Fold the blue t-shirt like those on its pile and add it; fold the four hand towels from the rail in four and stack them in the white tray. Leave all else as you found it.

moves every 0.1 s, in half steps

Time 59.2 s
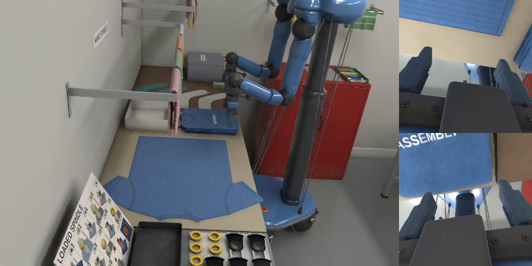C529 R559729792500600500499500600094e629696822 L555729695500600500499500600094e628696715

hold
B500501500
B499505500
B498511500
B497517500
B496522500
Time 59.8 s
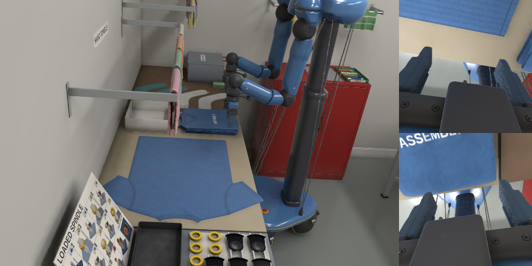C529 R560729789500600499499501600094e630696818 L555729693500600500499500600094e629696710

B495526500
B495530500
B494535500
B494539500
B493542500
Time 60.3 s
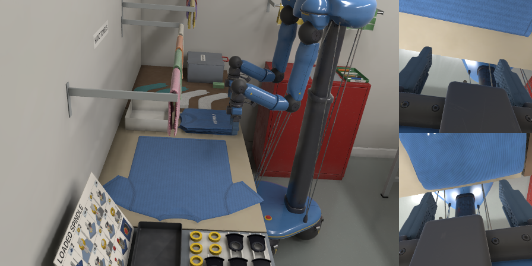C529 R563729770500600499499501600094e633696800 L559729674500600500499500600094e632696693

B492545500
B491548500
B491550500
B491551500
B491552500
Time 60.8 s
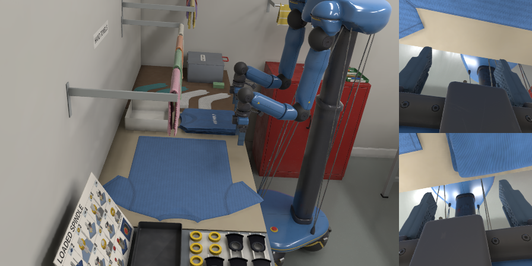C529 R568729746500600500499500600094e638696773 L563729650500600500499500600094e637696666

B491553500
B491553500
B491553500
B491552500
B492550500
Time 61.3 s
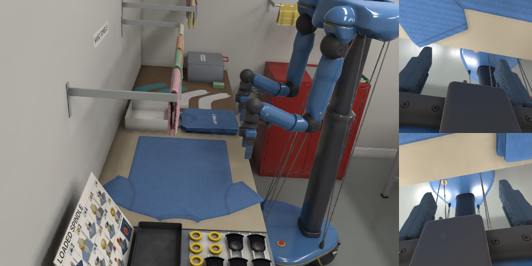C529 R573729717500600500499500600094e643696744 L568729620500600500499500600094e642696637

B492548500
B492545500
B493542500
B494538500
B494535500
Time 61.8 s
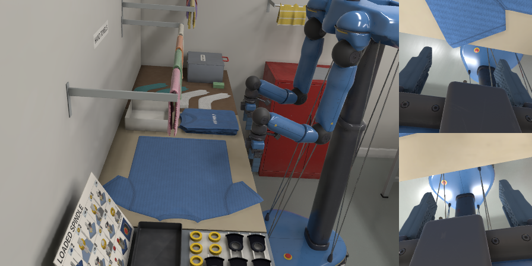C529 R578729689500600500499500600094e647696720 L573729593500600500499500600094e646696612

B494531500
B495526500
B496521500
B497516500
B498511500
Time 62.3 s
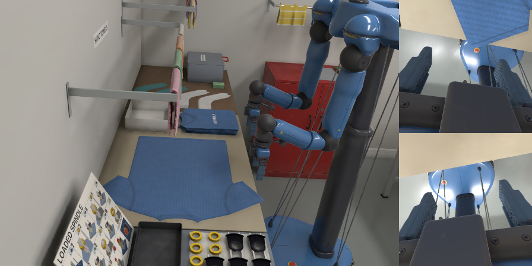C529 R580729676500600500499500600094e650696706 L576729579500600500499500600094e649696599

B500506500
hold
hold
hold
hold
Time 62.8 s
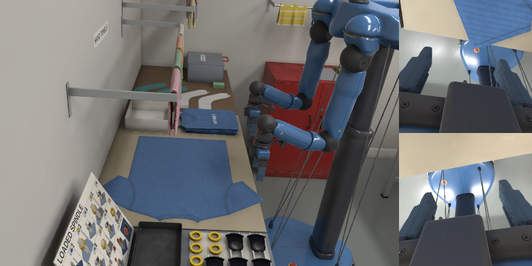C529 R580729675500600500499500600094e650696705 L576729579500600500499500600094e649696597

hold
hold
hold
hold
hold
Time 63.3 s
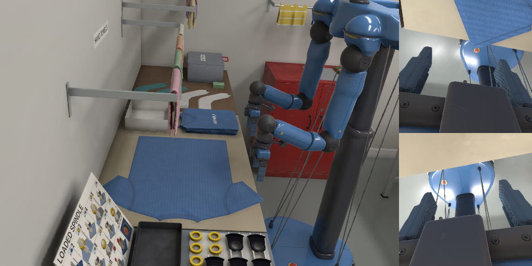C529 R580729674500600500499500600094e650696705 L576729578500600500499500600094e649696597

R499502504500498500500 L499500501499498501500
R496504507500494500497 L499502501500496503500
R491506513500488500500 L497504503500492506500
R485510519500482500494 L496504504499486510496
R481514526500476500500 L493506507498482511500
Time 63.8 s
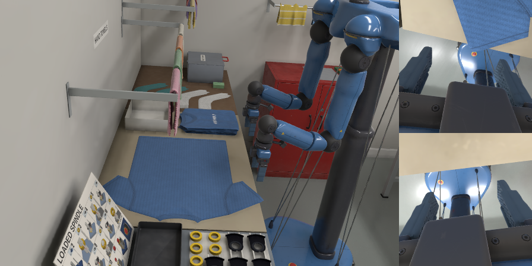C529 R579730677500600500492500600089e650696705 L575730579497600500494500600094e651696598

R479518532500472500496 L492508509498478514494
R477520533500470500500 L492508509498476514500
R476520535500470500496 L490508507498476514500
R474520534501468501500 L492510506498476517500
R474520534501468501496 L492508506498476517496
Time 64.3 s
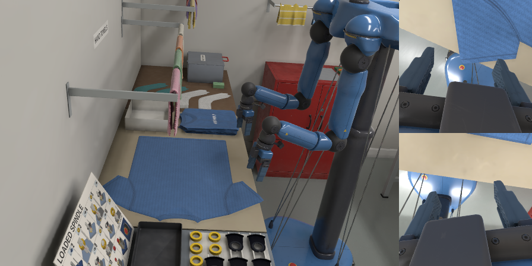C529 R572736687500600500463501593080e647696705 L573732581482598495471500596088e658696600

R476520535500470500500 L493508507496476516500
R476518535500470500497 L490508507498476514500
R474518534501468501500 L490510507499478516500
R476518532501470501500 L492508506499478516496
R480516528500476500500 L495506506498482511500
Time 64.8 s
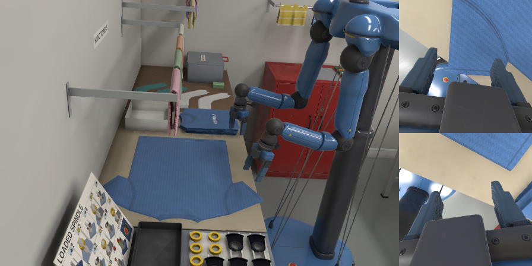C529 R566741695500600500439500579073e643695706 L571735583471595489452496588080e665695600

R485512522500480500497 L496504504498486511500
R489508515500486500500 L497504503499490507500
R495504509500492500500 L499502501499494504500
R497502506
R499500501 L500500500500498500500
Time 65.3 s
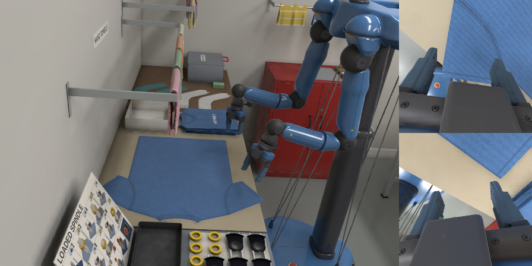C529 R562744700500600499429501570070e641695706 L570736584466593484443494582080e668695600

hold
hold
R499500501500498500500 L501500501501498499500
R495500506500494500497 L504500501501494499497
R489500512500490500500 L504502501504490498500
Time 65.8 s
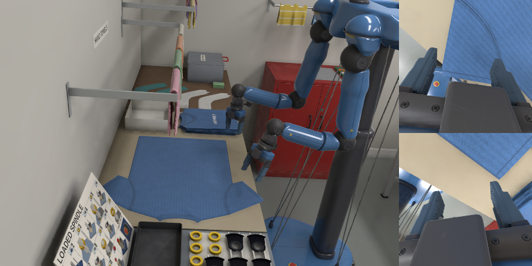C529 R562744700500600499427501569070e641695706 L570736584467593483441494580080e667695600

R487500518500486500500 L504504504507484495500
R483504522500482500500 L507506507508476494500
R478506524501478501493 L509510508510472493490
R477510525501476501500 L509516508511470491500
R480512525500474500497 L509522508511470491496
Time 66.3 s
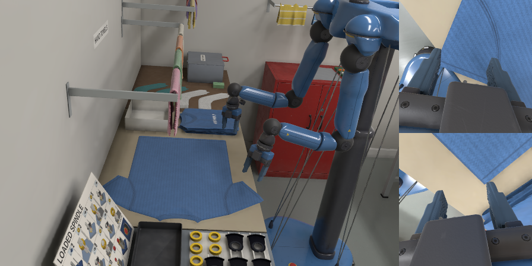C529 R557745706500600500416500554060e636694707 L572738585476596485424492565069e664695600

R480516522500474500500 L507526507511468491500
R481518521500474500496 L509528505511468491496
R484520518500474500500 L509532505511468491500
R485522516500474500496 L507534507511468491496
R488526513500474500500 L506538505511468491500
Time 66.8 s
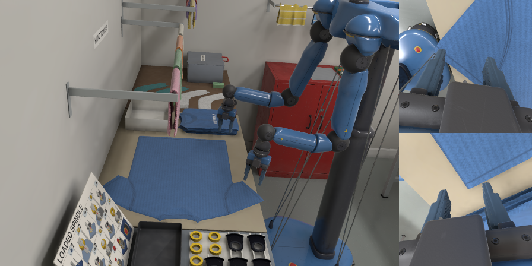C529 R552751712501600500405501531049e631693708 L574747587489599489408494538057e660696600

R489528512501474501497 L506540505511470494496
R489530509501474501500 L506542505511470494500
R492530506500476500497 L504544504511468491497
R494534503500476500500 L503544503510470493500
R496536502500478500500 L501544501508476494500
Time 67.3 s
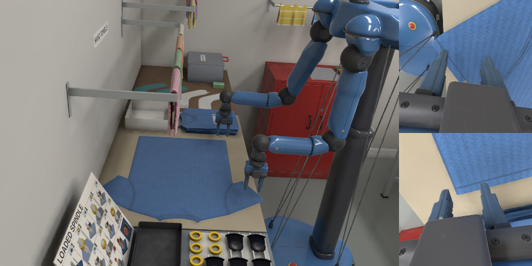C529 R549760714501600500400501507043e628692709 L575759588498600498400499508050e655696599

R497540500500486500500 L501546501506484497500
R499542501499492501500 L501544501501490499500
R500532500 L501532501500496500500
R500520500500498500500 L500518500
R500510500 L500510500
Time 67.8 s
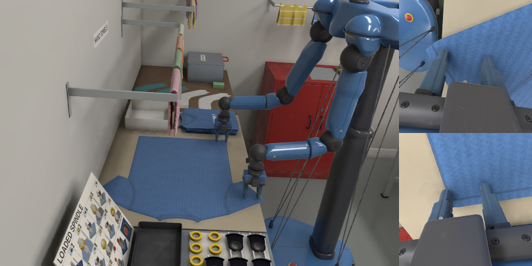C529 R549769714501600500400501499043e626691709 L575769589501600500400501499050e653696599

R500506500 L499506499
R501508499 L500508500
R501510499 L500510500
R500508500 L500508500
R500508500 L501508501
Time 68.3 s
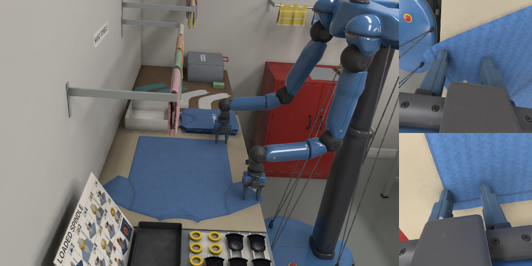C529 R549771714500600500400500499043e625691709 L575771589500600500400500500050e652696599

R500508500500500500500
hold
hold
hold
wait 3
R499506499500500497493 L497506500500500500492
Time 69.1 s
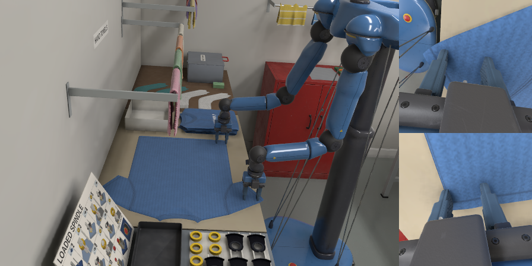C529 R549771714499600500400499499043e626691709 L575771589500600500400500499050e652696599

R496504499500500497490 L494504500500500500490
R493504499 L492504500500500500490
R492504500500500500490 L490504499
R494506500500500500492 L490504499
R493504499500500500490 L492504500500500500490
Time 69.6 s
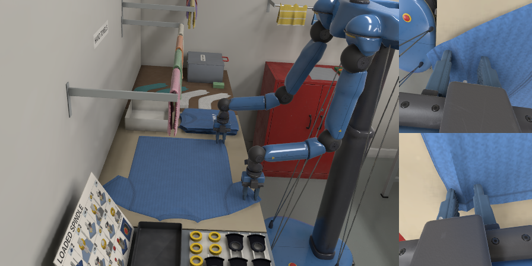C529 R547771714499600500400499499023e624690709 L574771589500600500400500499040e651696599

R494504500499500499495 L489504500500500500490
R494506500500500497492 L489504500500500500490
R493504499 L490504499500500500490
R494504500500500500495 L490504499500500500490
R492504500 L492504500500500500490
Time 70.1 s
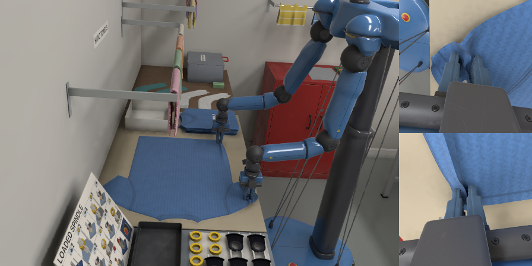C529 R546771714500600500400500499010e622690709 L572771589500600500400500499014e649696598

R493504499500500500497 L492504500499500501490
R492504500 L492504500500500500495
R492506500500500500495 L490504499500500500495
L492504500
R494506500
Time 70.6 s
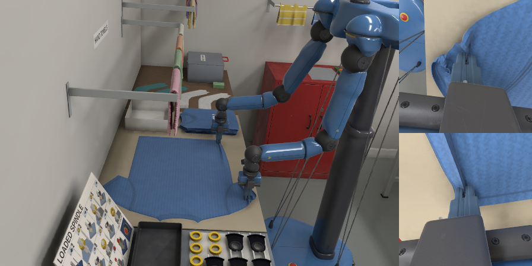C529 R545771714500600500400500499002e621689709 L570771589500600500400500499003e647695598

L494504500
hold
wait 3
R499502499 L497500500
R503498500 L503496500
R510490501 L508488500
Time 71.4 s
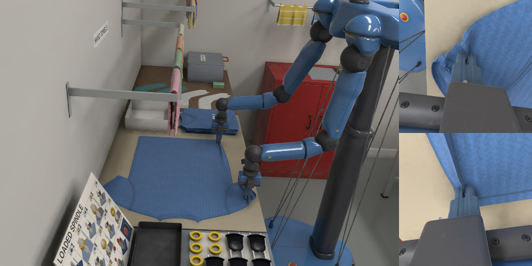C529 R545770714500600500400500499002e621689709 L571770589500600500400500499003e648696598

R518484501 L518480501
R530486500 L530482500
R540492501 L538490500
R543496501 L541494500
R543498501 L543498501
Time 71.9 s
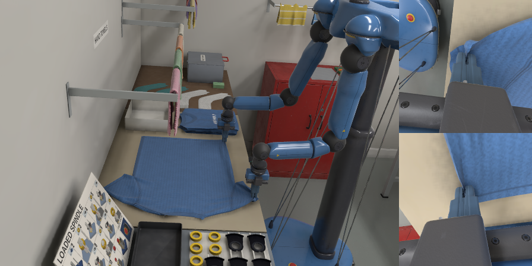C529 R554768714500600500400500499002e631693709 L579767589500600500400500499003e656696599

R543500501 L545500501
R545500501 L545498501
R548498501 L547498499
R550498502 L550498499
R551500504 L552498499
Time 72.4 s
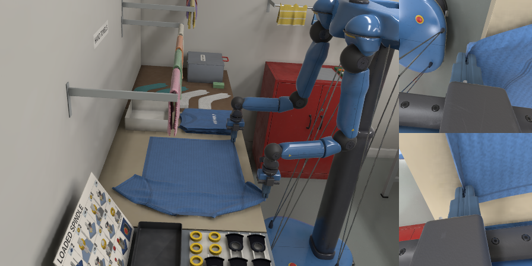C529 R567767714500600500400500499002e644695708 L592766589500600500400500499003e669695601

R552500502 L554500501
R555500502 L554500501
R555500502 L555500499
R555500502 L555500499
R555500502 L555500499
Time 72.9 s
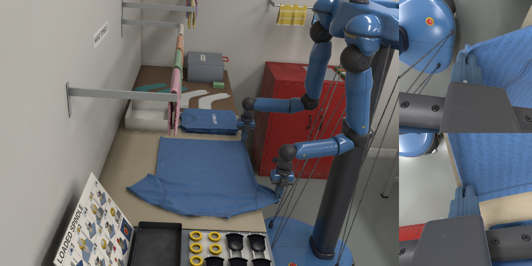C529 R582767715500600500400500499002e659696707 L607766589500600500400500499003e682692605

R548500501 L548500501
R537500501 L538500500
R526500502 L525500499
R516502501 L516500501
L506500500
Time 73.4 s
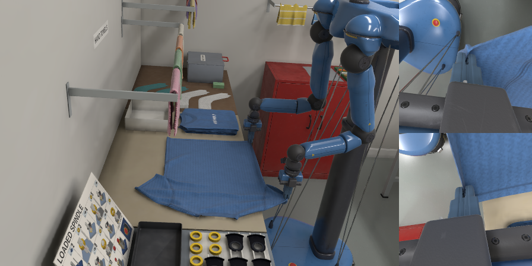C529 R589767715500600500400500499002e668695705 L615766589500600500400500499003e690689608

hold
L501500499
hold
R501498501
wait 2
R500500500
L500498500
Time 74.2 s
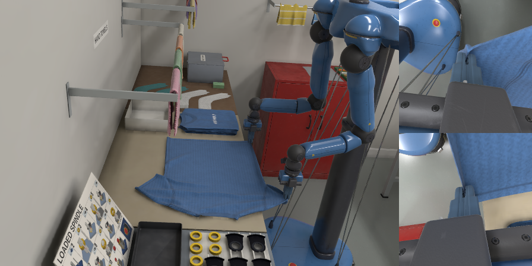C529 R590767715500600500400500499002e668695705 L615766588500600500400500499003e690689608

R500498500 L497494500
R497494500 L494488500
R494490500 L489480500500500503500
R493486499 L482472499
R490480499 L473462500500500503500
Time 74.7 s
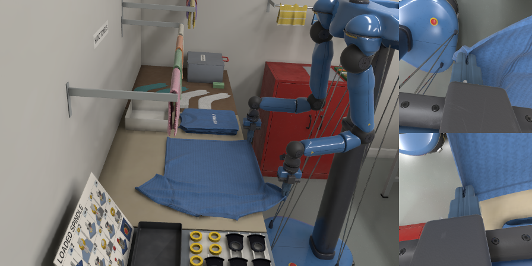C529 R588765715500600500400500499002e667695706 L612761588498600500400498499003e690689608

R486478501 L466454499500500506500
R483478501 L460454499500500506500
R483478501 L459456500500500506500
R483480501 L457456499500500506500
R482482499 L457458499500500506500
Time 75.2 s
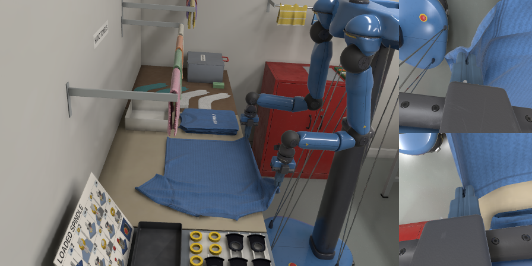C529 R584759715500600500400500499002e663695706 L601748588493600500400493499003e684691605

R479484499 L455462499
R479486499 L453464501499500499500
R476488500 L452464499498500496500
R475488501 L449464499501500496500
R473486500 L446466499501500496500
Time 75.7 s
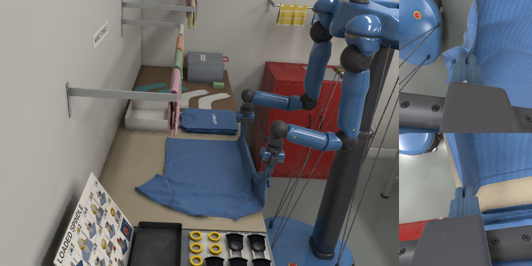C529 R577755715500600500400500499002e657696707 L587738588495600500400495499003e670695601

R473486500 L446468499501500496500
R472490498 L446470499501500496500
R470492500 L446474499500500494500
R470492500 L445480498
R473494500 L445486498500500497500
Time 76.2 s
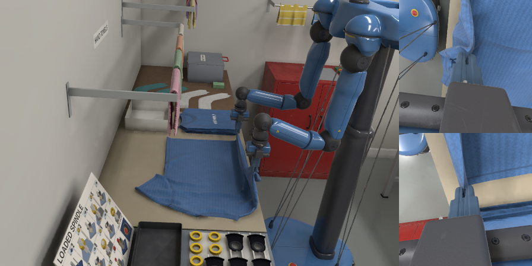C529 R569753715500600500400500499002e649696708 L572732588499600500400499499003e650696598

R473498500500500497500 L445494498500500497500
R473502500 L446502499
R473504500501500496500 L443512500
R473506500501500496500 L442518498
R472510498500500494500 L442522498
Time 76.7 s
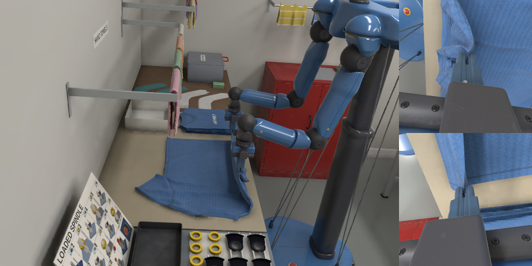C529 R561754715504600500400504499002e640695708 L556734588500600500400500499003e635693597

R473512500500500494500 L443526500
R473512500 L445530501
R475514501500500497500 L448532501
R477514501500500494500 L452532499
R480512501500500494500 L453532498
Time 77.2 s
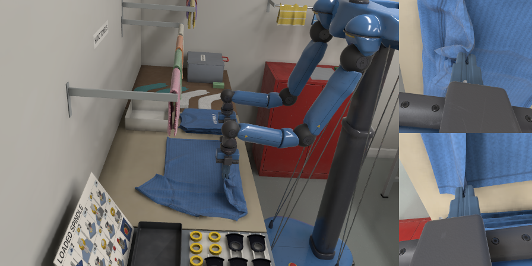C529 R554758715509600500400509499002e630692709 L542743588500600500400500499003e622689596

R482512499500500494500 L456534498
R484514499500500494500 L457536499
R484516499500500494500 L460540499
R484516499501500496500 L462544500
R487516499501500496500 L465546500
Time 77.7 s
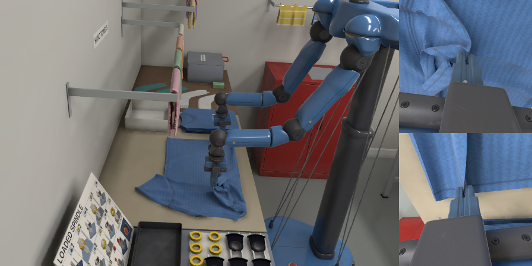C529 R550762715514599500401514499002e621689709 L530755588500600500400500499003e610683595

R489516500500500494500 L469544498
R492514500500500494500 L476538500
R494510500 L482532499
R497506500 L489520500
R500504500501500499500 L494510500
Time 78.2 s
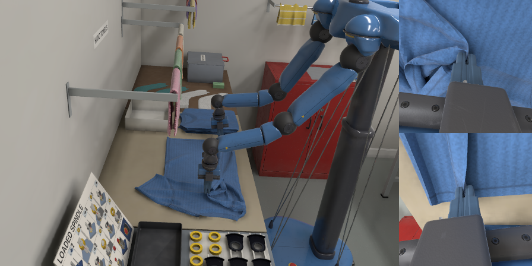C529 R548766715517599500401517499002e615687710 L525764588500600500400500499003e599676594

L497504500
hold
hold
hold
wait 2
R497504500 L497504500
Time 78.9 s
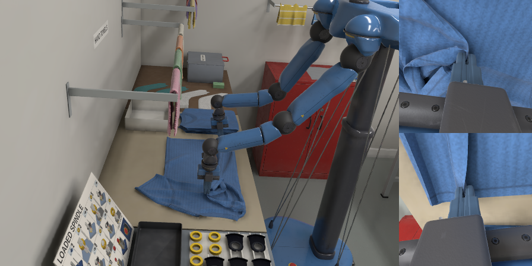C529 R548766715517598500402517499002e615686709 L525764588500600500400500499003e598675594

R494508500 L494508500
R493508499 L492510500
R493508499500500500510 L492512500500500500507
R494504500499500501507 L490506499
R493500502499500501516 L493500499500500503515
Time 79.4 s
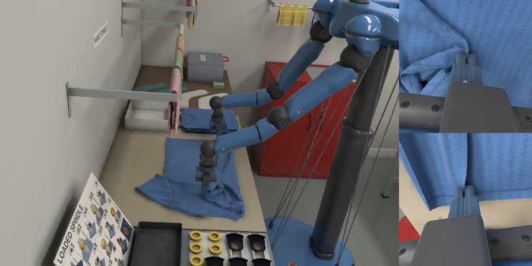C529 R546768714517599500401517499002e612685710 L522767588500600500400500499003e593670594

R492500500500500503500 L493498499
R492498500500500503522 L493500499500500503512
R492498500 L492498500500500506500
R492500500500500503512 L492500500500500506509
R493500499 L492500500
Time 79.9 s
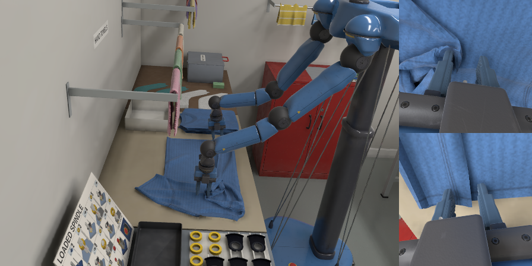C529 R544768715515599500401515499036e611684710 L520767588496600500400496499037e593670594

R493500499500500503500 L492498500500500503500
R489498500500500503500 L489496500499500504500
R486494501500502506506 L486494501500502506505
R476488500500504511500 L473486500499504510500
R466484499499504516503 L464482497499504513504
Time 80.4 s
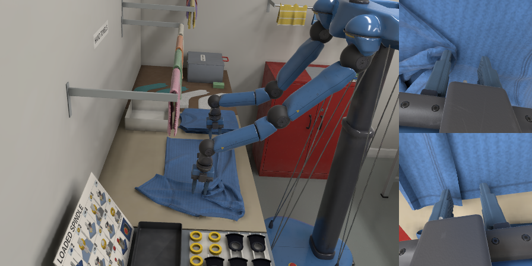C529 R539766715508600500400508501045e610684710 L515765588490599499401490501046e591669594

R466478499499506518500 L467476500498510517500
R472472498498512520500 L479472499495516517500
R480470498497514519500 L492472500492522514500
R484468499496516516500 L496468499491526513500
R487470499496518513500 L500468500489528512500
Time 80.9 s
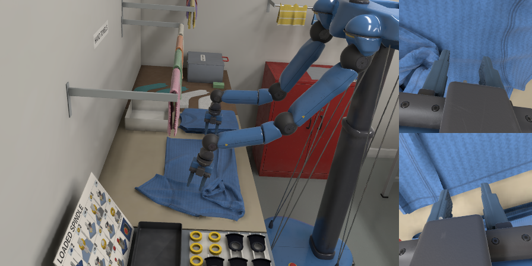C529 R533759714493600498401493511045e615687710 L510758587477597498404477518046e600677595

R486470498496518513500 L499468501489530512500
R487472496496518513500 L496472502489530512500
R489470498498518514500 L496472502489528512500
R491470498498518514500 L499472501489528512500
R493472496496516513500 L500472503489530512500
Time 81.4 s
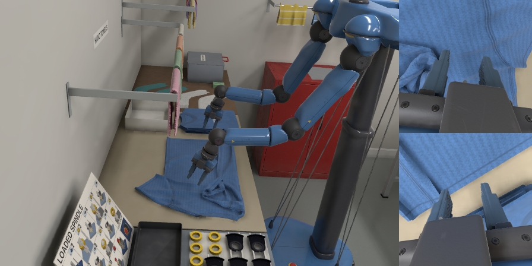C529 R529750714478598498407480530045e621689709 L510749588463593496418470549046e609683596

R494472495495516514500 L500472503489528512500
R494472495495518514500 L499472501489528512500
R493472496496518513500 L500476503489528512500
R494474497498516511500 L499478504491526510500
R496478496499512510500 L499482504492520509500
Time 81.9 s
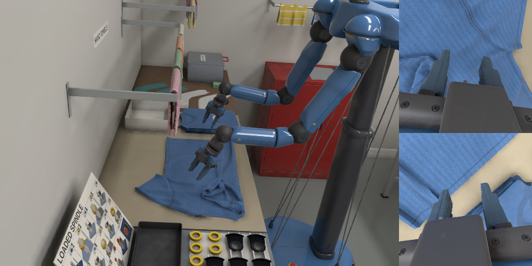C529 R527743712466594499416470545045e626691709 L509742589453588498437468571046e616687596

R498484496498510509500 L500486503495516506500
R500490497497506506500 L503492503496512504500
R500494500500504503500 L501494501497508503500
R500498500
hold
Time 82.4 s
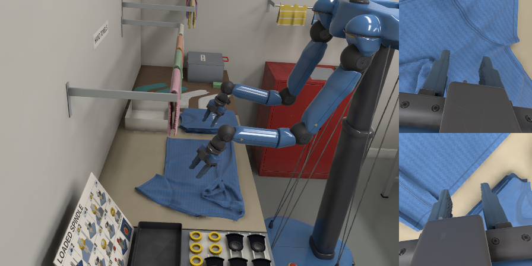C529 R527741712463593500419468549045e629692708 L510740589450587499444468576046e618688596

L500500500
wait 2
R500498500 L500498500
Re500506500 Le500506500
hold
Re500516500 Le503516500
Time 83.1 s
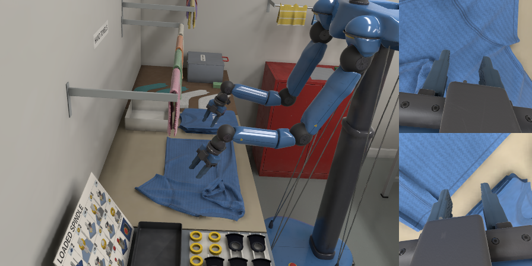C529 R527741712463593500419468549045e628693708 L510740589450587499444468576046e618689596

Re499522501 L500498500e500522500
R501498501e497524500 Le500526500
Re497524500 L500496500e500524500
R500498500e496528502 Le500528500
Re494532500 Le497532500
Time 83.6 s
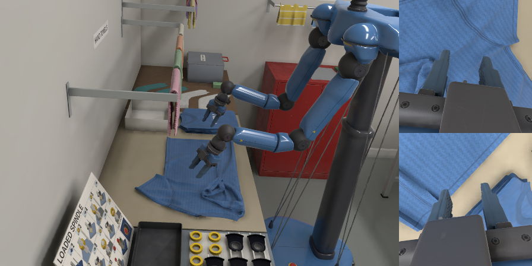C529 R527741712463593500419468549045e628699708 L510740589450587499444468576046e618695596

Re493534502 Le497534500
R500498500e492534500 Le496536499
Re492536500 Le494536500
Re490536502 Le493538499
Re489536500 Le493538499
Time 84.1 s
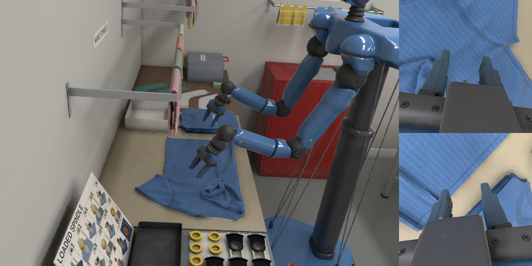C529 R527741712463593500419468549045e625709708 L510740589450587499444468576046e617705596

Re487536502 Le493536499
Re486536501 Le490536499
Re486536501 Le490536499
Re486536501 Le490536499
Re483534501 Le487534499
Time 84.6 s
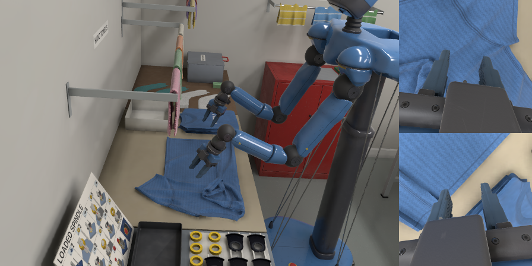C529 R527741712463593500419468549045e622719709 L510740589450587499444468576046e614715596

Re483534501 Le487534499
Re483534501 Le487534499
R500500500e482534502 Le486534498
Re480532501 L500500500e486534498
Re480532501 Le486532498
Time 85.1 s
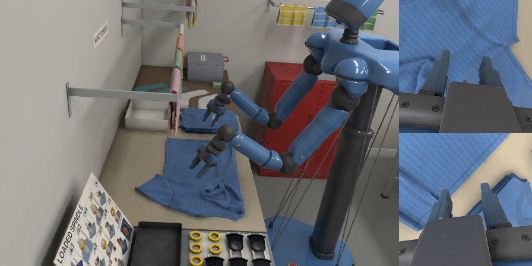C529 R527741712463593500419468549045e617729709 L510740589450587499444468576046e610725595

Re482528502 Le486528498
Re485524502 Le487524499
R500500500e487518502 Le490520499
Re490516502 Le493516499
Re493512502 L500500500e494512500
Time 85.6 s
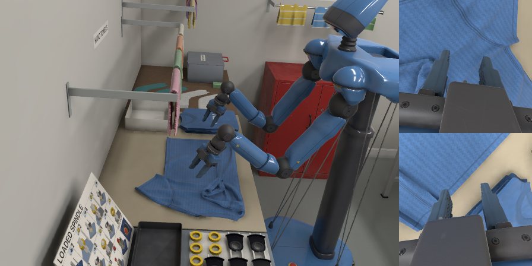C529 R527741712463593500419468549045e612735709 L510740589450587499444468576046e607731595

Le496510499
hold
hold
hold
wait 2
B504500500
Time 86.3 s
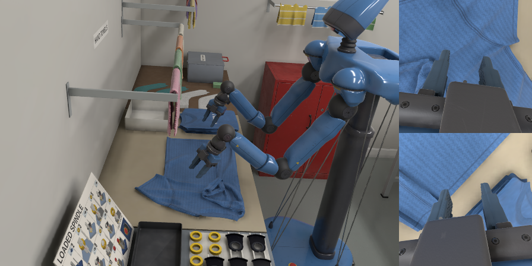C529 R527741712463593500419468549045e611736709 L510740589450587499444468576046e606732595

B510500500
B517500500
B522500500
B527500500
B530500501
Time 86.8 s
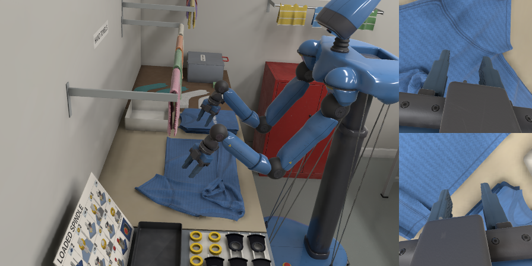C529 R517741712463593500419468549045e602736709 L500740589450587499444468576046e596732595

B531500501
B530501500
B529501500
B526500500
R501500499499500501500 B522500500
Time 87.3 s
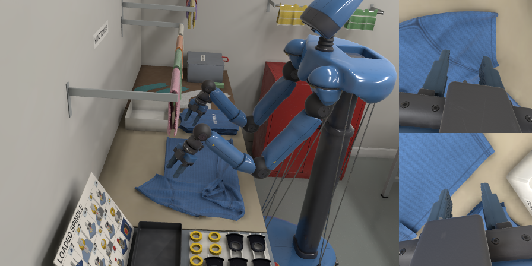C529 R502741711463593500419468549045e585736708 L485740588450587499444468576046e580732595

B517500500
R504498501 B511500500
B505500500
hold
hold
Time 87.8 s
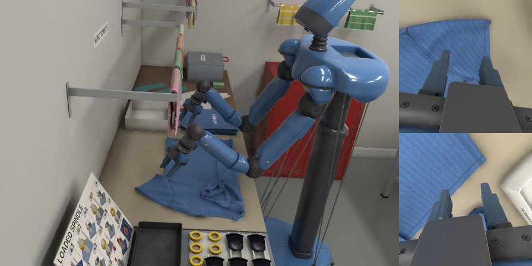C529 R495741711463593499419468549045e580736708 L478740588450587499444468576046e575732594

hold
hold
hold
R497504500500498500500 L497504500499502501500
R497510500501496499500 L497506500499506501500
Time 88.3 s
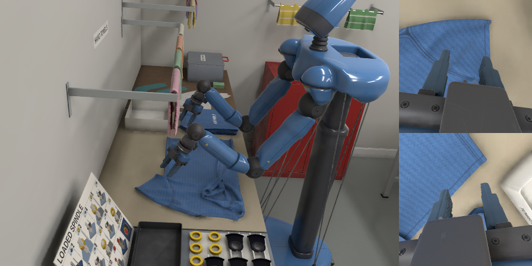C529 R495741711462593499419468549045e580736708 L478740588450587499444468577046e575732594

R496518502503494497500 L492512500496512502500
R492526500504490496500 L487518499493518505500
R486536501506484497500 L482524499490524505500
R483542501507482495500 L479528499489530506500
R483544501505482494500 L476528500488532508500
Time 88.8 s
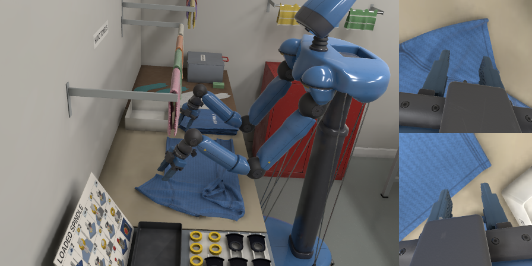C529 R492750711466594499413469538045e580736708 L474746589447585503462472588046e576732594

R482540499505480494500 L476528500488532508500
R480536501508480494500 L475526501489532509500
R480530501508482494500 L476524500489532509500
R480524501505482494500 L476522500488532508500
R480520501504484493500 L476518500487534505500
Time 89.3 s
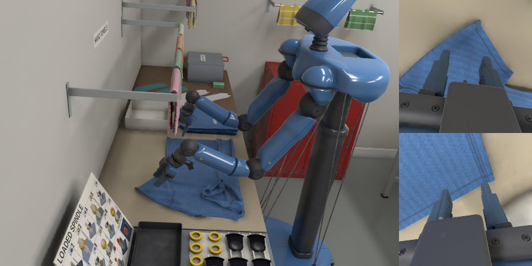C529 R487759711472596499406473521045e576734709 L468753589443582510489480597046e575732592

R480518501504488490500 L479516499489534500500
R479516499502490489500 L479516499490534499500
R480516498502492489500 L479518499490534499500
R479514499502492489500 L479516499490534499500
R479512499502492489500 L479512499490534499500
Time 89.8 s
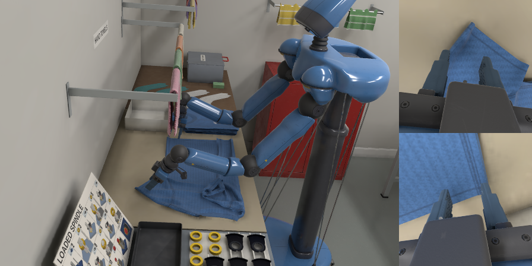C529 R481764711483599499402483509045e568728709 L461758589448583521525491596046e568726589

R479510499501492487500 L480512498490534499500
R479508499501492487500 L480510498491534498500
R477504501501492490500 L482508499491532498500
R482502499501492493500 L484506499493526499500
R487500499501494493500 L489506498494522500500
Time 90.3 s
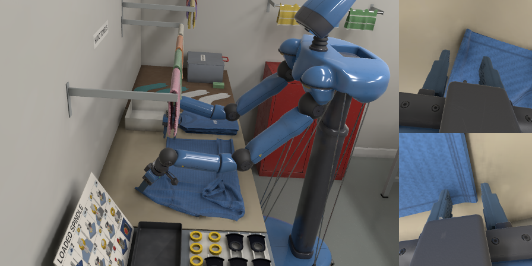C529 R475766711493600500400493502045e558719709 L456761588457586528551498586046e559717586

R492500500500496494500 L491502498494516500500
R494498500500498497500 L496498499497508500500
hold
L500500500
R500500500
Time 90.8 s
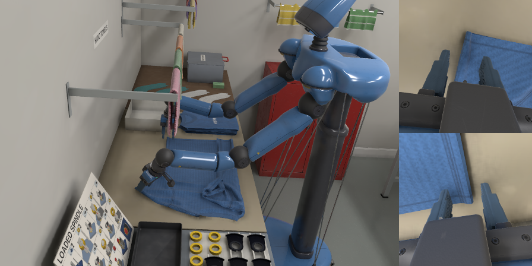C529 R473766711497600500400497499045e555716709 L454762588460586530559500580046e556714585

L500498500
hold
hold
hold
R503498500
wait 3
R500500500
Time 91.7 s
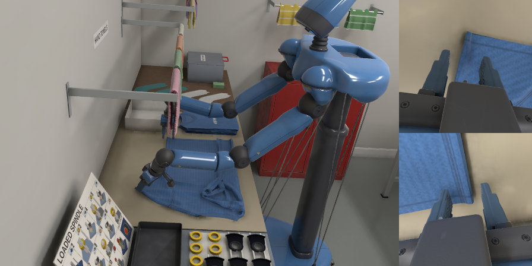C529 R474766711497600500400497499045e555716709 L454762588460586530559500581046e556714585

L497502503500502500500
R501502501501500499500 L493504507
R500504503500500497500 L489508509500502500500
R500508503500500497500 L489514509500502500500
R502510504500500497500 L488516510500504500500
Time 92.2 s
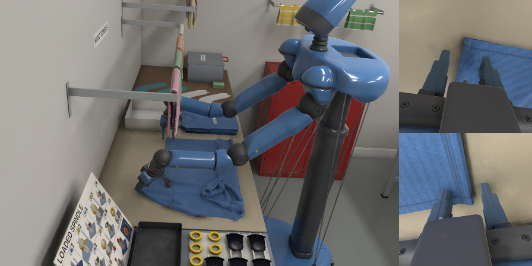C529 R474768712498600500400498499045e554715709 L451764590460587531561500579046e554712586

R503510503500500497500 L490518507
R503512503500500497500 L495518506500502500500
R500512503 L499516504
R499510501 L499514501
R500506500 L500512500
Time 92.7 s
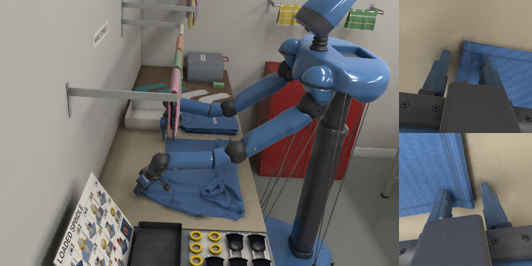C529 R474771712500600500400500499045e554714709 L450769591461586531562500578046e551709586

R501506501 L499506501
hold
hold
R503506500500500500495 L500504503499500499494
R506504500500500500489 L503502506499500499488
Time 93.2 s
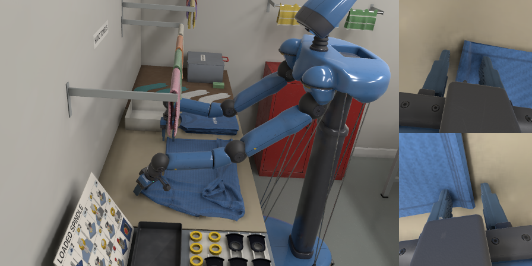C529 R474771712500600500400500499044e554714709 L450769591461587531562500578045e551708586

R507504501 L505502507
R507504501500500500490 L505504507500500500483
R507506501 L503502503
R507506501500500500493 L503502503500500500493
R508504500 L504504504
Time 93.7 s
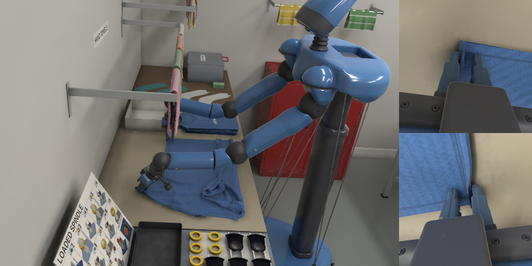C529 R476771713500600500400500499021e555716709 L451769593461587531562500578021e553710587

R507506501500500500495 L503504506500500500494
R508506500 L505504507
R508506500500500500494 L506504505500500500495
R510506501 L506504505
R510506501500500500496 L503504506500500500497
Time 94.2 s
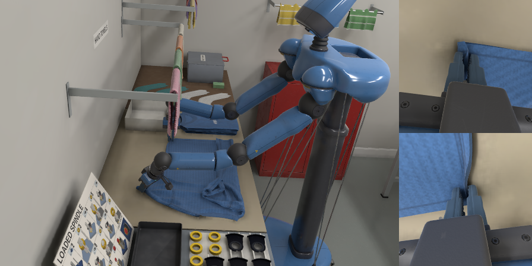C529 R478771713500600500400500499005e557718709 L452769594461586531562500578006e554712588

R510506501 L505504507
R507506501500500497503 L505504507
R506506500500500497500
hold
hold
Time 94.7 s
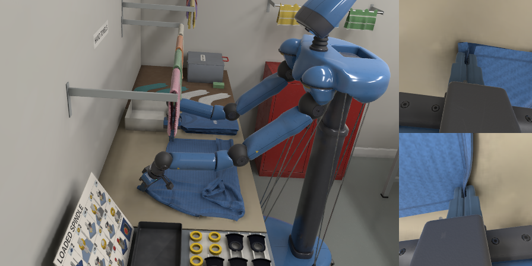C529 R478771713500600500400500499005e558719709 L453769595460586531562500578005e555714588

R506506500499500499495 L503504503499500499495
hold
hold
R506506500501500499500
hold
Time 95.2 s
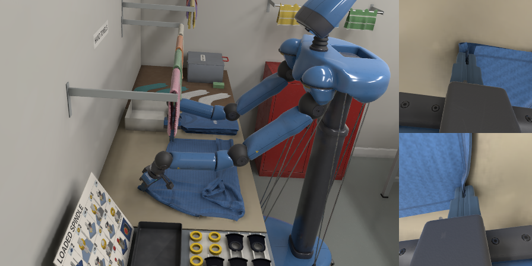C529 R479771713499600500400499499003e558719709 L453769595460587530562501579003e555714589

R504506501
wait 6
R506504500500500500500 L504498501500502500500
R507500501500500503500 L507492501499502504500
R510494501500500506500 L511482500496504510500
R513486501499500510500 L517470499493506513500
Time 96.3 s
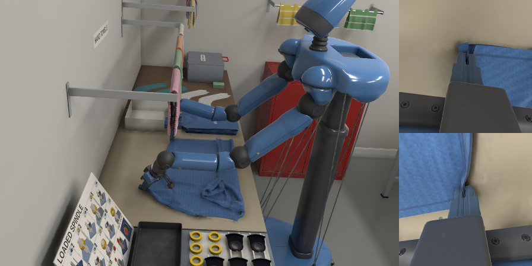C529 R479770713498600500400498499003e561722709 L454768595459586530563503578003e558718589

R513480501501500514500 L525460496491508519500
R516476501501500517500 L529454495490508523500
R517474499499500518500 L534452493488510525500
R518476501498500520500 L535454494485510525500
R518480501498500520500 L539458496484510523500
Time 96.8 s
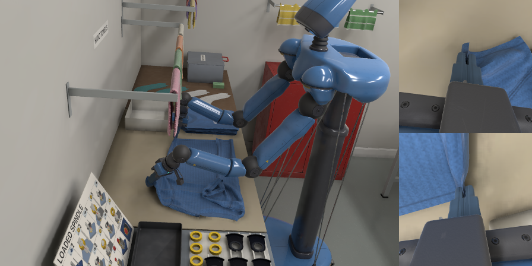C529 R484764713481598500402481499003e571730709 L463755594443578525566525570003e572730590

R518484501499500518500 L542460495482510519500
R518486501502500515500 L544462494479510514500
R521486501501500514500 L546464494476512508500
R521486501499500513500 L549464494475512507500
R521486501499500513500 L551464495475510507500
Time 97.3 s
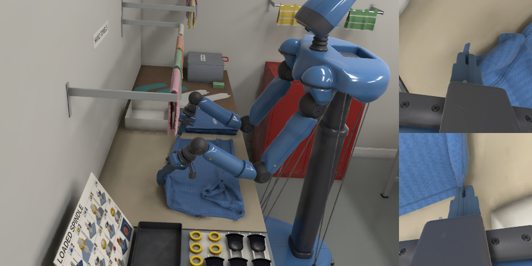C529 R489760713466594500406466499003e582737709 L475745592436575516569547556003e584737593

R521488501499500513500 L554466495475510507500
R523490502499500513500 L556470495475510507500
R523490502500500511500 L556474495475510507500
R523492502500500511500 L554476495475510507500
R523494502499500513500 L554482495475510507500
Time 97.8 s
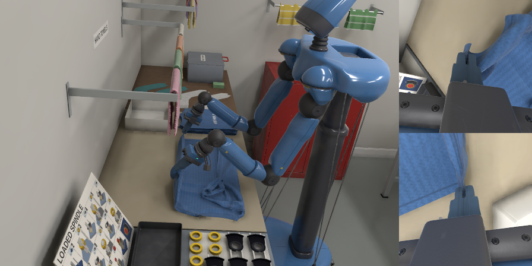C529 R495757713456590500410456499003e592741709 L491737590431573505569563536003e594742595

R523496502501500514500 L555490496475510507500
R523498502501500514500 L557498498478512504500
R526500502500500511500 L557504498483514501500
R527502500499500510500 L558510496484516499500
R527506500500500511500 L559516498484516499500
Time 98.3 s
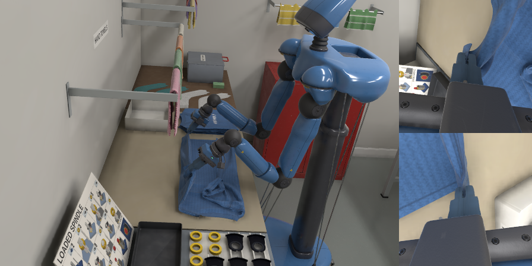C529 R502756713446584499416446499003e604745708 L506736589429571500570570514003e609746597

R526510502500500511500 L559520498484514499500
R526510502500500511500 L559524498484514499500
R526510502500500511500 L558526499483516501500
R524510500500500511500 L554526501483516501500
R521510501499500510500 L551528501484514499500
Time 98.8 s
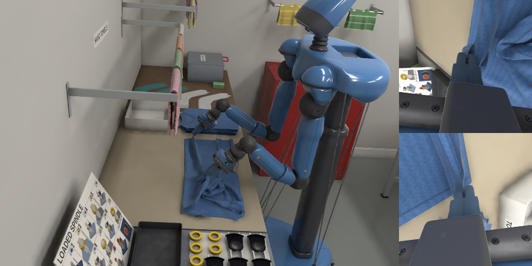C529 R509759714437578500422437499003e618747707 L522743589429571499570571493003e629747599

R520512499499500507500 L550530499487514499500
R518512501499500507500 L547534499487514499500
R518510501500500508500 L545538498487512499500
R516510501500500508500 L544540500487512499500
R516512501500500506500 L541540500489512500500
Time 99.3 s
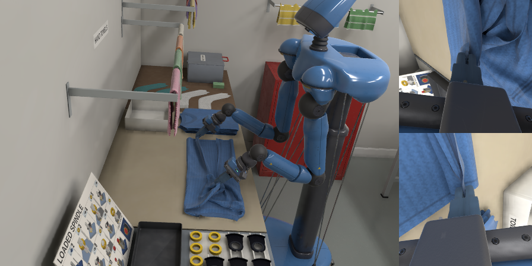C529 R514762714432573499427432499003e629747706 L535753589429571499569568476003e648744603

R513512501500500506500 L533536500489510500500
R508508500 L524530500492508500500
R506506500 L516522501494506500500
R501504499500500503500 L510512498
R500502500 L504506498499500499500
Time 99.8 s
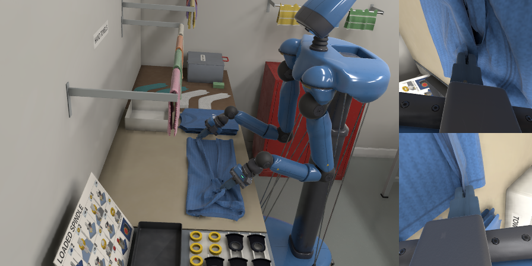C529 R516764714430571499429430499003e634746705 L541760589429570500567567467003e658740606

R500500500500500500500 L501502499499500499500
L500500500
hold
hold
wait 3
R504502501 L503504500
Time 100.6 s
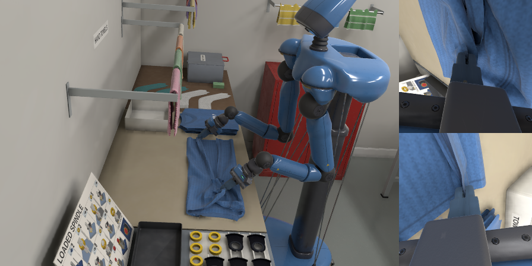C529 R516765714429571499429429499003e634746705 L541760589429571499567566466003e658740606

R508506500 L506508500
R510506501 L508510500
R510504501500500500510 L508508500500500500510
R511502500500500500506 L508504500500500500506
R511498500500500500512 L508500500500500497513
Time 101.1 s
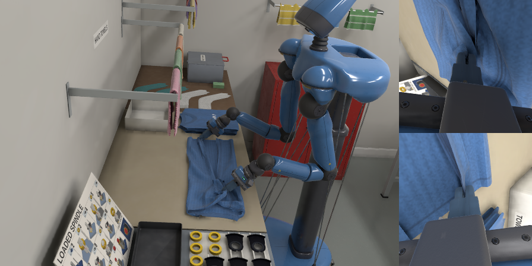C529 R519766714429571499429429499003e637746705 L544762589430571499567566467006e660739607

R513496501 L508498500
R514496499500500500520 L508498500500500497517
R514494499 L508498500
R513494501500500500512 L508498500500500497519
R513496501 L507498501
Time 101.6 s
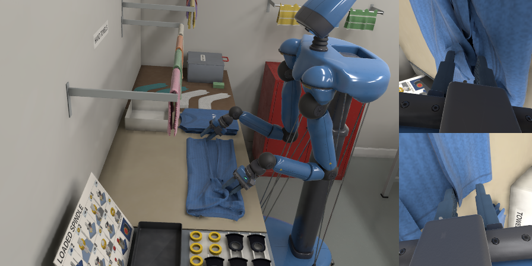C529 R523765714430571499429430499030e640745704 L546762589432573499569564467032e661739608

R516496501500500500505 L507496501501500499504
R521490501497504497500 L510494501503498497500
R527484500494506495505 L514492499504494493504
R530484500494506495500 L514490499507494493500
R527486500495506493500 L511490500505494494500
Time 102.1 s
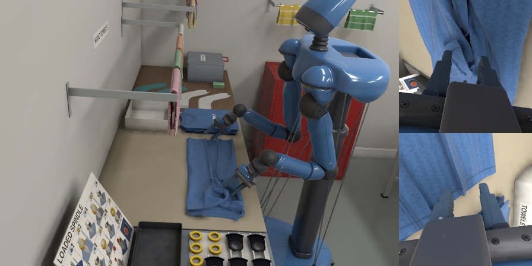C529 R529762714432573499427432504040e644744704 L549760589434575500572563471040e661739608

R516492501497504494500 L507494501
L501498501501498499500
R500500500 L500500500
hold
R500498500 L500498500
R500492500e500492500 L500492500e500492500
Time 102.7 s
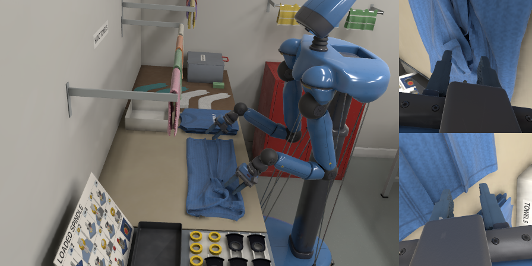C529 R531761714433575499426434506040e644744703 L549759589436577499574562473040e661739608

R500480500e500480500 L500480500e500480500
R500468500e501466499 L500466500e500466500
R500456500e500460500 L500456500e497460500
R500446500e497460500 L500448500e496460499
R500452500e497460500 L500452500e497460500
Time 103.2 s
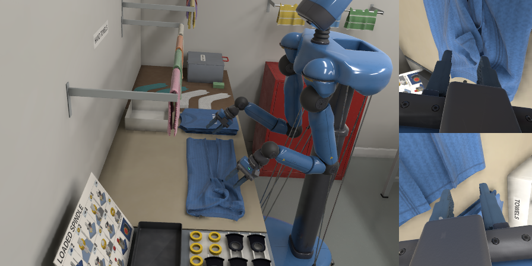C529 R531750714433574499426433506040e644736703 L549749589436577499574562473040e660730608

R500456500e500460500 L500456500e497460500
R500458500e500460500 L500458500e500460500
R500458500e500460500 L500460500e500460500
R500460500e501460499 L500460500e500460500
R500462500e501460499 L500462500e500460500
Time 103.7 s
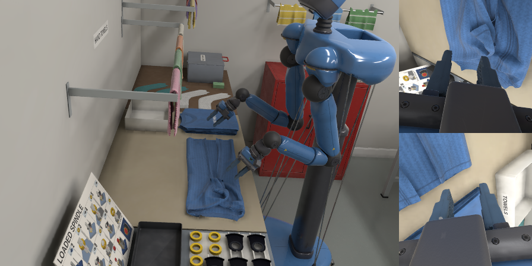C529 R531739714433574499426433506040e644725704 L549738589436577499574562473040e660719607

R500462500e501460499 L500460500e500460500
R500462500e501460499 L500462500e501460501
R500460500e500460500 L500460500e500460500
R500462500e503460500 L500462500e501460501
R500470500e506458500 L500470500e504458501
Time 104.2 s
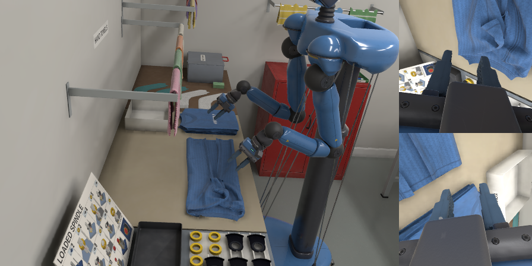C529 R531728714433574499426433506040e644714704 L549727589436577499574562473040e660708608

R500484500e507470498 L500484500e506468503
hold
hold
hold
L500498500
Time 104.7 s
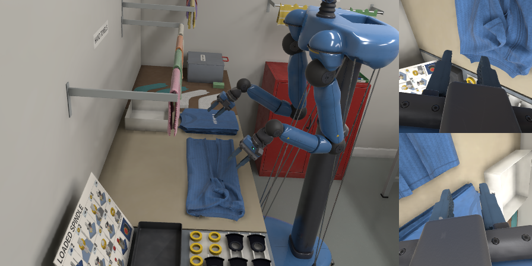C529 R531726714433575499426433506040e644710703 L549725589436577499574562473040e661704608

hold
B500497500
B501486500
B503472500
B505460500
B506454500
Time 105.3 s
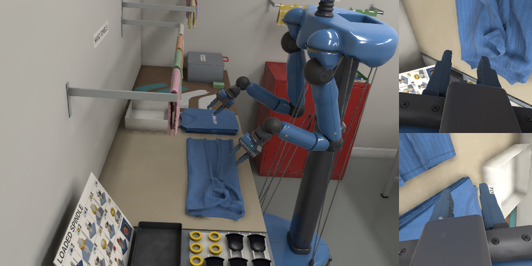C529 R530726723433574500426433506040e643710714 L548725598436577500574562474040e660704618

B506453500
B505458500
B504468500
B502483501
hold
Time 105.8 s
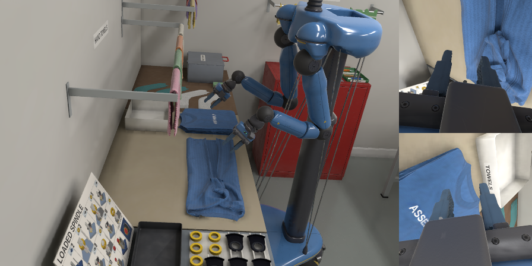C529 R527727746433575499426434507040e640710734 L545725621436577499574562473040e657704638

hold
hold
hold
hold
hold
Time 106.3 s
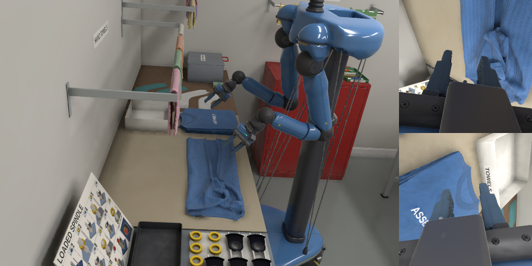C529 R527726743433575499426433506040e640710733 L546725618436577499574562474040e657704638

hold
hold
hold
hold
R501500499499502499500 L499500501501498499500
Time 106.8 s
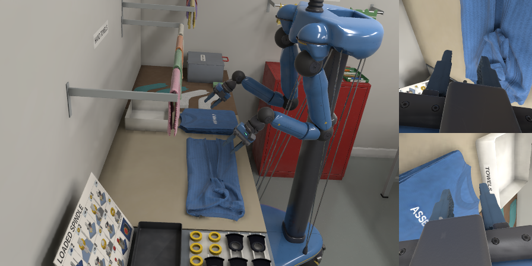C529 R527726744433574499426433506040e640710734 L546725619436577499574562474040e657704638

R503502500497504497500 L497500503504494498500
R506504497494508497500 L496502504507488498500
R508506494493514496500 L494502503508482497500
R512508490491518495500 L492504503513476495500
R515508487488522495500 L489506506514470494500
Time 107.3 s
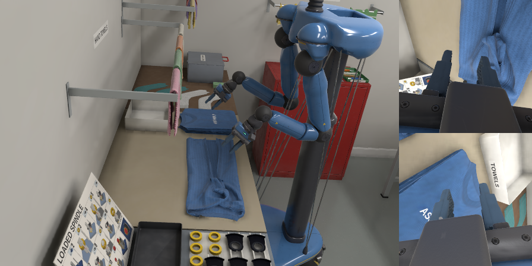C529 R529727742436577502425437518040e641710735 L544726620438579496578561489040e655705635

R516510488487524493500 L489506509517468494500
R516510488486524492500 L489506509517468494503
R516510488486524492500 L490506507517468494500
R518510487486524492500 L490506507517468494500
R518510487487524493500 L490506507517468494500
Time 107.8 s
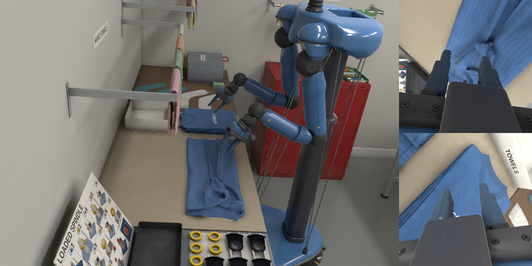C529 R533730739442581505428446543040e643709737 L541727622445583491580555523043e648708630

R516510485488522492500 L489506509517466494500
R515510487487522491500 L489506509517466494500
R515512487486524492503 L489506509518468492500
R518512487486524492500 L491506510518468492500
R518510487486524492500 L491506510517468494500
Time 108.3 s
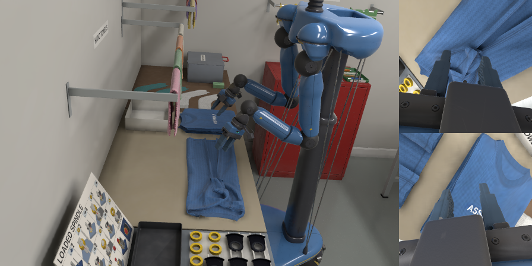C529 R538733735450586507436458565040e643709739 L539729624455588489571543555043e638711628

R516510485486524492500 L489506509517468494500
R516510485487524493500 L490504507517468494500
R516510485487524493500 L491506510517468494500
R518510487486524492500 L491506510517468494500
R518510487486524492500 L491506510517468494500
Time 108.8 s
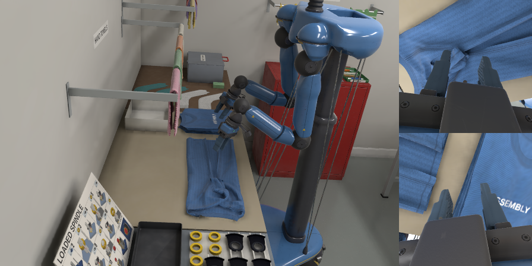C529 R542736731456590506450470581043e642709741 L536731627463592490554530578043e629712628

R518510487487524491500 L489504509517466494500
R516510485487524491500 L491506510517466494500
R516510482486524492500 L491506510517468494503
R518510484487522493500 L489504512517470494500
R518510487487522493500 L491504510517470494500
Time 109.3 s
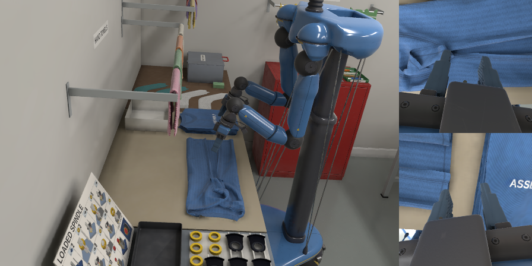C529 R547739727465594503470486594043e642709742 L533733630472596495525512596043e621712629

R514508488488518495500 L492504509515474495500
R509506490491514495500 L493504507511480497500
R507504493494510497500 L496502504507486498500
R503502497496506499500 L497500503504492498500
R503500500
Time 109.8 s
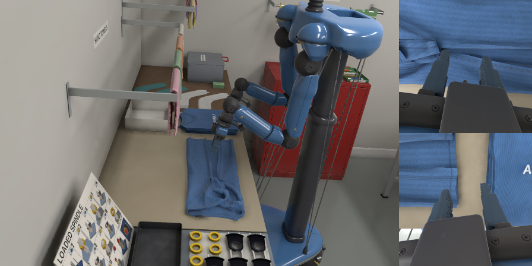C529 R550741724469595500482494598043e642709742 L531734632475597500508502600046e617712629

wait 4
L500500500
hold
R497500500
L500500500
hold
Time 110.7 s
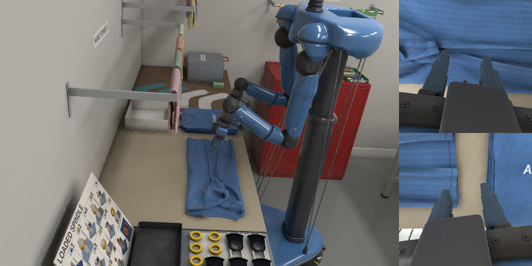C529 R550741724469595500482494598043e642709742 L531734632476597500508502600046e617712629

hold
R503500500501502499500 L496502507
R504504498500502497500 L494504516501498499500
R504508496498502496500 L489508530500498497500
R504512496500502494500 L482512543501498496500
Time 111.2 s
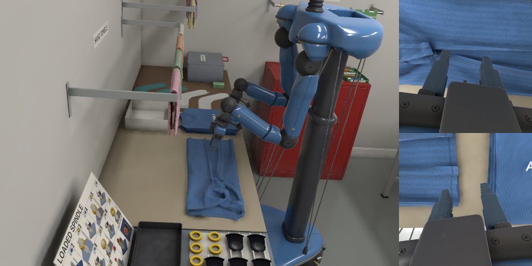C529 R550742724471596500484495599043e642709742 L529735636477597499507502600046e615712629

R507516493500504494500 L476516559501498496500
R508520491498506493500 L473520570500496494500
R511522491500506492500 L471522576501496493500
R511524491498506490500 L472524578501496493500
R511524491498506490500 L472526578503498494500
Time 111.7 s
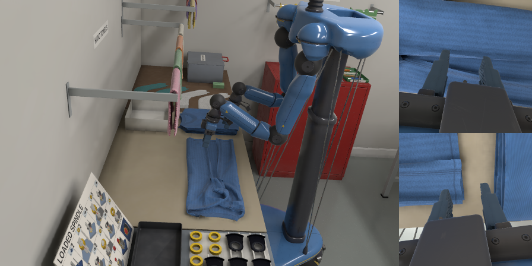C529 R553748722478597500488497599043e640710742 L523741654483598499504502600046e605711634

R511522491500506492500 L472526578503498494500
R511520491500506492500 L474526579501496493500
R510522493498506490500 L475526580501496493500
R508522491498506490500 L476528579503496494500
R508522491498506490500 L476528579503496494500
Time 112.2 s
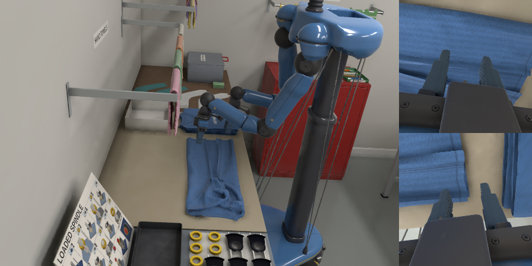C529 R555754719487599501494498600043e638710742 L515748676489599499500501600046e592706643

R511522491500504492500 L478530577503498494500
R510522493498504493500 L478530577501500493500
R510522493498502493500 L479530576501500493500
R510520493500502492500 L481532577501500496500
R510520493500502492500 L482534576501500496500
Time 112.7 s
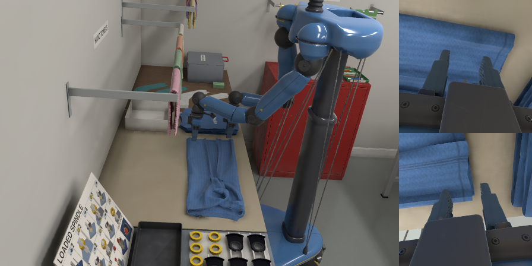C529 R558761717495600500497500600043e636710742 L509759700496600499499501600046e580698655

R508520494501502493500 L482532573500500494500
R507518495500502494500 L486526563501500496500
R506514497500502494500 L491522549503500497500
R504508498 L494516530501500499500
R503504497 L495508517501500499500
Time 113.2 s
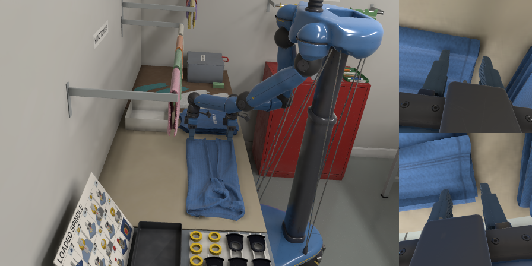C529 R559765716500600500499499600043e635711742 L506765713500600500499500600046e569685667

hold
L500500503
hold
hold
R501502501 L500502500
R500504503 L500504500
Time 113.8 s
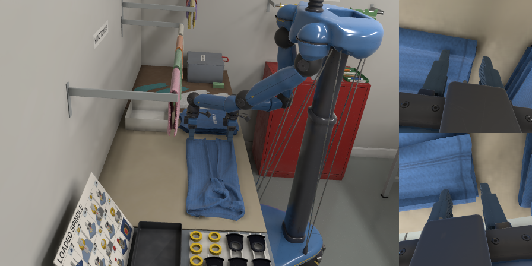C529 R560765716500600500499500600043e635711742 L506765714500600500499500600046e568683668

R499508504 L501506501
R499512504 L503510503
R502516504 L502516504
R502518504 L501520501
R500518503 L500518500
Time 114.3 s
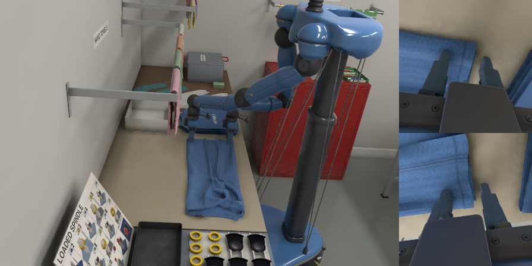C529 R560769717500600500499500600044e636711742 L506769715500600500499500600046e566681670

R499514501 L500514500
R500510500 L500510500
R500508500 L500508500
hold
hold
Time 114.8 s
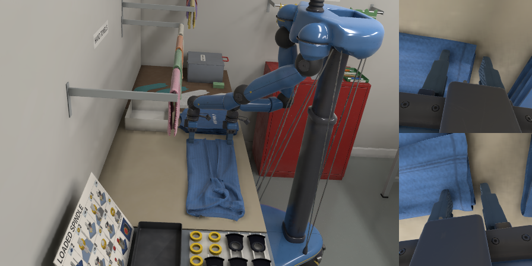C529 R560770717499600500499500600043e636710742 L506770715500600500499500600046e564678671

hold
L500508500
hold
R500508500499502499500 L500508500499500499500
R500506500493502499500 L500508500493500499500
R499506499490500499495 L501506499492500500494e474446528
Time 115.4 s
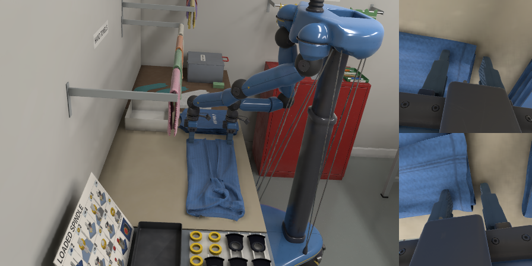C529 R560770717500600496499504600043e636710742 L506771715500600496499504600046e561672675

R498506496490500499500 L503504497
R500506494493500499490 L503502497499500499488
R500504492 L501502496
R500504492 L501504496500500500500
hold
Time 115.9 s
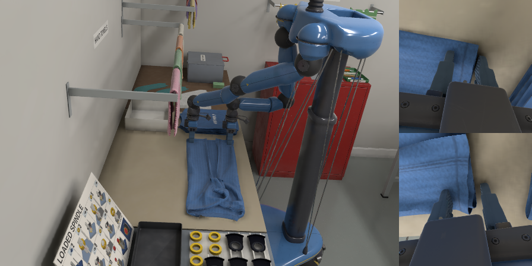C529 R560771716500600492499508600043e637711741 L507771714500600494499506600034e560669676

hold
hold
hold
hold
hold
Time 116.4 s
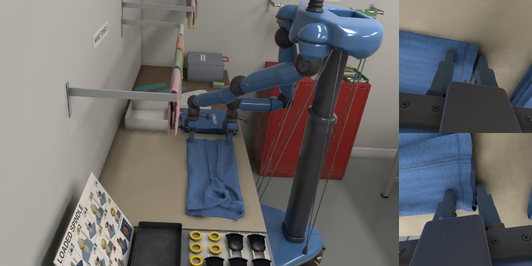C529 R560771715500600491499509600033e637711741 L507771714500600494499506600034e560669676

hold
hold
R500504497500500500493 L500504494500500500493e516532485
R500504497500500500490 L501502490500502500490
R500504494 L502502489500502500490
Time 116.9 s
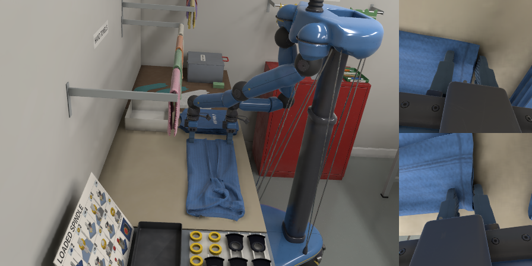C529 R560771715500600491499509600025e637710741 L507770714500600494500506600034e563675674

R501504493503500500490 L501502487500500500490
R500504492 L501502490500500500490
R500504494501500499493 L501502490499500499490
R500504494 L501502490499500499490
R500504494500500500497 L500502489
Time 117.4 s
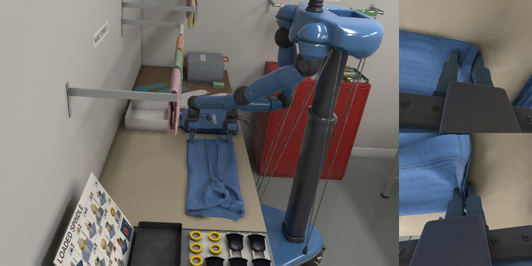C529 R560770713500600491499509600005e636711742 L507770711500600494500506600020e565680671

R500504492 L501502490
R501504490 L501502493500500500493
hold
L500502497500500500497
R500504497500500500490
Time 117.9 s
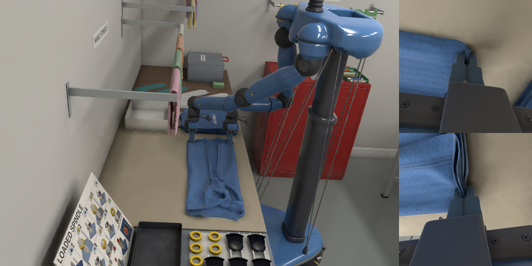C529 R560770712500600492499508600004e636711742 L507770710500600494500506600005e566681670

hold
hold
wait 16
R500498494499500501500 L500498497
R500492492497500503500 L498492493501500501500
R499482486496500507500 L498480487503500506500
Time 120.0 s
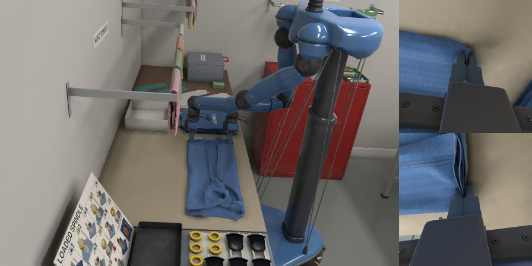C529 R560769711498600491499509600004e636711742 L506769709499600494500506600005e567683668

R501468482495500512500 L499468483505500507500
R500456476494500516500 L500456476505500510500
R500448470492500517500 L500448473505500510500
R500444467491500519500 L500444467506500511500
R499442466490500520500 L499444466506500511500
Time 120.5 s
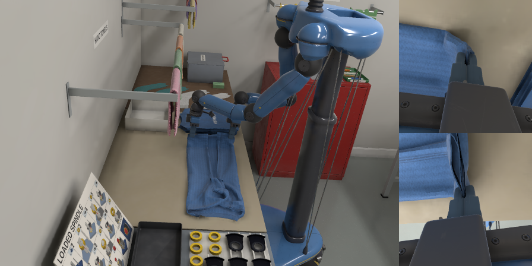C529 R559757704484598485498515599004e641709746 L506757703491600499500501600005e578696658

R498444463489500517500 L498444463506500511500
R501446460488500513500 L498444463505500510500
R503446459488500513500 L498446463505500510500
R503446459488500513500 L498446460505500510500
R503446459489500512500 L501446460505500510500
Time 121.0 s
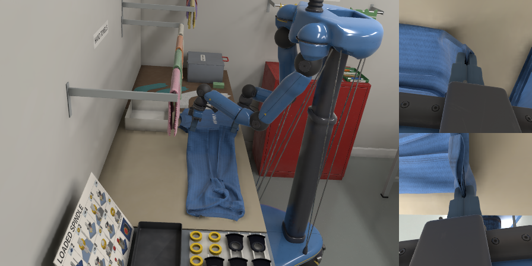C529 R560741693469592475495525597004e641708751 L506740691480598505500495600005e584702650

R504446457489500512500 L501446460505500510500
R504450457489500512500 L500450459505500510500
R503454459489500512500 L501454460503500508500
R503462464491498510500 L501462466505500507500
R503470473493498507500 L500470473503500506500
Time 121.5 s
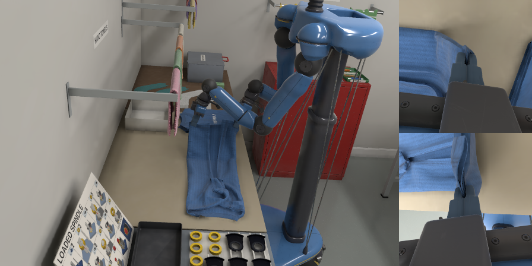C529 R560729683461586467492532594004e637709753 L507729682473596509501490600005e588705645

R503480481494500503500 L501480482502500504500
R500488489496500502500 L500488489
R500494494497500503500 L498494496
hold
hold
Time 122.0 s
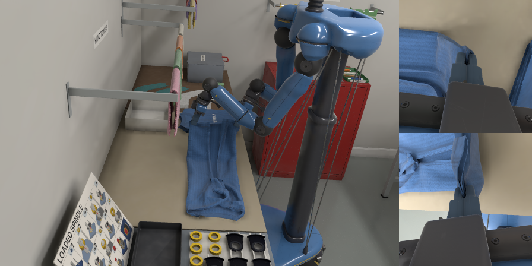C529 R561726680458584465491535593004e635709753 L507725679471595510501490599005e588705643

hold
L500500500
B500501500
B500508500
B500518500
B500529499
B500537499
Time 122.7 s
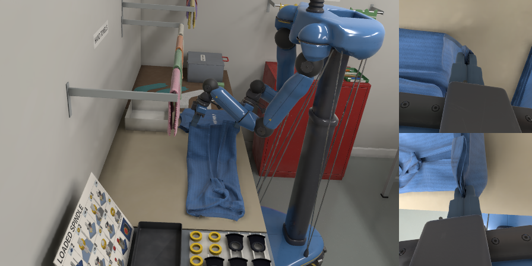C529 R561726676458584464491535593004e636709746 L507726675471595509501491600005e589705637

B500545500
B500550500
B501554499
B501556499
B500557500
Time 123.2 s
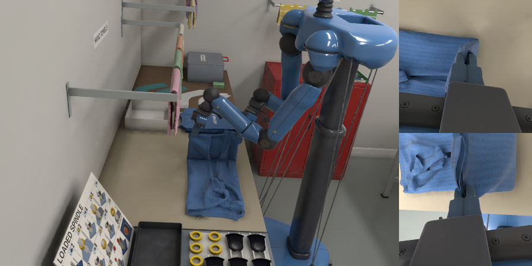C529 R561726645458584465491535593004e636709718 L507725644471595510501490599005e588705609

B500556500
B500553499
B500549499
B500542500
B501535500
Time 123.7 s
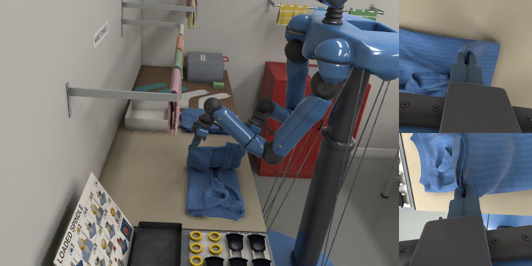C529 R561726618458584465492534594004e636709690 L507726618471595510501490599005e589705580

B501526500
B500517500
hold
hold
hold
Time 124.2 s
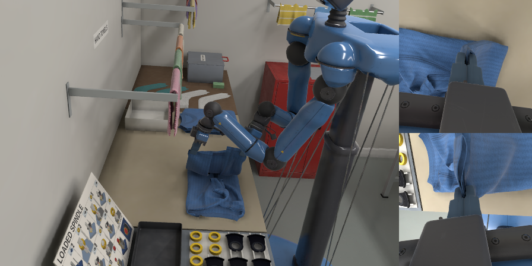C529 R561726608458584465492534594004e636709682 L507726608471595510501490599005e589705572

hold
hold
hold
hold
hold
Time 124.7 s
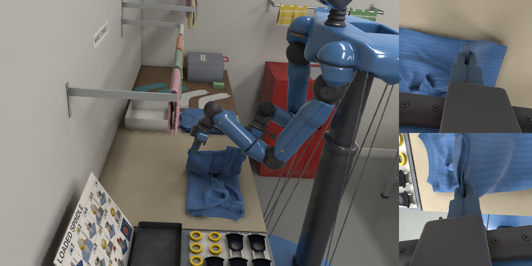C529 R561726609458584465492535593004e636709682 L507726608471595510501490599005e589705573

hold
hold
hold
R500500503 L500500503 B500501500
R499500504 L499500504 B500503500
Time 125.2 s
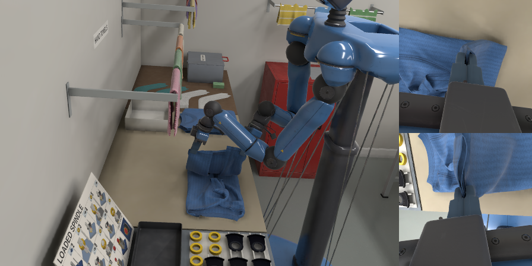C529 R561726609458584465492535593004e636709682 L507726609471595510501490599005e589705573

R499498507 L498498509 B499505500
R499498510 L498498511 B499506500
R499500516 L498500514 B499508500
R498500520 L498500517 B499509500
R498500520 L497500519 B498510500
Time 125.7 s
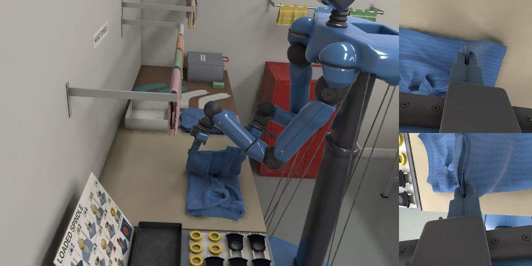C529 R561726609458584465492535593004e640708679 L507726609471595510501490599005e588704571

R497498521 L497500521 B498511500
R497498524 L497498524 B498512500
R497500524 L495498526 B498513500
R497500527 L496500528 B498514500
R496498528 L494500530 B498515500
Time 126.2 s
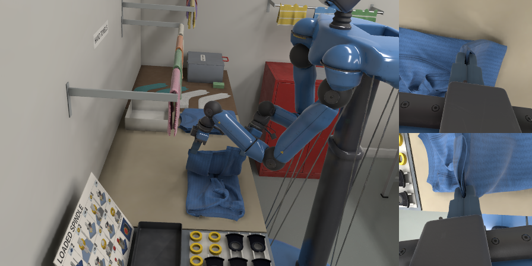C529 R561726609458584465492535593004e646707672 L507726609471595510501490599005e587703567

R494498530 L494498530 B498516500
R496500531 L494498530 B497516500
R496500531 L496500531 B497516500
R496498531 L494498533 B498516500
R497500533 L496498531 B498516500
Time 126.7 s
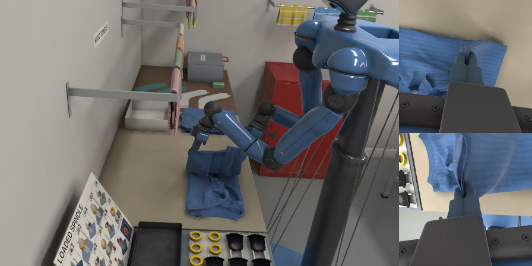C529 R561726609458584465491535593004e654706659 L507726609471595510501490599005e586700563

R496500531 L494500530 B498516500
R494500530 L494500530 B497515500
R496500528 L494500530 B498515500
R496498528 L496498528 B498514500
R497498527 L497498527 B498513500
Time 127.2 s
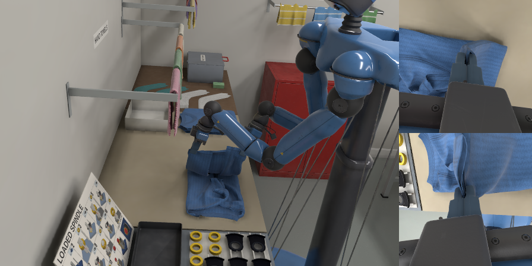C529 R561726609458584465492535593004e658705644 L507725608471595510501490599005e584697559

R497500524 L495500526 B498512500
R497500524 L495498523 B498512500
R497500521 L497500521 B498511500
R498500517 L498500517 B499509500
R498498514 L498498514 B499507500
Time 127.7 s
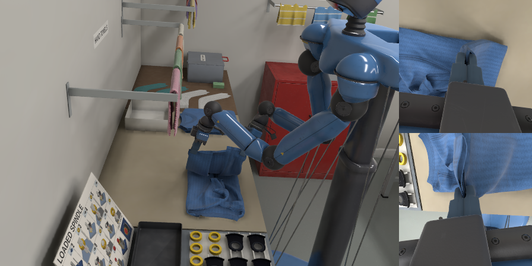C529 R561726609458584465492535593004e660705633 L507726608471595510501490599005e584695556

R499498513 L496500513 B499506500
R499500510 L498500511 B499505500
R499500507 L499500507
B500501500
R502500504 L500500503 B500501500
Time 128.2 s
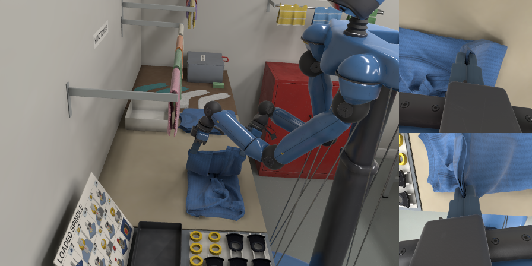C529 R561726609458584465492535593004e660706629 L507726608471595510501490599005e583694556

R502500510 L500498508 B500504500
R503498514 L502498515 B501507500
R504498517 L502498518 B502510500
R502498518 L504500520 B502512500
R502500524 L502500521 B501513500
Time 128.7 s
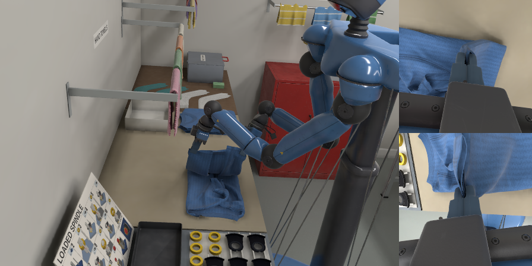C529 R561726609458584465492535593004e660705621 L507725609471595510501490599005e582692554

R504500525 L502500524 B501513501
R505500524 L504498525 B502513501
R505500521 L502498524 B502511500
R501500517 L501500517 B501508499
R500498511 L500500511 B501505500
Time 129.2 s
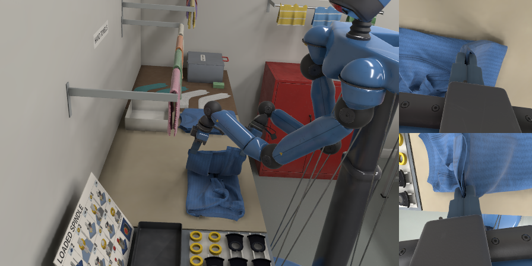C529 R561726609458584465492535593004e658706610 L507725608471595510501490599005e581690551

hold
hold
hold
hold
hold
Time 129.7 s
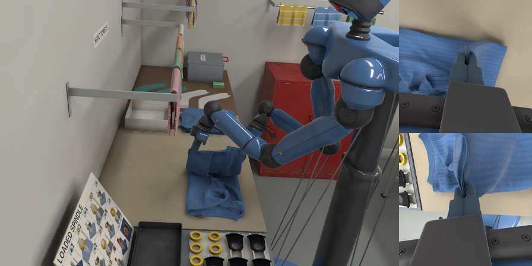C529 R561726609458584465492535593004e657706609 L507725609471595510501490599005e581690551

L500500497
hold
R500500500
hold
hold
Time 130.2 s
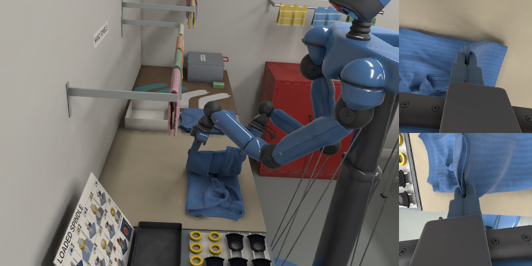C529 R561726609458584465492535593004e657706609 L507726608471595510501490599005e581690551

hold
R500502497501500499500 L500502497
R501508496504500498500 L501508496501500499500
R501516493506500497500 L502516491500500497500
R502524489510500495500 L502524486500500494500
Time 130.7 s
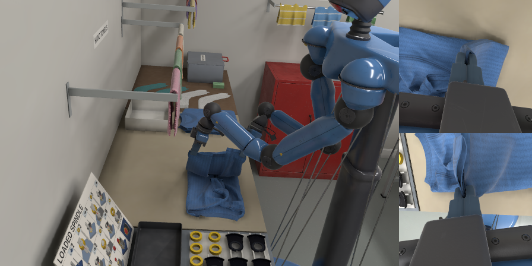C529 R561728608459585467492532594004e658706611 L507727607472596510501490599005e581690550

R502532486514502494500 L502534483501500493500
R503540481515502492500 L502542480501500493500
R503546479517502491500 L505546477501500493500
R502546477518502489500 L503548476500500492500
R503544479519502491500 L503548476501500490500
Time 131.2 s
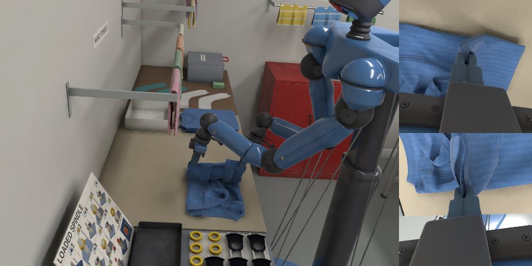C529 R561740603466592482496518598004e658706622 L508739602480597510500490599005e581693546

R502540480518502492500 L503544479502500491500
R504534484515502492500 L503536481501500493500
R504526487511502494500 L502526486500500494500
R502518491507500495500 L502516491
R501510496 L503510494
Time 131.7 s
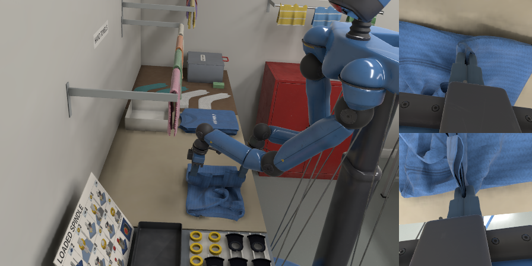C529 R562748599472596494498506600004e652707628 L508748597486598511500489599005e581694543

R501504499501500499500
hold
hold
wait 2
B501507500
B502521500
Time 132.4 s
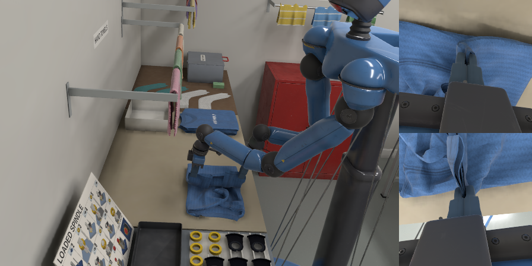C529 R562749598473596494498506600004e652707627 L509749596486598511500489599005e581694542

L500500497501500499500 B503536500
B503545500
B503545500
R500498492503500500500 B503538500
R502500504 B502523500
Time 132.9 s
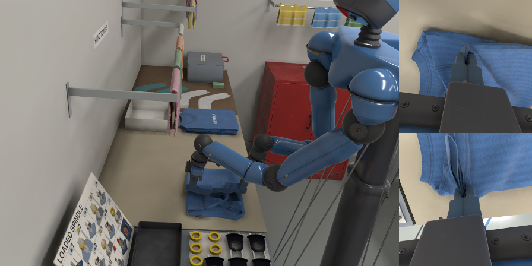C529 R560749574473596496498504600004e650707606 L507748573487598512500488599005e579694520

hold
hold
hold
hold
R500498492
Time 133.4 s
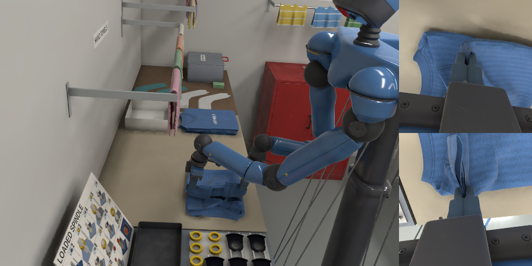C529 R560749576473596494498506600004e650707604 L507749575486599510500489599005e579694519

hold
hold
hold
L500500506
hold
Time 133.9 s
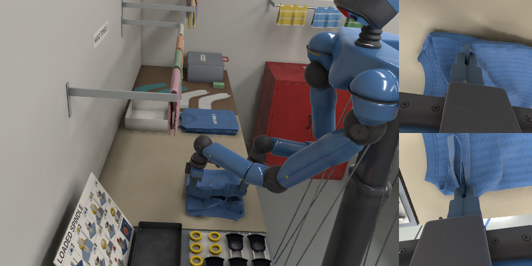C529 R560749574473596495498505600004e650707604 L507749573486598511500489599005e579694519

hold
hold
R500502494501500499500 L501502496
R500506494501500496500 L501508496499500499500
R502514491503500494500 L500514492497500497500
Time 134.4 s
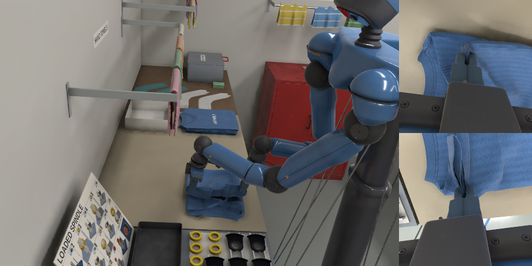C529 R560750574474597495498504600004e649708604 L507750572487599511500489599005e579694519

R504522487502500491500 L501520487497500494500
R502528483502500489500 L502528483495500493500
R501534479502500486500 L501536482493500493500
R502538480504500484500 L501540482491500492500
R502540483504500484500 L504540484493500490500
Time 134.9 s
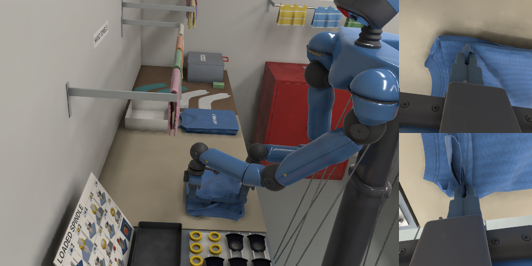C529 R561758569485599498498502600004e642710603 L507758568493600505499495600005e576692519

R504540487501502484500 L502540489494500492500
R504538490502502486500 L502538491495500493500
R504532493504500487500 L501534493496500496500
R504526496502500489500 L501526496497500497500
R501520496501500493500 L501518496
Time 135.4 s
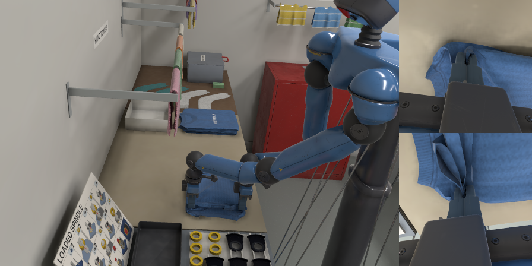C529 R561768566498600500499500600004e635711600 L508768566499600501499499600005e572687522

R500514497500500497510 L503514497499500499510
R500508494499500499508 L503510494499500499508
R500504492500500500520 L502508491499500499519
R500504489 L501504487
R499504486500500500526 L501504484500500500522
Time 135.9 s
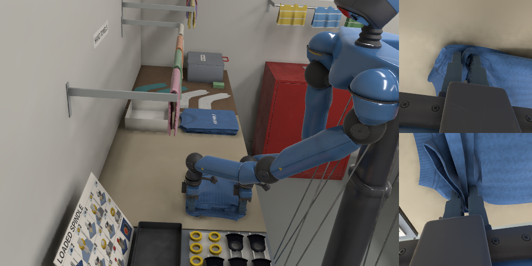C529 R562769565500600500499500600013e633711599 L508769564499600500499500600015e571687521

R499504486 L502504483
R501504487499500499514 L504502484499500499530
R501502487 L502502489
R500504489500500500509 L500504489500500500510
R500504489 L501504487
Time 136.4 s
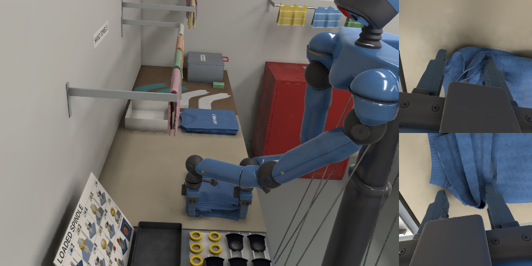C529 R561769561500600501499499600057e631712599 L508769560500600500499500600057e573690518

R500502492 L501502490
R500504494506500500500 L501504493507500498500
R500506497513500501500 L503506494514500499500
R500506497516500501500 L501508496517500499500
R500506497516498501500 L500506497517500499500
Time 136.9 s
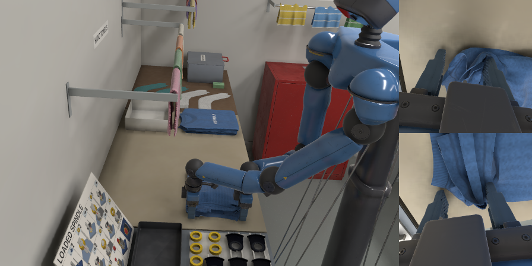C529 R562770560500600510500490600057e628712598 L508770559500600509499491600057e575693514

R500504497
R500502497503500500500 L501502499
L501502499500500500500
hold
hold
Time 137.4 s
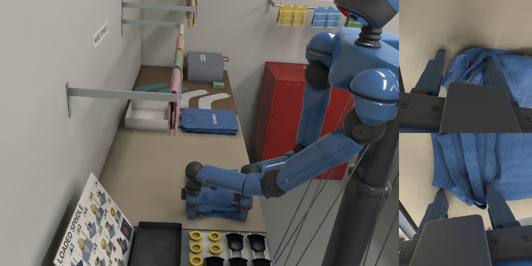C529 R562770560500599514499486599057e627712597 L508770559500599514499486599057e576694513

hold
hold
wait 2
R499504501499500499494 L501502501500500500494
R499504504499500499488 L502502504500500500488
R500504506 L500504506
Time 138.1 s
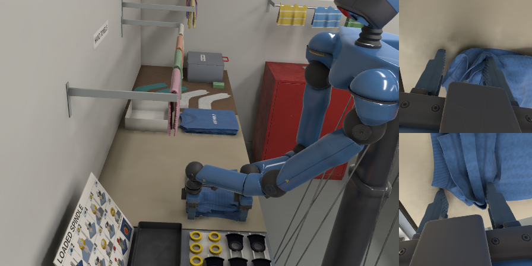C529 R562770560500599514499486599057e627712597 L508770559500599514499486599057e576694513

R500504508501500501482 L500504508500500500482
R500504508 L500504508
R499504507499500501491 L500504506499500499492
R499504507 L500504508
R500504506499500499495 L500504506499500501494
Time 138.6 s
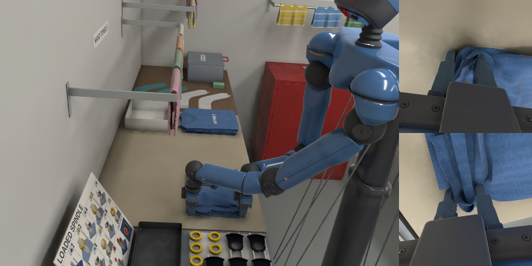C529 R562770562499599514499486599031e628712598 L508770561500599514499486599031e575693514

R499504507499500499500 L499504507
R499504507497500500492 L500504506499500499494
R500504508 L500504508
R499504507499500499494 L499504507500500500493
R500504508 L499504507
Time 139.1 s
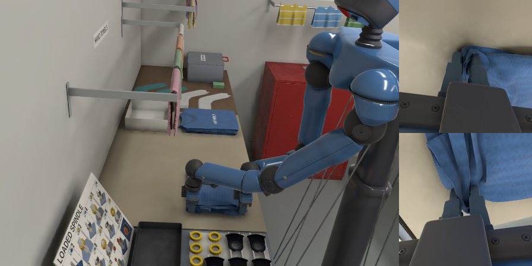C529 R561770564500599514499486599015e629712598 L508770563500599514499486599015e575692515

R500506508500500500492 L502506507500500500492
R499506510500500500492 L500504508499500499492
R500506511 L503508508499500499500
R500506511 L502508507
R502506510 L502508504
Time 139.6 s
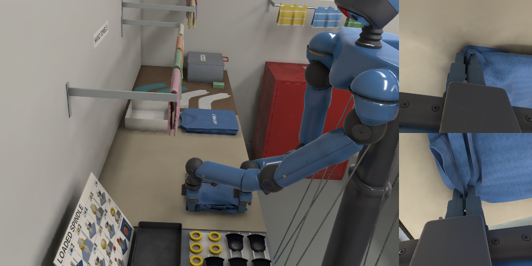C529 R561769565499599514499486599008e630712599 L508769565499599514499486599007e574692516

L502508504
hold
hold
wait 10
R502504507 L503504503
R502494507e500488500 L503496503e500488500
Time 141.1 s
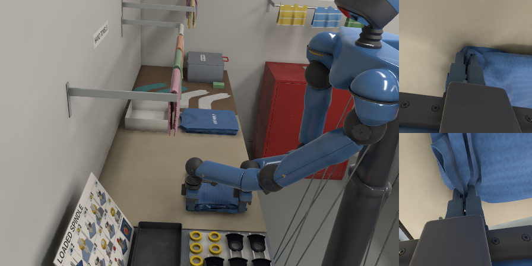C529 R561769565499599513499487599008e630712599 L508769565499599514499486599007e574691517

R500480506e500472500 L503480503e499470501
R500464503e500460500 L501462501e500460500
R501450501e500458500 L500450500e501460499
R501450499e500458500 L500450500e501460499
R501454499e500458500 L500452500e500458500
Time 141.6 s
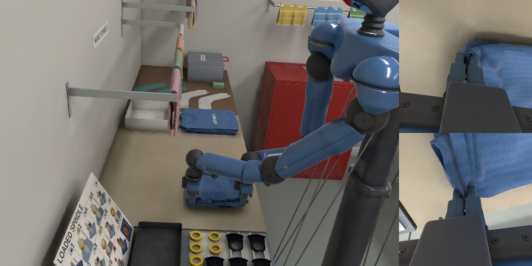C529 R561759566500599514499486599008e630702599 L508759565500599514499486599007e574682516

R500456500e500458500 L500456500e500458500
R500460500e500458500 L500462500e500458500
R500462500e500460500 L500462500e500458500
R500460500e500460500 L500458500e500458500
R500464500e500460500 L500462500e499458501
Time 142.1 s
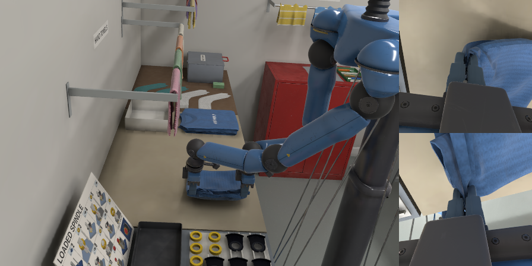C529 R561747566500599514499486599008e630691599 L508747565500599514499486599007e574671516

R501474499e500462500 L500474500e496458502
R501488499e500478500 L500488500e496474502
hold
hold
hold
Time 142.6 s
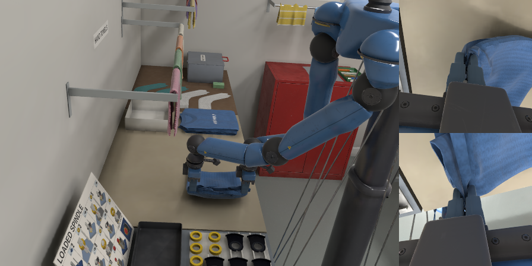C529 R561744566500599514499486599008e630686599 L508744565500599514499486599007e574665517

hold
hold
R502494504 L502494504
R502488510500500503500 L500488511501500501500
R501480520500500506500 L498480523504500504500
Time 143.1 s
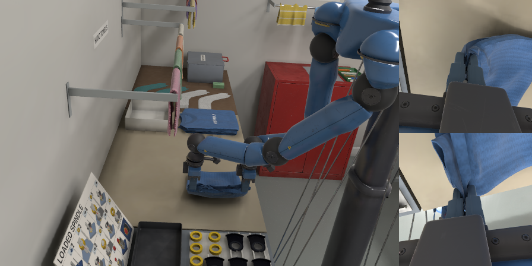C529 R561742568498599514499486599008e631685599 L508742567499599515499485599007e574665517

R501472528500500508500 L499472534504500504500
R503462538500498511500 L499460545505500507500
R502454545501498514500 L499452551506500508500
R499452551502500515500 L499452551509500508500
R498450552502500515500 L496450551509500508500
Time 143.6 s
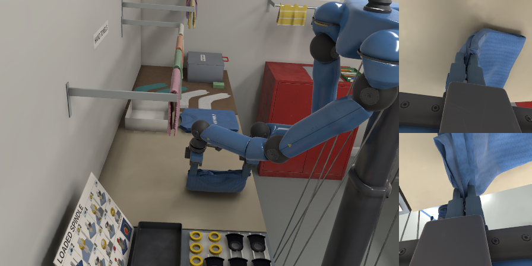C529 R561731579486598514500486599008e641684603 L507731580492598521500479598007e576665520

R498450552502498515500 L498450547509498508500
R497452554503496514500 L498452544509498508500
R495454555507492510500 L497454541512494505500
R494452560513488507500 L495452538513488504500
R494452563514486505500 L495452538513484504500
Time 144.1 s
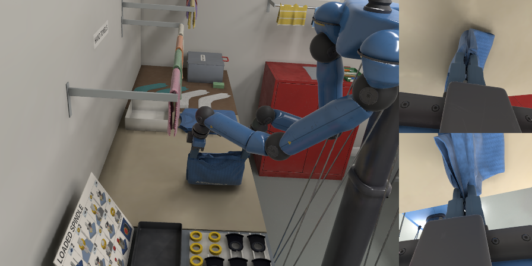C529 R560717595475595518494480598008e650681601 L507718592485595529495470595007e577664524

R493454564514486505500 L495452538513484501500
R490454564516486506500 L492454536513486501500
R488454563516486506500 L490454532513486504500
R487456559514486505500 L494456524513484504500
R487458553514486505500 L495456520513484501500
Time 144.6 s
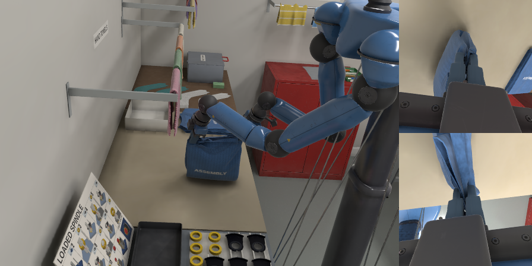C529 R557705612467591527483467593008e651681593 L505705600479590538482459589007e577662526

R486458547514484505500 L496460513513482501500
R485460540516482504500 L496462504511480502500
R482462538516480501500 L498462496510478501500
R477460536514478499500 L498460490508476500500
R474460534514476499500 L498462487508476500500
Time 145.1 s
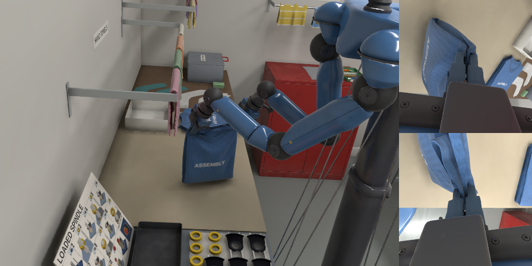C529 R553696622461587531468456584008e644683590 L504695601471587541467451580007e579664525

R472462531514476499500 L498464485507476501500
R469464528514478499500 L498466482507474501500
R468466525516478501500 L498466479510474501500
R470470518514476499500 L499470477508476500500
R471474514514476499500 L498474476508476500500
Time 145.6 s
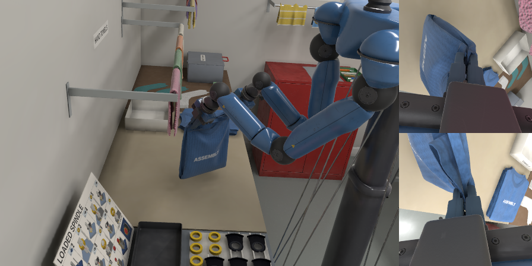C529 R544685630454582533449445566008e632685591 L503686595461583539448445565007e582667523

R472480507514476499500 L498478476508474500500
R475484501511476500500 L502484474506474500500
R476486497508476500500 L506488473506474500500
R477486495507476498500 L507488471506474500500
R477486492507474498500 L513488468504472498500
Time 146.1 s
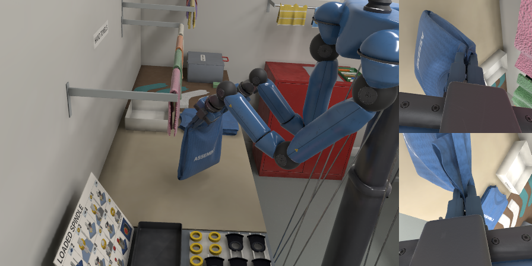C529 R536681630447580529435440547007e626686593 L504682587452581533433441546007e585670520

R477488490508474500500 L517488467504472498500
R478490485508474500500 L521488465504474498500
R478488483507474498500 L525490461504474498500
R479490481507474498500 L528490458504474498500
R479492478507474498500 L531492458504474498500
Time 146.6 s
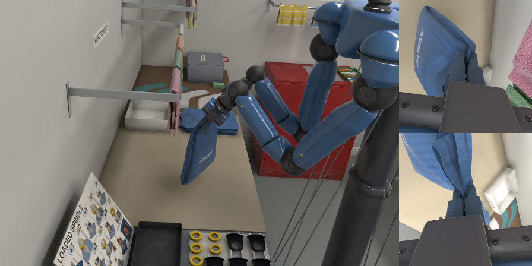C529 R530679626442579520425439525007e621686595 L511679577446581524423441525007e591674517

R481492474506474500500 L532492456504472498500
R480492471506474500500 L534494455504474498500
R480494468507474498500 L538496453504474498500
R483496465507476498500 L538496453504474498500
R486496468506480500500 L531496461504478498500
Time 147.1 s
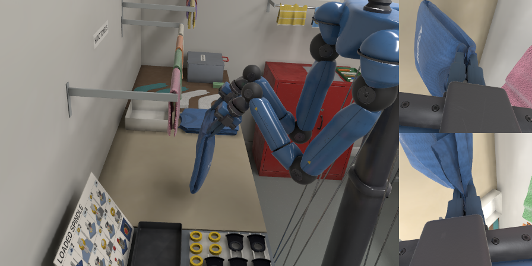C529 R525678617440579511421439503007e617686596 L520678564442581513419442503007e598679512

R489498474504484501500 L524498468503484500500
R492500482503488500500 L517500478501488499500
R497500489 L512500487
R498498496500498500500 L505500494500496500500
L501500499500498500500
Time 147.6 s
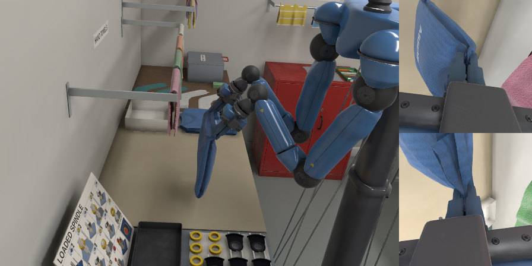C529 R523677614439579508421439497007e616686596 L524678560442581510419442496007e601680509

hold
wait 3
R501500499 L500498497
hold
R501498499
R501498499 L501498499
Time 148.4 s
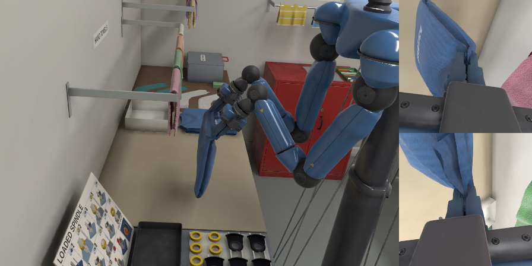C529 R523677614439579508421439497007e616686596 L524677559442581510418442496007e601680509

hold
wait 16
B499498500
B498495500
B498491500
B497487500
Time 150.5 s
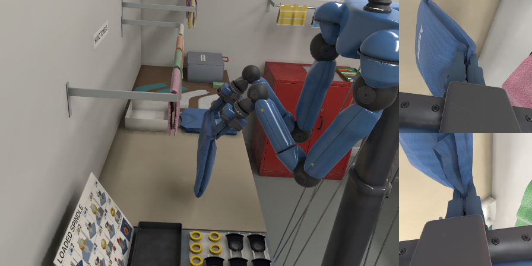C529 R524677615439579508421439496007e617686598 L524677561442581510418442496007e602680511

B496484500
B495482500
B494480500
B493477501
B493474501
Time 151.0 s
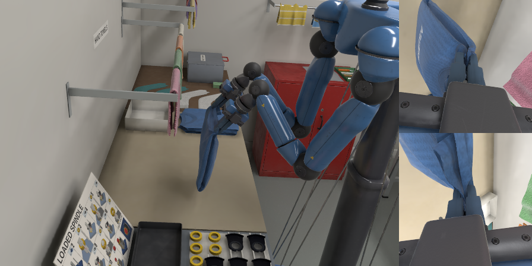C529 R527677626439579508421439497007e619686608 L527677572442581510418442496007e605680522

B493471500
B492469500
B491466500
B490464500
B489462500
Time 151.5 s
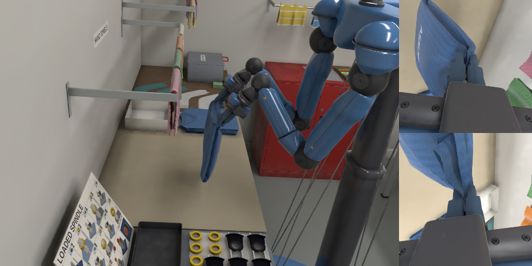C529 R531677644439579508421439497007e624686626 L531677590442581510418442496007e609680540

B489461501
B489459501
B488457500
B488455500
B487454500
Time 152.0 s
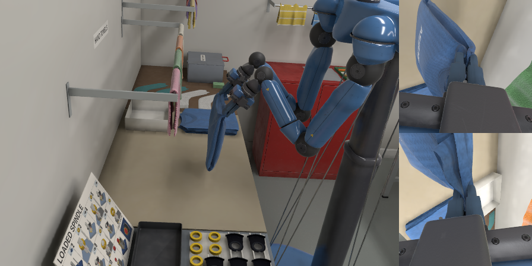C529 R537677666439579508421439496007e630686649 L538677612442581510419442496007e615680563

B487453500
B487452500
B487451501
B486450501
B486450501
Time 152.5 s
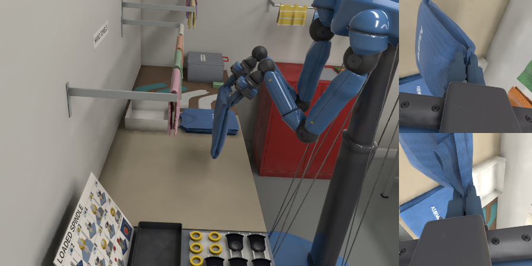C529 R544677693439579508421439496007e637686676 L545677639442581509419442496007e623680590

B486449500
B486449500
B486449500
B487450501
B487451501
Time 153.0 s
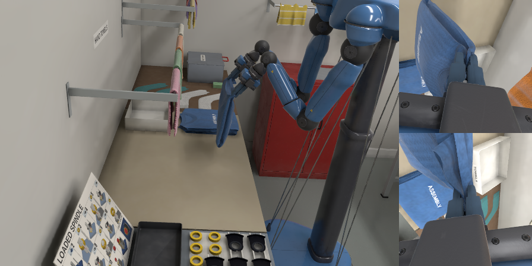C529 R551677722439579508421439496007e644686704 L552677668442581509419442496007e630680618

B487451500
L500500497 B487452500
B487453500
B487454500
B487455500
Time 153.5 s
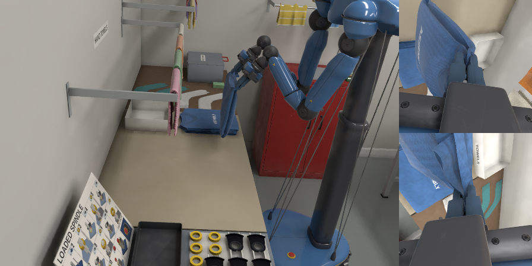C529 R557677746439579508421439496007e651686731 L558677691442581509419442496007e637680644

B488457501
B489458501
B490460500
B490462500
B490465500
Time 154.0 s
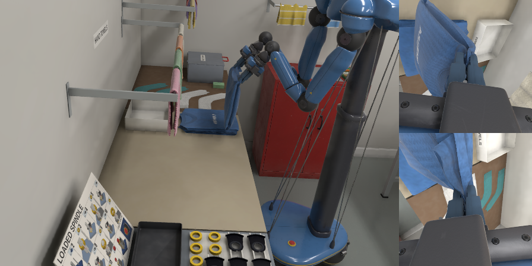C529 R563677769439579507421439496007e657686754 L564677715442581509419442495007e643680667

B491467500
B491469500
B492471501
B493474501
B494477500
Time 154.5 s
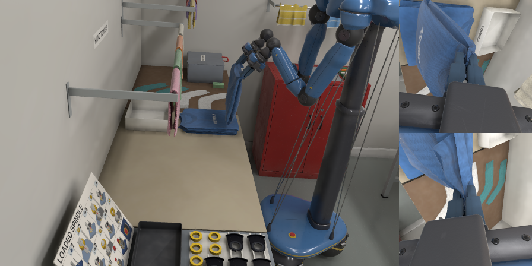C529 R568677788439579507421439496007e661686770 L569677733442581509419442495007e647680684

B494480500
B495483500
B496485500
B497488500
B498491500
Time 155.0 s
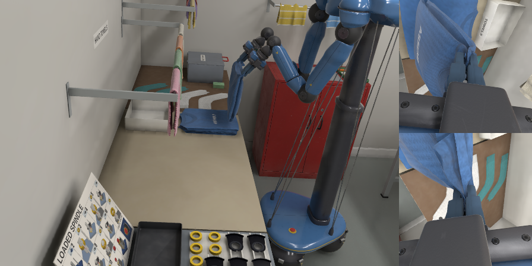C529 R570677796439579507421439496007e663686780 L571677742442581509419442495007e649680693

B498494500
hold
hold
hold
hold
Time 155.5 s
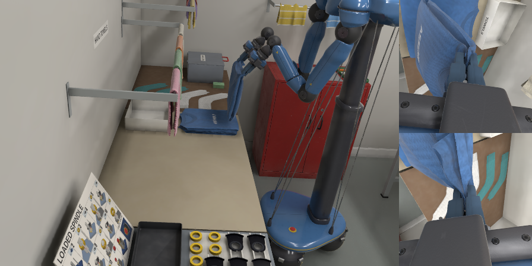C529 R571677798439579507421439496007e664686781 L572677744442581509419442495007e650680695

hold
hold
hold
hold
hold
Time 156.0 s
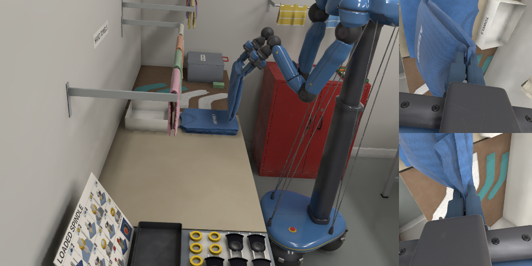C529 R571677798439579507421439496007e664686781 L572677744442581509419442495007e650680695

hold
R504500498 L503500500
R507500501 L506500500
R511502502499500499500 L513502501
R518504501 L518504501497500500500
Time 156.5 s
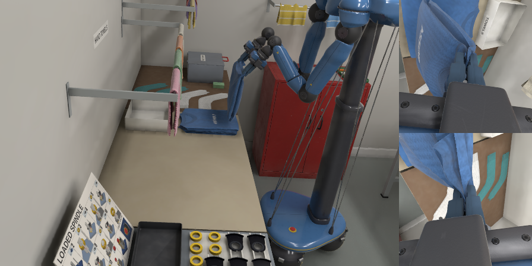C529 R572678798439579507421439496007e665686781 L573678744442581509419442495007e651681694

R524506500499500499500 L524506500
R528506502499500499500 L528506502499500499500
R531508502499500499500 L530506503497498497500
R531506502497500497500 L528506502496498499500
R526506502 L524506500497500500500
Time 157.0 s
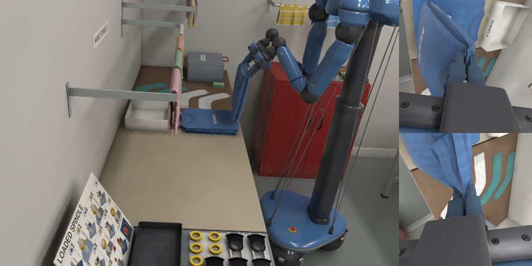C529 R580680798440580505420441498007e672686779 L580680745443582506418443497007e654682693

R520506502500498497500 L518506501
R513504501 L513504501
R507502501 L508502500499500499500
R503504500 L504504498
R501508499 L500508500
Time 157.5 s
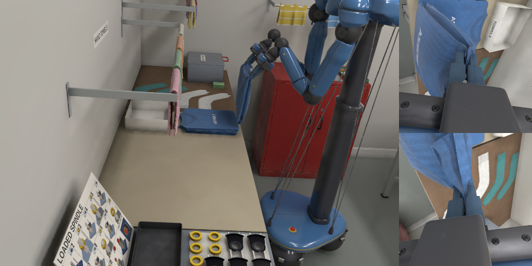C529 R583681799441581505419441497007e675686778 L584681745443582505418443498007e656682692

R501516499500500497500 L500516500
R500524500 L500524500499500501500
R494530500499500499500 L493530499
R487534499 L487532499497498500500
R477532498499500499500 L477534498
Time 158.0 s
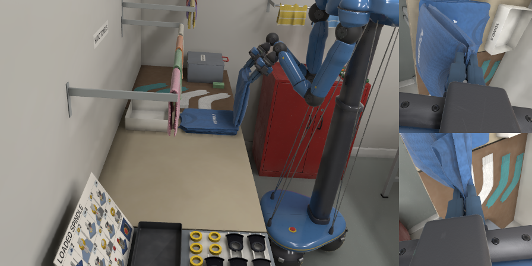C529 R582688799443582504418443498007e678686777 L582688745443582504418443498007e658683690

R470530500 L470532500
R466530501499498499500 L466530499499500499500
R465528500 L465528500497500497500
R466526499499500499500 L466526499
R469528498499500499500 L466526499499498499500
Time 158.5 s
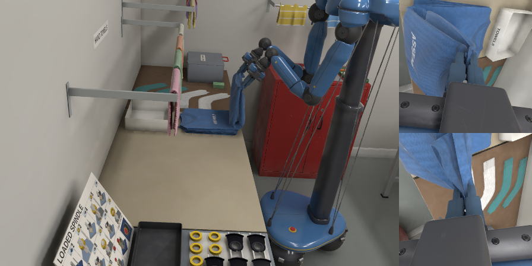C529 R573697799444583502417444498007e673686779 L573697745444583502417444499007e655682691

R467526500499500499500 L467526500
R467528500 L469528498500500497500
R466528499500500497500 L469528498
R469528498 L467528500499500499500
R467528500500498497500 L467528500499500499500
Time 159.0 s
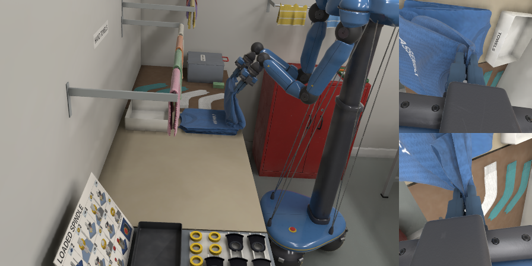C529 R564704798446584501416446499007e667686781 L565704744446584501416446499007e651681692

R467530500 L467528500500500497500
R467528500499500499500 L467528500
R469528498 L469528498500500497500
R469528498500500497500 L469528498
R469528498 L467528500500500497500
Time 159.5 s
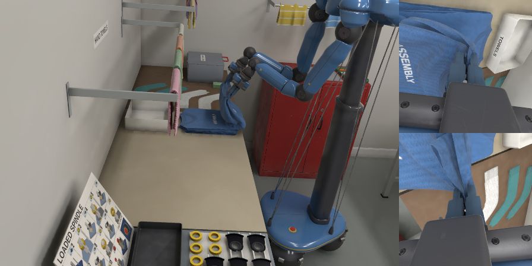C529 R554713798448585500415448499007e660685782 L554713745448585500415448499007e645679694

R467528500500500497500 L469530498
R470528500 L469526498499498499500
R476522500499500499500 L474524498
R482518499 L482516499501500499500
R487510499 L490512499
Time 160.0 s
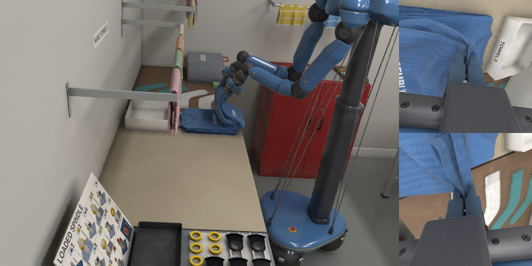C529 R547720798449586499414449499007e653684783 L547720744450586499414449499007e640676697

R493506499501500499500 L493506499500500500500
L497502500
hold
hold
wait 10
R503500500 L501498499
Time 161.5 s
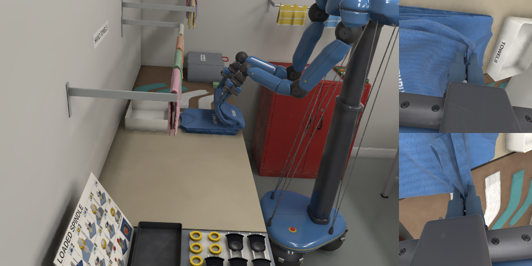C529 R545721798450587500413450499007e652684783 L546721744450587500413450499007e639676697

R504500498 L503498497 B502499500
R506498497 L507500495 B503499500
R506498497 L507500495 B504498500
R507500495 L507500495 B504497500
R511500494 L510500495 B505497500
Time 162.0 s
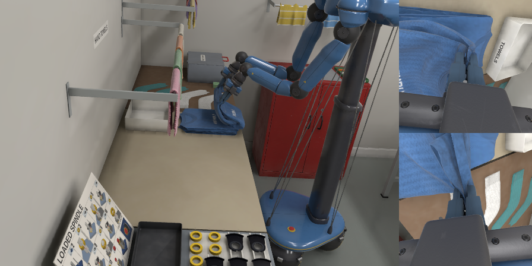C529 R545721798450587500413450499007e652684784 L546721744450587500413450499007e639677697

R514500494 L514500494 B506497500
R514500491 L515500492 B507496500
R515500489 L515500489 B507495500
R517500491 L515500489 B508495499
R517500491 L518500489 B509495499
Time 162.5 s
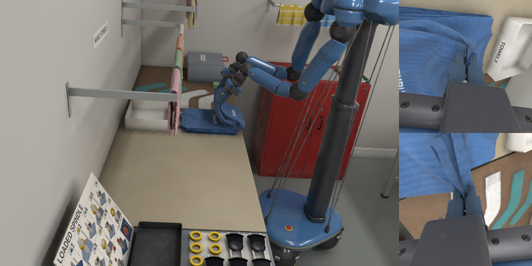C529 R546721798450587500413450499007e653685785 L546721744450586500414450499007e639679696

R518500489 L518498489 B509494500
R521500489 L519500488 B510494500
R522498488 L522500488 B511494500
R523500486 L523500486 B511493500
R522500485 L525500485 B511493500
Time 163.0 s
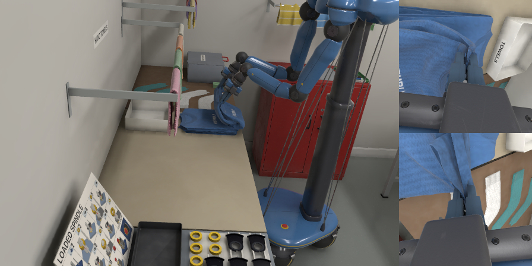C529 R546721798450587500413450499007e653686787 L546721744450586500414450499007e638681696

R525500485499498499500 L526500486 B512493499
R528500485 L526500486 B513492499
R528500485500500500500 L526500483 B514492500
R526500486 L526500483 B514492500
R526500483 L526500483 B514492500
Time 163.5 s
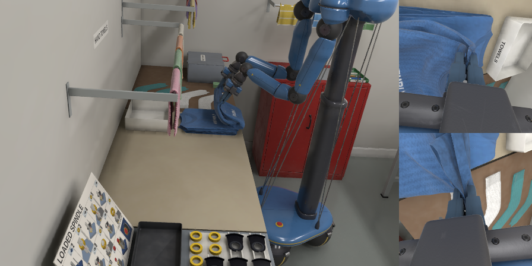C529 R546721798450587500413450499007e653686790 L546721744450586500414450500007e637684695

R528498482 L529500483 B514491500
R529498483 L529498483 B514491500
R529500483 L529498483 B514492499
R531500485 L529500483 B514492499
R529500483 L530502482 B514491500
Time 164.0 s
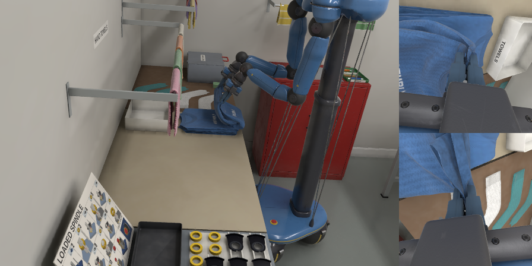C529 R546721798450587500413450500007e653686795 L546721744450586500414450500007e636685695

R529500480 L530500482 B515491500
R529500483 L529498483 B515491500
R528500485 L528500482 B514491499
R529500483 L528500482 B514492499
R529498483 L529500483 B514492500
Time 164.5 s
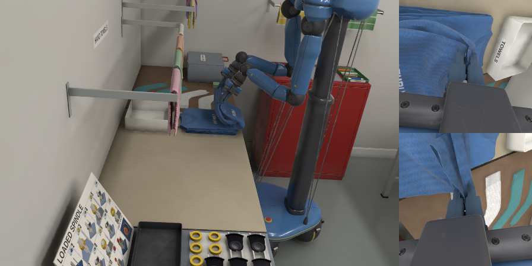C529 R546721798450587500413450500007e654684800 L546721744450586500414450500007e635686694

R529498483 L529500483 B514492500
R526500483 L528500485 B513492500
R526500486 L526500486 B513492499
R525500485 L525500485 B513492500
R525500485 L523498486500498500500 B512493500
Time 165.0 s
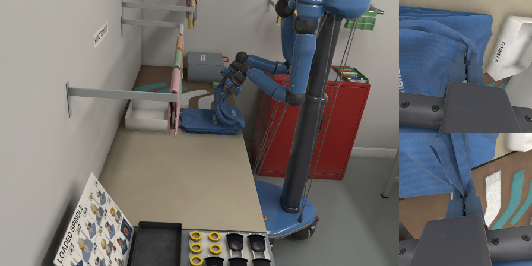C529 R545721798450587500413450500007e653683807 L546721744450586500414450500007e634686693

R523500486500498500500 L523500486 B512493500
R523498486 L523500486 B511493499
R522498488 L523500486 B511493500
R521500489 L519498488 B510494500
R518500489 L519500488 B509495500
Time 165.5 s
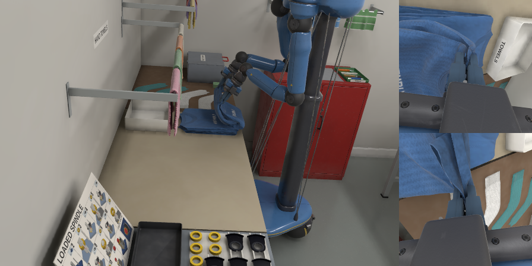C529 R545721798450587499413450499007e653681813 L546721744450586500414450499007e633685692

R518500489 L517500491 B508495499
R518498489 L517500491 B508495500
R515498492 L515498489 B507496500
R512500492 L512498492 B506496500
R510500493 L511500494 B506497499
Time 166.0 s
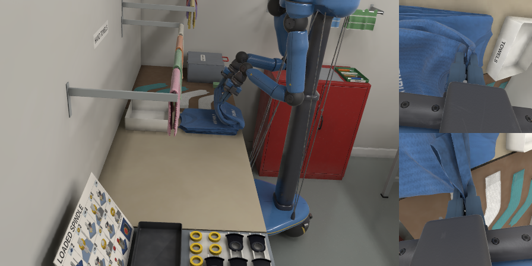C529 R546721798450587499413450499007e652679819 L546721745450586500414450499007e632684690

R508500494 L511500494 B505497500
R508500497 L508500494 B504498500
R507498495 L507500495 B503498500
R506498497 B502499500
R504500498 L504498498 B501499500
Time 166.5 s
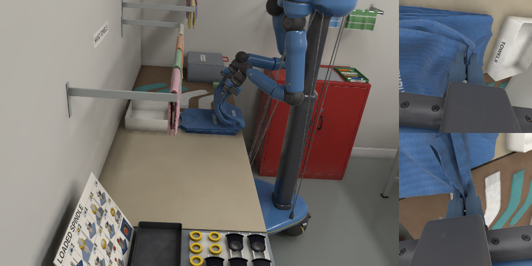C529 R545721798450587499413450499007e651679822 L546721745450587500414450499007e632684690

hold
hold
hold
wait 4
R497500500 L497500500
R493500499 L493500499
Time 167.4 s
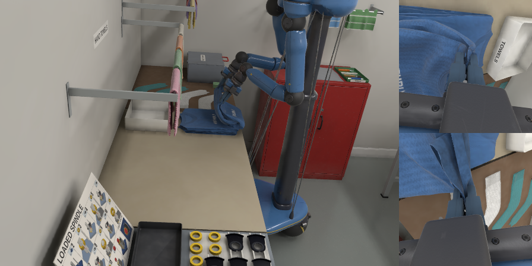C529 R545721798450587499413450499007e651679822 L546721745450586500414450499007e632684690

R484502499500500497500 L486502498500500497500
R479504499500500494500 L479504497500500494500
R472506498501500493500 L472508498501500493500
R466508499501500493500 L465510500500500492500
R463512499500500492500 L463512499500500492500
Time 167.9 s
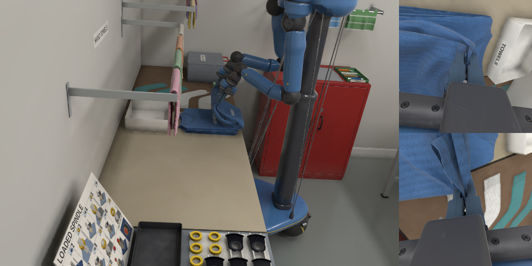C529 R539723798454589500411454499007e642682818 L539723744454589500411454500007e628685696

R463514499500500492500 L462512497500500492500
R463514499501500490500 L464514497500498492500
R463514499501500490500 L464514497500498492500
R466516499500500492500 L466516499500500492500
R467518500500500492500 L466518499500500492500
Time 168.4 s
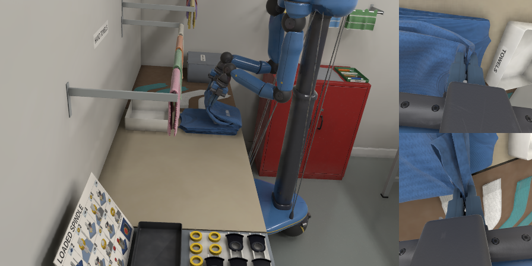C529 R529727798462593499407462499007e628685814 L529727744462592499408462499007e619686703

R467520500501500490500 L467520500501500490500
R469522498501500490500 L469522498501500490500
R469524498501500490500 L470524500500500492500
R470526500501500490500 L470526500500500492500
R472528501500500492500 L470528500501500490500
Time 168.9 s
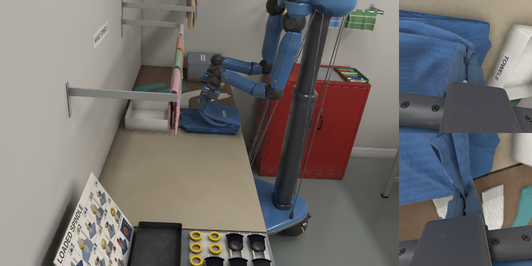C529 R520734798471596500404471499007e615686811 L520734744471596500404471499007e609685708

R473528500500500492500 L472528498501500490500
R473528500501500490500 L473528500501500490500
R473528500501500490500 L473528500500500492500
R473530500500500489500 L473530500498500490500
R473530500500500489500 L474530498500500489500
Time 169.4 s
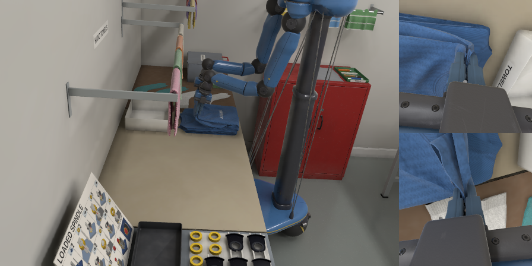C529 R512742798480598500402480499007e603685809 L513742744480598499402480499007e598683712

R476528500501500490500 L476528500501500490500
R479526499500500492500 L479528499501500490500
R482522499500500492500 L482522499500500492500
R486518501 L487516499500500494500
R492512500500500497500 L492512500
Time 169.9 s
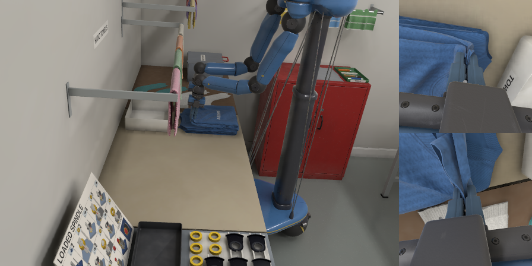C529 R506749798488599500401488500007e592683808 L507749744489599500401489499007e588680715

R496506499 L496508499501500499500
R499502499501498499500
hold
R500500500500500500500
L499500501
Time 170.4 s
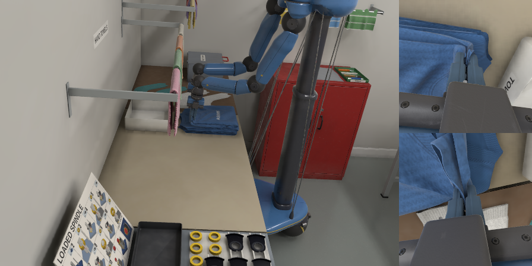C529 R506750798490599500401490499007e590682808 L506750744489599500401489499007e587680715

hold
hold
hold
hold
R501500501
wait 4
R499502501 L499502501499500499500
R497504500500500497500 L499504501
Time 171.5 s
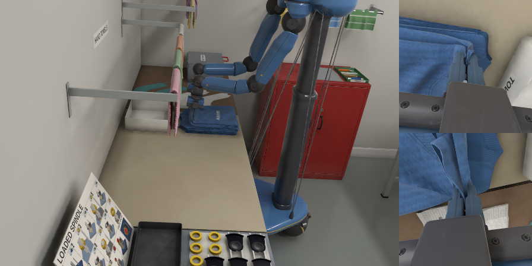C529 R506751798490599500401490499007e591682808 L506751744490599500401490499007e586679716

R496508499500500494500 L497510500500500497500
R494512500500500494500 L496514499501500493500
R492518500501500493500 L490518499500500492500
R492522500501500490500 L489520500500500492500
R492520500500500492500 L492520500500500492500
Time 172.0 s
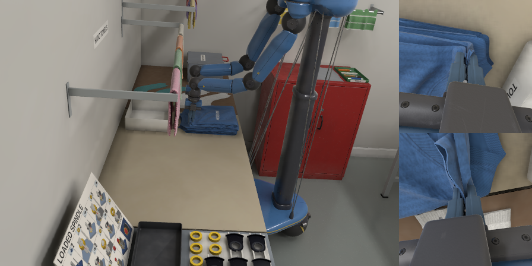C529 R504755798496600500400496499007e584680807 L504755744496600500400496500007e580677718

R494516500500500494500 L494516500501500493500
R497512500501500496500 L496510499501500496500
R497508500500500497508 L499506499500500497509
R497506500 L496504499
R492504500500500500520 L490504499500500500521
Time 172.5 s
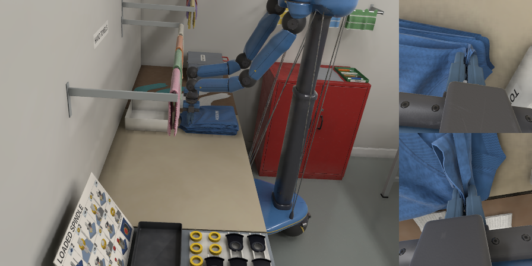C529 R503757798500600500400500499015e579678807 L503757744500600500400500500007e575674719

R486504501 L486504501
R484500499500500500512 L486502501500498500523
R487498499 L486498501
R489498500500500500510 L487498499500500500509
R489498500 L489498500
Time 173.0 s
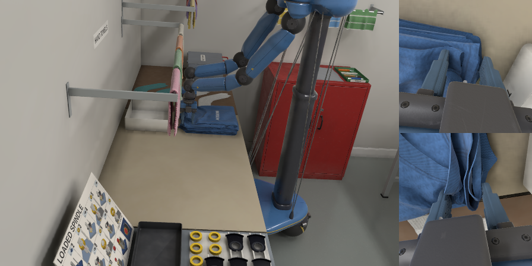C529 R499758798500600500400500499050e575676807 L499758744500600500400500499050e570671720

R490500499 L490498499
R487496499500500503500 L487496499499500504500
R484494499500500508500 L486494501500500508500
R483492501500500511500 L483494501500500511500
R482492499499500513497 L480492498499500513500
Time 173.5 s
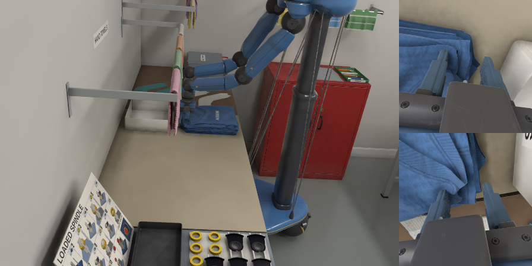C529 R495757798495600500400495499050e574675807 L495757744495600500400495499050e570671720

R476492500501500514500 L479492499498500514500
R477494501501500514494 L477494501501500514494
R479494499501500514500 L477494501501500514500
R482492499499500513496 L480490498499500513490
R484484499499500513500 L484484499499500513500
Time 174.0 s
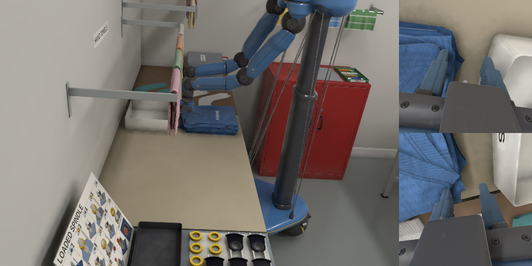C529 R489755798482598500402482499040e576676807 L489755744482598500402482499049e572672719

R489480500501500514500 L489480500501500514500
R497486500 L497486500
hold
R499498499499500501500
hold
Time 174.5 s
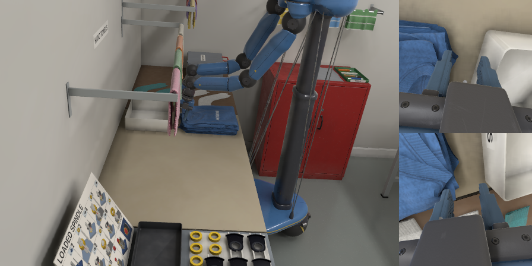C529 R488752798476597500403476499040e579678807 L488752744476597500403476499040e575674718

hold
hold
hold
hold
hold
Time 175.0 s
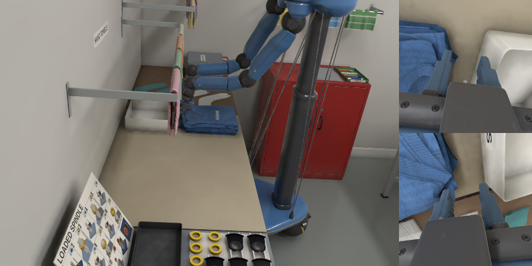C529 R488752798476597500403476499040e579678807 L488752744476597500403476499040e575674718

R501498501 L500496500499502501500
R503494500499504501500 L503494500499504504500
R506488500497508506500 L507490501497508506500
R508484500496510510503 L508484500495510509503
R513476501495512512500 L511476500495512512500
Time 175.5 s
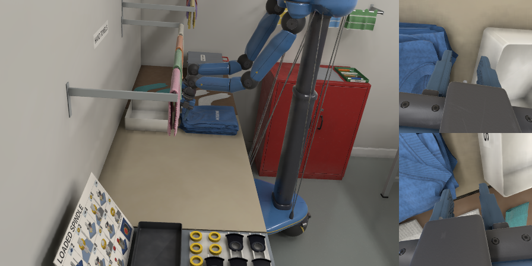C529 R488750798472596499404472505040e583680807 L489750744472596499404472505040e579676718

R516472501493516513504 L516472501493516513504
R514470499494518516500 L516470501494518516500
R514472499494518516500 L514472499494518516500
R511476500495514512500 L511476500495514512500
R508482500496510510500 L508482500495512509500
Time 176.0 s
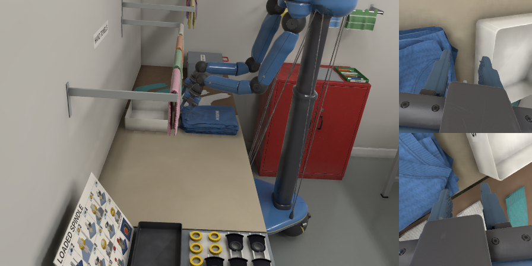C529 R493742798460591499410461521044e595683809 L493742744459591499411460521044e591681715

R506488500497508506500 L506488500496508507500
R504494501497506503500 L503494500499504504500
L501496501
hold
hold
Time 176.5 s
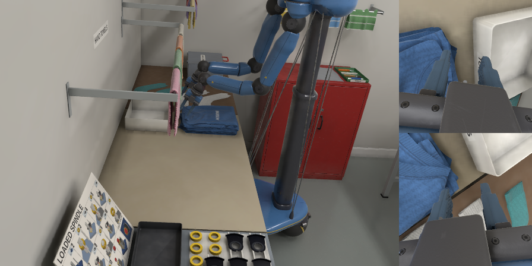C529 R493741798456590499413458526044e598684809 L494740744456590500413458525044e593682714

hold
L500500500 B497498500
B490493500
B479486500
B469480500
B463477500
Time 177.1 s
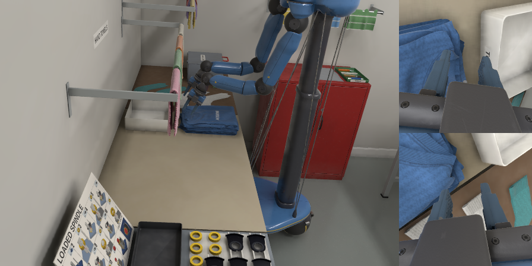C529 R498741801457590500413459525044e606684814 L498741747457590500413458525044e601682719

B461475500
B463476500
R497500497 B469480500
B478486500
B489493500
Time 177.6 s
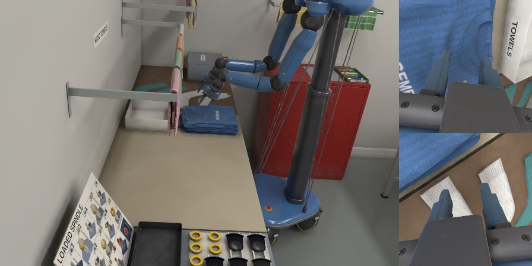C529 R520740815456590499413458526044e624684826 L520740761456590499413457525044e620682731

hold
hold
hold
hold
hold
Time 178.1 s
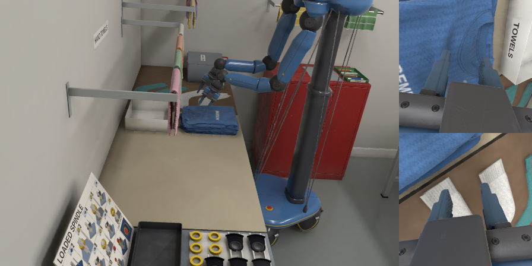C529 R519741815457590499413458525044e625684826 L520741761456590500413458525044e620682731

hold
hold
hold
hold
R500494497499502501500 L500496497499502501500
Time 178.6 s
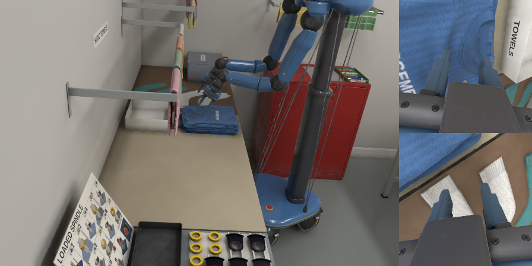C529 R520741816456590499413458526044e625684827 L521740762456590500413458525044e620682732

R506486497497506503503 L506486497497506503503
R512474492493510507500 L513472495492510506500
R518462489489514509500 L517460491489514509500
R521448486486518512500 L521448486486518512500
R522438485484522515500 L522440485484522515500
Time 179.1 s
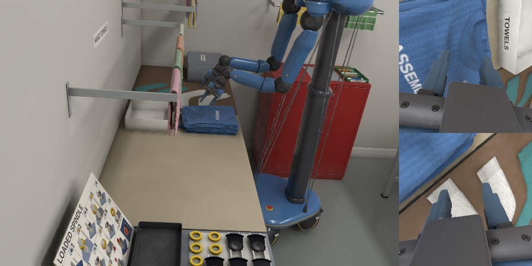C529 R523732813450587498420455538047e632685827 L524732760450586498420454538047e627684729

R521434484482526516500 L522434485482526516500
R519430482482526516500 L519432485481526518500
R518428484482526516500 L518430487479526516500
R518430487481526518503 L516430488481526515503
R515430487481526518500 L515428489481526515500
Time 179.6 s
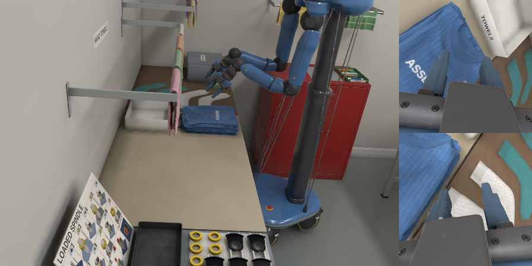C529 R529713809436577498440452564047e642686829 L529713756436577498440452564047e637686725

R514428485481526515504 L514428488479526516504
R512428484478524515500 L511428488479524516500
R509426484475520515500 L508426488477520517500
R508426486475520515500 L509426490474518514500
R507426487474520514500 L508426491474518514500
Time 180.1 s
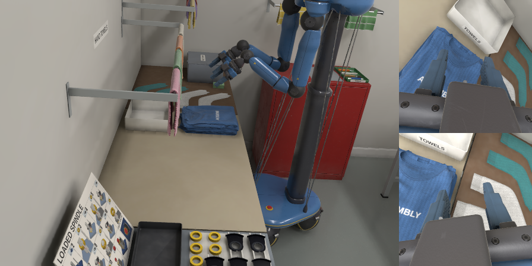C529 R532692804425566498463461585051e645686830 L533693753425566498463461584051e642686722

R508426488472518515500 L507424490472520515503
R507424487472518515503 L508424491472520515500
R507424487474520514500 L507424493472518515500
R505422488474520514500 L504424493474518514500
R504422487475518515500 L502424491474518514500
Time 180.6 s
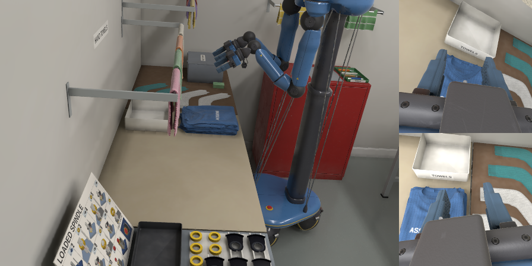C529 R534671801416554497484481597054e643686829 L535671750416554497484481597054e642686723

R502426489475516515500 L501426493475518515500
R501438493478514512500 L501438496478514512500
R500450494483512509500 L500450497483512509500
R500466497489510506500 L501464499489508506500
R500480497493506505500 L501478499493504505500
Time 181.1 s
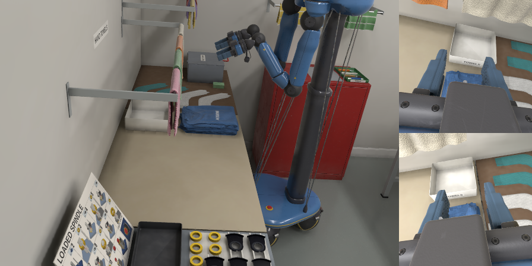C529 R534656799411545499498498600054e637686826 L535656749411545499498498600054e638686724

R499490499 L500490500
R500496500
hold
hold
B499500500
B491499500
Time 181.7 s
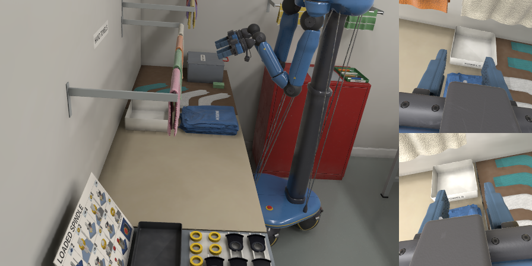C529 R534655799410544500499500600054e637686826 L535655749410544499499500600054e638686725

B480499500
B474499500
B479499500
hold
hold
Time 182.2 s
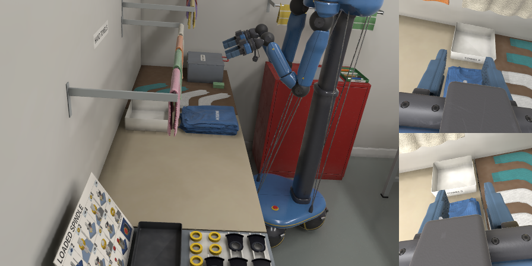C529 R547654800410543500499500600054e647686826 L547654750410543499499500600054e648686725

hold
hold
hold
hold
R518492501499500501500
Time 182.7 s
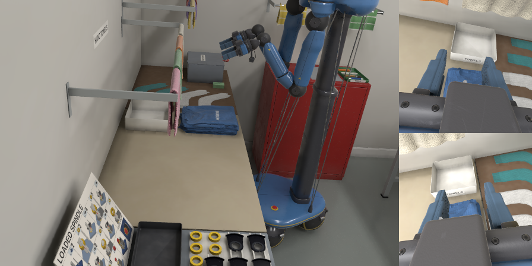C529 R542655799410544500499499600054e646686826 L542655749410544499499500600054e647686725

hold
hold
hold
R489500498499502499500 L489500500499502499500
R491492498493504499500 L492492500493504499500
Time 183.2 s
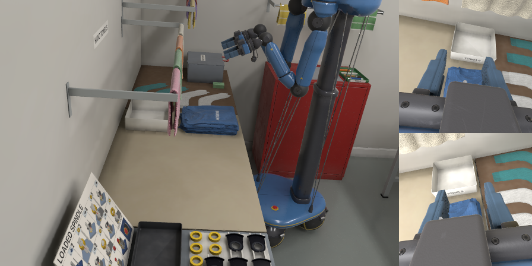C529 R543655799410544500500500600054e646686826 L544655750410544499499500600054e647686725

R494482497487506499500 L493482499487506499500
R493474496484508499500 L492474500484508499500
R484468494479512497500 L484468499479512497500
R474464493474514495500 L474464498474514495500
R466464493472516496500 L466464499472516496500
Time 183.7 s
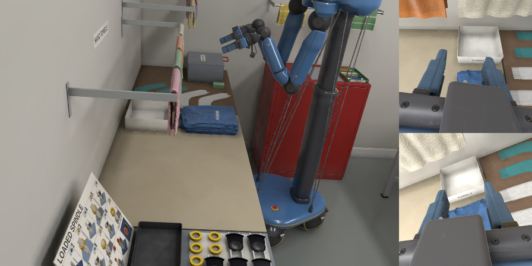C529 R540648798411545500508516598054e635684820 L541648749411545500507515599054e636684730

R464464494472518496500 L465464500472518496500
R466464493470516497500 L466464501470516497500
R467464494470516497500 L469464501470516497500
R469466496470516497500 L467464500469516496500
R466466496470516497500 L465466500469516496500
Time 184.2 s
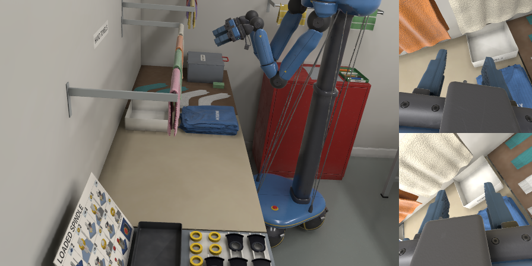C529 R530638797413549500525544586054e618678814 L530638750413549500525544586054e618678735

R463468496472516496500 L462470500472516496500
R460472496470516494500 L460472499472516496500
R459474497469516496500 L460474499470518497500
R460474499472518496500 L460474499470518497500
R460476499473518494500 L460474502472516496500
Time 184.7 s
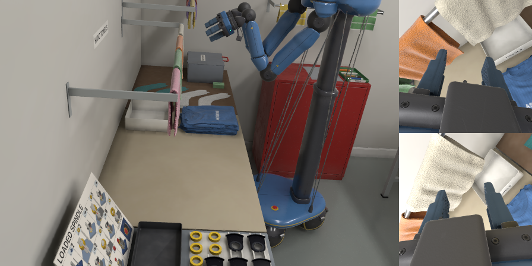C529 R518630796415553500540564565054e604669810 L519630750415553500540565565054e604670738

R459478500473518494500 L458476502474518493500
R455478502474518490500 L455480502475520488500
R449478502477520487500 L449480502475520485500
R443480502478520485500 L445480504475520485500
R442482504475520485500 L442480504477520487500
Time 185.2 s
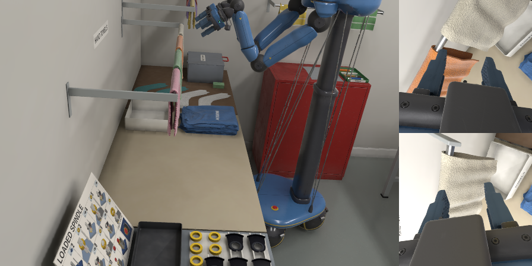C529 R507625796420560502555572542054e590657808 L507625750421561501556572542054e590657739

R444482505475520485500 L444482505478520485500
R446484505477520487500 L446484505478520485500
R451488503477520487500 L451488503477520487500
R455492502478518485500 L455492502478518485500
R462496500482514481500 L460496502482516481500
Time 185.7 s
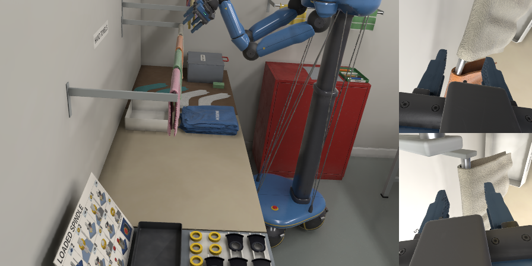C529 R490621797431573501572568511054e577642809 L490621751431573500572568511054e578642740

R467500500488512475500 L467500500488512475500
R473504500495508471500 L473504500495506471500
R476504500497504468500 L477504498499504469500
R483504501499502466500 L483504498499504466500
R490504499499502466500 L489504500499502466500
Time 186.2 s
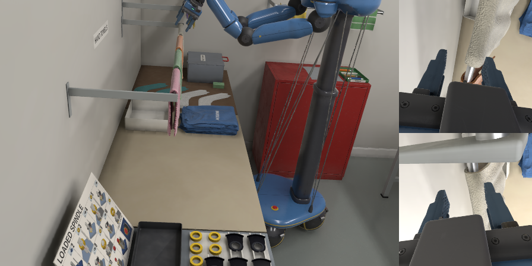C529 R483622798452588500588548501054e568622811 L483622751452588500588548502054e569622739

R496506499500500467500 L496506502500502467500
R500506500500500470500 L500508500502500469500
R503508500500500473500 L501508499500500473500
R504508501499500477500 L504508498501500479500
R504506501499500486500 L506506500499500486500
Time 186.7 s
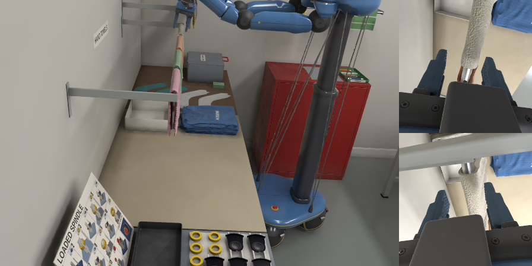C529 R482624797481598500598519501054e564602812 L482625751481598500598519501054e564602738

R503502500500500492500 L503504500500500492500
hold
L503498500
R503500500
hold
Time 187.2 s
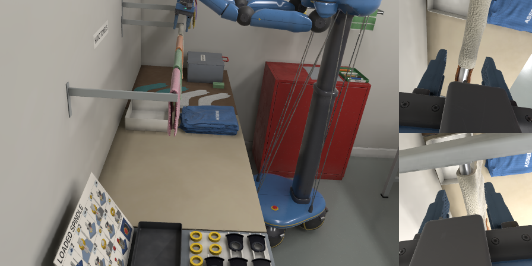C529 R482625797485599500599515501054e564598812 L483625751485599500599515501054e564598738

hold
R500502500 L500502500
R500506500500500500497 L500506500500500500497
R500512500501500499500 L500512500
R500518500 L500518500500500497500
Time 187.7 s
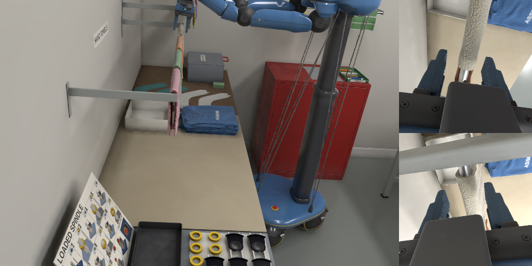C529 R482627798485599500599515501054e564599812 L483626751485599500599515501051e564599738

R499522499500500497500 L499524501500500497497
R499526499500500497497 L499526501500500497500
R500524500 L500524500500500497497
R500520500500500497497 L500520500
R500514500 L500514500
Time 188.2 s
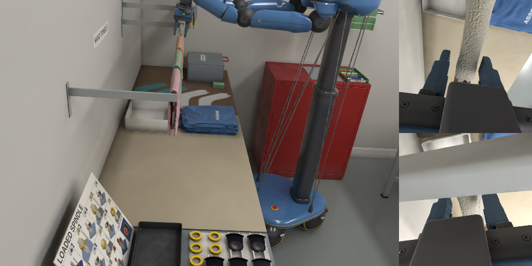C529 R482633797488599500599512501046e564600812 L482633751487599500599513501045e564600738

R500506500 L500506500
L500502500500500500500
hold
hold
R501500501500500500497 L503498500500500500497
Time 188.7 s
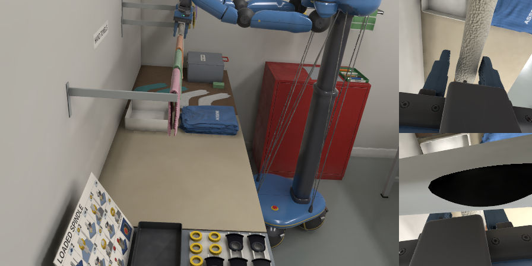C529 R482634797488599500599512501046e564600812 L482634751487599500599513501045e564601738

R500500500500500500496 L503498500500500500496
hold
L500498500500500500497
R503498500500500500497
L500498500500500500497
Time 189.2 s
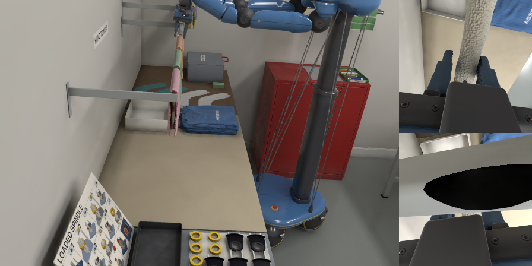C529 R482634797488599500599512501039e564600812 L482634751488599500599512501038e564601738

R501500501500500500497
R500500500
R500500500500500500497 L501500501500500500497
hold
R501498499500500500497 L501500499500500500497
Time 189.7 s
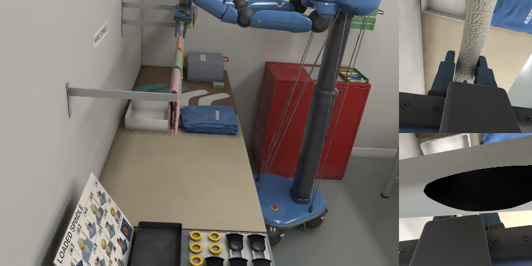C529 R482634797488599500599512501033e564600812 L482634752488599500599512501032e564600738

hold
R500500500500500500497 L500500500500500500497
hold
R500500500500500500497 L497498500500500500497
hold
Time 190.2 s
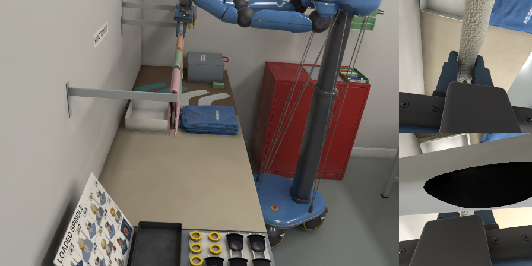C529 R482634797488599500599512501025e564600812 L483634751488599500599512501024e564600738

R499500501500500500497 L497500500501500501497
hold
R499500501500500500497
hold
hold
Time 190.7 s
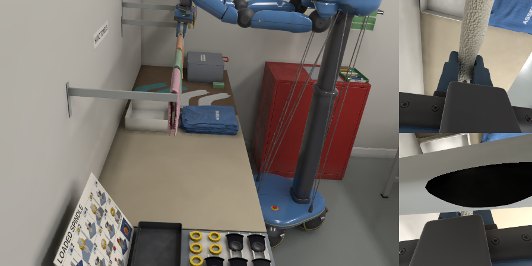C529 R482634797488599500599512501022e564600812 L483634751488599500599512501022e564601738

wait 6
R500498500 L497498500
R501494501 L497494500
R501492501 L500492500
R501490501 L500488500
R503488500 L500488500
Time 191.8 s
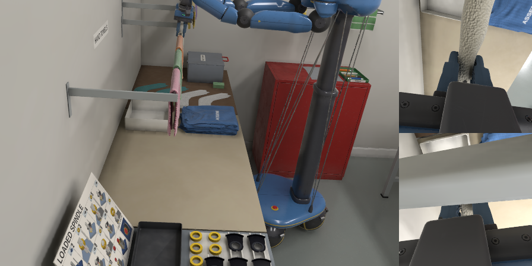C529 R482633797488599500599512501022e564600812 L483633751488599500599512501022e564601738

R501488499 L500488500
R501490499 L500490500
R500492500 L500490500
R500494500 L500490500
R500494500 L500492500
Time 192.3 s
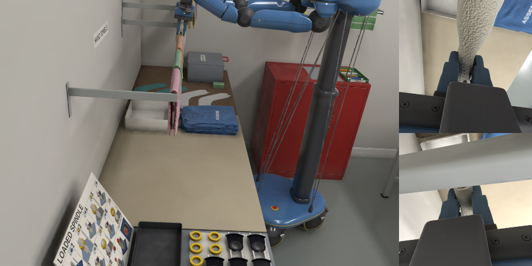C529 R482631797488599500599512501022e564599812 L483631751488599500599512501022e564600738

R500492500 L499492499500500500497
R500494500 L497494500500500500496
R500496500500500500497 L497494500499500501508
R500498500 L497496500
L497498500500500500497
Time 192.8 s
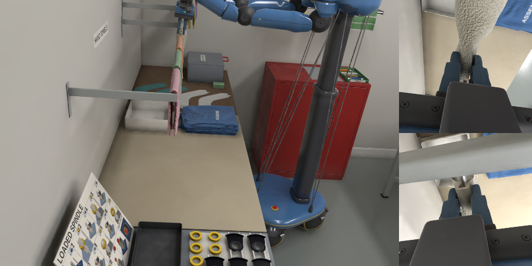C529 R483629797488599500599512501018e563598812 L483630751488599500599512501019e564598738

R500500500 L497498500
R500498500500500500497
R500498500 L500498500
R500498500500500500497 L500498500499500501497
R500498500
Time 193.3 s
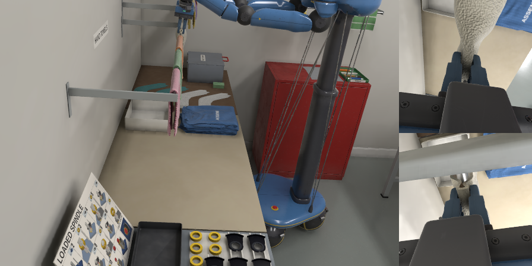C529 R483629797488599500599512501015e563598812 L483629751488599499599512501015e564598738

L499500501500500500497
L500500500
hold
hold
hold
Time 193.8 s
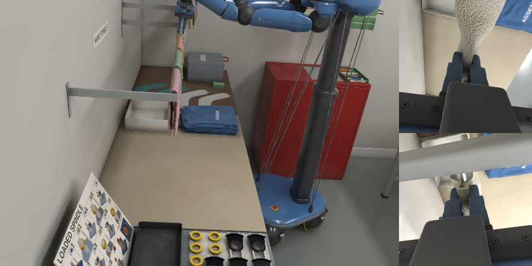C529 R483629797488599500599512501015e563598812 L483629751488599500599512501014e564598738

hold
hold
hold
hold
hold
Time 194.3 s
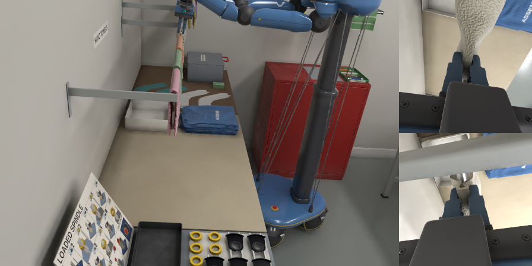C529 R483629797488599500599512501015e564598812 L483629751488599500599512501014e564598738

hold
hold
hold
hold
hold
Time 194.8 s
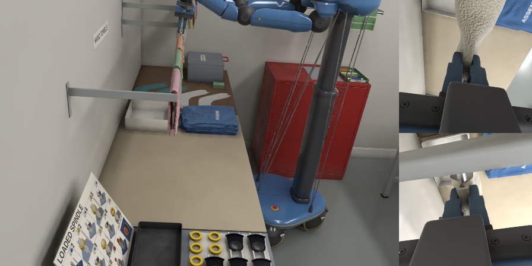C529 R483629797488599500599512501015e564598812 L483629751488599500599512501014e564598738

R500498500500500500495 L500498500500500500495
R500496500 L500496500
R500494500500500500495 L500496500
R501492499 L500494500
R503492500500500500496 L501492499
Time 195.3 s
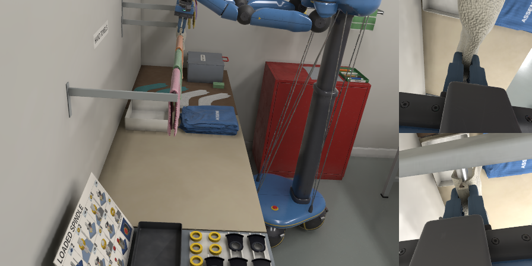C529 R483628797488599500599512501013e563597812 L483628751488599500599512501012e564597738

R503494500 L503492500
R500496500500500500496 L501496501500500500496
L501498501
hold
hold
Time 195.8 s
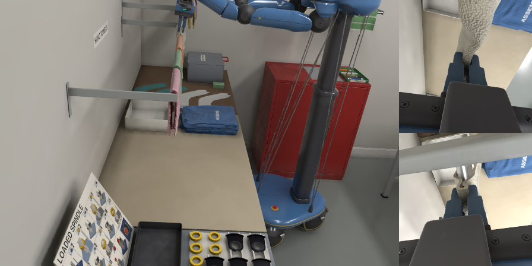C529 R483627797488599500599512501012e563596812 L483627751488599500599512501011e564596738

hold
hold
hold
hold
hold
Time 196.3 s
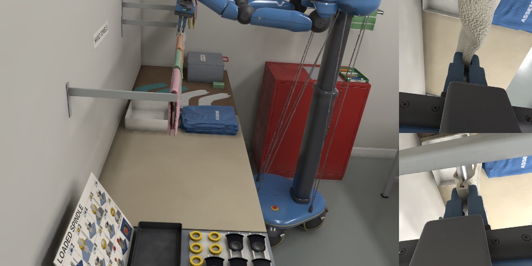C529 R483627797488599500599512501012e563596812 L483627751488599500599512501011e564596738

hold
hold
hold
R501496501500500503492 L500496500500500503492
R501492501500500506500 L500494500500500506500
R500490500500500511500 L500488500500500511500
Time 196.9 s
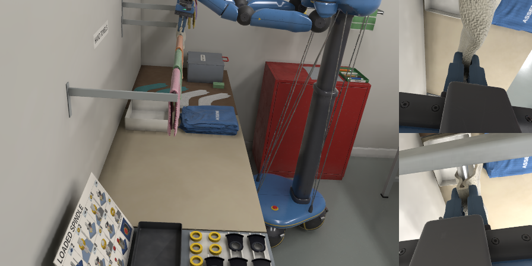C529 R483626797486599500599514501011e564599812 L483627751486599500599514501011e564599738

R501484499501500517500 L500482500501500517500
R501478499500500524500 L503478500500500524500
R503472500500500527500 L504474498498500528500
R504470501500500530500 L504470498500500530500
R506468500498500531500 L504466501500500530500
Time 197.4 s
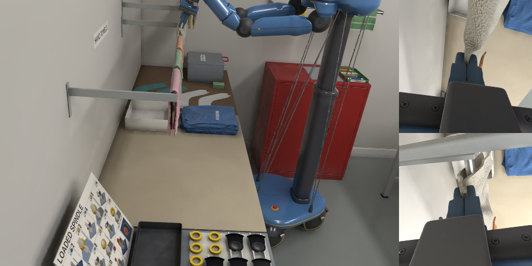C529 R483620797464593500593536501006e566614811 L483620751464593500593536501006e566615739

R506468500500500533500 L506466503498500531500
R506466500500500533500 L507468501500500533500
R508468500500500533500 L508468500500500533500
R511468500500500533500 L511466500498500531500
R516466501500500533500 L514466499497500533500
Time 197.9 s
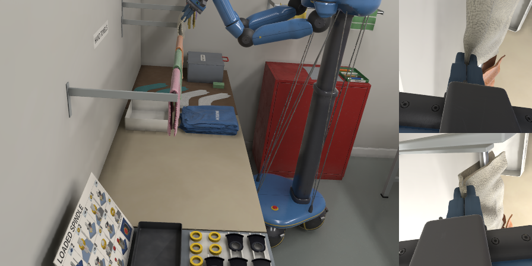C529 R485611797438578500578562501006e570628809 L485611751438579499579562501006e571627741

R518464501498500531500 L518466501499500534500
R530462500498500531500 L530464500500500533500
R543462501500500533500 L543460501500500533500
R558462502500500533500 L557460500500500533500
R569464501500500530500 L569464501498500531500
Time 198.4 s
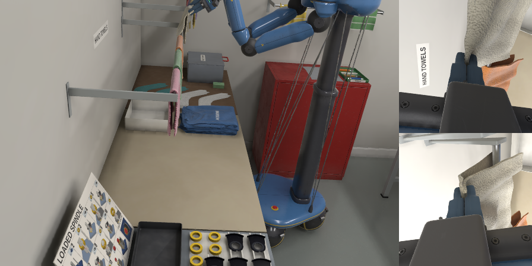C529 R495601797417556499556583501006e577640808 L495601751417556499556583501006e577640743

R575476501500500524500 L575476501500500524500
R576494500499500518500 L574494500501500517500
R581520498 L573520497499500510500
R582542494 L575542495
R576558491 L572558493
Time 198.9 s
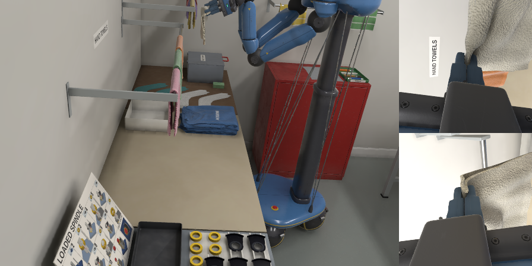C529 R517603797410544499544590501006e588654805 L516603751410543499543590500006e588654744

R566564490 L568566492501498499500
R546568488503496497500 L562568489504496496500
R526568486505490494500 L556566489507494493500
R514570485507486490500 L548570490509490490500
R508576483507484487500 L543576488514486488500
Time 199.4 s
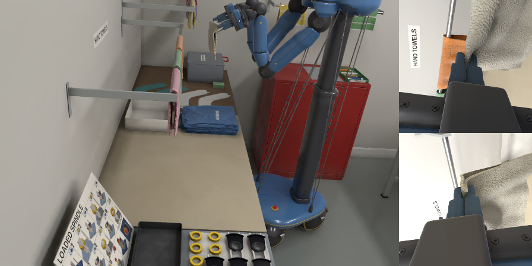C529 R528621793412548495548588506006e604668807 L532621748412548497548588507006e605670741

R506580481507482487500 L540580486515486487500
R509582478508482488500 L540582483515486487500
R509582476508482488500 L539582481515486487500
R509584473508480488500 L538584483515486487500
R507584474508480488500 L536584482515486487500
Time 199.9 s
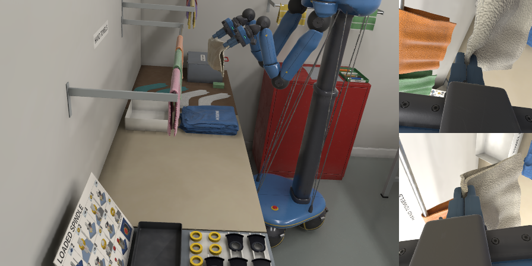C529 R529642788419557485555582519006e616677814 L542642744419558494555580523006e625680734

R506582473508482486500 L535584483515486487500
R504582472509480484500 L532582483514484485500
R503582470511478483500 L532582483513482482500
R503582467512478481500 L533582482513480480500
R503580464512478481500 L533580482513480480500
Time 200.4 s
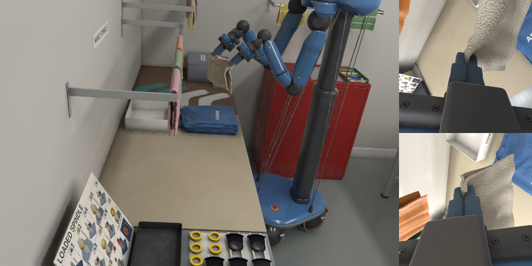C529 R531667779434571476561569539006e623680817 L552667738430571490561566544005e643685726

R501580463512478481500 L532582480512480478500
R501580460512478481500 L532582480512480478500
R501578460512478481500 L530578482513480480500
R500574462509480481500 L526574483512482481500
R499562466508484486500 L521562486509486484500
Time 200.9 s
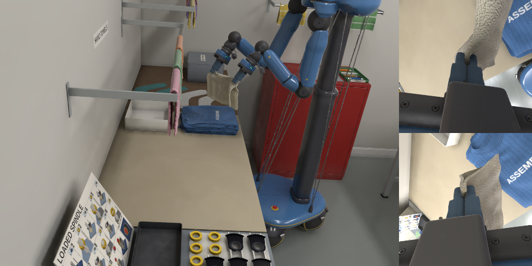C529 R531689768454584473562553558006e621679815 L560689733448584487562548562005e654686722

R499548472508486488500 L516550488509488487500
R499532483505490491500 L512532492507490490500
R501518490503494494500 L508518497
R501506496 L503508500501498499500
hold
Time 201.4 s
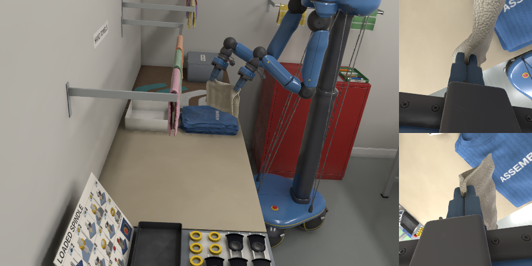C529 R530698764462588473561546565005e619678813 L563698731455588487560541568005e656686721

hold
hold
hold
R500500500
hold
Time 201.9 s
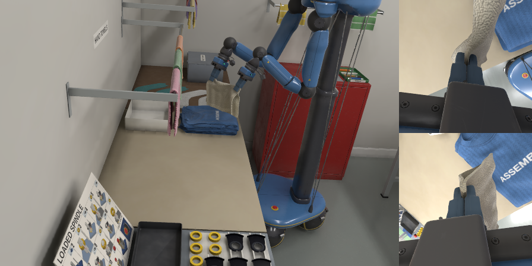C529 R530698764462588473561546565005e619678813 L563698731455588487560541568005e656686721

B501505500
B504514500
B506525500
B509534500
B511542501
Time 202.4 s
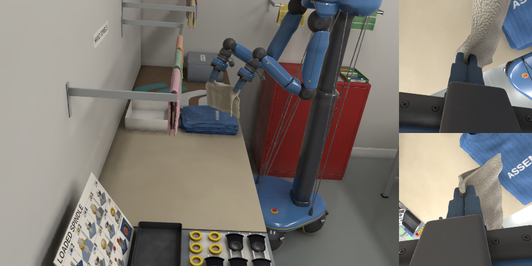C529 R529697755461588472561547564005e616678803 L561697723455588487560541568005e654686712

B513549501
B514556500
B516560500
B517562500
B517563501
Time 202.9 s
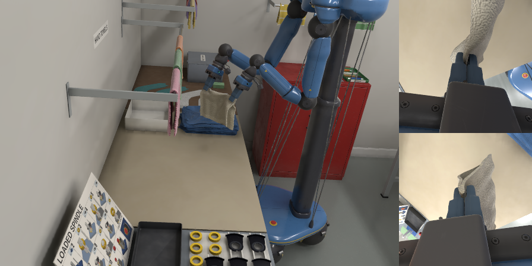C529 R521697726462588472560547565005e608678772 L554697694455588487560541569005e646686681

R499500499 B516564501
B516562500
B516559500
B515555501
B513549501
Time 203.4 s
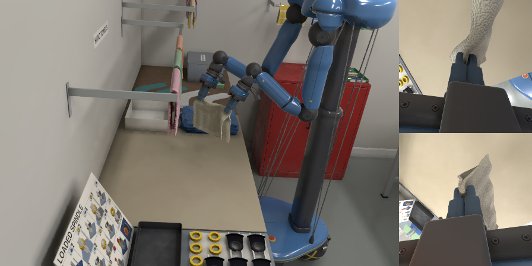C529 R512698688462588473560546565005e600677738 L544698656455588487560541569005e638686647

B511541500
B508533500
B506524500
B504515500
hold
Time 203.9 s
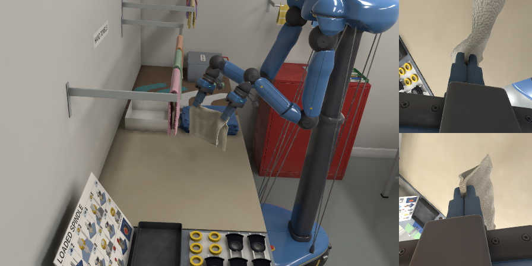C529 R507698671462588473560546565005e595677721 L540698639455588487560540569005e634686630

hold
B500500500
hold
R500502497 L500502497
R500512494e500512500 L500512494e500512500
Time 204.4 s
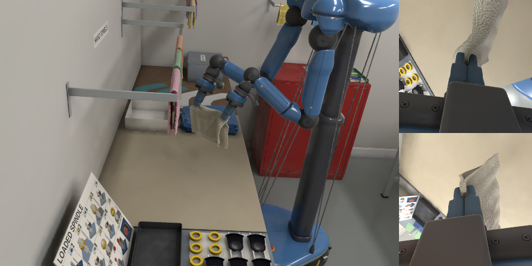C529 R508698672462588472560547565005e595678721 L540698640455588487560541569005e634686630

R500526497e500528500 L500528497e500528500
R500540500e500540500 L500540500e500540500
R500548503e501544501 L500548503e504542498
R500550503e504544501 L500550503e506542500
R501544501e500542500 L501542501e503540500
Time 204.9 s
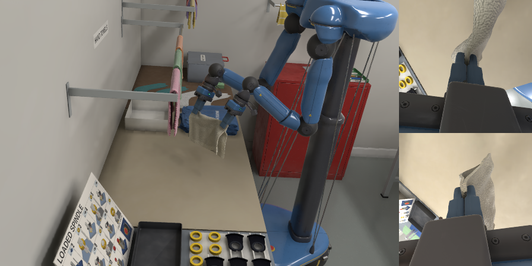C529 R507708671462588472560547565005e596688721 L540708639455588487560541569005e635696629

R501540499e500540500 L501538499e500540500
R501538499e499540499 L501538499e499540501
R500538500e499540499 L500540500e499540501
R500540500e500540500 L500540500e500540500
R500536500e499540499 L499536501e497540500
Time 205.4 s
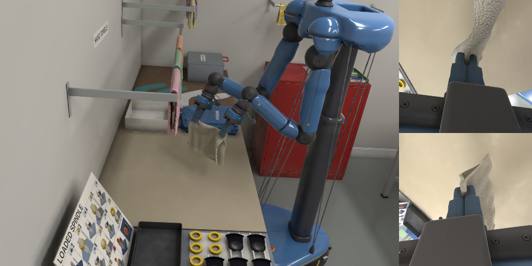C529 R508719671462588472560546565005e596699721 L540719639455588487560541569005e635707630

R501526501e496538499 L500526500e492540503
R500512500e496522499 Le493524502
hold
R500498500 L501500501
hold
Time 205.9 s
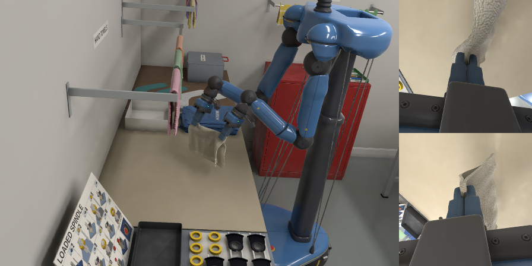C529 R507724671462588472560546565005e595704721 L540724639455588487560541569005e634712630

hold
hold
hold
hold
hold
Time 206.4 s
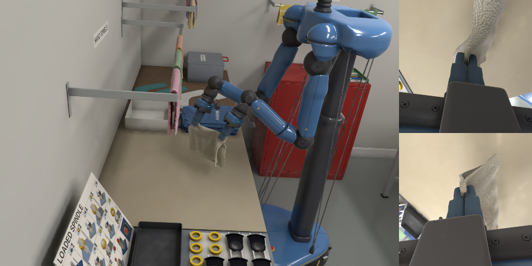C529 R507724671462588472560546565005e595704721 L540724639455588487560541569005e634712630

hold
hold
hold
hold
hold
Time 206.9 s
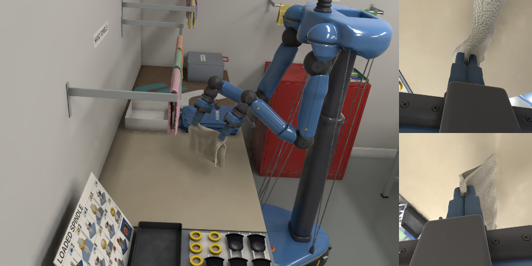C529 R507724672462588472560546565005e595704721 L540724639455588487560541569005e634712630

hold
hold
hold
hold
hold
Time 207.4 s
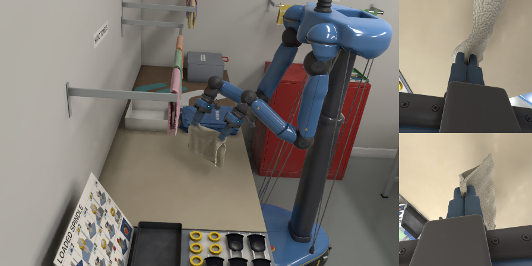C529 R507724671462588472560546565005e595704721 L540724639455588487560541569005e634712630

hold
hold
hold
hold
hold
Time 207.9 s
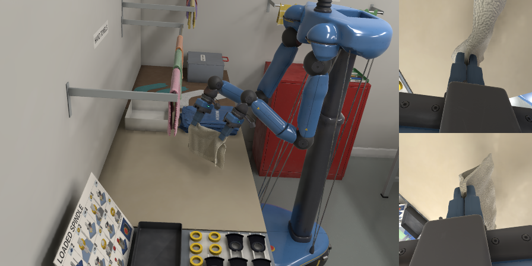C529 R507724671462588472560546565005e595704721 L540724639455588487560541569005e634712630

hold
hold
hold
hold
hold
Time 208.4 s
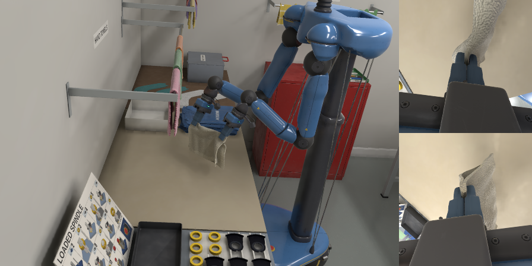C529 R507724671462588472560546565005e595704721 L540724639455588487560541569005e634712630

hold
hold
hold
hold
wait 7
R501504499 L500504497499500499500
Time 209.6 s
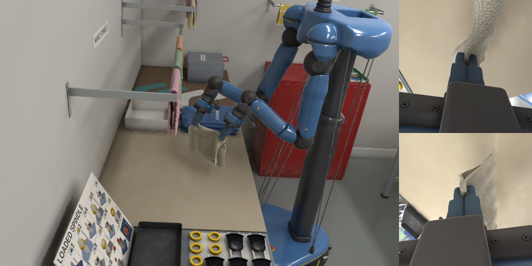C529 R507724671462588472560546565005e595704721 L540724639455588487560541569005e634712630

R501510496499500499500 L503510494496498499500
R501520496497498497500 L502520491493496496500
R501528496497498494500 L505528491487496493500
R504536498495498493500 L508536497486498492500
R509540505494498495500 L511540502487496493500
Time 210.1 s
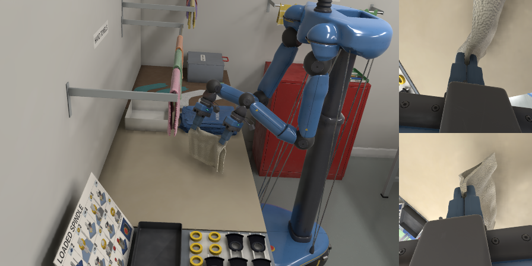C529 R508730670465589469561546564005e596704722 L541730638459589478561544566005e635712629

R518542516496500496500 L519542515488496495500
R525542526497500497500 L526542524491498495500
R528540529 L528540529496500496500
R528538529 L527536527497500497500
R527536527 L527536527497498497500
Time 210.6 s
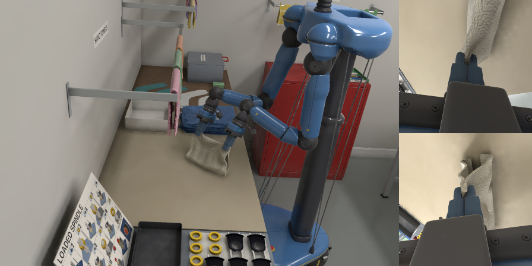C529 R514742677467588467562547563005e605708727 L548742643463588470561547564005e638712627

R528536529 L528536529
R528534529 L528534529499500499500
R530534530 L530534530
R530536530 L530536530500500497500
R528536529 L528536529498500496500
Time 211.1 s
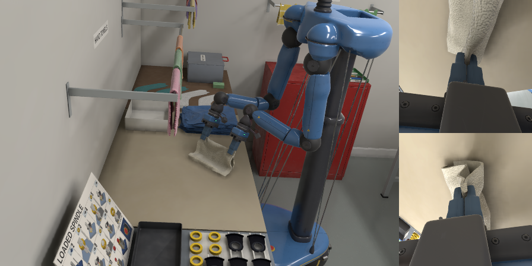C529 R522752685467588467562547563005e615711733 L556752651465588469561547564005e640711624

R528536529 L528536529
R528536529 L525536529
R527536527 L527534527499500499500
R525534526 L527532527
R522528523 L522528523
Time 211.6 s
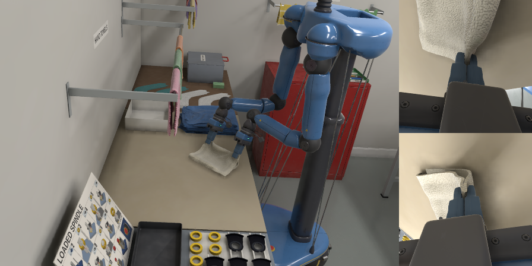C529 R529761692467588467562547563005e625712737 L563761659466588467562547563005e639711622

R518522519 L516524518
R512516514 L512516511
R507510507 L507508507
L504504504499500499500
hold
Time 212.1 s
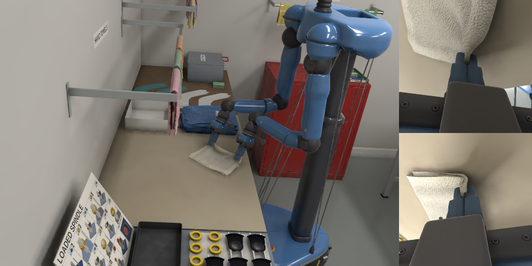C529 R532765695467588467562547563005e628712738 L566765662467588467562547563005e639711622

hold
hold
R506504505 L504504504
R510508512500500500510 L510508509500500500510
R510506512501500499505 L510504512501500499505
R509500508501500499516 L507500510501500499516
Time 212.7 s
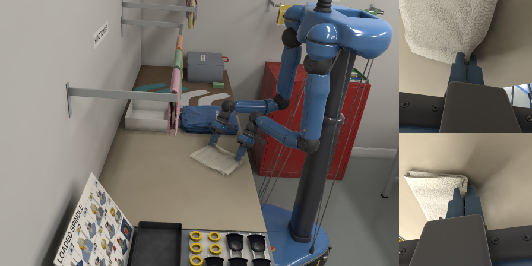C529 R534766697467589467562547563014e630712738 L568766664467588467562547563005e638711622

R507496507503500497500 L507498507501500499500
R507496507503500497517 L507496507503500497517
R505496507 L507496507503500497500
R506496508503500497523 L507496507503500497508
R507492507 L507492507504500498500
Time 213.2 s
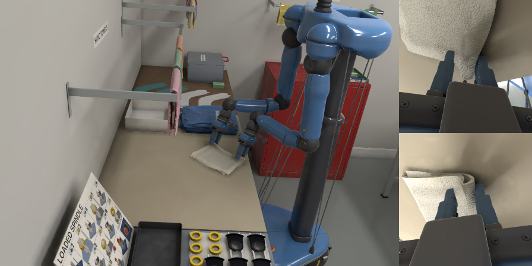C529 R536766699469590469563544564034e631712739 L570766666469590469563544564033e638711622

R506486505506500497504 L506486505506500497505
R509478508510500495500 L509478508507500495500
R510468509511500494503 L512468511511502494500
R509466511513494495500 L507466510511508494500
R506470514515484498500 L503468506507516493503
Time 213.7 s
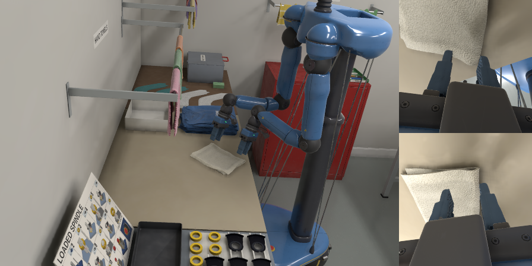C529 R538759701473593476563536569041e630712738 L572759668472593477567536565038e639711621

R502474513516476501500 L496470502504522493500
R501476514514472502500 L489472498501526493500
R501478514514470502500 L481474497500528494500
R500480511514468502503 L476474494500530497500
R499482510513468504500 L468476490500530497500
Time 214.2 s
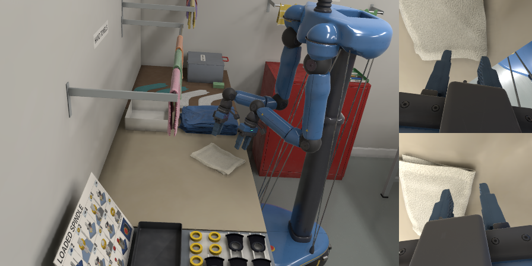C529 R539753705477596482545527585041e627712738 L569752668474595484581531550041e640711622

R500484511513470504500 L464480486498528496503
R500486511513470504500 L455482483500528494500
R499488510513470504500 L448486479500528494504
R498492509513472504500 L442490474498526496500
R499496507513472504500 L439492471500526497505
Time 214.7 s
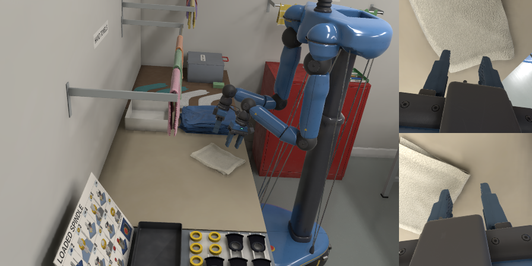C529 R538749708477597488514515598044e626712737 L555747662475596492594526523045e636712628

R500496506511476502500 L444494473500522497500
R499498504509482502503 L454496476499516499500
R499498501504488501500 L467498483499512499500
R500500503503494500500 L480498490
L491498495500502500500
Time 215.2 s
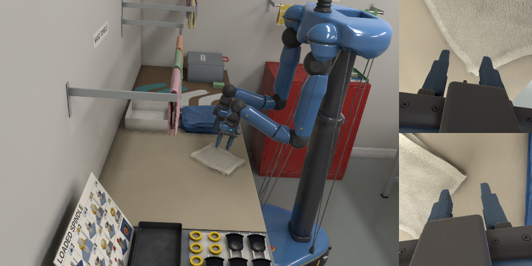C529 R538748709477597491499509600044e625712737 L544746657476597495597524510046e629712631

R500500500500500500503
hold
hold
hold
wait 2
R499498499500498500500 L493500505499504499500
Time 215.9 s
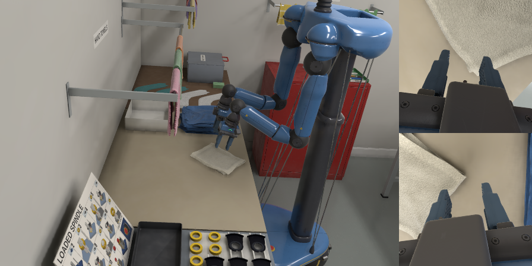C529 R538749709477597491498508600047e625712737 L543746657476597496597524509046e629712631

R498498496501494499500 L486500509500506497500
R495500493503488497500 L475500518498510496500
R493502490503484497500 L463502526498516493500
R492504488503478494500 L449504535498522493500
R491504486504474493500 L442506539498526490503
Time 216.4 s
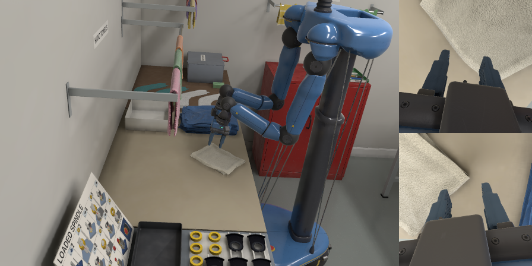C529 R537749706482598491483506598047e621712736 L533747664481598497598519494046e618711636

R489504485504472493500 L441506541497530489500
R491506486502470491500 L442508539497530489500
R492508488502470491500 L446510535498530490500
R494510489504470493497 L450512533498532490500
R495512490504468493500 L459514530497532489500
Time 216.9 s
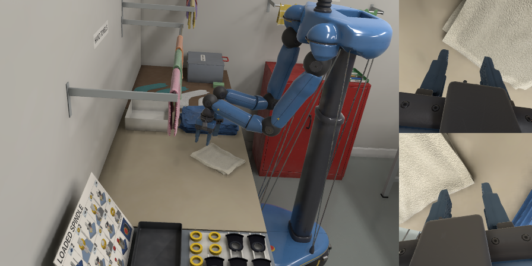C529 R534752703492599491457505590047e613711733 L518750674492600498593507465049e598705644

R494512492504468493500 L466516525497530489500
R495516493505470491500 L470520521497530489500
R497516494505470491500 L474520517500532489503
R497518497504470493500 L482522513500532489500
R499520499504472493500 L489524509497528489500
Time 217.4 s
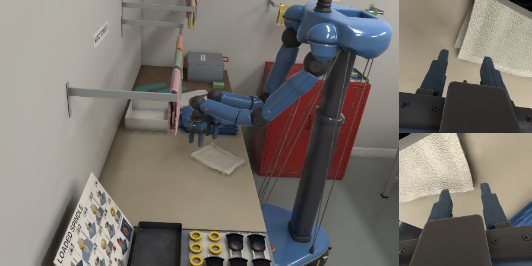C529 R533756702503600494433506574044e607709731 L512756679503600497579496439052e585697650

R500526500501478493500 L495528506495520490500
R500530500498488493500 L497532503495512493500
R500534500497496494500 L500536500497506494500
R501534501496498496500 L500534500496502496500
R501526501 L499524499
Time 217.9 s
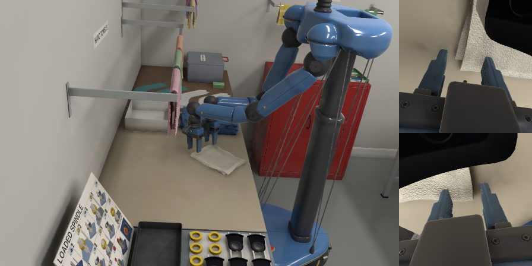C529 R533765702509599493427512567044e604708730 L511765679509599492573488433052e578692653

R500514500499500499500 L501514499499500499500
R500506500 L501506499
hold
hold
hold
R500502500 L500502500
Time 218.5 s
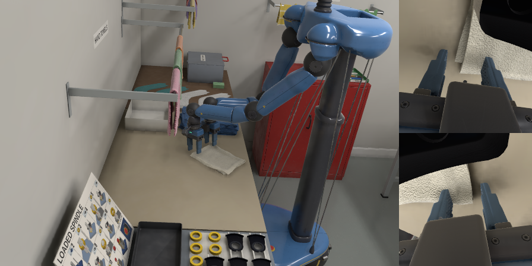C529 R533767702509599492427512567044e604708730 L511767679509599492573488433052e578691653

R500508500 L500506500
R500514500499500499500 L500512500499500499500
R500516500 L500516500
R500514500499500499500 L500514500499500499500
R503510500499500499494 L500510500499500499492
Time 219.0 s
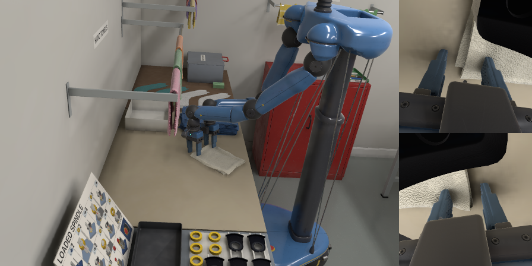C529 R533770701510599491427514567044e603708730 L511770679510599491573486433052e576689654

R506508500 L501504499
R506504497500500500487 L506504497500500500485
R506502497 L508504494
R506504497500500500494 L510504493500500500478
R507504495 L507502493
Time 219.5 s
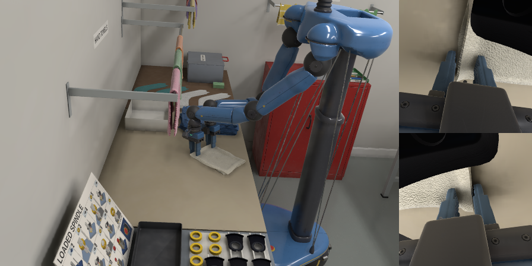C529 R534770700510599490427514567025e604708730 L512770678510599491573486433030e577691653

R508502497501500499492 L505504494500500500490
R510502495 L507504493500500500490
R508504494500500500493 L507502493500500500493
R508504494 L508502491
R508504494500500500496 L508504491500500500493
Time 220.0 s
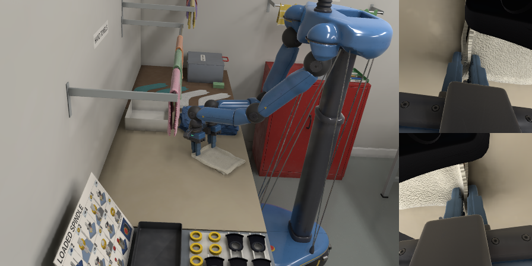C529 R535770699510599490427514567007e605708730 L514770677510599491573486433009e579693652

R508504494 L508504491
R508504494 L509504490
R508504494 L508504491
L508506491
R507504495
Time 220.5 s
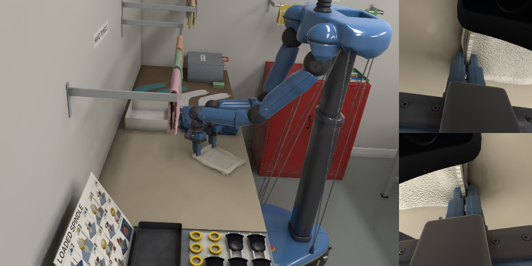C529 R536770699509599490428513568007e606709730 L515770676510599491573487433008e581694651

hold
hold
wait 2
R507498495501498499500 L507500493
R508492494 L508494491500500500500
R510482493503500503500 L509484490503500503500
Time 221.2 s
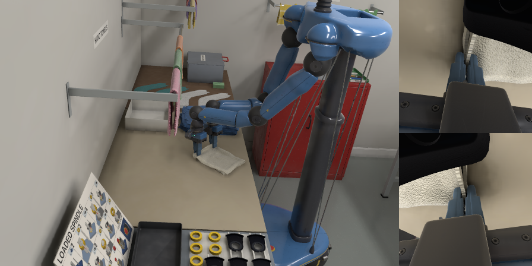C529 R537768698509599491427513567007e606709730 L515768675509599492573488433007e582696650

R511472491504500504500 L512474487503498506500
R516464485506498505500 L518464484503498506500
R520458481506498508500 L520458481505500507500
R523458478506500508500 L524458476507500507500
R526460475507500507500 L529460472509498508500
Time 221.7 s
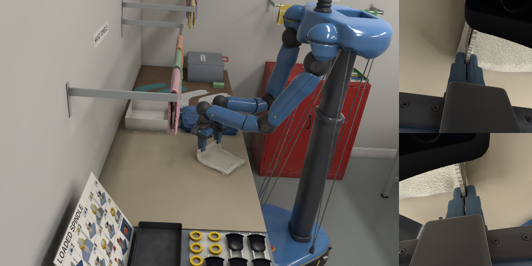C529 R542758693503600497426504567007e611710729 L521758670503600497574496433006e593702645

R531464472509498508500 L534464469507498510500
R535466467509498508500 L537466466507498510500
R537472466507498510500 L540472463509498508500
R538478464506498508500 L540478463507498507500
R538488464506498505500 L538490462505498507500
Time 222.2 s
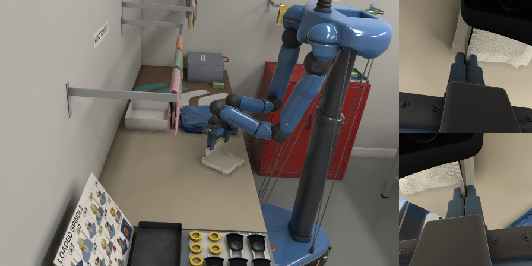C529 R551751685495600504425493566007e616711728 L530751661495600504575507434006e608709637

R537500463506498505500 L538500462505498507500
R538512462504498504500 L541512462504498504500
R540520463503498503500 L541520462503498503500
R538526464503498503500 L540526463503498503500
R535530467502498504500 L537530466502498504500
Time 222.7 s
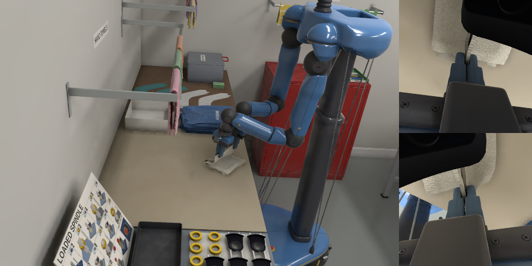C529 R562755673490599509424487564007e619711727 L542755649490599508576513436006e623712632

R531534472501498501500 L531534469
R524538476499498499500 L526538475499500499500
R518536481497498497500 L519536479498498496500
R514532488497500497500 L514532485497498497500
R508522491497500497500 L508524491
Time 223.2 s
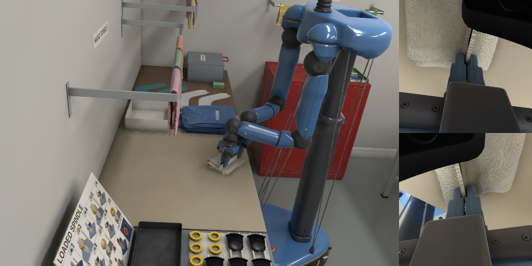C529 R567764668491599507424488563007e621711727 L548764644491599507577511437006e632712630

R506512497 L504514496499500499500
R504504498 L503506497
hold
R500502500
hold
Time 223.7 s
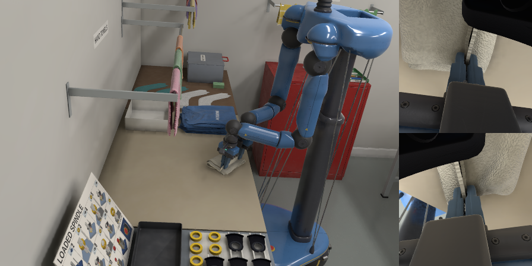C529 R568766667491599507423489563007e621711727 L548766643492599507577511437006e632712630

hold
R501504499499500499500 L501504499499500499500
R503510497498500496500 L503510497497500497500
R506514497497500494500 L504512496496500496500
R506514497496500496507 L504514496497500497508
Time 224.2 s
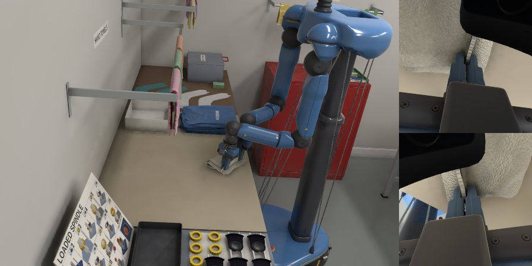C529 R569767667494600505423492564007e621711727 L549767643494600505577508437007e632712630

R507510495 L505510494
R508506494499500499517 L508506494499500499519
R510506493 L511506491
R514506491501500499528 L512506490499500499531
R512504492 L512504490
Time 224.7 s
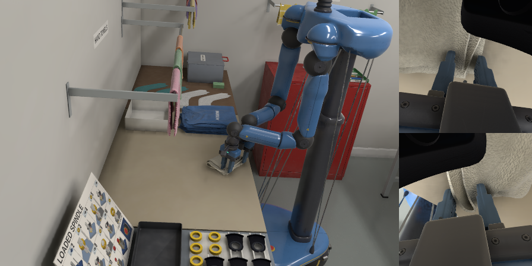C529 R571768665494600505423492564036e621711727 L551768641494600504577507437037e634712630

R508504494500500500512 L510504493500500500516
R508504494 L508504494
R507504495 L505502494501500501500
R506506497503500503500 L505506494506500505500
R503506497506500505500 L506508497510500509500
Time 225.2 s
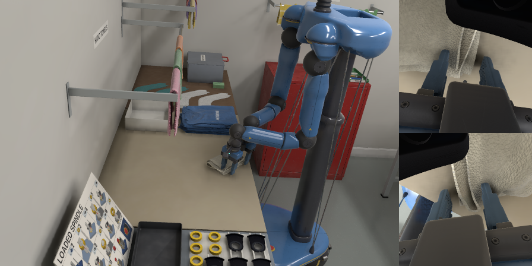C529 R572769664492599507423490563046e621711726 L553769640491599507577512437047e637712630

R504506498506500505500 L504510498510500512500
R504506498 L503510497509500511500
R504506498500498500500 L503506497505500507500
R501504499
R501504499500500500500
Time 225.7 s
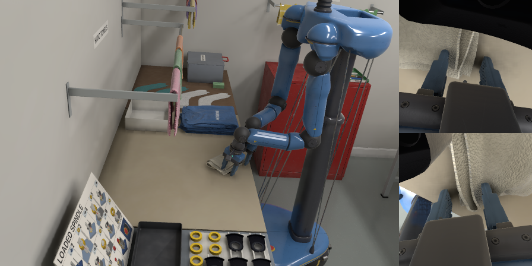C529 R573769664489599509423486563046e622711726 L553769639483598513575521438048e642711630

hold
hold
R500504500499500499493 L500506500500500500493
R497502503500500500486 L499504501501500501486
R496502504501500501500 L496504504503500503500
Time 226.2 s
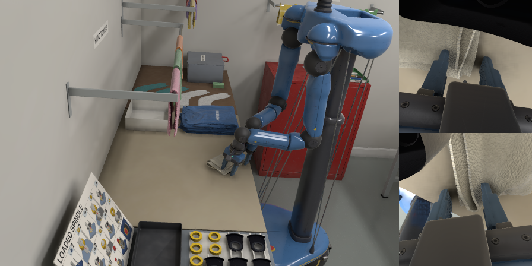C529 R572769664488599509424485563045e622711726 L553769640482597514575522438047e643711630

R493504505501500501481 L495504506501500501480
R492504506501500501500 L492504506501500501500
R495502506501500501484 L494504503501500501490
R496502504 L496504504
R496504504501500499490 L497504503500500500490
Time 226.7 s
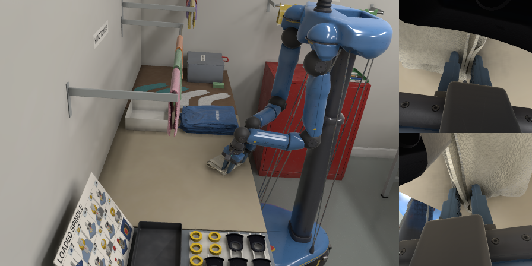C529 R571768665486598511424482563015e622711726 L551769641480597516574526438015e642711630

R495504506501500499490 L494504503501500499490
R493504507500500500493 L494504503500500497495
R492504509 L493504505
R492506509500500500495 L492506506499500499495
R493506507501500499495 L493506505
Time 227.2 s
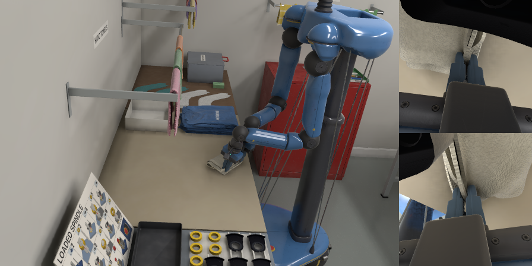C529 R570768666486598511424483563008e622711726 L550768642481597516575525438007e640712630

R495506506 L494508503500498500500
R495506506501500501500
hold
hold
hold
hold
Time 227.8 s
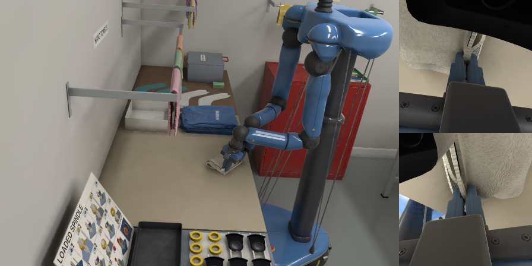C529 R569768666486598511424483563008e621711726 L549768642481597516575525439007e640712630

R497504503500500497510 L499504501494500495503
R500500503497500494514 L501502499490500488515
R503500500495500493500 L504502496490500488500
R507500495494500492526 L508502494493500490527
R510498493495500493500 L511500491494500492500
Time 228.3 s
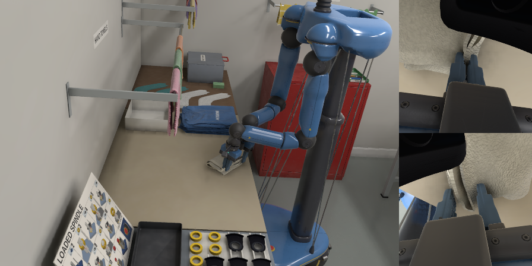C529 R570767666492599507423490563034e621711727 L550768642489599509577514437007e637712630

R511496491494500495510 L514500488494500492536
R511494491493500493500 L514498488494500492500
R510494493494500492500 L510496493494500492525
R505490494 L506492497
R504486496497500497504 L504486498497500497504
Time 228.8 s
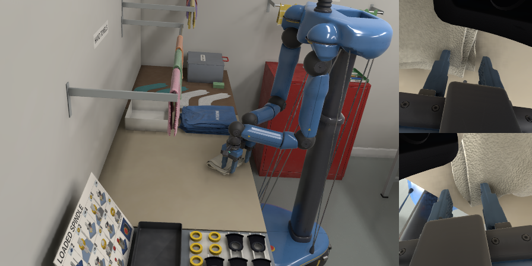C529 R573766664497600503423496563044e621711727 L553766639494600505577507437045e636712630

R506480497496500496500 L506480497496500496500
R504474498495500493500 L503474497494502495500
R493474505495502493500 L493474505495502493500
R478478515495504493500 L479478516494504492500
R463484526494504492500 L463482531494504492500
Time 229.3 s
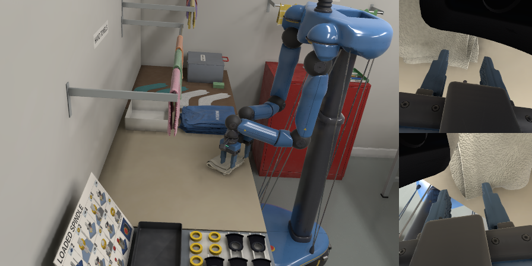C529 R570759665503600498424504565048e620711727 L551760641501600499576499435049e630712631

R450488533494506492500 L451484542494504492500
R445490539493506493500 L443486548493504493500
R445492542493504493500 L441490549493504493500
R451498539493502490500 L448496545493504490500
R458502534491502489500 L458500537491504489500
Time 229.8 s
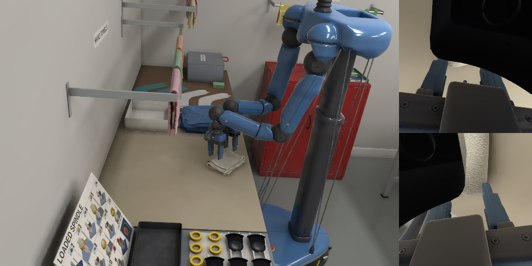C529 R556757676512599490427515567048e615710727 L536757654509599492573488433049e609709636

R467508527490502488500 L467506530490502488500
R475514521490502488500 L477512522488500486500
R485512513491500492500 L486510515491500489500
R492508509494500495500 L492506509494500495500
hold
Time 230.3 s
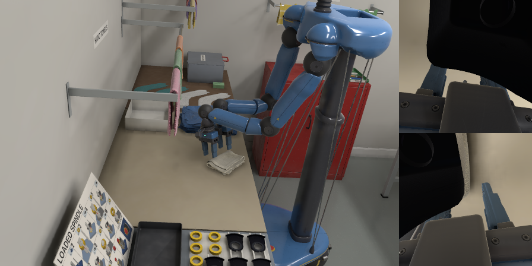C529 R551760680520596482430527566048e610709728 L531760659518597483571475434049e596704642

hold
L501500499
hold
L500502500
R500504500 L500504500
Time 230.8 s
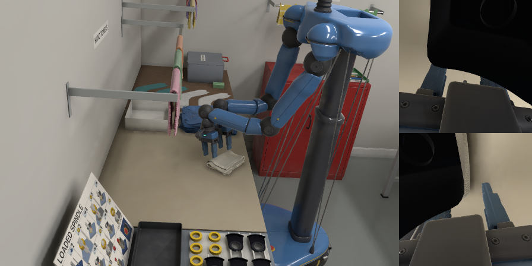C529 R551760680520596482430527566048e610709728 L531760658518597483571476434049e596704642

R500510500499500499500 L500510500
R500520500 L500520500499500499500
R501528499499500499500 L500528500497500497500
R501532499497500497500 L500530500
R500530500497500497500 L500530500499500499500
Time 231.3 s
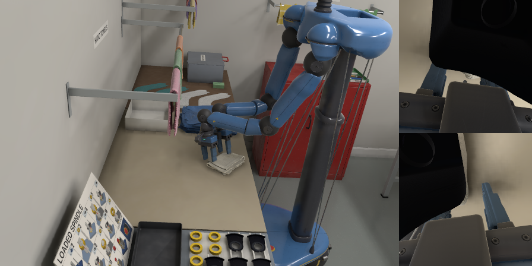C529 R551766680522596480430529565048e610709728 L531766658519596482571474434049e595704643

R500522500 L500522500
R503514500499500499494 L500514500499500499493
R504508498 L503508497
R507508495500500500487 L504504496500500500486
R508508494 L507504495
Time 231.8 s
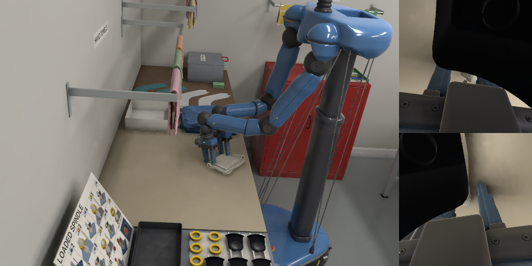C529 R552769680522595479430530565035e610709728 L532769658520596480570472435036e594703643

R507502495501500499492 L504502496501500501489
R508502494 L504502496
R506502497500500500493 L504502496503500500490
R507502495 L504502496501500499490
R507502495500500500490 L508506494500500500494
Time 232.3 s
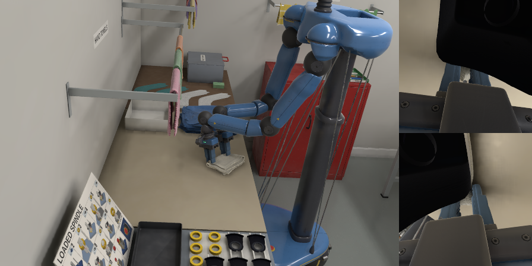C529 R553769678522595479431531565022e610709728 L533768657520596481570472435018e596704642

R508502494500500500490 L510504493
R511504494501500499493 L511504491501500499493
R511504494 L511506491501500499493
R511506494 L508506491
R510506495 L507504493
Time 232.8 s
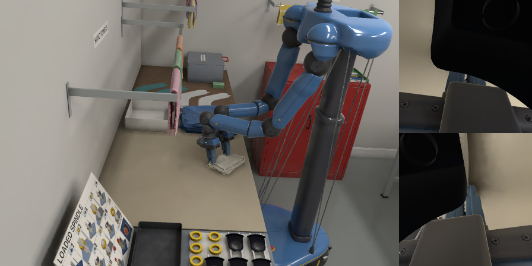C529 R554767677522595479431530565008e611710728 L534768655520596482571473434009e598705641

R508506497 L508504494
hold
L505506494
hold
hold
R507500498503500503500 L505498494500500500500
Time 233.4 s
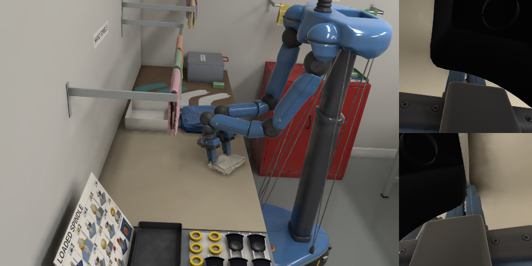C529 R555767677522595479430530565008e611710728 L534767655519596482571473434008e599705641

R510492495504500504500 L508490491503500503500
R511476491507500507500 L511476491506500508500
R511460491512498511500 L512460490510500512500
R507446495516498518500 L508446491515498516500
R501438501516496521500 L503438497516494521500
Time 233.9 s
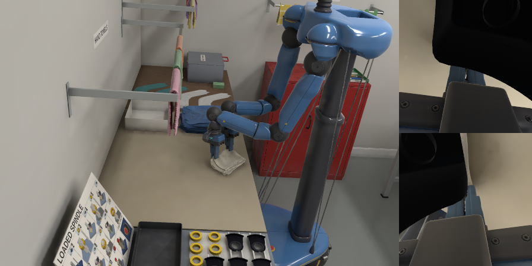C529 R557757675510599490427515567007e614710728 L537757653509599492574488433008e607709637

R491438510516488521500 L499438504515490522500
R481442521515484522500 L493440510515484522500
R476444526514482521500 L489442515514482521500
R473446529514482521500 L491446516514482521500
R472448531514482521500 L492446517514482521500
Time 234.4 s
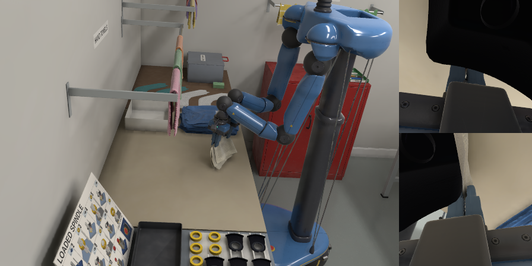C529 R551741682491600503417491555007e615710727 L535741656488599505583513445008e614710635

R472448531514480521500 L494448516514480521500
R471450528511478521500 L494448516511478521500
R473452527508478521500 L496450516509476519500
R473452527508476521500 L496452516508476518500
R473452527508476518500 L498452514506476520500
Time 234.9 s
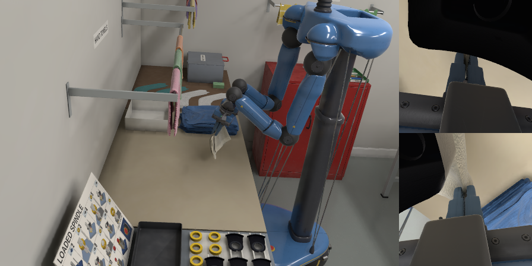C529 R544729688472596508412471537006e616710727 L533728660470595510588531464007e618711634

R474454525508476518500 L499452516506476520500
R473452524506476520500 L499452516506476520500
R474450522505478521500 L499450516506476520500
R474448522504478522500 L499446516505478521500
R474448522504478522500 L498446517504478522500
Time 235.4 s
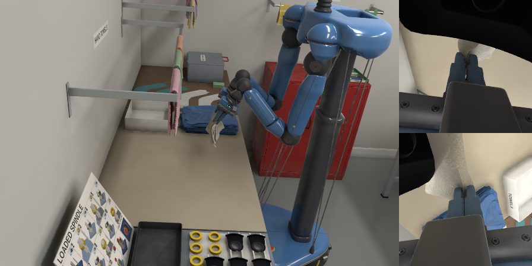C529 R536714696451587503414451513006e617711729 L533713665449586505585551487007e620711635

R475450521504480522500 L496448516505478521500
R479456516504484520500 L499456513504482517500
R485464511503488514500 L499464510501486514500
R489476506502492510500 L499474507502490510500
R493486505502494507500 L500486503502494507500
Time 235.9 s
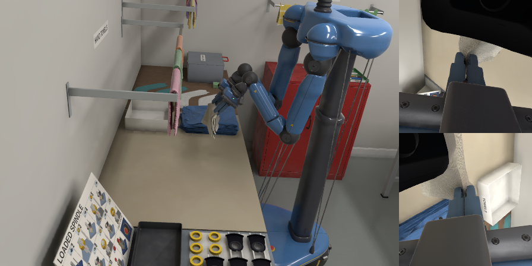C529 R531704699440580499420440502006e617711731 L533703668438579500579562500007e619711638

R497494503 L500494500
L500498500
hold
hold
hold
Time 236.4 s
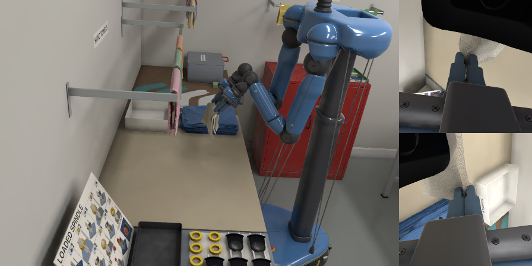C529 R531704699439579498421439500006e617711731 L533703668437578500578563501007e620711638

hold
hold
hold
hold
hold
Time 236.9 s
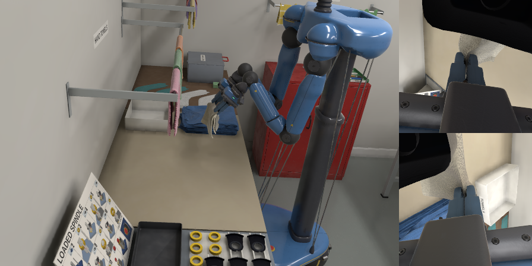C529 R531704699439579498421439500006e618711731 L533703668437578500578563501007e620711638

hold
hold
hold
hold
hold
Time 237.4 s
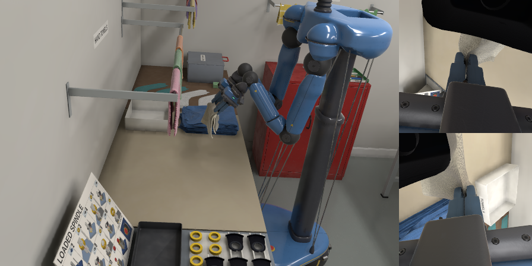C529 R531704699439579498421439500006e618711731 L533703668437578500578563501007e620711638

hold
hold
hold
hold
hold
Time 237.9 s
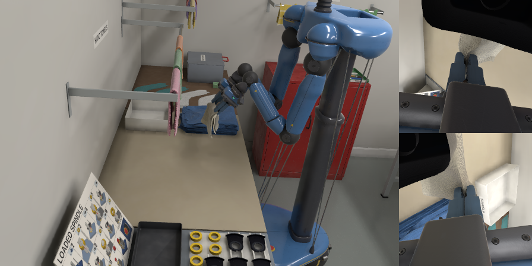C529 R531704699439579498421439500006e617711731 L533703668437578500578563501007e620711638

hold
hold
hold
hold
hold
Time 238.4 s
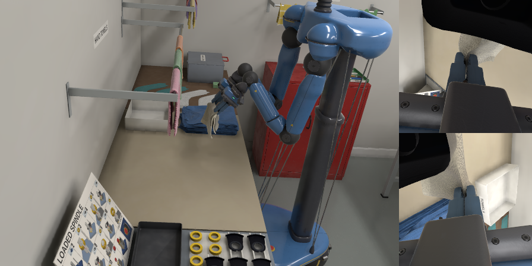C529 R531704699439579498421439500006e617711731 L533703668437578500578563501007e620711638

hold
hold
hold
B500498500
B503491500
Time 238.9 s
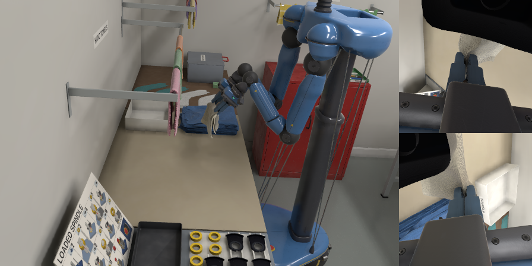C529 R531704699439579498421439500006e618711731 L533703668437578500578563501007e620711638

B507479500
B511465500
B513454500
B516446499
B517442499
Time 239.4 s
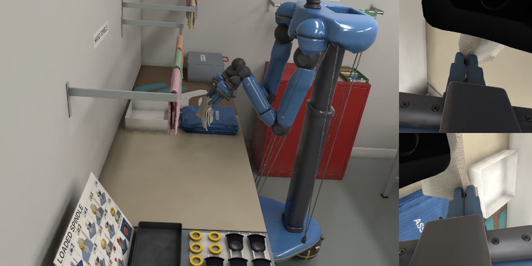C529 R525704719439579498421439500006e611711751 L526703688437578500578563501007e613711658

B517442500
B516446500
B515452500
B512461500
R501498496 B509472500
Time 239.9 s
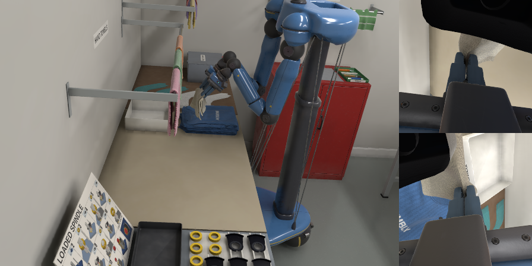C529 R516704748439579498421439501006e602711779 L517703718437578499578563500007e604711686

B505484500
hold
hold
B500500500
B501498500
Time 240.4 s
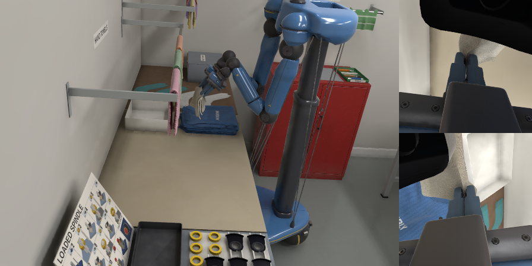C529 R515703751439579499421439500006e601711783 L517703720437578500578563501007e603711690

B501496500
B501494500
B502493500
B502493500
B502494500
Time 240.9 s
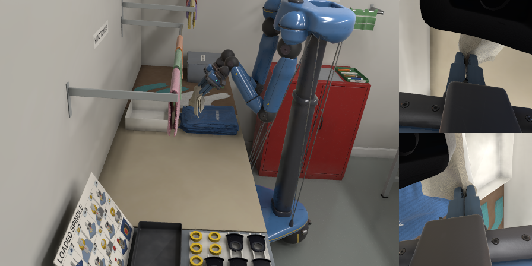C529 R514704755439579498421439501006e600711786 L515703724437578499578563500007e602711693

B502494500
B502493500
B502491500
B503491500
B503491500
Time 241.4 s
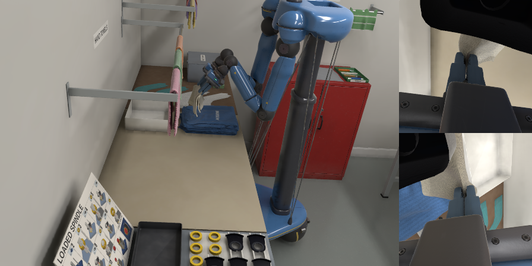C529 R512704760439579498421439501006e599711790 L514703729437578500578563500007e601711697

B503490500
B503490500
B503490500
B503490499
B503490500
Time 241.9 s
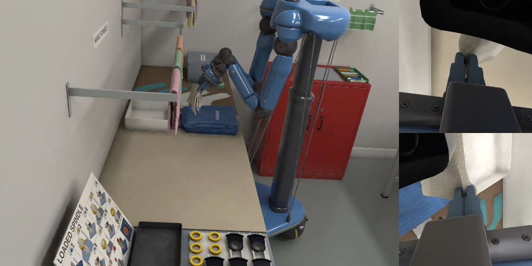C529 R511704764439579498421439501006e597711796 L512703734437578500578563500007e599711703

B503490500
B503490500
B503490500
B503491500
B503491500
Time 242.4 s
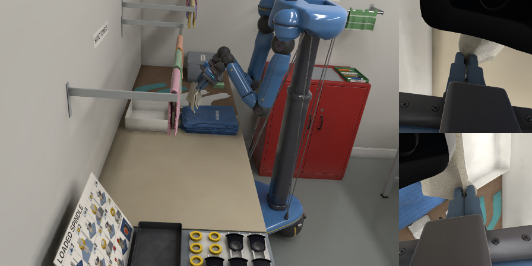C529 R509704770439579498421439501006e595711801 L510703740437578500578563500007e597711708

B503491500
B502491500
B502492500
B502493500
B502494500
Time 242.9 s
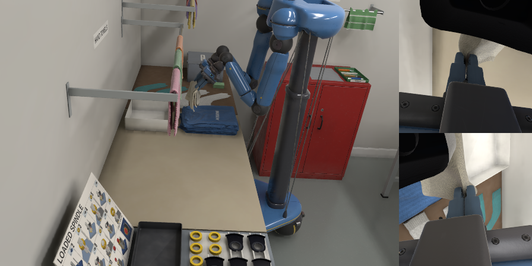C529 R507704775439579498421439501006e594711806 L509703744437578500578563500007e596711713

B502495500
B502495500
B501496500
B501497500
B501497500
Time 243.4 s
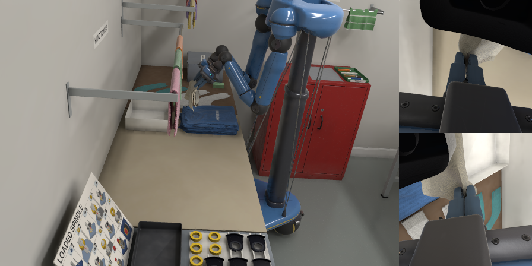C529 R507704777439579498421439501006e593711808 L508703746437578500578563500007e595711715

hold
hold
hold
hold
hold
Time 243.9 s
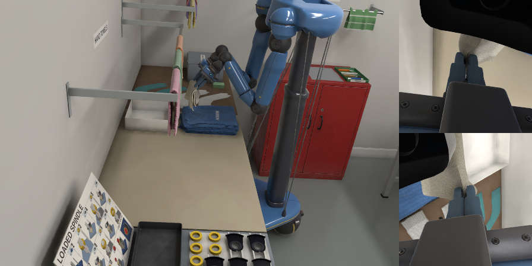C529 R506704777439579498421439501006e593711809 L508703746437578500578563500007e595711716

hold
hold
hold
hold
hold
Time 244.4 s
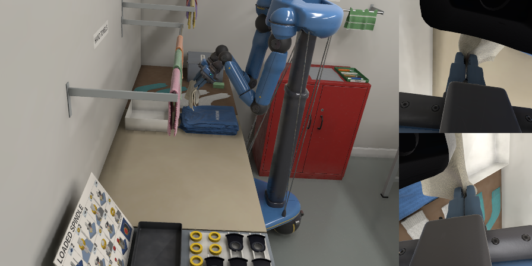C529 R506704777439579498421439501006e593711809 L508703746437578500578563500007e595711715

hold
hold
hold
hold
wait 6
R500500500 L500500500
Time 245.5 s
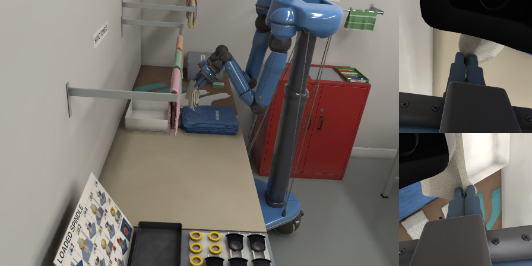C529 R506704777439579498421439501006e593711809 L508703746437578500578563500007e595711716

R500510500e500510500 L500510500e500510500
R500526500e500526500 L500526500e500526500
R500540500e501538501 L501540499e501538499
R500548500e506542503 L500548500e506542497
R500548500e506542503 L500548500e506542497
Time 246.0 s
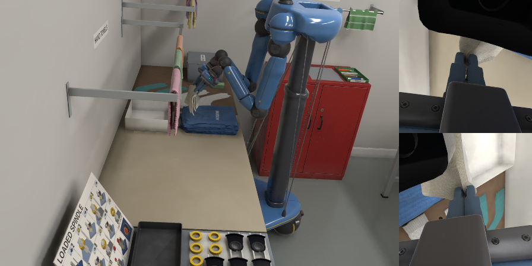C529 R506711777439579498421439501006e594718809 L508710746437578500578563500007e596718715

R501540501e501540501 L500542500e501540499
R501528501e494538497 L501530499e494538503
R500514500e491526495 Le490526505
hold
hold
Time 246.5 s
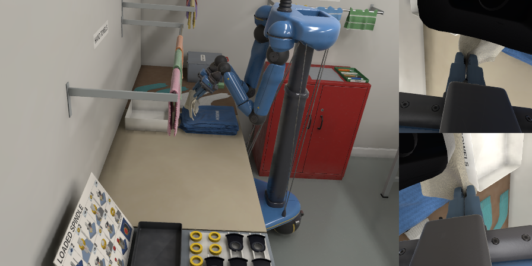C529 R506719777439579498421439501006e593726809 L508718746437578500578563500007e595726716

L500500500
hold
hold
hold
hold
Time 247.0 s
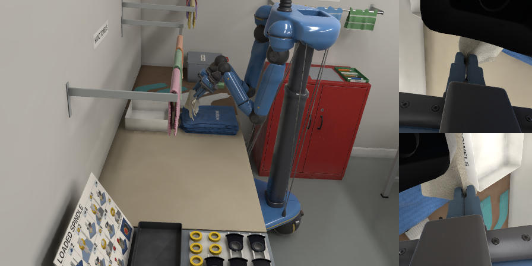C529 R506719777439579498421439501006e593726809 L508718746437578500578563500007e595726716

hold
hold
hold
hold
hold
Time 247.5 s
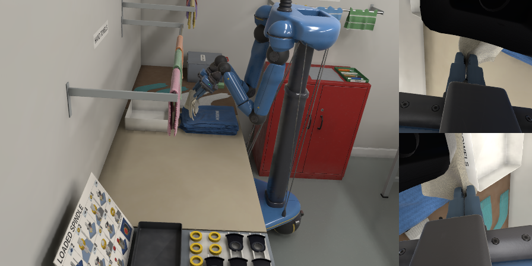C529 R506719777439579498421439501006e593726809 L508718746437578500578563500007e595726716

hold
hold
hold
hold
hold
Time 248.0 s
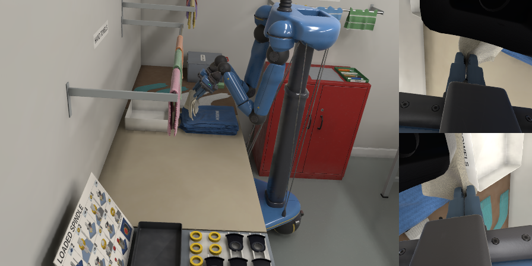C529 R506719777439579498421439501006e593726809 L508718746437578500578563500007e595726716

hold
hold
hold
hold
hold
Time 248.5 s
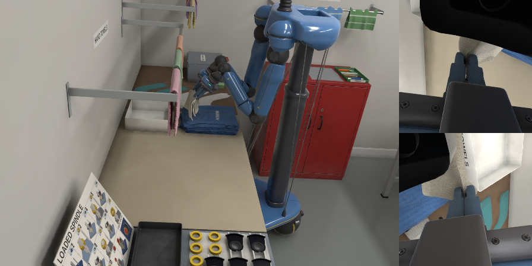C529 R506719777439579498421439501006e593726809 L508718746437578500578563500007e595726716

hold
hold
hold
R497498503 L497500503
R492498506 L490498507
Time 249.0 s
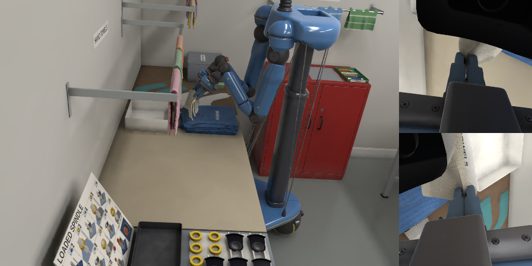C529 R506719778439579498421439501006e593726809 L508718747437578500578563500007e595726716

R484498512500500497500 L481498512500500497500
R472496518501500496500 L471498517500500494500
R463496523501500496500 L460498523500500494500
R456496524501500496500 L452498526500500494500
R452496526503500494500 L447500525501498493500
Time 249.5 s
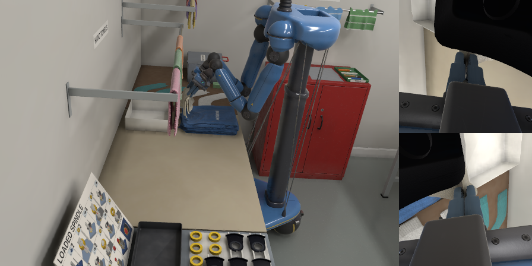C529 R497718783442582499418442500006e586725807 L497717753441581499581559500007e585724722

R447498525501500493500 L446500523501498493500
R446498521500500494500 L443498521501500493500
R444498516501500496500 L443498518501500493500
R444500511501500493500 L442500512500500492500
R444500508501500490500 L441502508500500489500
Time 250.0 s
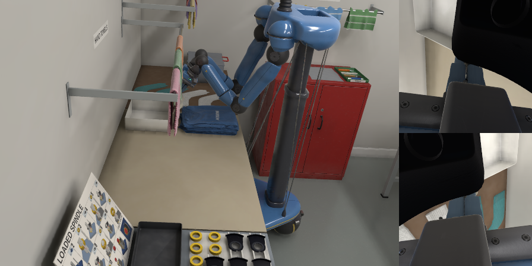C529 R483718788447585499415447500006e572720806 L483718757447585499585553501007e570717728

R438502505501500487500 L438502505501500487500
R434504504502500486500 L436504504501500487500
R439506504501500484500 L438506503501500484500
R448510501499500486500 L446510502501500484500
R459516500499500486500 L459516500501500487500
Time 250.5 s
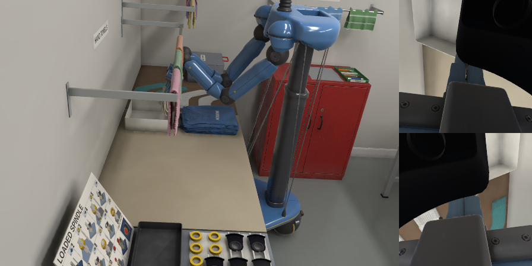C529 R465720789461592500408461499005e554711804 L465720759461592499592539501007e553706732

R470526500499500486500 L470526500501500487500
R477540498501500487500 L477540498499500486500
R483552498501500487500 L483552498499500486500
R489552498501500490500 L487552496501500490500
R494544497501500493500 L494546497502500491500
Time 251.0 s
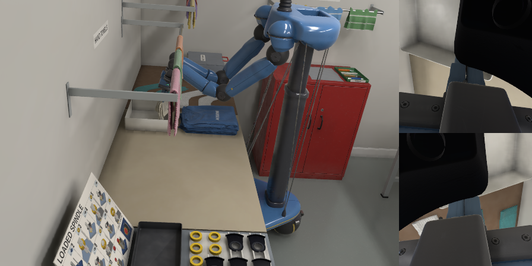C529 R459733789472596500404472499005e548706804 L459733758472596500596528501007e547701731

R500532497500500494500 L500532497500500494500
R501518499 L501516499500500497500
L503506500
hold
R500500500
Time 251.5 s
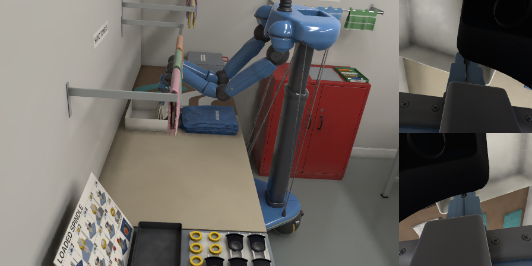C529 R459736788474596500404474499005e548706804 L460736758474597500596526501007e547701731

hold
L500500500
hold
hold
hold
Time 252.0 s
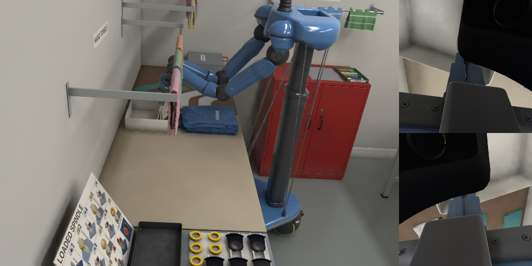C529 R459736788474596500404474499005e549706804 L459736758474596500596526501007e547701731

hold
hold
hold
hold
hold
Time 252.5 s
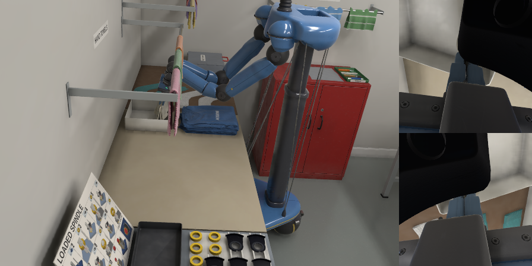C529 R459736788474596500404474499005e549706804 L459736758474596500596526501007e547701731

hold
hold
hold
hold
hold
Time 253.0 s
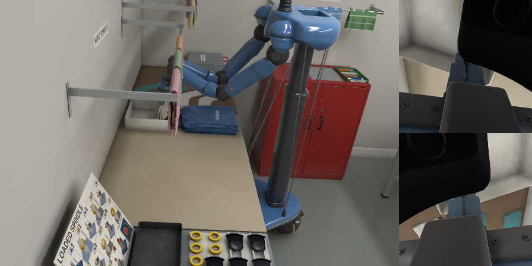C529 R459736788474596500404474499005e549706804 L459736758474596500596526501007e547701731

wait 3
R506498500 L506498500
R513498501 L511498500
R521500501 L521500501
R527500500 L530500500
R530500500 L530500500
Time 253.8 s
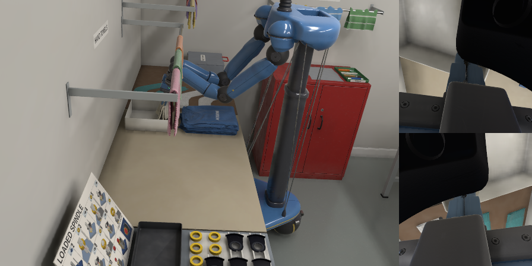C529 R463737788474596500404474499005e552709804 L464736758474596500596526501007e550704730

R524502500500500497500 L524504500
R513512501 L511512500498500496500
R497520500500500494500 L496520499498500493500
R482516499500500492500 L480514498501500493500
R469504498500500492500 L470506500501500493500
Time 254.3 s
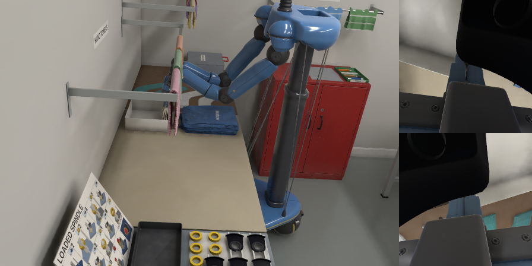C529 R465740788478597500403478499005e552709804 L465740758477597500597523501007e550704730

R463500499501500493500 L463500499500500492500
R460500502501500493500 L460500499500500492500
R460500502 L460500499
R462502500 L462500500
R463504499 L463502499
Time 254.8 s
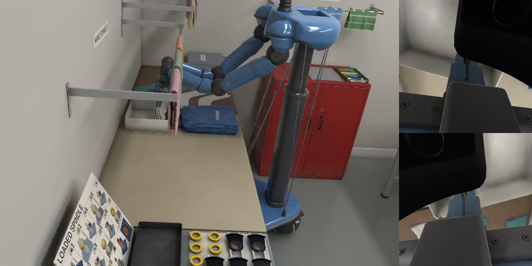C529 R455740788483598500402483499005e541699803 L455740758483598499598517501007e539693732

R463504499500500503500 L463504499500500503500
R463506499500500506500 L465506500500500506500
R466508499499500507500 L465508500500500506500
R470512500499500510500 L469512498500500508500
R473516500500500511500 L473516500500500511500
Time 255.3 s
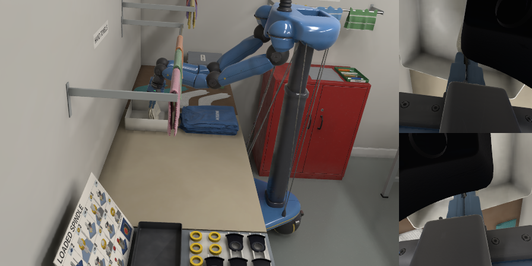C529 R445742788479598499402479499005e536693803 L445742758479598500598521501007e533684733

R479518499500500511500 L479518499500500511500
R482516499500500508500 L483516501499500510500
R489512500500500506500 L489512500
R494506500 L494506500500500503500
R497502500500500503500 L497502500500500503500
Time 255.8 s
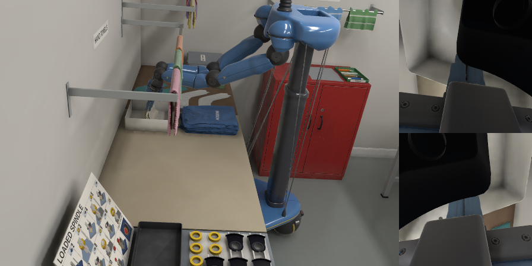C529 R440747788471596500404471499005e535693803 L440747758472596500596528501007e532683733

R500500500
hold
L501498499
hold
hold
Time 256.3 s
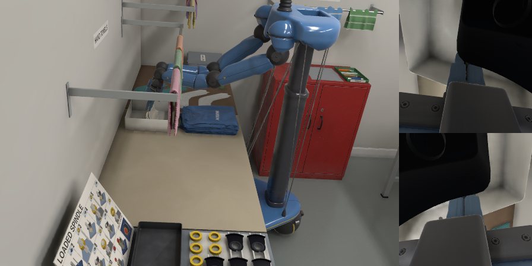C529 R440747788471596500404471499005e536693803 L440747758471596500596529501007e533684733

R500500500 L500502500
R497504500500500503500 L497504500500500503500
R494510500499498504500 L494508500500498506500
R492514500500498506500 L493514499499498507500
R487520499500498508500 L492522500500498508500
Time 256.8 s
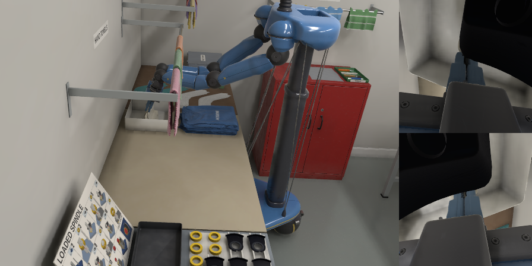C529 R438749788468595499405468498005e536694803 L439749758468595499595532502007e533684733

R484526499499496510500 L489526500499496510500
R484530499500496511500 L489530500500496511500
R486530501499496513500 L489530500499496513500
R487530499499496513500 L492532500499496513500
R487530499499496513500 L492530500501496514500
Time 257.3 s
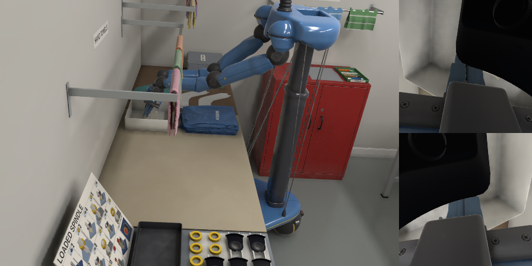C529 R435757788460591498409459496005e537695804 L436756758459591498591541505007e534685734

R487530499498496514500 L493530499499496513500
R492530500499496513500 L493528499499496513500
R493524502499496510500 L494522500499496510500
R494518500500498508500 L499522499499498507500
R497514500500498506500 L499514499500498506500
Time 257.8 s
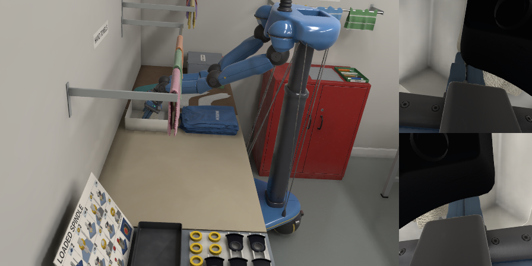C529 R432764788449586496414449493005e538697804 L434764758449586496586551507007e534684735

R500512500 L501514499500498503500
R499510501500500500500
L501512499499500499500
hold
hold
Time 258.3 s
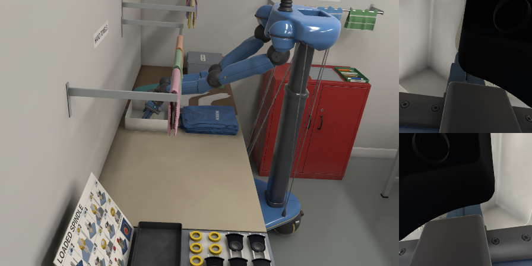C529 R432764788447585495415447492005e539697804 L434764758447585495584553508007e534684735

R500504500 L503506497500500497500
R500500500501500496500 L503502497500500494500
R501492501501500493500 L503494497500500492500
R504482501501502490500 L504482498501502490500
R507470501502502486500 L508472500502502486500
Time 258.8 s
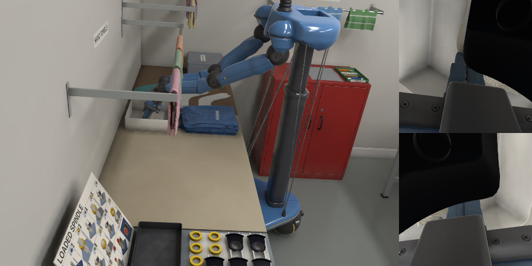C529 R432763788450587495414450492005e538697804 L434763758450587495586550508007e534685735

R511460500501502484500 L513462498501502484500
R517458499501502484500 L513456498501502484500
R518458501502502486500 L517460499501502484500
R521458501502502486500 L518458501502502486500
R527462500501502484500 L524462500502500486500
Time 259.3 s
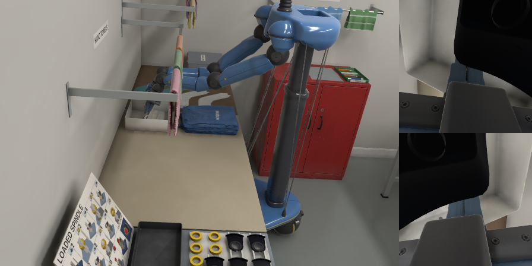C529 R436752788464593498407464494005e536694804 L438752758464593498593536506006e534686733

R531466502501502484500 L530464500501500484500
R533468500502502486500 L533468500499502486500
R534470501501502487500 L533472500501502487500
R534474501501500490500 L533474500501502490500
R531480502500500492500 L530480500500500492500
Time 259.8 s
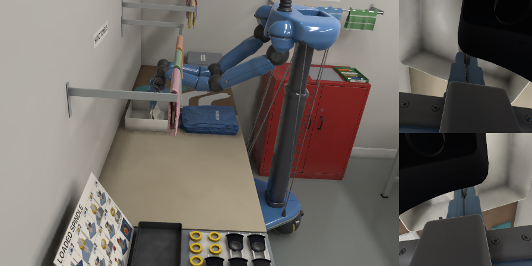C529 R445743788475597499403475495005e538696803 L447743758475597499597525505006e537690732

R527486500501500493500 L527486500500500492500
R518490501501500496500 L518490501
R511494500500500497500 L511496500
L506498500
hold
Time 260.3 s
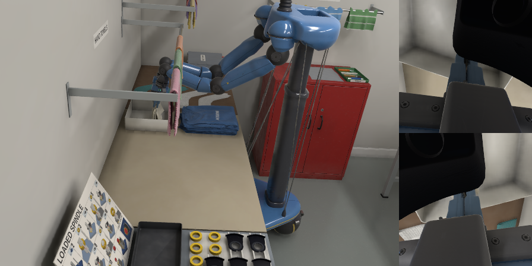C529 R450741788479598499402479495005e539698803 L451741758479598499598521505006e539692732

hold
hold
L500500500501500499500
hold
hold
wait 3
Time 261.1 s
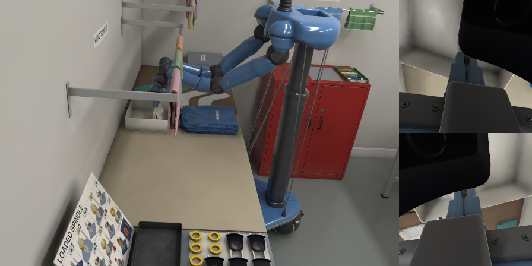C529 R449741788479598499402479495005e539698803 L451741758479598499598521505006e538692732

R500502500 L500502500
R500508500 L500506500
R500516500 L500514500
R497522500 L497522500
R493526499500500503500 L493528499499500504500
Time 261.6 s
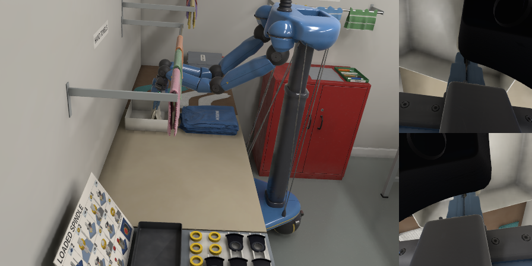C529 R449744788479598499402479495005e539698804 L451744758479598499598521505006e538692732

R487528499499500507500 L487530499499500507500
R479530499499498510500 L480530501499498510500
R470528500499498513500 L473526500499498513500
R467528500499498516500 L470526500498498514500
R467528500499498516500 L469528498499498516500
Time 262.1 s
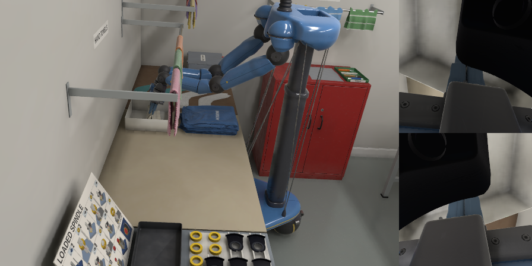C529 R443752788469595498405469494005e539698804 L444752758470595497595530506006e538691733

R467526500499498516500 L470528500499498516500
R467526500499498516495 L472528498499498516500
R472528501498498517500 L473526500499498516500
R476528500498498517500 L476528500498498517500
R482524499499498513500 L480524501499498516500
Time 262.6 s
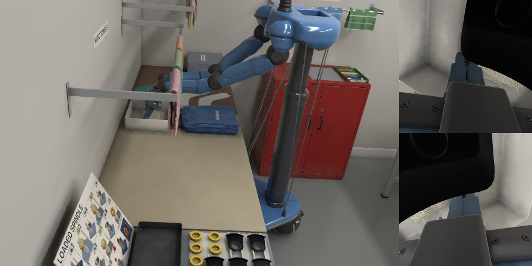C529 R434761788455589496411455492004e538697804 L436761758455589496589545508006e535687734

R483518501500500511500 L486518501500498511500
R489512500500500508500 L490512499499500507500
R493508499500500506500 L494508500499500504500
L497504500500500503500
R500502500499500501500
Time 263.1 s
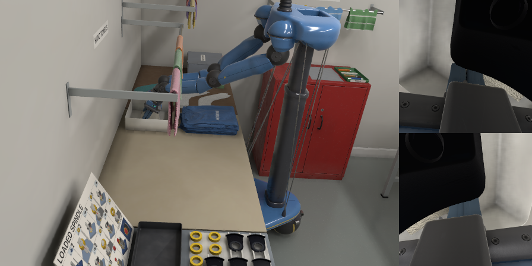C529 R431763788450587496414450492004e537696804 L434763758450587496586550508006e533683735

hold
R500500500
R500500500500500500510 L500500500500500500506
R500498500500500500508 L500498500
R500496500500500500516 L500496500500500500514
R500496500 L500496500
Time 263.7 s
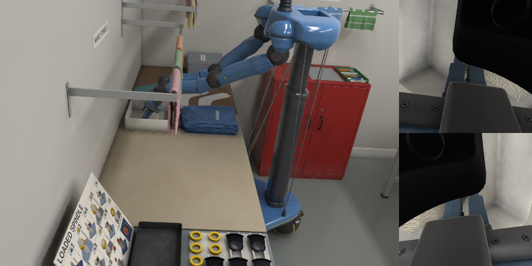C529 R431763788450587495414450493014e538696804 L434763758450587496586550508016e534684735

R500494500500500500514 L500494500500500500512
R500492500 L501494499
R500494500500500500518 L500494500
R500494500 L500494500
R500492500 L500492500
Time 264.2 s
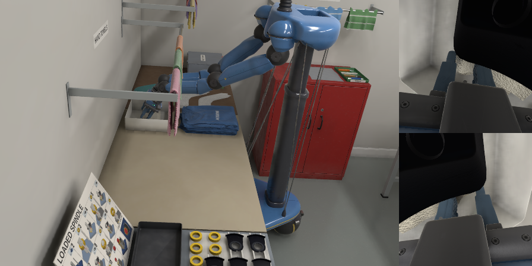C529 R431762788450587495414450493030e538696804 L434762758450587496586550508028e535686734

R504490501 L503490500
R508488500500502500500 L504486501500502500504
R514476499501506499500 L508478500500506497500
R523466499501508496505 L514466499500508497506
R533456500500508497500 L523456499500508497500
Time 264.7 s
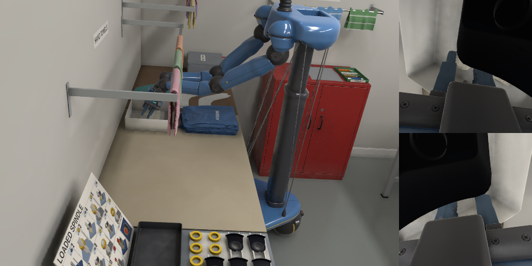C529 R434757788451587497413451495030e541700804 L435757758451587497587549505028e539692733

R540446501500508497507 L528446499501508496508
R544442502500506497500 L535440500500506497500
R547440502500502500500 L541440500500502500500
R550440502500500503500 L547442499500500503500
R551440501500500503504 L551442501500500503503
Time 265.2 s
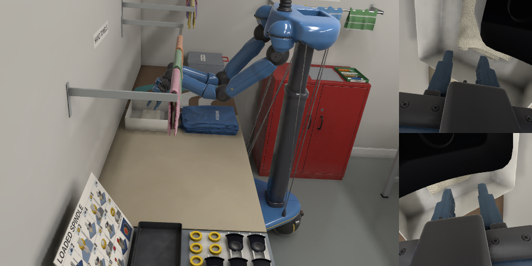C529 R447741788451587499413451499037e551708805 L446741757452588500588548501037e548703730

R552444502 L557444500499500501500
R554446503 L559446500499500501500
R555452502500500503500 L558452499500500503500
R557456500500500503504 L558456499500500503505
R562462500500500506500 L561462496499498504500
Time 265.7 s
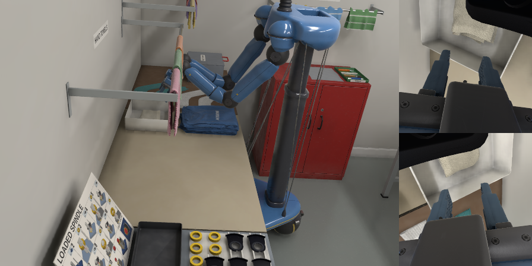C529 R462726789450586499414450499045e560714805 L462726757449586500586551500045e558710729

R562464500500500508500 L562466492499498507500
R565468500500500508500 L565468489499500510500
R568470497500500508504 L567470486499500510504
R568472497499500510500 L569472482500500508500
R566472496499500510500 L568474479500500508500
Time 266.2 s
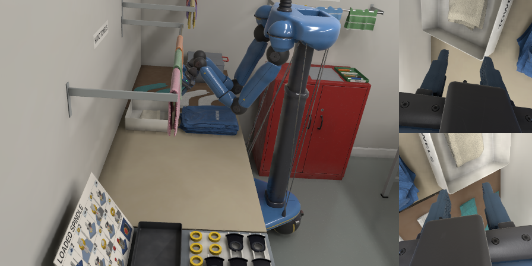C529 R480718789442581499419442499049e573721807 L480718753442582500582558500049e571718726

R566472496500500508500 L566472479500498511500
R564472496500500511504 L564472478499498513503
R562472495499500513500 L561472475499500513500
R561472493501500514500 L560472471499500513500
R556472492501500514500 L557472468499500513500
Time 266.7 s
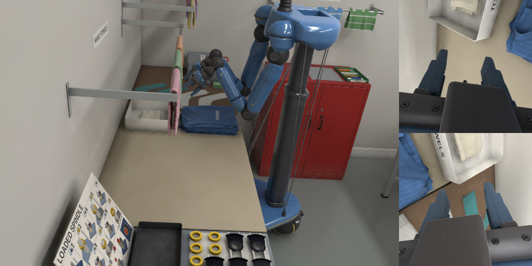C529 R498710787433574499426433499053e587725808 L498710746433574500574567501052e585724720

R552474491499500513500 L553474470499500513503
R544478491499500510500 L543478471499500513500
R534482493500500508503 L533482476499500510500
R521490495500500506500 L522488485
R508496497500500503500 L511494491500500503500
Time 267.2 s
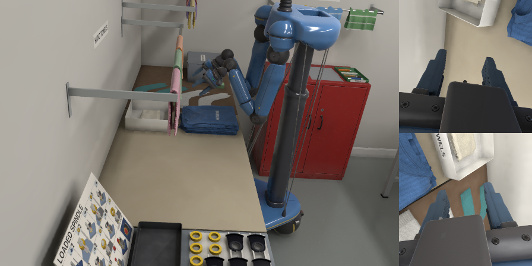C529 R508704785426568499432426500053e596727811 L509704740426568499568574500055e596726714

R501498499 L504498496
hold
hold
hold
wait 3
R500498500
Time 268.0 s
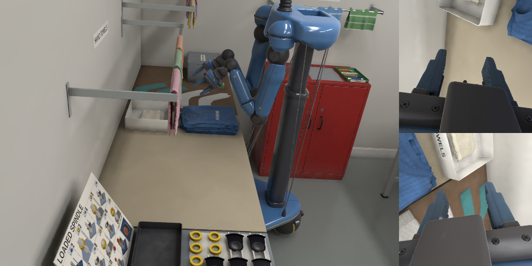C529 R509704785426567499433426500056e596727811 L510704739426567500567574500055e597727714

R500492500e500494500 L500492500e500494500
R500482500e500482500 L500482500e500482500
R500470500e501470501 L501470499e501470499
R503460500e500462500 L503460500e499462501
R503450500e493458496 L501450501e492458506
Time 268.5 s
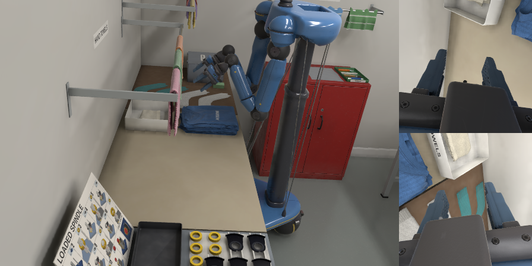C529 R509696785426567499433426500056e596721810 L510696739426567500567574500055e596721714

R500448500e490458493 L500448500e489458506
R500456500e494458497 L500456500e494458503
R500462500e503460503 L500462500e503460500
R500462500e504460501 L500462500e504460498
R500460500e501460501 L500460500e501460499
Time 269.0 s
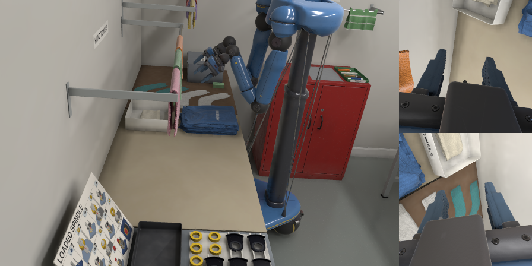C529 R509684785426567499433426499056e594709810 L510684739426567500567574500055e595709715

R500460500e500460500 L500460500e500460500
R500458500e500460500 L500460500e500460500
R500460500e500460500 L500460500e500460500
R500462500e501460501 L500460500e501460499
R500460500e501460501 L500460500e501460499
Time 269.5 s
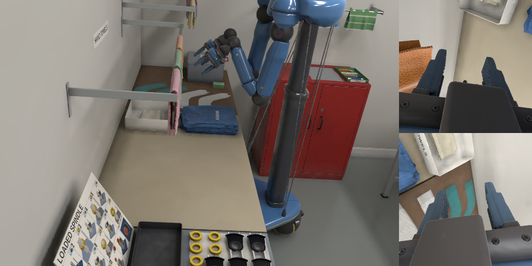C529 R509673785426567499433426499056e594698810 L510673739426567500567574500055e595698715

R500458500e500460500 L500458500e500460500
R500458500e500460500 L500458500e500460500
R500462500e504460501 L500462500e504460498
R500470500e510460507 L500470500e511460494
R501482501e513472507 L503482500e511472494
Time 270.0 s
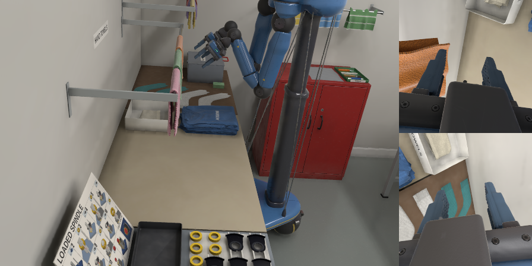C529 R509663785426567499433426500056e595687810 L509663739426567500567574500055e596687714

L503494500
R501498499
hold
hold
hold
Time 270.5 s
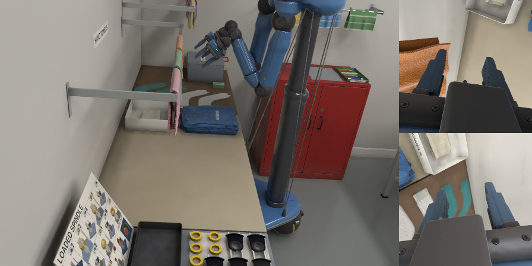C529 R509663785426567499433426500056e596686811 L510663739426567500567574500055e597686714

hold
B497504500
B492509500
B487515500
B482520500
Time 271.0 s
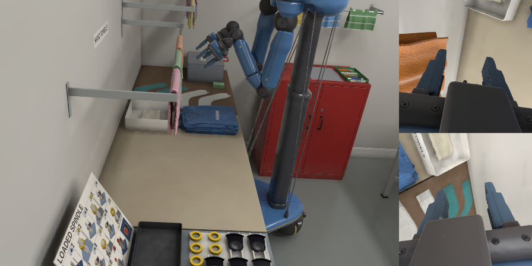C529 R511663782426567499433426500056e599686807 L512663736426567499567574500055e600686711

B478525500
B475528500
B473531500
B470534500
B469536500
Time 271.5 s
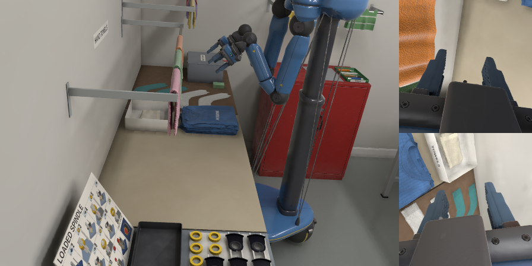C529 R528663763426567499433426500056e613686791 L529663718426567500567574500055e614686695

R500498500 B468537500
B468537501
B468536501
B470534500
B472532500
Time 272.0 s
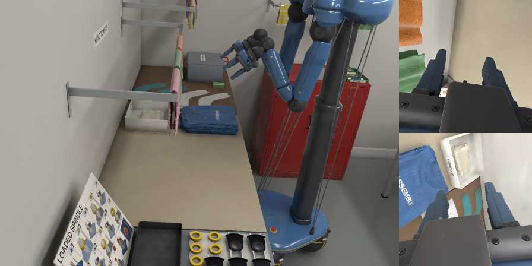C529 R546663743426567499433426499056e631686771 L547663697426567500567574501055e632686675

B474529500
B478525500
B482521500
B486516500
B490511500
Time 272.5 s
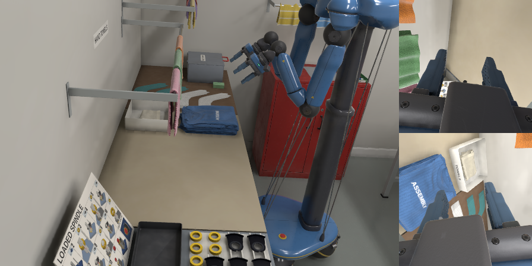C529 R557663731426567499433426499056e643686758 L558663685426567500567574501055e644686662

B495505500
hold
hold
hold
R500500500
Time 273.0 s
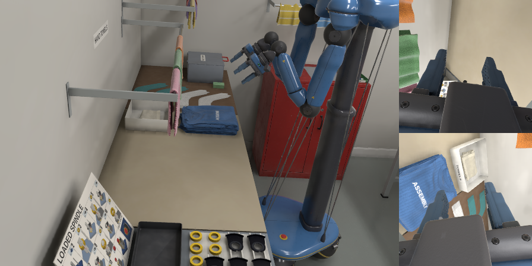C529 R557663732426567499433426500056e644686757 L557663686426567499567574500055e645686661

hold
hold
hold
hold
hold
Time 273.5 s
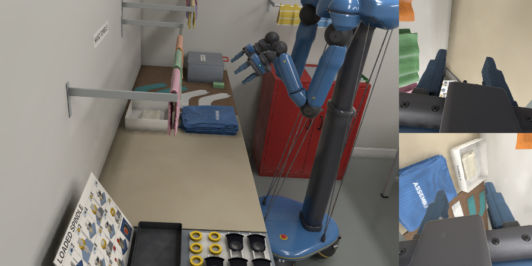C529 R557663731426567499433426499056e644686757 L558663685426567500567574500055e645686660

R493494502 L493494502
R490486499 L490486499
R480472498500500503500 L481472497500500503500
R472460498500500506500 L470460497500500506500
R459450497500500506500 L456450498499500507500
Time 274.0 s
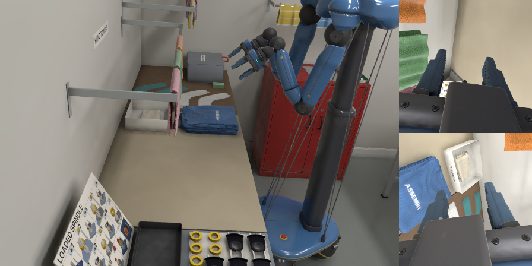C529 R552656731424565499435424499056e637684754 L553656685424565500565576500055e638684664

R448442498499500507500 L448442498499500507500
R442438498500500508500 L442440498500500506500
R441440500500500508500 L439440498500500508500
R439444498500500508500 L439442498500500508500
R438446497500500508500 L439444498500500508500
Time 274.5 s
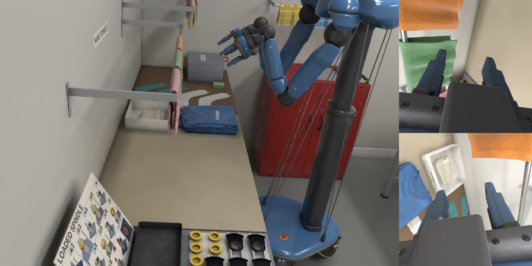C529 R535640730420559499441420499056e617677746 L536640684420560500560580500055e618677671

R438448497500500508500 L438448497500500508500
R436452498499500507500 L435452497500500508500
R433456499498500509500 L433456499500500508500
R431460499499500507500 L432462500499500507500
R428466499500500497500 L428466499500498497500
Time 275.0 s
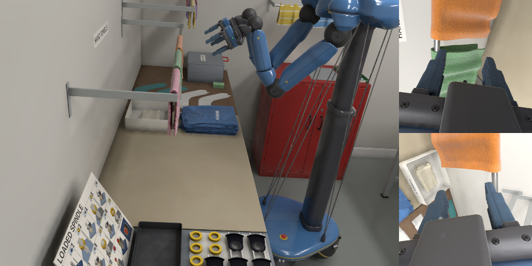C529 R519629730416555499445416500056e602668743 L519629684416554499554584500055e603668673

R425468499501500487500 L425468499499500486500
R421470498501500482500 L419470499499500480500
R418474498501500479500 L416474496501500479500
R422480499499500477500 L422480499501500479500
R432484500501500479500 L432484497501500479500
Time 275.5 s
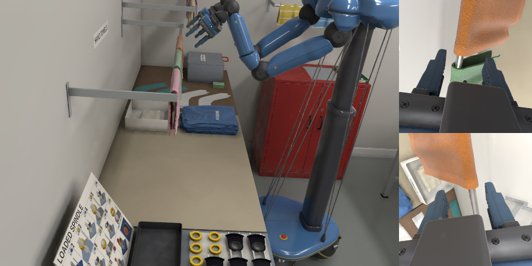C529 R497621730427568499432427500056e582648742 L497621684427568499568573500055e583648674

R449492499500500476500 L448492501500500476500
R463498499500500473500 L462498500502500472500
R472502498500500470500 L473502500502500469500
R479504499500500467500 L479504499502500469500
R483506501500500465500 L483506501500500467500
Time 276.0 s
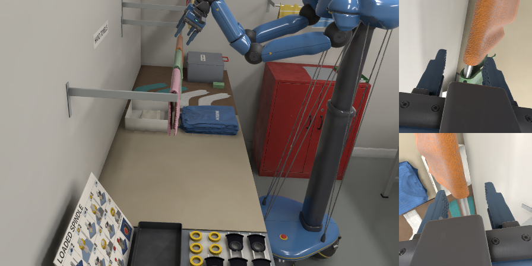C529 R485621730451587500413451500056e571628743 L486621684451587499587549501055e571627672

R489506500500500465500 L489506500501500466500
R496506499500500467500 L494506500501500466500
R500508500500498470500 L500508500502500469500
R503508500500500473500 L506508500500500473500
R506506500501500479500 L506508500501500479500
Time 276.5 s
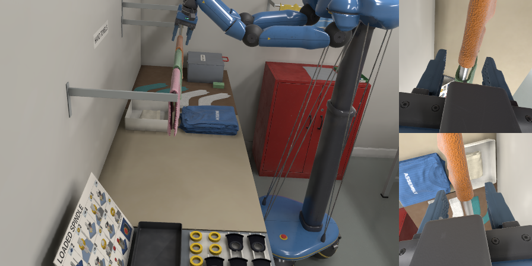C529 R484624730477597499403477499056e565607744 L484623684477597500597523501055e566607671

R506504500501500484500 L503506500499500486500
R503502500500500492500 L503502500500500492500
R501500501500500497500 L503500500
R500500500
hold
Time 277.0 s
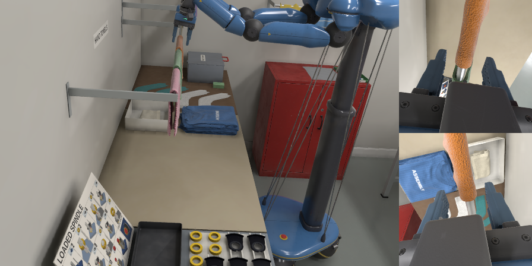C529 R484624730484599500401484499056e564601744 L485624684484599500599516501055e565601671

hold
R500504500500500500497 L500504500
R500510500 L499510501501500499497
R497520500500500497500 L496520502500500497496
R494528500500500497497 L494528500500500497500
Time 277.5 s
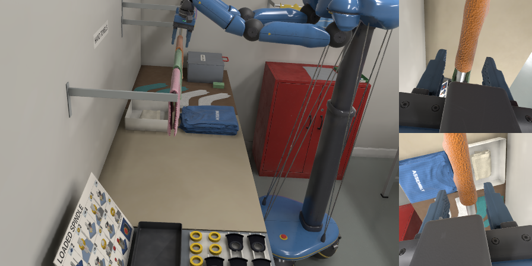C529 R484628730486599500401486499050e564601744 L484628684486599500599514501055e565600671

R496532502500500497500 L494532503500502497500
R496532502500500497497 L496532502501500496497
R497522500500500497500 L496522502
R499512499 L499512499500500500497
hold
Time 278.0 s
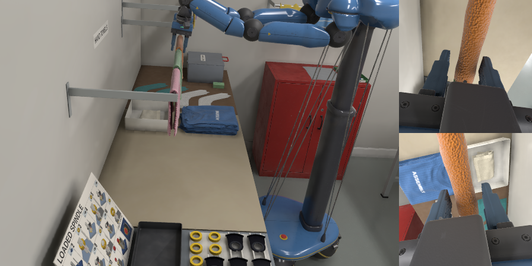C529 R483634730488599500401488499047e564602745 L483634684488599500599512501045e565600671

R503500500
L501498501
R501500501500500500497 L501500501500500500497
hold
R500498500 L500498500500500500497
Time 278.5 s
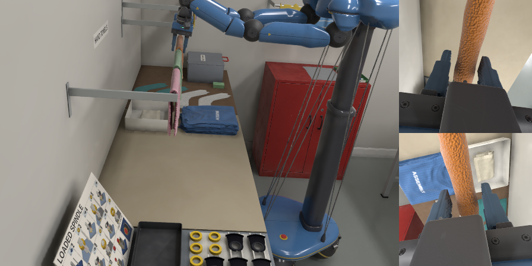C529 R483634730488599500401488499046e564602745 L483634684488599500599512501042e565601671

R500498500 L500498500
R500498500500500500497 L500498500500500500497
hold
R503498500500500500497
hold
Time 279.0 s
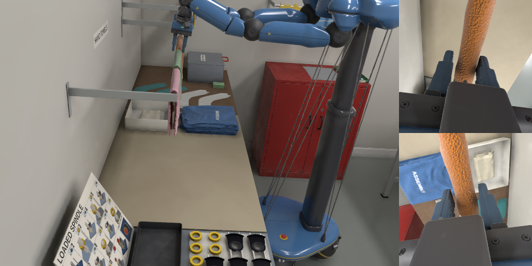C529 R483634730488599500401488499038e564602745 L483634684488599500599512501036e565600671

R500500500500500500497 L503500500500500500497
hold
R500498500500500500497 L500500500500500500497
hold
R503500500500500500497
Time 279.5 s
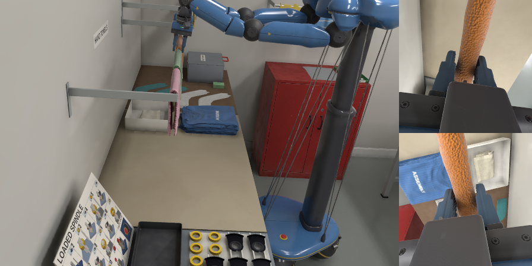C529 R483634730488599500401488499032e564601745 L483634684488599500599512501030e565600671

R503500500
R500500500500500500497
R500498500
L500500500500500500497
hold
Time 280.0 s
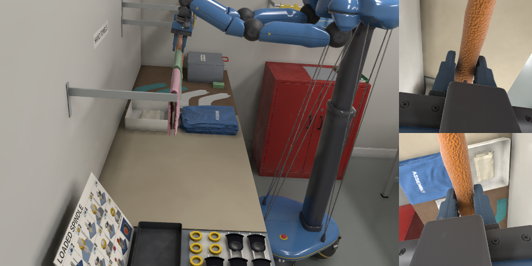C529 R483634730488599500401488499026e564602745 L483634684488599500599512501030e565600671

hold
R501500499500500500497 L503498500
R500500500500500500508 L501498499500500500497
R500500500500500500497 L500500500
L500498500500500500497
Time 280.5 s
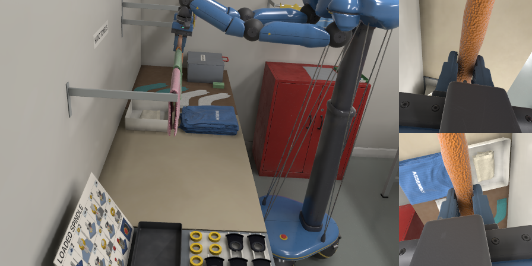C529 R483634730488599500401488499024e564601745 L483634684488599500599512501025e565600671

hold
R500500500500500500508 L497500500500500500497
R500500500500500500497
hold
hold
R501500499500500500508
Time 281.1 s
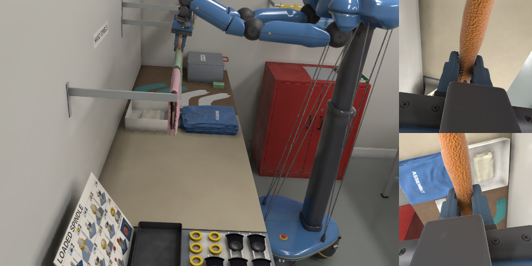C529 R483634730488599500401488499022e564602745 L483634684489599500599511501022e565600671

R501500499500500500508
hold
hold
R501496499 L499496499
R503494500 L499494499
R503490500 L500490500
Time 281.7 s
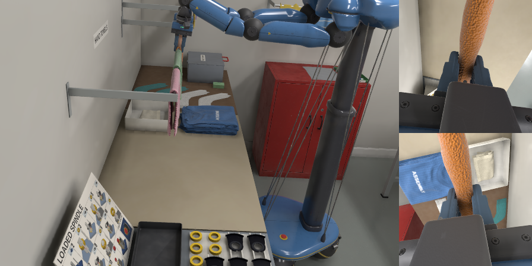C529 R483634730488599500401488499022e564602745 L483634684489599500599511501022e565600671

R503488500 L500488500
R503488500 L500488500
R503488500 L500486500
R503490500 L500486500
R503492500 L500488500
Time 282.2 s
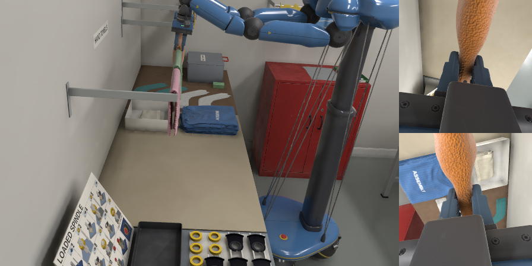C529 R483632730488599500401488499022e564601745 L484632684489599500599511501022e565599671

R503492500 L500488500
R503492500 L500486500
R503494500 L500484500
R501496501500500500508 L500486500
R501496501 L500488500
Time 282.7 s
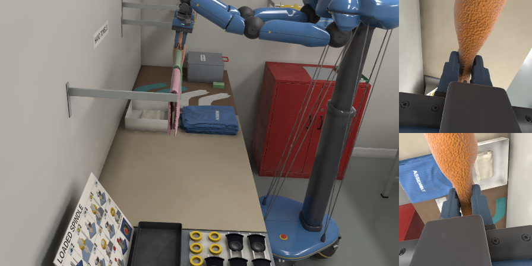C529 R483630730487599500401487499020e564600745 L484630684488599500599512501021e565598671

hold
R500498500501500499508 L500498500500500500497
R500498500 L500498500
R501496499500500500508 L500496500
L500496500
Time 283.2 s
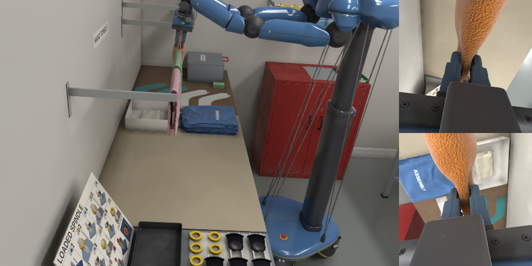C529 R483629730488599500401488499017e564599745 L484629684488599500599512501018e565597671

R501496499500500500508 L500496500501500501497
hold
R500498500500500500508 L500500500500500500497
hold
R501500501500500500508 L500500500500500500497
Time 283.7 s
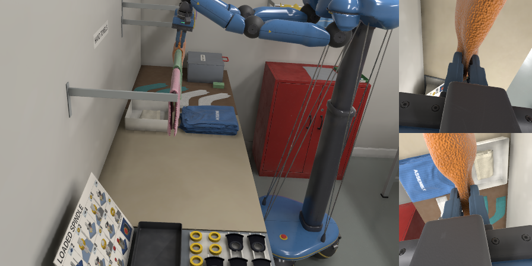C529 R483629730488599500401488499015e564598744 L484629684488599501599512501010e565597671

hold
L500502500500500500497
hold
hold
hold
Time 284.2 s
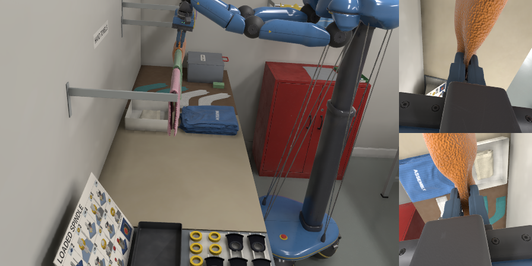C529 R484629730488599500401488499015e564599745 L484629684488599501599512501008e565597671

R500498500500500500504 L500498500500500500497
R500496500 L500496500500500500504
R500494500 L500496500
R500494500 L500494500
R500494500500500500504 L500492500
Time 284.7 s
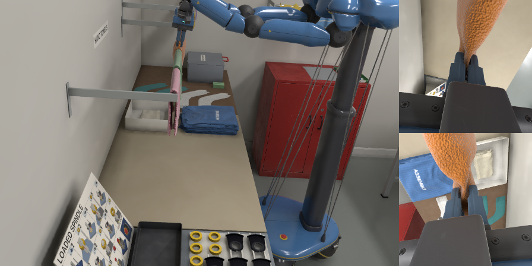C529 R484628730488599500401488499012e564598745 L484628684488599501599512501008e565597671

R503494500 L500492500
R503494500500500500504
hold
hold
R500500500
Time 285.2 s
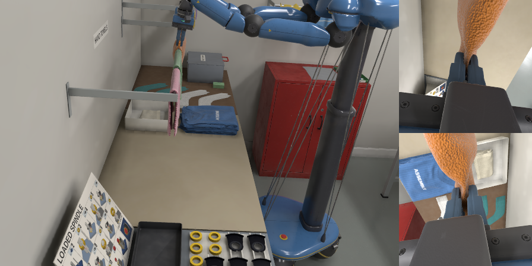C529 R484627730488599500401488499011e564597744 L484627684488599501599512501008e565596671

hold
hold
hold
hold
hold
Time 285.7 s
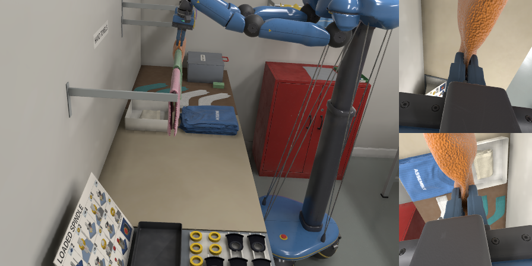C529 R484627730488599500401488499011e564597744 L484627684488599501599512501008e565596671

hold
hold
hold
hold
hold
hold
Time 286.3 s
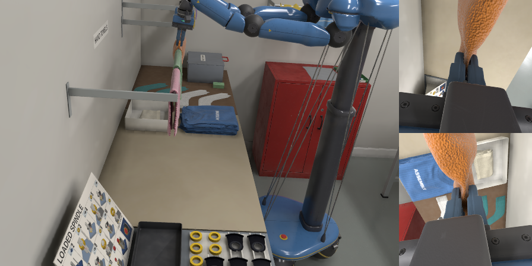C529 R484627730488599500401488499011e564597744 L484627684488599501599512501008e565596671

hold
hold
hold
hold
hold
R500496500500500503492 L500496500499500504492
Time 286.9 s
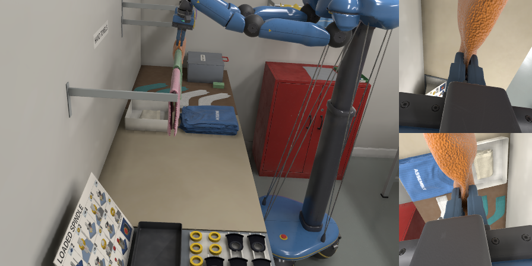C529 R484627730487599500401487499011e564597744 L484627684488599500599512501008e565596671

R500494500499500507500 L500492500499500507500
R500488500499500513500 L501490501500500511500
R500482500499500518500 L501482501499500518500
R503476500500500524500 L503476500498500526500
R503470500500500530500 L504470498500500530500
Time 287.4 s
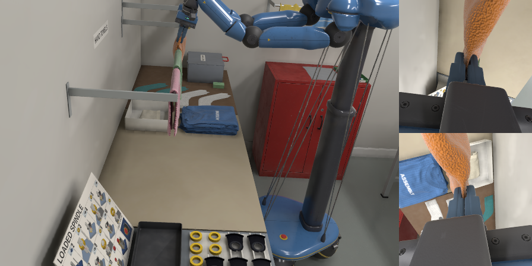C529 R483622730471596500404471499005e565609744 L484622684471596500596529501007e566608672

R506466500500500533500 L504468498500500533500
R507466501499500534500 L506466500499500534500
R507466501499500534500 L507464501499500534500
R508464500500500535500 L509464502500500535500
R511464500500502535500 L510464501500500535500
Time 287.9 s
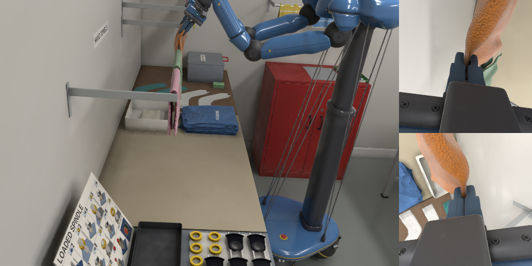C529 R485613730442581499419442499005e569624743 L486613684442581500581558501007e570624673

R514464499499500534500 L514464499499500534500
R518464501500500533500 L520464499499500534500
R527462500501500534500 L527462500499500534500
R545458501500500535500 L545458501499500534500
R562456500499500534500 L562458500500500533500
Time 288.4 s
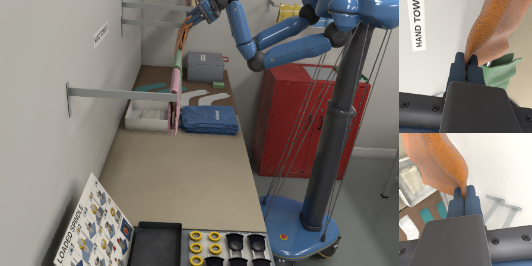C529 R494602730419559499441419499005e576637741 L494602684419559500559581500007e576637675

R572462501500500533500 L574464500500500533500
R578474501500500530500 L578474501500500530500
R579498500499500518500 L576496500499500518500
R578520498 L571520497
R575540495 L566540496
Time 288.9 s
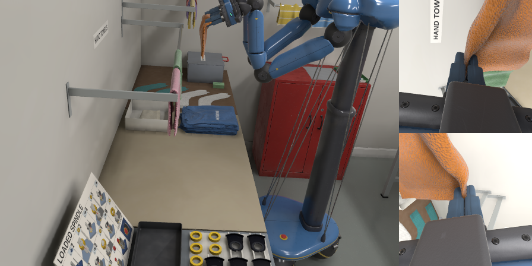C529 R513600730410543499457410499005e586651738 L513600684410543500543590500007e586651677

R572554493 L563554493
R559560492 L562560492
R545562490 L559560492501498499500
R531562487503494494500 L552562491505494494500
R518562487505488491500 L546564491511490491500
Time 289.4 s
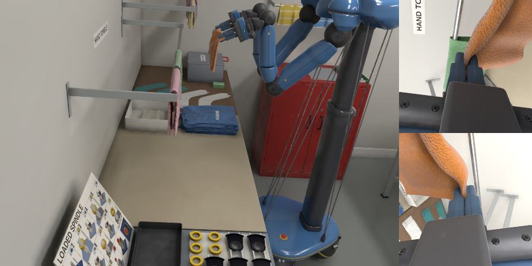C529 R528617727411546497454411497005e601666738 L531617681411546498546589504007e601666675

R508568486508484488500 L544568491512488490500
R506572484508484488500 L541572488512488487500
R506576481505484488500 L539574487514488488500
R508576480507482487500 L538576486514488488500
R509576478508482488500 L538578486514488488500
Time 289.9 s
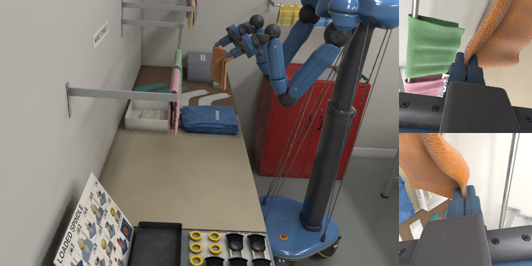C529 R530638722418556487446417483005e612674745 L541638678417556495554582520007e618677669

R508576477507484490500 L536576484514486488500
R506576476507484490500 L531576485514486488500
R506576476508482488500 L528576485514488485500
R503574473508482486500 L525574482514486485500
R502570472508482486500 L525570479511484485500
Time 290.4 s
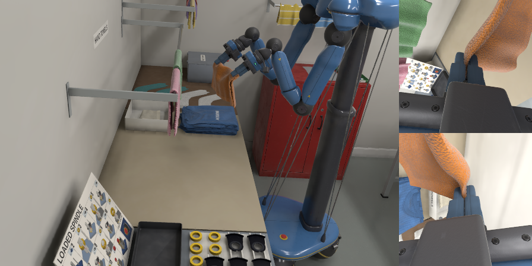C529 R531659715428566478441425469005e622679749 L550659673425566492559571537007e636684662

R500570467509482484500 L523570478511484483500
R501570463509482484500 L524570476511484483500
R500566459509482484500 L523570475511484483500
R497566456509482484500 L522568474511484483500
R494566454509480484500 L521566471511482483500
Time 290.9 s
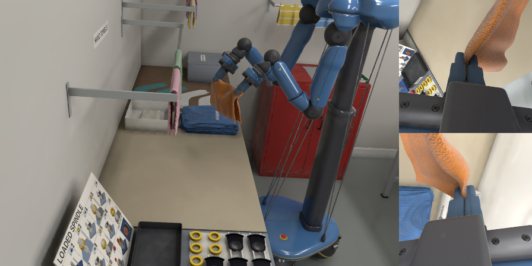C529 R531678704443578473437438453005e622680748 L556678666439578488563557553007e648686657

R492568452509480484500 L520566469511482483500
R491564451511482485500 L516566468509484484500
R491560451511484485500 L514562470509486484500
R492550455507486487500 L513552474509486487500
R494538465507488490500 L509540478507488490500
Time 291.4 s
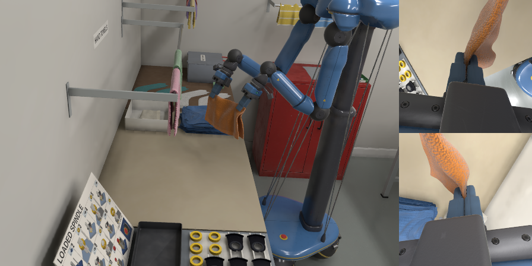C529 R528694691459587472438451438005e617676743 L560695658452587488561543566007e654686655

R496524478504492493500 L505526486504494493500
R498514487501496496500 L502514491504496496500
R500506494501498499500
L501500501
hold
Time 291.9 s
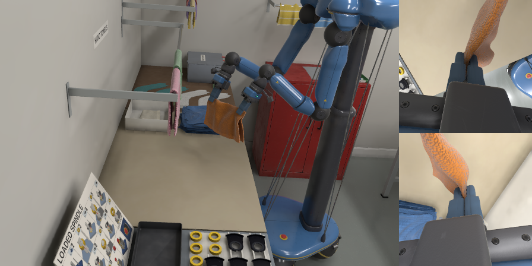C529 R527697688462588473439454436005e615675741 L560698656455588488561540569007e655686655

hold
R500500500
hold
B503503500
B509509500
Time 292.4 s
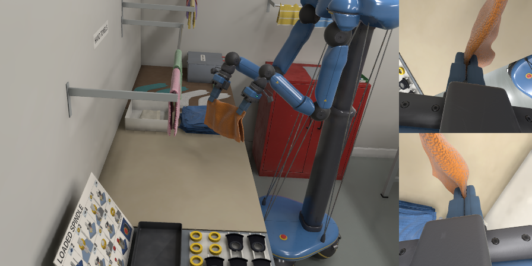C529 R527697688461588473439453436005e614675740 L560697656455588488561540569007e655686654

B517517500
B524523499
B528528499
B530530500
B530530500
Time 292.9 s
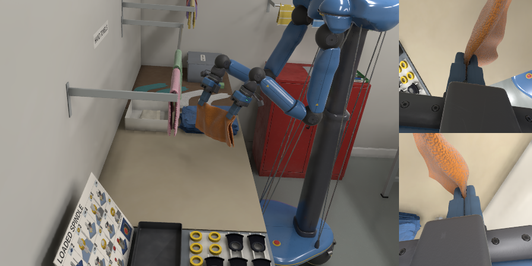C529 R512698673462588473439454436005e602675728 L545698641455589488561540569007e642686642

B527527499
B522522499
B515515500
B508507500
hold
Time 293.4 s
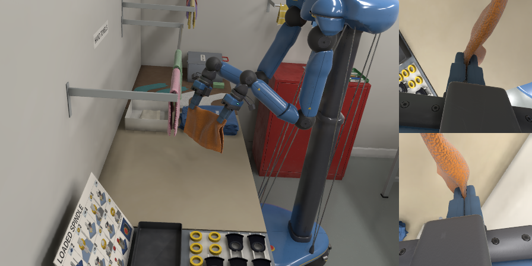C529 R503698664462588473439454436005e591675717 L535698632455589489561540569007e631686631

hold
hold
hold
hold
hold
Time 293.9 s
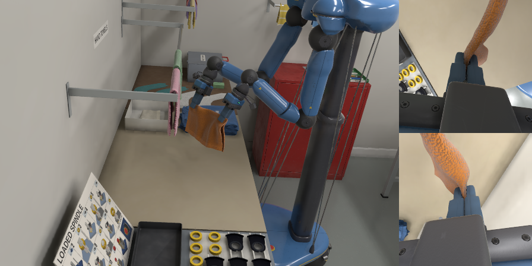C529 R504697665461588473439453436005e591675717 L537697633455588488561540568007e631686631

hold
hold
hold
hold
hold
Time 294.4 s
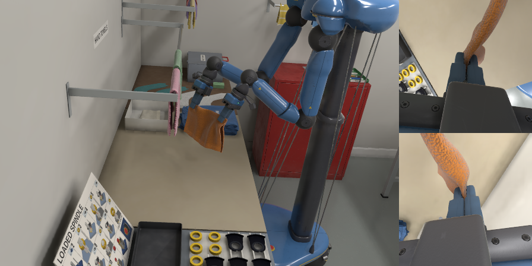C529 R504697665461588473439453436005e591675717 L536697633455588488561540568007e631686631

R500502500 L500502500
R499514499e500514500 L499514499e500514500
R499528499e500530500 L499528499e500530500
R500540500e500540500 L500542500e501540499
R501550501e501542501 L501550501e506542500
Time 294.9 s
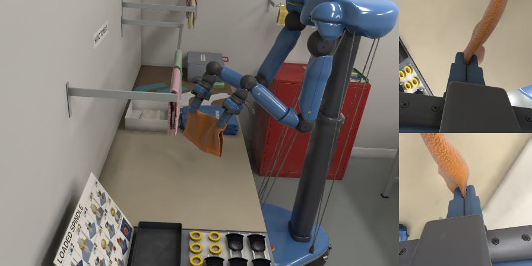C529 R504705665461588473439454436005e591680717 L536705633455588488561540568007e631692631

R501550501e503544503 L501548501e506542500
R500544500e501542501 L500544500e503540500
R500538500e500540500 L501538499e500540500
R501538499e500540500 L501538499e500540500
R501536499e499540499 L500538500e499540501
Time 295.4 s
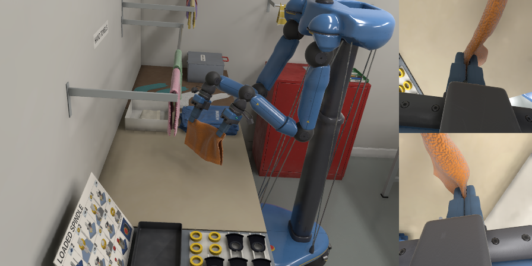C529 R504717665461588473439454436005e592692718 L536717633455588488561540568007e632703631

R500536500e499540499 L500538500e497540500
R500534500e499540499 L501534501e497540500
R500524500e496536499 L501524501e492538500
R501510501 L500510500
hold
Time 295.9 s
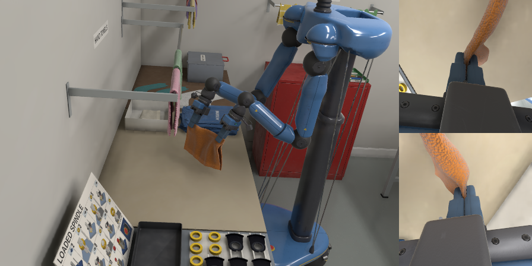C529 R504723665461588473439454436005e591701717 L536724633455588488561540568007e631713631

R500500500
hold
hold
hold
hold
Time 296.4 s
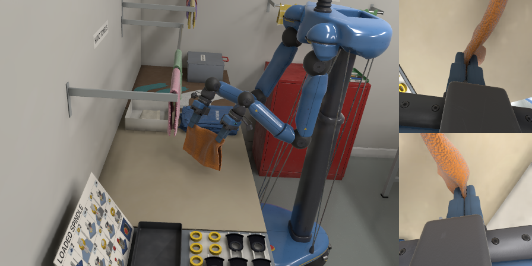C529 R504723665461588473439454436005e591701717 L536724633455588488561540568007e631712631

hold
hold
hold
hold
hold
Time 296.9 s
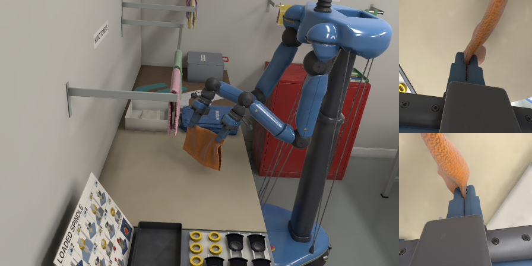C529 R504723665461588473439454436005e591701717 L536724633455588488561540568007e631712631

hold
hold
hold
hold
hold
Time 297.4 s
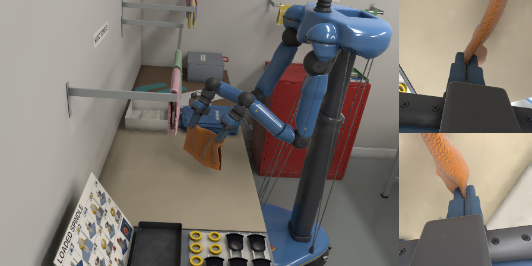C529 R504723665461588473439454436005e591701717 L536724633455588488561540568007e631712631

hold
hold
R503502503 L503502503
R505506507499500499500 L506506505497498497500
R508512512497498497500 L512512508493498496500
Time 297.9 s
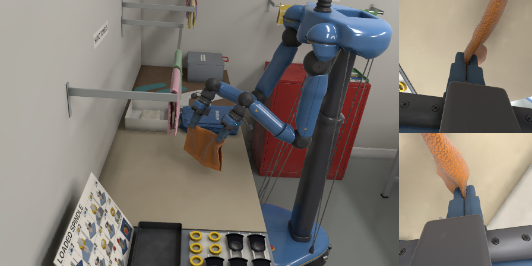C529 R504724666462588472439453436005e592701718 L537725634456589486561541568007e631712631

R511518515497498497500 L516518512490498496500
R515526519496498496500 L520526516487496496500
R519534523497498494500 L523532519486494495500
R522538523496498496500 L524536522488496495500
R522540523497498497500 L522540523491498495500
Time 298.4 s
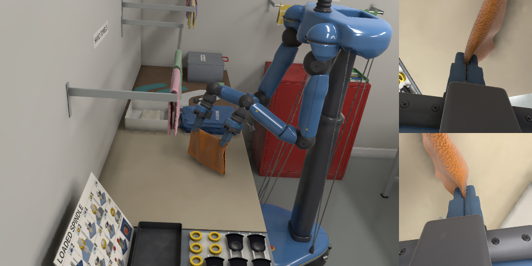C529 R509733671466588468438453437005e597705723 L543733638460588475560546565007e635712630

R522540523498498496500 L522540523493498493500
R522538523 L522540523494498495500
R524538524499500499500 L524538524496498496500
R525536526 L525536526
R527534527 L527534527499498499500
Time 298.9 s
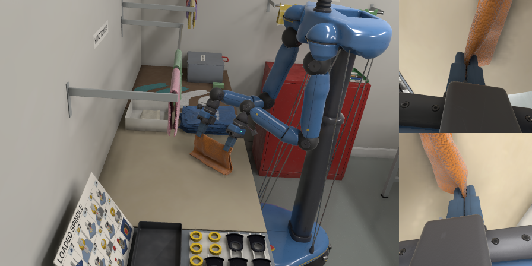C529 R515743677467588466438453437005e606708728 L549743644464588470561547564007e639712627

R528534529 L528534526
R528534529 L528534529499500499500
R528534529 L528534529500500497500
R528534529 L527534527500500497500
R527534527 L527534527499500499500
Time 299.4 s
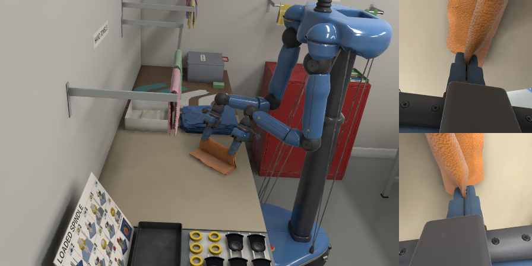C529 R523753686467588466438453437005e616711733 L557753653465588468562547563007e641711624

R527534527 L527534527499500499500
R527534527 L527534527
R525534526 L525532526500498497500
R524532524 L524532524
R521528522 L521528522
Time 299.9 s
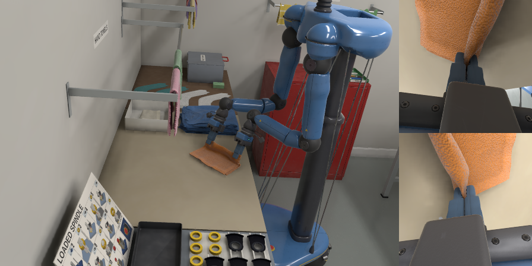C529 R530762693467588467438453437005e625712737 L564763660467588467562547563007e640711623

R518522516 L516520518
R512514511 L510514509
R507508507 L506508505499500499500
L503504503
hold
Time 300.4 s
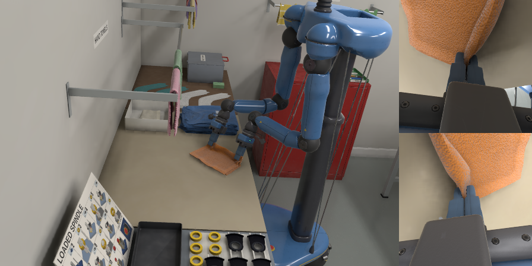C529 R532765695467588467438453437005e628712738 L566765662467588466562547563007e639711622

hold
hold
R506504505 L506504505
R509510511500500500510 L512508511500500500510
R510506512501500499505 L510504509500500500504
R509500508503500497516 L507500510501500499515
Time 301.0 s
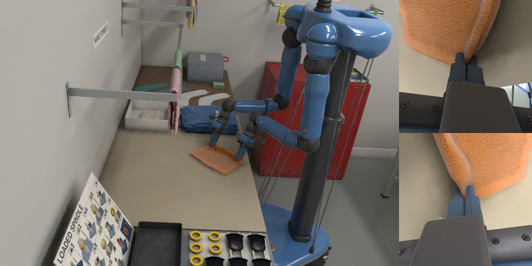C529 R534766697467588467438453437005e630712739 L568766664467588466562547563007e638711622

R507498507 L506498508
R507496507503498497527 L506496505503500497521
R507496507 L507496507
R506496505501500499500 L507496507504500498500
R504498504
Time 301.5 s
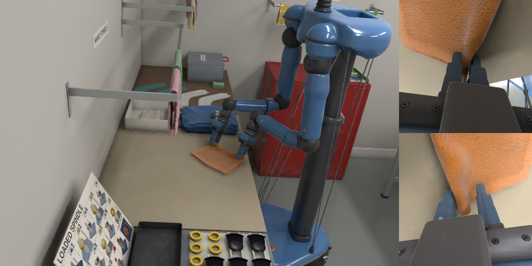C529 R536766699469590468437456436032e631712739 L569766666469590469563544564015e638711622

L501500501500500500500
L500500500
hold
hold
hold
R500492500501502499500 L499492499501502499500
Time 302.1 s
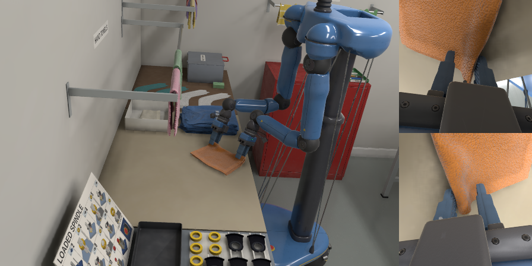C529 R536766699469590468437456436032e631712739 L570766666469590469563544564032e638711622

R500482500503504497505 L497482497501504496505
R501468499504506493500 L494468492504506493500
R504456498505508488508 L490456491507508490509
R506456500507514487500 L483456492505514486500
R504462501506520484509 L476462497505520486500
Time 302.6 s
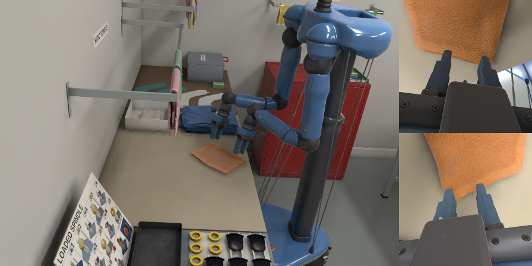C529 R537756699475594475427465441032e628712738 L566756664475594476573534559041e639711623

R503472503504526484500 L469472498502526486500
R503480506502532486510 L463480502502530486500
R503484508502532486500 L459484503502532486500
R505486507502532486500 L456486503502534486503
R506488508502534486500 L453488503501534487500
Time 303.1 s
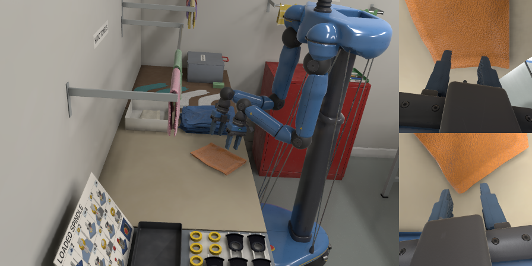C529 R538751701482597484409478465042e622712736 L556751665483597485591522535041e632712630

R503490508502532486500 L451490503501532487504
R503492508502532486500 L449492505502532486500
R505494507502532486504 L449494505502532486500
R503496506502532486500 L451494503501532487500
R503498506502532486500 L452496505501534487500
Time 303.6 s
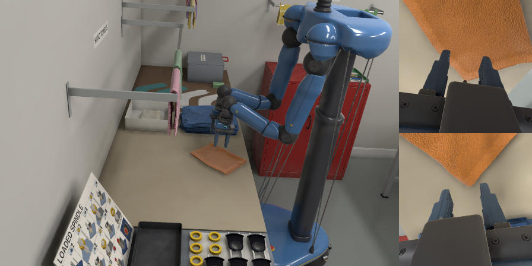C529 R539749703492599490401491495042e617711734 L542749666492599490599509505045e618711638

R503500503502534489500 L454498506502534489500
R501500501502534489500 L455500508501534490503
R497504500502534491500 L455504510501534493500
R494506500501534493500 L454506515503534494500
R492508500501534493500 L453508519503534494500
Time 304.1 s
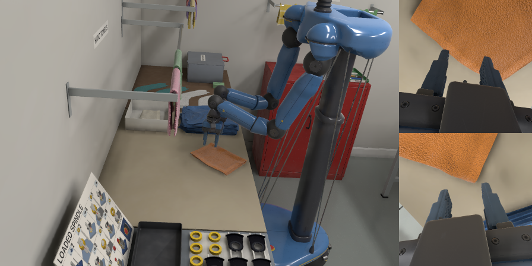C529 R539750703497600493403499524046e613710733 L530750668498600493597501476048e604707642

R489512500503536494500 L453512522501536493500
R487516499503536494500 L456514524501536493500
R487516499501534493500 L456516527503534494500
R487518499501532493500 L454518529503534494500
R486520498503532494500 L456520527503532494500
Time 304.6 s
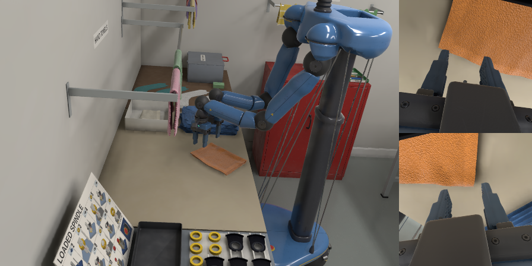C529 R535755703503600495418505557046e608709731 L516755676503600495582494442048e589700648

R486518498503528494500 L464518524501526496500
R489514498501522496500 L471514520503522497503
R493510499500514497500 L482508513501516499500
R497506500500508500500 L490504507500508500500
R500502500500504500500 L496502504
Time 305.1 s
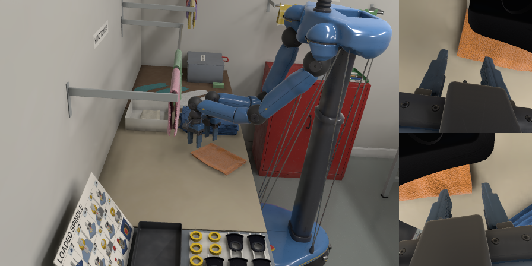C529 R532758702505600495428507569046e605708730 L510758680505600495572493431051e581694652

hold
L500500500500500500500
hold
hold
hold
R500502500 L503502500
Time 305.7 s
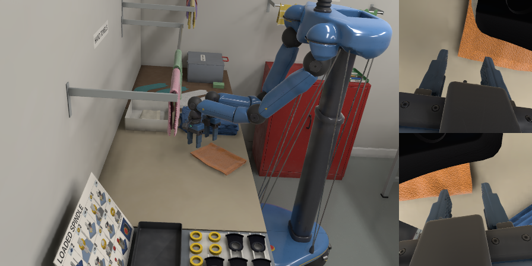C529 R532758702505600495429507570046e605708730 L510758680505600495572493431051e581694652

R501506501499500499500 L503506500499502499500
R503510503497502497500 L503510503
R503516503497502497500 L504516504497502497500
R504524504496502496500 L506524505496502496500
R504528504496504496500 L504528504496502496500
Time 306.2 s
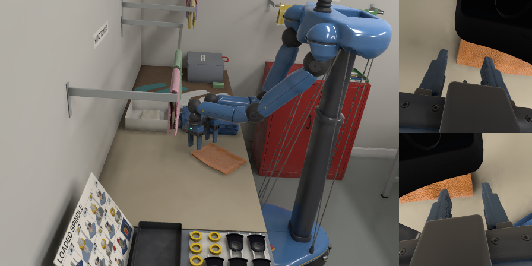C529 R533763703508599492430511571046e605708731 L511763681507599492570489429051e580693654

R504530501496504496500 L503528503496502496500
R503530500496502496500 L504528501496502496500
R501526501497500497500 L501524501497502497500
R500520500 L501520501
R500512500499500499500 L500512500499500499500
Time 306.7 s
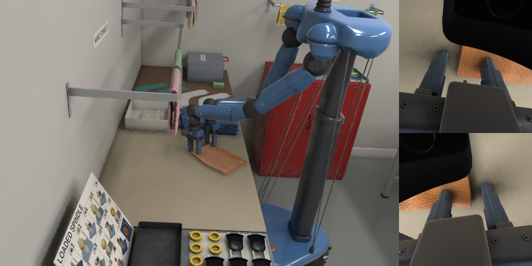C529 R533770703510599489431515571046e604708732 L512769681510599489569485429051e576689656

R501506499499500499493 L501506499499500499492
R503504497 L503504497
R504504496500500500487 L504504496500500500485
R505504494 L507504493
R505504494500500500493 L509506490500500497478
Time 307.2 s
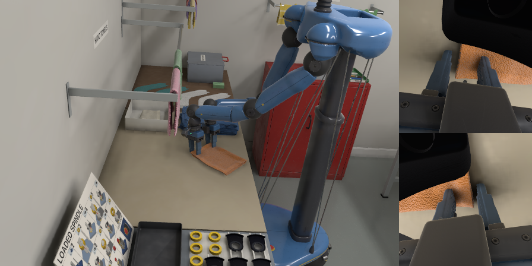C529 R534770702511599489431516571028e604708732 L513770681511599489569485429033e576689656

R507504493 L508504491
R507502493500500500490 L505502494500500500490
R507502493500500500490 L507504493500500500490
R507504495501500499494 L505502494500500500493
R507504495 L507502493
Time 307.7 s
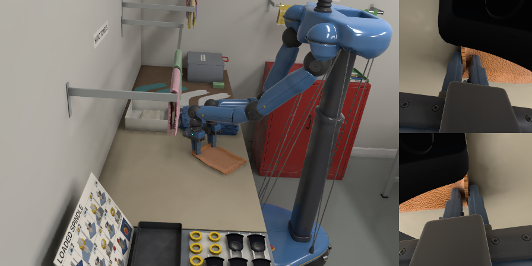C529 R535770701511599489431515571013e605708731 L514770679511599489568484429014e578691655

R508504494500500500493 L507504493500500500493
R510504493 L508504491
R511506494 L511506488
R508508497 L508508488
R506510497500500497500 L504510490
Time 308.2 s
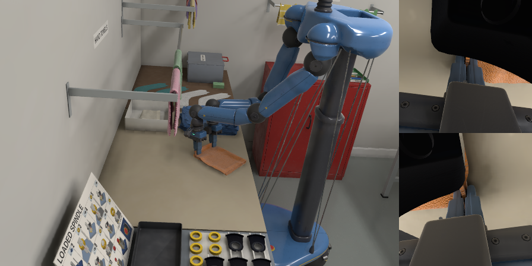C529 R536769700509599489431515571006e606709731 L516769678511599489568485429006e580694653

hold
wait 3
L500508494
hold
hold
R508502494501500499497 L501502493500498500497
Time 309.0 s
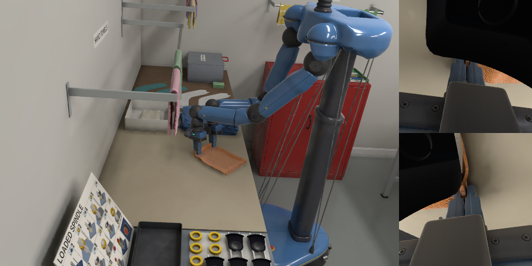C529 R536769700510599489431515571006e606709731 L516769678511599489569485429006e581694653

R510494493503500500500 L502494491501498501500
R510480493503498503500 L504480490503498506500
R510462493506498505500 L507462490506498508500
R514448491509496508500 L511446488510496509500
R515438489510494512500 L515438487510494512500
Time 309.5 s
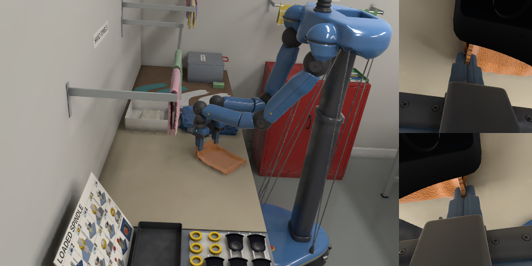C529 R539760697505600495429507570005e609710731 L518760675505600496571494430005e588699649

R512432490512492516500 L518432484512492516500
R511432491513488518500 L520430481512488519500
R509434490515484519500 L523432478514484521500
R508434491515484522500 L523434478514482521500
R505434494515484522500 L520434481514482521500
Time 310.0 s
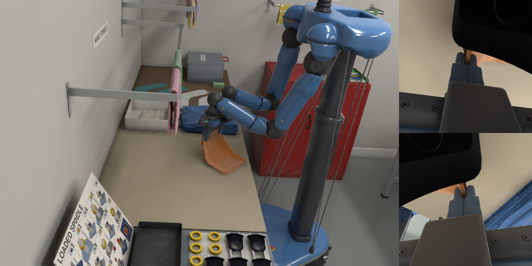C529 R542741695485599507421484560005e614710730 L524741670486599507579516441005e602707641

R503436497514482521500 L516436485514482521500
R497440500511482521500 L509438490511482521500
R492442503511482521500 L504442493509482522500
R486444503511480521500 L501444496509480522500
R482446505508480521500 L500444497508480521500
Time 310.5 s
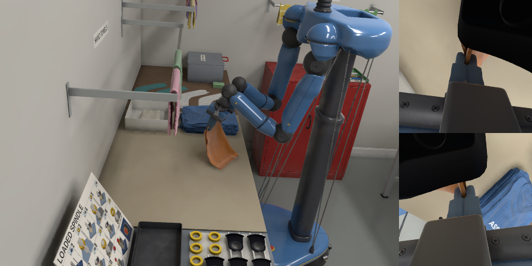C529 R540725695465593513417463542005e616710729 L526725668464593513582538458005e611710638

R479446505508480521500 L500446497508480521500
R478446507509480522500 L498446496508480521500
R475446507509480522500 L497446497508480521500
R475444507508480521500 L496444499508480524500
R472440507507480522500 L496440499508480524500
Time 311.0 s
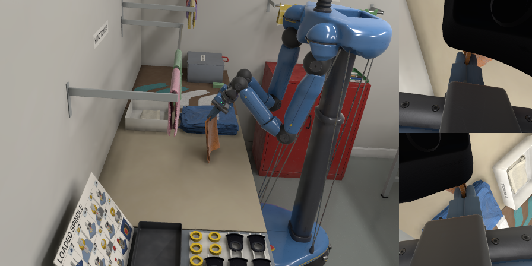C529 R534711696447584511420446525005e616710728 L525711667446583511580555474005e615711637

R472438507507482525500 L494438500507480522500
R472436507507482525500 L492436503507482522500
R469434507507482522500 L489434503505482524500
R468434508507482522500 L487434505505482524500
R466438507507484522500 L487438505505482521500
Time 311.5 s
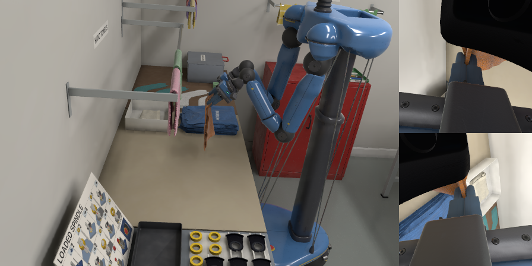C529 R525691699427568504432427507005e613710727 L522691668427568504568573493005e614710640

R472446507505486518500 L487446505505486518500
R479456505503488514500 L490456505503488514500
R485470502503492511500 L494470503502492510500
R490484502502496507500 L497482503502496507500
R496492502
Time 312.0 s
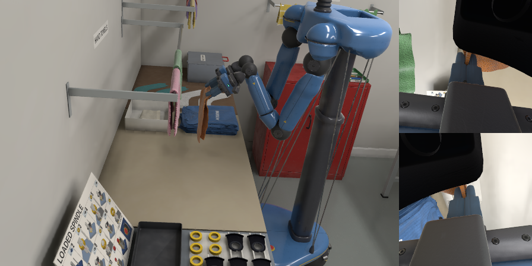C529 R520683700420561500439420500005e610709726 L520683669420560500560580500005e610709643

L500498500
hold
R500500500501498501500
hold
hold
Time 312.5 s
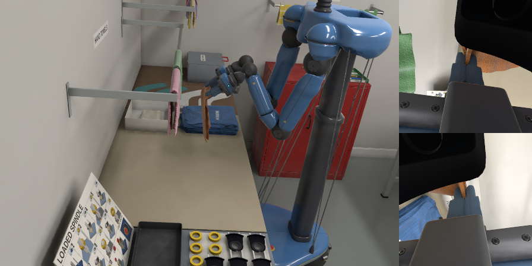C529 R520683700420560499440420499005e610709727 L520683669420560500560580500005e610709643

hold
hold
hold
hold
hold
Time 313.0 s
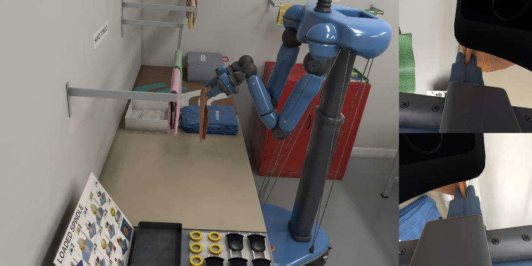C529 R520683700420560499440420499005e610709727 L520683669420560500560580500005e610709643

hold
hold
hold
hold
hold
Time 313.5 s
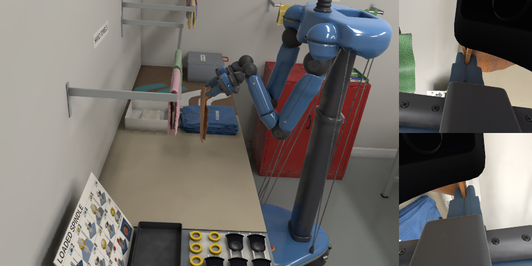C529 R520683700420560499440420499005e610709727 L520683669420560500560580500005e610709643

hold
hold
hold
hold
hold
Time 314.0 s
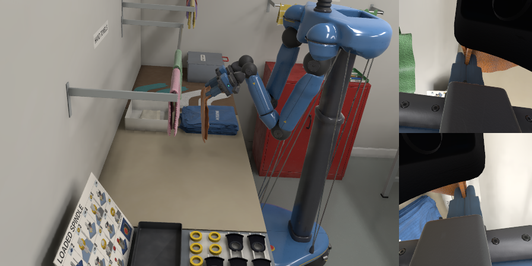C529 R520683700420560499440420499005e610709727 L520683669420560500560580500005e610709643

hold
hold
hold
hold
hold
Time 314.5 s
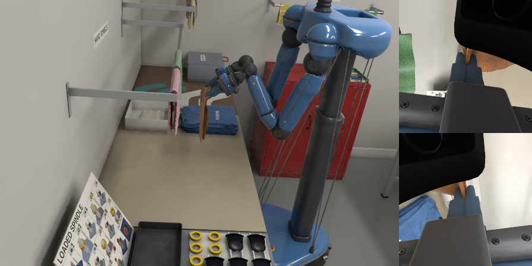C529 R520683700420560499440420499005e610709727 L520683669420560500560580500005e610709643

hold
B501497500
B504488500
B507477500
L498500509499498501500 B510466500
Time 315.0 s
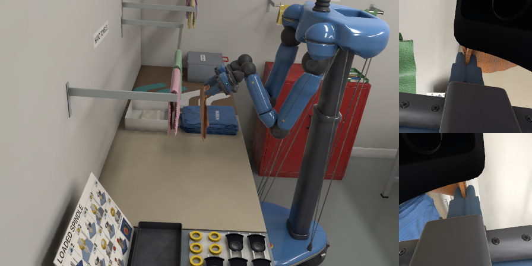C529 R518682705420560500440420499005e608709731 L519682674420560500560580501005e609709648

B512456500
L498500511 B515448499
B517443499
B518440500
B518439500
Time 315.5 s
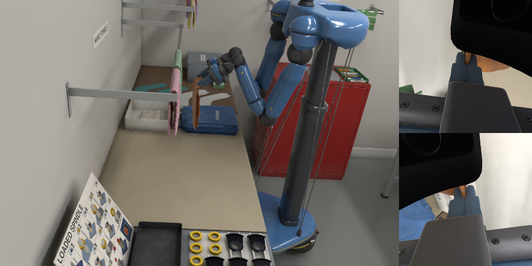C529 R509683737420560499440420499005e600709760 L509683706420560499560580500005e600709677

B517439500
B517441500
R503498500 B516445500
B514451499
B512458499
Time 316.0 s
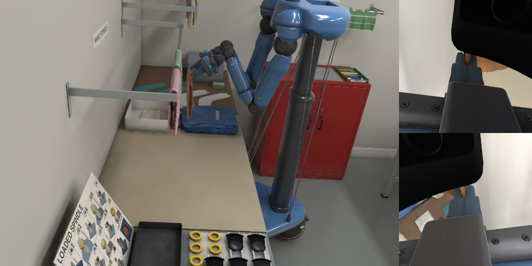C529 R500683768420560499440420499005e590709792 L500683738420560499560580500005e591709708

B510467500
B507477500
B503488500
hold
hold
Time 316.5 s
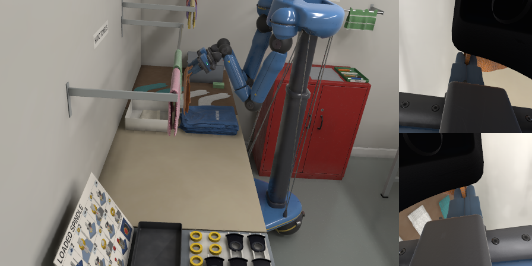C529 R497683776420560499440420499005e587709803 L497683746420560499560580500005e588709719

hold
hold
hold
hold
hold
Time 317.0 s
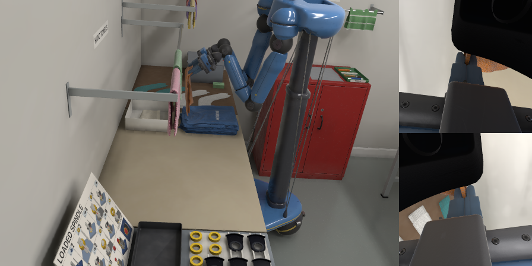C529 R497683776420560499440420499005e587709802 L497683746420560499560580500005e588709719

hold
hold
hold
hold
R499506501e500506500 L499506501e500506500
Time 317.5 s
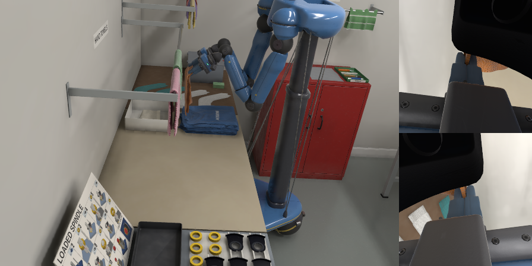C529 R497683776420560499440420499005e587709802 L498683745420560499560580500005e588709719

R499522501e500522500 L500520500e500522500
R500536500e501536501 L500536500e500536500
R501544499e503542503 L500544500e504542498
R501544499e503542503 L500544500e504542498
R500536500e497540497 L501536499e499540501
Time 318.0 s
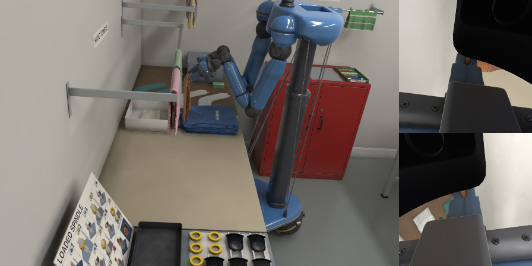C529 R497694776420560500440420499005e588718803 L498694745420560499560580500005e589718719

R501520501e493528496 L501520501e494528503
hold
L500500500
L501500499
hold
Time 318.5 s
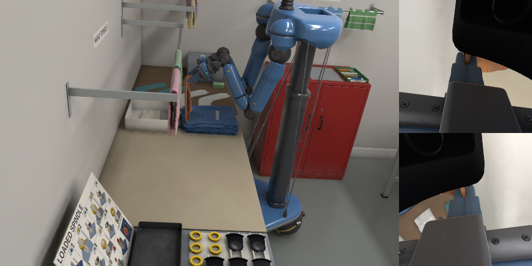C529 R497695776420560499440420499005e587722802 L498695745420560499560580500005e588722719

R500500500
hold
hold
hold
hold
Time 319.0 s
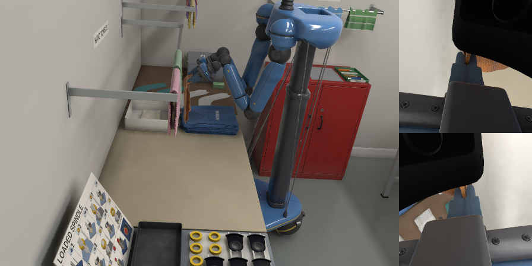C529 R497695776420560499440420499005e587722802 L498695745420560499560580500005e588722719

hold
hold
hold
hold
hold
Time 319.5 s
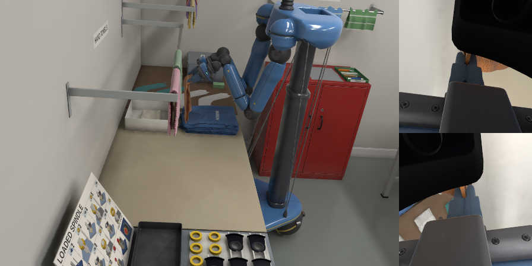C529 R497695776420560499440420499005e587722802 L498695745420560499560580500005e588722719

hold
hold
hold
hold
hold
hold
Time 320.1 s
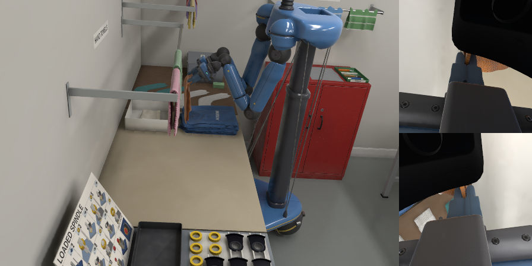C529 R497695776420560499440420499005e587722802 L498695745420560499560580500005e588722719

hold
hold
R497496500 L497496500
R493492502 L493492502
R486486503 L487486502
R480478504 L480478504
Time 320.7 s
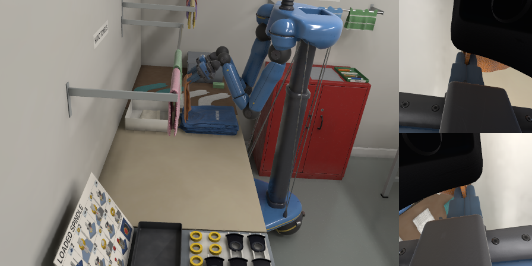C529 R496694776420560499440420499005e585721802 L496694746420560499560580500005e585721720

R472474507 L473474505
R466476510 L466476510
R462486514500500497500 L461486513500500497500
R457494517500500494500 L458494516501500493500
R453498522500500492500 L454498520502498491500
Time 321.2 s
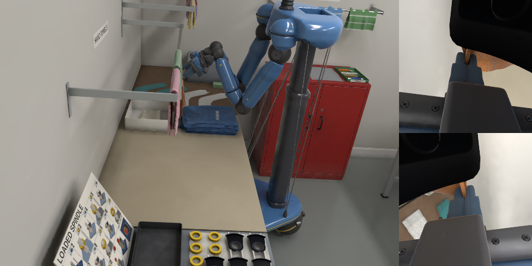C529 R487689779421562499438421499005e574717799 L488689748421562499562579500005e574716726

R452500526500500492500 L453500525501498490500
R453502527501500490500 L452500526500500492500
R454502526501500490500 L453500525500500492500
R458500522501500490500 L458500522501500490500
R465502517501500490500 L465502517501500487500
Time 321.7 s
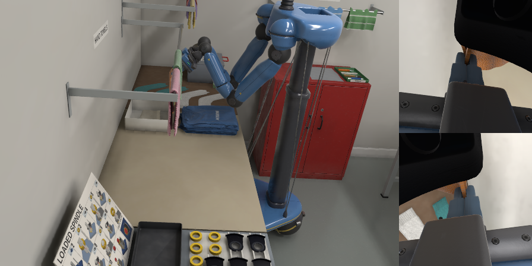C529 R473690786428570499430428500005e562712801 L474689756428569499569572501005e562709731

R472510510501500484500 L473510508502500483500
R479520505501500479500 L480520504501500479500
R485534502502500474500 L485536502500500476500
R489546500502500474500 L487546502500500476500
R492546500501500479500 L492546500501500479500
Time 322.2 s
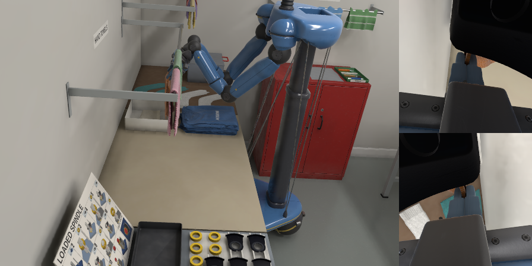C529 R467696788441581500419441499005e554707801 L468696757441581499581559501005e554703732

R496538502499500483500 L496538499499500483500
R500526500500500489500 L500526500500500489500
R501516501500500494500 L501516501501500493500
R501506501500500497500
hold
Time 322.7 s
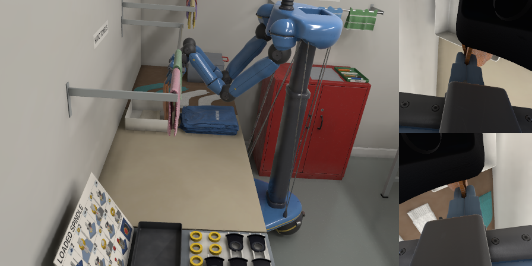C529 R467704788451587500413451499005e553706802 L467704757451587500587549501005e553702732

hold
hold
L500500500499500499500
hold
hold
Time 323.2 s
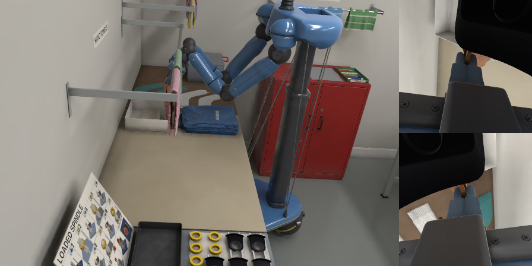C529 R466704788451587500413451499005e553706802 L467704757451587499587549501005e553702732

hold
R501500499500500497500
hold
hold
R501500501500500500500
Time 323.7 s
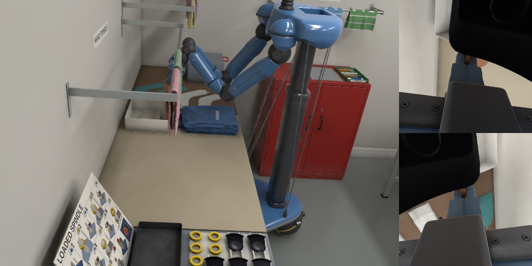C529 R467704788452588499412452499005e553706802 L467704757451587499587549501005e553702732

hold
hold
R500498500
hold
hold
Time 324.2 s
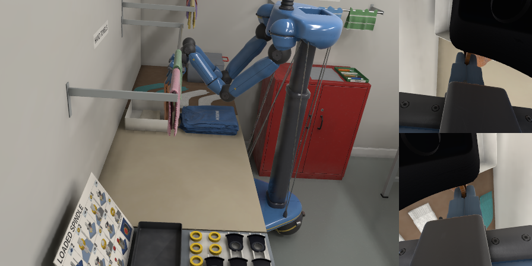C529 R467704788452588499412452499005e553706802 L467704757451587499587549501005e553702732

hold
hold
hold
R500502500 L499500499501500499500
R494504500500500497500 L496502499500500497500
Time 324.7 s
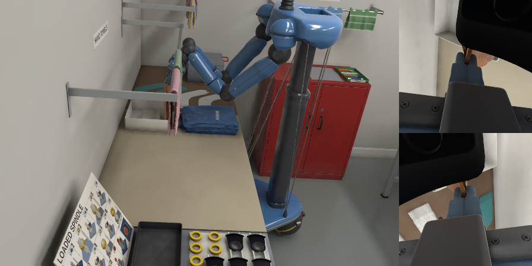C529 R466704788452588499412452499005e553706802 L467704757452588500588548501005e553702732

R489506500500500494500 L490506499500500494500
R484510499501500493500 L484512499501500493500
R480516501500500492500 L479516499500500492500
R476518500501500490500 L476518500500500489500
R474522498500500489500 L474520498500500489500
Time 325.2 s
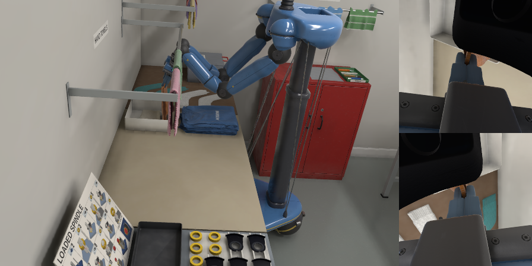C529 R461708788459591500409459499005e549702802 L461708757459591499591541501005e548698732

R474522498500500489500 L474522498501500490500
R475524501500500489500 L473524500501500490500
R475522501501500490500 L473524500500500489500
R475524501502500489500 L474524498500500489500
R476524500500500489500 L476524500500500489500
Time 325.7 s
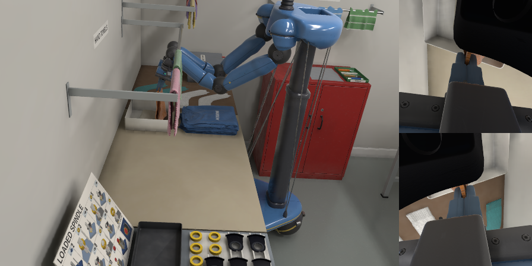C529 R454715788468595500405468499005e542696802 L454715757468595499595532501005e542691732

R474524498500500492500 L476524500501500493500
R473526500 L474524498501500496500
R473524500500500497500 L474526498500500497500
R476524500500500497500 L473524500500500497500
R476524500 L476524500500500497500
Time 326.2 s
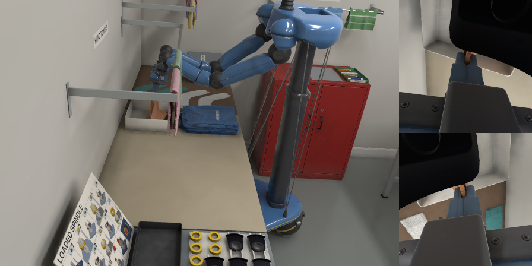C529 R446723788473596500404473499005e537691802 L446723757473596500596527501005e536684732

R477524501500500497500 L479522499
R482520499 L482520499501500499500
R487516499 L484516499500500497500
R492510500 L492510500
R496504502 L497504500
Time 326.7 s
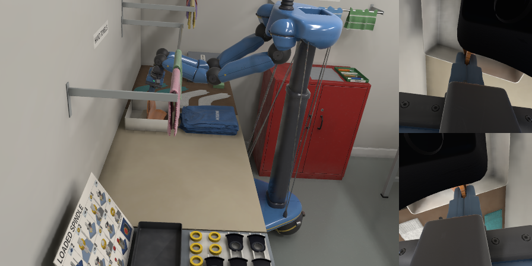C529 R442727788474597500403474499005e534687802 L442727757474597500597526501005e533678732

hold
R500500500 L500498500
hold
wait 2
R499498501 L499498499
R496496502 L497498500
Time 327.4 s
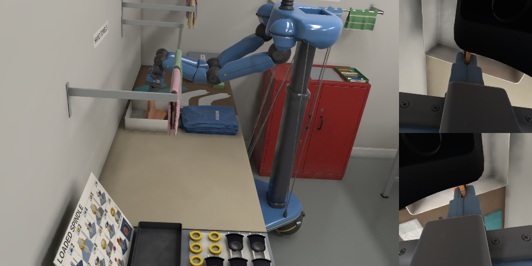C529 R441727788474596500404474499005e534686802 L442727757474597500597526501005e532678732

R492496500500498500500 L492496500500498503500
R486496501500498503500 L489496500
R480492501500498503500 L483494501500498503500
R477492501500498503500 L480492501499498504500
R476492502500498506500 L480492501500496506500
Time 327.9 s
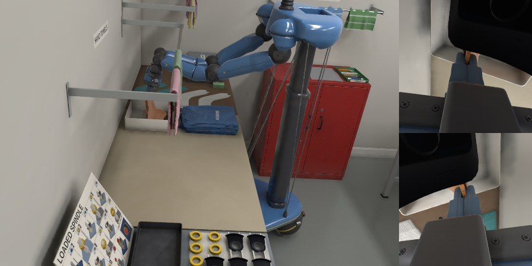C529 R438726788472596499404472498005e531682802 L438726757472596499596528502005e530674733

R476492502500496506500 L480492501500496506500
R480492501499496504500 L482492499
R484492499500498503500 L486492501500498503500
R490496499 L490496499
R494498500500498503500 L494498500
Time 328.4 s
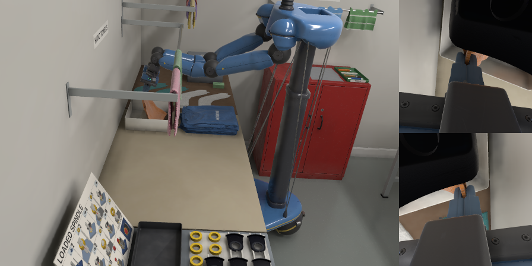C529 R432725788469595499405469496005e529678802 L434725758468595499595532504005e528668733

R497498500
R500500500500500500500
L501498499499498501500
hold
hold
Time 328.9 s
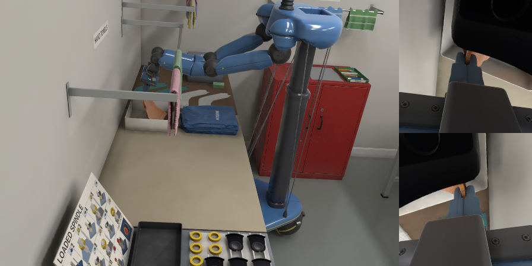C529 R431725788468595498405468496005e529678802 L433725758468595498594532505005e528668734

hold
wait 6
R503496500 L503498500
R507494501 L507496501
R513492501 L511492502
R517488499 L516488501
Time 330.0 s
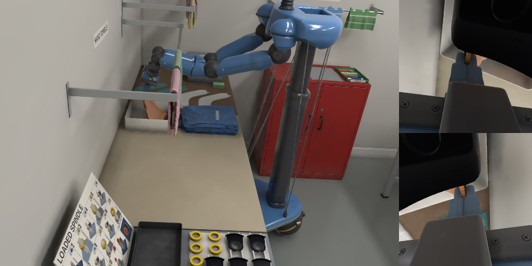C529 R433724788468595498405468496005e530680802 L434724758468595498594532505005e529671733

R523484499 L523484499
R527480500501500501500 L528482499501500501500
R531480502 L530478500
R531478502 L531478502
R531478502500500500500 L531478502
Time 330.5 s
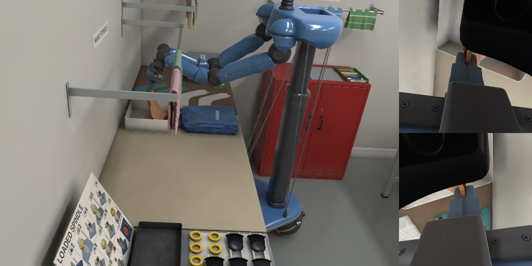C529 R439719788467594499406467495005e535687802 L440719758467594499594533505005e534681733

R531478502 L531478502499500501500
R530478500499500501500 L531478499
R530478500 L531478499
R531476502500498503500 L533476500500498503500
R531474502500498506500 L533474500499498507500
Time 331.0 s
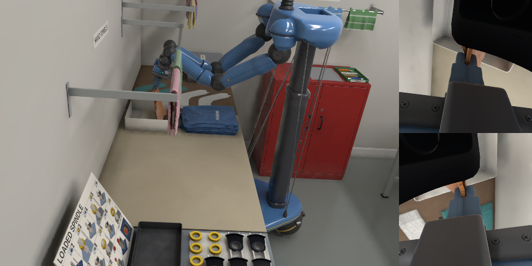C529 R448712789465594498406465495005e539693802 L450712758465594498594535505005e540688733

R533472500500498508500 L535472500499498507500
R535472500500498508500 L537472501499498507500
R533474500500498508500 L533474500499498510500
R527476500500498508500 L528476499499498510500
R518482501499498507500 L521482501499498507500
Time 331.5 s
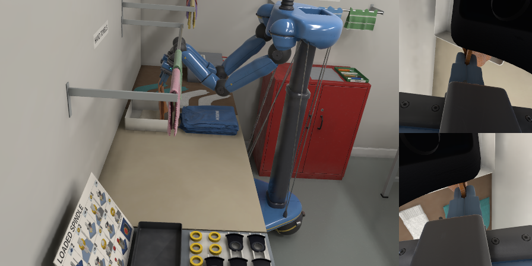C529 R456706789458591497409458494005e545699802 L458706758458591497591542506005e546695733

R507486501499498504500 L508486500499496504500
R494492500500496500500 L496494499500496500500
R484496499 L487496499500498497500
R483500501500498497500 L486498501500498497500
R489500500 L490500499501498499500
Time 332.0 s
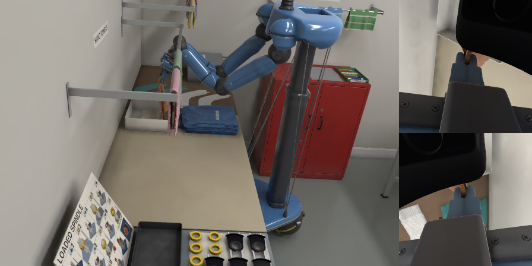C529 R455704789458591496410458492005e544698803 L458703758458591496590542508005e545693734

R493500499501500499500 L494502500501500499500
R494502500501500499500 L494504500500500497500
R492508500501500496500 L492508500500500497500
R486514501500500494500 L487512499501500496500
R479520499501498493500 L479518499501498493500
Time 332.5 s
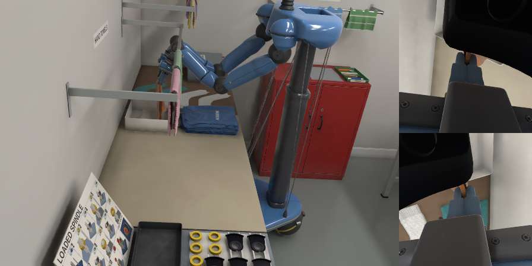C529 R453705789460592496409460492005e541695803 L456705758460592496591540508005e543691734

R476524500502498491500 L474524498501498490500
R473524500501500493500 L473526500501500493500
R473526500500500494500 L473526500501500493500
R473524500500500494500 L473524500501500493500
R473526500501500493500 L473524500501500496500
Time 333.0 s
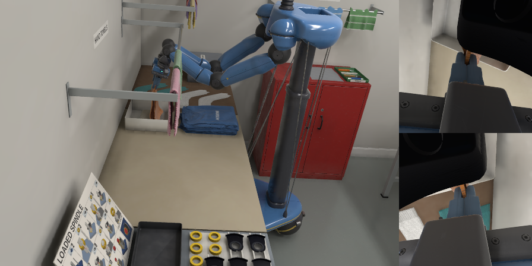C529 R445713788468595497406468492005e536690802 L448713758468595497594532508005e537684733

R473526500 L473526500501500496500
R473526500500500497500 L474528498
R473528500 L474528498
R476528500501500501500 L473528500
R479528499502500504500 L474526498500502503500
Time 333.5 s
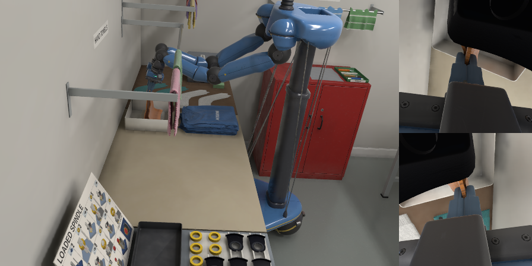C529 R438721788470595497405470492005e532683802 L440721758470595497595530509005e532677733

R479526499 L476524500499502504500
R482522499500502503500 L482524499
R486518501 L486518501500500503500
R492512500499500501500 L490512499
R494506500 L494506500
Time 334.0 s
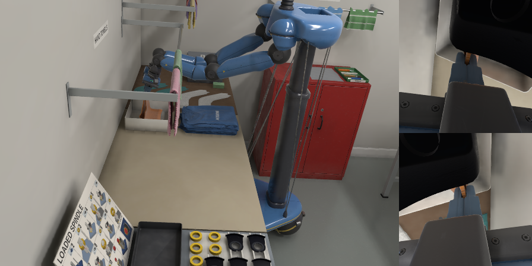C529 R433727788468595497406468493005e530681802 L435727758467595497594533507005e530673733

hold
L501500499
hold
hold
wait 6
R500502500 L500502500
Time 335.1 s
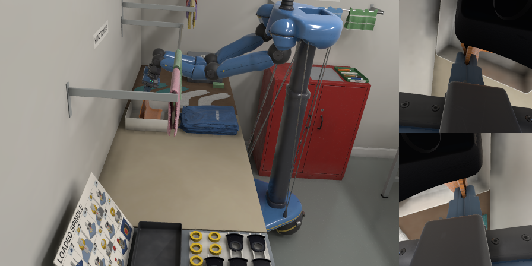C529 R433727788467595497406467493005e530681802 L435727758467594498594533507005e530672733

R500508500 L500508500
R503516500 L500516500500502500500
R503524500500502500500 L503524500
R503530500 L503530500
R504534501 L503534500
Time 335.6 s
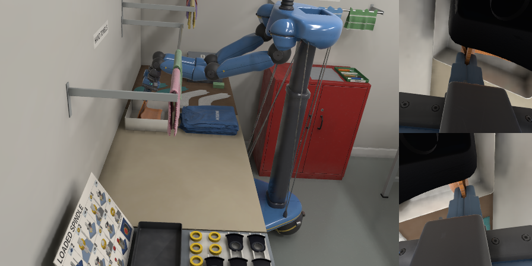C529 R433732788467594497406467494005e531682802 L435733758467595498594533506005e530672733

R507538501501502499500 L504536498500502497500
R510538501 L508538500
R517534499501502496500 L516534501501502496500
R527532500501502493500 L525532499500502494500
R534530501500502492500 L533530500500502492500
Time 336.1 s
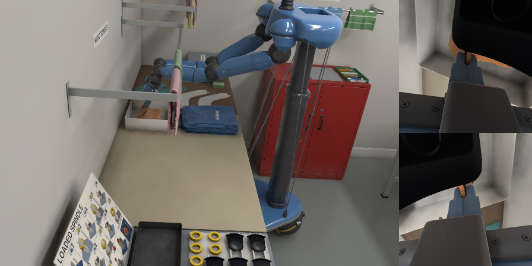C529 R436741788470595499405470495005e533685802 L437742758470595499595530505005e531674733

R538530500500502492500 L537530501500502492500
R535528500501500493500 L535528500501502493500
R534530501501500493500 L533530500501502493500
R534530501501502493500 L530530500501502493500
R533528500500502492500 L530530500500502492500
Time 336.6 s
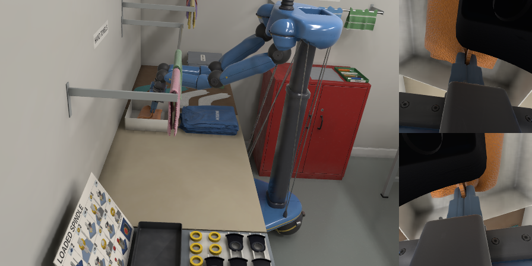C529 R446751788476597499403476497005e539693803 L447751758477597500597523503005e536683732

R530530500500502494500 L527530500
R524530500500502494500 L524530500500502494500
R518528501 L518526501
R513522501500502497500 L513520498
R510516501 L510516498
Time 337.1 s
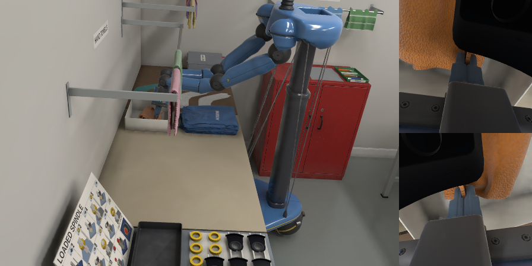C529 R452758788480598499402480498005e542696803 L453758758480598500598520502005e539687732

R507510501 L506510500500500497500
hold
hold
hold
R503506500 L501504499
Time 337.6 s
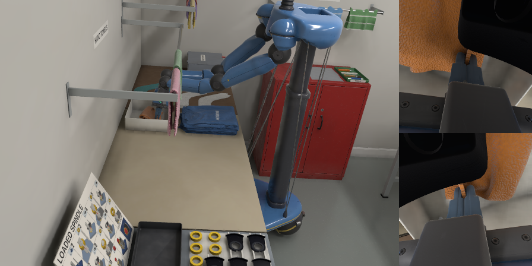C529 R453760788480598499402480498005e543697803 L453760758481598500598519502005e539687732

R503510500501500499510 L501510499500500500510
R506512500501500499508 L506510500500500500508
R508510500500500497519 L508508500500500500519
R513508501 L511506500499500499500
R513506501500500497523 L511504500500500497519
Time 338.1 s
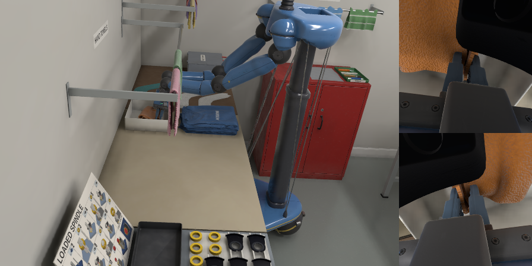C529 R455762788481598500402481498013e544698803 L455762758481598499598519502013e540689731

R510502501500500497500 L513502501
R511498500500500497522 L511498500500500497525
R510496501 L510496501
R508494500 L507494501
R506490500 L507492501
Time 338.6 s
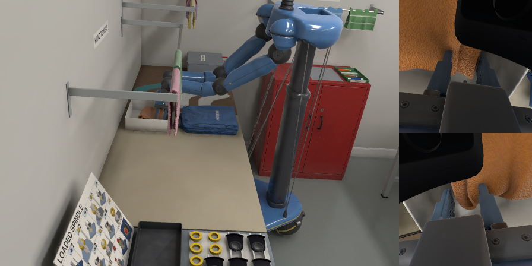C529 R457761789483598500402483498038e546700803 L458761758483599500598517502038e542692731

R506486500 L506484500
R508474500500500503500 L508474500500500503500
R511460500499500504503 L511462500500500506503
R514446499500500508500 L514444499500500508500
R514434499501500514505 L514432499499500513505
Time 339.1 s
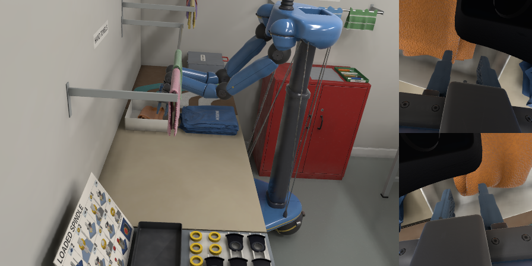C529 R460752789479598499402479498038e550704804 L460752758479598500598521502039e548698730

R515426498499502516500 L514426497499502516500
R514422499499502516500 L514424494499502516500
R515426498501500517500 L515426492499500518500
R518434498501500517503 L518432492499500518503
R527440497499500518500 L528442490498500517500
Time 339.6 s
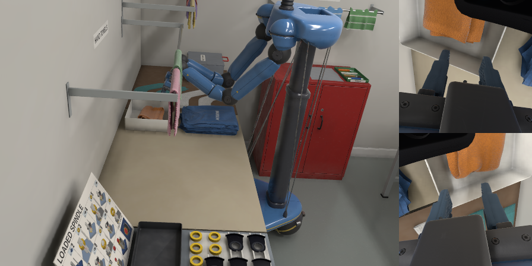C529 R464732788463593500407463499046e557709804 L465732756463593500593537501046e556705728

R540446498499500518500 L539448487498500517500
R552452496501500517500 L550452487501500517500
R561456496501500517504 L559454483501500517503
R564458496499502518500 L564458480499500518500
R565460494498500517500 L566460479499500518500
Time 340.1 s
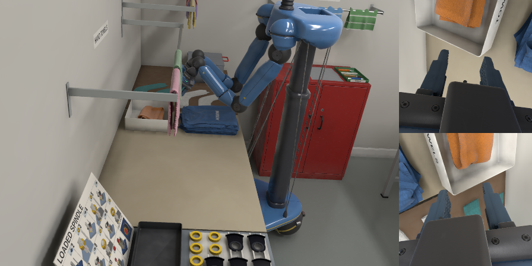C529 R480718787446584499416446500050e571717805 L481718751446584500584554501049e569714725

R564462496499500516500 L566462479499500516500
R559462495501500517503 L561462478499500516504
R556462495501500517500 L557462474498500517500
R556464492499500516500 L555464472498500517500
R555466491499500516500 L555466469499500516500
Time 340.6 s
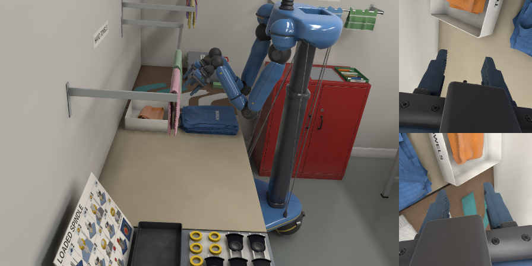C529 R497707785433574499426433500053e585722806 L497707744433574499574567500053e584721719

R551468492499500516500 L551468468501500514500
R544474494501500514500 L543474471499500513500
R532480494502500510503 L533480479499500510503
R521488495500500506500 L522488485499498507500
R513494498499500504500 L511494491500498506500
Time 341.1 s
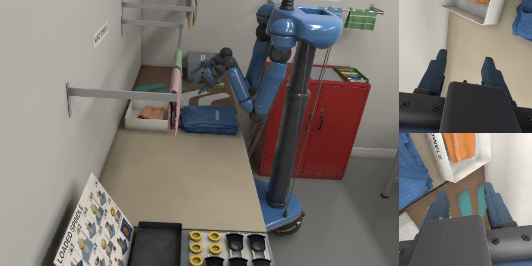C529 R506702783426567499433426499053e594724808 L507702738426568499568574500053e594724714

R506498500 L506498497
hold
hold
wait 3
R500496500 L500496500
R500486500e499488499 L500486500e497488500
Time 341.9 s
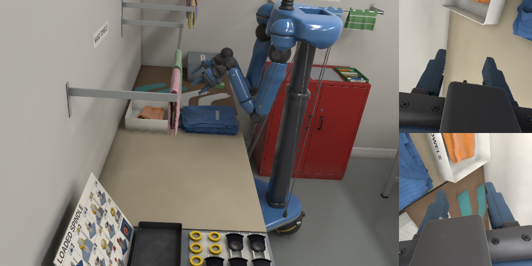C529 R507701783426567499433426500056e595724808 L507701737426567499567574501056e595724714

R500474500e500472500 L500474500e500472500
R500464500e501462501 L500464500e501462499
R501456501e496458499 L501454499e496458502
R501448501e490458493 L501448499e489456506
R500452500e493458496 L500452500e492458503
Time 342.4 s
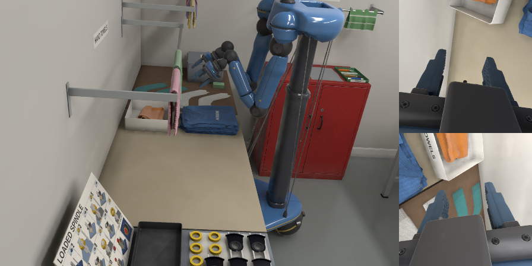C529 R507690783426567499433426500056e594714807 L507690737426567499567575501056e594714714

R499460499e499460499 L500460500e499460501
R500464500e501460501 L500464500e501460499
R500462500e501460501 L500462500e501460499
R501460499e500460500 L501460501e500460500
R501458499e499460499 L501460501e499460501
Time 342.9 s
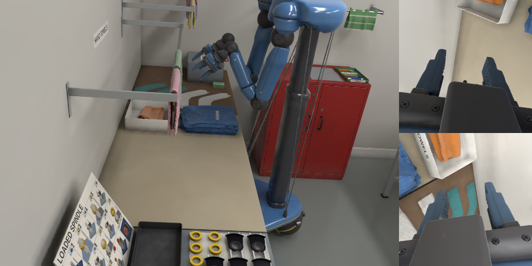C529 R507679783426567499433426500056e593703807 L507679737426567499567574501056e594703715

R501460501e500460500 L500460500e499460501
R500462500e501460501 L500460500e500460500
R500462500e501460501 L500462500e501460499
R500460500e500460500 L500460500e500460500
R500460500e500460500 L501460499e500460500
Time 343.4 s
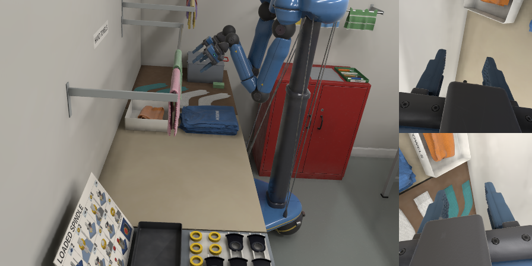C529 R507668783426567499433426500056e593692807 L507668737426567499567574501056e594692715

R500464500e503460503 L501464499e503460497
R500474500e513462507 L500474500e512462492
R500486500e510476507 L500486500e511476494
R501496501
L500500500
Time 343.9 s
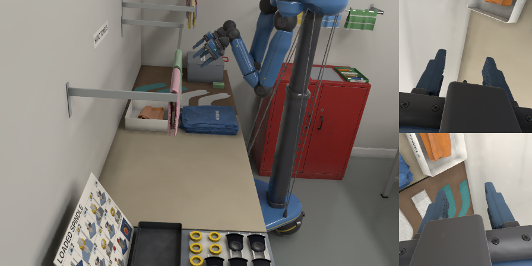C529 R507663783426567499433426500056e595685808 L507663737426567499567574501056e596685713

hold
hold
hold
B500501500
B498504500
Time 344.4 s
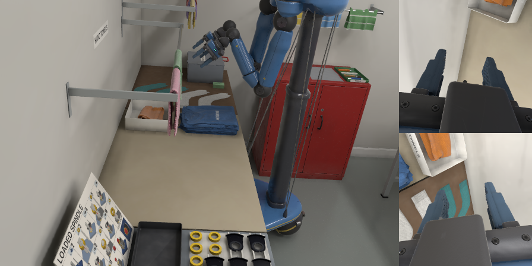C529 R507663783426567499433426500056e595685808 L507663737426567499567574501056e596685713

B496509500
B495514500
B493518500
B491522500
B490526500
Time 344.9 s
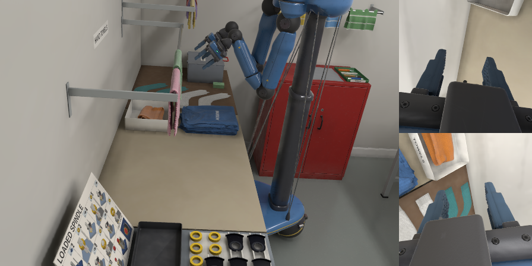C529 R510663776426567499433426500056e599685800 L510663729426567499567574501056e599685705

B489530500
B487533500
B486536500
B485539501
B484542501
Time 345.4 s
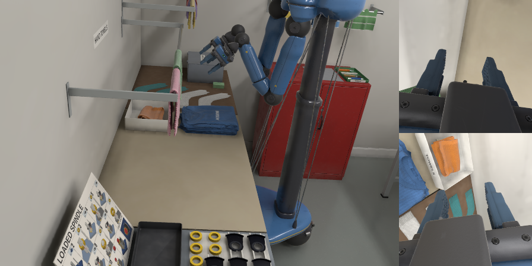C529 R516663759426567499433426500056e606685781 L517663713426567499567574501056e606685687

B483544500
B482545500
B482547500
B481548500
B481549500
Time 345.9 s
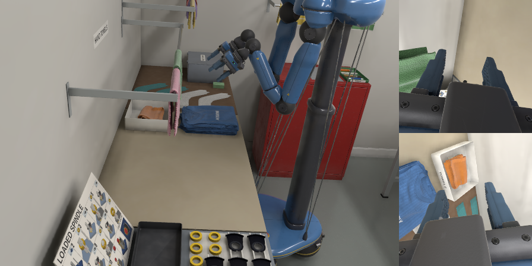C529 R527663731426567499433426500056e616685756 L528662685426567499567574501056e617685661

B481549501
B481549501
B481548500
B482547500
B483545500
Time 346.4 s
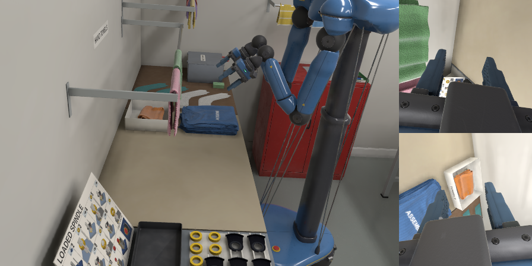C529 R538662704426567499433426499056e626685729 L539662657425567499567575501056e627685634

B483544500
B484542500
B485539501
B486536501
B487534500
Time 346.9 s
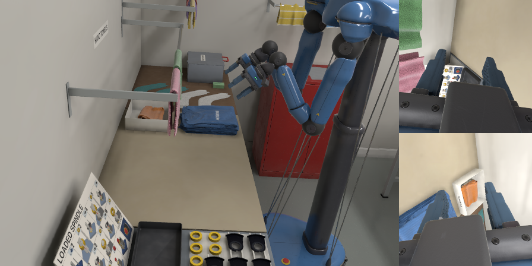C529 R547662681426567499433426499056e635685706 L548662635425567499567575501056e636685612

B488530500
B489526500
B491522500
B493519500
B495514500
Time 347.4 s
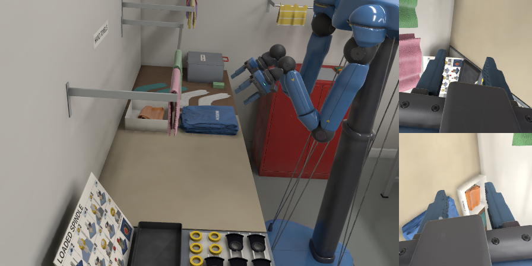C529 R553662667426567499433426499056e641685692 L554662621425567499567575501056e642685598

B497510500
B498505500
hold
hold
hold
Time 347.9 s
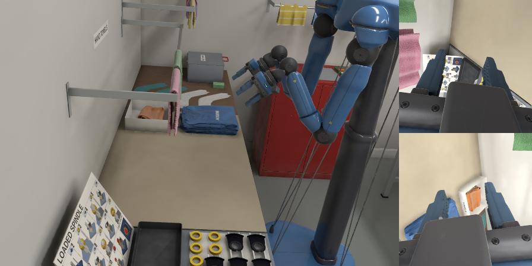C529 R554663665426567499433426499056e642685690 L554663618426567499567574501056e643685595

hold
hold
hold
R497492497 L497494497
R492484500 L492484500
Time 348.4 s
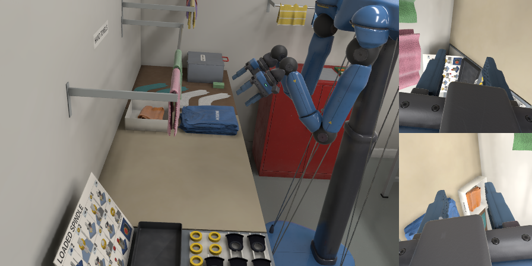C529 R553662664426567499433426499056e641685689 L554662618425567499567575501056e642685596

R482474502500500503500 L482472502500500503500
R472462501500500506500 L472462501500500506500
R460450499500500506500 L460450499499500507500
R453440498499500507500 L450440498499500507500
R446436497500500508500 L445436498500500508500
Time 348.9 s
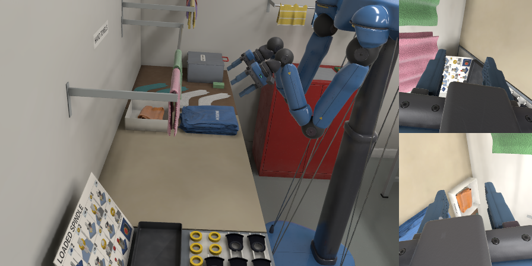C529 R545650665423563499437423499056e628681684 L545650618422563499563578501056e629681601

R442438498500500508500 L443438500500502508500
R442442498500500508500 L442442498500500508500
R441444500500500508500 L441444500500500508500
R441448500500502508500 L439448501500500508500
R438452500500502508500 L438452500500500508500
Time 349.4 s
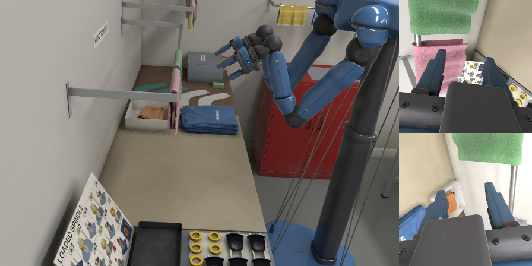C529 R528635664418557499443418499056e610672678 L529635618418557499557582501056e611672606

R436456498499500507500 L436456498499500507500
R435462497 L433462499
R431466499500500494500 L429466497500502494500
R425470499501500484500 L425470499501500484500
R419472499501500482500 L421472498502500480500
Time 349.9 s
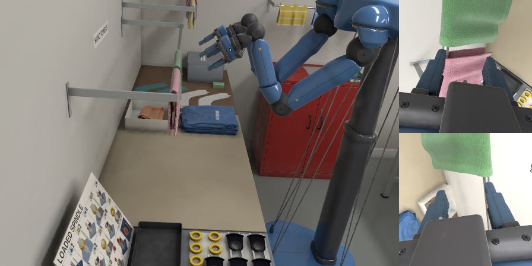C529 R509624664420560500440420499056e593659676 L509624618420559499559580501056e594659607

R419476499501500479500 L419476499501500479500
R425480499501500479500 L425480499501500479500
R436486498501500479500 L435486500501500479500
R452494499500500476500 L452494499500500476500
R466500499499500472500 L466500501500500473500
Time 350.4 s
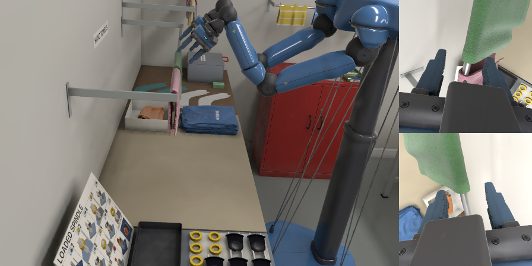C529 R489620664434576500424434499056e577638676 L490620618434575499575566501056e577638607

R474502498499500469500 L475504501502500469500
R479504499500500467500 L479504499500500467500
R483506501500500467500 L484504499500500467500
R490506499500500467500 L490506499501502466500
R496506499500500467500 L496506499503500467500
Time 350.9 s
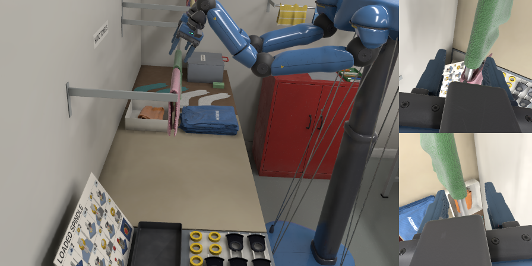C529 R484622664461592500408461500056e568617677 L484622618461592500592539501056e569617606

R500506500502498469500 L500508500500500470500
R504506501502500474500 L504508501499500475500
R506506500499500480500 L504506501501500479500
R504506501499500486500 L504504498502500486500
R503504503500500492500 L504502498501500493500
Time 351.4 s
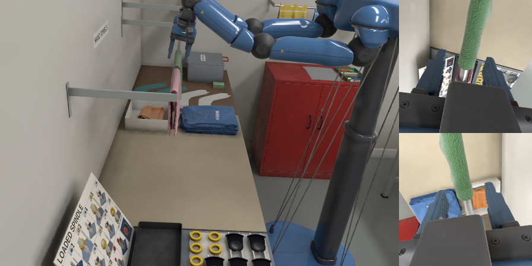C529 R484624664483599500401483499056e565600678 L484624618483599500598517501056e566600605

L503502500500500497500
R501500499
hold
hold
R500504500500500500497 L500504500500500500497
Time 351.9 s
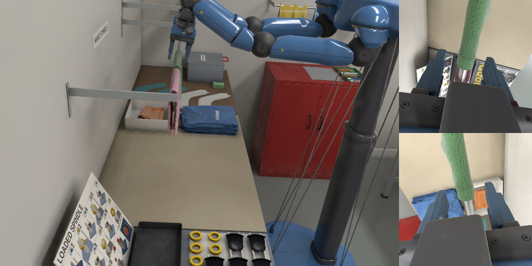C529 R484624664484599500401484499056e565599678 L485624618484599500599516501056e566599605

R499510499501500499496 L499510501
R499520499500500497500 L497520500500500497500
R499528499500500497500 L497530500498500496497
R497532500500500497500 L499532499498500496500
R497532497500500497500 L497532500500502497497
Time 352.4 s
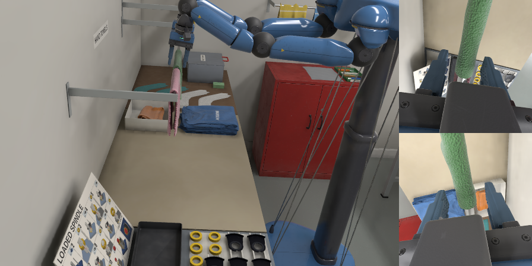C529 R484630664487599500401487499056e565600678 L484630618487599499599513501050e566600605

R499524499500500497500 L499522499
R501512499501500499497 L500514500501500499497
R500502500
R501500499500500500497
L501498499
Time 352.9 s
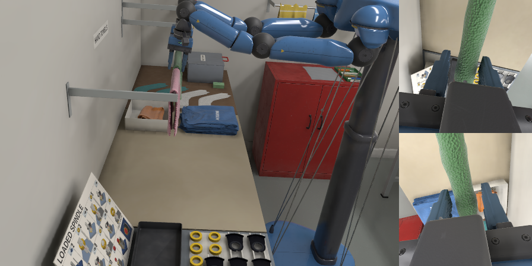C529 R483634663488599500401488499046e565600678 L484634618488599500599512501044e566600604

R501500501500500500497 L501500499500500500497
L500500500500500500496
R501500501500500500497 L501500501500500500497
hold
R500498500500500500497
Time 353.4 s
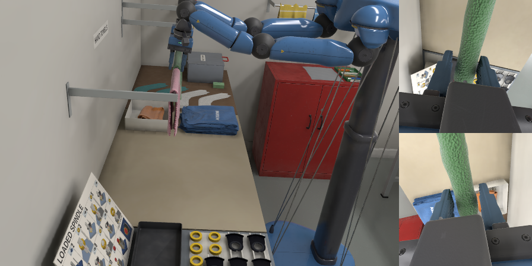C529 R483634664488599500401488499040e565601678 L484634618488599500599512501038e566600604

hold
R501498499500500500497 L500498500500500500497
hold
R503500500500500500497 L501498499500500500497
R501500501
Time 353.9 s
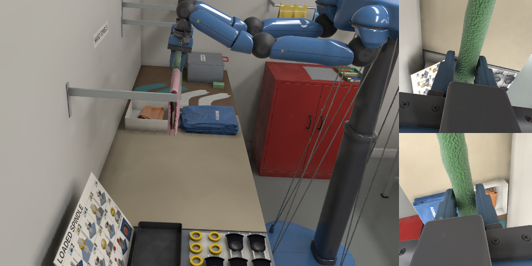C529 R483634663488599500401488499031e565600678 L484634618488599500599512501032e566600604

R500500500500500500497 L500500500500500500497
R500498500
hold
hold
R500500500500500500497 L501498501500500500497
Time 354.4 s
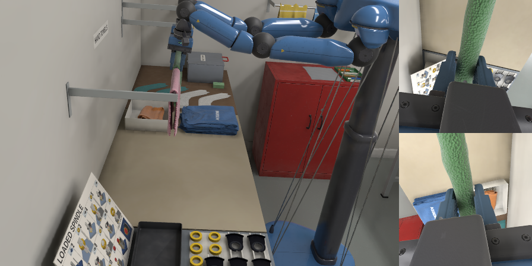C529 R483634663488599500401488499028e565600678 L484634618488599500599512501029e566600604

R500500500500500500496 L500500500500500500496
L500500500499500501497
R500500500500500500497
L497500500500500500497
hold
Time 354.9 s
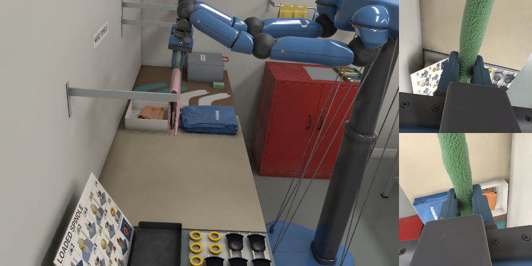C529 R483634663488599500401488499022e565600678 L484634618488599500599512501022e566600605

hold
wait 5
R500498500 L497498500
R500496500 L497494500
R500492500 L497492500
R500490500 L500490500
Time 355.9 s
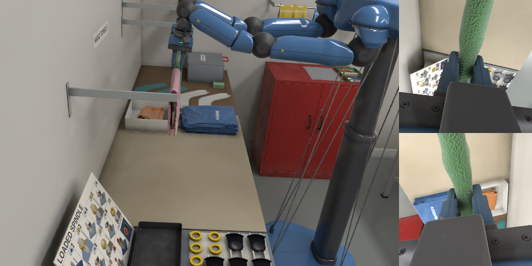C529 R483633663488599500401488499023e565600678 L484634618489599500599511501022e566599605

R500490500 L500488500
R500490500 L497490500
R501490501 L497490500
R500490500 L499488499
R500494500500500500497 L499488499
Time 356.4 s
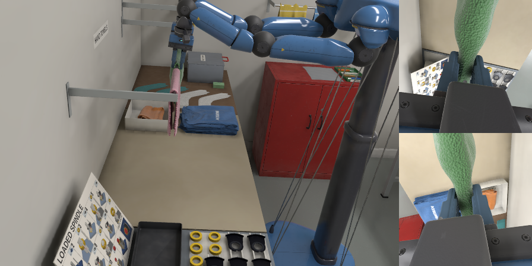C529 R484631663488599500401488499022e565598678 L484632618488599500599512501022e566599605

R500494500500500500496 L497490500
R500496500500500500508 L497492500
R500496500500500500508 L499492501
R500498500500500500508 L497494500
L497496500500500500497
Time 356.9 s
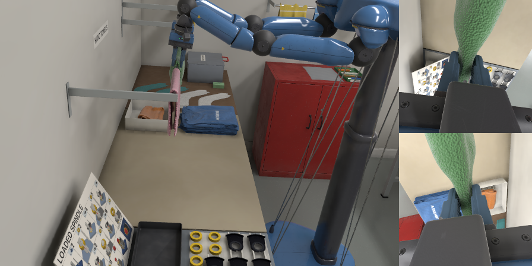C529 R484630663488599500401488499020e565598678 L484630618488599500599512501021e566597605

R500498500
R500496500500500500508 L500498500
R500498500 L500498500
R500498500500500500508 L500496500
R500498500 L500496500500500500497
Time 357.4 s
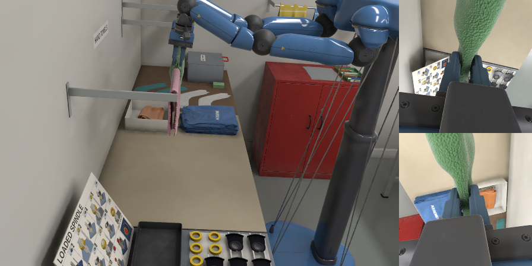C529 R484629663488599500401488499016e565598678 L484629618488599500599512501016e566597605

R500498500500500500508
R500498500 L500498500500500500497
R500498500
R500498500500500500508 L500500500500500500497
R500500500
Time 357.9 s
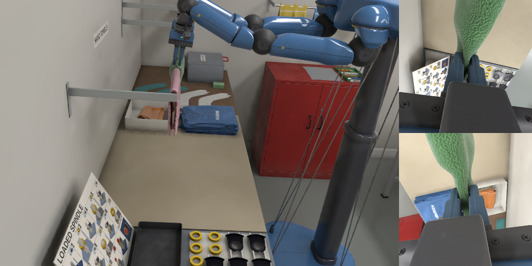C529 R484629663488599500401488499015e565597678 L484629618488599500599512501011e566596605

L500502500500500500497
hold
hold
hold
hold
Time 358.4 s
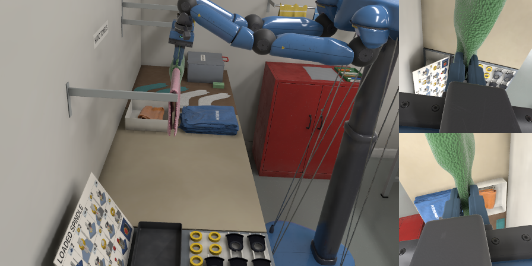C529 R484629663488599500401488499015e565597678 L484628618488599500599512501009e566596605

hold
hold
R500498500500500500504 L500500500500500500497
R500496500 L500498500500500500504
R500494500 L500496500
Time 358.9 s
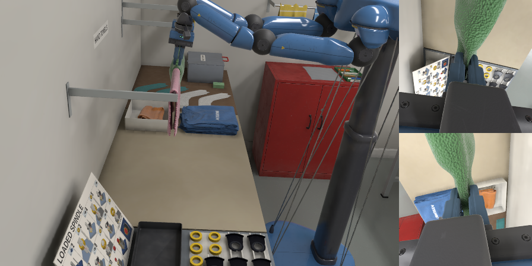C529 R484628663488599500401488499013e565597678 L484628618488599500599512501008e566596605

R501494501 L501494499
R501494501500500500504 L503494500500500500504
R500494500 L500494500
R500496500500500500504
hold
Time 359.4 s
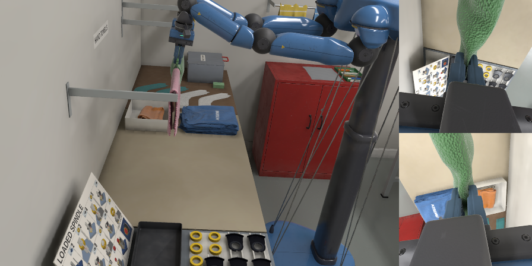C529 R484627664488599500401488499011e565596678 L484627618488599500599512501007e566595605

hold
hold
hold
hold
hold
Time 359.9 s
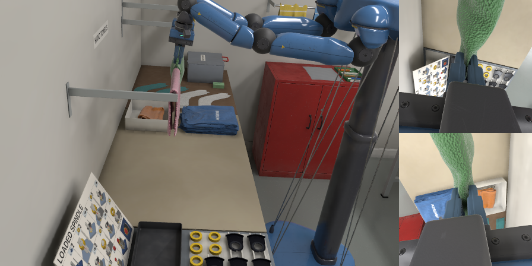C529 R484627664488599500401488499011e565596678 L484627618488599500599512501007e566595605

hold
hold
hold
hold
hold
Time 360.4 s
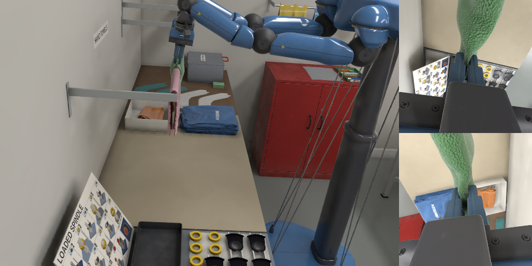C529 R484627664488599500401488499011e565596678 L484627618488599500599512501007e566595605

hold
hold
hold
hold
hold
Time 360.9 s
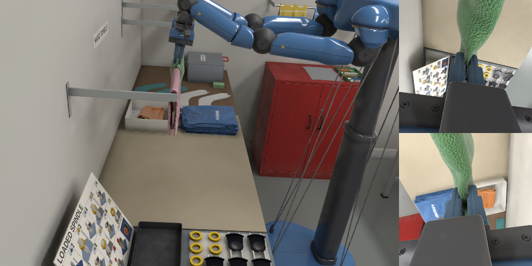C529 R484627664488599500401488499011e565596678 L484627618488599500599512501007e566595605

hold
R500496500500500503492 L500496500500500503500
R500492500499500507500 L500492500499500507500
R500488500499500513500 L500488500499500513500
R500484500499500518500 L501482501499500518500
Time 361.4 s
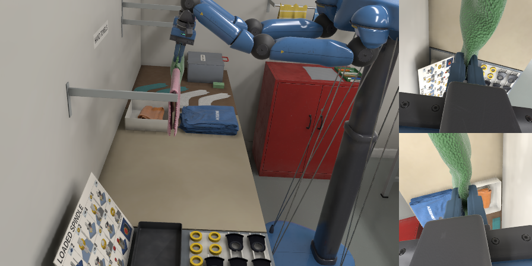C529 R484625664480598500402480499009e565602678 L484625618481598500598519501007e566601605

R501476499500500524500 L503476500500500524492
R503470500500500530500 L503472500500500530500
R506466500500500533500 L506468500500500533500
R507466501500500533500 L506464500499500534500
R508466500500500533500 L507464501499500534500
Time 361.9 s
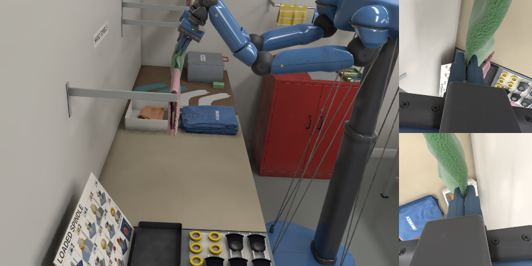C529 R485617664453588500412453499005e568618677 L485617618453588499588547501007e569618606

R508466500499500534500 L510466501499500534500
R510464501500500535500 L511466500499500534500
R513464501500500535500 L513464501500500535500
R520464499499500534500 L518462501501500534500
R528462499499500534500 L528462499500500533500
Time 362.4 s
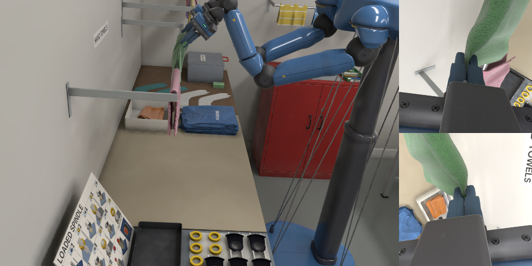C529 R488608664430571499429430499005e574632675 L488608618430571500571570501006e574632608

R544458500500500535500 L545458501499500534500
R562456500500500535500 L564456502499500534500
R574462503500500533500 L574462500500500533500
R578474501498500528500 L578474501500500530500
R579498500501502517500 L575498501499500518500
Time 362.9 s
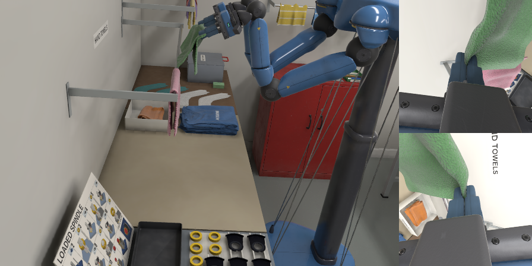C529 R507598664411545499455411499005e583646673 L507598618410544500544590500005e583646610

R578520498500502506500 L571520497
R575540495500500500500 L566540493
R572554493 L565552492
R559560492 L561560493
R545560490 L556560492
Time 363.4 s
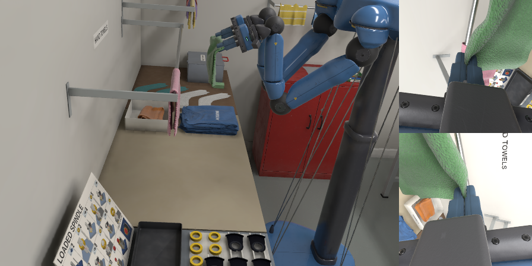C529 R525609662410544499456410499005e596660671 L524609616410544500544590500005e596660610

R529562489503494494500 L552562491505494494500
R516564488505486491500 L548564490511490491500
R508568486507484490500 L544568491512488490500
R506572484508484488500 L541572488512488487500
R508574483508484488500 L539574487512488487500
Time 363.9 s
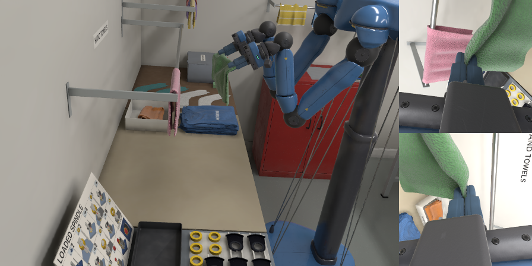C529 R530629658415552491449415489005e608671676 L538629613415552496551585513005e612673606

R508576480508482488500 L539576484514486488500
R509578478507482487500 L539578484514486488500
R509576478507484487500 L535576486514488488500
R508576477508484488500 L531576485514488488500
R505574474507482490500 L528576482515486487500
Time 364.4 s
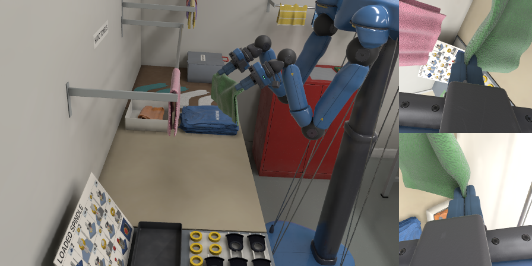C529 R532651652424562482443422475005e620678681 L547651608422562493557576530005e631682598

R503574473507482487500 L525574482514486485500
R502572472508482486500 L523572481512484484500
R500570467509482484500 L523570478512484484500
R501568463511482483500 L524568476511484483500
R500566459511482485500 L524568474511482483500
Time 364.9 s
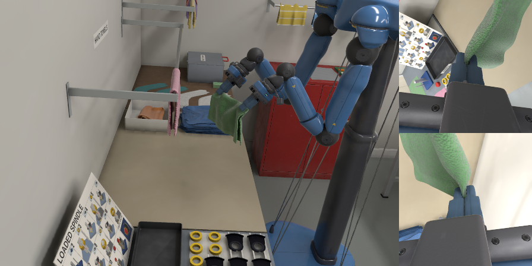C529 R532669644436572476438432460005e624680683 L553668603432572490562565545005e644685592

R495568458511482485500 L523568472511482483500
R495568455509482484500 L520568469511484483500
R494566451509480484500 L517566470511484483500
R491564451509482484500 L517564470509484484500
R491560451509484484500 L516562471509484484500
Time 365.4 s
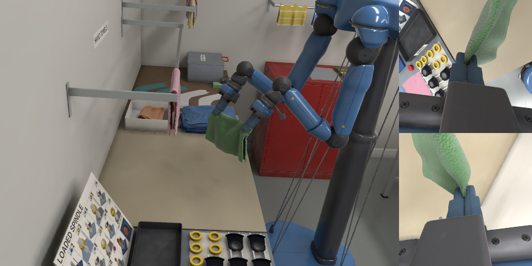C529 R530688631451583473438445444005e620678679 L559687595446583487562550560005e653686589

R491550456509484487500 L512552473509486487500
R494538465507488490500 L509540478507488490500
R496526478504492493500 L507526487504492493500
R498516487 L504514493503496494500
R500506494501498499500 L501504496
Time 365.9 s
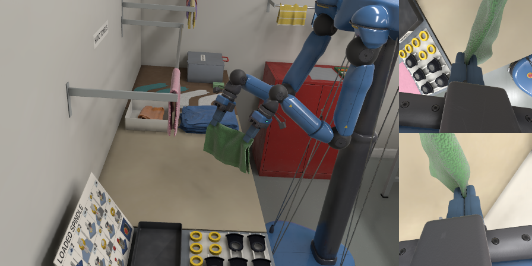C529 R528697622461588473439454436005e616674675 L561697590455588487561541568005e655686589

R501500499 L500500500
hold
hold
hold
hold
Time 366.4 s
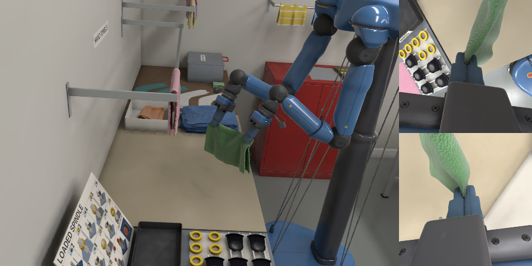C529 R528698622462588473439454435005e615674675 L561697590455588487561541568005e655686589

B503495500
B509484500
B516471500
B522460500
L492500514 B527453500
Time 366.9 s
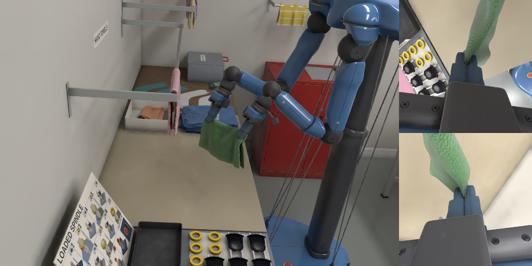C529 R521697635461588474439454435005e609674685 L553697602455588488561540568005e649686600

B529449500
B529449500
B527452501
B523459501
B517469500
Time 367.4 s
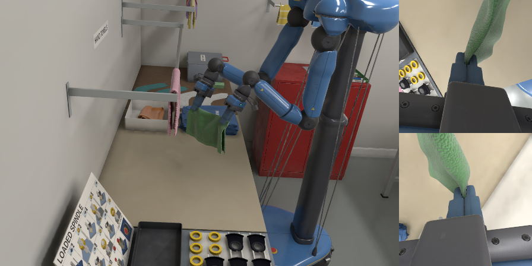C529 R505698662462588473439454435005e594674712 L537697630455589487561541568005e634686626

B511481500
B504492500
hold
hold
hold
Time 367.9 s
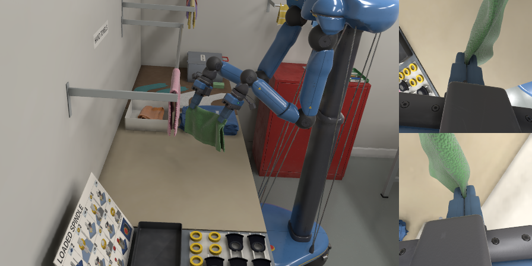C529 R504697664462588473439454435005e591674717 L536697632455588487561541568005e631686631

L500500500501500501500
hold
hold
hold
hold
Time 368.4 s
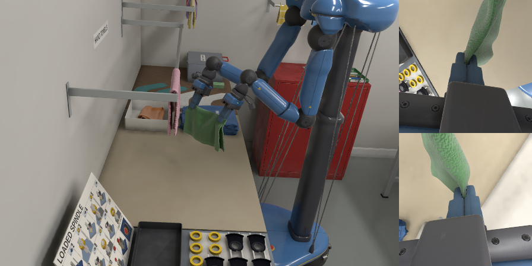C529 R503698666462588473439454435005e591674717 L536697633455588487561541568005e631686631

hold
hold
hold
R499504501 L499504501
R500516503e500516500 L499516501e500516500
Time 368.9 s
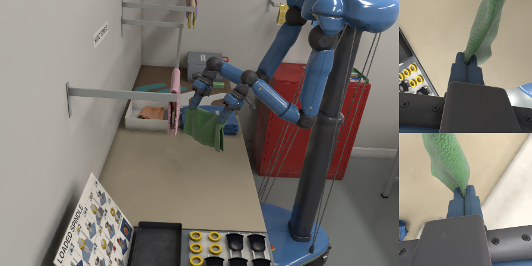C529 R503698665462588473439454435005e591674717 L536698632454588488561541568005e632686631

R501530501e500534500 L501530501e500534500
R500542500e500544500 L501542501e500542500
R499552499e501544501 L500552500e506542500
R500550500e501542501 L500550497e506542500
R501542501e501542501 L501542499e500540500
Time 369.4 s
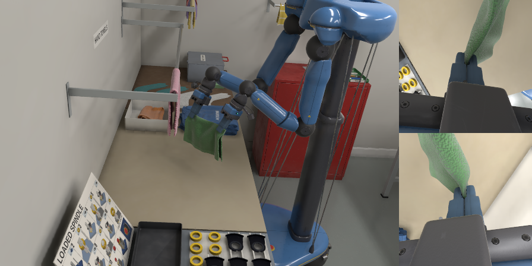C529 R503711665462588473439454435005e591685718 L536711632454588488561541568005e632696631

R500538500e500540500 L501538501e500540500
R500536500e499540499 L500536503e497540500
R500536500e499540499 L500538500e497540500
R500540500e500540500 L500540500e500540500
R500536500e500540500 L500536500e497540500
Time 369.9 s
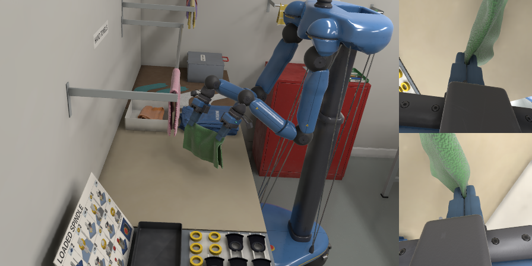C529 R503722665462588473439454435005e591696718 L536722632455588488561541568005e632708631

R501522501e497536497 L500522500e492538500
hold
R500500500
hold
hold
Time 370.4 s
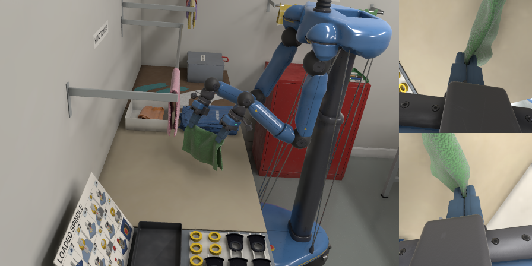C529 R503724665462588473439454435005e591701717 L536724632454588488561541568005e631712631

hold
hold
hold
hold
hold
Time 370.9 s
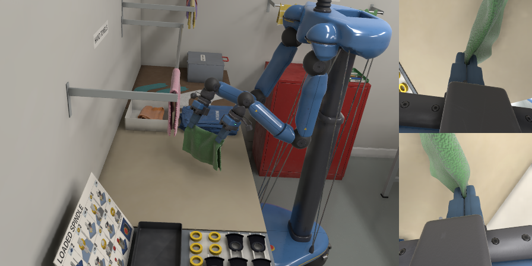C529 R503724665462588473439454435005e591701717 L536724632455588488561541568005e631712631

hold
hold
hold
hold
hold
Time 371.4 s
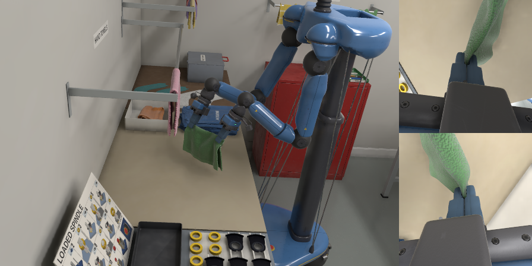C529 R503724665462588473439454435005e591701717 L536724632455588488561541568005e631712631

hold
hold
hold
hold
R503502503 L503502503
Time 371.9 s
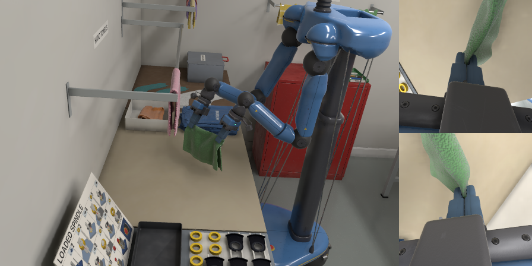C529 R503724665462588473439454435005e591701717 L536724632454588488561541568005e631712631

R506506505499500499500 L507506504499498499500
R509512511497498497500 L513512509494498497500
R512516514497498497500 L516518515491498495500
R516522518496498496500 L521524519488496495500
R519530523494498495500 L524530522487494493500
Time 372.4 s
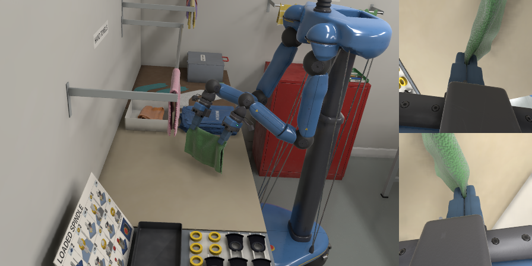C529 R507729669464588470439453436005e594703720 L540729636458588479560544566005e634712631

R521536525496498496500 L525536523490496493500
R522540523497498497500 L524540522491498495500
R524540522497498497500 L524540522491498495500
R524540522 L522540523494498495500
R524538524 L522538526496498496500
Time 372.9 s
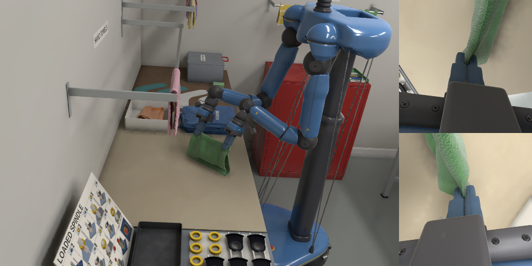C529 R512739674467588467439453437005e602707726 L546739641463588472561546564005e638712629

R524536527 L525536526497498497500
R527534527 L527534527
R528534529 L528534529499500499500
R528534529 L528534529
R528534529 L528534529498500496500
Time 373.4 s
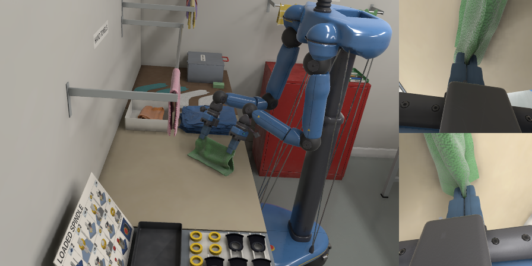C529 R519748682467588467439453437005e612710732 L553748649464588469561547564005e641712625

R528534529 L527534527
R527536527 L527534527
R527536527 L527534527499500499500
R527534527 L527534527
R525534526 L527534527
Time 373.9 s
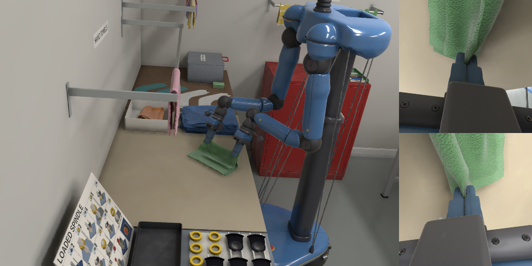C529 R528759690467588467439453437005e621712736 L561759657466588467562547563005e641711623

R524532524 L525534526500498497500
R521526522 L521528522
R516522518 L516520518
R512516511 L512514511
R507510507 L506508505
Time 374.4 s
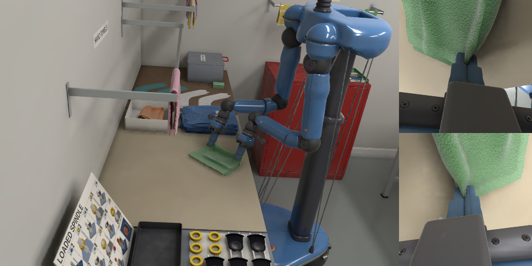C529 R532765695467588467439453437005e628712739 L566765662467588467562547563005e639711622

L503504503
hold
hold
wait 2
R506504505 L506504505
R512508511499500499510 L510508509497500500510
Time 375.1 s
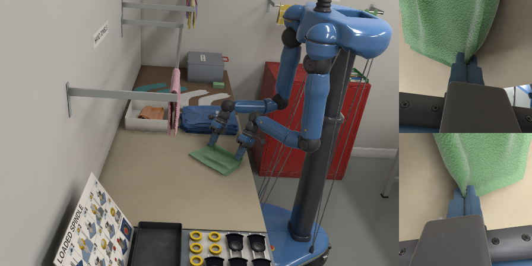C529 R533766695467588467439453437005e629712739 L567766662467589467562546563005e639711622

R512506511500500497505 L510504509499500499506
R510502509503500497516 L507500510503500497516
R506500508503500497500 L506498508
R505496507503500497517 L507496507501500499517
R507496507 L507496507503500497500
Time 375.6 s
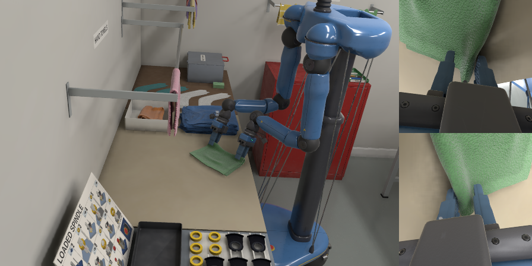C529 R535766698469589468438455436032e630712740 L569766665469589468563545564032e638711622

R507498507501500499500 L507496507
R504498504501500499500
hold
hold
hold
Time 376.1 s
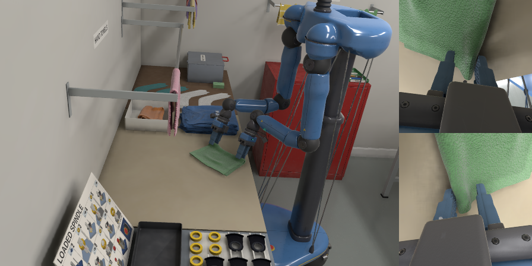C529 R536766699469590468437456436032e631712740 L570766666469590468563544564032e638711622

R500492500501502499500 L499492499501502499500
R501482501503504497505 L496482499503504497505
R503466500504506493500 L493468496504506493500
R504456498505508488508 L488456492505510488508
R503456497507516487500 L482456487507516487500
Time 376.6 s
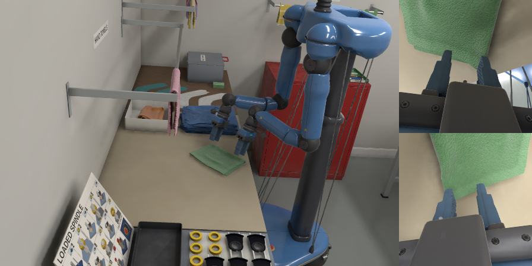C529 R537758699473593473431462439040e628712739 L568758664474593474570537561040e639711623

R505464494507522487508 L478462483507522487500
R511470488505528488500 L474472476504528490500
R516478482504532490500 L469478469502532491500
R520484475502534491500 L467482465502534491500
R524486471502536491500 L466486463502534491503
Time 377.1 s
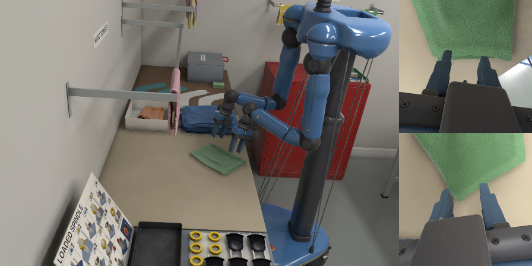C529 R541751694477596484412472460041e625712737 L560751657477596485588527540040e640712626

R528488466504536493500 L466488460501534493500
R531490463504534493503 L469490460503536494500
R532492462502534491500 L474492463504536493500
R532494462501534490500 L480494465502536491500
R533498465502536491500 L488496472501536493500
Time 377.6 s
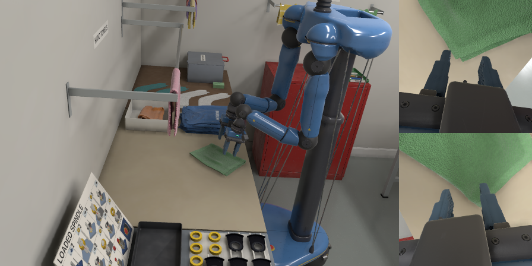C529 R549749684480598494402480491044e623712734 L552749646481598495598519509043e638712629

R533500468502536491500 L495500479501534493500
R533502468501534493500 L499502483501534493503
R533504468500534494500 L501504484500536494500
R534508469500536494500 L502508486498536496500
R536512470500536494500 L504512487498536496505
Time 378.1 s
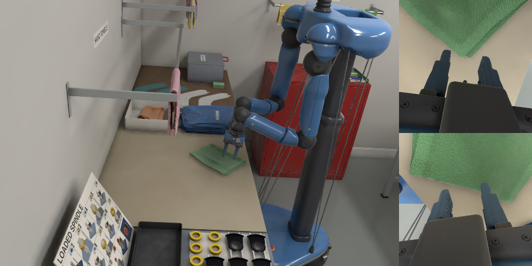C529 R558751675486599501404486524044e621711730 L552751642486599501596514475043e637712631

R537514469500536494500 L502516489498536496500
R538516467500536494500 L502518489501536496506
R540520469498536496500 L502520491501534496500
R538522470498534496500 L503520494498532496500
R534520475498528496500 L504518496498528496500
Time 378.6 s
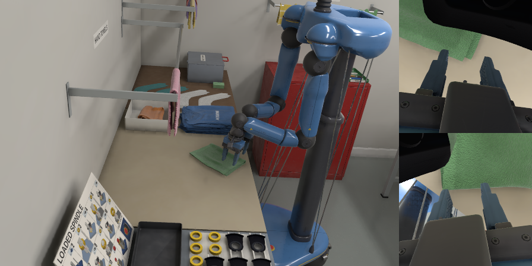C529 R569756666491599505417490554044e621711727 L553756639491600504583510446049e636712631

R526516481500522497500 L504516498500522497500
R518512487500514497500 L503512500501516499500
R511508491500508497500 L503508500500510500500
R504502496499504499500
R501500499
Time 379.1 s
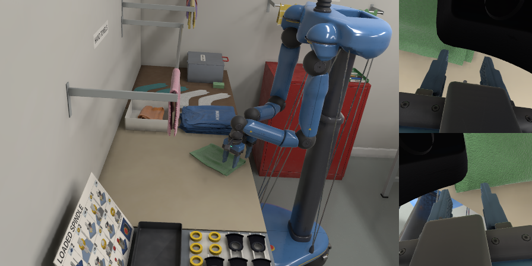C529 R572758663493600505423491563044e621711726 L554758639493600506577509437049e637712631

hold
hold
R500500503 L499500501
R500500508 L499500507 B500503500
R499498513 L499498513 B500507499
R499498516 L501498517 B500510499
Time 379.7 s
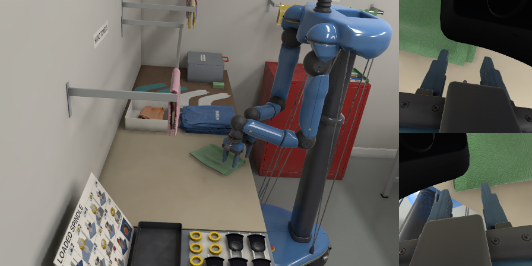C529 R572758664493600505423492563044e621711726 L553758640493600505577509437049e636712630

R499500518 L499500518501500499500 B500511499
R500500524 L498500523 B499513499
R498500526 L498500526 B499513499
R500500524 L501500523 B500513499
R499500521 L501500520 B500511499
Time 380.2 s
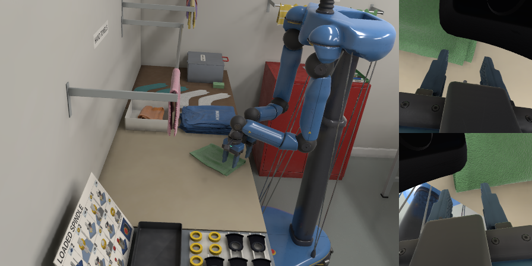C529 R572758663493600505423491563044e624712724 L553758639493600506577509437049e635712623

R499500516 L499500516 B500508499
R499500510 L499498510 B500504500
L499498507
hold
hold
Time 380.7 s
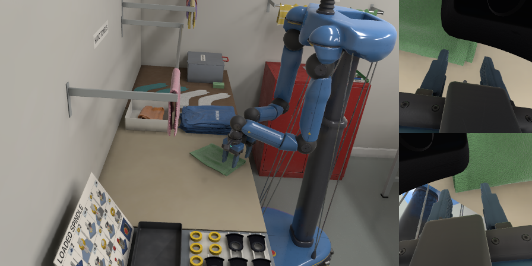C529 R572758664493600505423491563044e625712723 L553758640493600506577509437049e634712620

hold
hold
hold
R500502497 L500502497
R501506496501500501500 L500506497501500501500
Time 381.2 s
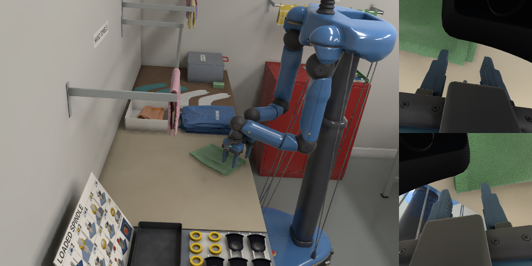C529 R572759663493600505423491563044e625712723 L553759639493600506577509437049e634712620

R503510494503500503500 L500512497503500503500
R504514490503500503500 L501516493503500506500
R502520489503502506500 L501524490506502508500
R502526489505502507500 L500528492507502510500
R502530491504500504500 L498528496506500508500
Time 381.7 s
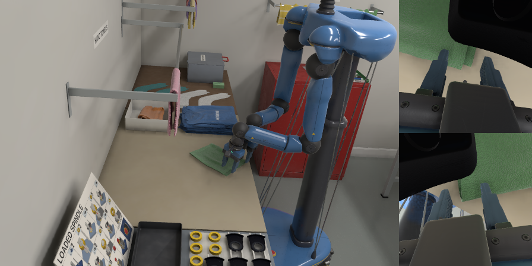C529 R573763661489599509424486563044e625712721 L553764638488599511576516437049e639712620

R500530497504500504500 L500526497505500507500
R500526500 L500522500
R500520500501500501500 L500518500501500501500
R500514500 L500512500501500501500
R500508500501500501493 L500508500501500501494
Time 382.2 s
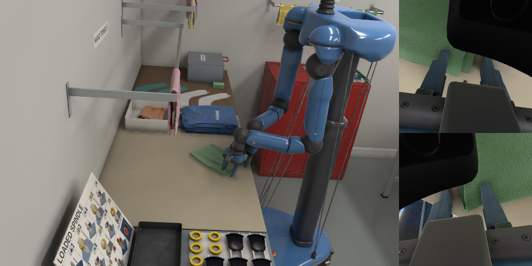C529 R573770660487599511424483563044e624712720 L553770637485598513575520437049e641712620

R499504501 L497504503
R496504504500500500487 L496506504500500500487
R495506506 L492506506
R493504505499500499494 L488504508501500501490
R492504506 L488504508
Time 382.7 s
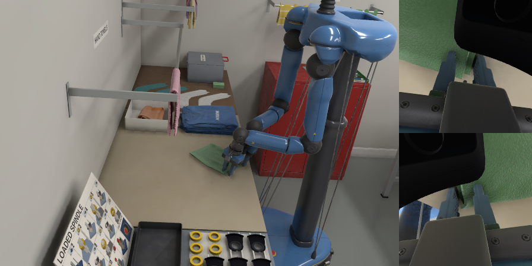C529 R572770661487598511424482563025e624712721 L552770638485598513575520437029e640712620

R492504506500500500491 L490504507501500501490
R493502507 L490502507501500501490
R493502507500500500493 L492500506500500500492
R492504509 L490502507
R491504510500500500495 L490500507500500500490
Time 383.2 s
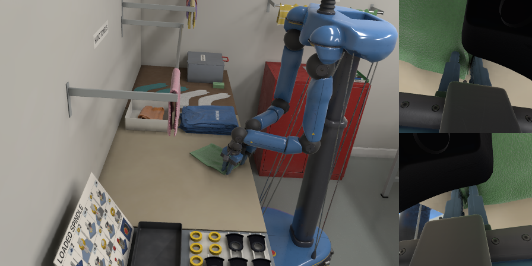C529 R571770662487599511424483563009e624712721 L550770640485598513575520437020e638712620

R491504510 L490500507
R492508512 L490500507
R495508509 L490498505
L494500503500500500493
R499508507 L499502501500500500495
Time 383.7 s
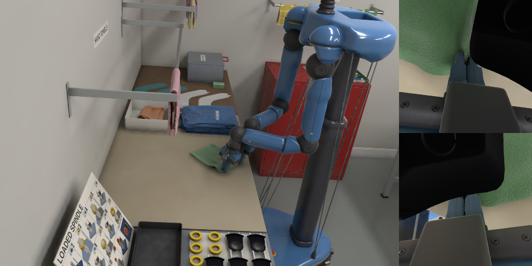C529 R569769663486598511424483563007e624712721 L548770641484598514575521437006e636712620

L500502500
hold
hold
L500502500500500500490
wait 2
R499502510503502500497 L499496501499500499500
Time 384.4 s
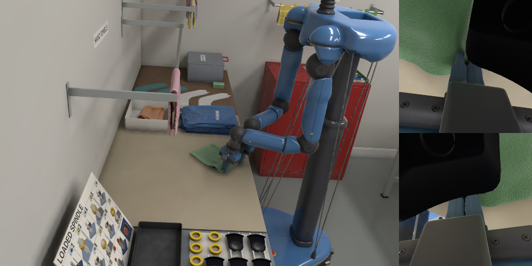C529 R569769663486599510424483563007e624712721 L548770641484598514575521437005e637712620

R498492511 L494488503
R492478512501502501500 L490474507500502500500
R486462515501504501500 L486460512500504500500
R482446519503504503500 L481446515500504500500
R478434524504504504497 L477434519500504503500
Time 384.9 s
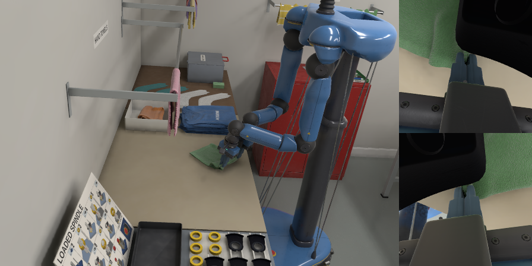C529 R566761666485598512426481565005e624712721 L546761644485598514573521435005e633712621

R473432527507498507500 L475430521503496506500
R469432531507490510500 L474430522505488510500
R466432534509484511500 L476432524506484511500
R465434535509484511500 L476432524508484512500
R462436533508484512500 L475432521508484512500
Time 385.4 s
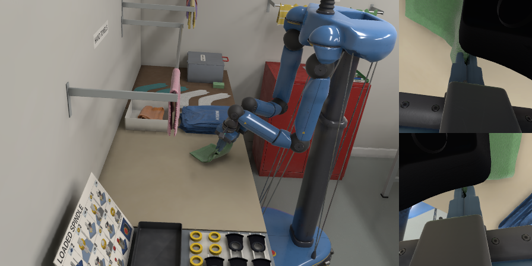C529 R558744674477596516423472557005e623712721 L540745650477596516577528442005e627712622

R460436531509484514500 L475432518508482512500
R457434529509482517500 L472432515508480515500
R452434526509480517500 L471432514508478518500
R449436523508478518500 L468434511506476520500
R448436521509478519500 L466432510506476520500
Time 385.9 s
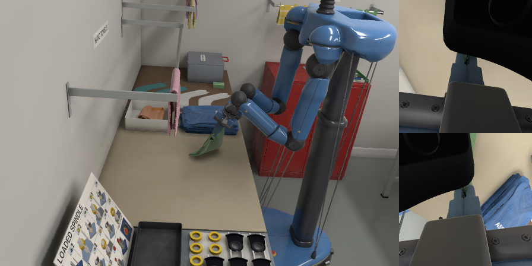C529 R545724682459590516419456539005e620711719 L532725655459590517581544461005e622712624

R450436519508478521500 L471434508506476520500
R448434518506478520500 L472434507508476521500
R453432516508478521500 L476432508508478521500
R455430513507478522500 L479430505505478521500
R459430512505478524500 L482428505504478522500
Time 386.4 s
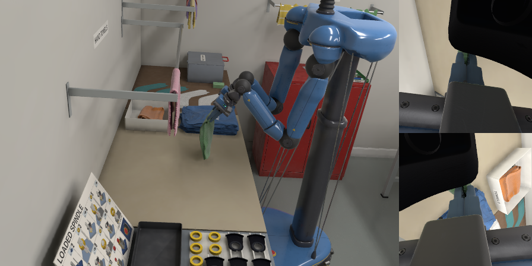C529 R531706687440579511423439519005e615710718 L524706657440579512577561481005e616711627

R461428510505480524500 L483428506505480524500
R465428509505482524500 L485428505505480524500
R468430506505482524500 L489432503504480522500
R473440505505484521500 L492440503502484521500
R480452504504486517500 L493452502504488517500
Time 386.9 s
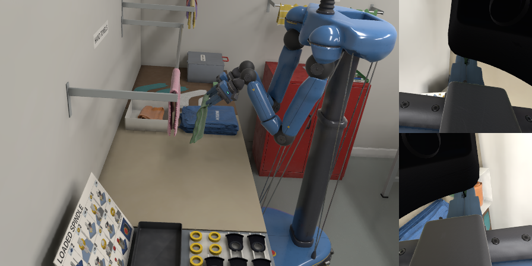C529 R522687689424565502435424503005e611709716 L521688659424565502565576497005e612710632

R487468502502490510500 L497468500503490511500
R493480502502496507500 L499480499500494506500
R497490500 L500492500500498503500
hold
hold
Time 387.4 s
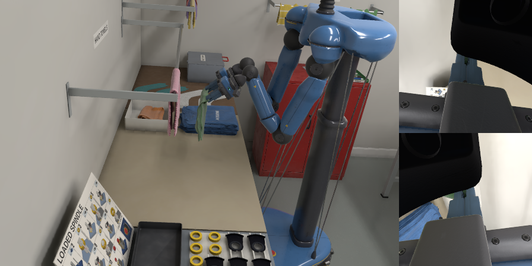C529 R520682689420560500440420500005e609709716 L520683659421561500561579500005e610709633

hold
hold
hold
hold
hold
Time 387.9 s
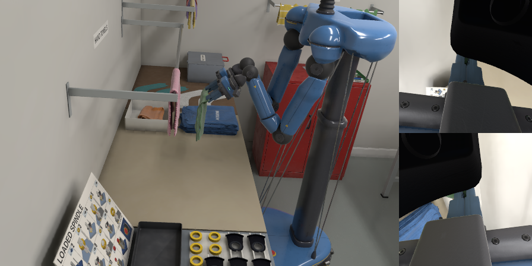C529 R520682689420560500440420500005e609709716 L520683659421561500561579500005e610709633

hold
hold
hold
hold
hold
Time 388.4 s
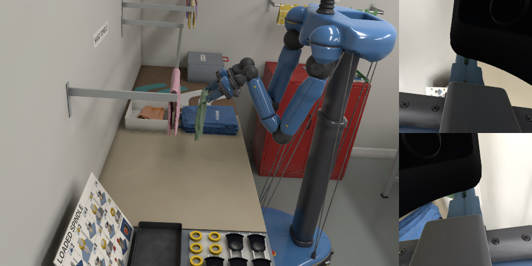C529 R520682689420560500440420500005e609709716 L520683659421561500561579500005e610709633

hold
hold
hold
hold
hold
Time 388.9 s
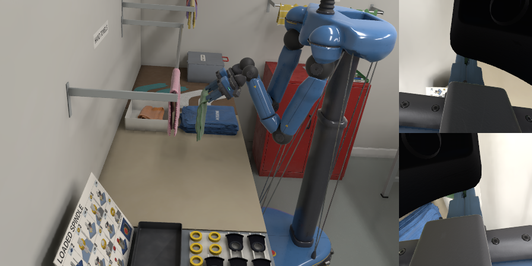C529 R520682689420560500440420500005e609709716 L520683659421561500561579500005e610709633

hold
hold
hold
hold
hold
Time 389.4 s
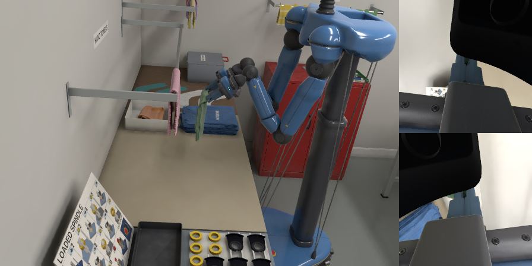C529 R520682689420560500440420500005e609709716 L520683659421561500561579500005e610709633

hold
hold
hold
hold
hold
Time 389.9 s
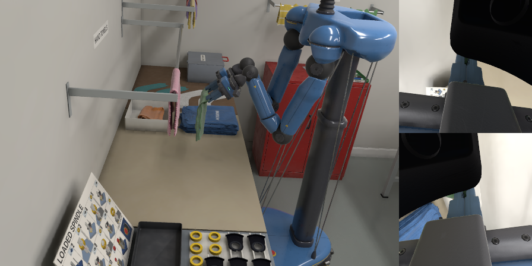C529 R520682689420560500440420500005e609709716 L520683659421561500561579500005e610709633

hold
hold
hold
hold
hold
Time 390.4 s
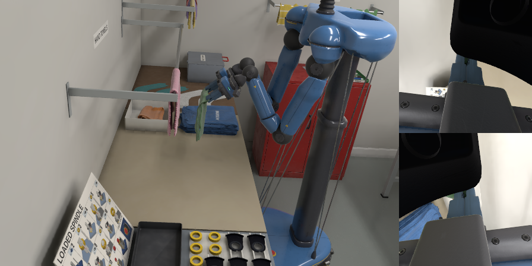C529 R520682689420560500440420500005e609709716 L520683659421561500561579500005e610709633

hold
B500499500
B502493500
L500498500 B504483500
L499498504499498501500 B507473500
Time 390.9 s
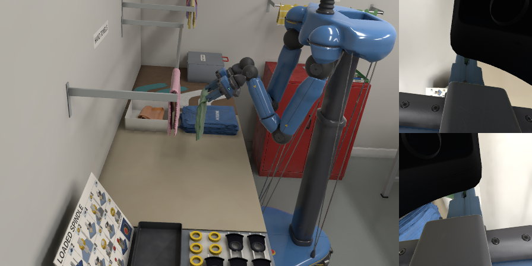C529 R519682691420560500440420499005e609709719 L520683661421561500561579501005e609709637

B510463500
B512455500
B513448500
B515443500
B516439500
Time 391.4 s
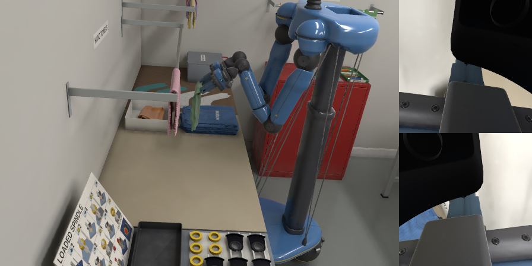C529 R513683714420561500439420500005e602709745 L513683684420561499561580500005e603709662

B516437500
B516436500
B516437500
B516440500
B515445500
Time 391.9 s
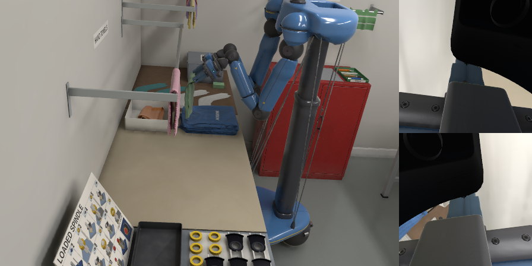C529 R503683753420561500439420500005e593709779 L503683723420561499561580500005e593709697

B513451500
B511458500
B508466500
B506476500
B504486500
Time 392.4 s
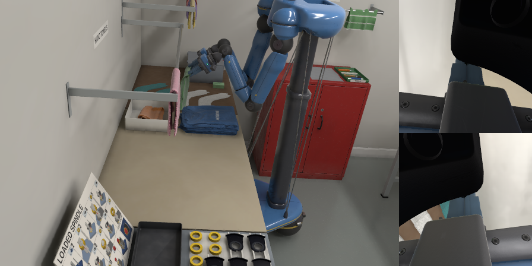C529 R497683774420561500439420500005e587709801 L498683744420561499561580500005e588709719

hold
hold
hold
hold
hold
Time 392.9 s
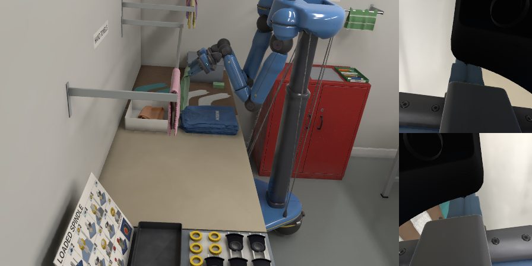C529 R497682774420560500440420499005e586709802 L497683744420561499560580501005e587709719

hold
hold
hold
hold
R500498497500500500500 L500500497500500500500
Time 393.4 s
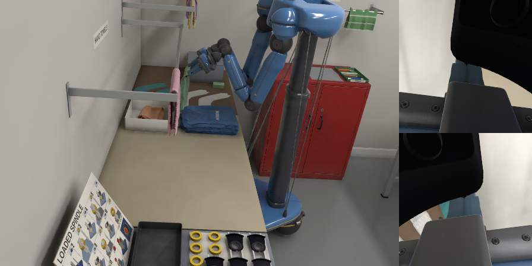C529 R497683776420560500440420500005e586709802 L497683745420561499561580500005e587709720

hold
R501500501 L501498501
L501498501
hold
hold
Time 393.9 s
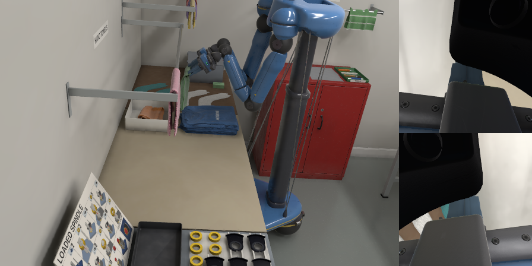C529 R497683775421561500439421500005e586709802 L497683745421561499561579500005e587709720

hold
hold
R496500504 L496500502
R492500506 L490500505
R483500509 L483500509
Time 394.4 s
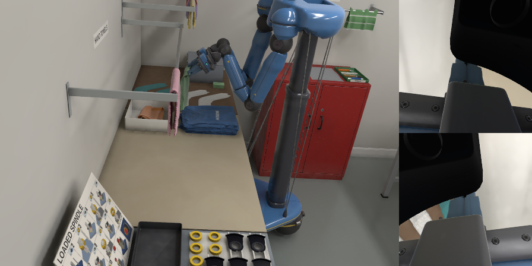C529 R496683776421561499439421500005e586709802 L496683745421561499561579500005e586709720

R477500514501500499500 L476500511501500499500
R468502517 L468502514
R460504520500500497500 L461504519500500497500
R456506522500500497500 L457506520
R456508522 L454506520501498499500
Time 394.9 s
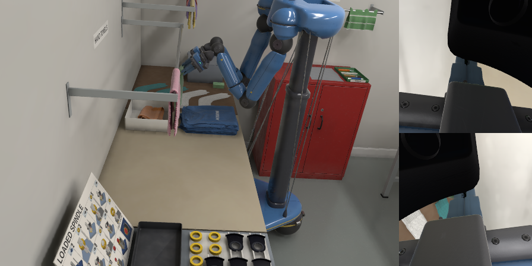C529 R487684780422563499437422500005e580707803 L487684750422563499563578500005e579706724

R457508520501500499500 L455508519501500499500
R457508520501500496500 L458508519500500497500
R457510520501500496500 L457510517501500496500
R457512517500500494500 L457514515501500493500
R460516514501500493500 L458518513500500492500
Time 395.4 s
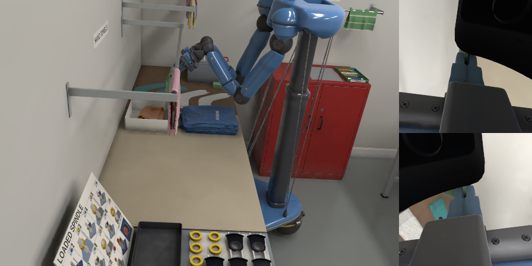C529 R476686785424565500435424500005e572705804 L476686755424566500566576501005e571702727

R462518514501500493500 L461518513501498493500
R468518511501500493500 L468516511500498494500
R476514508501500493500 L476514508500500494500
R485508505 L486510503
R492504503 L492506500500500497500
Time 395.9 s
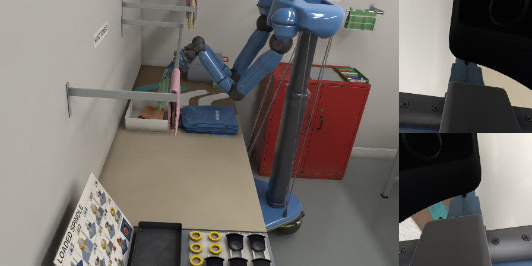C529 R466691788429570500430429500005e566702804 L467691758429570500570571500005e565699729

hold
hold
R501500501
hold
L500500500
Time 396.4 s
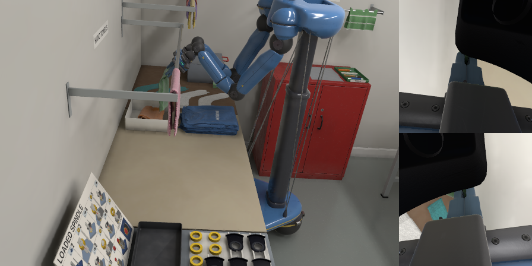C529 R466691789429570500430429500005e566702804 L466691758429571500571571500005e564698729

hold
hold
hold
hold
hold
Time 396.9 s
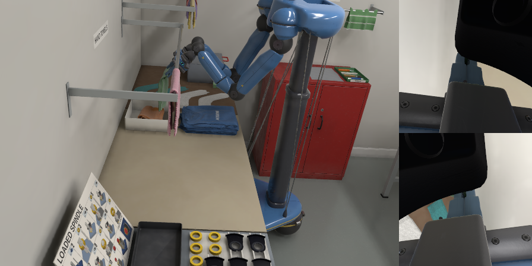C529 R466692789429570500430429500005e566702804 L466692758429571500571571500005e564698729

hold
hold
hold
hold
hold
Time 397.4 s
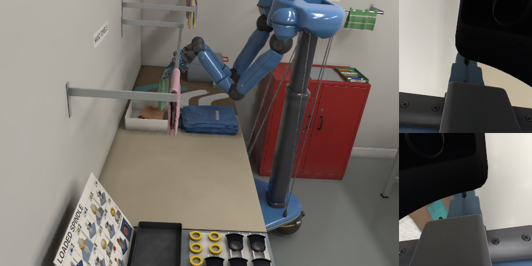C529 R466692789429570500430429500005e566702804 L466692758429571500571571500005e564698729

hold
hold
hold
hold
hold
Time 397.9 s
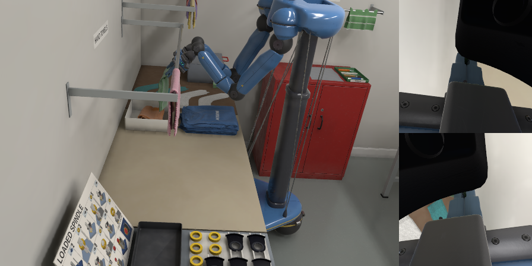C529 R466692789429570500430429500005e566702804 L466692758429571500571571500005e564698729

hold
hold
hold
hold
hold
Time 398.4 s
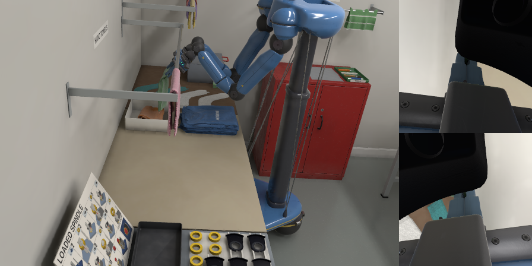C529 R466692789429570500430429500005e566702804 L466692758429571500571571500005e564698729

hold
hold
hold
hold
hold
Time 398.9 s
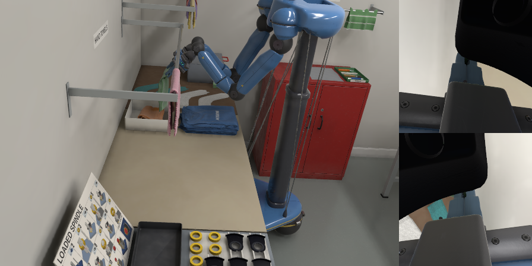C529 R466692789429570500430429500005e566702804 L466692758429571500571571500005e564698729

hold
hold
hold
hold
hold
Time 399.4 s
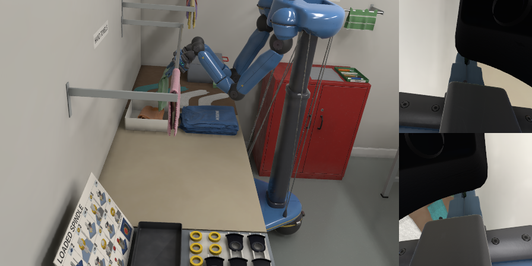C529 R466692789429570500430429500005e566702804 L466692758429571500571571500005e564698729

hold
hold
hold
R501502499 L501502499
R501508499500498497500 L501506499
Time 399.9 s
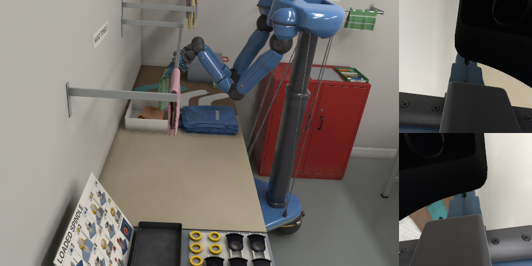C529 R466692789429570500430429500005e567702804 L466692758429571500571571500005e565698729

R501516499 L501514496
R500522497 L501522496501498499500
R501528496501500499500 L503528494
R501532496501500496500 L503532494500500497500
R500532497 L498534496501500496500
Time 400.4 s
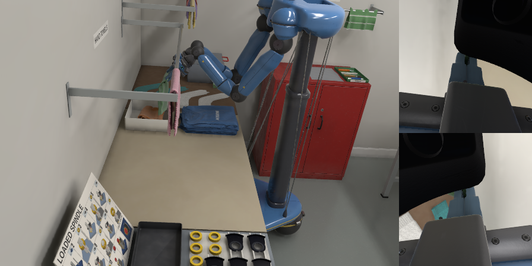C529 R466698788431572499428431499005e569703805 L466698757430571500571570501005e567700728

R494532500501500496500 L491534498501498496500
R483532501500500494500 L482532499500498494500
R473530500500500494500 L476530500500500494500
R470528500501500493500 L470526500501500493500
R470524500500500492500 L472524498500500492500
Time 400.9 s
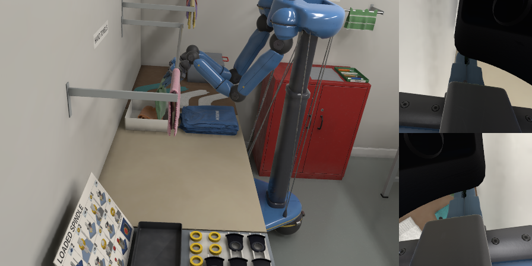C529 R461707787434575499425434499005e567702805 L461707757434575500575566501005e565699727

R473522500501500490500 L472524498501500490500
R473524500501500490500 L472522498501500490500
R470522500501500490500 L472522498500500489500
R470522500500500489500 L470522500500500489500
R472522501500500489500 L470522500500500489500
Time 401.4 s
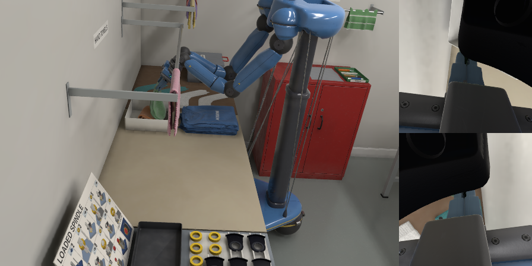C529 R453714787442581499419442499005e559697804 L453714757441581500581559501005e557694728

R472522501500500489500 L472522498500500489500
R473522500501500487500 L472522498500500489500
R473524500501500487500 L472522498501500487500
R473522500501500487500 L474522498501500487500
R476520500500500489500 L476522500500500489500
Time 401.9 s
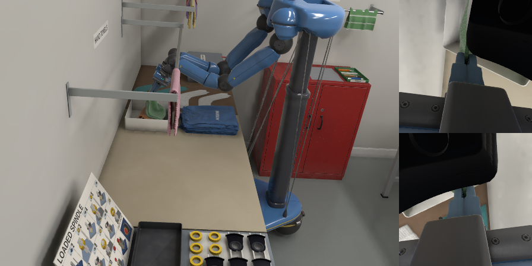C529 R445720787450587499413450499005e549690803 L445720757450586500586550501005e547685730

R479518499500500492500 L479518499500500492500
R483514501501500493500 L484512499501500493500
R490508502 L490508499500500494500
R496504499500500497500 L496504499
R500502500500500497500 L499502499
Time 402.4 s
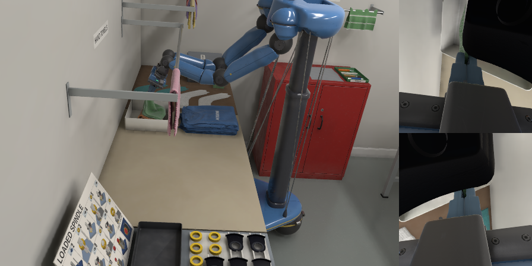C529 R440724787456590499410456499005e544685803 L440724757456590500590544501005e542679731

L500498500501500499500
L500498500
R500498500
hold
hold
R500498500 L500498500
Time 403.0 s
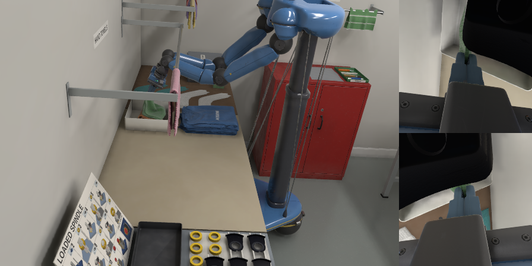C529 R440724787457590499410457499005e543685802 L440724757456590500590544501005e541679730

R497496500 L499496499
R493492499 L494492497
R489488498500500497500 L490488496
R484482496 L484482496500500497500
R481480497500500497500 L480478495498500496500
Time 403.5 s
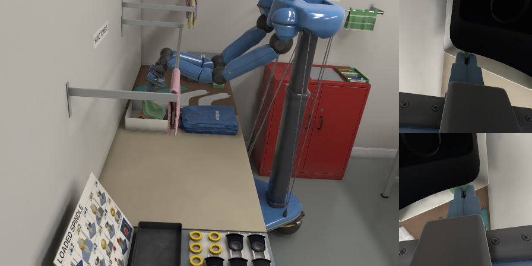C529 R438722786457590499410457499005e540682802 L438721756457590500590543501005e539676731

R480478495 L479478494
R480478495501500496500 L479478494500498497500
R481480497 L483480495
R486482498 L487482496500500497500
R491488498 L493488496
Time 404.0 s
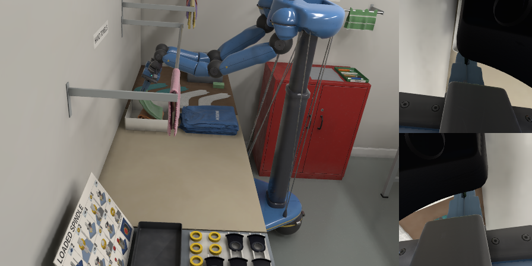C529 R432717785459591500409459499005e534674801 L433716755459591500591541502005e533667731

R496492499 L494492497
R497496500 L499498499
hold
hold
hold
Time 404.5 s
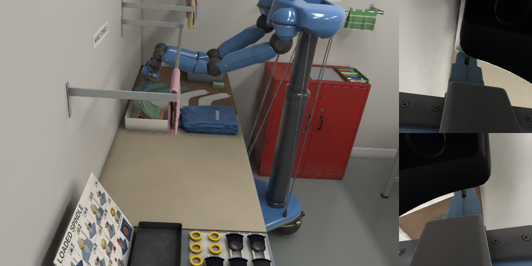C529 R431716785459591499409459499005e533672801 L432715755459591500591541501005e532666731

hold
hold
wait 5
R501502501 L500502500
R501508501 L500508500
R501516501500500500500 L501516499500500500500
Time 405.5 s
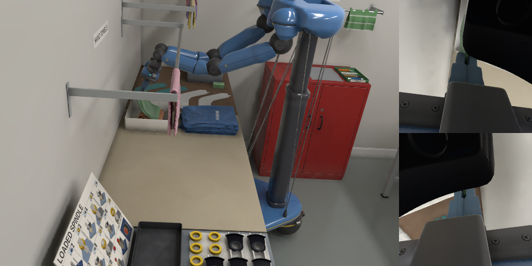C529 R432717785459591499409459499005e533673801 L432716755459591500591541501005e532666731

R501524501 L501524499500500503500
R503532500500500503500 L503532500
R503538500500500506500 L503536500499500504500
R503538500500500506500 L504538498499500504500
R506538500 L506538500500500503500
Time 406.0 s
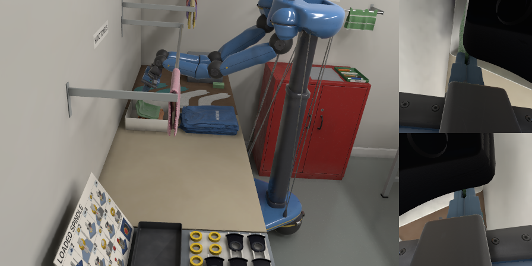C529 R432726785456590499410456499005e536676801 L432725755456590500590544501005e534669731

R513536501501500499500 L513538501501500499500
R520536502501500493500 L518536501500500494500
R527534500501500490500 L527534500500500492500
R534532501500500489500 L535532500500500489500
R537530501500500489500 L538532500501500487500
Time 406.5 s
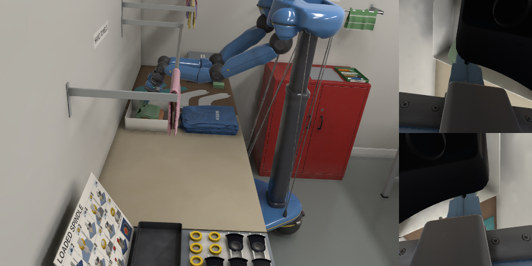C529 R437735785460592500408460499005e539680801 L437734755460591500591540501005e537673730

R537530501500500489500 L535530500500500489500
R537530501501500490500 L535532500500500489500
R534530501501500490500 L534530501501500490500
R534532501501500490500 L533530500501500490500
R533532500501500490500 L533530500498500490500
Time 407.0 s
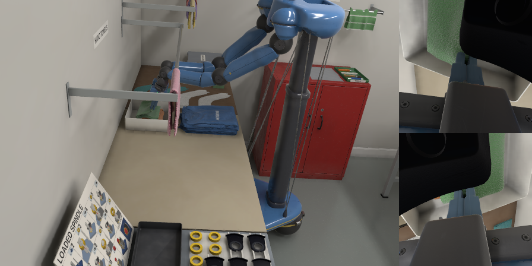C529 R446743785469595500405469499005e543685802 L446743755469595500595531501005e540678730

R530532500500500492500 L531532499500500492500
R527530500500500492500 L527532500501500493500
R523526502 L521526501500500494500
R517522502501500496500 L516522501
R510516501 L511516500500500497500
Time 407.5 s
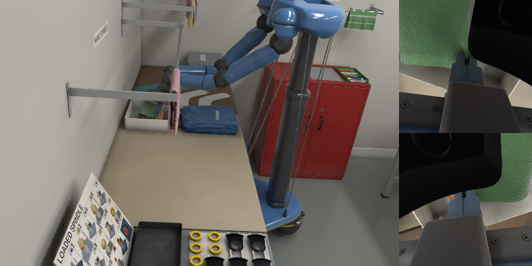C529 R454752785476597500403476499005e546688802 L454752755475597500597525501005e543681730

R506508500 L506508500
L503502500
hold
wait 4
R501498501
hold
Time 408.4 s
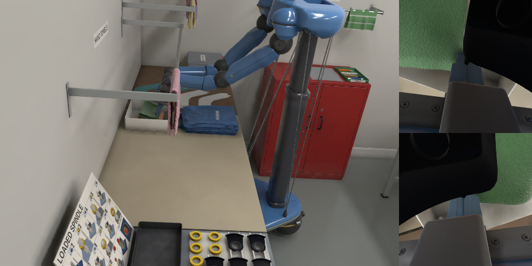C529 R455753785476597500403476499005e547688802 L454753755475597500597525501005e543682729

hold
hold
R500504506 L500506506
R500508511499500499510 L502510510499500499510
R505510510499500499508 L505510507499500499508
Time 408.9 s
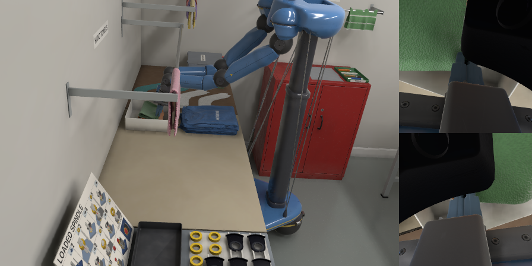C529 R455754787476597499403476499005e547688803 L454754757475597500597525501005e543680730

R509510505501500499519 L509508502501500499519
R513506501501500499500 L514506499
R514502499500500497524 L514504499500500497517
R513500498500500497500 L511500500
R508496500 L508496500500500497520
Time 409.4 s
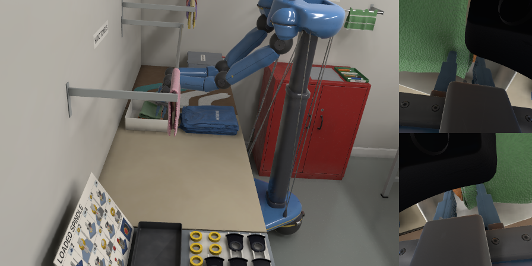C529 R458756787478597500403478499032e549690803 L457756757477597500597523501027e545683730

R507492501 L507492501
R507486501500500500504 L507486501500500500504
R511474500 L511474500500500503500
R514460499500500503503 L515458498499498504500
R517442499499500507500 L518444498499498507500
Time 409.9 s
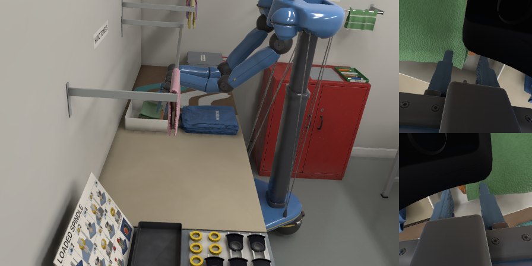C529 R460748787476597500403476499039e552693804 L460748756475597500597525502037e549687729

R517430499499500510500 L517430499499500510505
R513424498500500511500 L514424497500502511500
R510422498501500514505 L511422494501500514503
R513424498501500514500 L514426491499500516500
R518430498501500514500 L519430491499500516500
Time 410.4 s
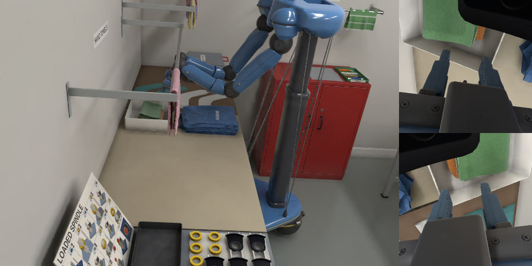C529 R464727787464593500407464499044e559698804 L465727755463593500593537501045e557694727

R528436499499500516500 L529434489499500516500
R541440500499500516503 L539440490499500516503
R551442501501500517500 L551444489499500516500
R557446500501500517500 L558446488499500516500
R562448500499500516500 L563448487499500516500
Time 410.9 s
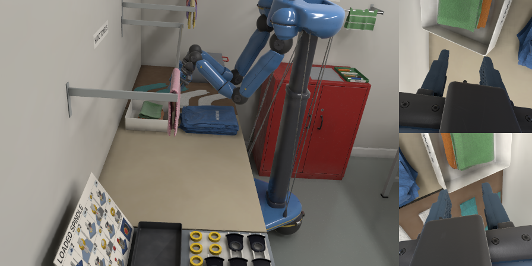C529 R477711787449586500414449499047e570704805 L477711752449586500586551501048e568702724

R562450500499500516503 L563450485499500516503
R559452500501500517500 L560452485499500516500
R558454499501500517500 L557454482499498516500
R555456496499500516500 L557456476499498518500
R554456495499500516503 L555458472499500518503
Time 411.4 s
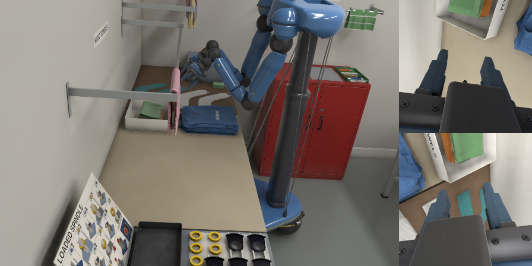C529 R494698786436577499423436499054e583709806 L494698746435576499576565502054e582708720

R553458492499500516500 L553460470499500516500
R552462491499500516500 L551462468499500513500
R544470491499500513500 L546468471499500513500
R534476493500500511500 L534476477499500510500
R522484496 L522484485499500507500
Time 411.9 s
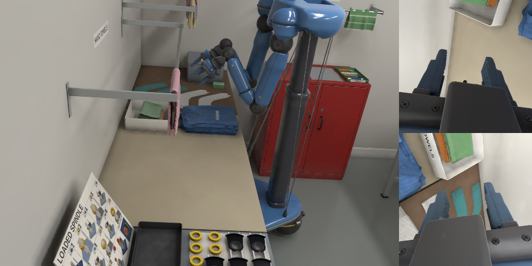C529 R506689784427568499432427499053e593711808 L506689738427568499568573501054e593711715

R513490498500500503500 L514492491
R504496498 L504498496500500503500
hold
L500500500
hold
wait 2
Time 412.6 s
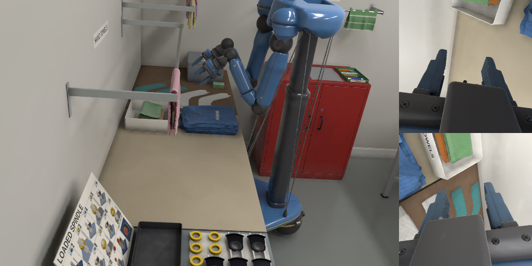C529 R507688784426568499432426499053e594711808 L507689738425567499567575501054e596711714

R500496500 L500494500
R500486500e504486501 L500484500e496484502
R500470500e506468503 L500470500e500468500
R500456500e501458501 L500456500e499458501
R503448500e493456496 L503448500e490456505
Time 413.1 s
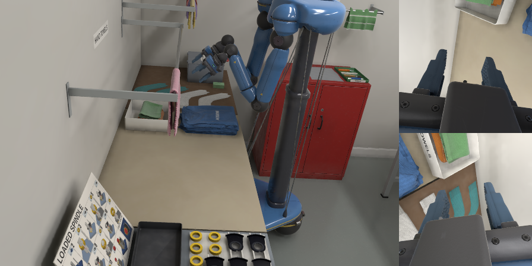C529 R507683784426568499432426499053e593705808 L507684738426567499567574501054e595705714

R503448500e493458496 L501450499e490458505
R500456500e499460499 L500458500e496460502
R497460500e501460501 L500460500e499460501
R499460499e501460501 L500460500e499458501
R500462500e504460501 L500462500e500460500
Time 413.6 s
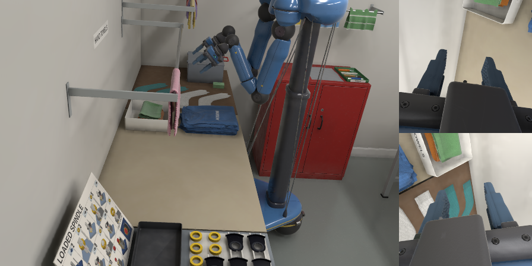C529 R507669784426568499432426499053e592694807 L507670738426567499567574501054e594694715

R501462501e506462503 L500462500e500460500
R500464500e507462504 L500464500e504460498
R500474500e514464508 L500476500e511464494
hold
L503498500
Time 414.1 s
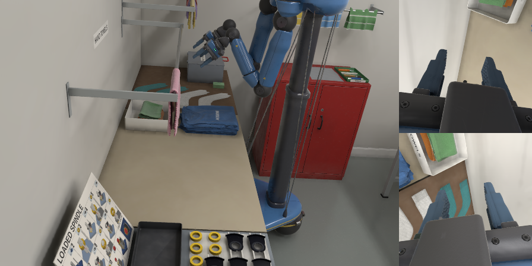C529 R507662784426568499432426499053e594684808 L507663738426567499567574501054e596685714

hold
hold
hold
hold
L500498500 B500502500
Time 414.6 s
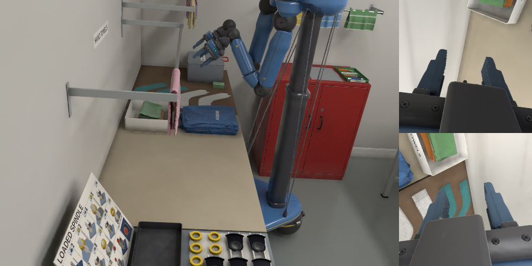C529 R507662784427568499432427499053e594685808 L507663738426567499567574501054e596685714

B499505500
B498509500
B497512500
B496516500
B495520500
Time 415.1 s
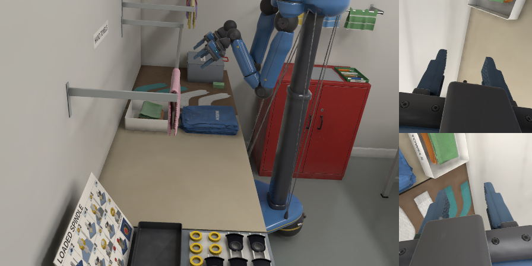C529 R508662779427568499432427499053e595685803 L508663733426567499567574501054e597685709

B494523500
B494525500
B493528500
B493531500
B492534500
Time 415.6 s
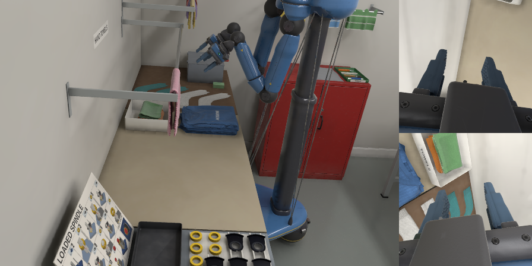C529 R512662764427568499432427499053e599685788 L512663718425567499567575501054e601685694

B491537500
B490540500
B490542500
B490544500
B489545500
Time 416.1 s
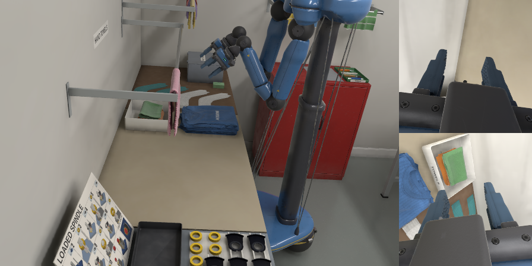C529 R517662742426568499432426499053e604685766 L518663695425567499567575501054e606685672

B489547500
B488549500
B488551500
B488552500
B488553500
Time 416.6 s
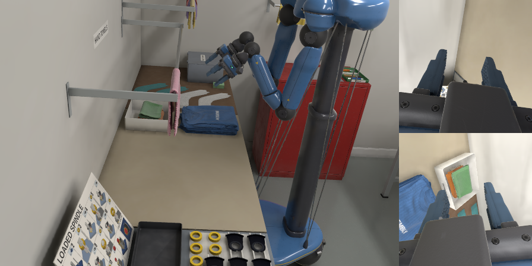C529 R524662714426568499432426499053e611685738 L524663668425567499567575501054e613685644

B487553500
B487554500
B487554500
B487554500
B487554500
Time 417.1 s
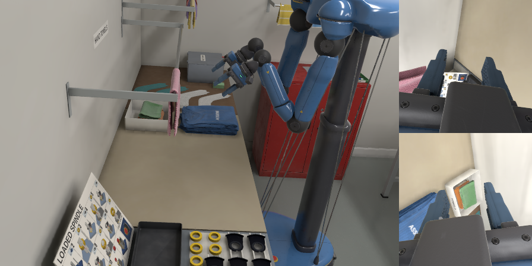C529 R531662684427568499432427499053e618685709 L532663638425567499567575501054e620685614

B487554500
B487553500
B487552500
B488551500
B488550500
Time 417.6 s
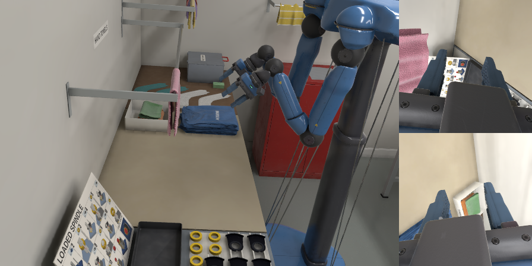C529 R538662658427568499432426499053e626685679 L538663612425567499567575501054e627685585

B489548500
B489546500
B489544500
B489543500
B490541500
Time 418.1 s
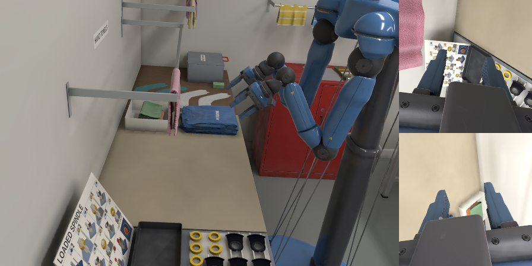C529 R545662630427568499432427499053e632685654 L545663583425567499567575501054e634685560

B491538500
B492535501
B493533500
B493530500
B493527500
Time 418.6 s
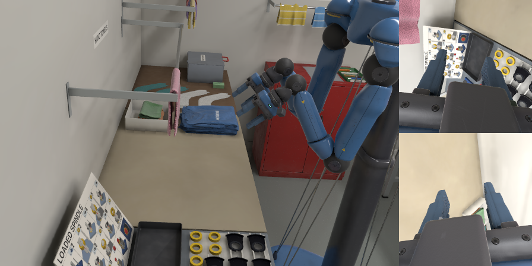C529 R549662612426568499432426499053e636685635 L550663566425567499567575501054e638685541

B494523500
B495520500
B496517500
B497514500
B498510500
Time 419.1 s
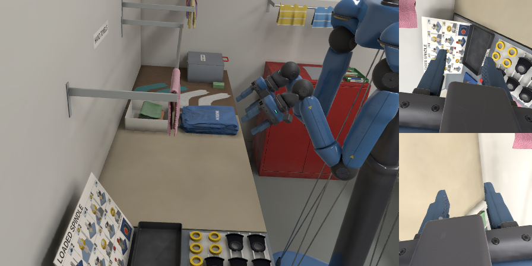C529 R552662600426568499432426499053e639685624 L553662553425567499567575501054e641685530

B498507500
hold
hold
hold
hold
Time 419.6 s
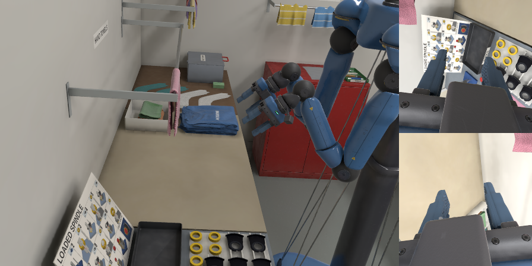C529 R553662598426568499432426499053e640685622 L553662552425567499567575501054e642685528

hold
hold
hold
hold
hold
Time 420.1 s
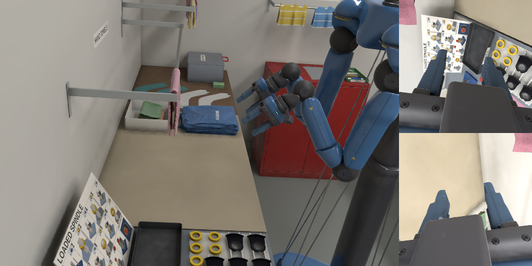C529 R553662598427568499432427499053e640685622 L553663552425567499567575501054e642685528

hold
R496494502 L496494502
R492486500500500503500 L492484500
R483472501 L483472501500500503500
R473460500499500504500 L475460501500500506500
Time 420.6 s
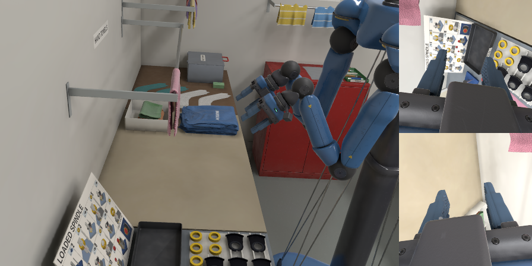C529 R551659598426567499433426499053e636684621 L551659552425566499566575501054e638684530

R462448500499500507500 L463448502499500507500
R455440502500500508500 L452440502499500507500
R449438502500500508500 L446436502499500507500
R445440501500500508500 L445436501500500508500
R442440501500500508500 L445440501500500508500
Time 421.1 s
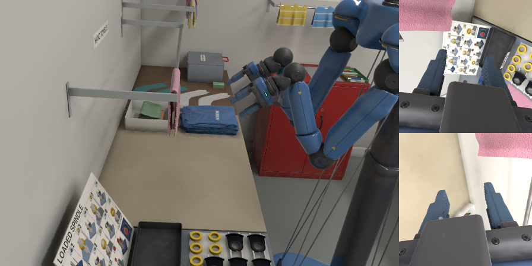C529 R538643599421561499439421499053e619678614 L538643553420561499561580501054e619678538

R442442501499502510500 L442444501500500508500
R441448500499500510500 L441448500500500508500
R441454500500500508500 L441452500500500508500
R438458500500500506500 L438458503499502507500
R435462500 L435462500
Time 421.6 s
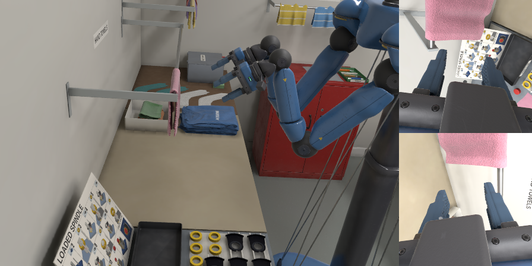C529 R523631599417556499444417499053e603669611 L523631553417555499555583501054e604669541

R431466499500500494500 L431466499501500493500
R425470499499500486500 L425470499501500484500
R419474499499500480500 L419474499499500480500
R419476499501500479500 L419478499501500479500
R428482499501500479500 L428482499501500479500
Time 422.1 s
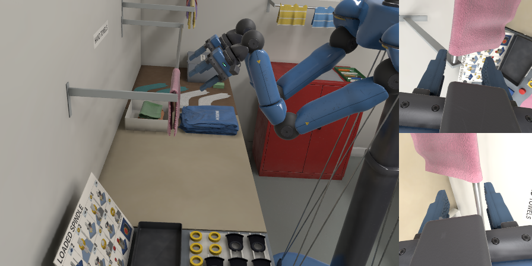C529 R502622599424565499435424500053e584651610 L502622553424565499565576500054e585651542

R439488498501500479500 L438486497501500479500
R453494498500500476500 L453494501500500476500
R466500499500500473500 L466500501500500473500
R476504500499500469500 L475504501502500469500
R479504499500500467500 L479504499500500467500
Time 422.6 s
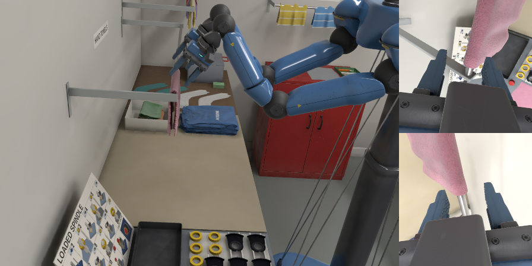C529 R487621599444583499417444500053e572632611 L487621553444583499583556501054e572631541

R484504499501500466500 L486506501500500467500
R490504499500500467500 L492506500501500466500
R494506500499500469500 L496506499500500467500
R500508500500500470500 L501506499500500470500
R503508500502500474500 L504508501502500474500
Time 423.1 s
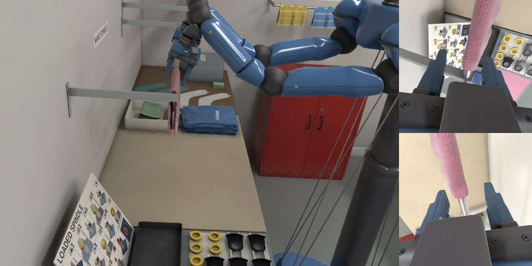C529 R484623599473596500404473500053e565611612 L485623553473596499596527501054e566611540

R506506500501500479500 L504506501502500480500
R506504500499500486500 L503504500501500487500
R504502501500500492500 L503502500500500492500
L503502500
hold
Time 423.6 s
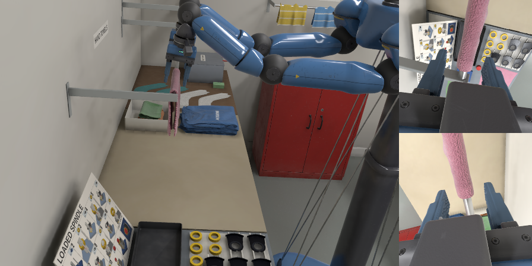C529 R485624599485599500401485500053e564602612 L485624553485599500599515501054e565602539

R501500499
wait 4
R501500499
hold
hold
hold
R500504500 L500502500
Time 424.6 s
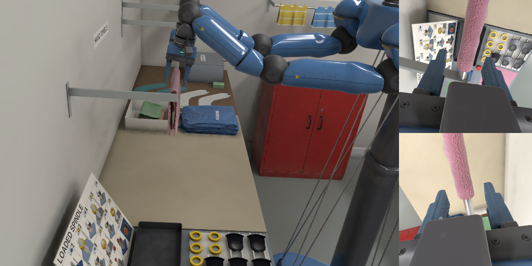C529 R485624598485599500401485499053e564603612 L485624553484599500599516501054e565602539

R500510500500500500497 L499510499500500500497
R499520499500500497500 L498520496500500497500
R498528496 L498528496
R498530496500498497500 L496532496500500497497
R497530497500498497497 L496532496500500497500
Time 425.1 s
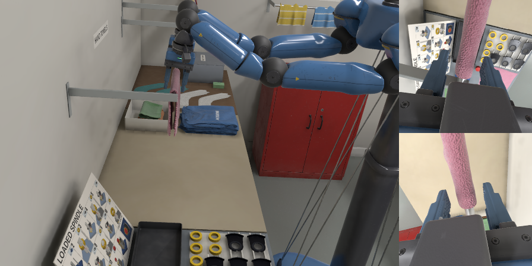C529 R484631598487599500401487499050e564605612 L485631552486599500599514501049e565604539

R499522499 L498522496500500497497
R500514500501500499497 L500514497
hold
R501500499
hold
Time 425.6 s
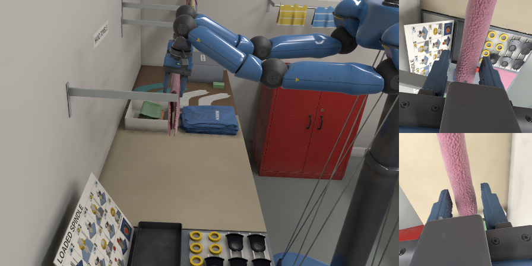C529 R484634598488599500401488499044e564605612 L484634551488599500599512501046e565605538

R500498500499500501497 L501498501500500500497
R500498500500500500496 L501500501500500500496
R501500501500500500497 L501500501500500500497
hold
L500498500500500500497
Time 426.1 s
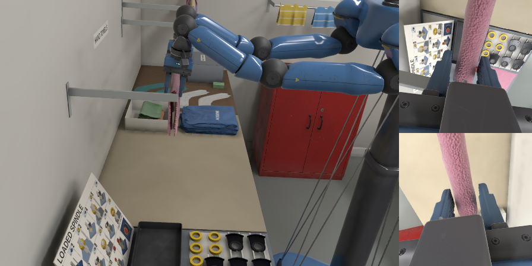C529 R484634598487599500401487499038e564606612 L484634552488599500599512501040e565605538

hold
R501498499500500500497 L501498499500500500497
hold
R500500500500500500497 L501500499500500500497
hold
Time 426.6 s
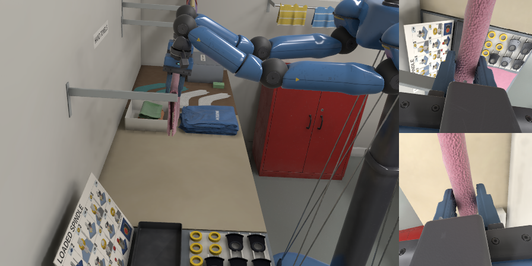C529 R484634597487599500401487499032e564605612 L484634551488599500599512501031e565605538

R501498501500500500497
hold
R500500500500500500497 L501498501500500500497
hold
R501498499500500500497 L500498500501500501497
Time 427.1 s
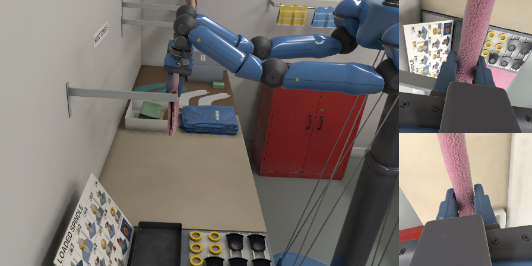C529 R484634598488599500401488499027e564605612 L484634551488599500599512501028e565605538

hold
R500500500500500500497 L497500500500500500497
hold
L497500500500500500497
hold
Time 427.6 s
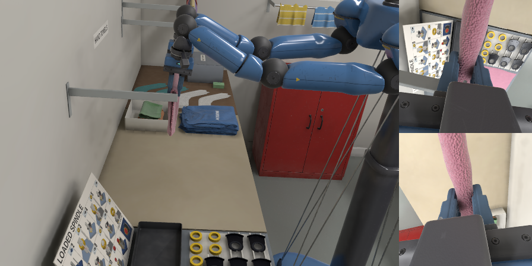C529 R484634597487599500401487499022e564605612 L485634551488599500599512501022e565605538

hold
hold
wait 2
R500498500 L497498500
R500496500 L497496500
R500494500 L497492500
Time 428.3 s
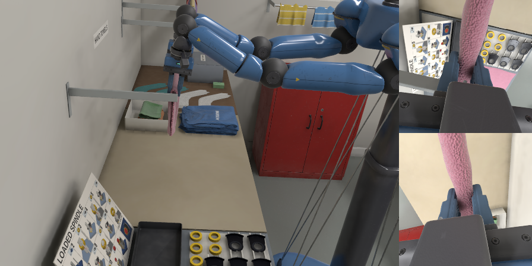C529 R484634597488599500401488499022e564605612 L485634551489599500599511501022e565604538

R500490500 L497490500
R500490500 L497488500
R500490500 L497486500
R500490500 L497486500
R501492501 L497488500
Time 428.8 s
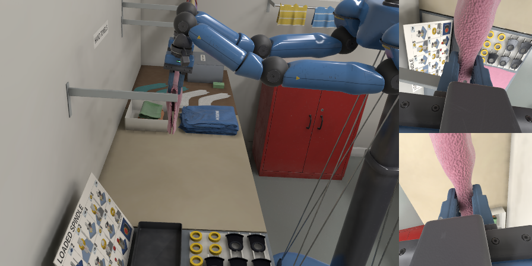C529 R484631597488599500401488499022e564604612 L485632552489599500599511501022e565603538

R500494500500500500497 L497492500
R500496500 L497494500
R500496500 L497494500
R500496500 L497494500
L497494500499500501497
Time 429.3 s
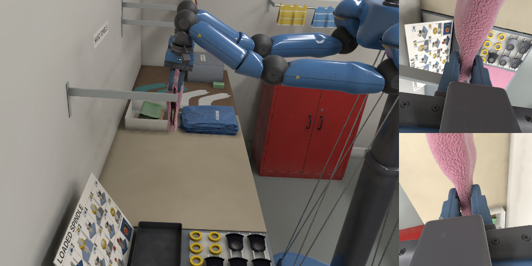C529 R485630598487599500401487499020e564603612 L485630552488599500599512501021e564602538

R500498500500500500497
R500498500 L499498499
R500500500500500500497 L499498499
R500498500 L500496500
R500498500 L500496500501500501497
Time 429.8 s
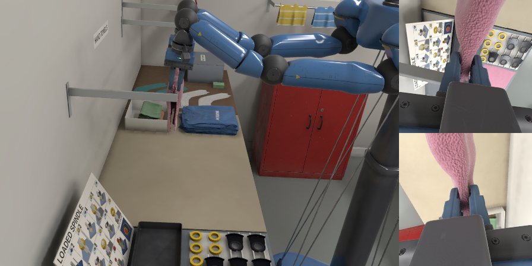C529 R485629598487599500401487499016e564603612 L485629551488599500599512501016e564602538

R500498500500500500497
R500498500 L499498499500500500497
L500498500
hold
L499500501500500500497
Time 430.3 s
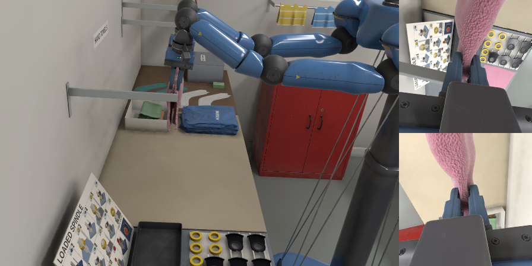C529 R485629598487599500401487498014e564603612 L485629551488599500599512501014e564602538

hold
hold
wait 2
R500498500500500500495 L500498500500500500495
R500494500 L500496500
R500494500500500500495 L500496500
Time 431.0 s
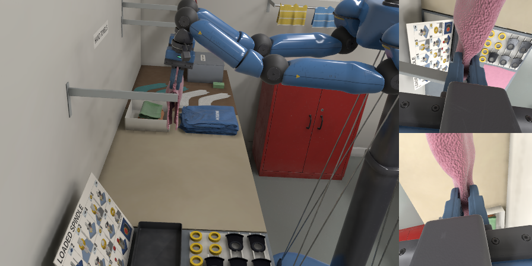C529 R485628598487599500401487498013e564603612 L485628552488599500599512501011e564601538

R500494500500500500496 L500494500
R500494500 L500494500500500500496
R500494500500500500496 L500494500
hold
hold
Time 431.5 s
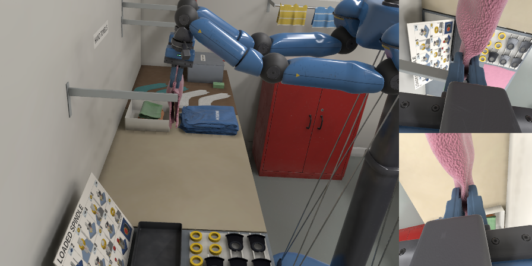C529 R485627598487599500401487498011e564601612 L485627552488599500599512501010e564600538

R503498500 L503498500500500500497
hold
L500500500500500500497
R500498500 L500500500
hold
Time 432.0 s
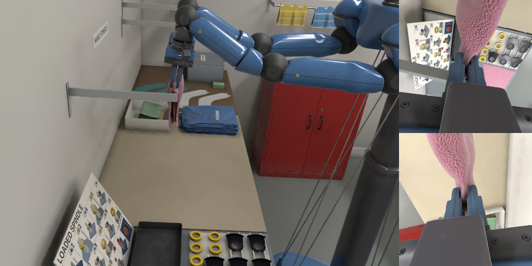C529 R485627597487599500401487498011e564602612 L485627552488599500599512501009e564600538

hold
hold
hold
hold
hold
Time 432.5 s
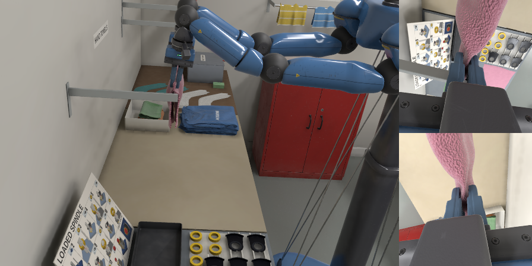C529 R485627598487599500401487498011e564601612 L485627552488599500599512501009e564600538

R500498500500500503492 L500498500500500503497
R500496500500500506500 L500494500500500506500
R500490500500500511500 L500490500499500513497
R500486500499500518500 L500486500499500518497
R500482500500500524500 L503482500500500524497
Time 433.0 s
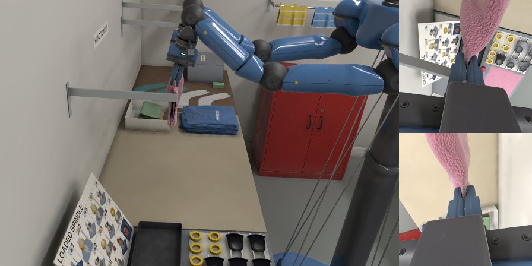C529 R484625597476597500403476498005e565608611 L485624551476597500597524501005e565608539

R503476500498500528500 L503476500498500528500
R504472498498500531500 L503472500498500531500
R504470501500502533500 L503468500500500533500
R504468501501502534500 L504468501500502533500
R506468500500500535500 L507468501499500534500
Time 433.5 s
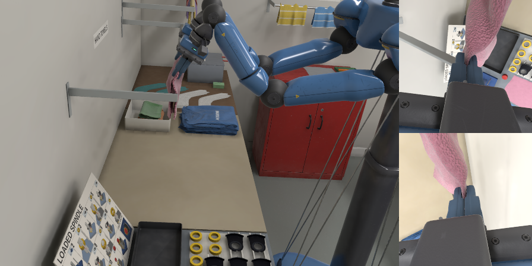C529 R485617598448586500414448499005e569623610 L485617552449586500586551500005e569623540

R507466498499500534500 L508466500500500535500
R510466501500500533500 L508466500499500534500
R513464501500500533500 L513464501499500534500
R517462499499500534500 L518462501500500533500
R530460500499500534500 L530460500500500533500
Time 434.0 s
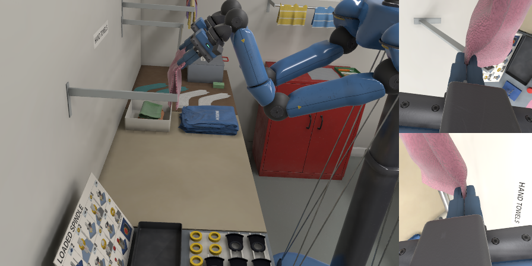C529 R489607598424565499435424500005e574635609 L489607552424566499566576500005e574635541

R541460500500500533500 L541460500500500533500
R558460502500500530500 L559460500500500530500
R574462503500500527500 L572462501498500528500
R578476501501500523500 L577474502500500524500
R575494501501500517500 L574492503501500517500
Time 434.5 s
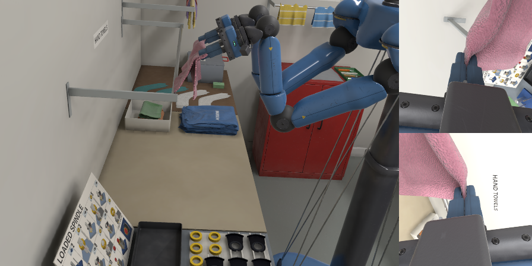C529 R507598598410544499456410499005e582647606 L507598552410544500544590500005e582647544

R575518504500500508500 L568518503
R572540507 L564542504
R565556506500500500500 L560556506
R555564505 L557562506500498500500
R540564504501496496500 L554564506503496497500
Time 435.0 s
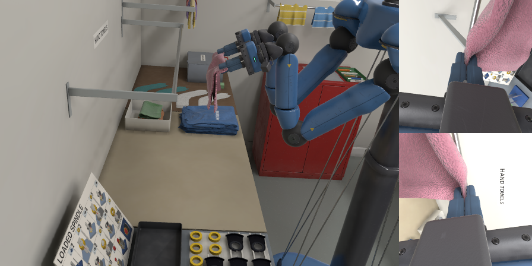C529 R524611599409542499458409499005e596662607 L524611553409542499542591501005e596661545

R524562500503492494500 L550562502505494494500
R513564498505488491500 L545562501508492491500
R508566497507486490500 L544566502512488490500
R507566495508484488500 L541568503514488488500
R507570495508482488500 L540570501514488488500
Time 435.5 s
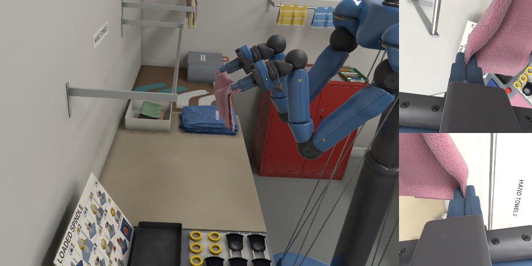C529 R528627599414550491451413490005e607672613 L535627553413550496549586512005e611673543

R507572495507484487500 L538572503515488487500
R510574495507484487500 L537574501514488485500
R508574494508484488500 L533574500512488487500
R504572496508484488500 L527572500514488488500
R503564494507486490500 L521564501512490490500
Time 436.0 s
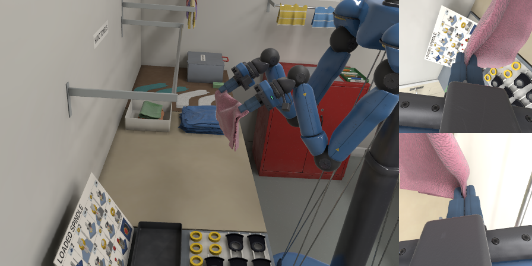C529 R529649597423561481444421475005e618678620 L545649554421561493557577530005e627681537

R504552496505490491500 L516552501508492491500
R503534497503494494500 L510534501505494494500
R501520499503496497500 L506520500504496496500
R500508500 L503508500
hold
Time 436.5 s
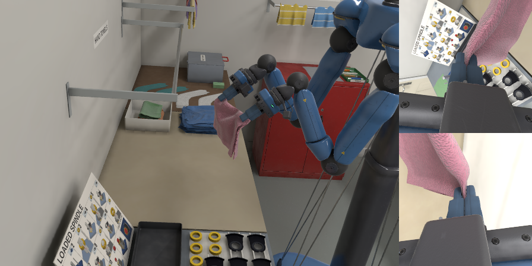C529 R530656596426564479442424471005e622680621 L547656554424564492558573535005e633683534

hold
hold
B500499500
B502493500
B504484500
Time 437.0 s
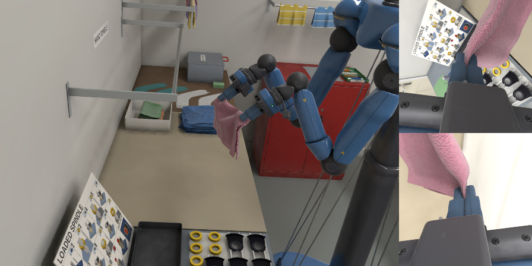C529 R530656597426564480442424471005e622680622 L547656554424564493558573535005e632683535

B506474500
B508465500
B510456501
B511449501
B513444500
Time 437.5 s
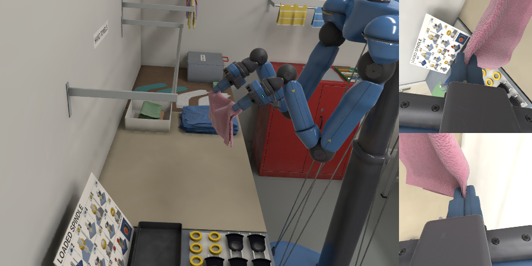C529 R524656621426564479442424471005e617680643 L541656578424564492558573535005e628683556

B514441500
B515438501
B515436501
B515435500
L500500503 B514435500
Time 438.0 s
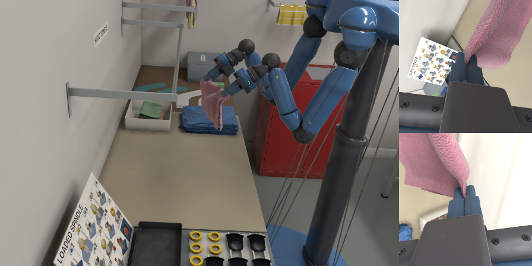C529 R516656652426564479442424471005e609680677 L534656609424564492558573535005e619683590

B514438501
B514442501
B512447500
B510453500
B509461500
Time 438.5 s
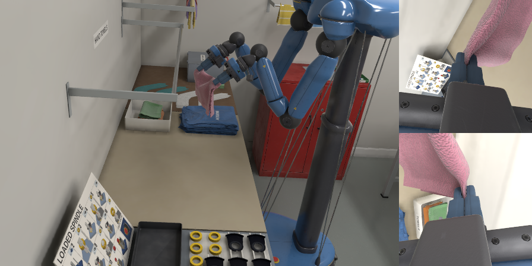C529 R508656686426564479442424471005e601680708 L526656643424564492558573535005e612683621

B508469501
B505478500
B503487500
hold
hold
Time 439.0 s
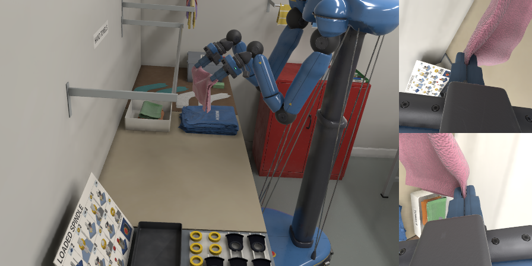C529 R506656695426564479442424471005e598680719 L523656652424564492558573535005e609683632

B500500500
hold
R500504503 L500504503
R499516507e500514500 L499514507e500514500
R500530506e497532500 L499528504e497532503
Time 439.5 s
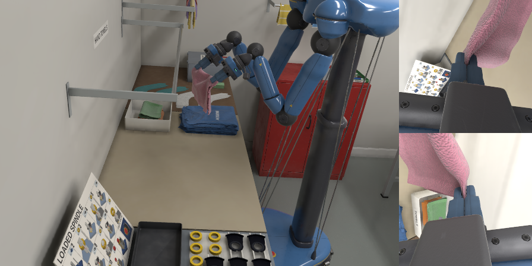C529 R506658693426564479442424471005e599681719 L524658651424564492558573535005e610684631

R500542500e500542500 L500542500e500542500
R500550497e507544501 L501552496e510544495
R501546496e506542503 L501548496e506542497
R501542499e501542501 L501542499e501540499
R500538500e499540499 L501536501e499540501
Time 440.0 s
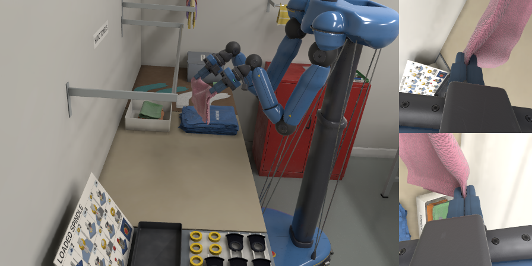C529 R506672693426564479442424471005e600693719 L524672651424564492558573535005e611696631

R500538503e499540499 L500538503e499540501
R499536501e497540500 L500538503e497540503
R500540500e500540500 L500540500e499540501
R501536499e497540500 L501536499e496540502
R501524499e489534498 L501524499e488536508
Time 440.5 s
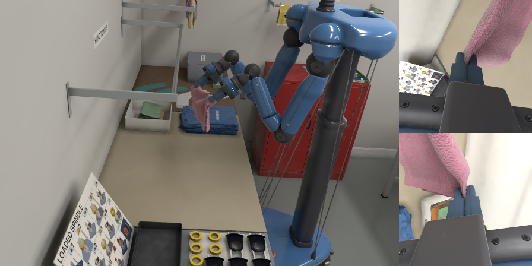C529 R506681694426564479442424471005e600704719 L524681651424564492558573535005e611707631

L500508500
hold
hold
hold
hold
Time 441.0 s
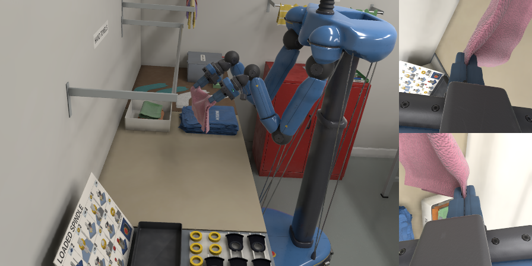C529 R506682694426564479442424471005e598706719 L524682651424564492558573535005e609709632

hold
hold
hold
hold
hold
hold
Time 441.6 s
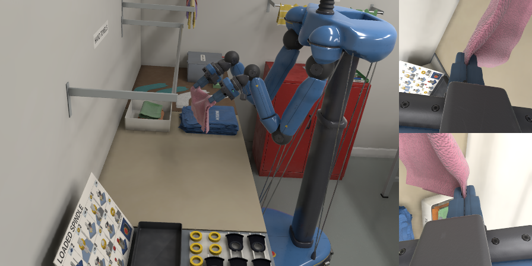C529 R506682694426564479442424471005e598706719 L524682651424564492558573535005e609709632

hold
hold
hold
hold
hold
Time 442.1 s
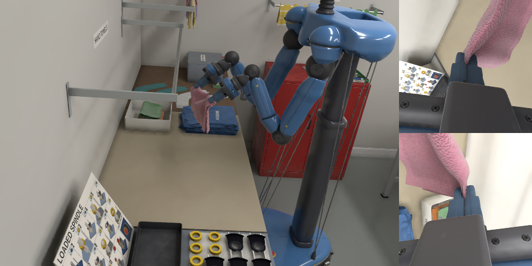C529 R506682694426564479442424471005e598706719 L524682651424564492558573535005e609709632

hold
hold
hold
hold
hold
R500504497501498499500 L503504497501498499500
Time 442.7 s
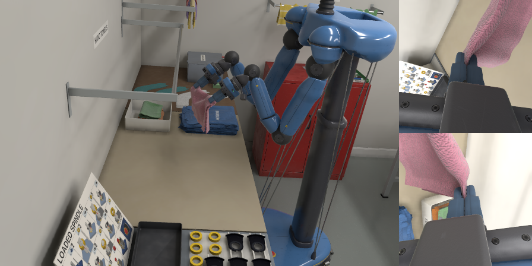C529 R506682694426564479442424471005e598706719 L524682651424564492558573535005e609709632

R501510493 L505510494503498497500
R499518486503494494500 L509518490504496496500
R499526480504492493500 L512526487504492493500
R500534473505490491500 L516536482507490490500
R500544467505486488500 L519544479508488488500
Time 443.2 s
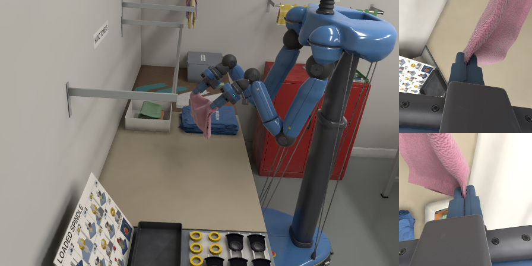C529 R506690688432569476440429464005e599707718 L527690647429569490560568542005e613710629

R499548466507484487500 L520548478509488487500
R498548463507486487500 L522550476508488486500
R498548463507486487500 L520550478508486486500
R500550465508484486500 L517550478509486487500
R499550466508484486500 L516550477509488487500
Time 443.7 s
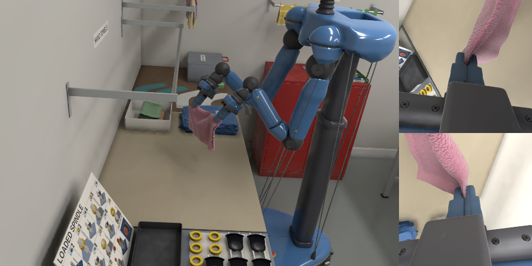C529 R505702679444578472438438452005e597706716 L531702642438578488562558553005e620711624

R499550466507486487500 L517550478509488487500
R499550466507488490500 L516550480509488487500
R499548466507488490500 L513550480507488487500
R499546469508488491500 L512548481505488488500
R499544472508488491500 L511546483507490490500
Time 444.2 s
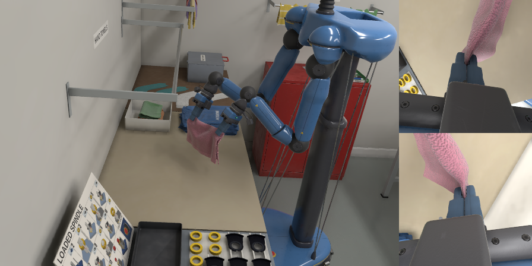C529 R504717669457586472438449440005e595704713 L536717635450586487561546565005e626712621

R498540476507490493500 L508538486507492493500
R498530482505494494500 L505530488505492494500
R501518487504496496500 L504520493504496496500
R501512493 L504512496501498496500
R500506497
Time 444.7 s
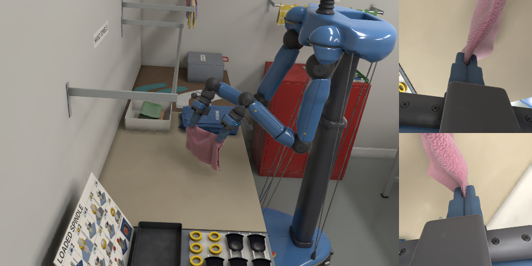C529 R504724665462588473439454436005e593703711 L537724633455588488561541569005e629712620

R500502500500498500500
hold
hold
L500500500
hold
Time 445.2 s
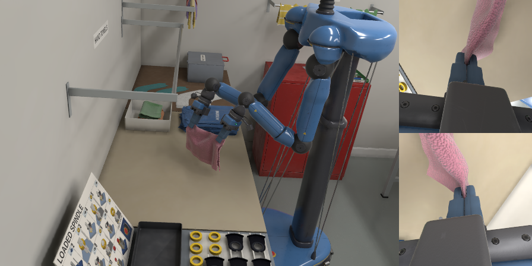C529 R504724665462588472439454435005e593703711 L537724633455588487561541568005e629712620

hold
hold
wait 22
R500504500 L500504500
R500510500 L500512500500498500500
R500522500500500497500 L503522500496498499500
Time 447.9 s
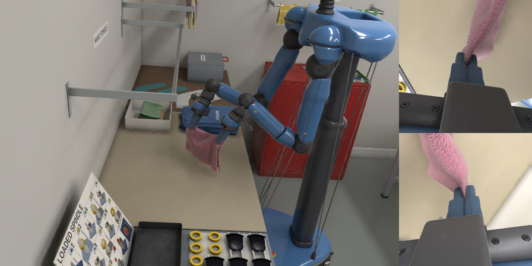C529 R504726665462588472439454436005e594704712 L537726633455588486560541569005e630712620

R501530501497498497500 L503530500494498497500
R502534504497498497500 L503534500493498496500
R502534507497498497500 L506534503493498496500
R511526515496498496500 L515526514491496495500
R522520526 L524520522490496493500
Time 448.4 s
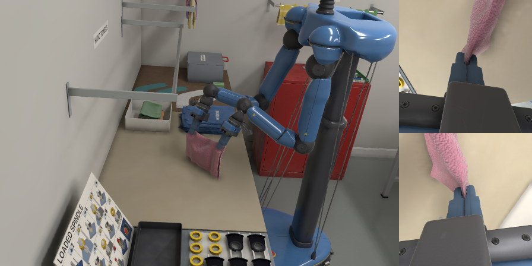C529 R505734667465588469439453436005e596705714 L538734634458589479560544567005e632712619

R531514534497500497500 L532514533490498493500
R538512538497498497500 L538512538490496493500
R537516537498498496500 L537516537491496495500
R531522531 L530522533496498496500
R527528527 L527528527498500496500
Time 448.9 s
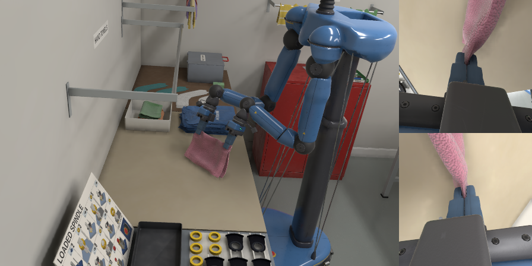C529 R515739677467588467438453437005e606709720 L548739644464588470561547564005e632712619

R526530524 L525532526
R525534526 L525534526500500497500
R524536524 L525534526
R524536524 L525536526500500497500
R525536526 L524536524501500496500
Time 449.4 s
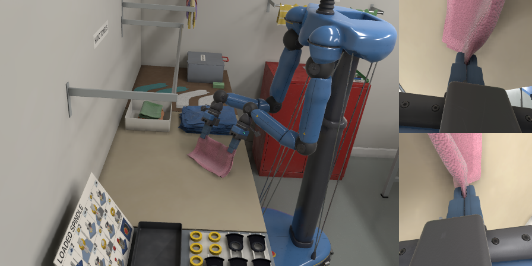C529 R521749684467588467438453437005e615711724 L555749651466589470562546564005e634712617

R525536526 L524536524501498496500
R524534524 L524534524501498496500
R524534524 L524534524501500496500
R525534526 L525534526503500494500
R524534524 L525534526
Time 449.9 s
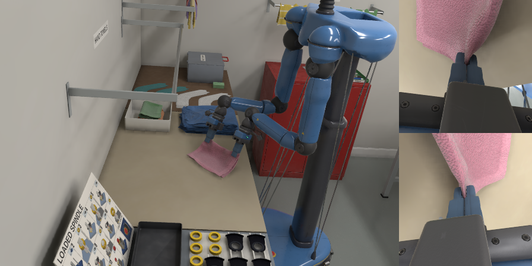C529 R528759691467588467438453437005e625712726 L562759658470590470563543565005e633712616

R522534523 L522532523503500497500
R519528518 L518528519503500497500
R515522514 L515522514
R512516511 L510514509503500497500
R506508505 L507508507
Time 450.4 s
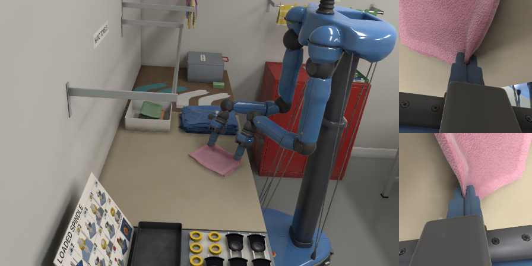C529 R532765695467588467438453437005e630712728 L566765662471591471563541566005e633712616

R503502503
hold
R500500500 L500500500
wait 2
R506504505 L506504505
R512508511500500500510 L512508511499500499510
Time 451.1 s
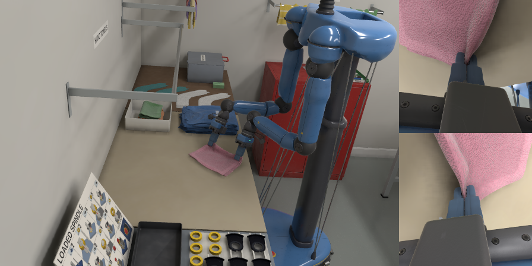C529 R532765695467588467438453437005e631712728 L566766662471591471564541566005e633712616

R512504511500500500505 L510504512500500497505
R507500510501500499516 L507498510503500497516
R506498508503500497500 L507498507
R506496508503500497521 L507498507503500497521
R507496507503500497500 L507496507
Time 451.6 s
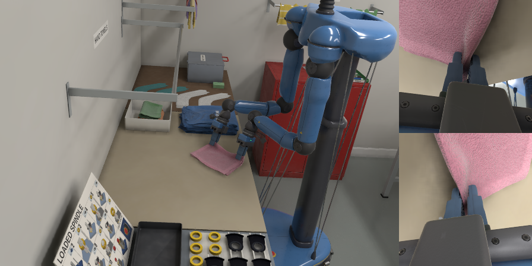C529 R535766698468589468437455437011e633712728 L569766665473592472564539566013e632712617

R507496507 L506496505503500497500
L504498504
hold
hold
hold
hold
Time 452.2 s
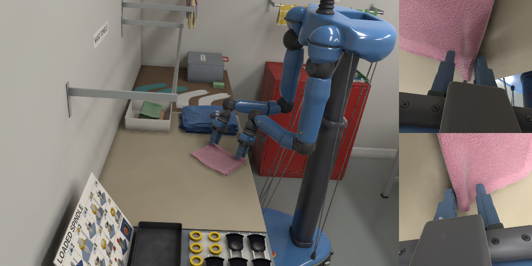C529 R536766699469590468437456436032e633712728 L570766666474593473565537566032e632712617

R500492500501502499500 L497492500500502500500
R501484501503502497505 L496484499500504500505
R503470500504506493500 L494470495500506497500
R503458500505508491509 L491458492501508496509
R503456497505514488500 L485456489501512493500
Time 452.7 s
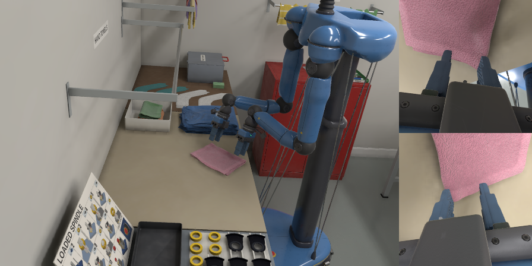C529 R537758699473592473431462438041e632712728 L568758665475594475570535563041e632712617

R507462495507518487500 L481462485501518493500
R508470491505524488500 L475470480501526493500
R511478485504530490500 L472478474501530493500
R516484480502532491500 L470484470501532493500
R523486475502532491503 L469486466503534494503
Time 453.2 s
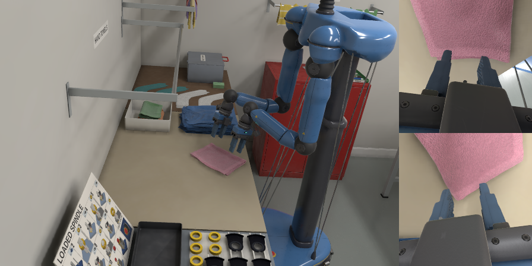C529 R540751695476596483414471458041e629712727 L560752658477596483586528542041e633712617

R527488471504534493500 L469488463504534493500
R527490468504534493500 L470490462502532491500
R528492466502532491500 L472492463501532493500
R530494465502532491500 L475492466501534493500
R531496463502532491500 L482494470502534491500
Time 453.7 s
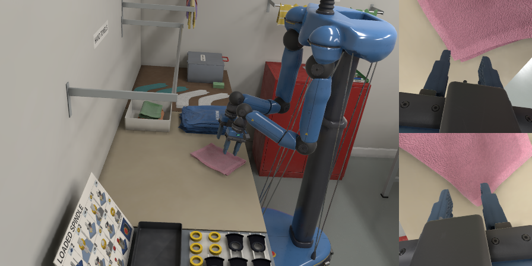C529 R548749686480598493403479486044e628712727 L553749648481598493597520514044e634712618

R531496466502532491500 L489496474503532494500
R530498468501534493500 L495500479501532496500
R530502468500534494500 L501502482500532494503
R531506469500534494500 L502504483500534494500
R531508469500534494500 L501508484498534496500
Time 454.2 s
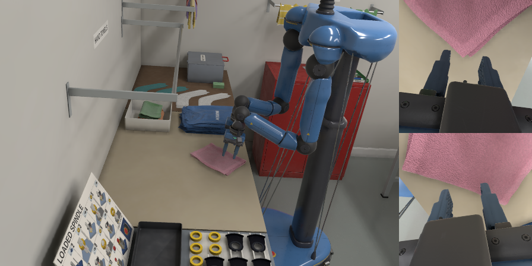C529 R555749677484599500402485514044e626712725 L552749643484599500598515486044e634712618

R533510468500532494500 L502510486498534496500
R535512467498532496500 L502512486501534496505
R535514467498534496500 L501516487501532496500
R537516466500534494500 L502518489498532496500
R537518466501532496500 L502518491498532496500
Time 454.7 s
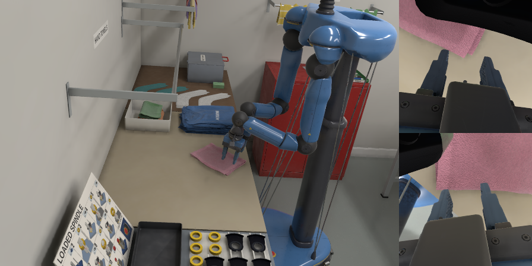C529 R566754667490599504413489547044e625712723 L552754639490599504587511453049e634712619

R534520469500530497500 L501518493500530497500
R529518475498526496500 L501518496500526497500
R523514481498520496500 L501516496500520497500
R516510485499514499500 L500510497500514497500
R511506491499508499500 L500506500500508500500
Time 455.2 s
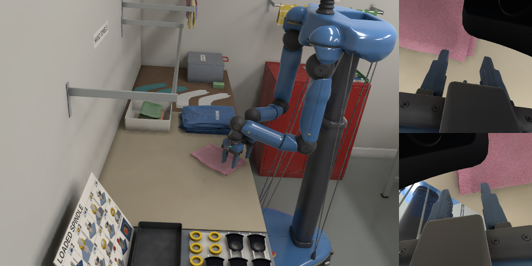C529 R572758662493600506423491563044e624712721 L553758638493600506577509437049e634712619

hold
R501500499 L501500501500500500500
R500500500500500500500
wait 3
R500502500 L500502500
R500506500501500501500 L500506500501500501500
R501510501503500503500 L503512500504500504500
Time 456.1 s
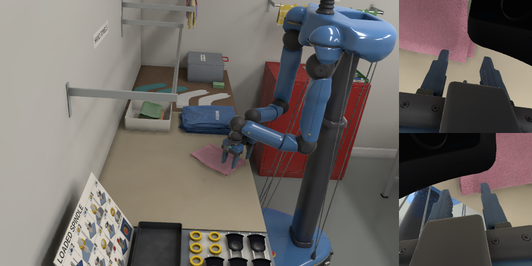C529 R573759661493600506424491564044e624712721 L553759638493600506576510436049e634712619

R501516501503500503500 L504518501505500507500
R501524501504498504500 L504524501505498507500
R501528501505498507500 L501528501506498508500
R501530501505498507500 L500530500506498508500
R500528503 L500528500506500505500
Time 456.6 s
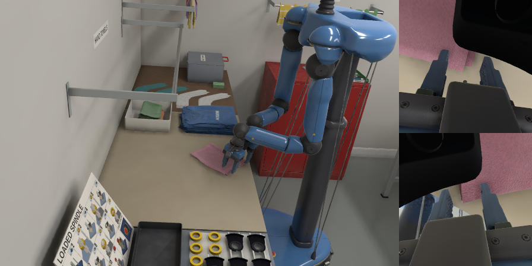C529 R573765661488599510424485563044e625712722 L553766638486598511576518438049e640712618

R501524501503500503500 L500522500504500504500
R500520500 L501516501
R500514500 L501512501
R500508500499500501494 L500506500501500501494
R497506503 L499506501
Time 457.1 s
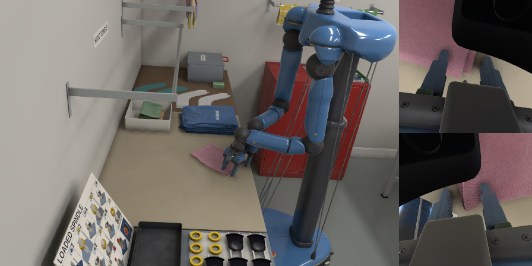C529 R573770661486598511424483562044e625712722 L553769638484598513576521438048e641711618

R495506506500500500488 L494506503500500500487
R493506507 L492508506
R493504507501500499493 L488506508501500501490
R493504507 L489506509
R493504507500500500492 L490504507501500501490
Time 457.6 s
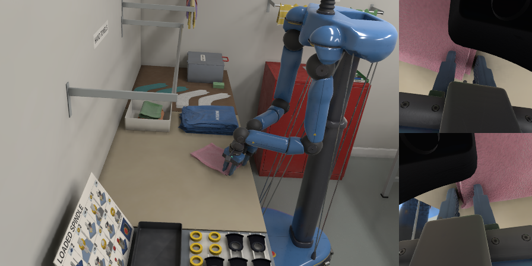C529 R572770662486598511424482562025e625712722 L553770639484598513576520438029e640712618

R492504509 L489504509501500501490
R493504507500500500493 L493504505500500500492
R492504509 L493504505
R492504509501500499493 L494504503499500499494
R492504509501500499493 L493502505
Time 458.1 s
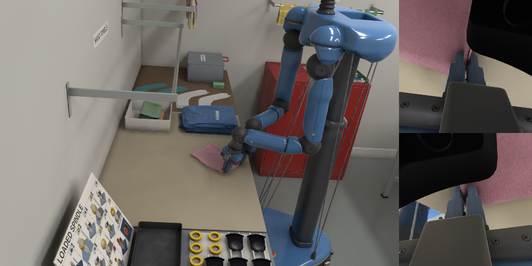C529 R571769663486599510424483562008e625712722 L550770641483598514576522438008e638712618

R492508512 L493502505
R493510513 L493502505
L493502505
hold
L494502503
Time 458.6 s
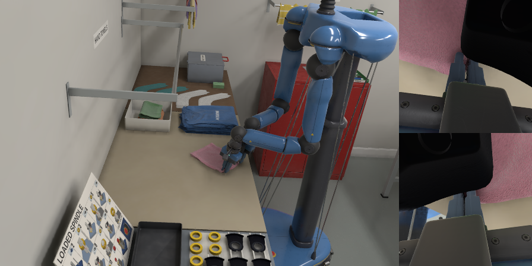C529 R570769664486599510423483562006e625712722 L549770642484598513576521438008e637712618

hold
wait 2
R496504510503502500492 L493496505500500500497
R493496513 L490488507
R489482515501504501500 L486474509500502500500
R487464518503504503497 L484460512500504500500
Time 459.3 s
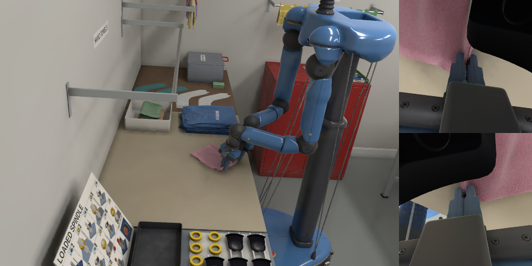C529 R568767665486598511425482563005e625712722 L548767643484598514575521438007e635712619

R482448519503504503500 L482446516500506500497
R480438522504504504500 L480436519500504503500
R473432527507498507500 L477432519503496506500
R471436528507490510500 L477436519506490508500
R482462519 L485460513503492506500
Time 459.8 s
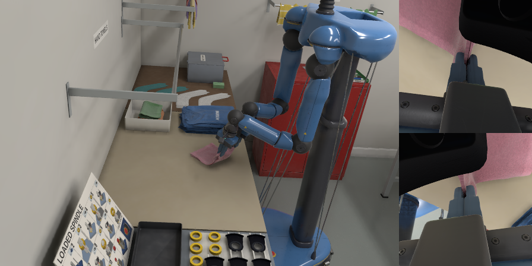C529 R561749672480597514424475560005e624712722 L542750649480597516575526439006e629712620

R493488507 L495486506500496503500
hold
hold
hold
hold
hold
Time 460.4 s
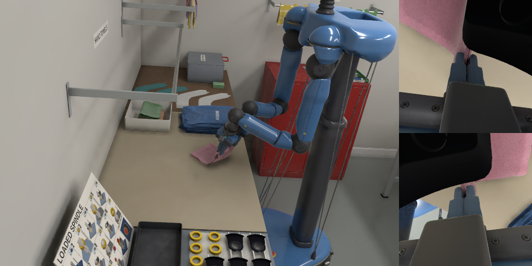C529 R561749672479597515424475560005e624712722 L542749649479597515576526440006e628712620

R499496504501498501500 L499494501501498501500
R495490506503496503500 L494488503
R488478510504494504500 L492478506503494506500
R482468516505492507500 L488468510503490508500
R474456522505488510500 L484456512505488510500
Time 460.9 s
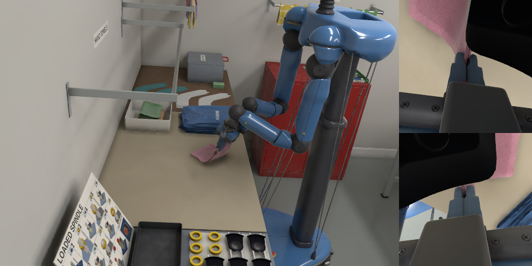C529 R558744675476596516423471556005e624712722 L540744650475596516577529444006e628712620

R467448524506486511500 L479446514506486511500
R463444526508486512500 L478442512506484511500
R461442524508484512500 L476442511506484514500
R460440520508482515500 L475440510508482515500
R458440519508482515500 L476438508508482515500
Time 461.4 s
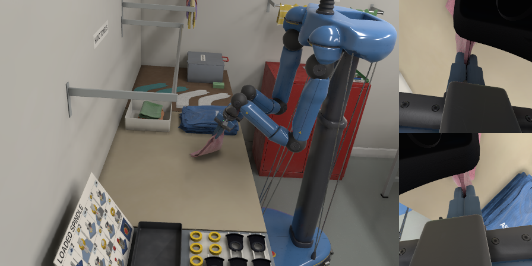C529 R547727681461591516419458541005e622712721 L533727654461590517581543459006e624712622

R455440516508482518500 L473438505506482517500
R452438513508482518500 L472440504505480518500
R452438510508480518500 L473440503505478518500
R454440509506480520500 L475438501506478520500
R455438510506480520500 L479436502506480520500
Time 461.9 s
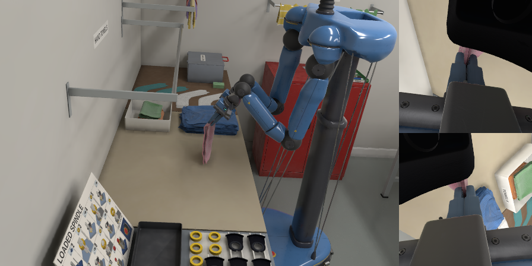C529 R535712684445583513421444525005e617711718 L526712655445582513579557476006e618711624

R458436510506480520500 L482436502506480520500
R461432507507480522500 L483434504505480521500
R463432507505482524500 L485432505504480522500
R468434508504482522500 L486432506504482522500
R471436508505482521500 L487434505505484521500
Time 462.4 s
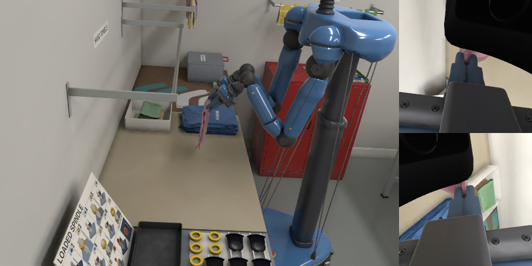C529 R524692687427568504432427506005e612710716 L522692656427568504568573493006e613710628

R476444505505486518500 L492444503505486518500
R482454502502490515500 L496456502502488515500
R489468503502492510500 L497470500500490511500
R494482503502494507500 L499480501502494507500
R497492500
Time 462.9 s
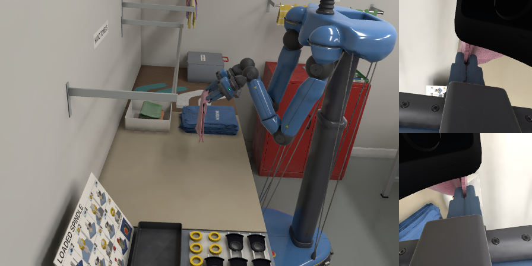C529 R520683688420560499440420500005e609709715 L520683657420560499560580501006e611709631

hold
hold
hold
hold
hold
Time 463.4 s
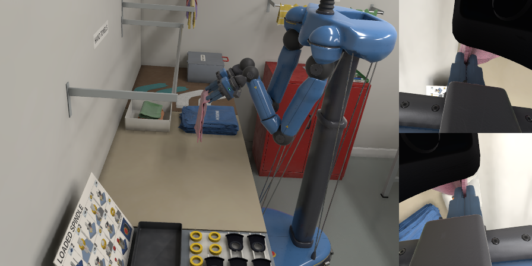C529 R520683688420560499440420500005e609709715 L520683657420560499560580501006e611709631

hold
hold
hold
hold
hold
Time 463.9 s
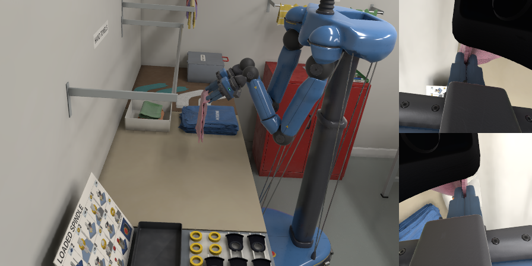C529 R520683688420560499440420500005e610709715 L520683657420560499560580501006e611709631

hold
hold
hold
hold
hold
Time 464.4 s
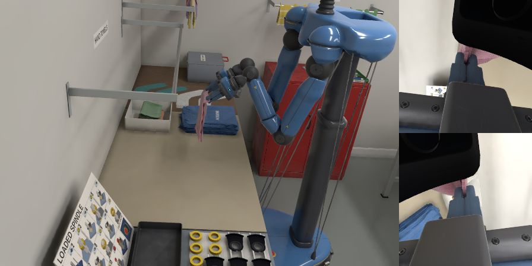C529 R520683688420560499440420500005e610709715 L520683657420560499560580501006e611709631

hold
hold
hold
hold
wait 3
B500499500
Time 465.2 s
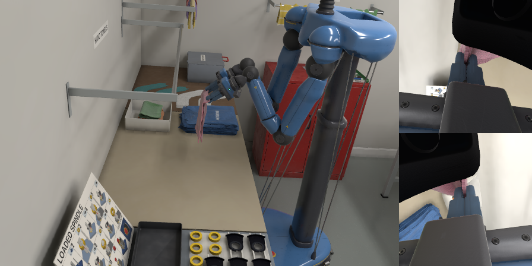C529 R520683688420560499440420500005e610709715 L520683657420560499560580501006e611709631

B501494500
B504485500
B507474500
B509464500
B511455499
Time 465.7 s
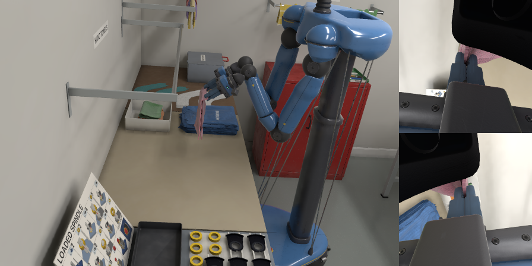C529 R518682697420560499440420499005e607709725 L518683666420560500560580501006e608709642

B512448499
B514443500
B515440500
B515437499
B515436499
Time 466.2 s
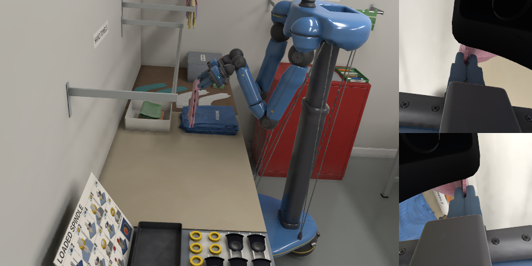C529 R509683730420560499440420500005e599709757 L510683699420560500560580501006e600709674

B515437500
B515440500
B514444500
B512449499
B510456499
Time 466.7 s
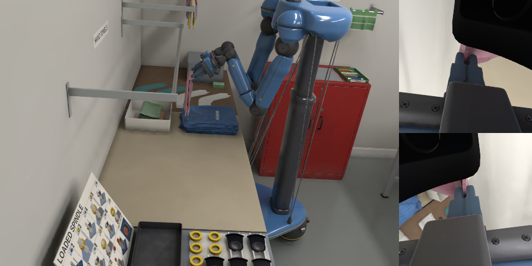C529 R501683763420561499439420500005e591709790 L501683733420560500560580500006e591709706

B509465500
B507474500
B504484500
hold
hold
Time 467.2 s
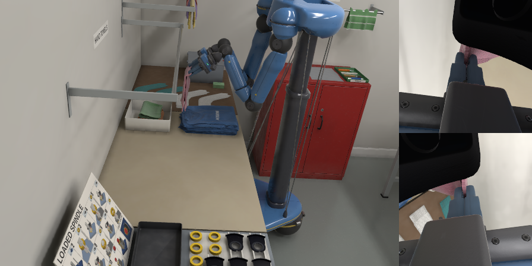C529 R498683776420561499439420500005e588709802 L498683746420561499561580500006e588709719

hold
hold
hold
hold
hold
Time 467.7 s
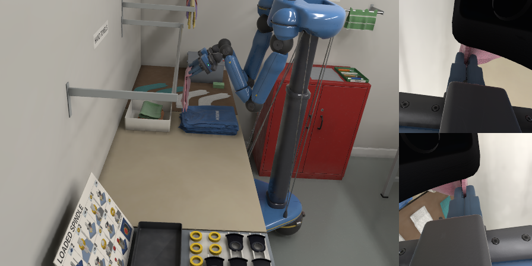C529 R498683775420560499440420500005e588709802 L498683744420560500560580500006e588709718

hold
hold
hold
R501500499500500500500 L501500499500500500500
hold
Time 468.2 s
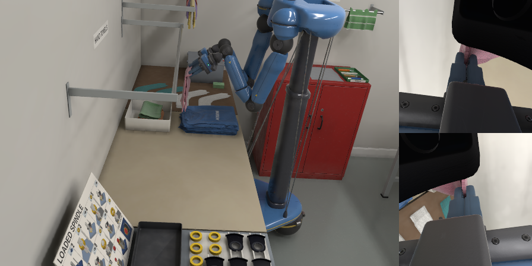C529 R498683775420560499440420500005e588709802 L498683744420560500560580500006e588709718

hold
hold
R500498500 L500498500
hold
hold
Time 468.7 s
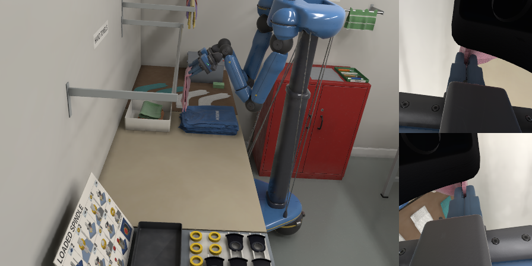C529 R498683775421561499439421500005e587709802 L498683744421561500561579500006e588709718

hold
R497500503 L496500502
R492500506 L492500503
R482500508 L485498508
R474500511 L476498511
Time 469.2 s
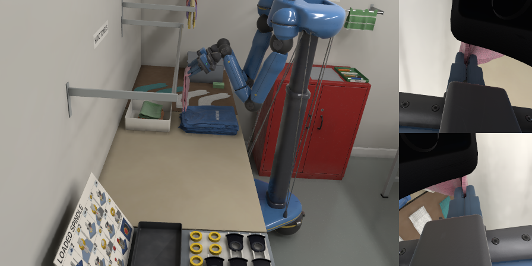C529 R496683776421561499439421500005e586709802 L496683745421561500561579500006e587709719

R465500514501500499500 L465500514501500499500
R460500517 L458502516
R455502519501500499500 L454500517
R454502517 L454502517500498500500
R454502517501500499500 L455502516500498497500
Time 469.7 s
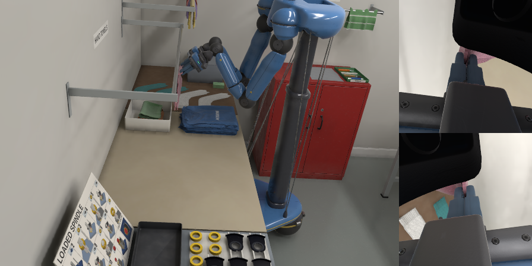C529 R486683780422562500438422500005e579707802 L486683749421562500562579500006e578706723

R453502516 L455502516
R454506515500498497500 L454504515500500497500
R455510513500498494500 L455508513500500494500
R458512513500500492500 L458512510501500493500
R461514510500500492500 L461516510501500493500
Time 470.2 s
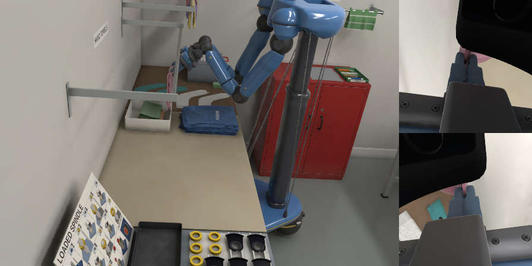C529 R472686785425566499434425500005e570704802 L472686754425566499566575500006e569701727

R466514507501500493500 L466516507501500493500
R475512507501500496500 L473512505
R483508504501500496500 L483508504501500496500
R492506503 L493504502
L499500501
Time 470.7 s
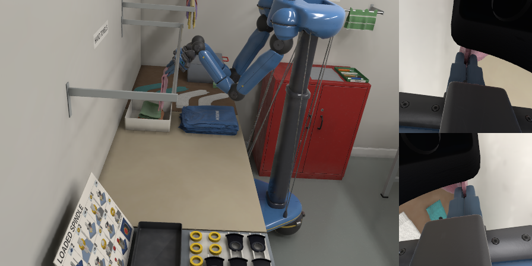C529 R466689786428569499431428499005e565701802 L466689755428569500569572501006e564698728

hold
hold
hold
hold
hold
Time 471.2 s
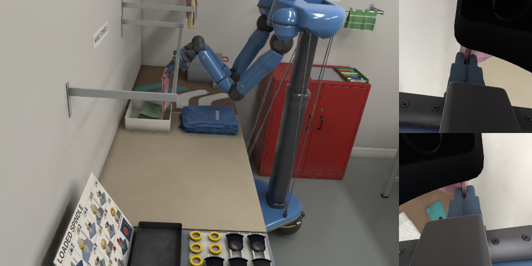C529 R466689786428569499431428499005e565701803 L466689756428569500569572501006e564698728

hold
hold
hold
hold
R499500501
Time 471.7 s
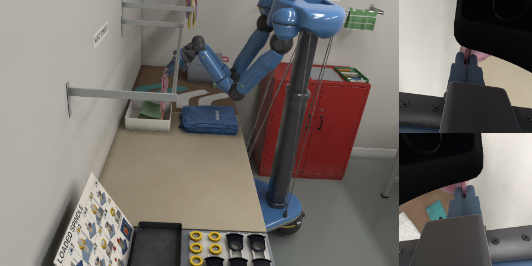C529 R466689786428569499431428499005e565701803 L466689756428569500569572501006e564698728

hold
hold
hold
hold
hold
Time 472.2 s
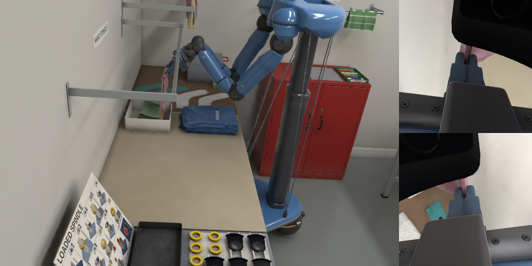C529 R465689786428569499431428499005e565701803 L466689756428569500569572500006e564698728

hold
hold
hold
hold
hold
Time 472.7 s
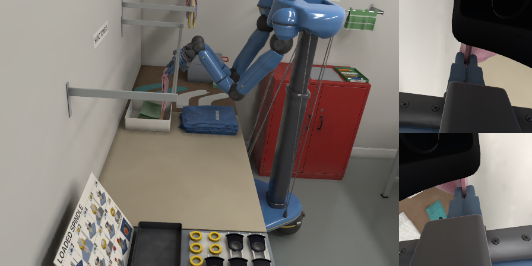C529 R465689786428569499431428499005e565701803 L466689756428569500569572501006e564698728

hold
hold
hold
hold
hold
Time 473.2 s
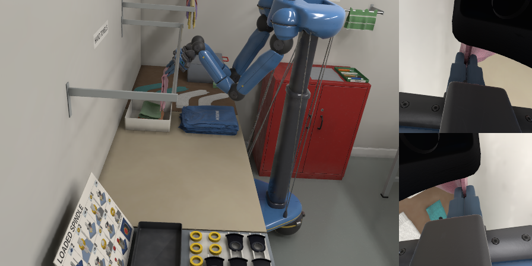C529 R465689786428569499431428499005e565701803 L466689756428569500569572501006e564698728

hold
hold
hold
R501502501 L500504500
R501506501 L500508500
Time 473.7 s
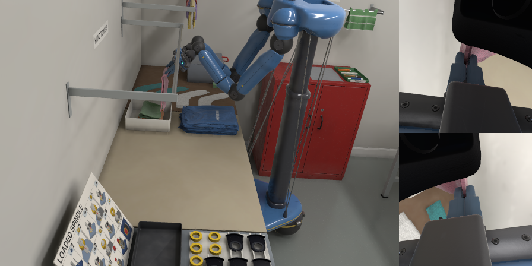C529 R465689786428569499431428499005e565701803 L466689756428569500569572501006e564698728

R500514500501500499500 L500514500500498497500
R500522500 L500522500
R499528501500500497500 L500528500501500496500
R496532502501500496500 L497532500500500494500
R489532500501500493500 L487532499500498494500
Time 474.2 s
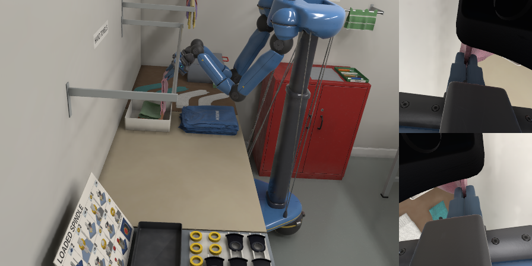C529 R465696787430571500429430499005e568702803 L465696756430571499571570501006e566699727

R479530499501500493500 L477530498500498492500
R470528500500500492500 L472528498501500490500
R469526501501500490500 L470524500501500490500
R469522501501500490500 L469522498501500490500
R470520500501500490500 L469520498501500490500
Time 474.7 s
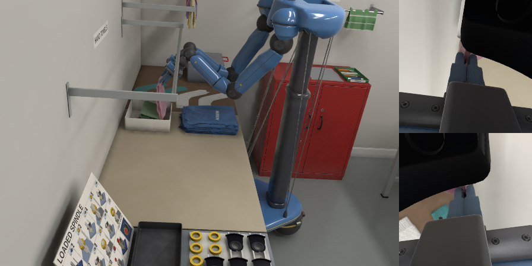C529 R457704787436577500423436499005e562699803 L457703756436577499577564501006e560695728

R469518498500500489500 L470520497500500489500
R467516500500500489500 L469516498500500489500
R466516501502500489500 L467516500501500490500
R467516500502500489500 L466516499500500489500
R467514500500500489500 L466514499501500487500
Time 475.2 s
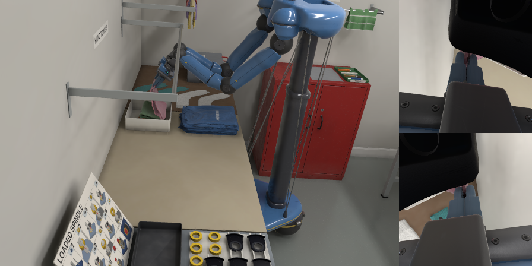C529 R448709786444583500417444499005e552693802 L448709755444583499583556501006e551688729

R466512499500500489500 L466512499502500489500
R465510500500500489500 L466510499501500490500
R465506500501500490500 L466508499500500489500
R466502501501500490500 L466504499500500489500
R467500500501500490500 L467500497501500490500
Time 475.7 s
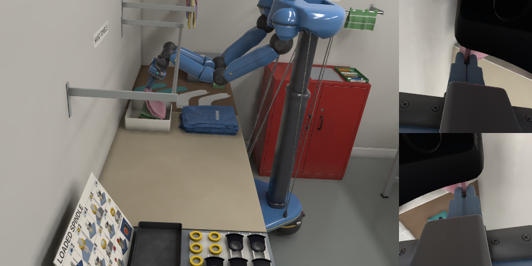C529 R438711786453588500412453499005e541683801 L438712755453588499588547501006e540677730

R473500500500500492500 L472498498500500492500
R479500499501500493500 L479498499498500493500
R486500501501500496500 L487498499500500494500
R493498502500500497500 L494498500
L499498499
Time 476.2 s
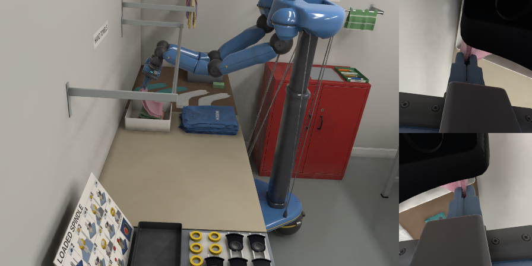C529 R432712786457590500410457499005e535675801 L433712755458591500591542501006e533667731

R500498500
hold
hold
L500500500
hold
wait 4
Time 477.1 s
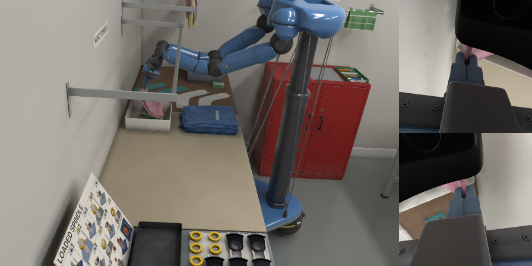C529 R432711786457591500409457499005e534674801 L433712755458591500591542501006e533667731

R499502501 L499502499
R494506500500500500500 L496506499500500500500
R493512499501500501500 L493512499500500503500
R494518500501500501500 L493518499
R499528501 L499528499
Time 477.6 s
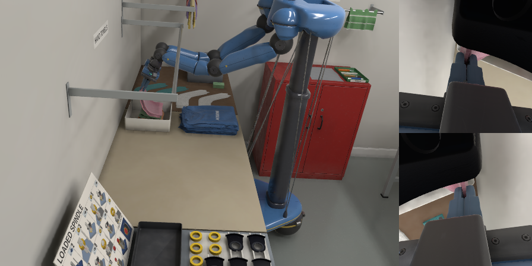C529 R431715786456590500410456499005e534674800 L431715755457590500590543501006e533666731

R504538501 L506536500
R510542501500500497500 L510542501500500497500
R514542502 L513542501
R519538503500500494500 L519538503500498494500
R524536503500500492500 L524536503500498489500
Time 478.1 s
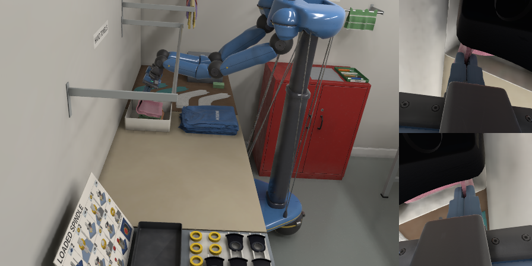C529 R434726787459591500409459499005e537677801 L435726756460591499591540502006e534669731

R530532506500500489500 L530532503500500489500
R536530506501500487500 L537530504500500489500
R537530504502500489500 L538530503500500489500
R537530501501500490500 L537530501501500487500
R537530501500500489500 L538532500502500489500
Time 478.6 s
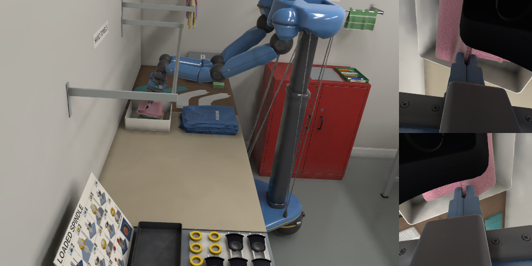C529 R444735787469595500405469499005e540682802 L444735756469595500595531502006e537673731

R537530501500500489500 L535530500501500490500
R534530501501500490500 L535530500498500490500
R531532502501500490500 L533530500498500490500
R530532500500500492500 L530532500500500492500
R528532502501500493500 L527530500501500493500
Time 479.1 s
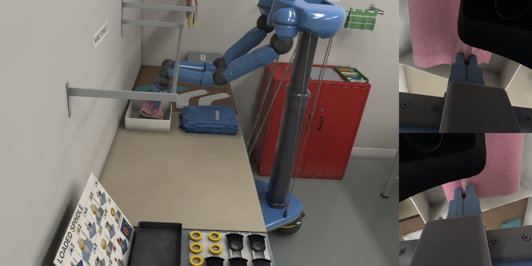C529 R453744788477597500403477499005e544686802 L453744757477597500597523501006e541678730

R523526502 L523526499500500494500
R518522501501500496500 L518522498
R511516500 L513516498500500497500
R506508500 L508510500
hold
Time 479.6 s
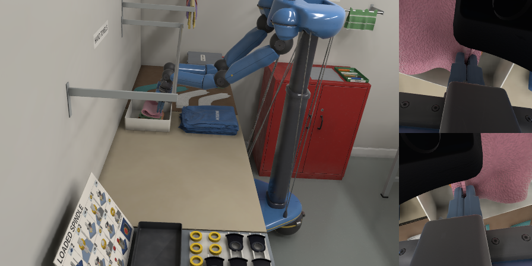C529 R456748787479598500402479498005e547688802 L456748756479598500598521501006e543681730

R501500501
R501500501
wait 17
R500504500 L500504500
R501510501499502499510 L501510499499500499510
R506510500499502499508 L504510498500500500507
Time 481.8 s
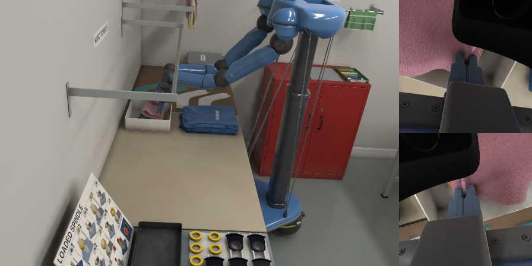C529 R456750788479598500402479499005e547689803 L457750756479598499598521501008e543681730

R510508501501500499519 L508508500501500499518
R513506501 L511506500
R513504501500500497522 L513500501499500499516
R511500500 L513498501500500497500
R508496500500500497520 L510498501500500497520
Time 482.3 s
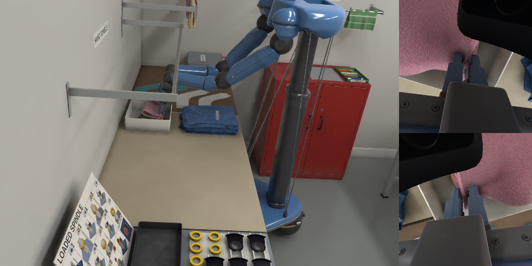C529 R459751788480598500402480499013e549690803 L460751756481598500598519501013e545683729

R507492498 L508494500
R507486498500500500523 L507486501500500500523
R511476500 L510474501
R516462501500500503504 L514462499500500503516
R516448501500500508500 L517448499500500508500
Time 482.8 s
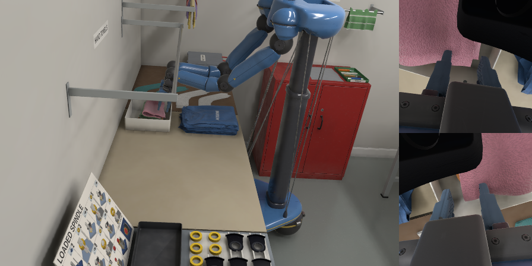C529 R461745788480598500402480499040e552693803 L462746756480598500598520501040e549686729

R514436499499500513504 L514436499499500513503
R513426498499500516500 L511428497499500516500
R510424498499500518504 L511424494499500518504
R511428497499500518500 L512428490499500518500
R517434496501500517503 L517434491499500518504
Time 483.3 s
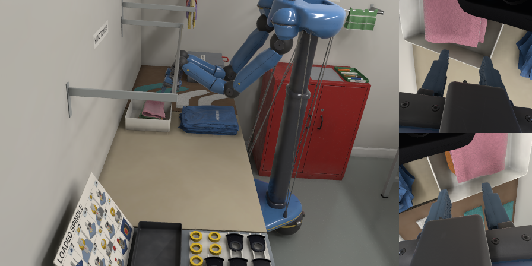C529 R465724787463593500407463499051e559698803 L466724755463593500593537501051e557694727

R528440499501500517500 L528440490499500518500
R541446500499500518504 L541444488499500518504
R552450499499500518500 L552448488499500516500
R559452500501500517504 L559452486499500516504
R561454499501500517500 L562454483499500518500
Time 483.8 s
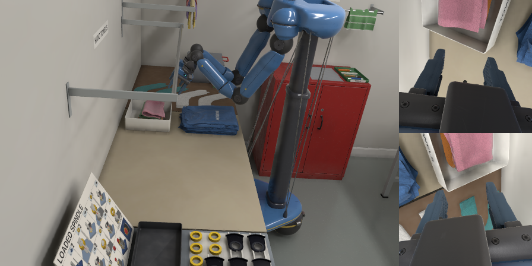C529 R479710787448585500415448499059e571704804 L479710751448586499586552501059e569701724

R561456499501500517503 L562456483499500518503
R558456499499500516500 L557456482499500516500
R554456498499500516503 L554456479499500516503
R552458496499500516500 L554458477499500516500
R552460494499500516503 L554460474499500516503
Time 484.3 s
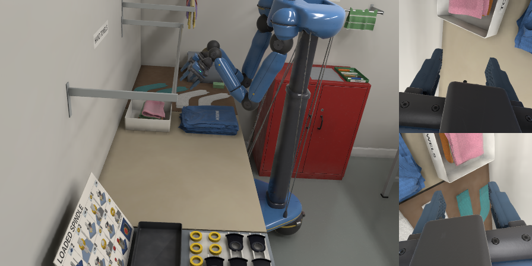C529 R494698786435576499424435499068e584709806 L495697745435576500576565501068e583708719

R552462491499500516500 L551462471499500516500
R549464491501500514500 L548464471498500514500
R541470491500500511500 L541470473499500513500
R531478493499500510500 L532478477500498508500
R520486496499500507500 L519486485500498506500
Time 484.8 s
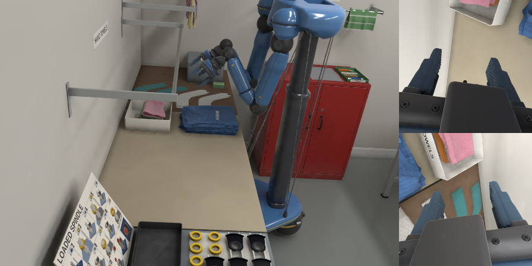C529 R505690784427568499432427500068e594711807 L506690739427568499568573501068e593711714

R511492500500500503503 L511492491500500503503
R504496498501500501500 L506496497
hold
R500500500
hold
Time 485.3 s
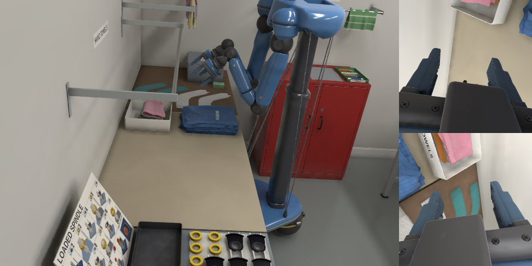C529 R507689784426567500433426499071e595711808 L507689738426567499567574501071e595711714

hold
hold
hold
hold
hold
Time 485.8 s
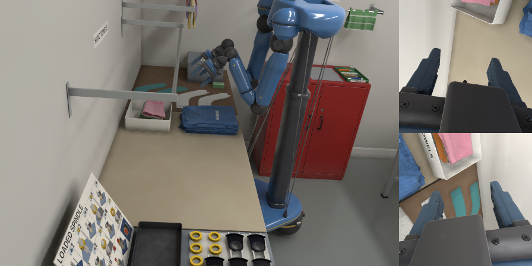C529 R507689784426567500433426499071e595711808 L507689738426568499568574501071e595711714

hold
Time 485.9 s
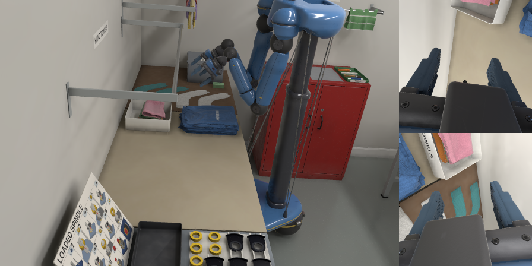C529 R507689784426567500433426499071e595711808 L507689738426568499567574501071e595711714

hold
hold
hold
hold
hold
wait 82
done
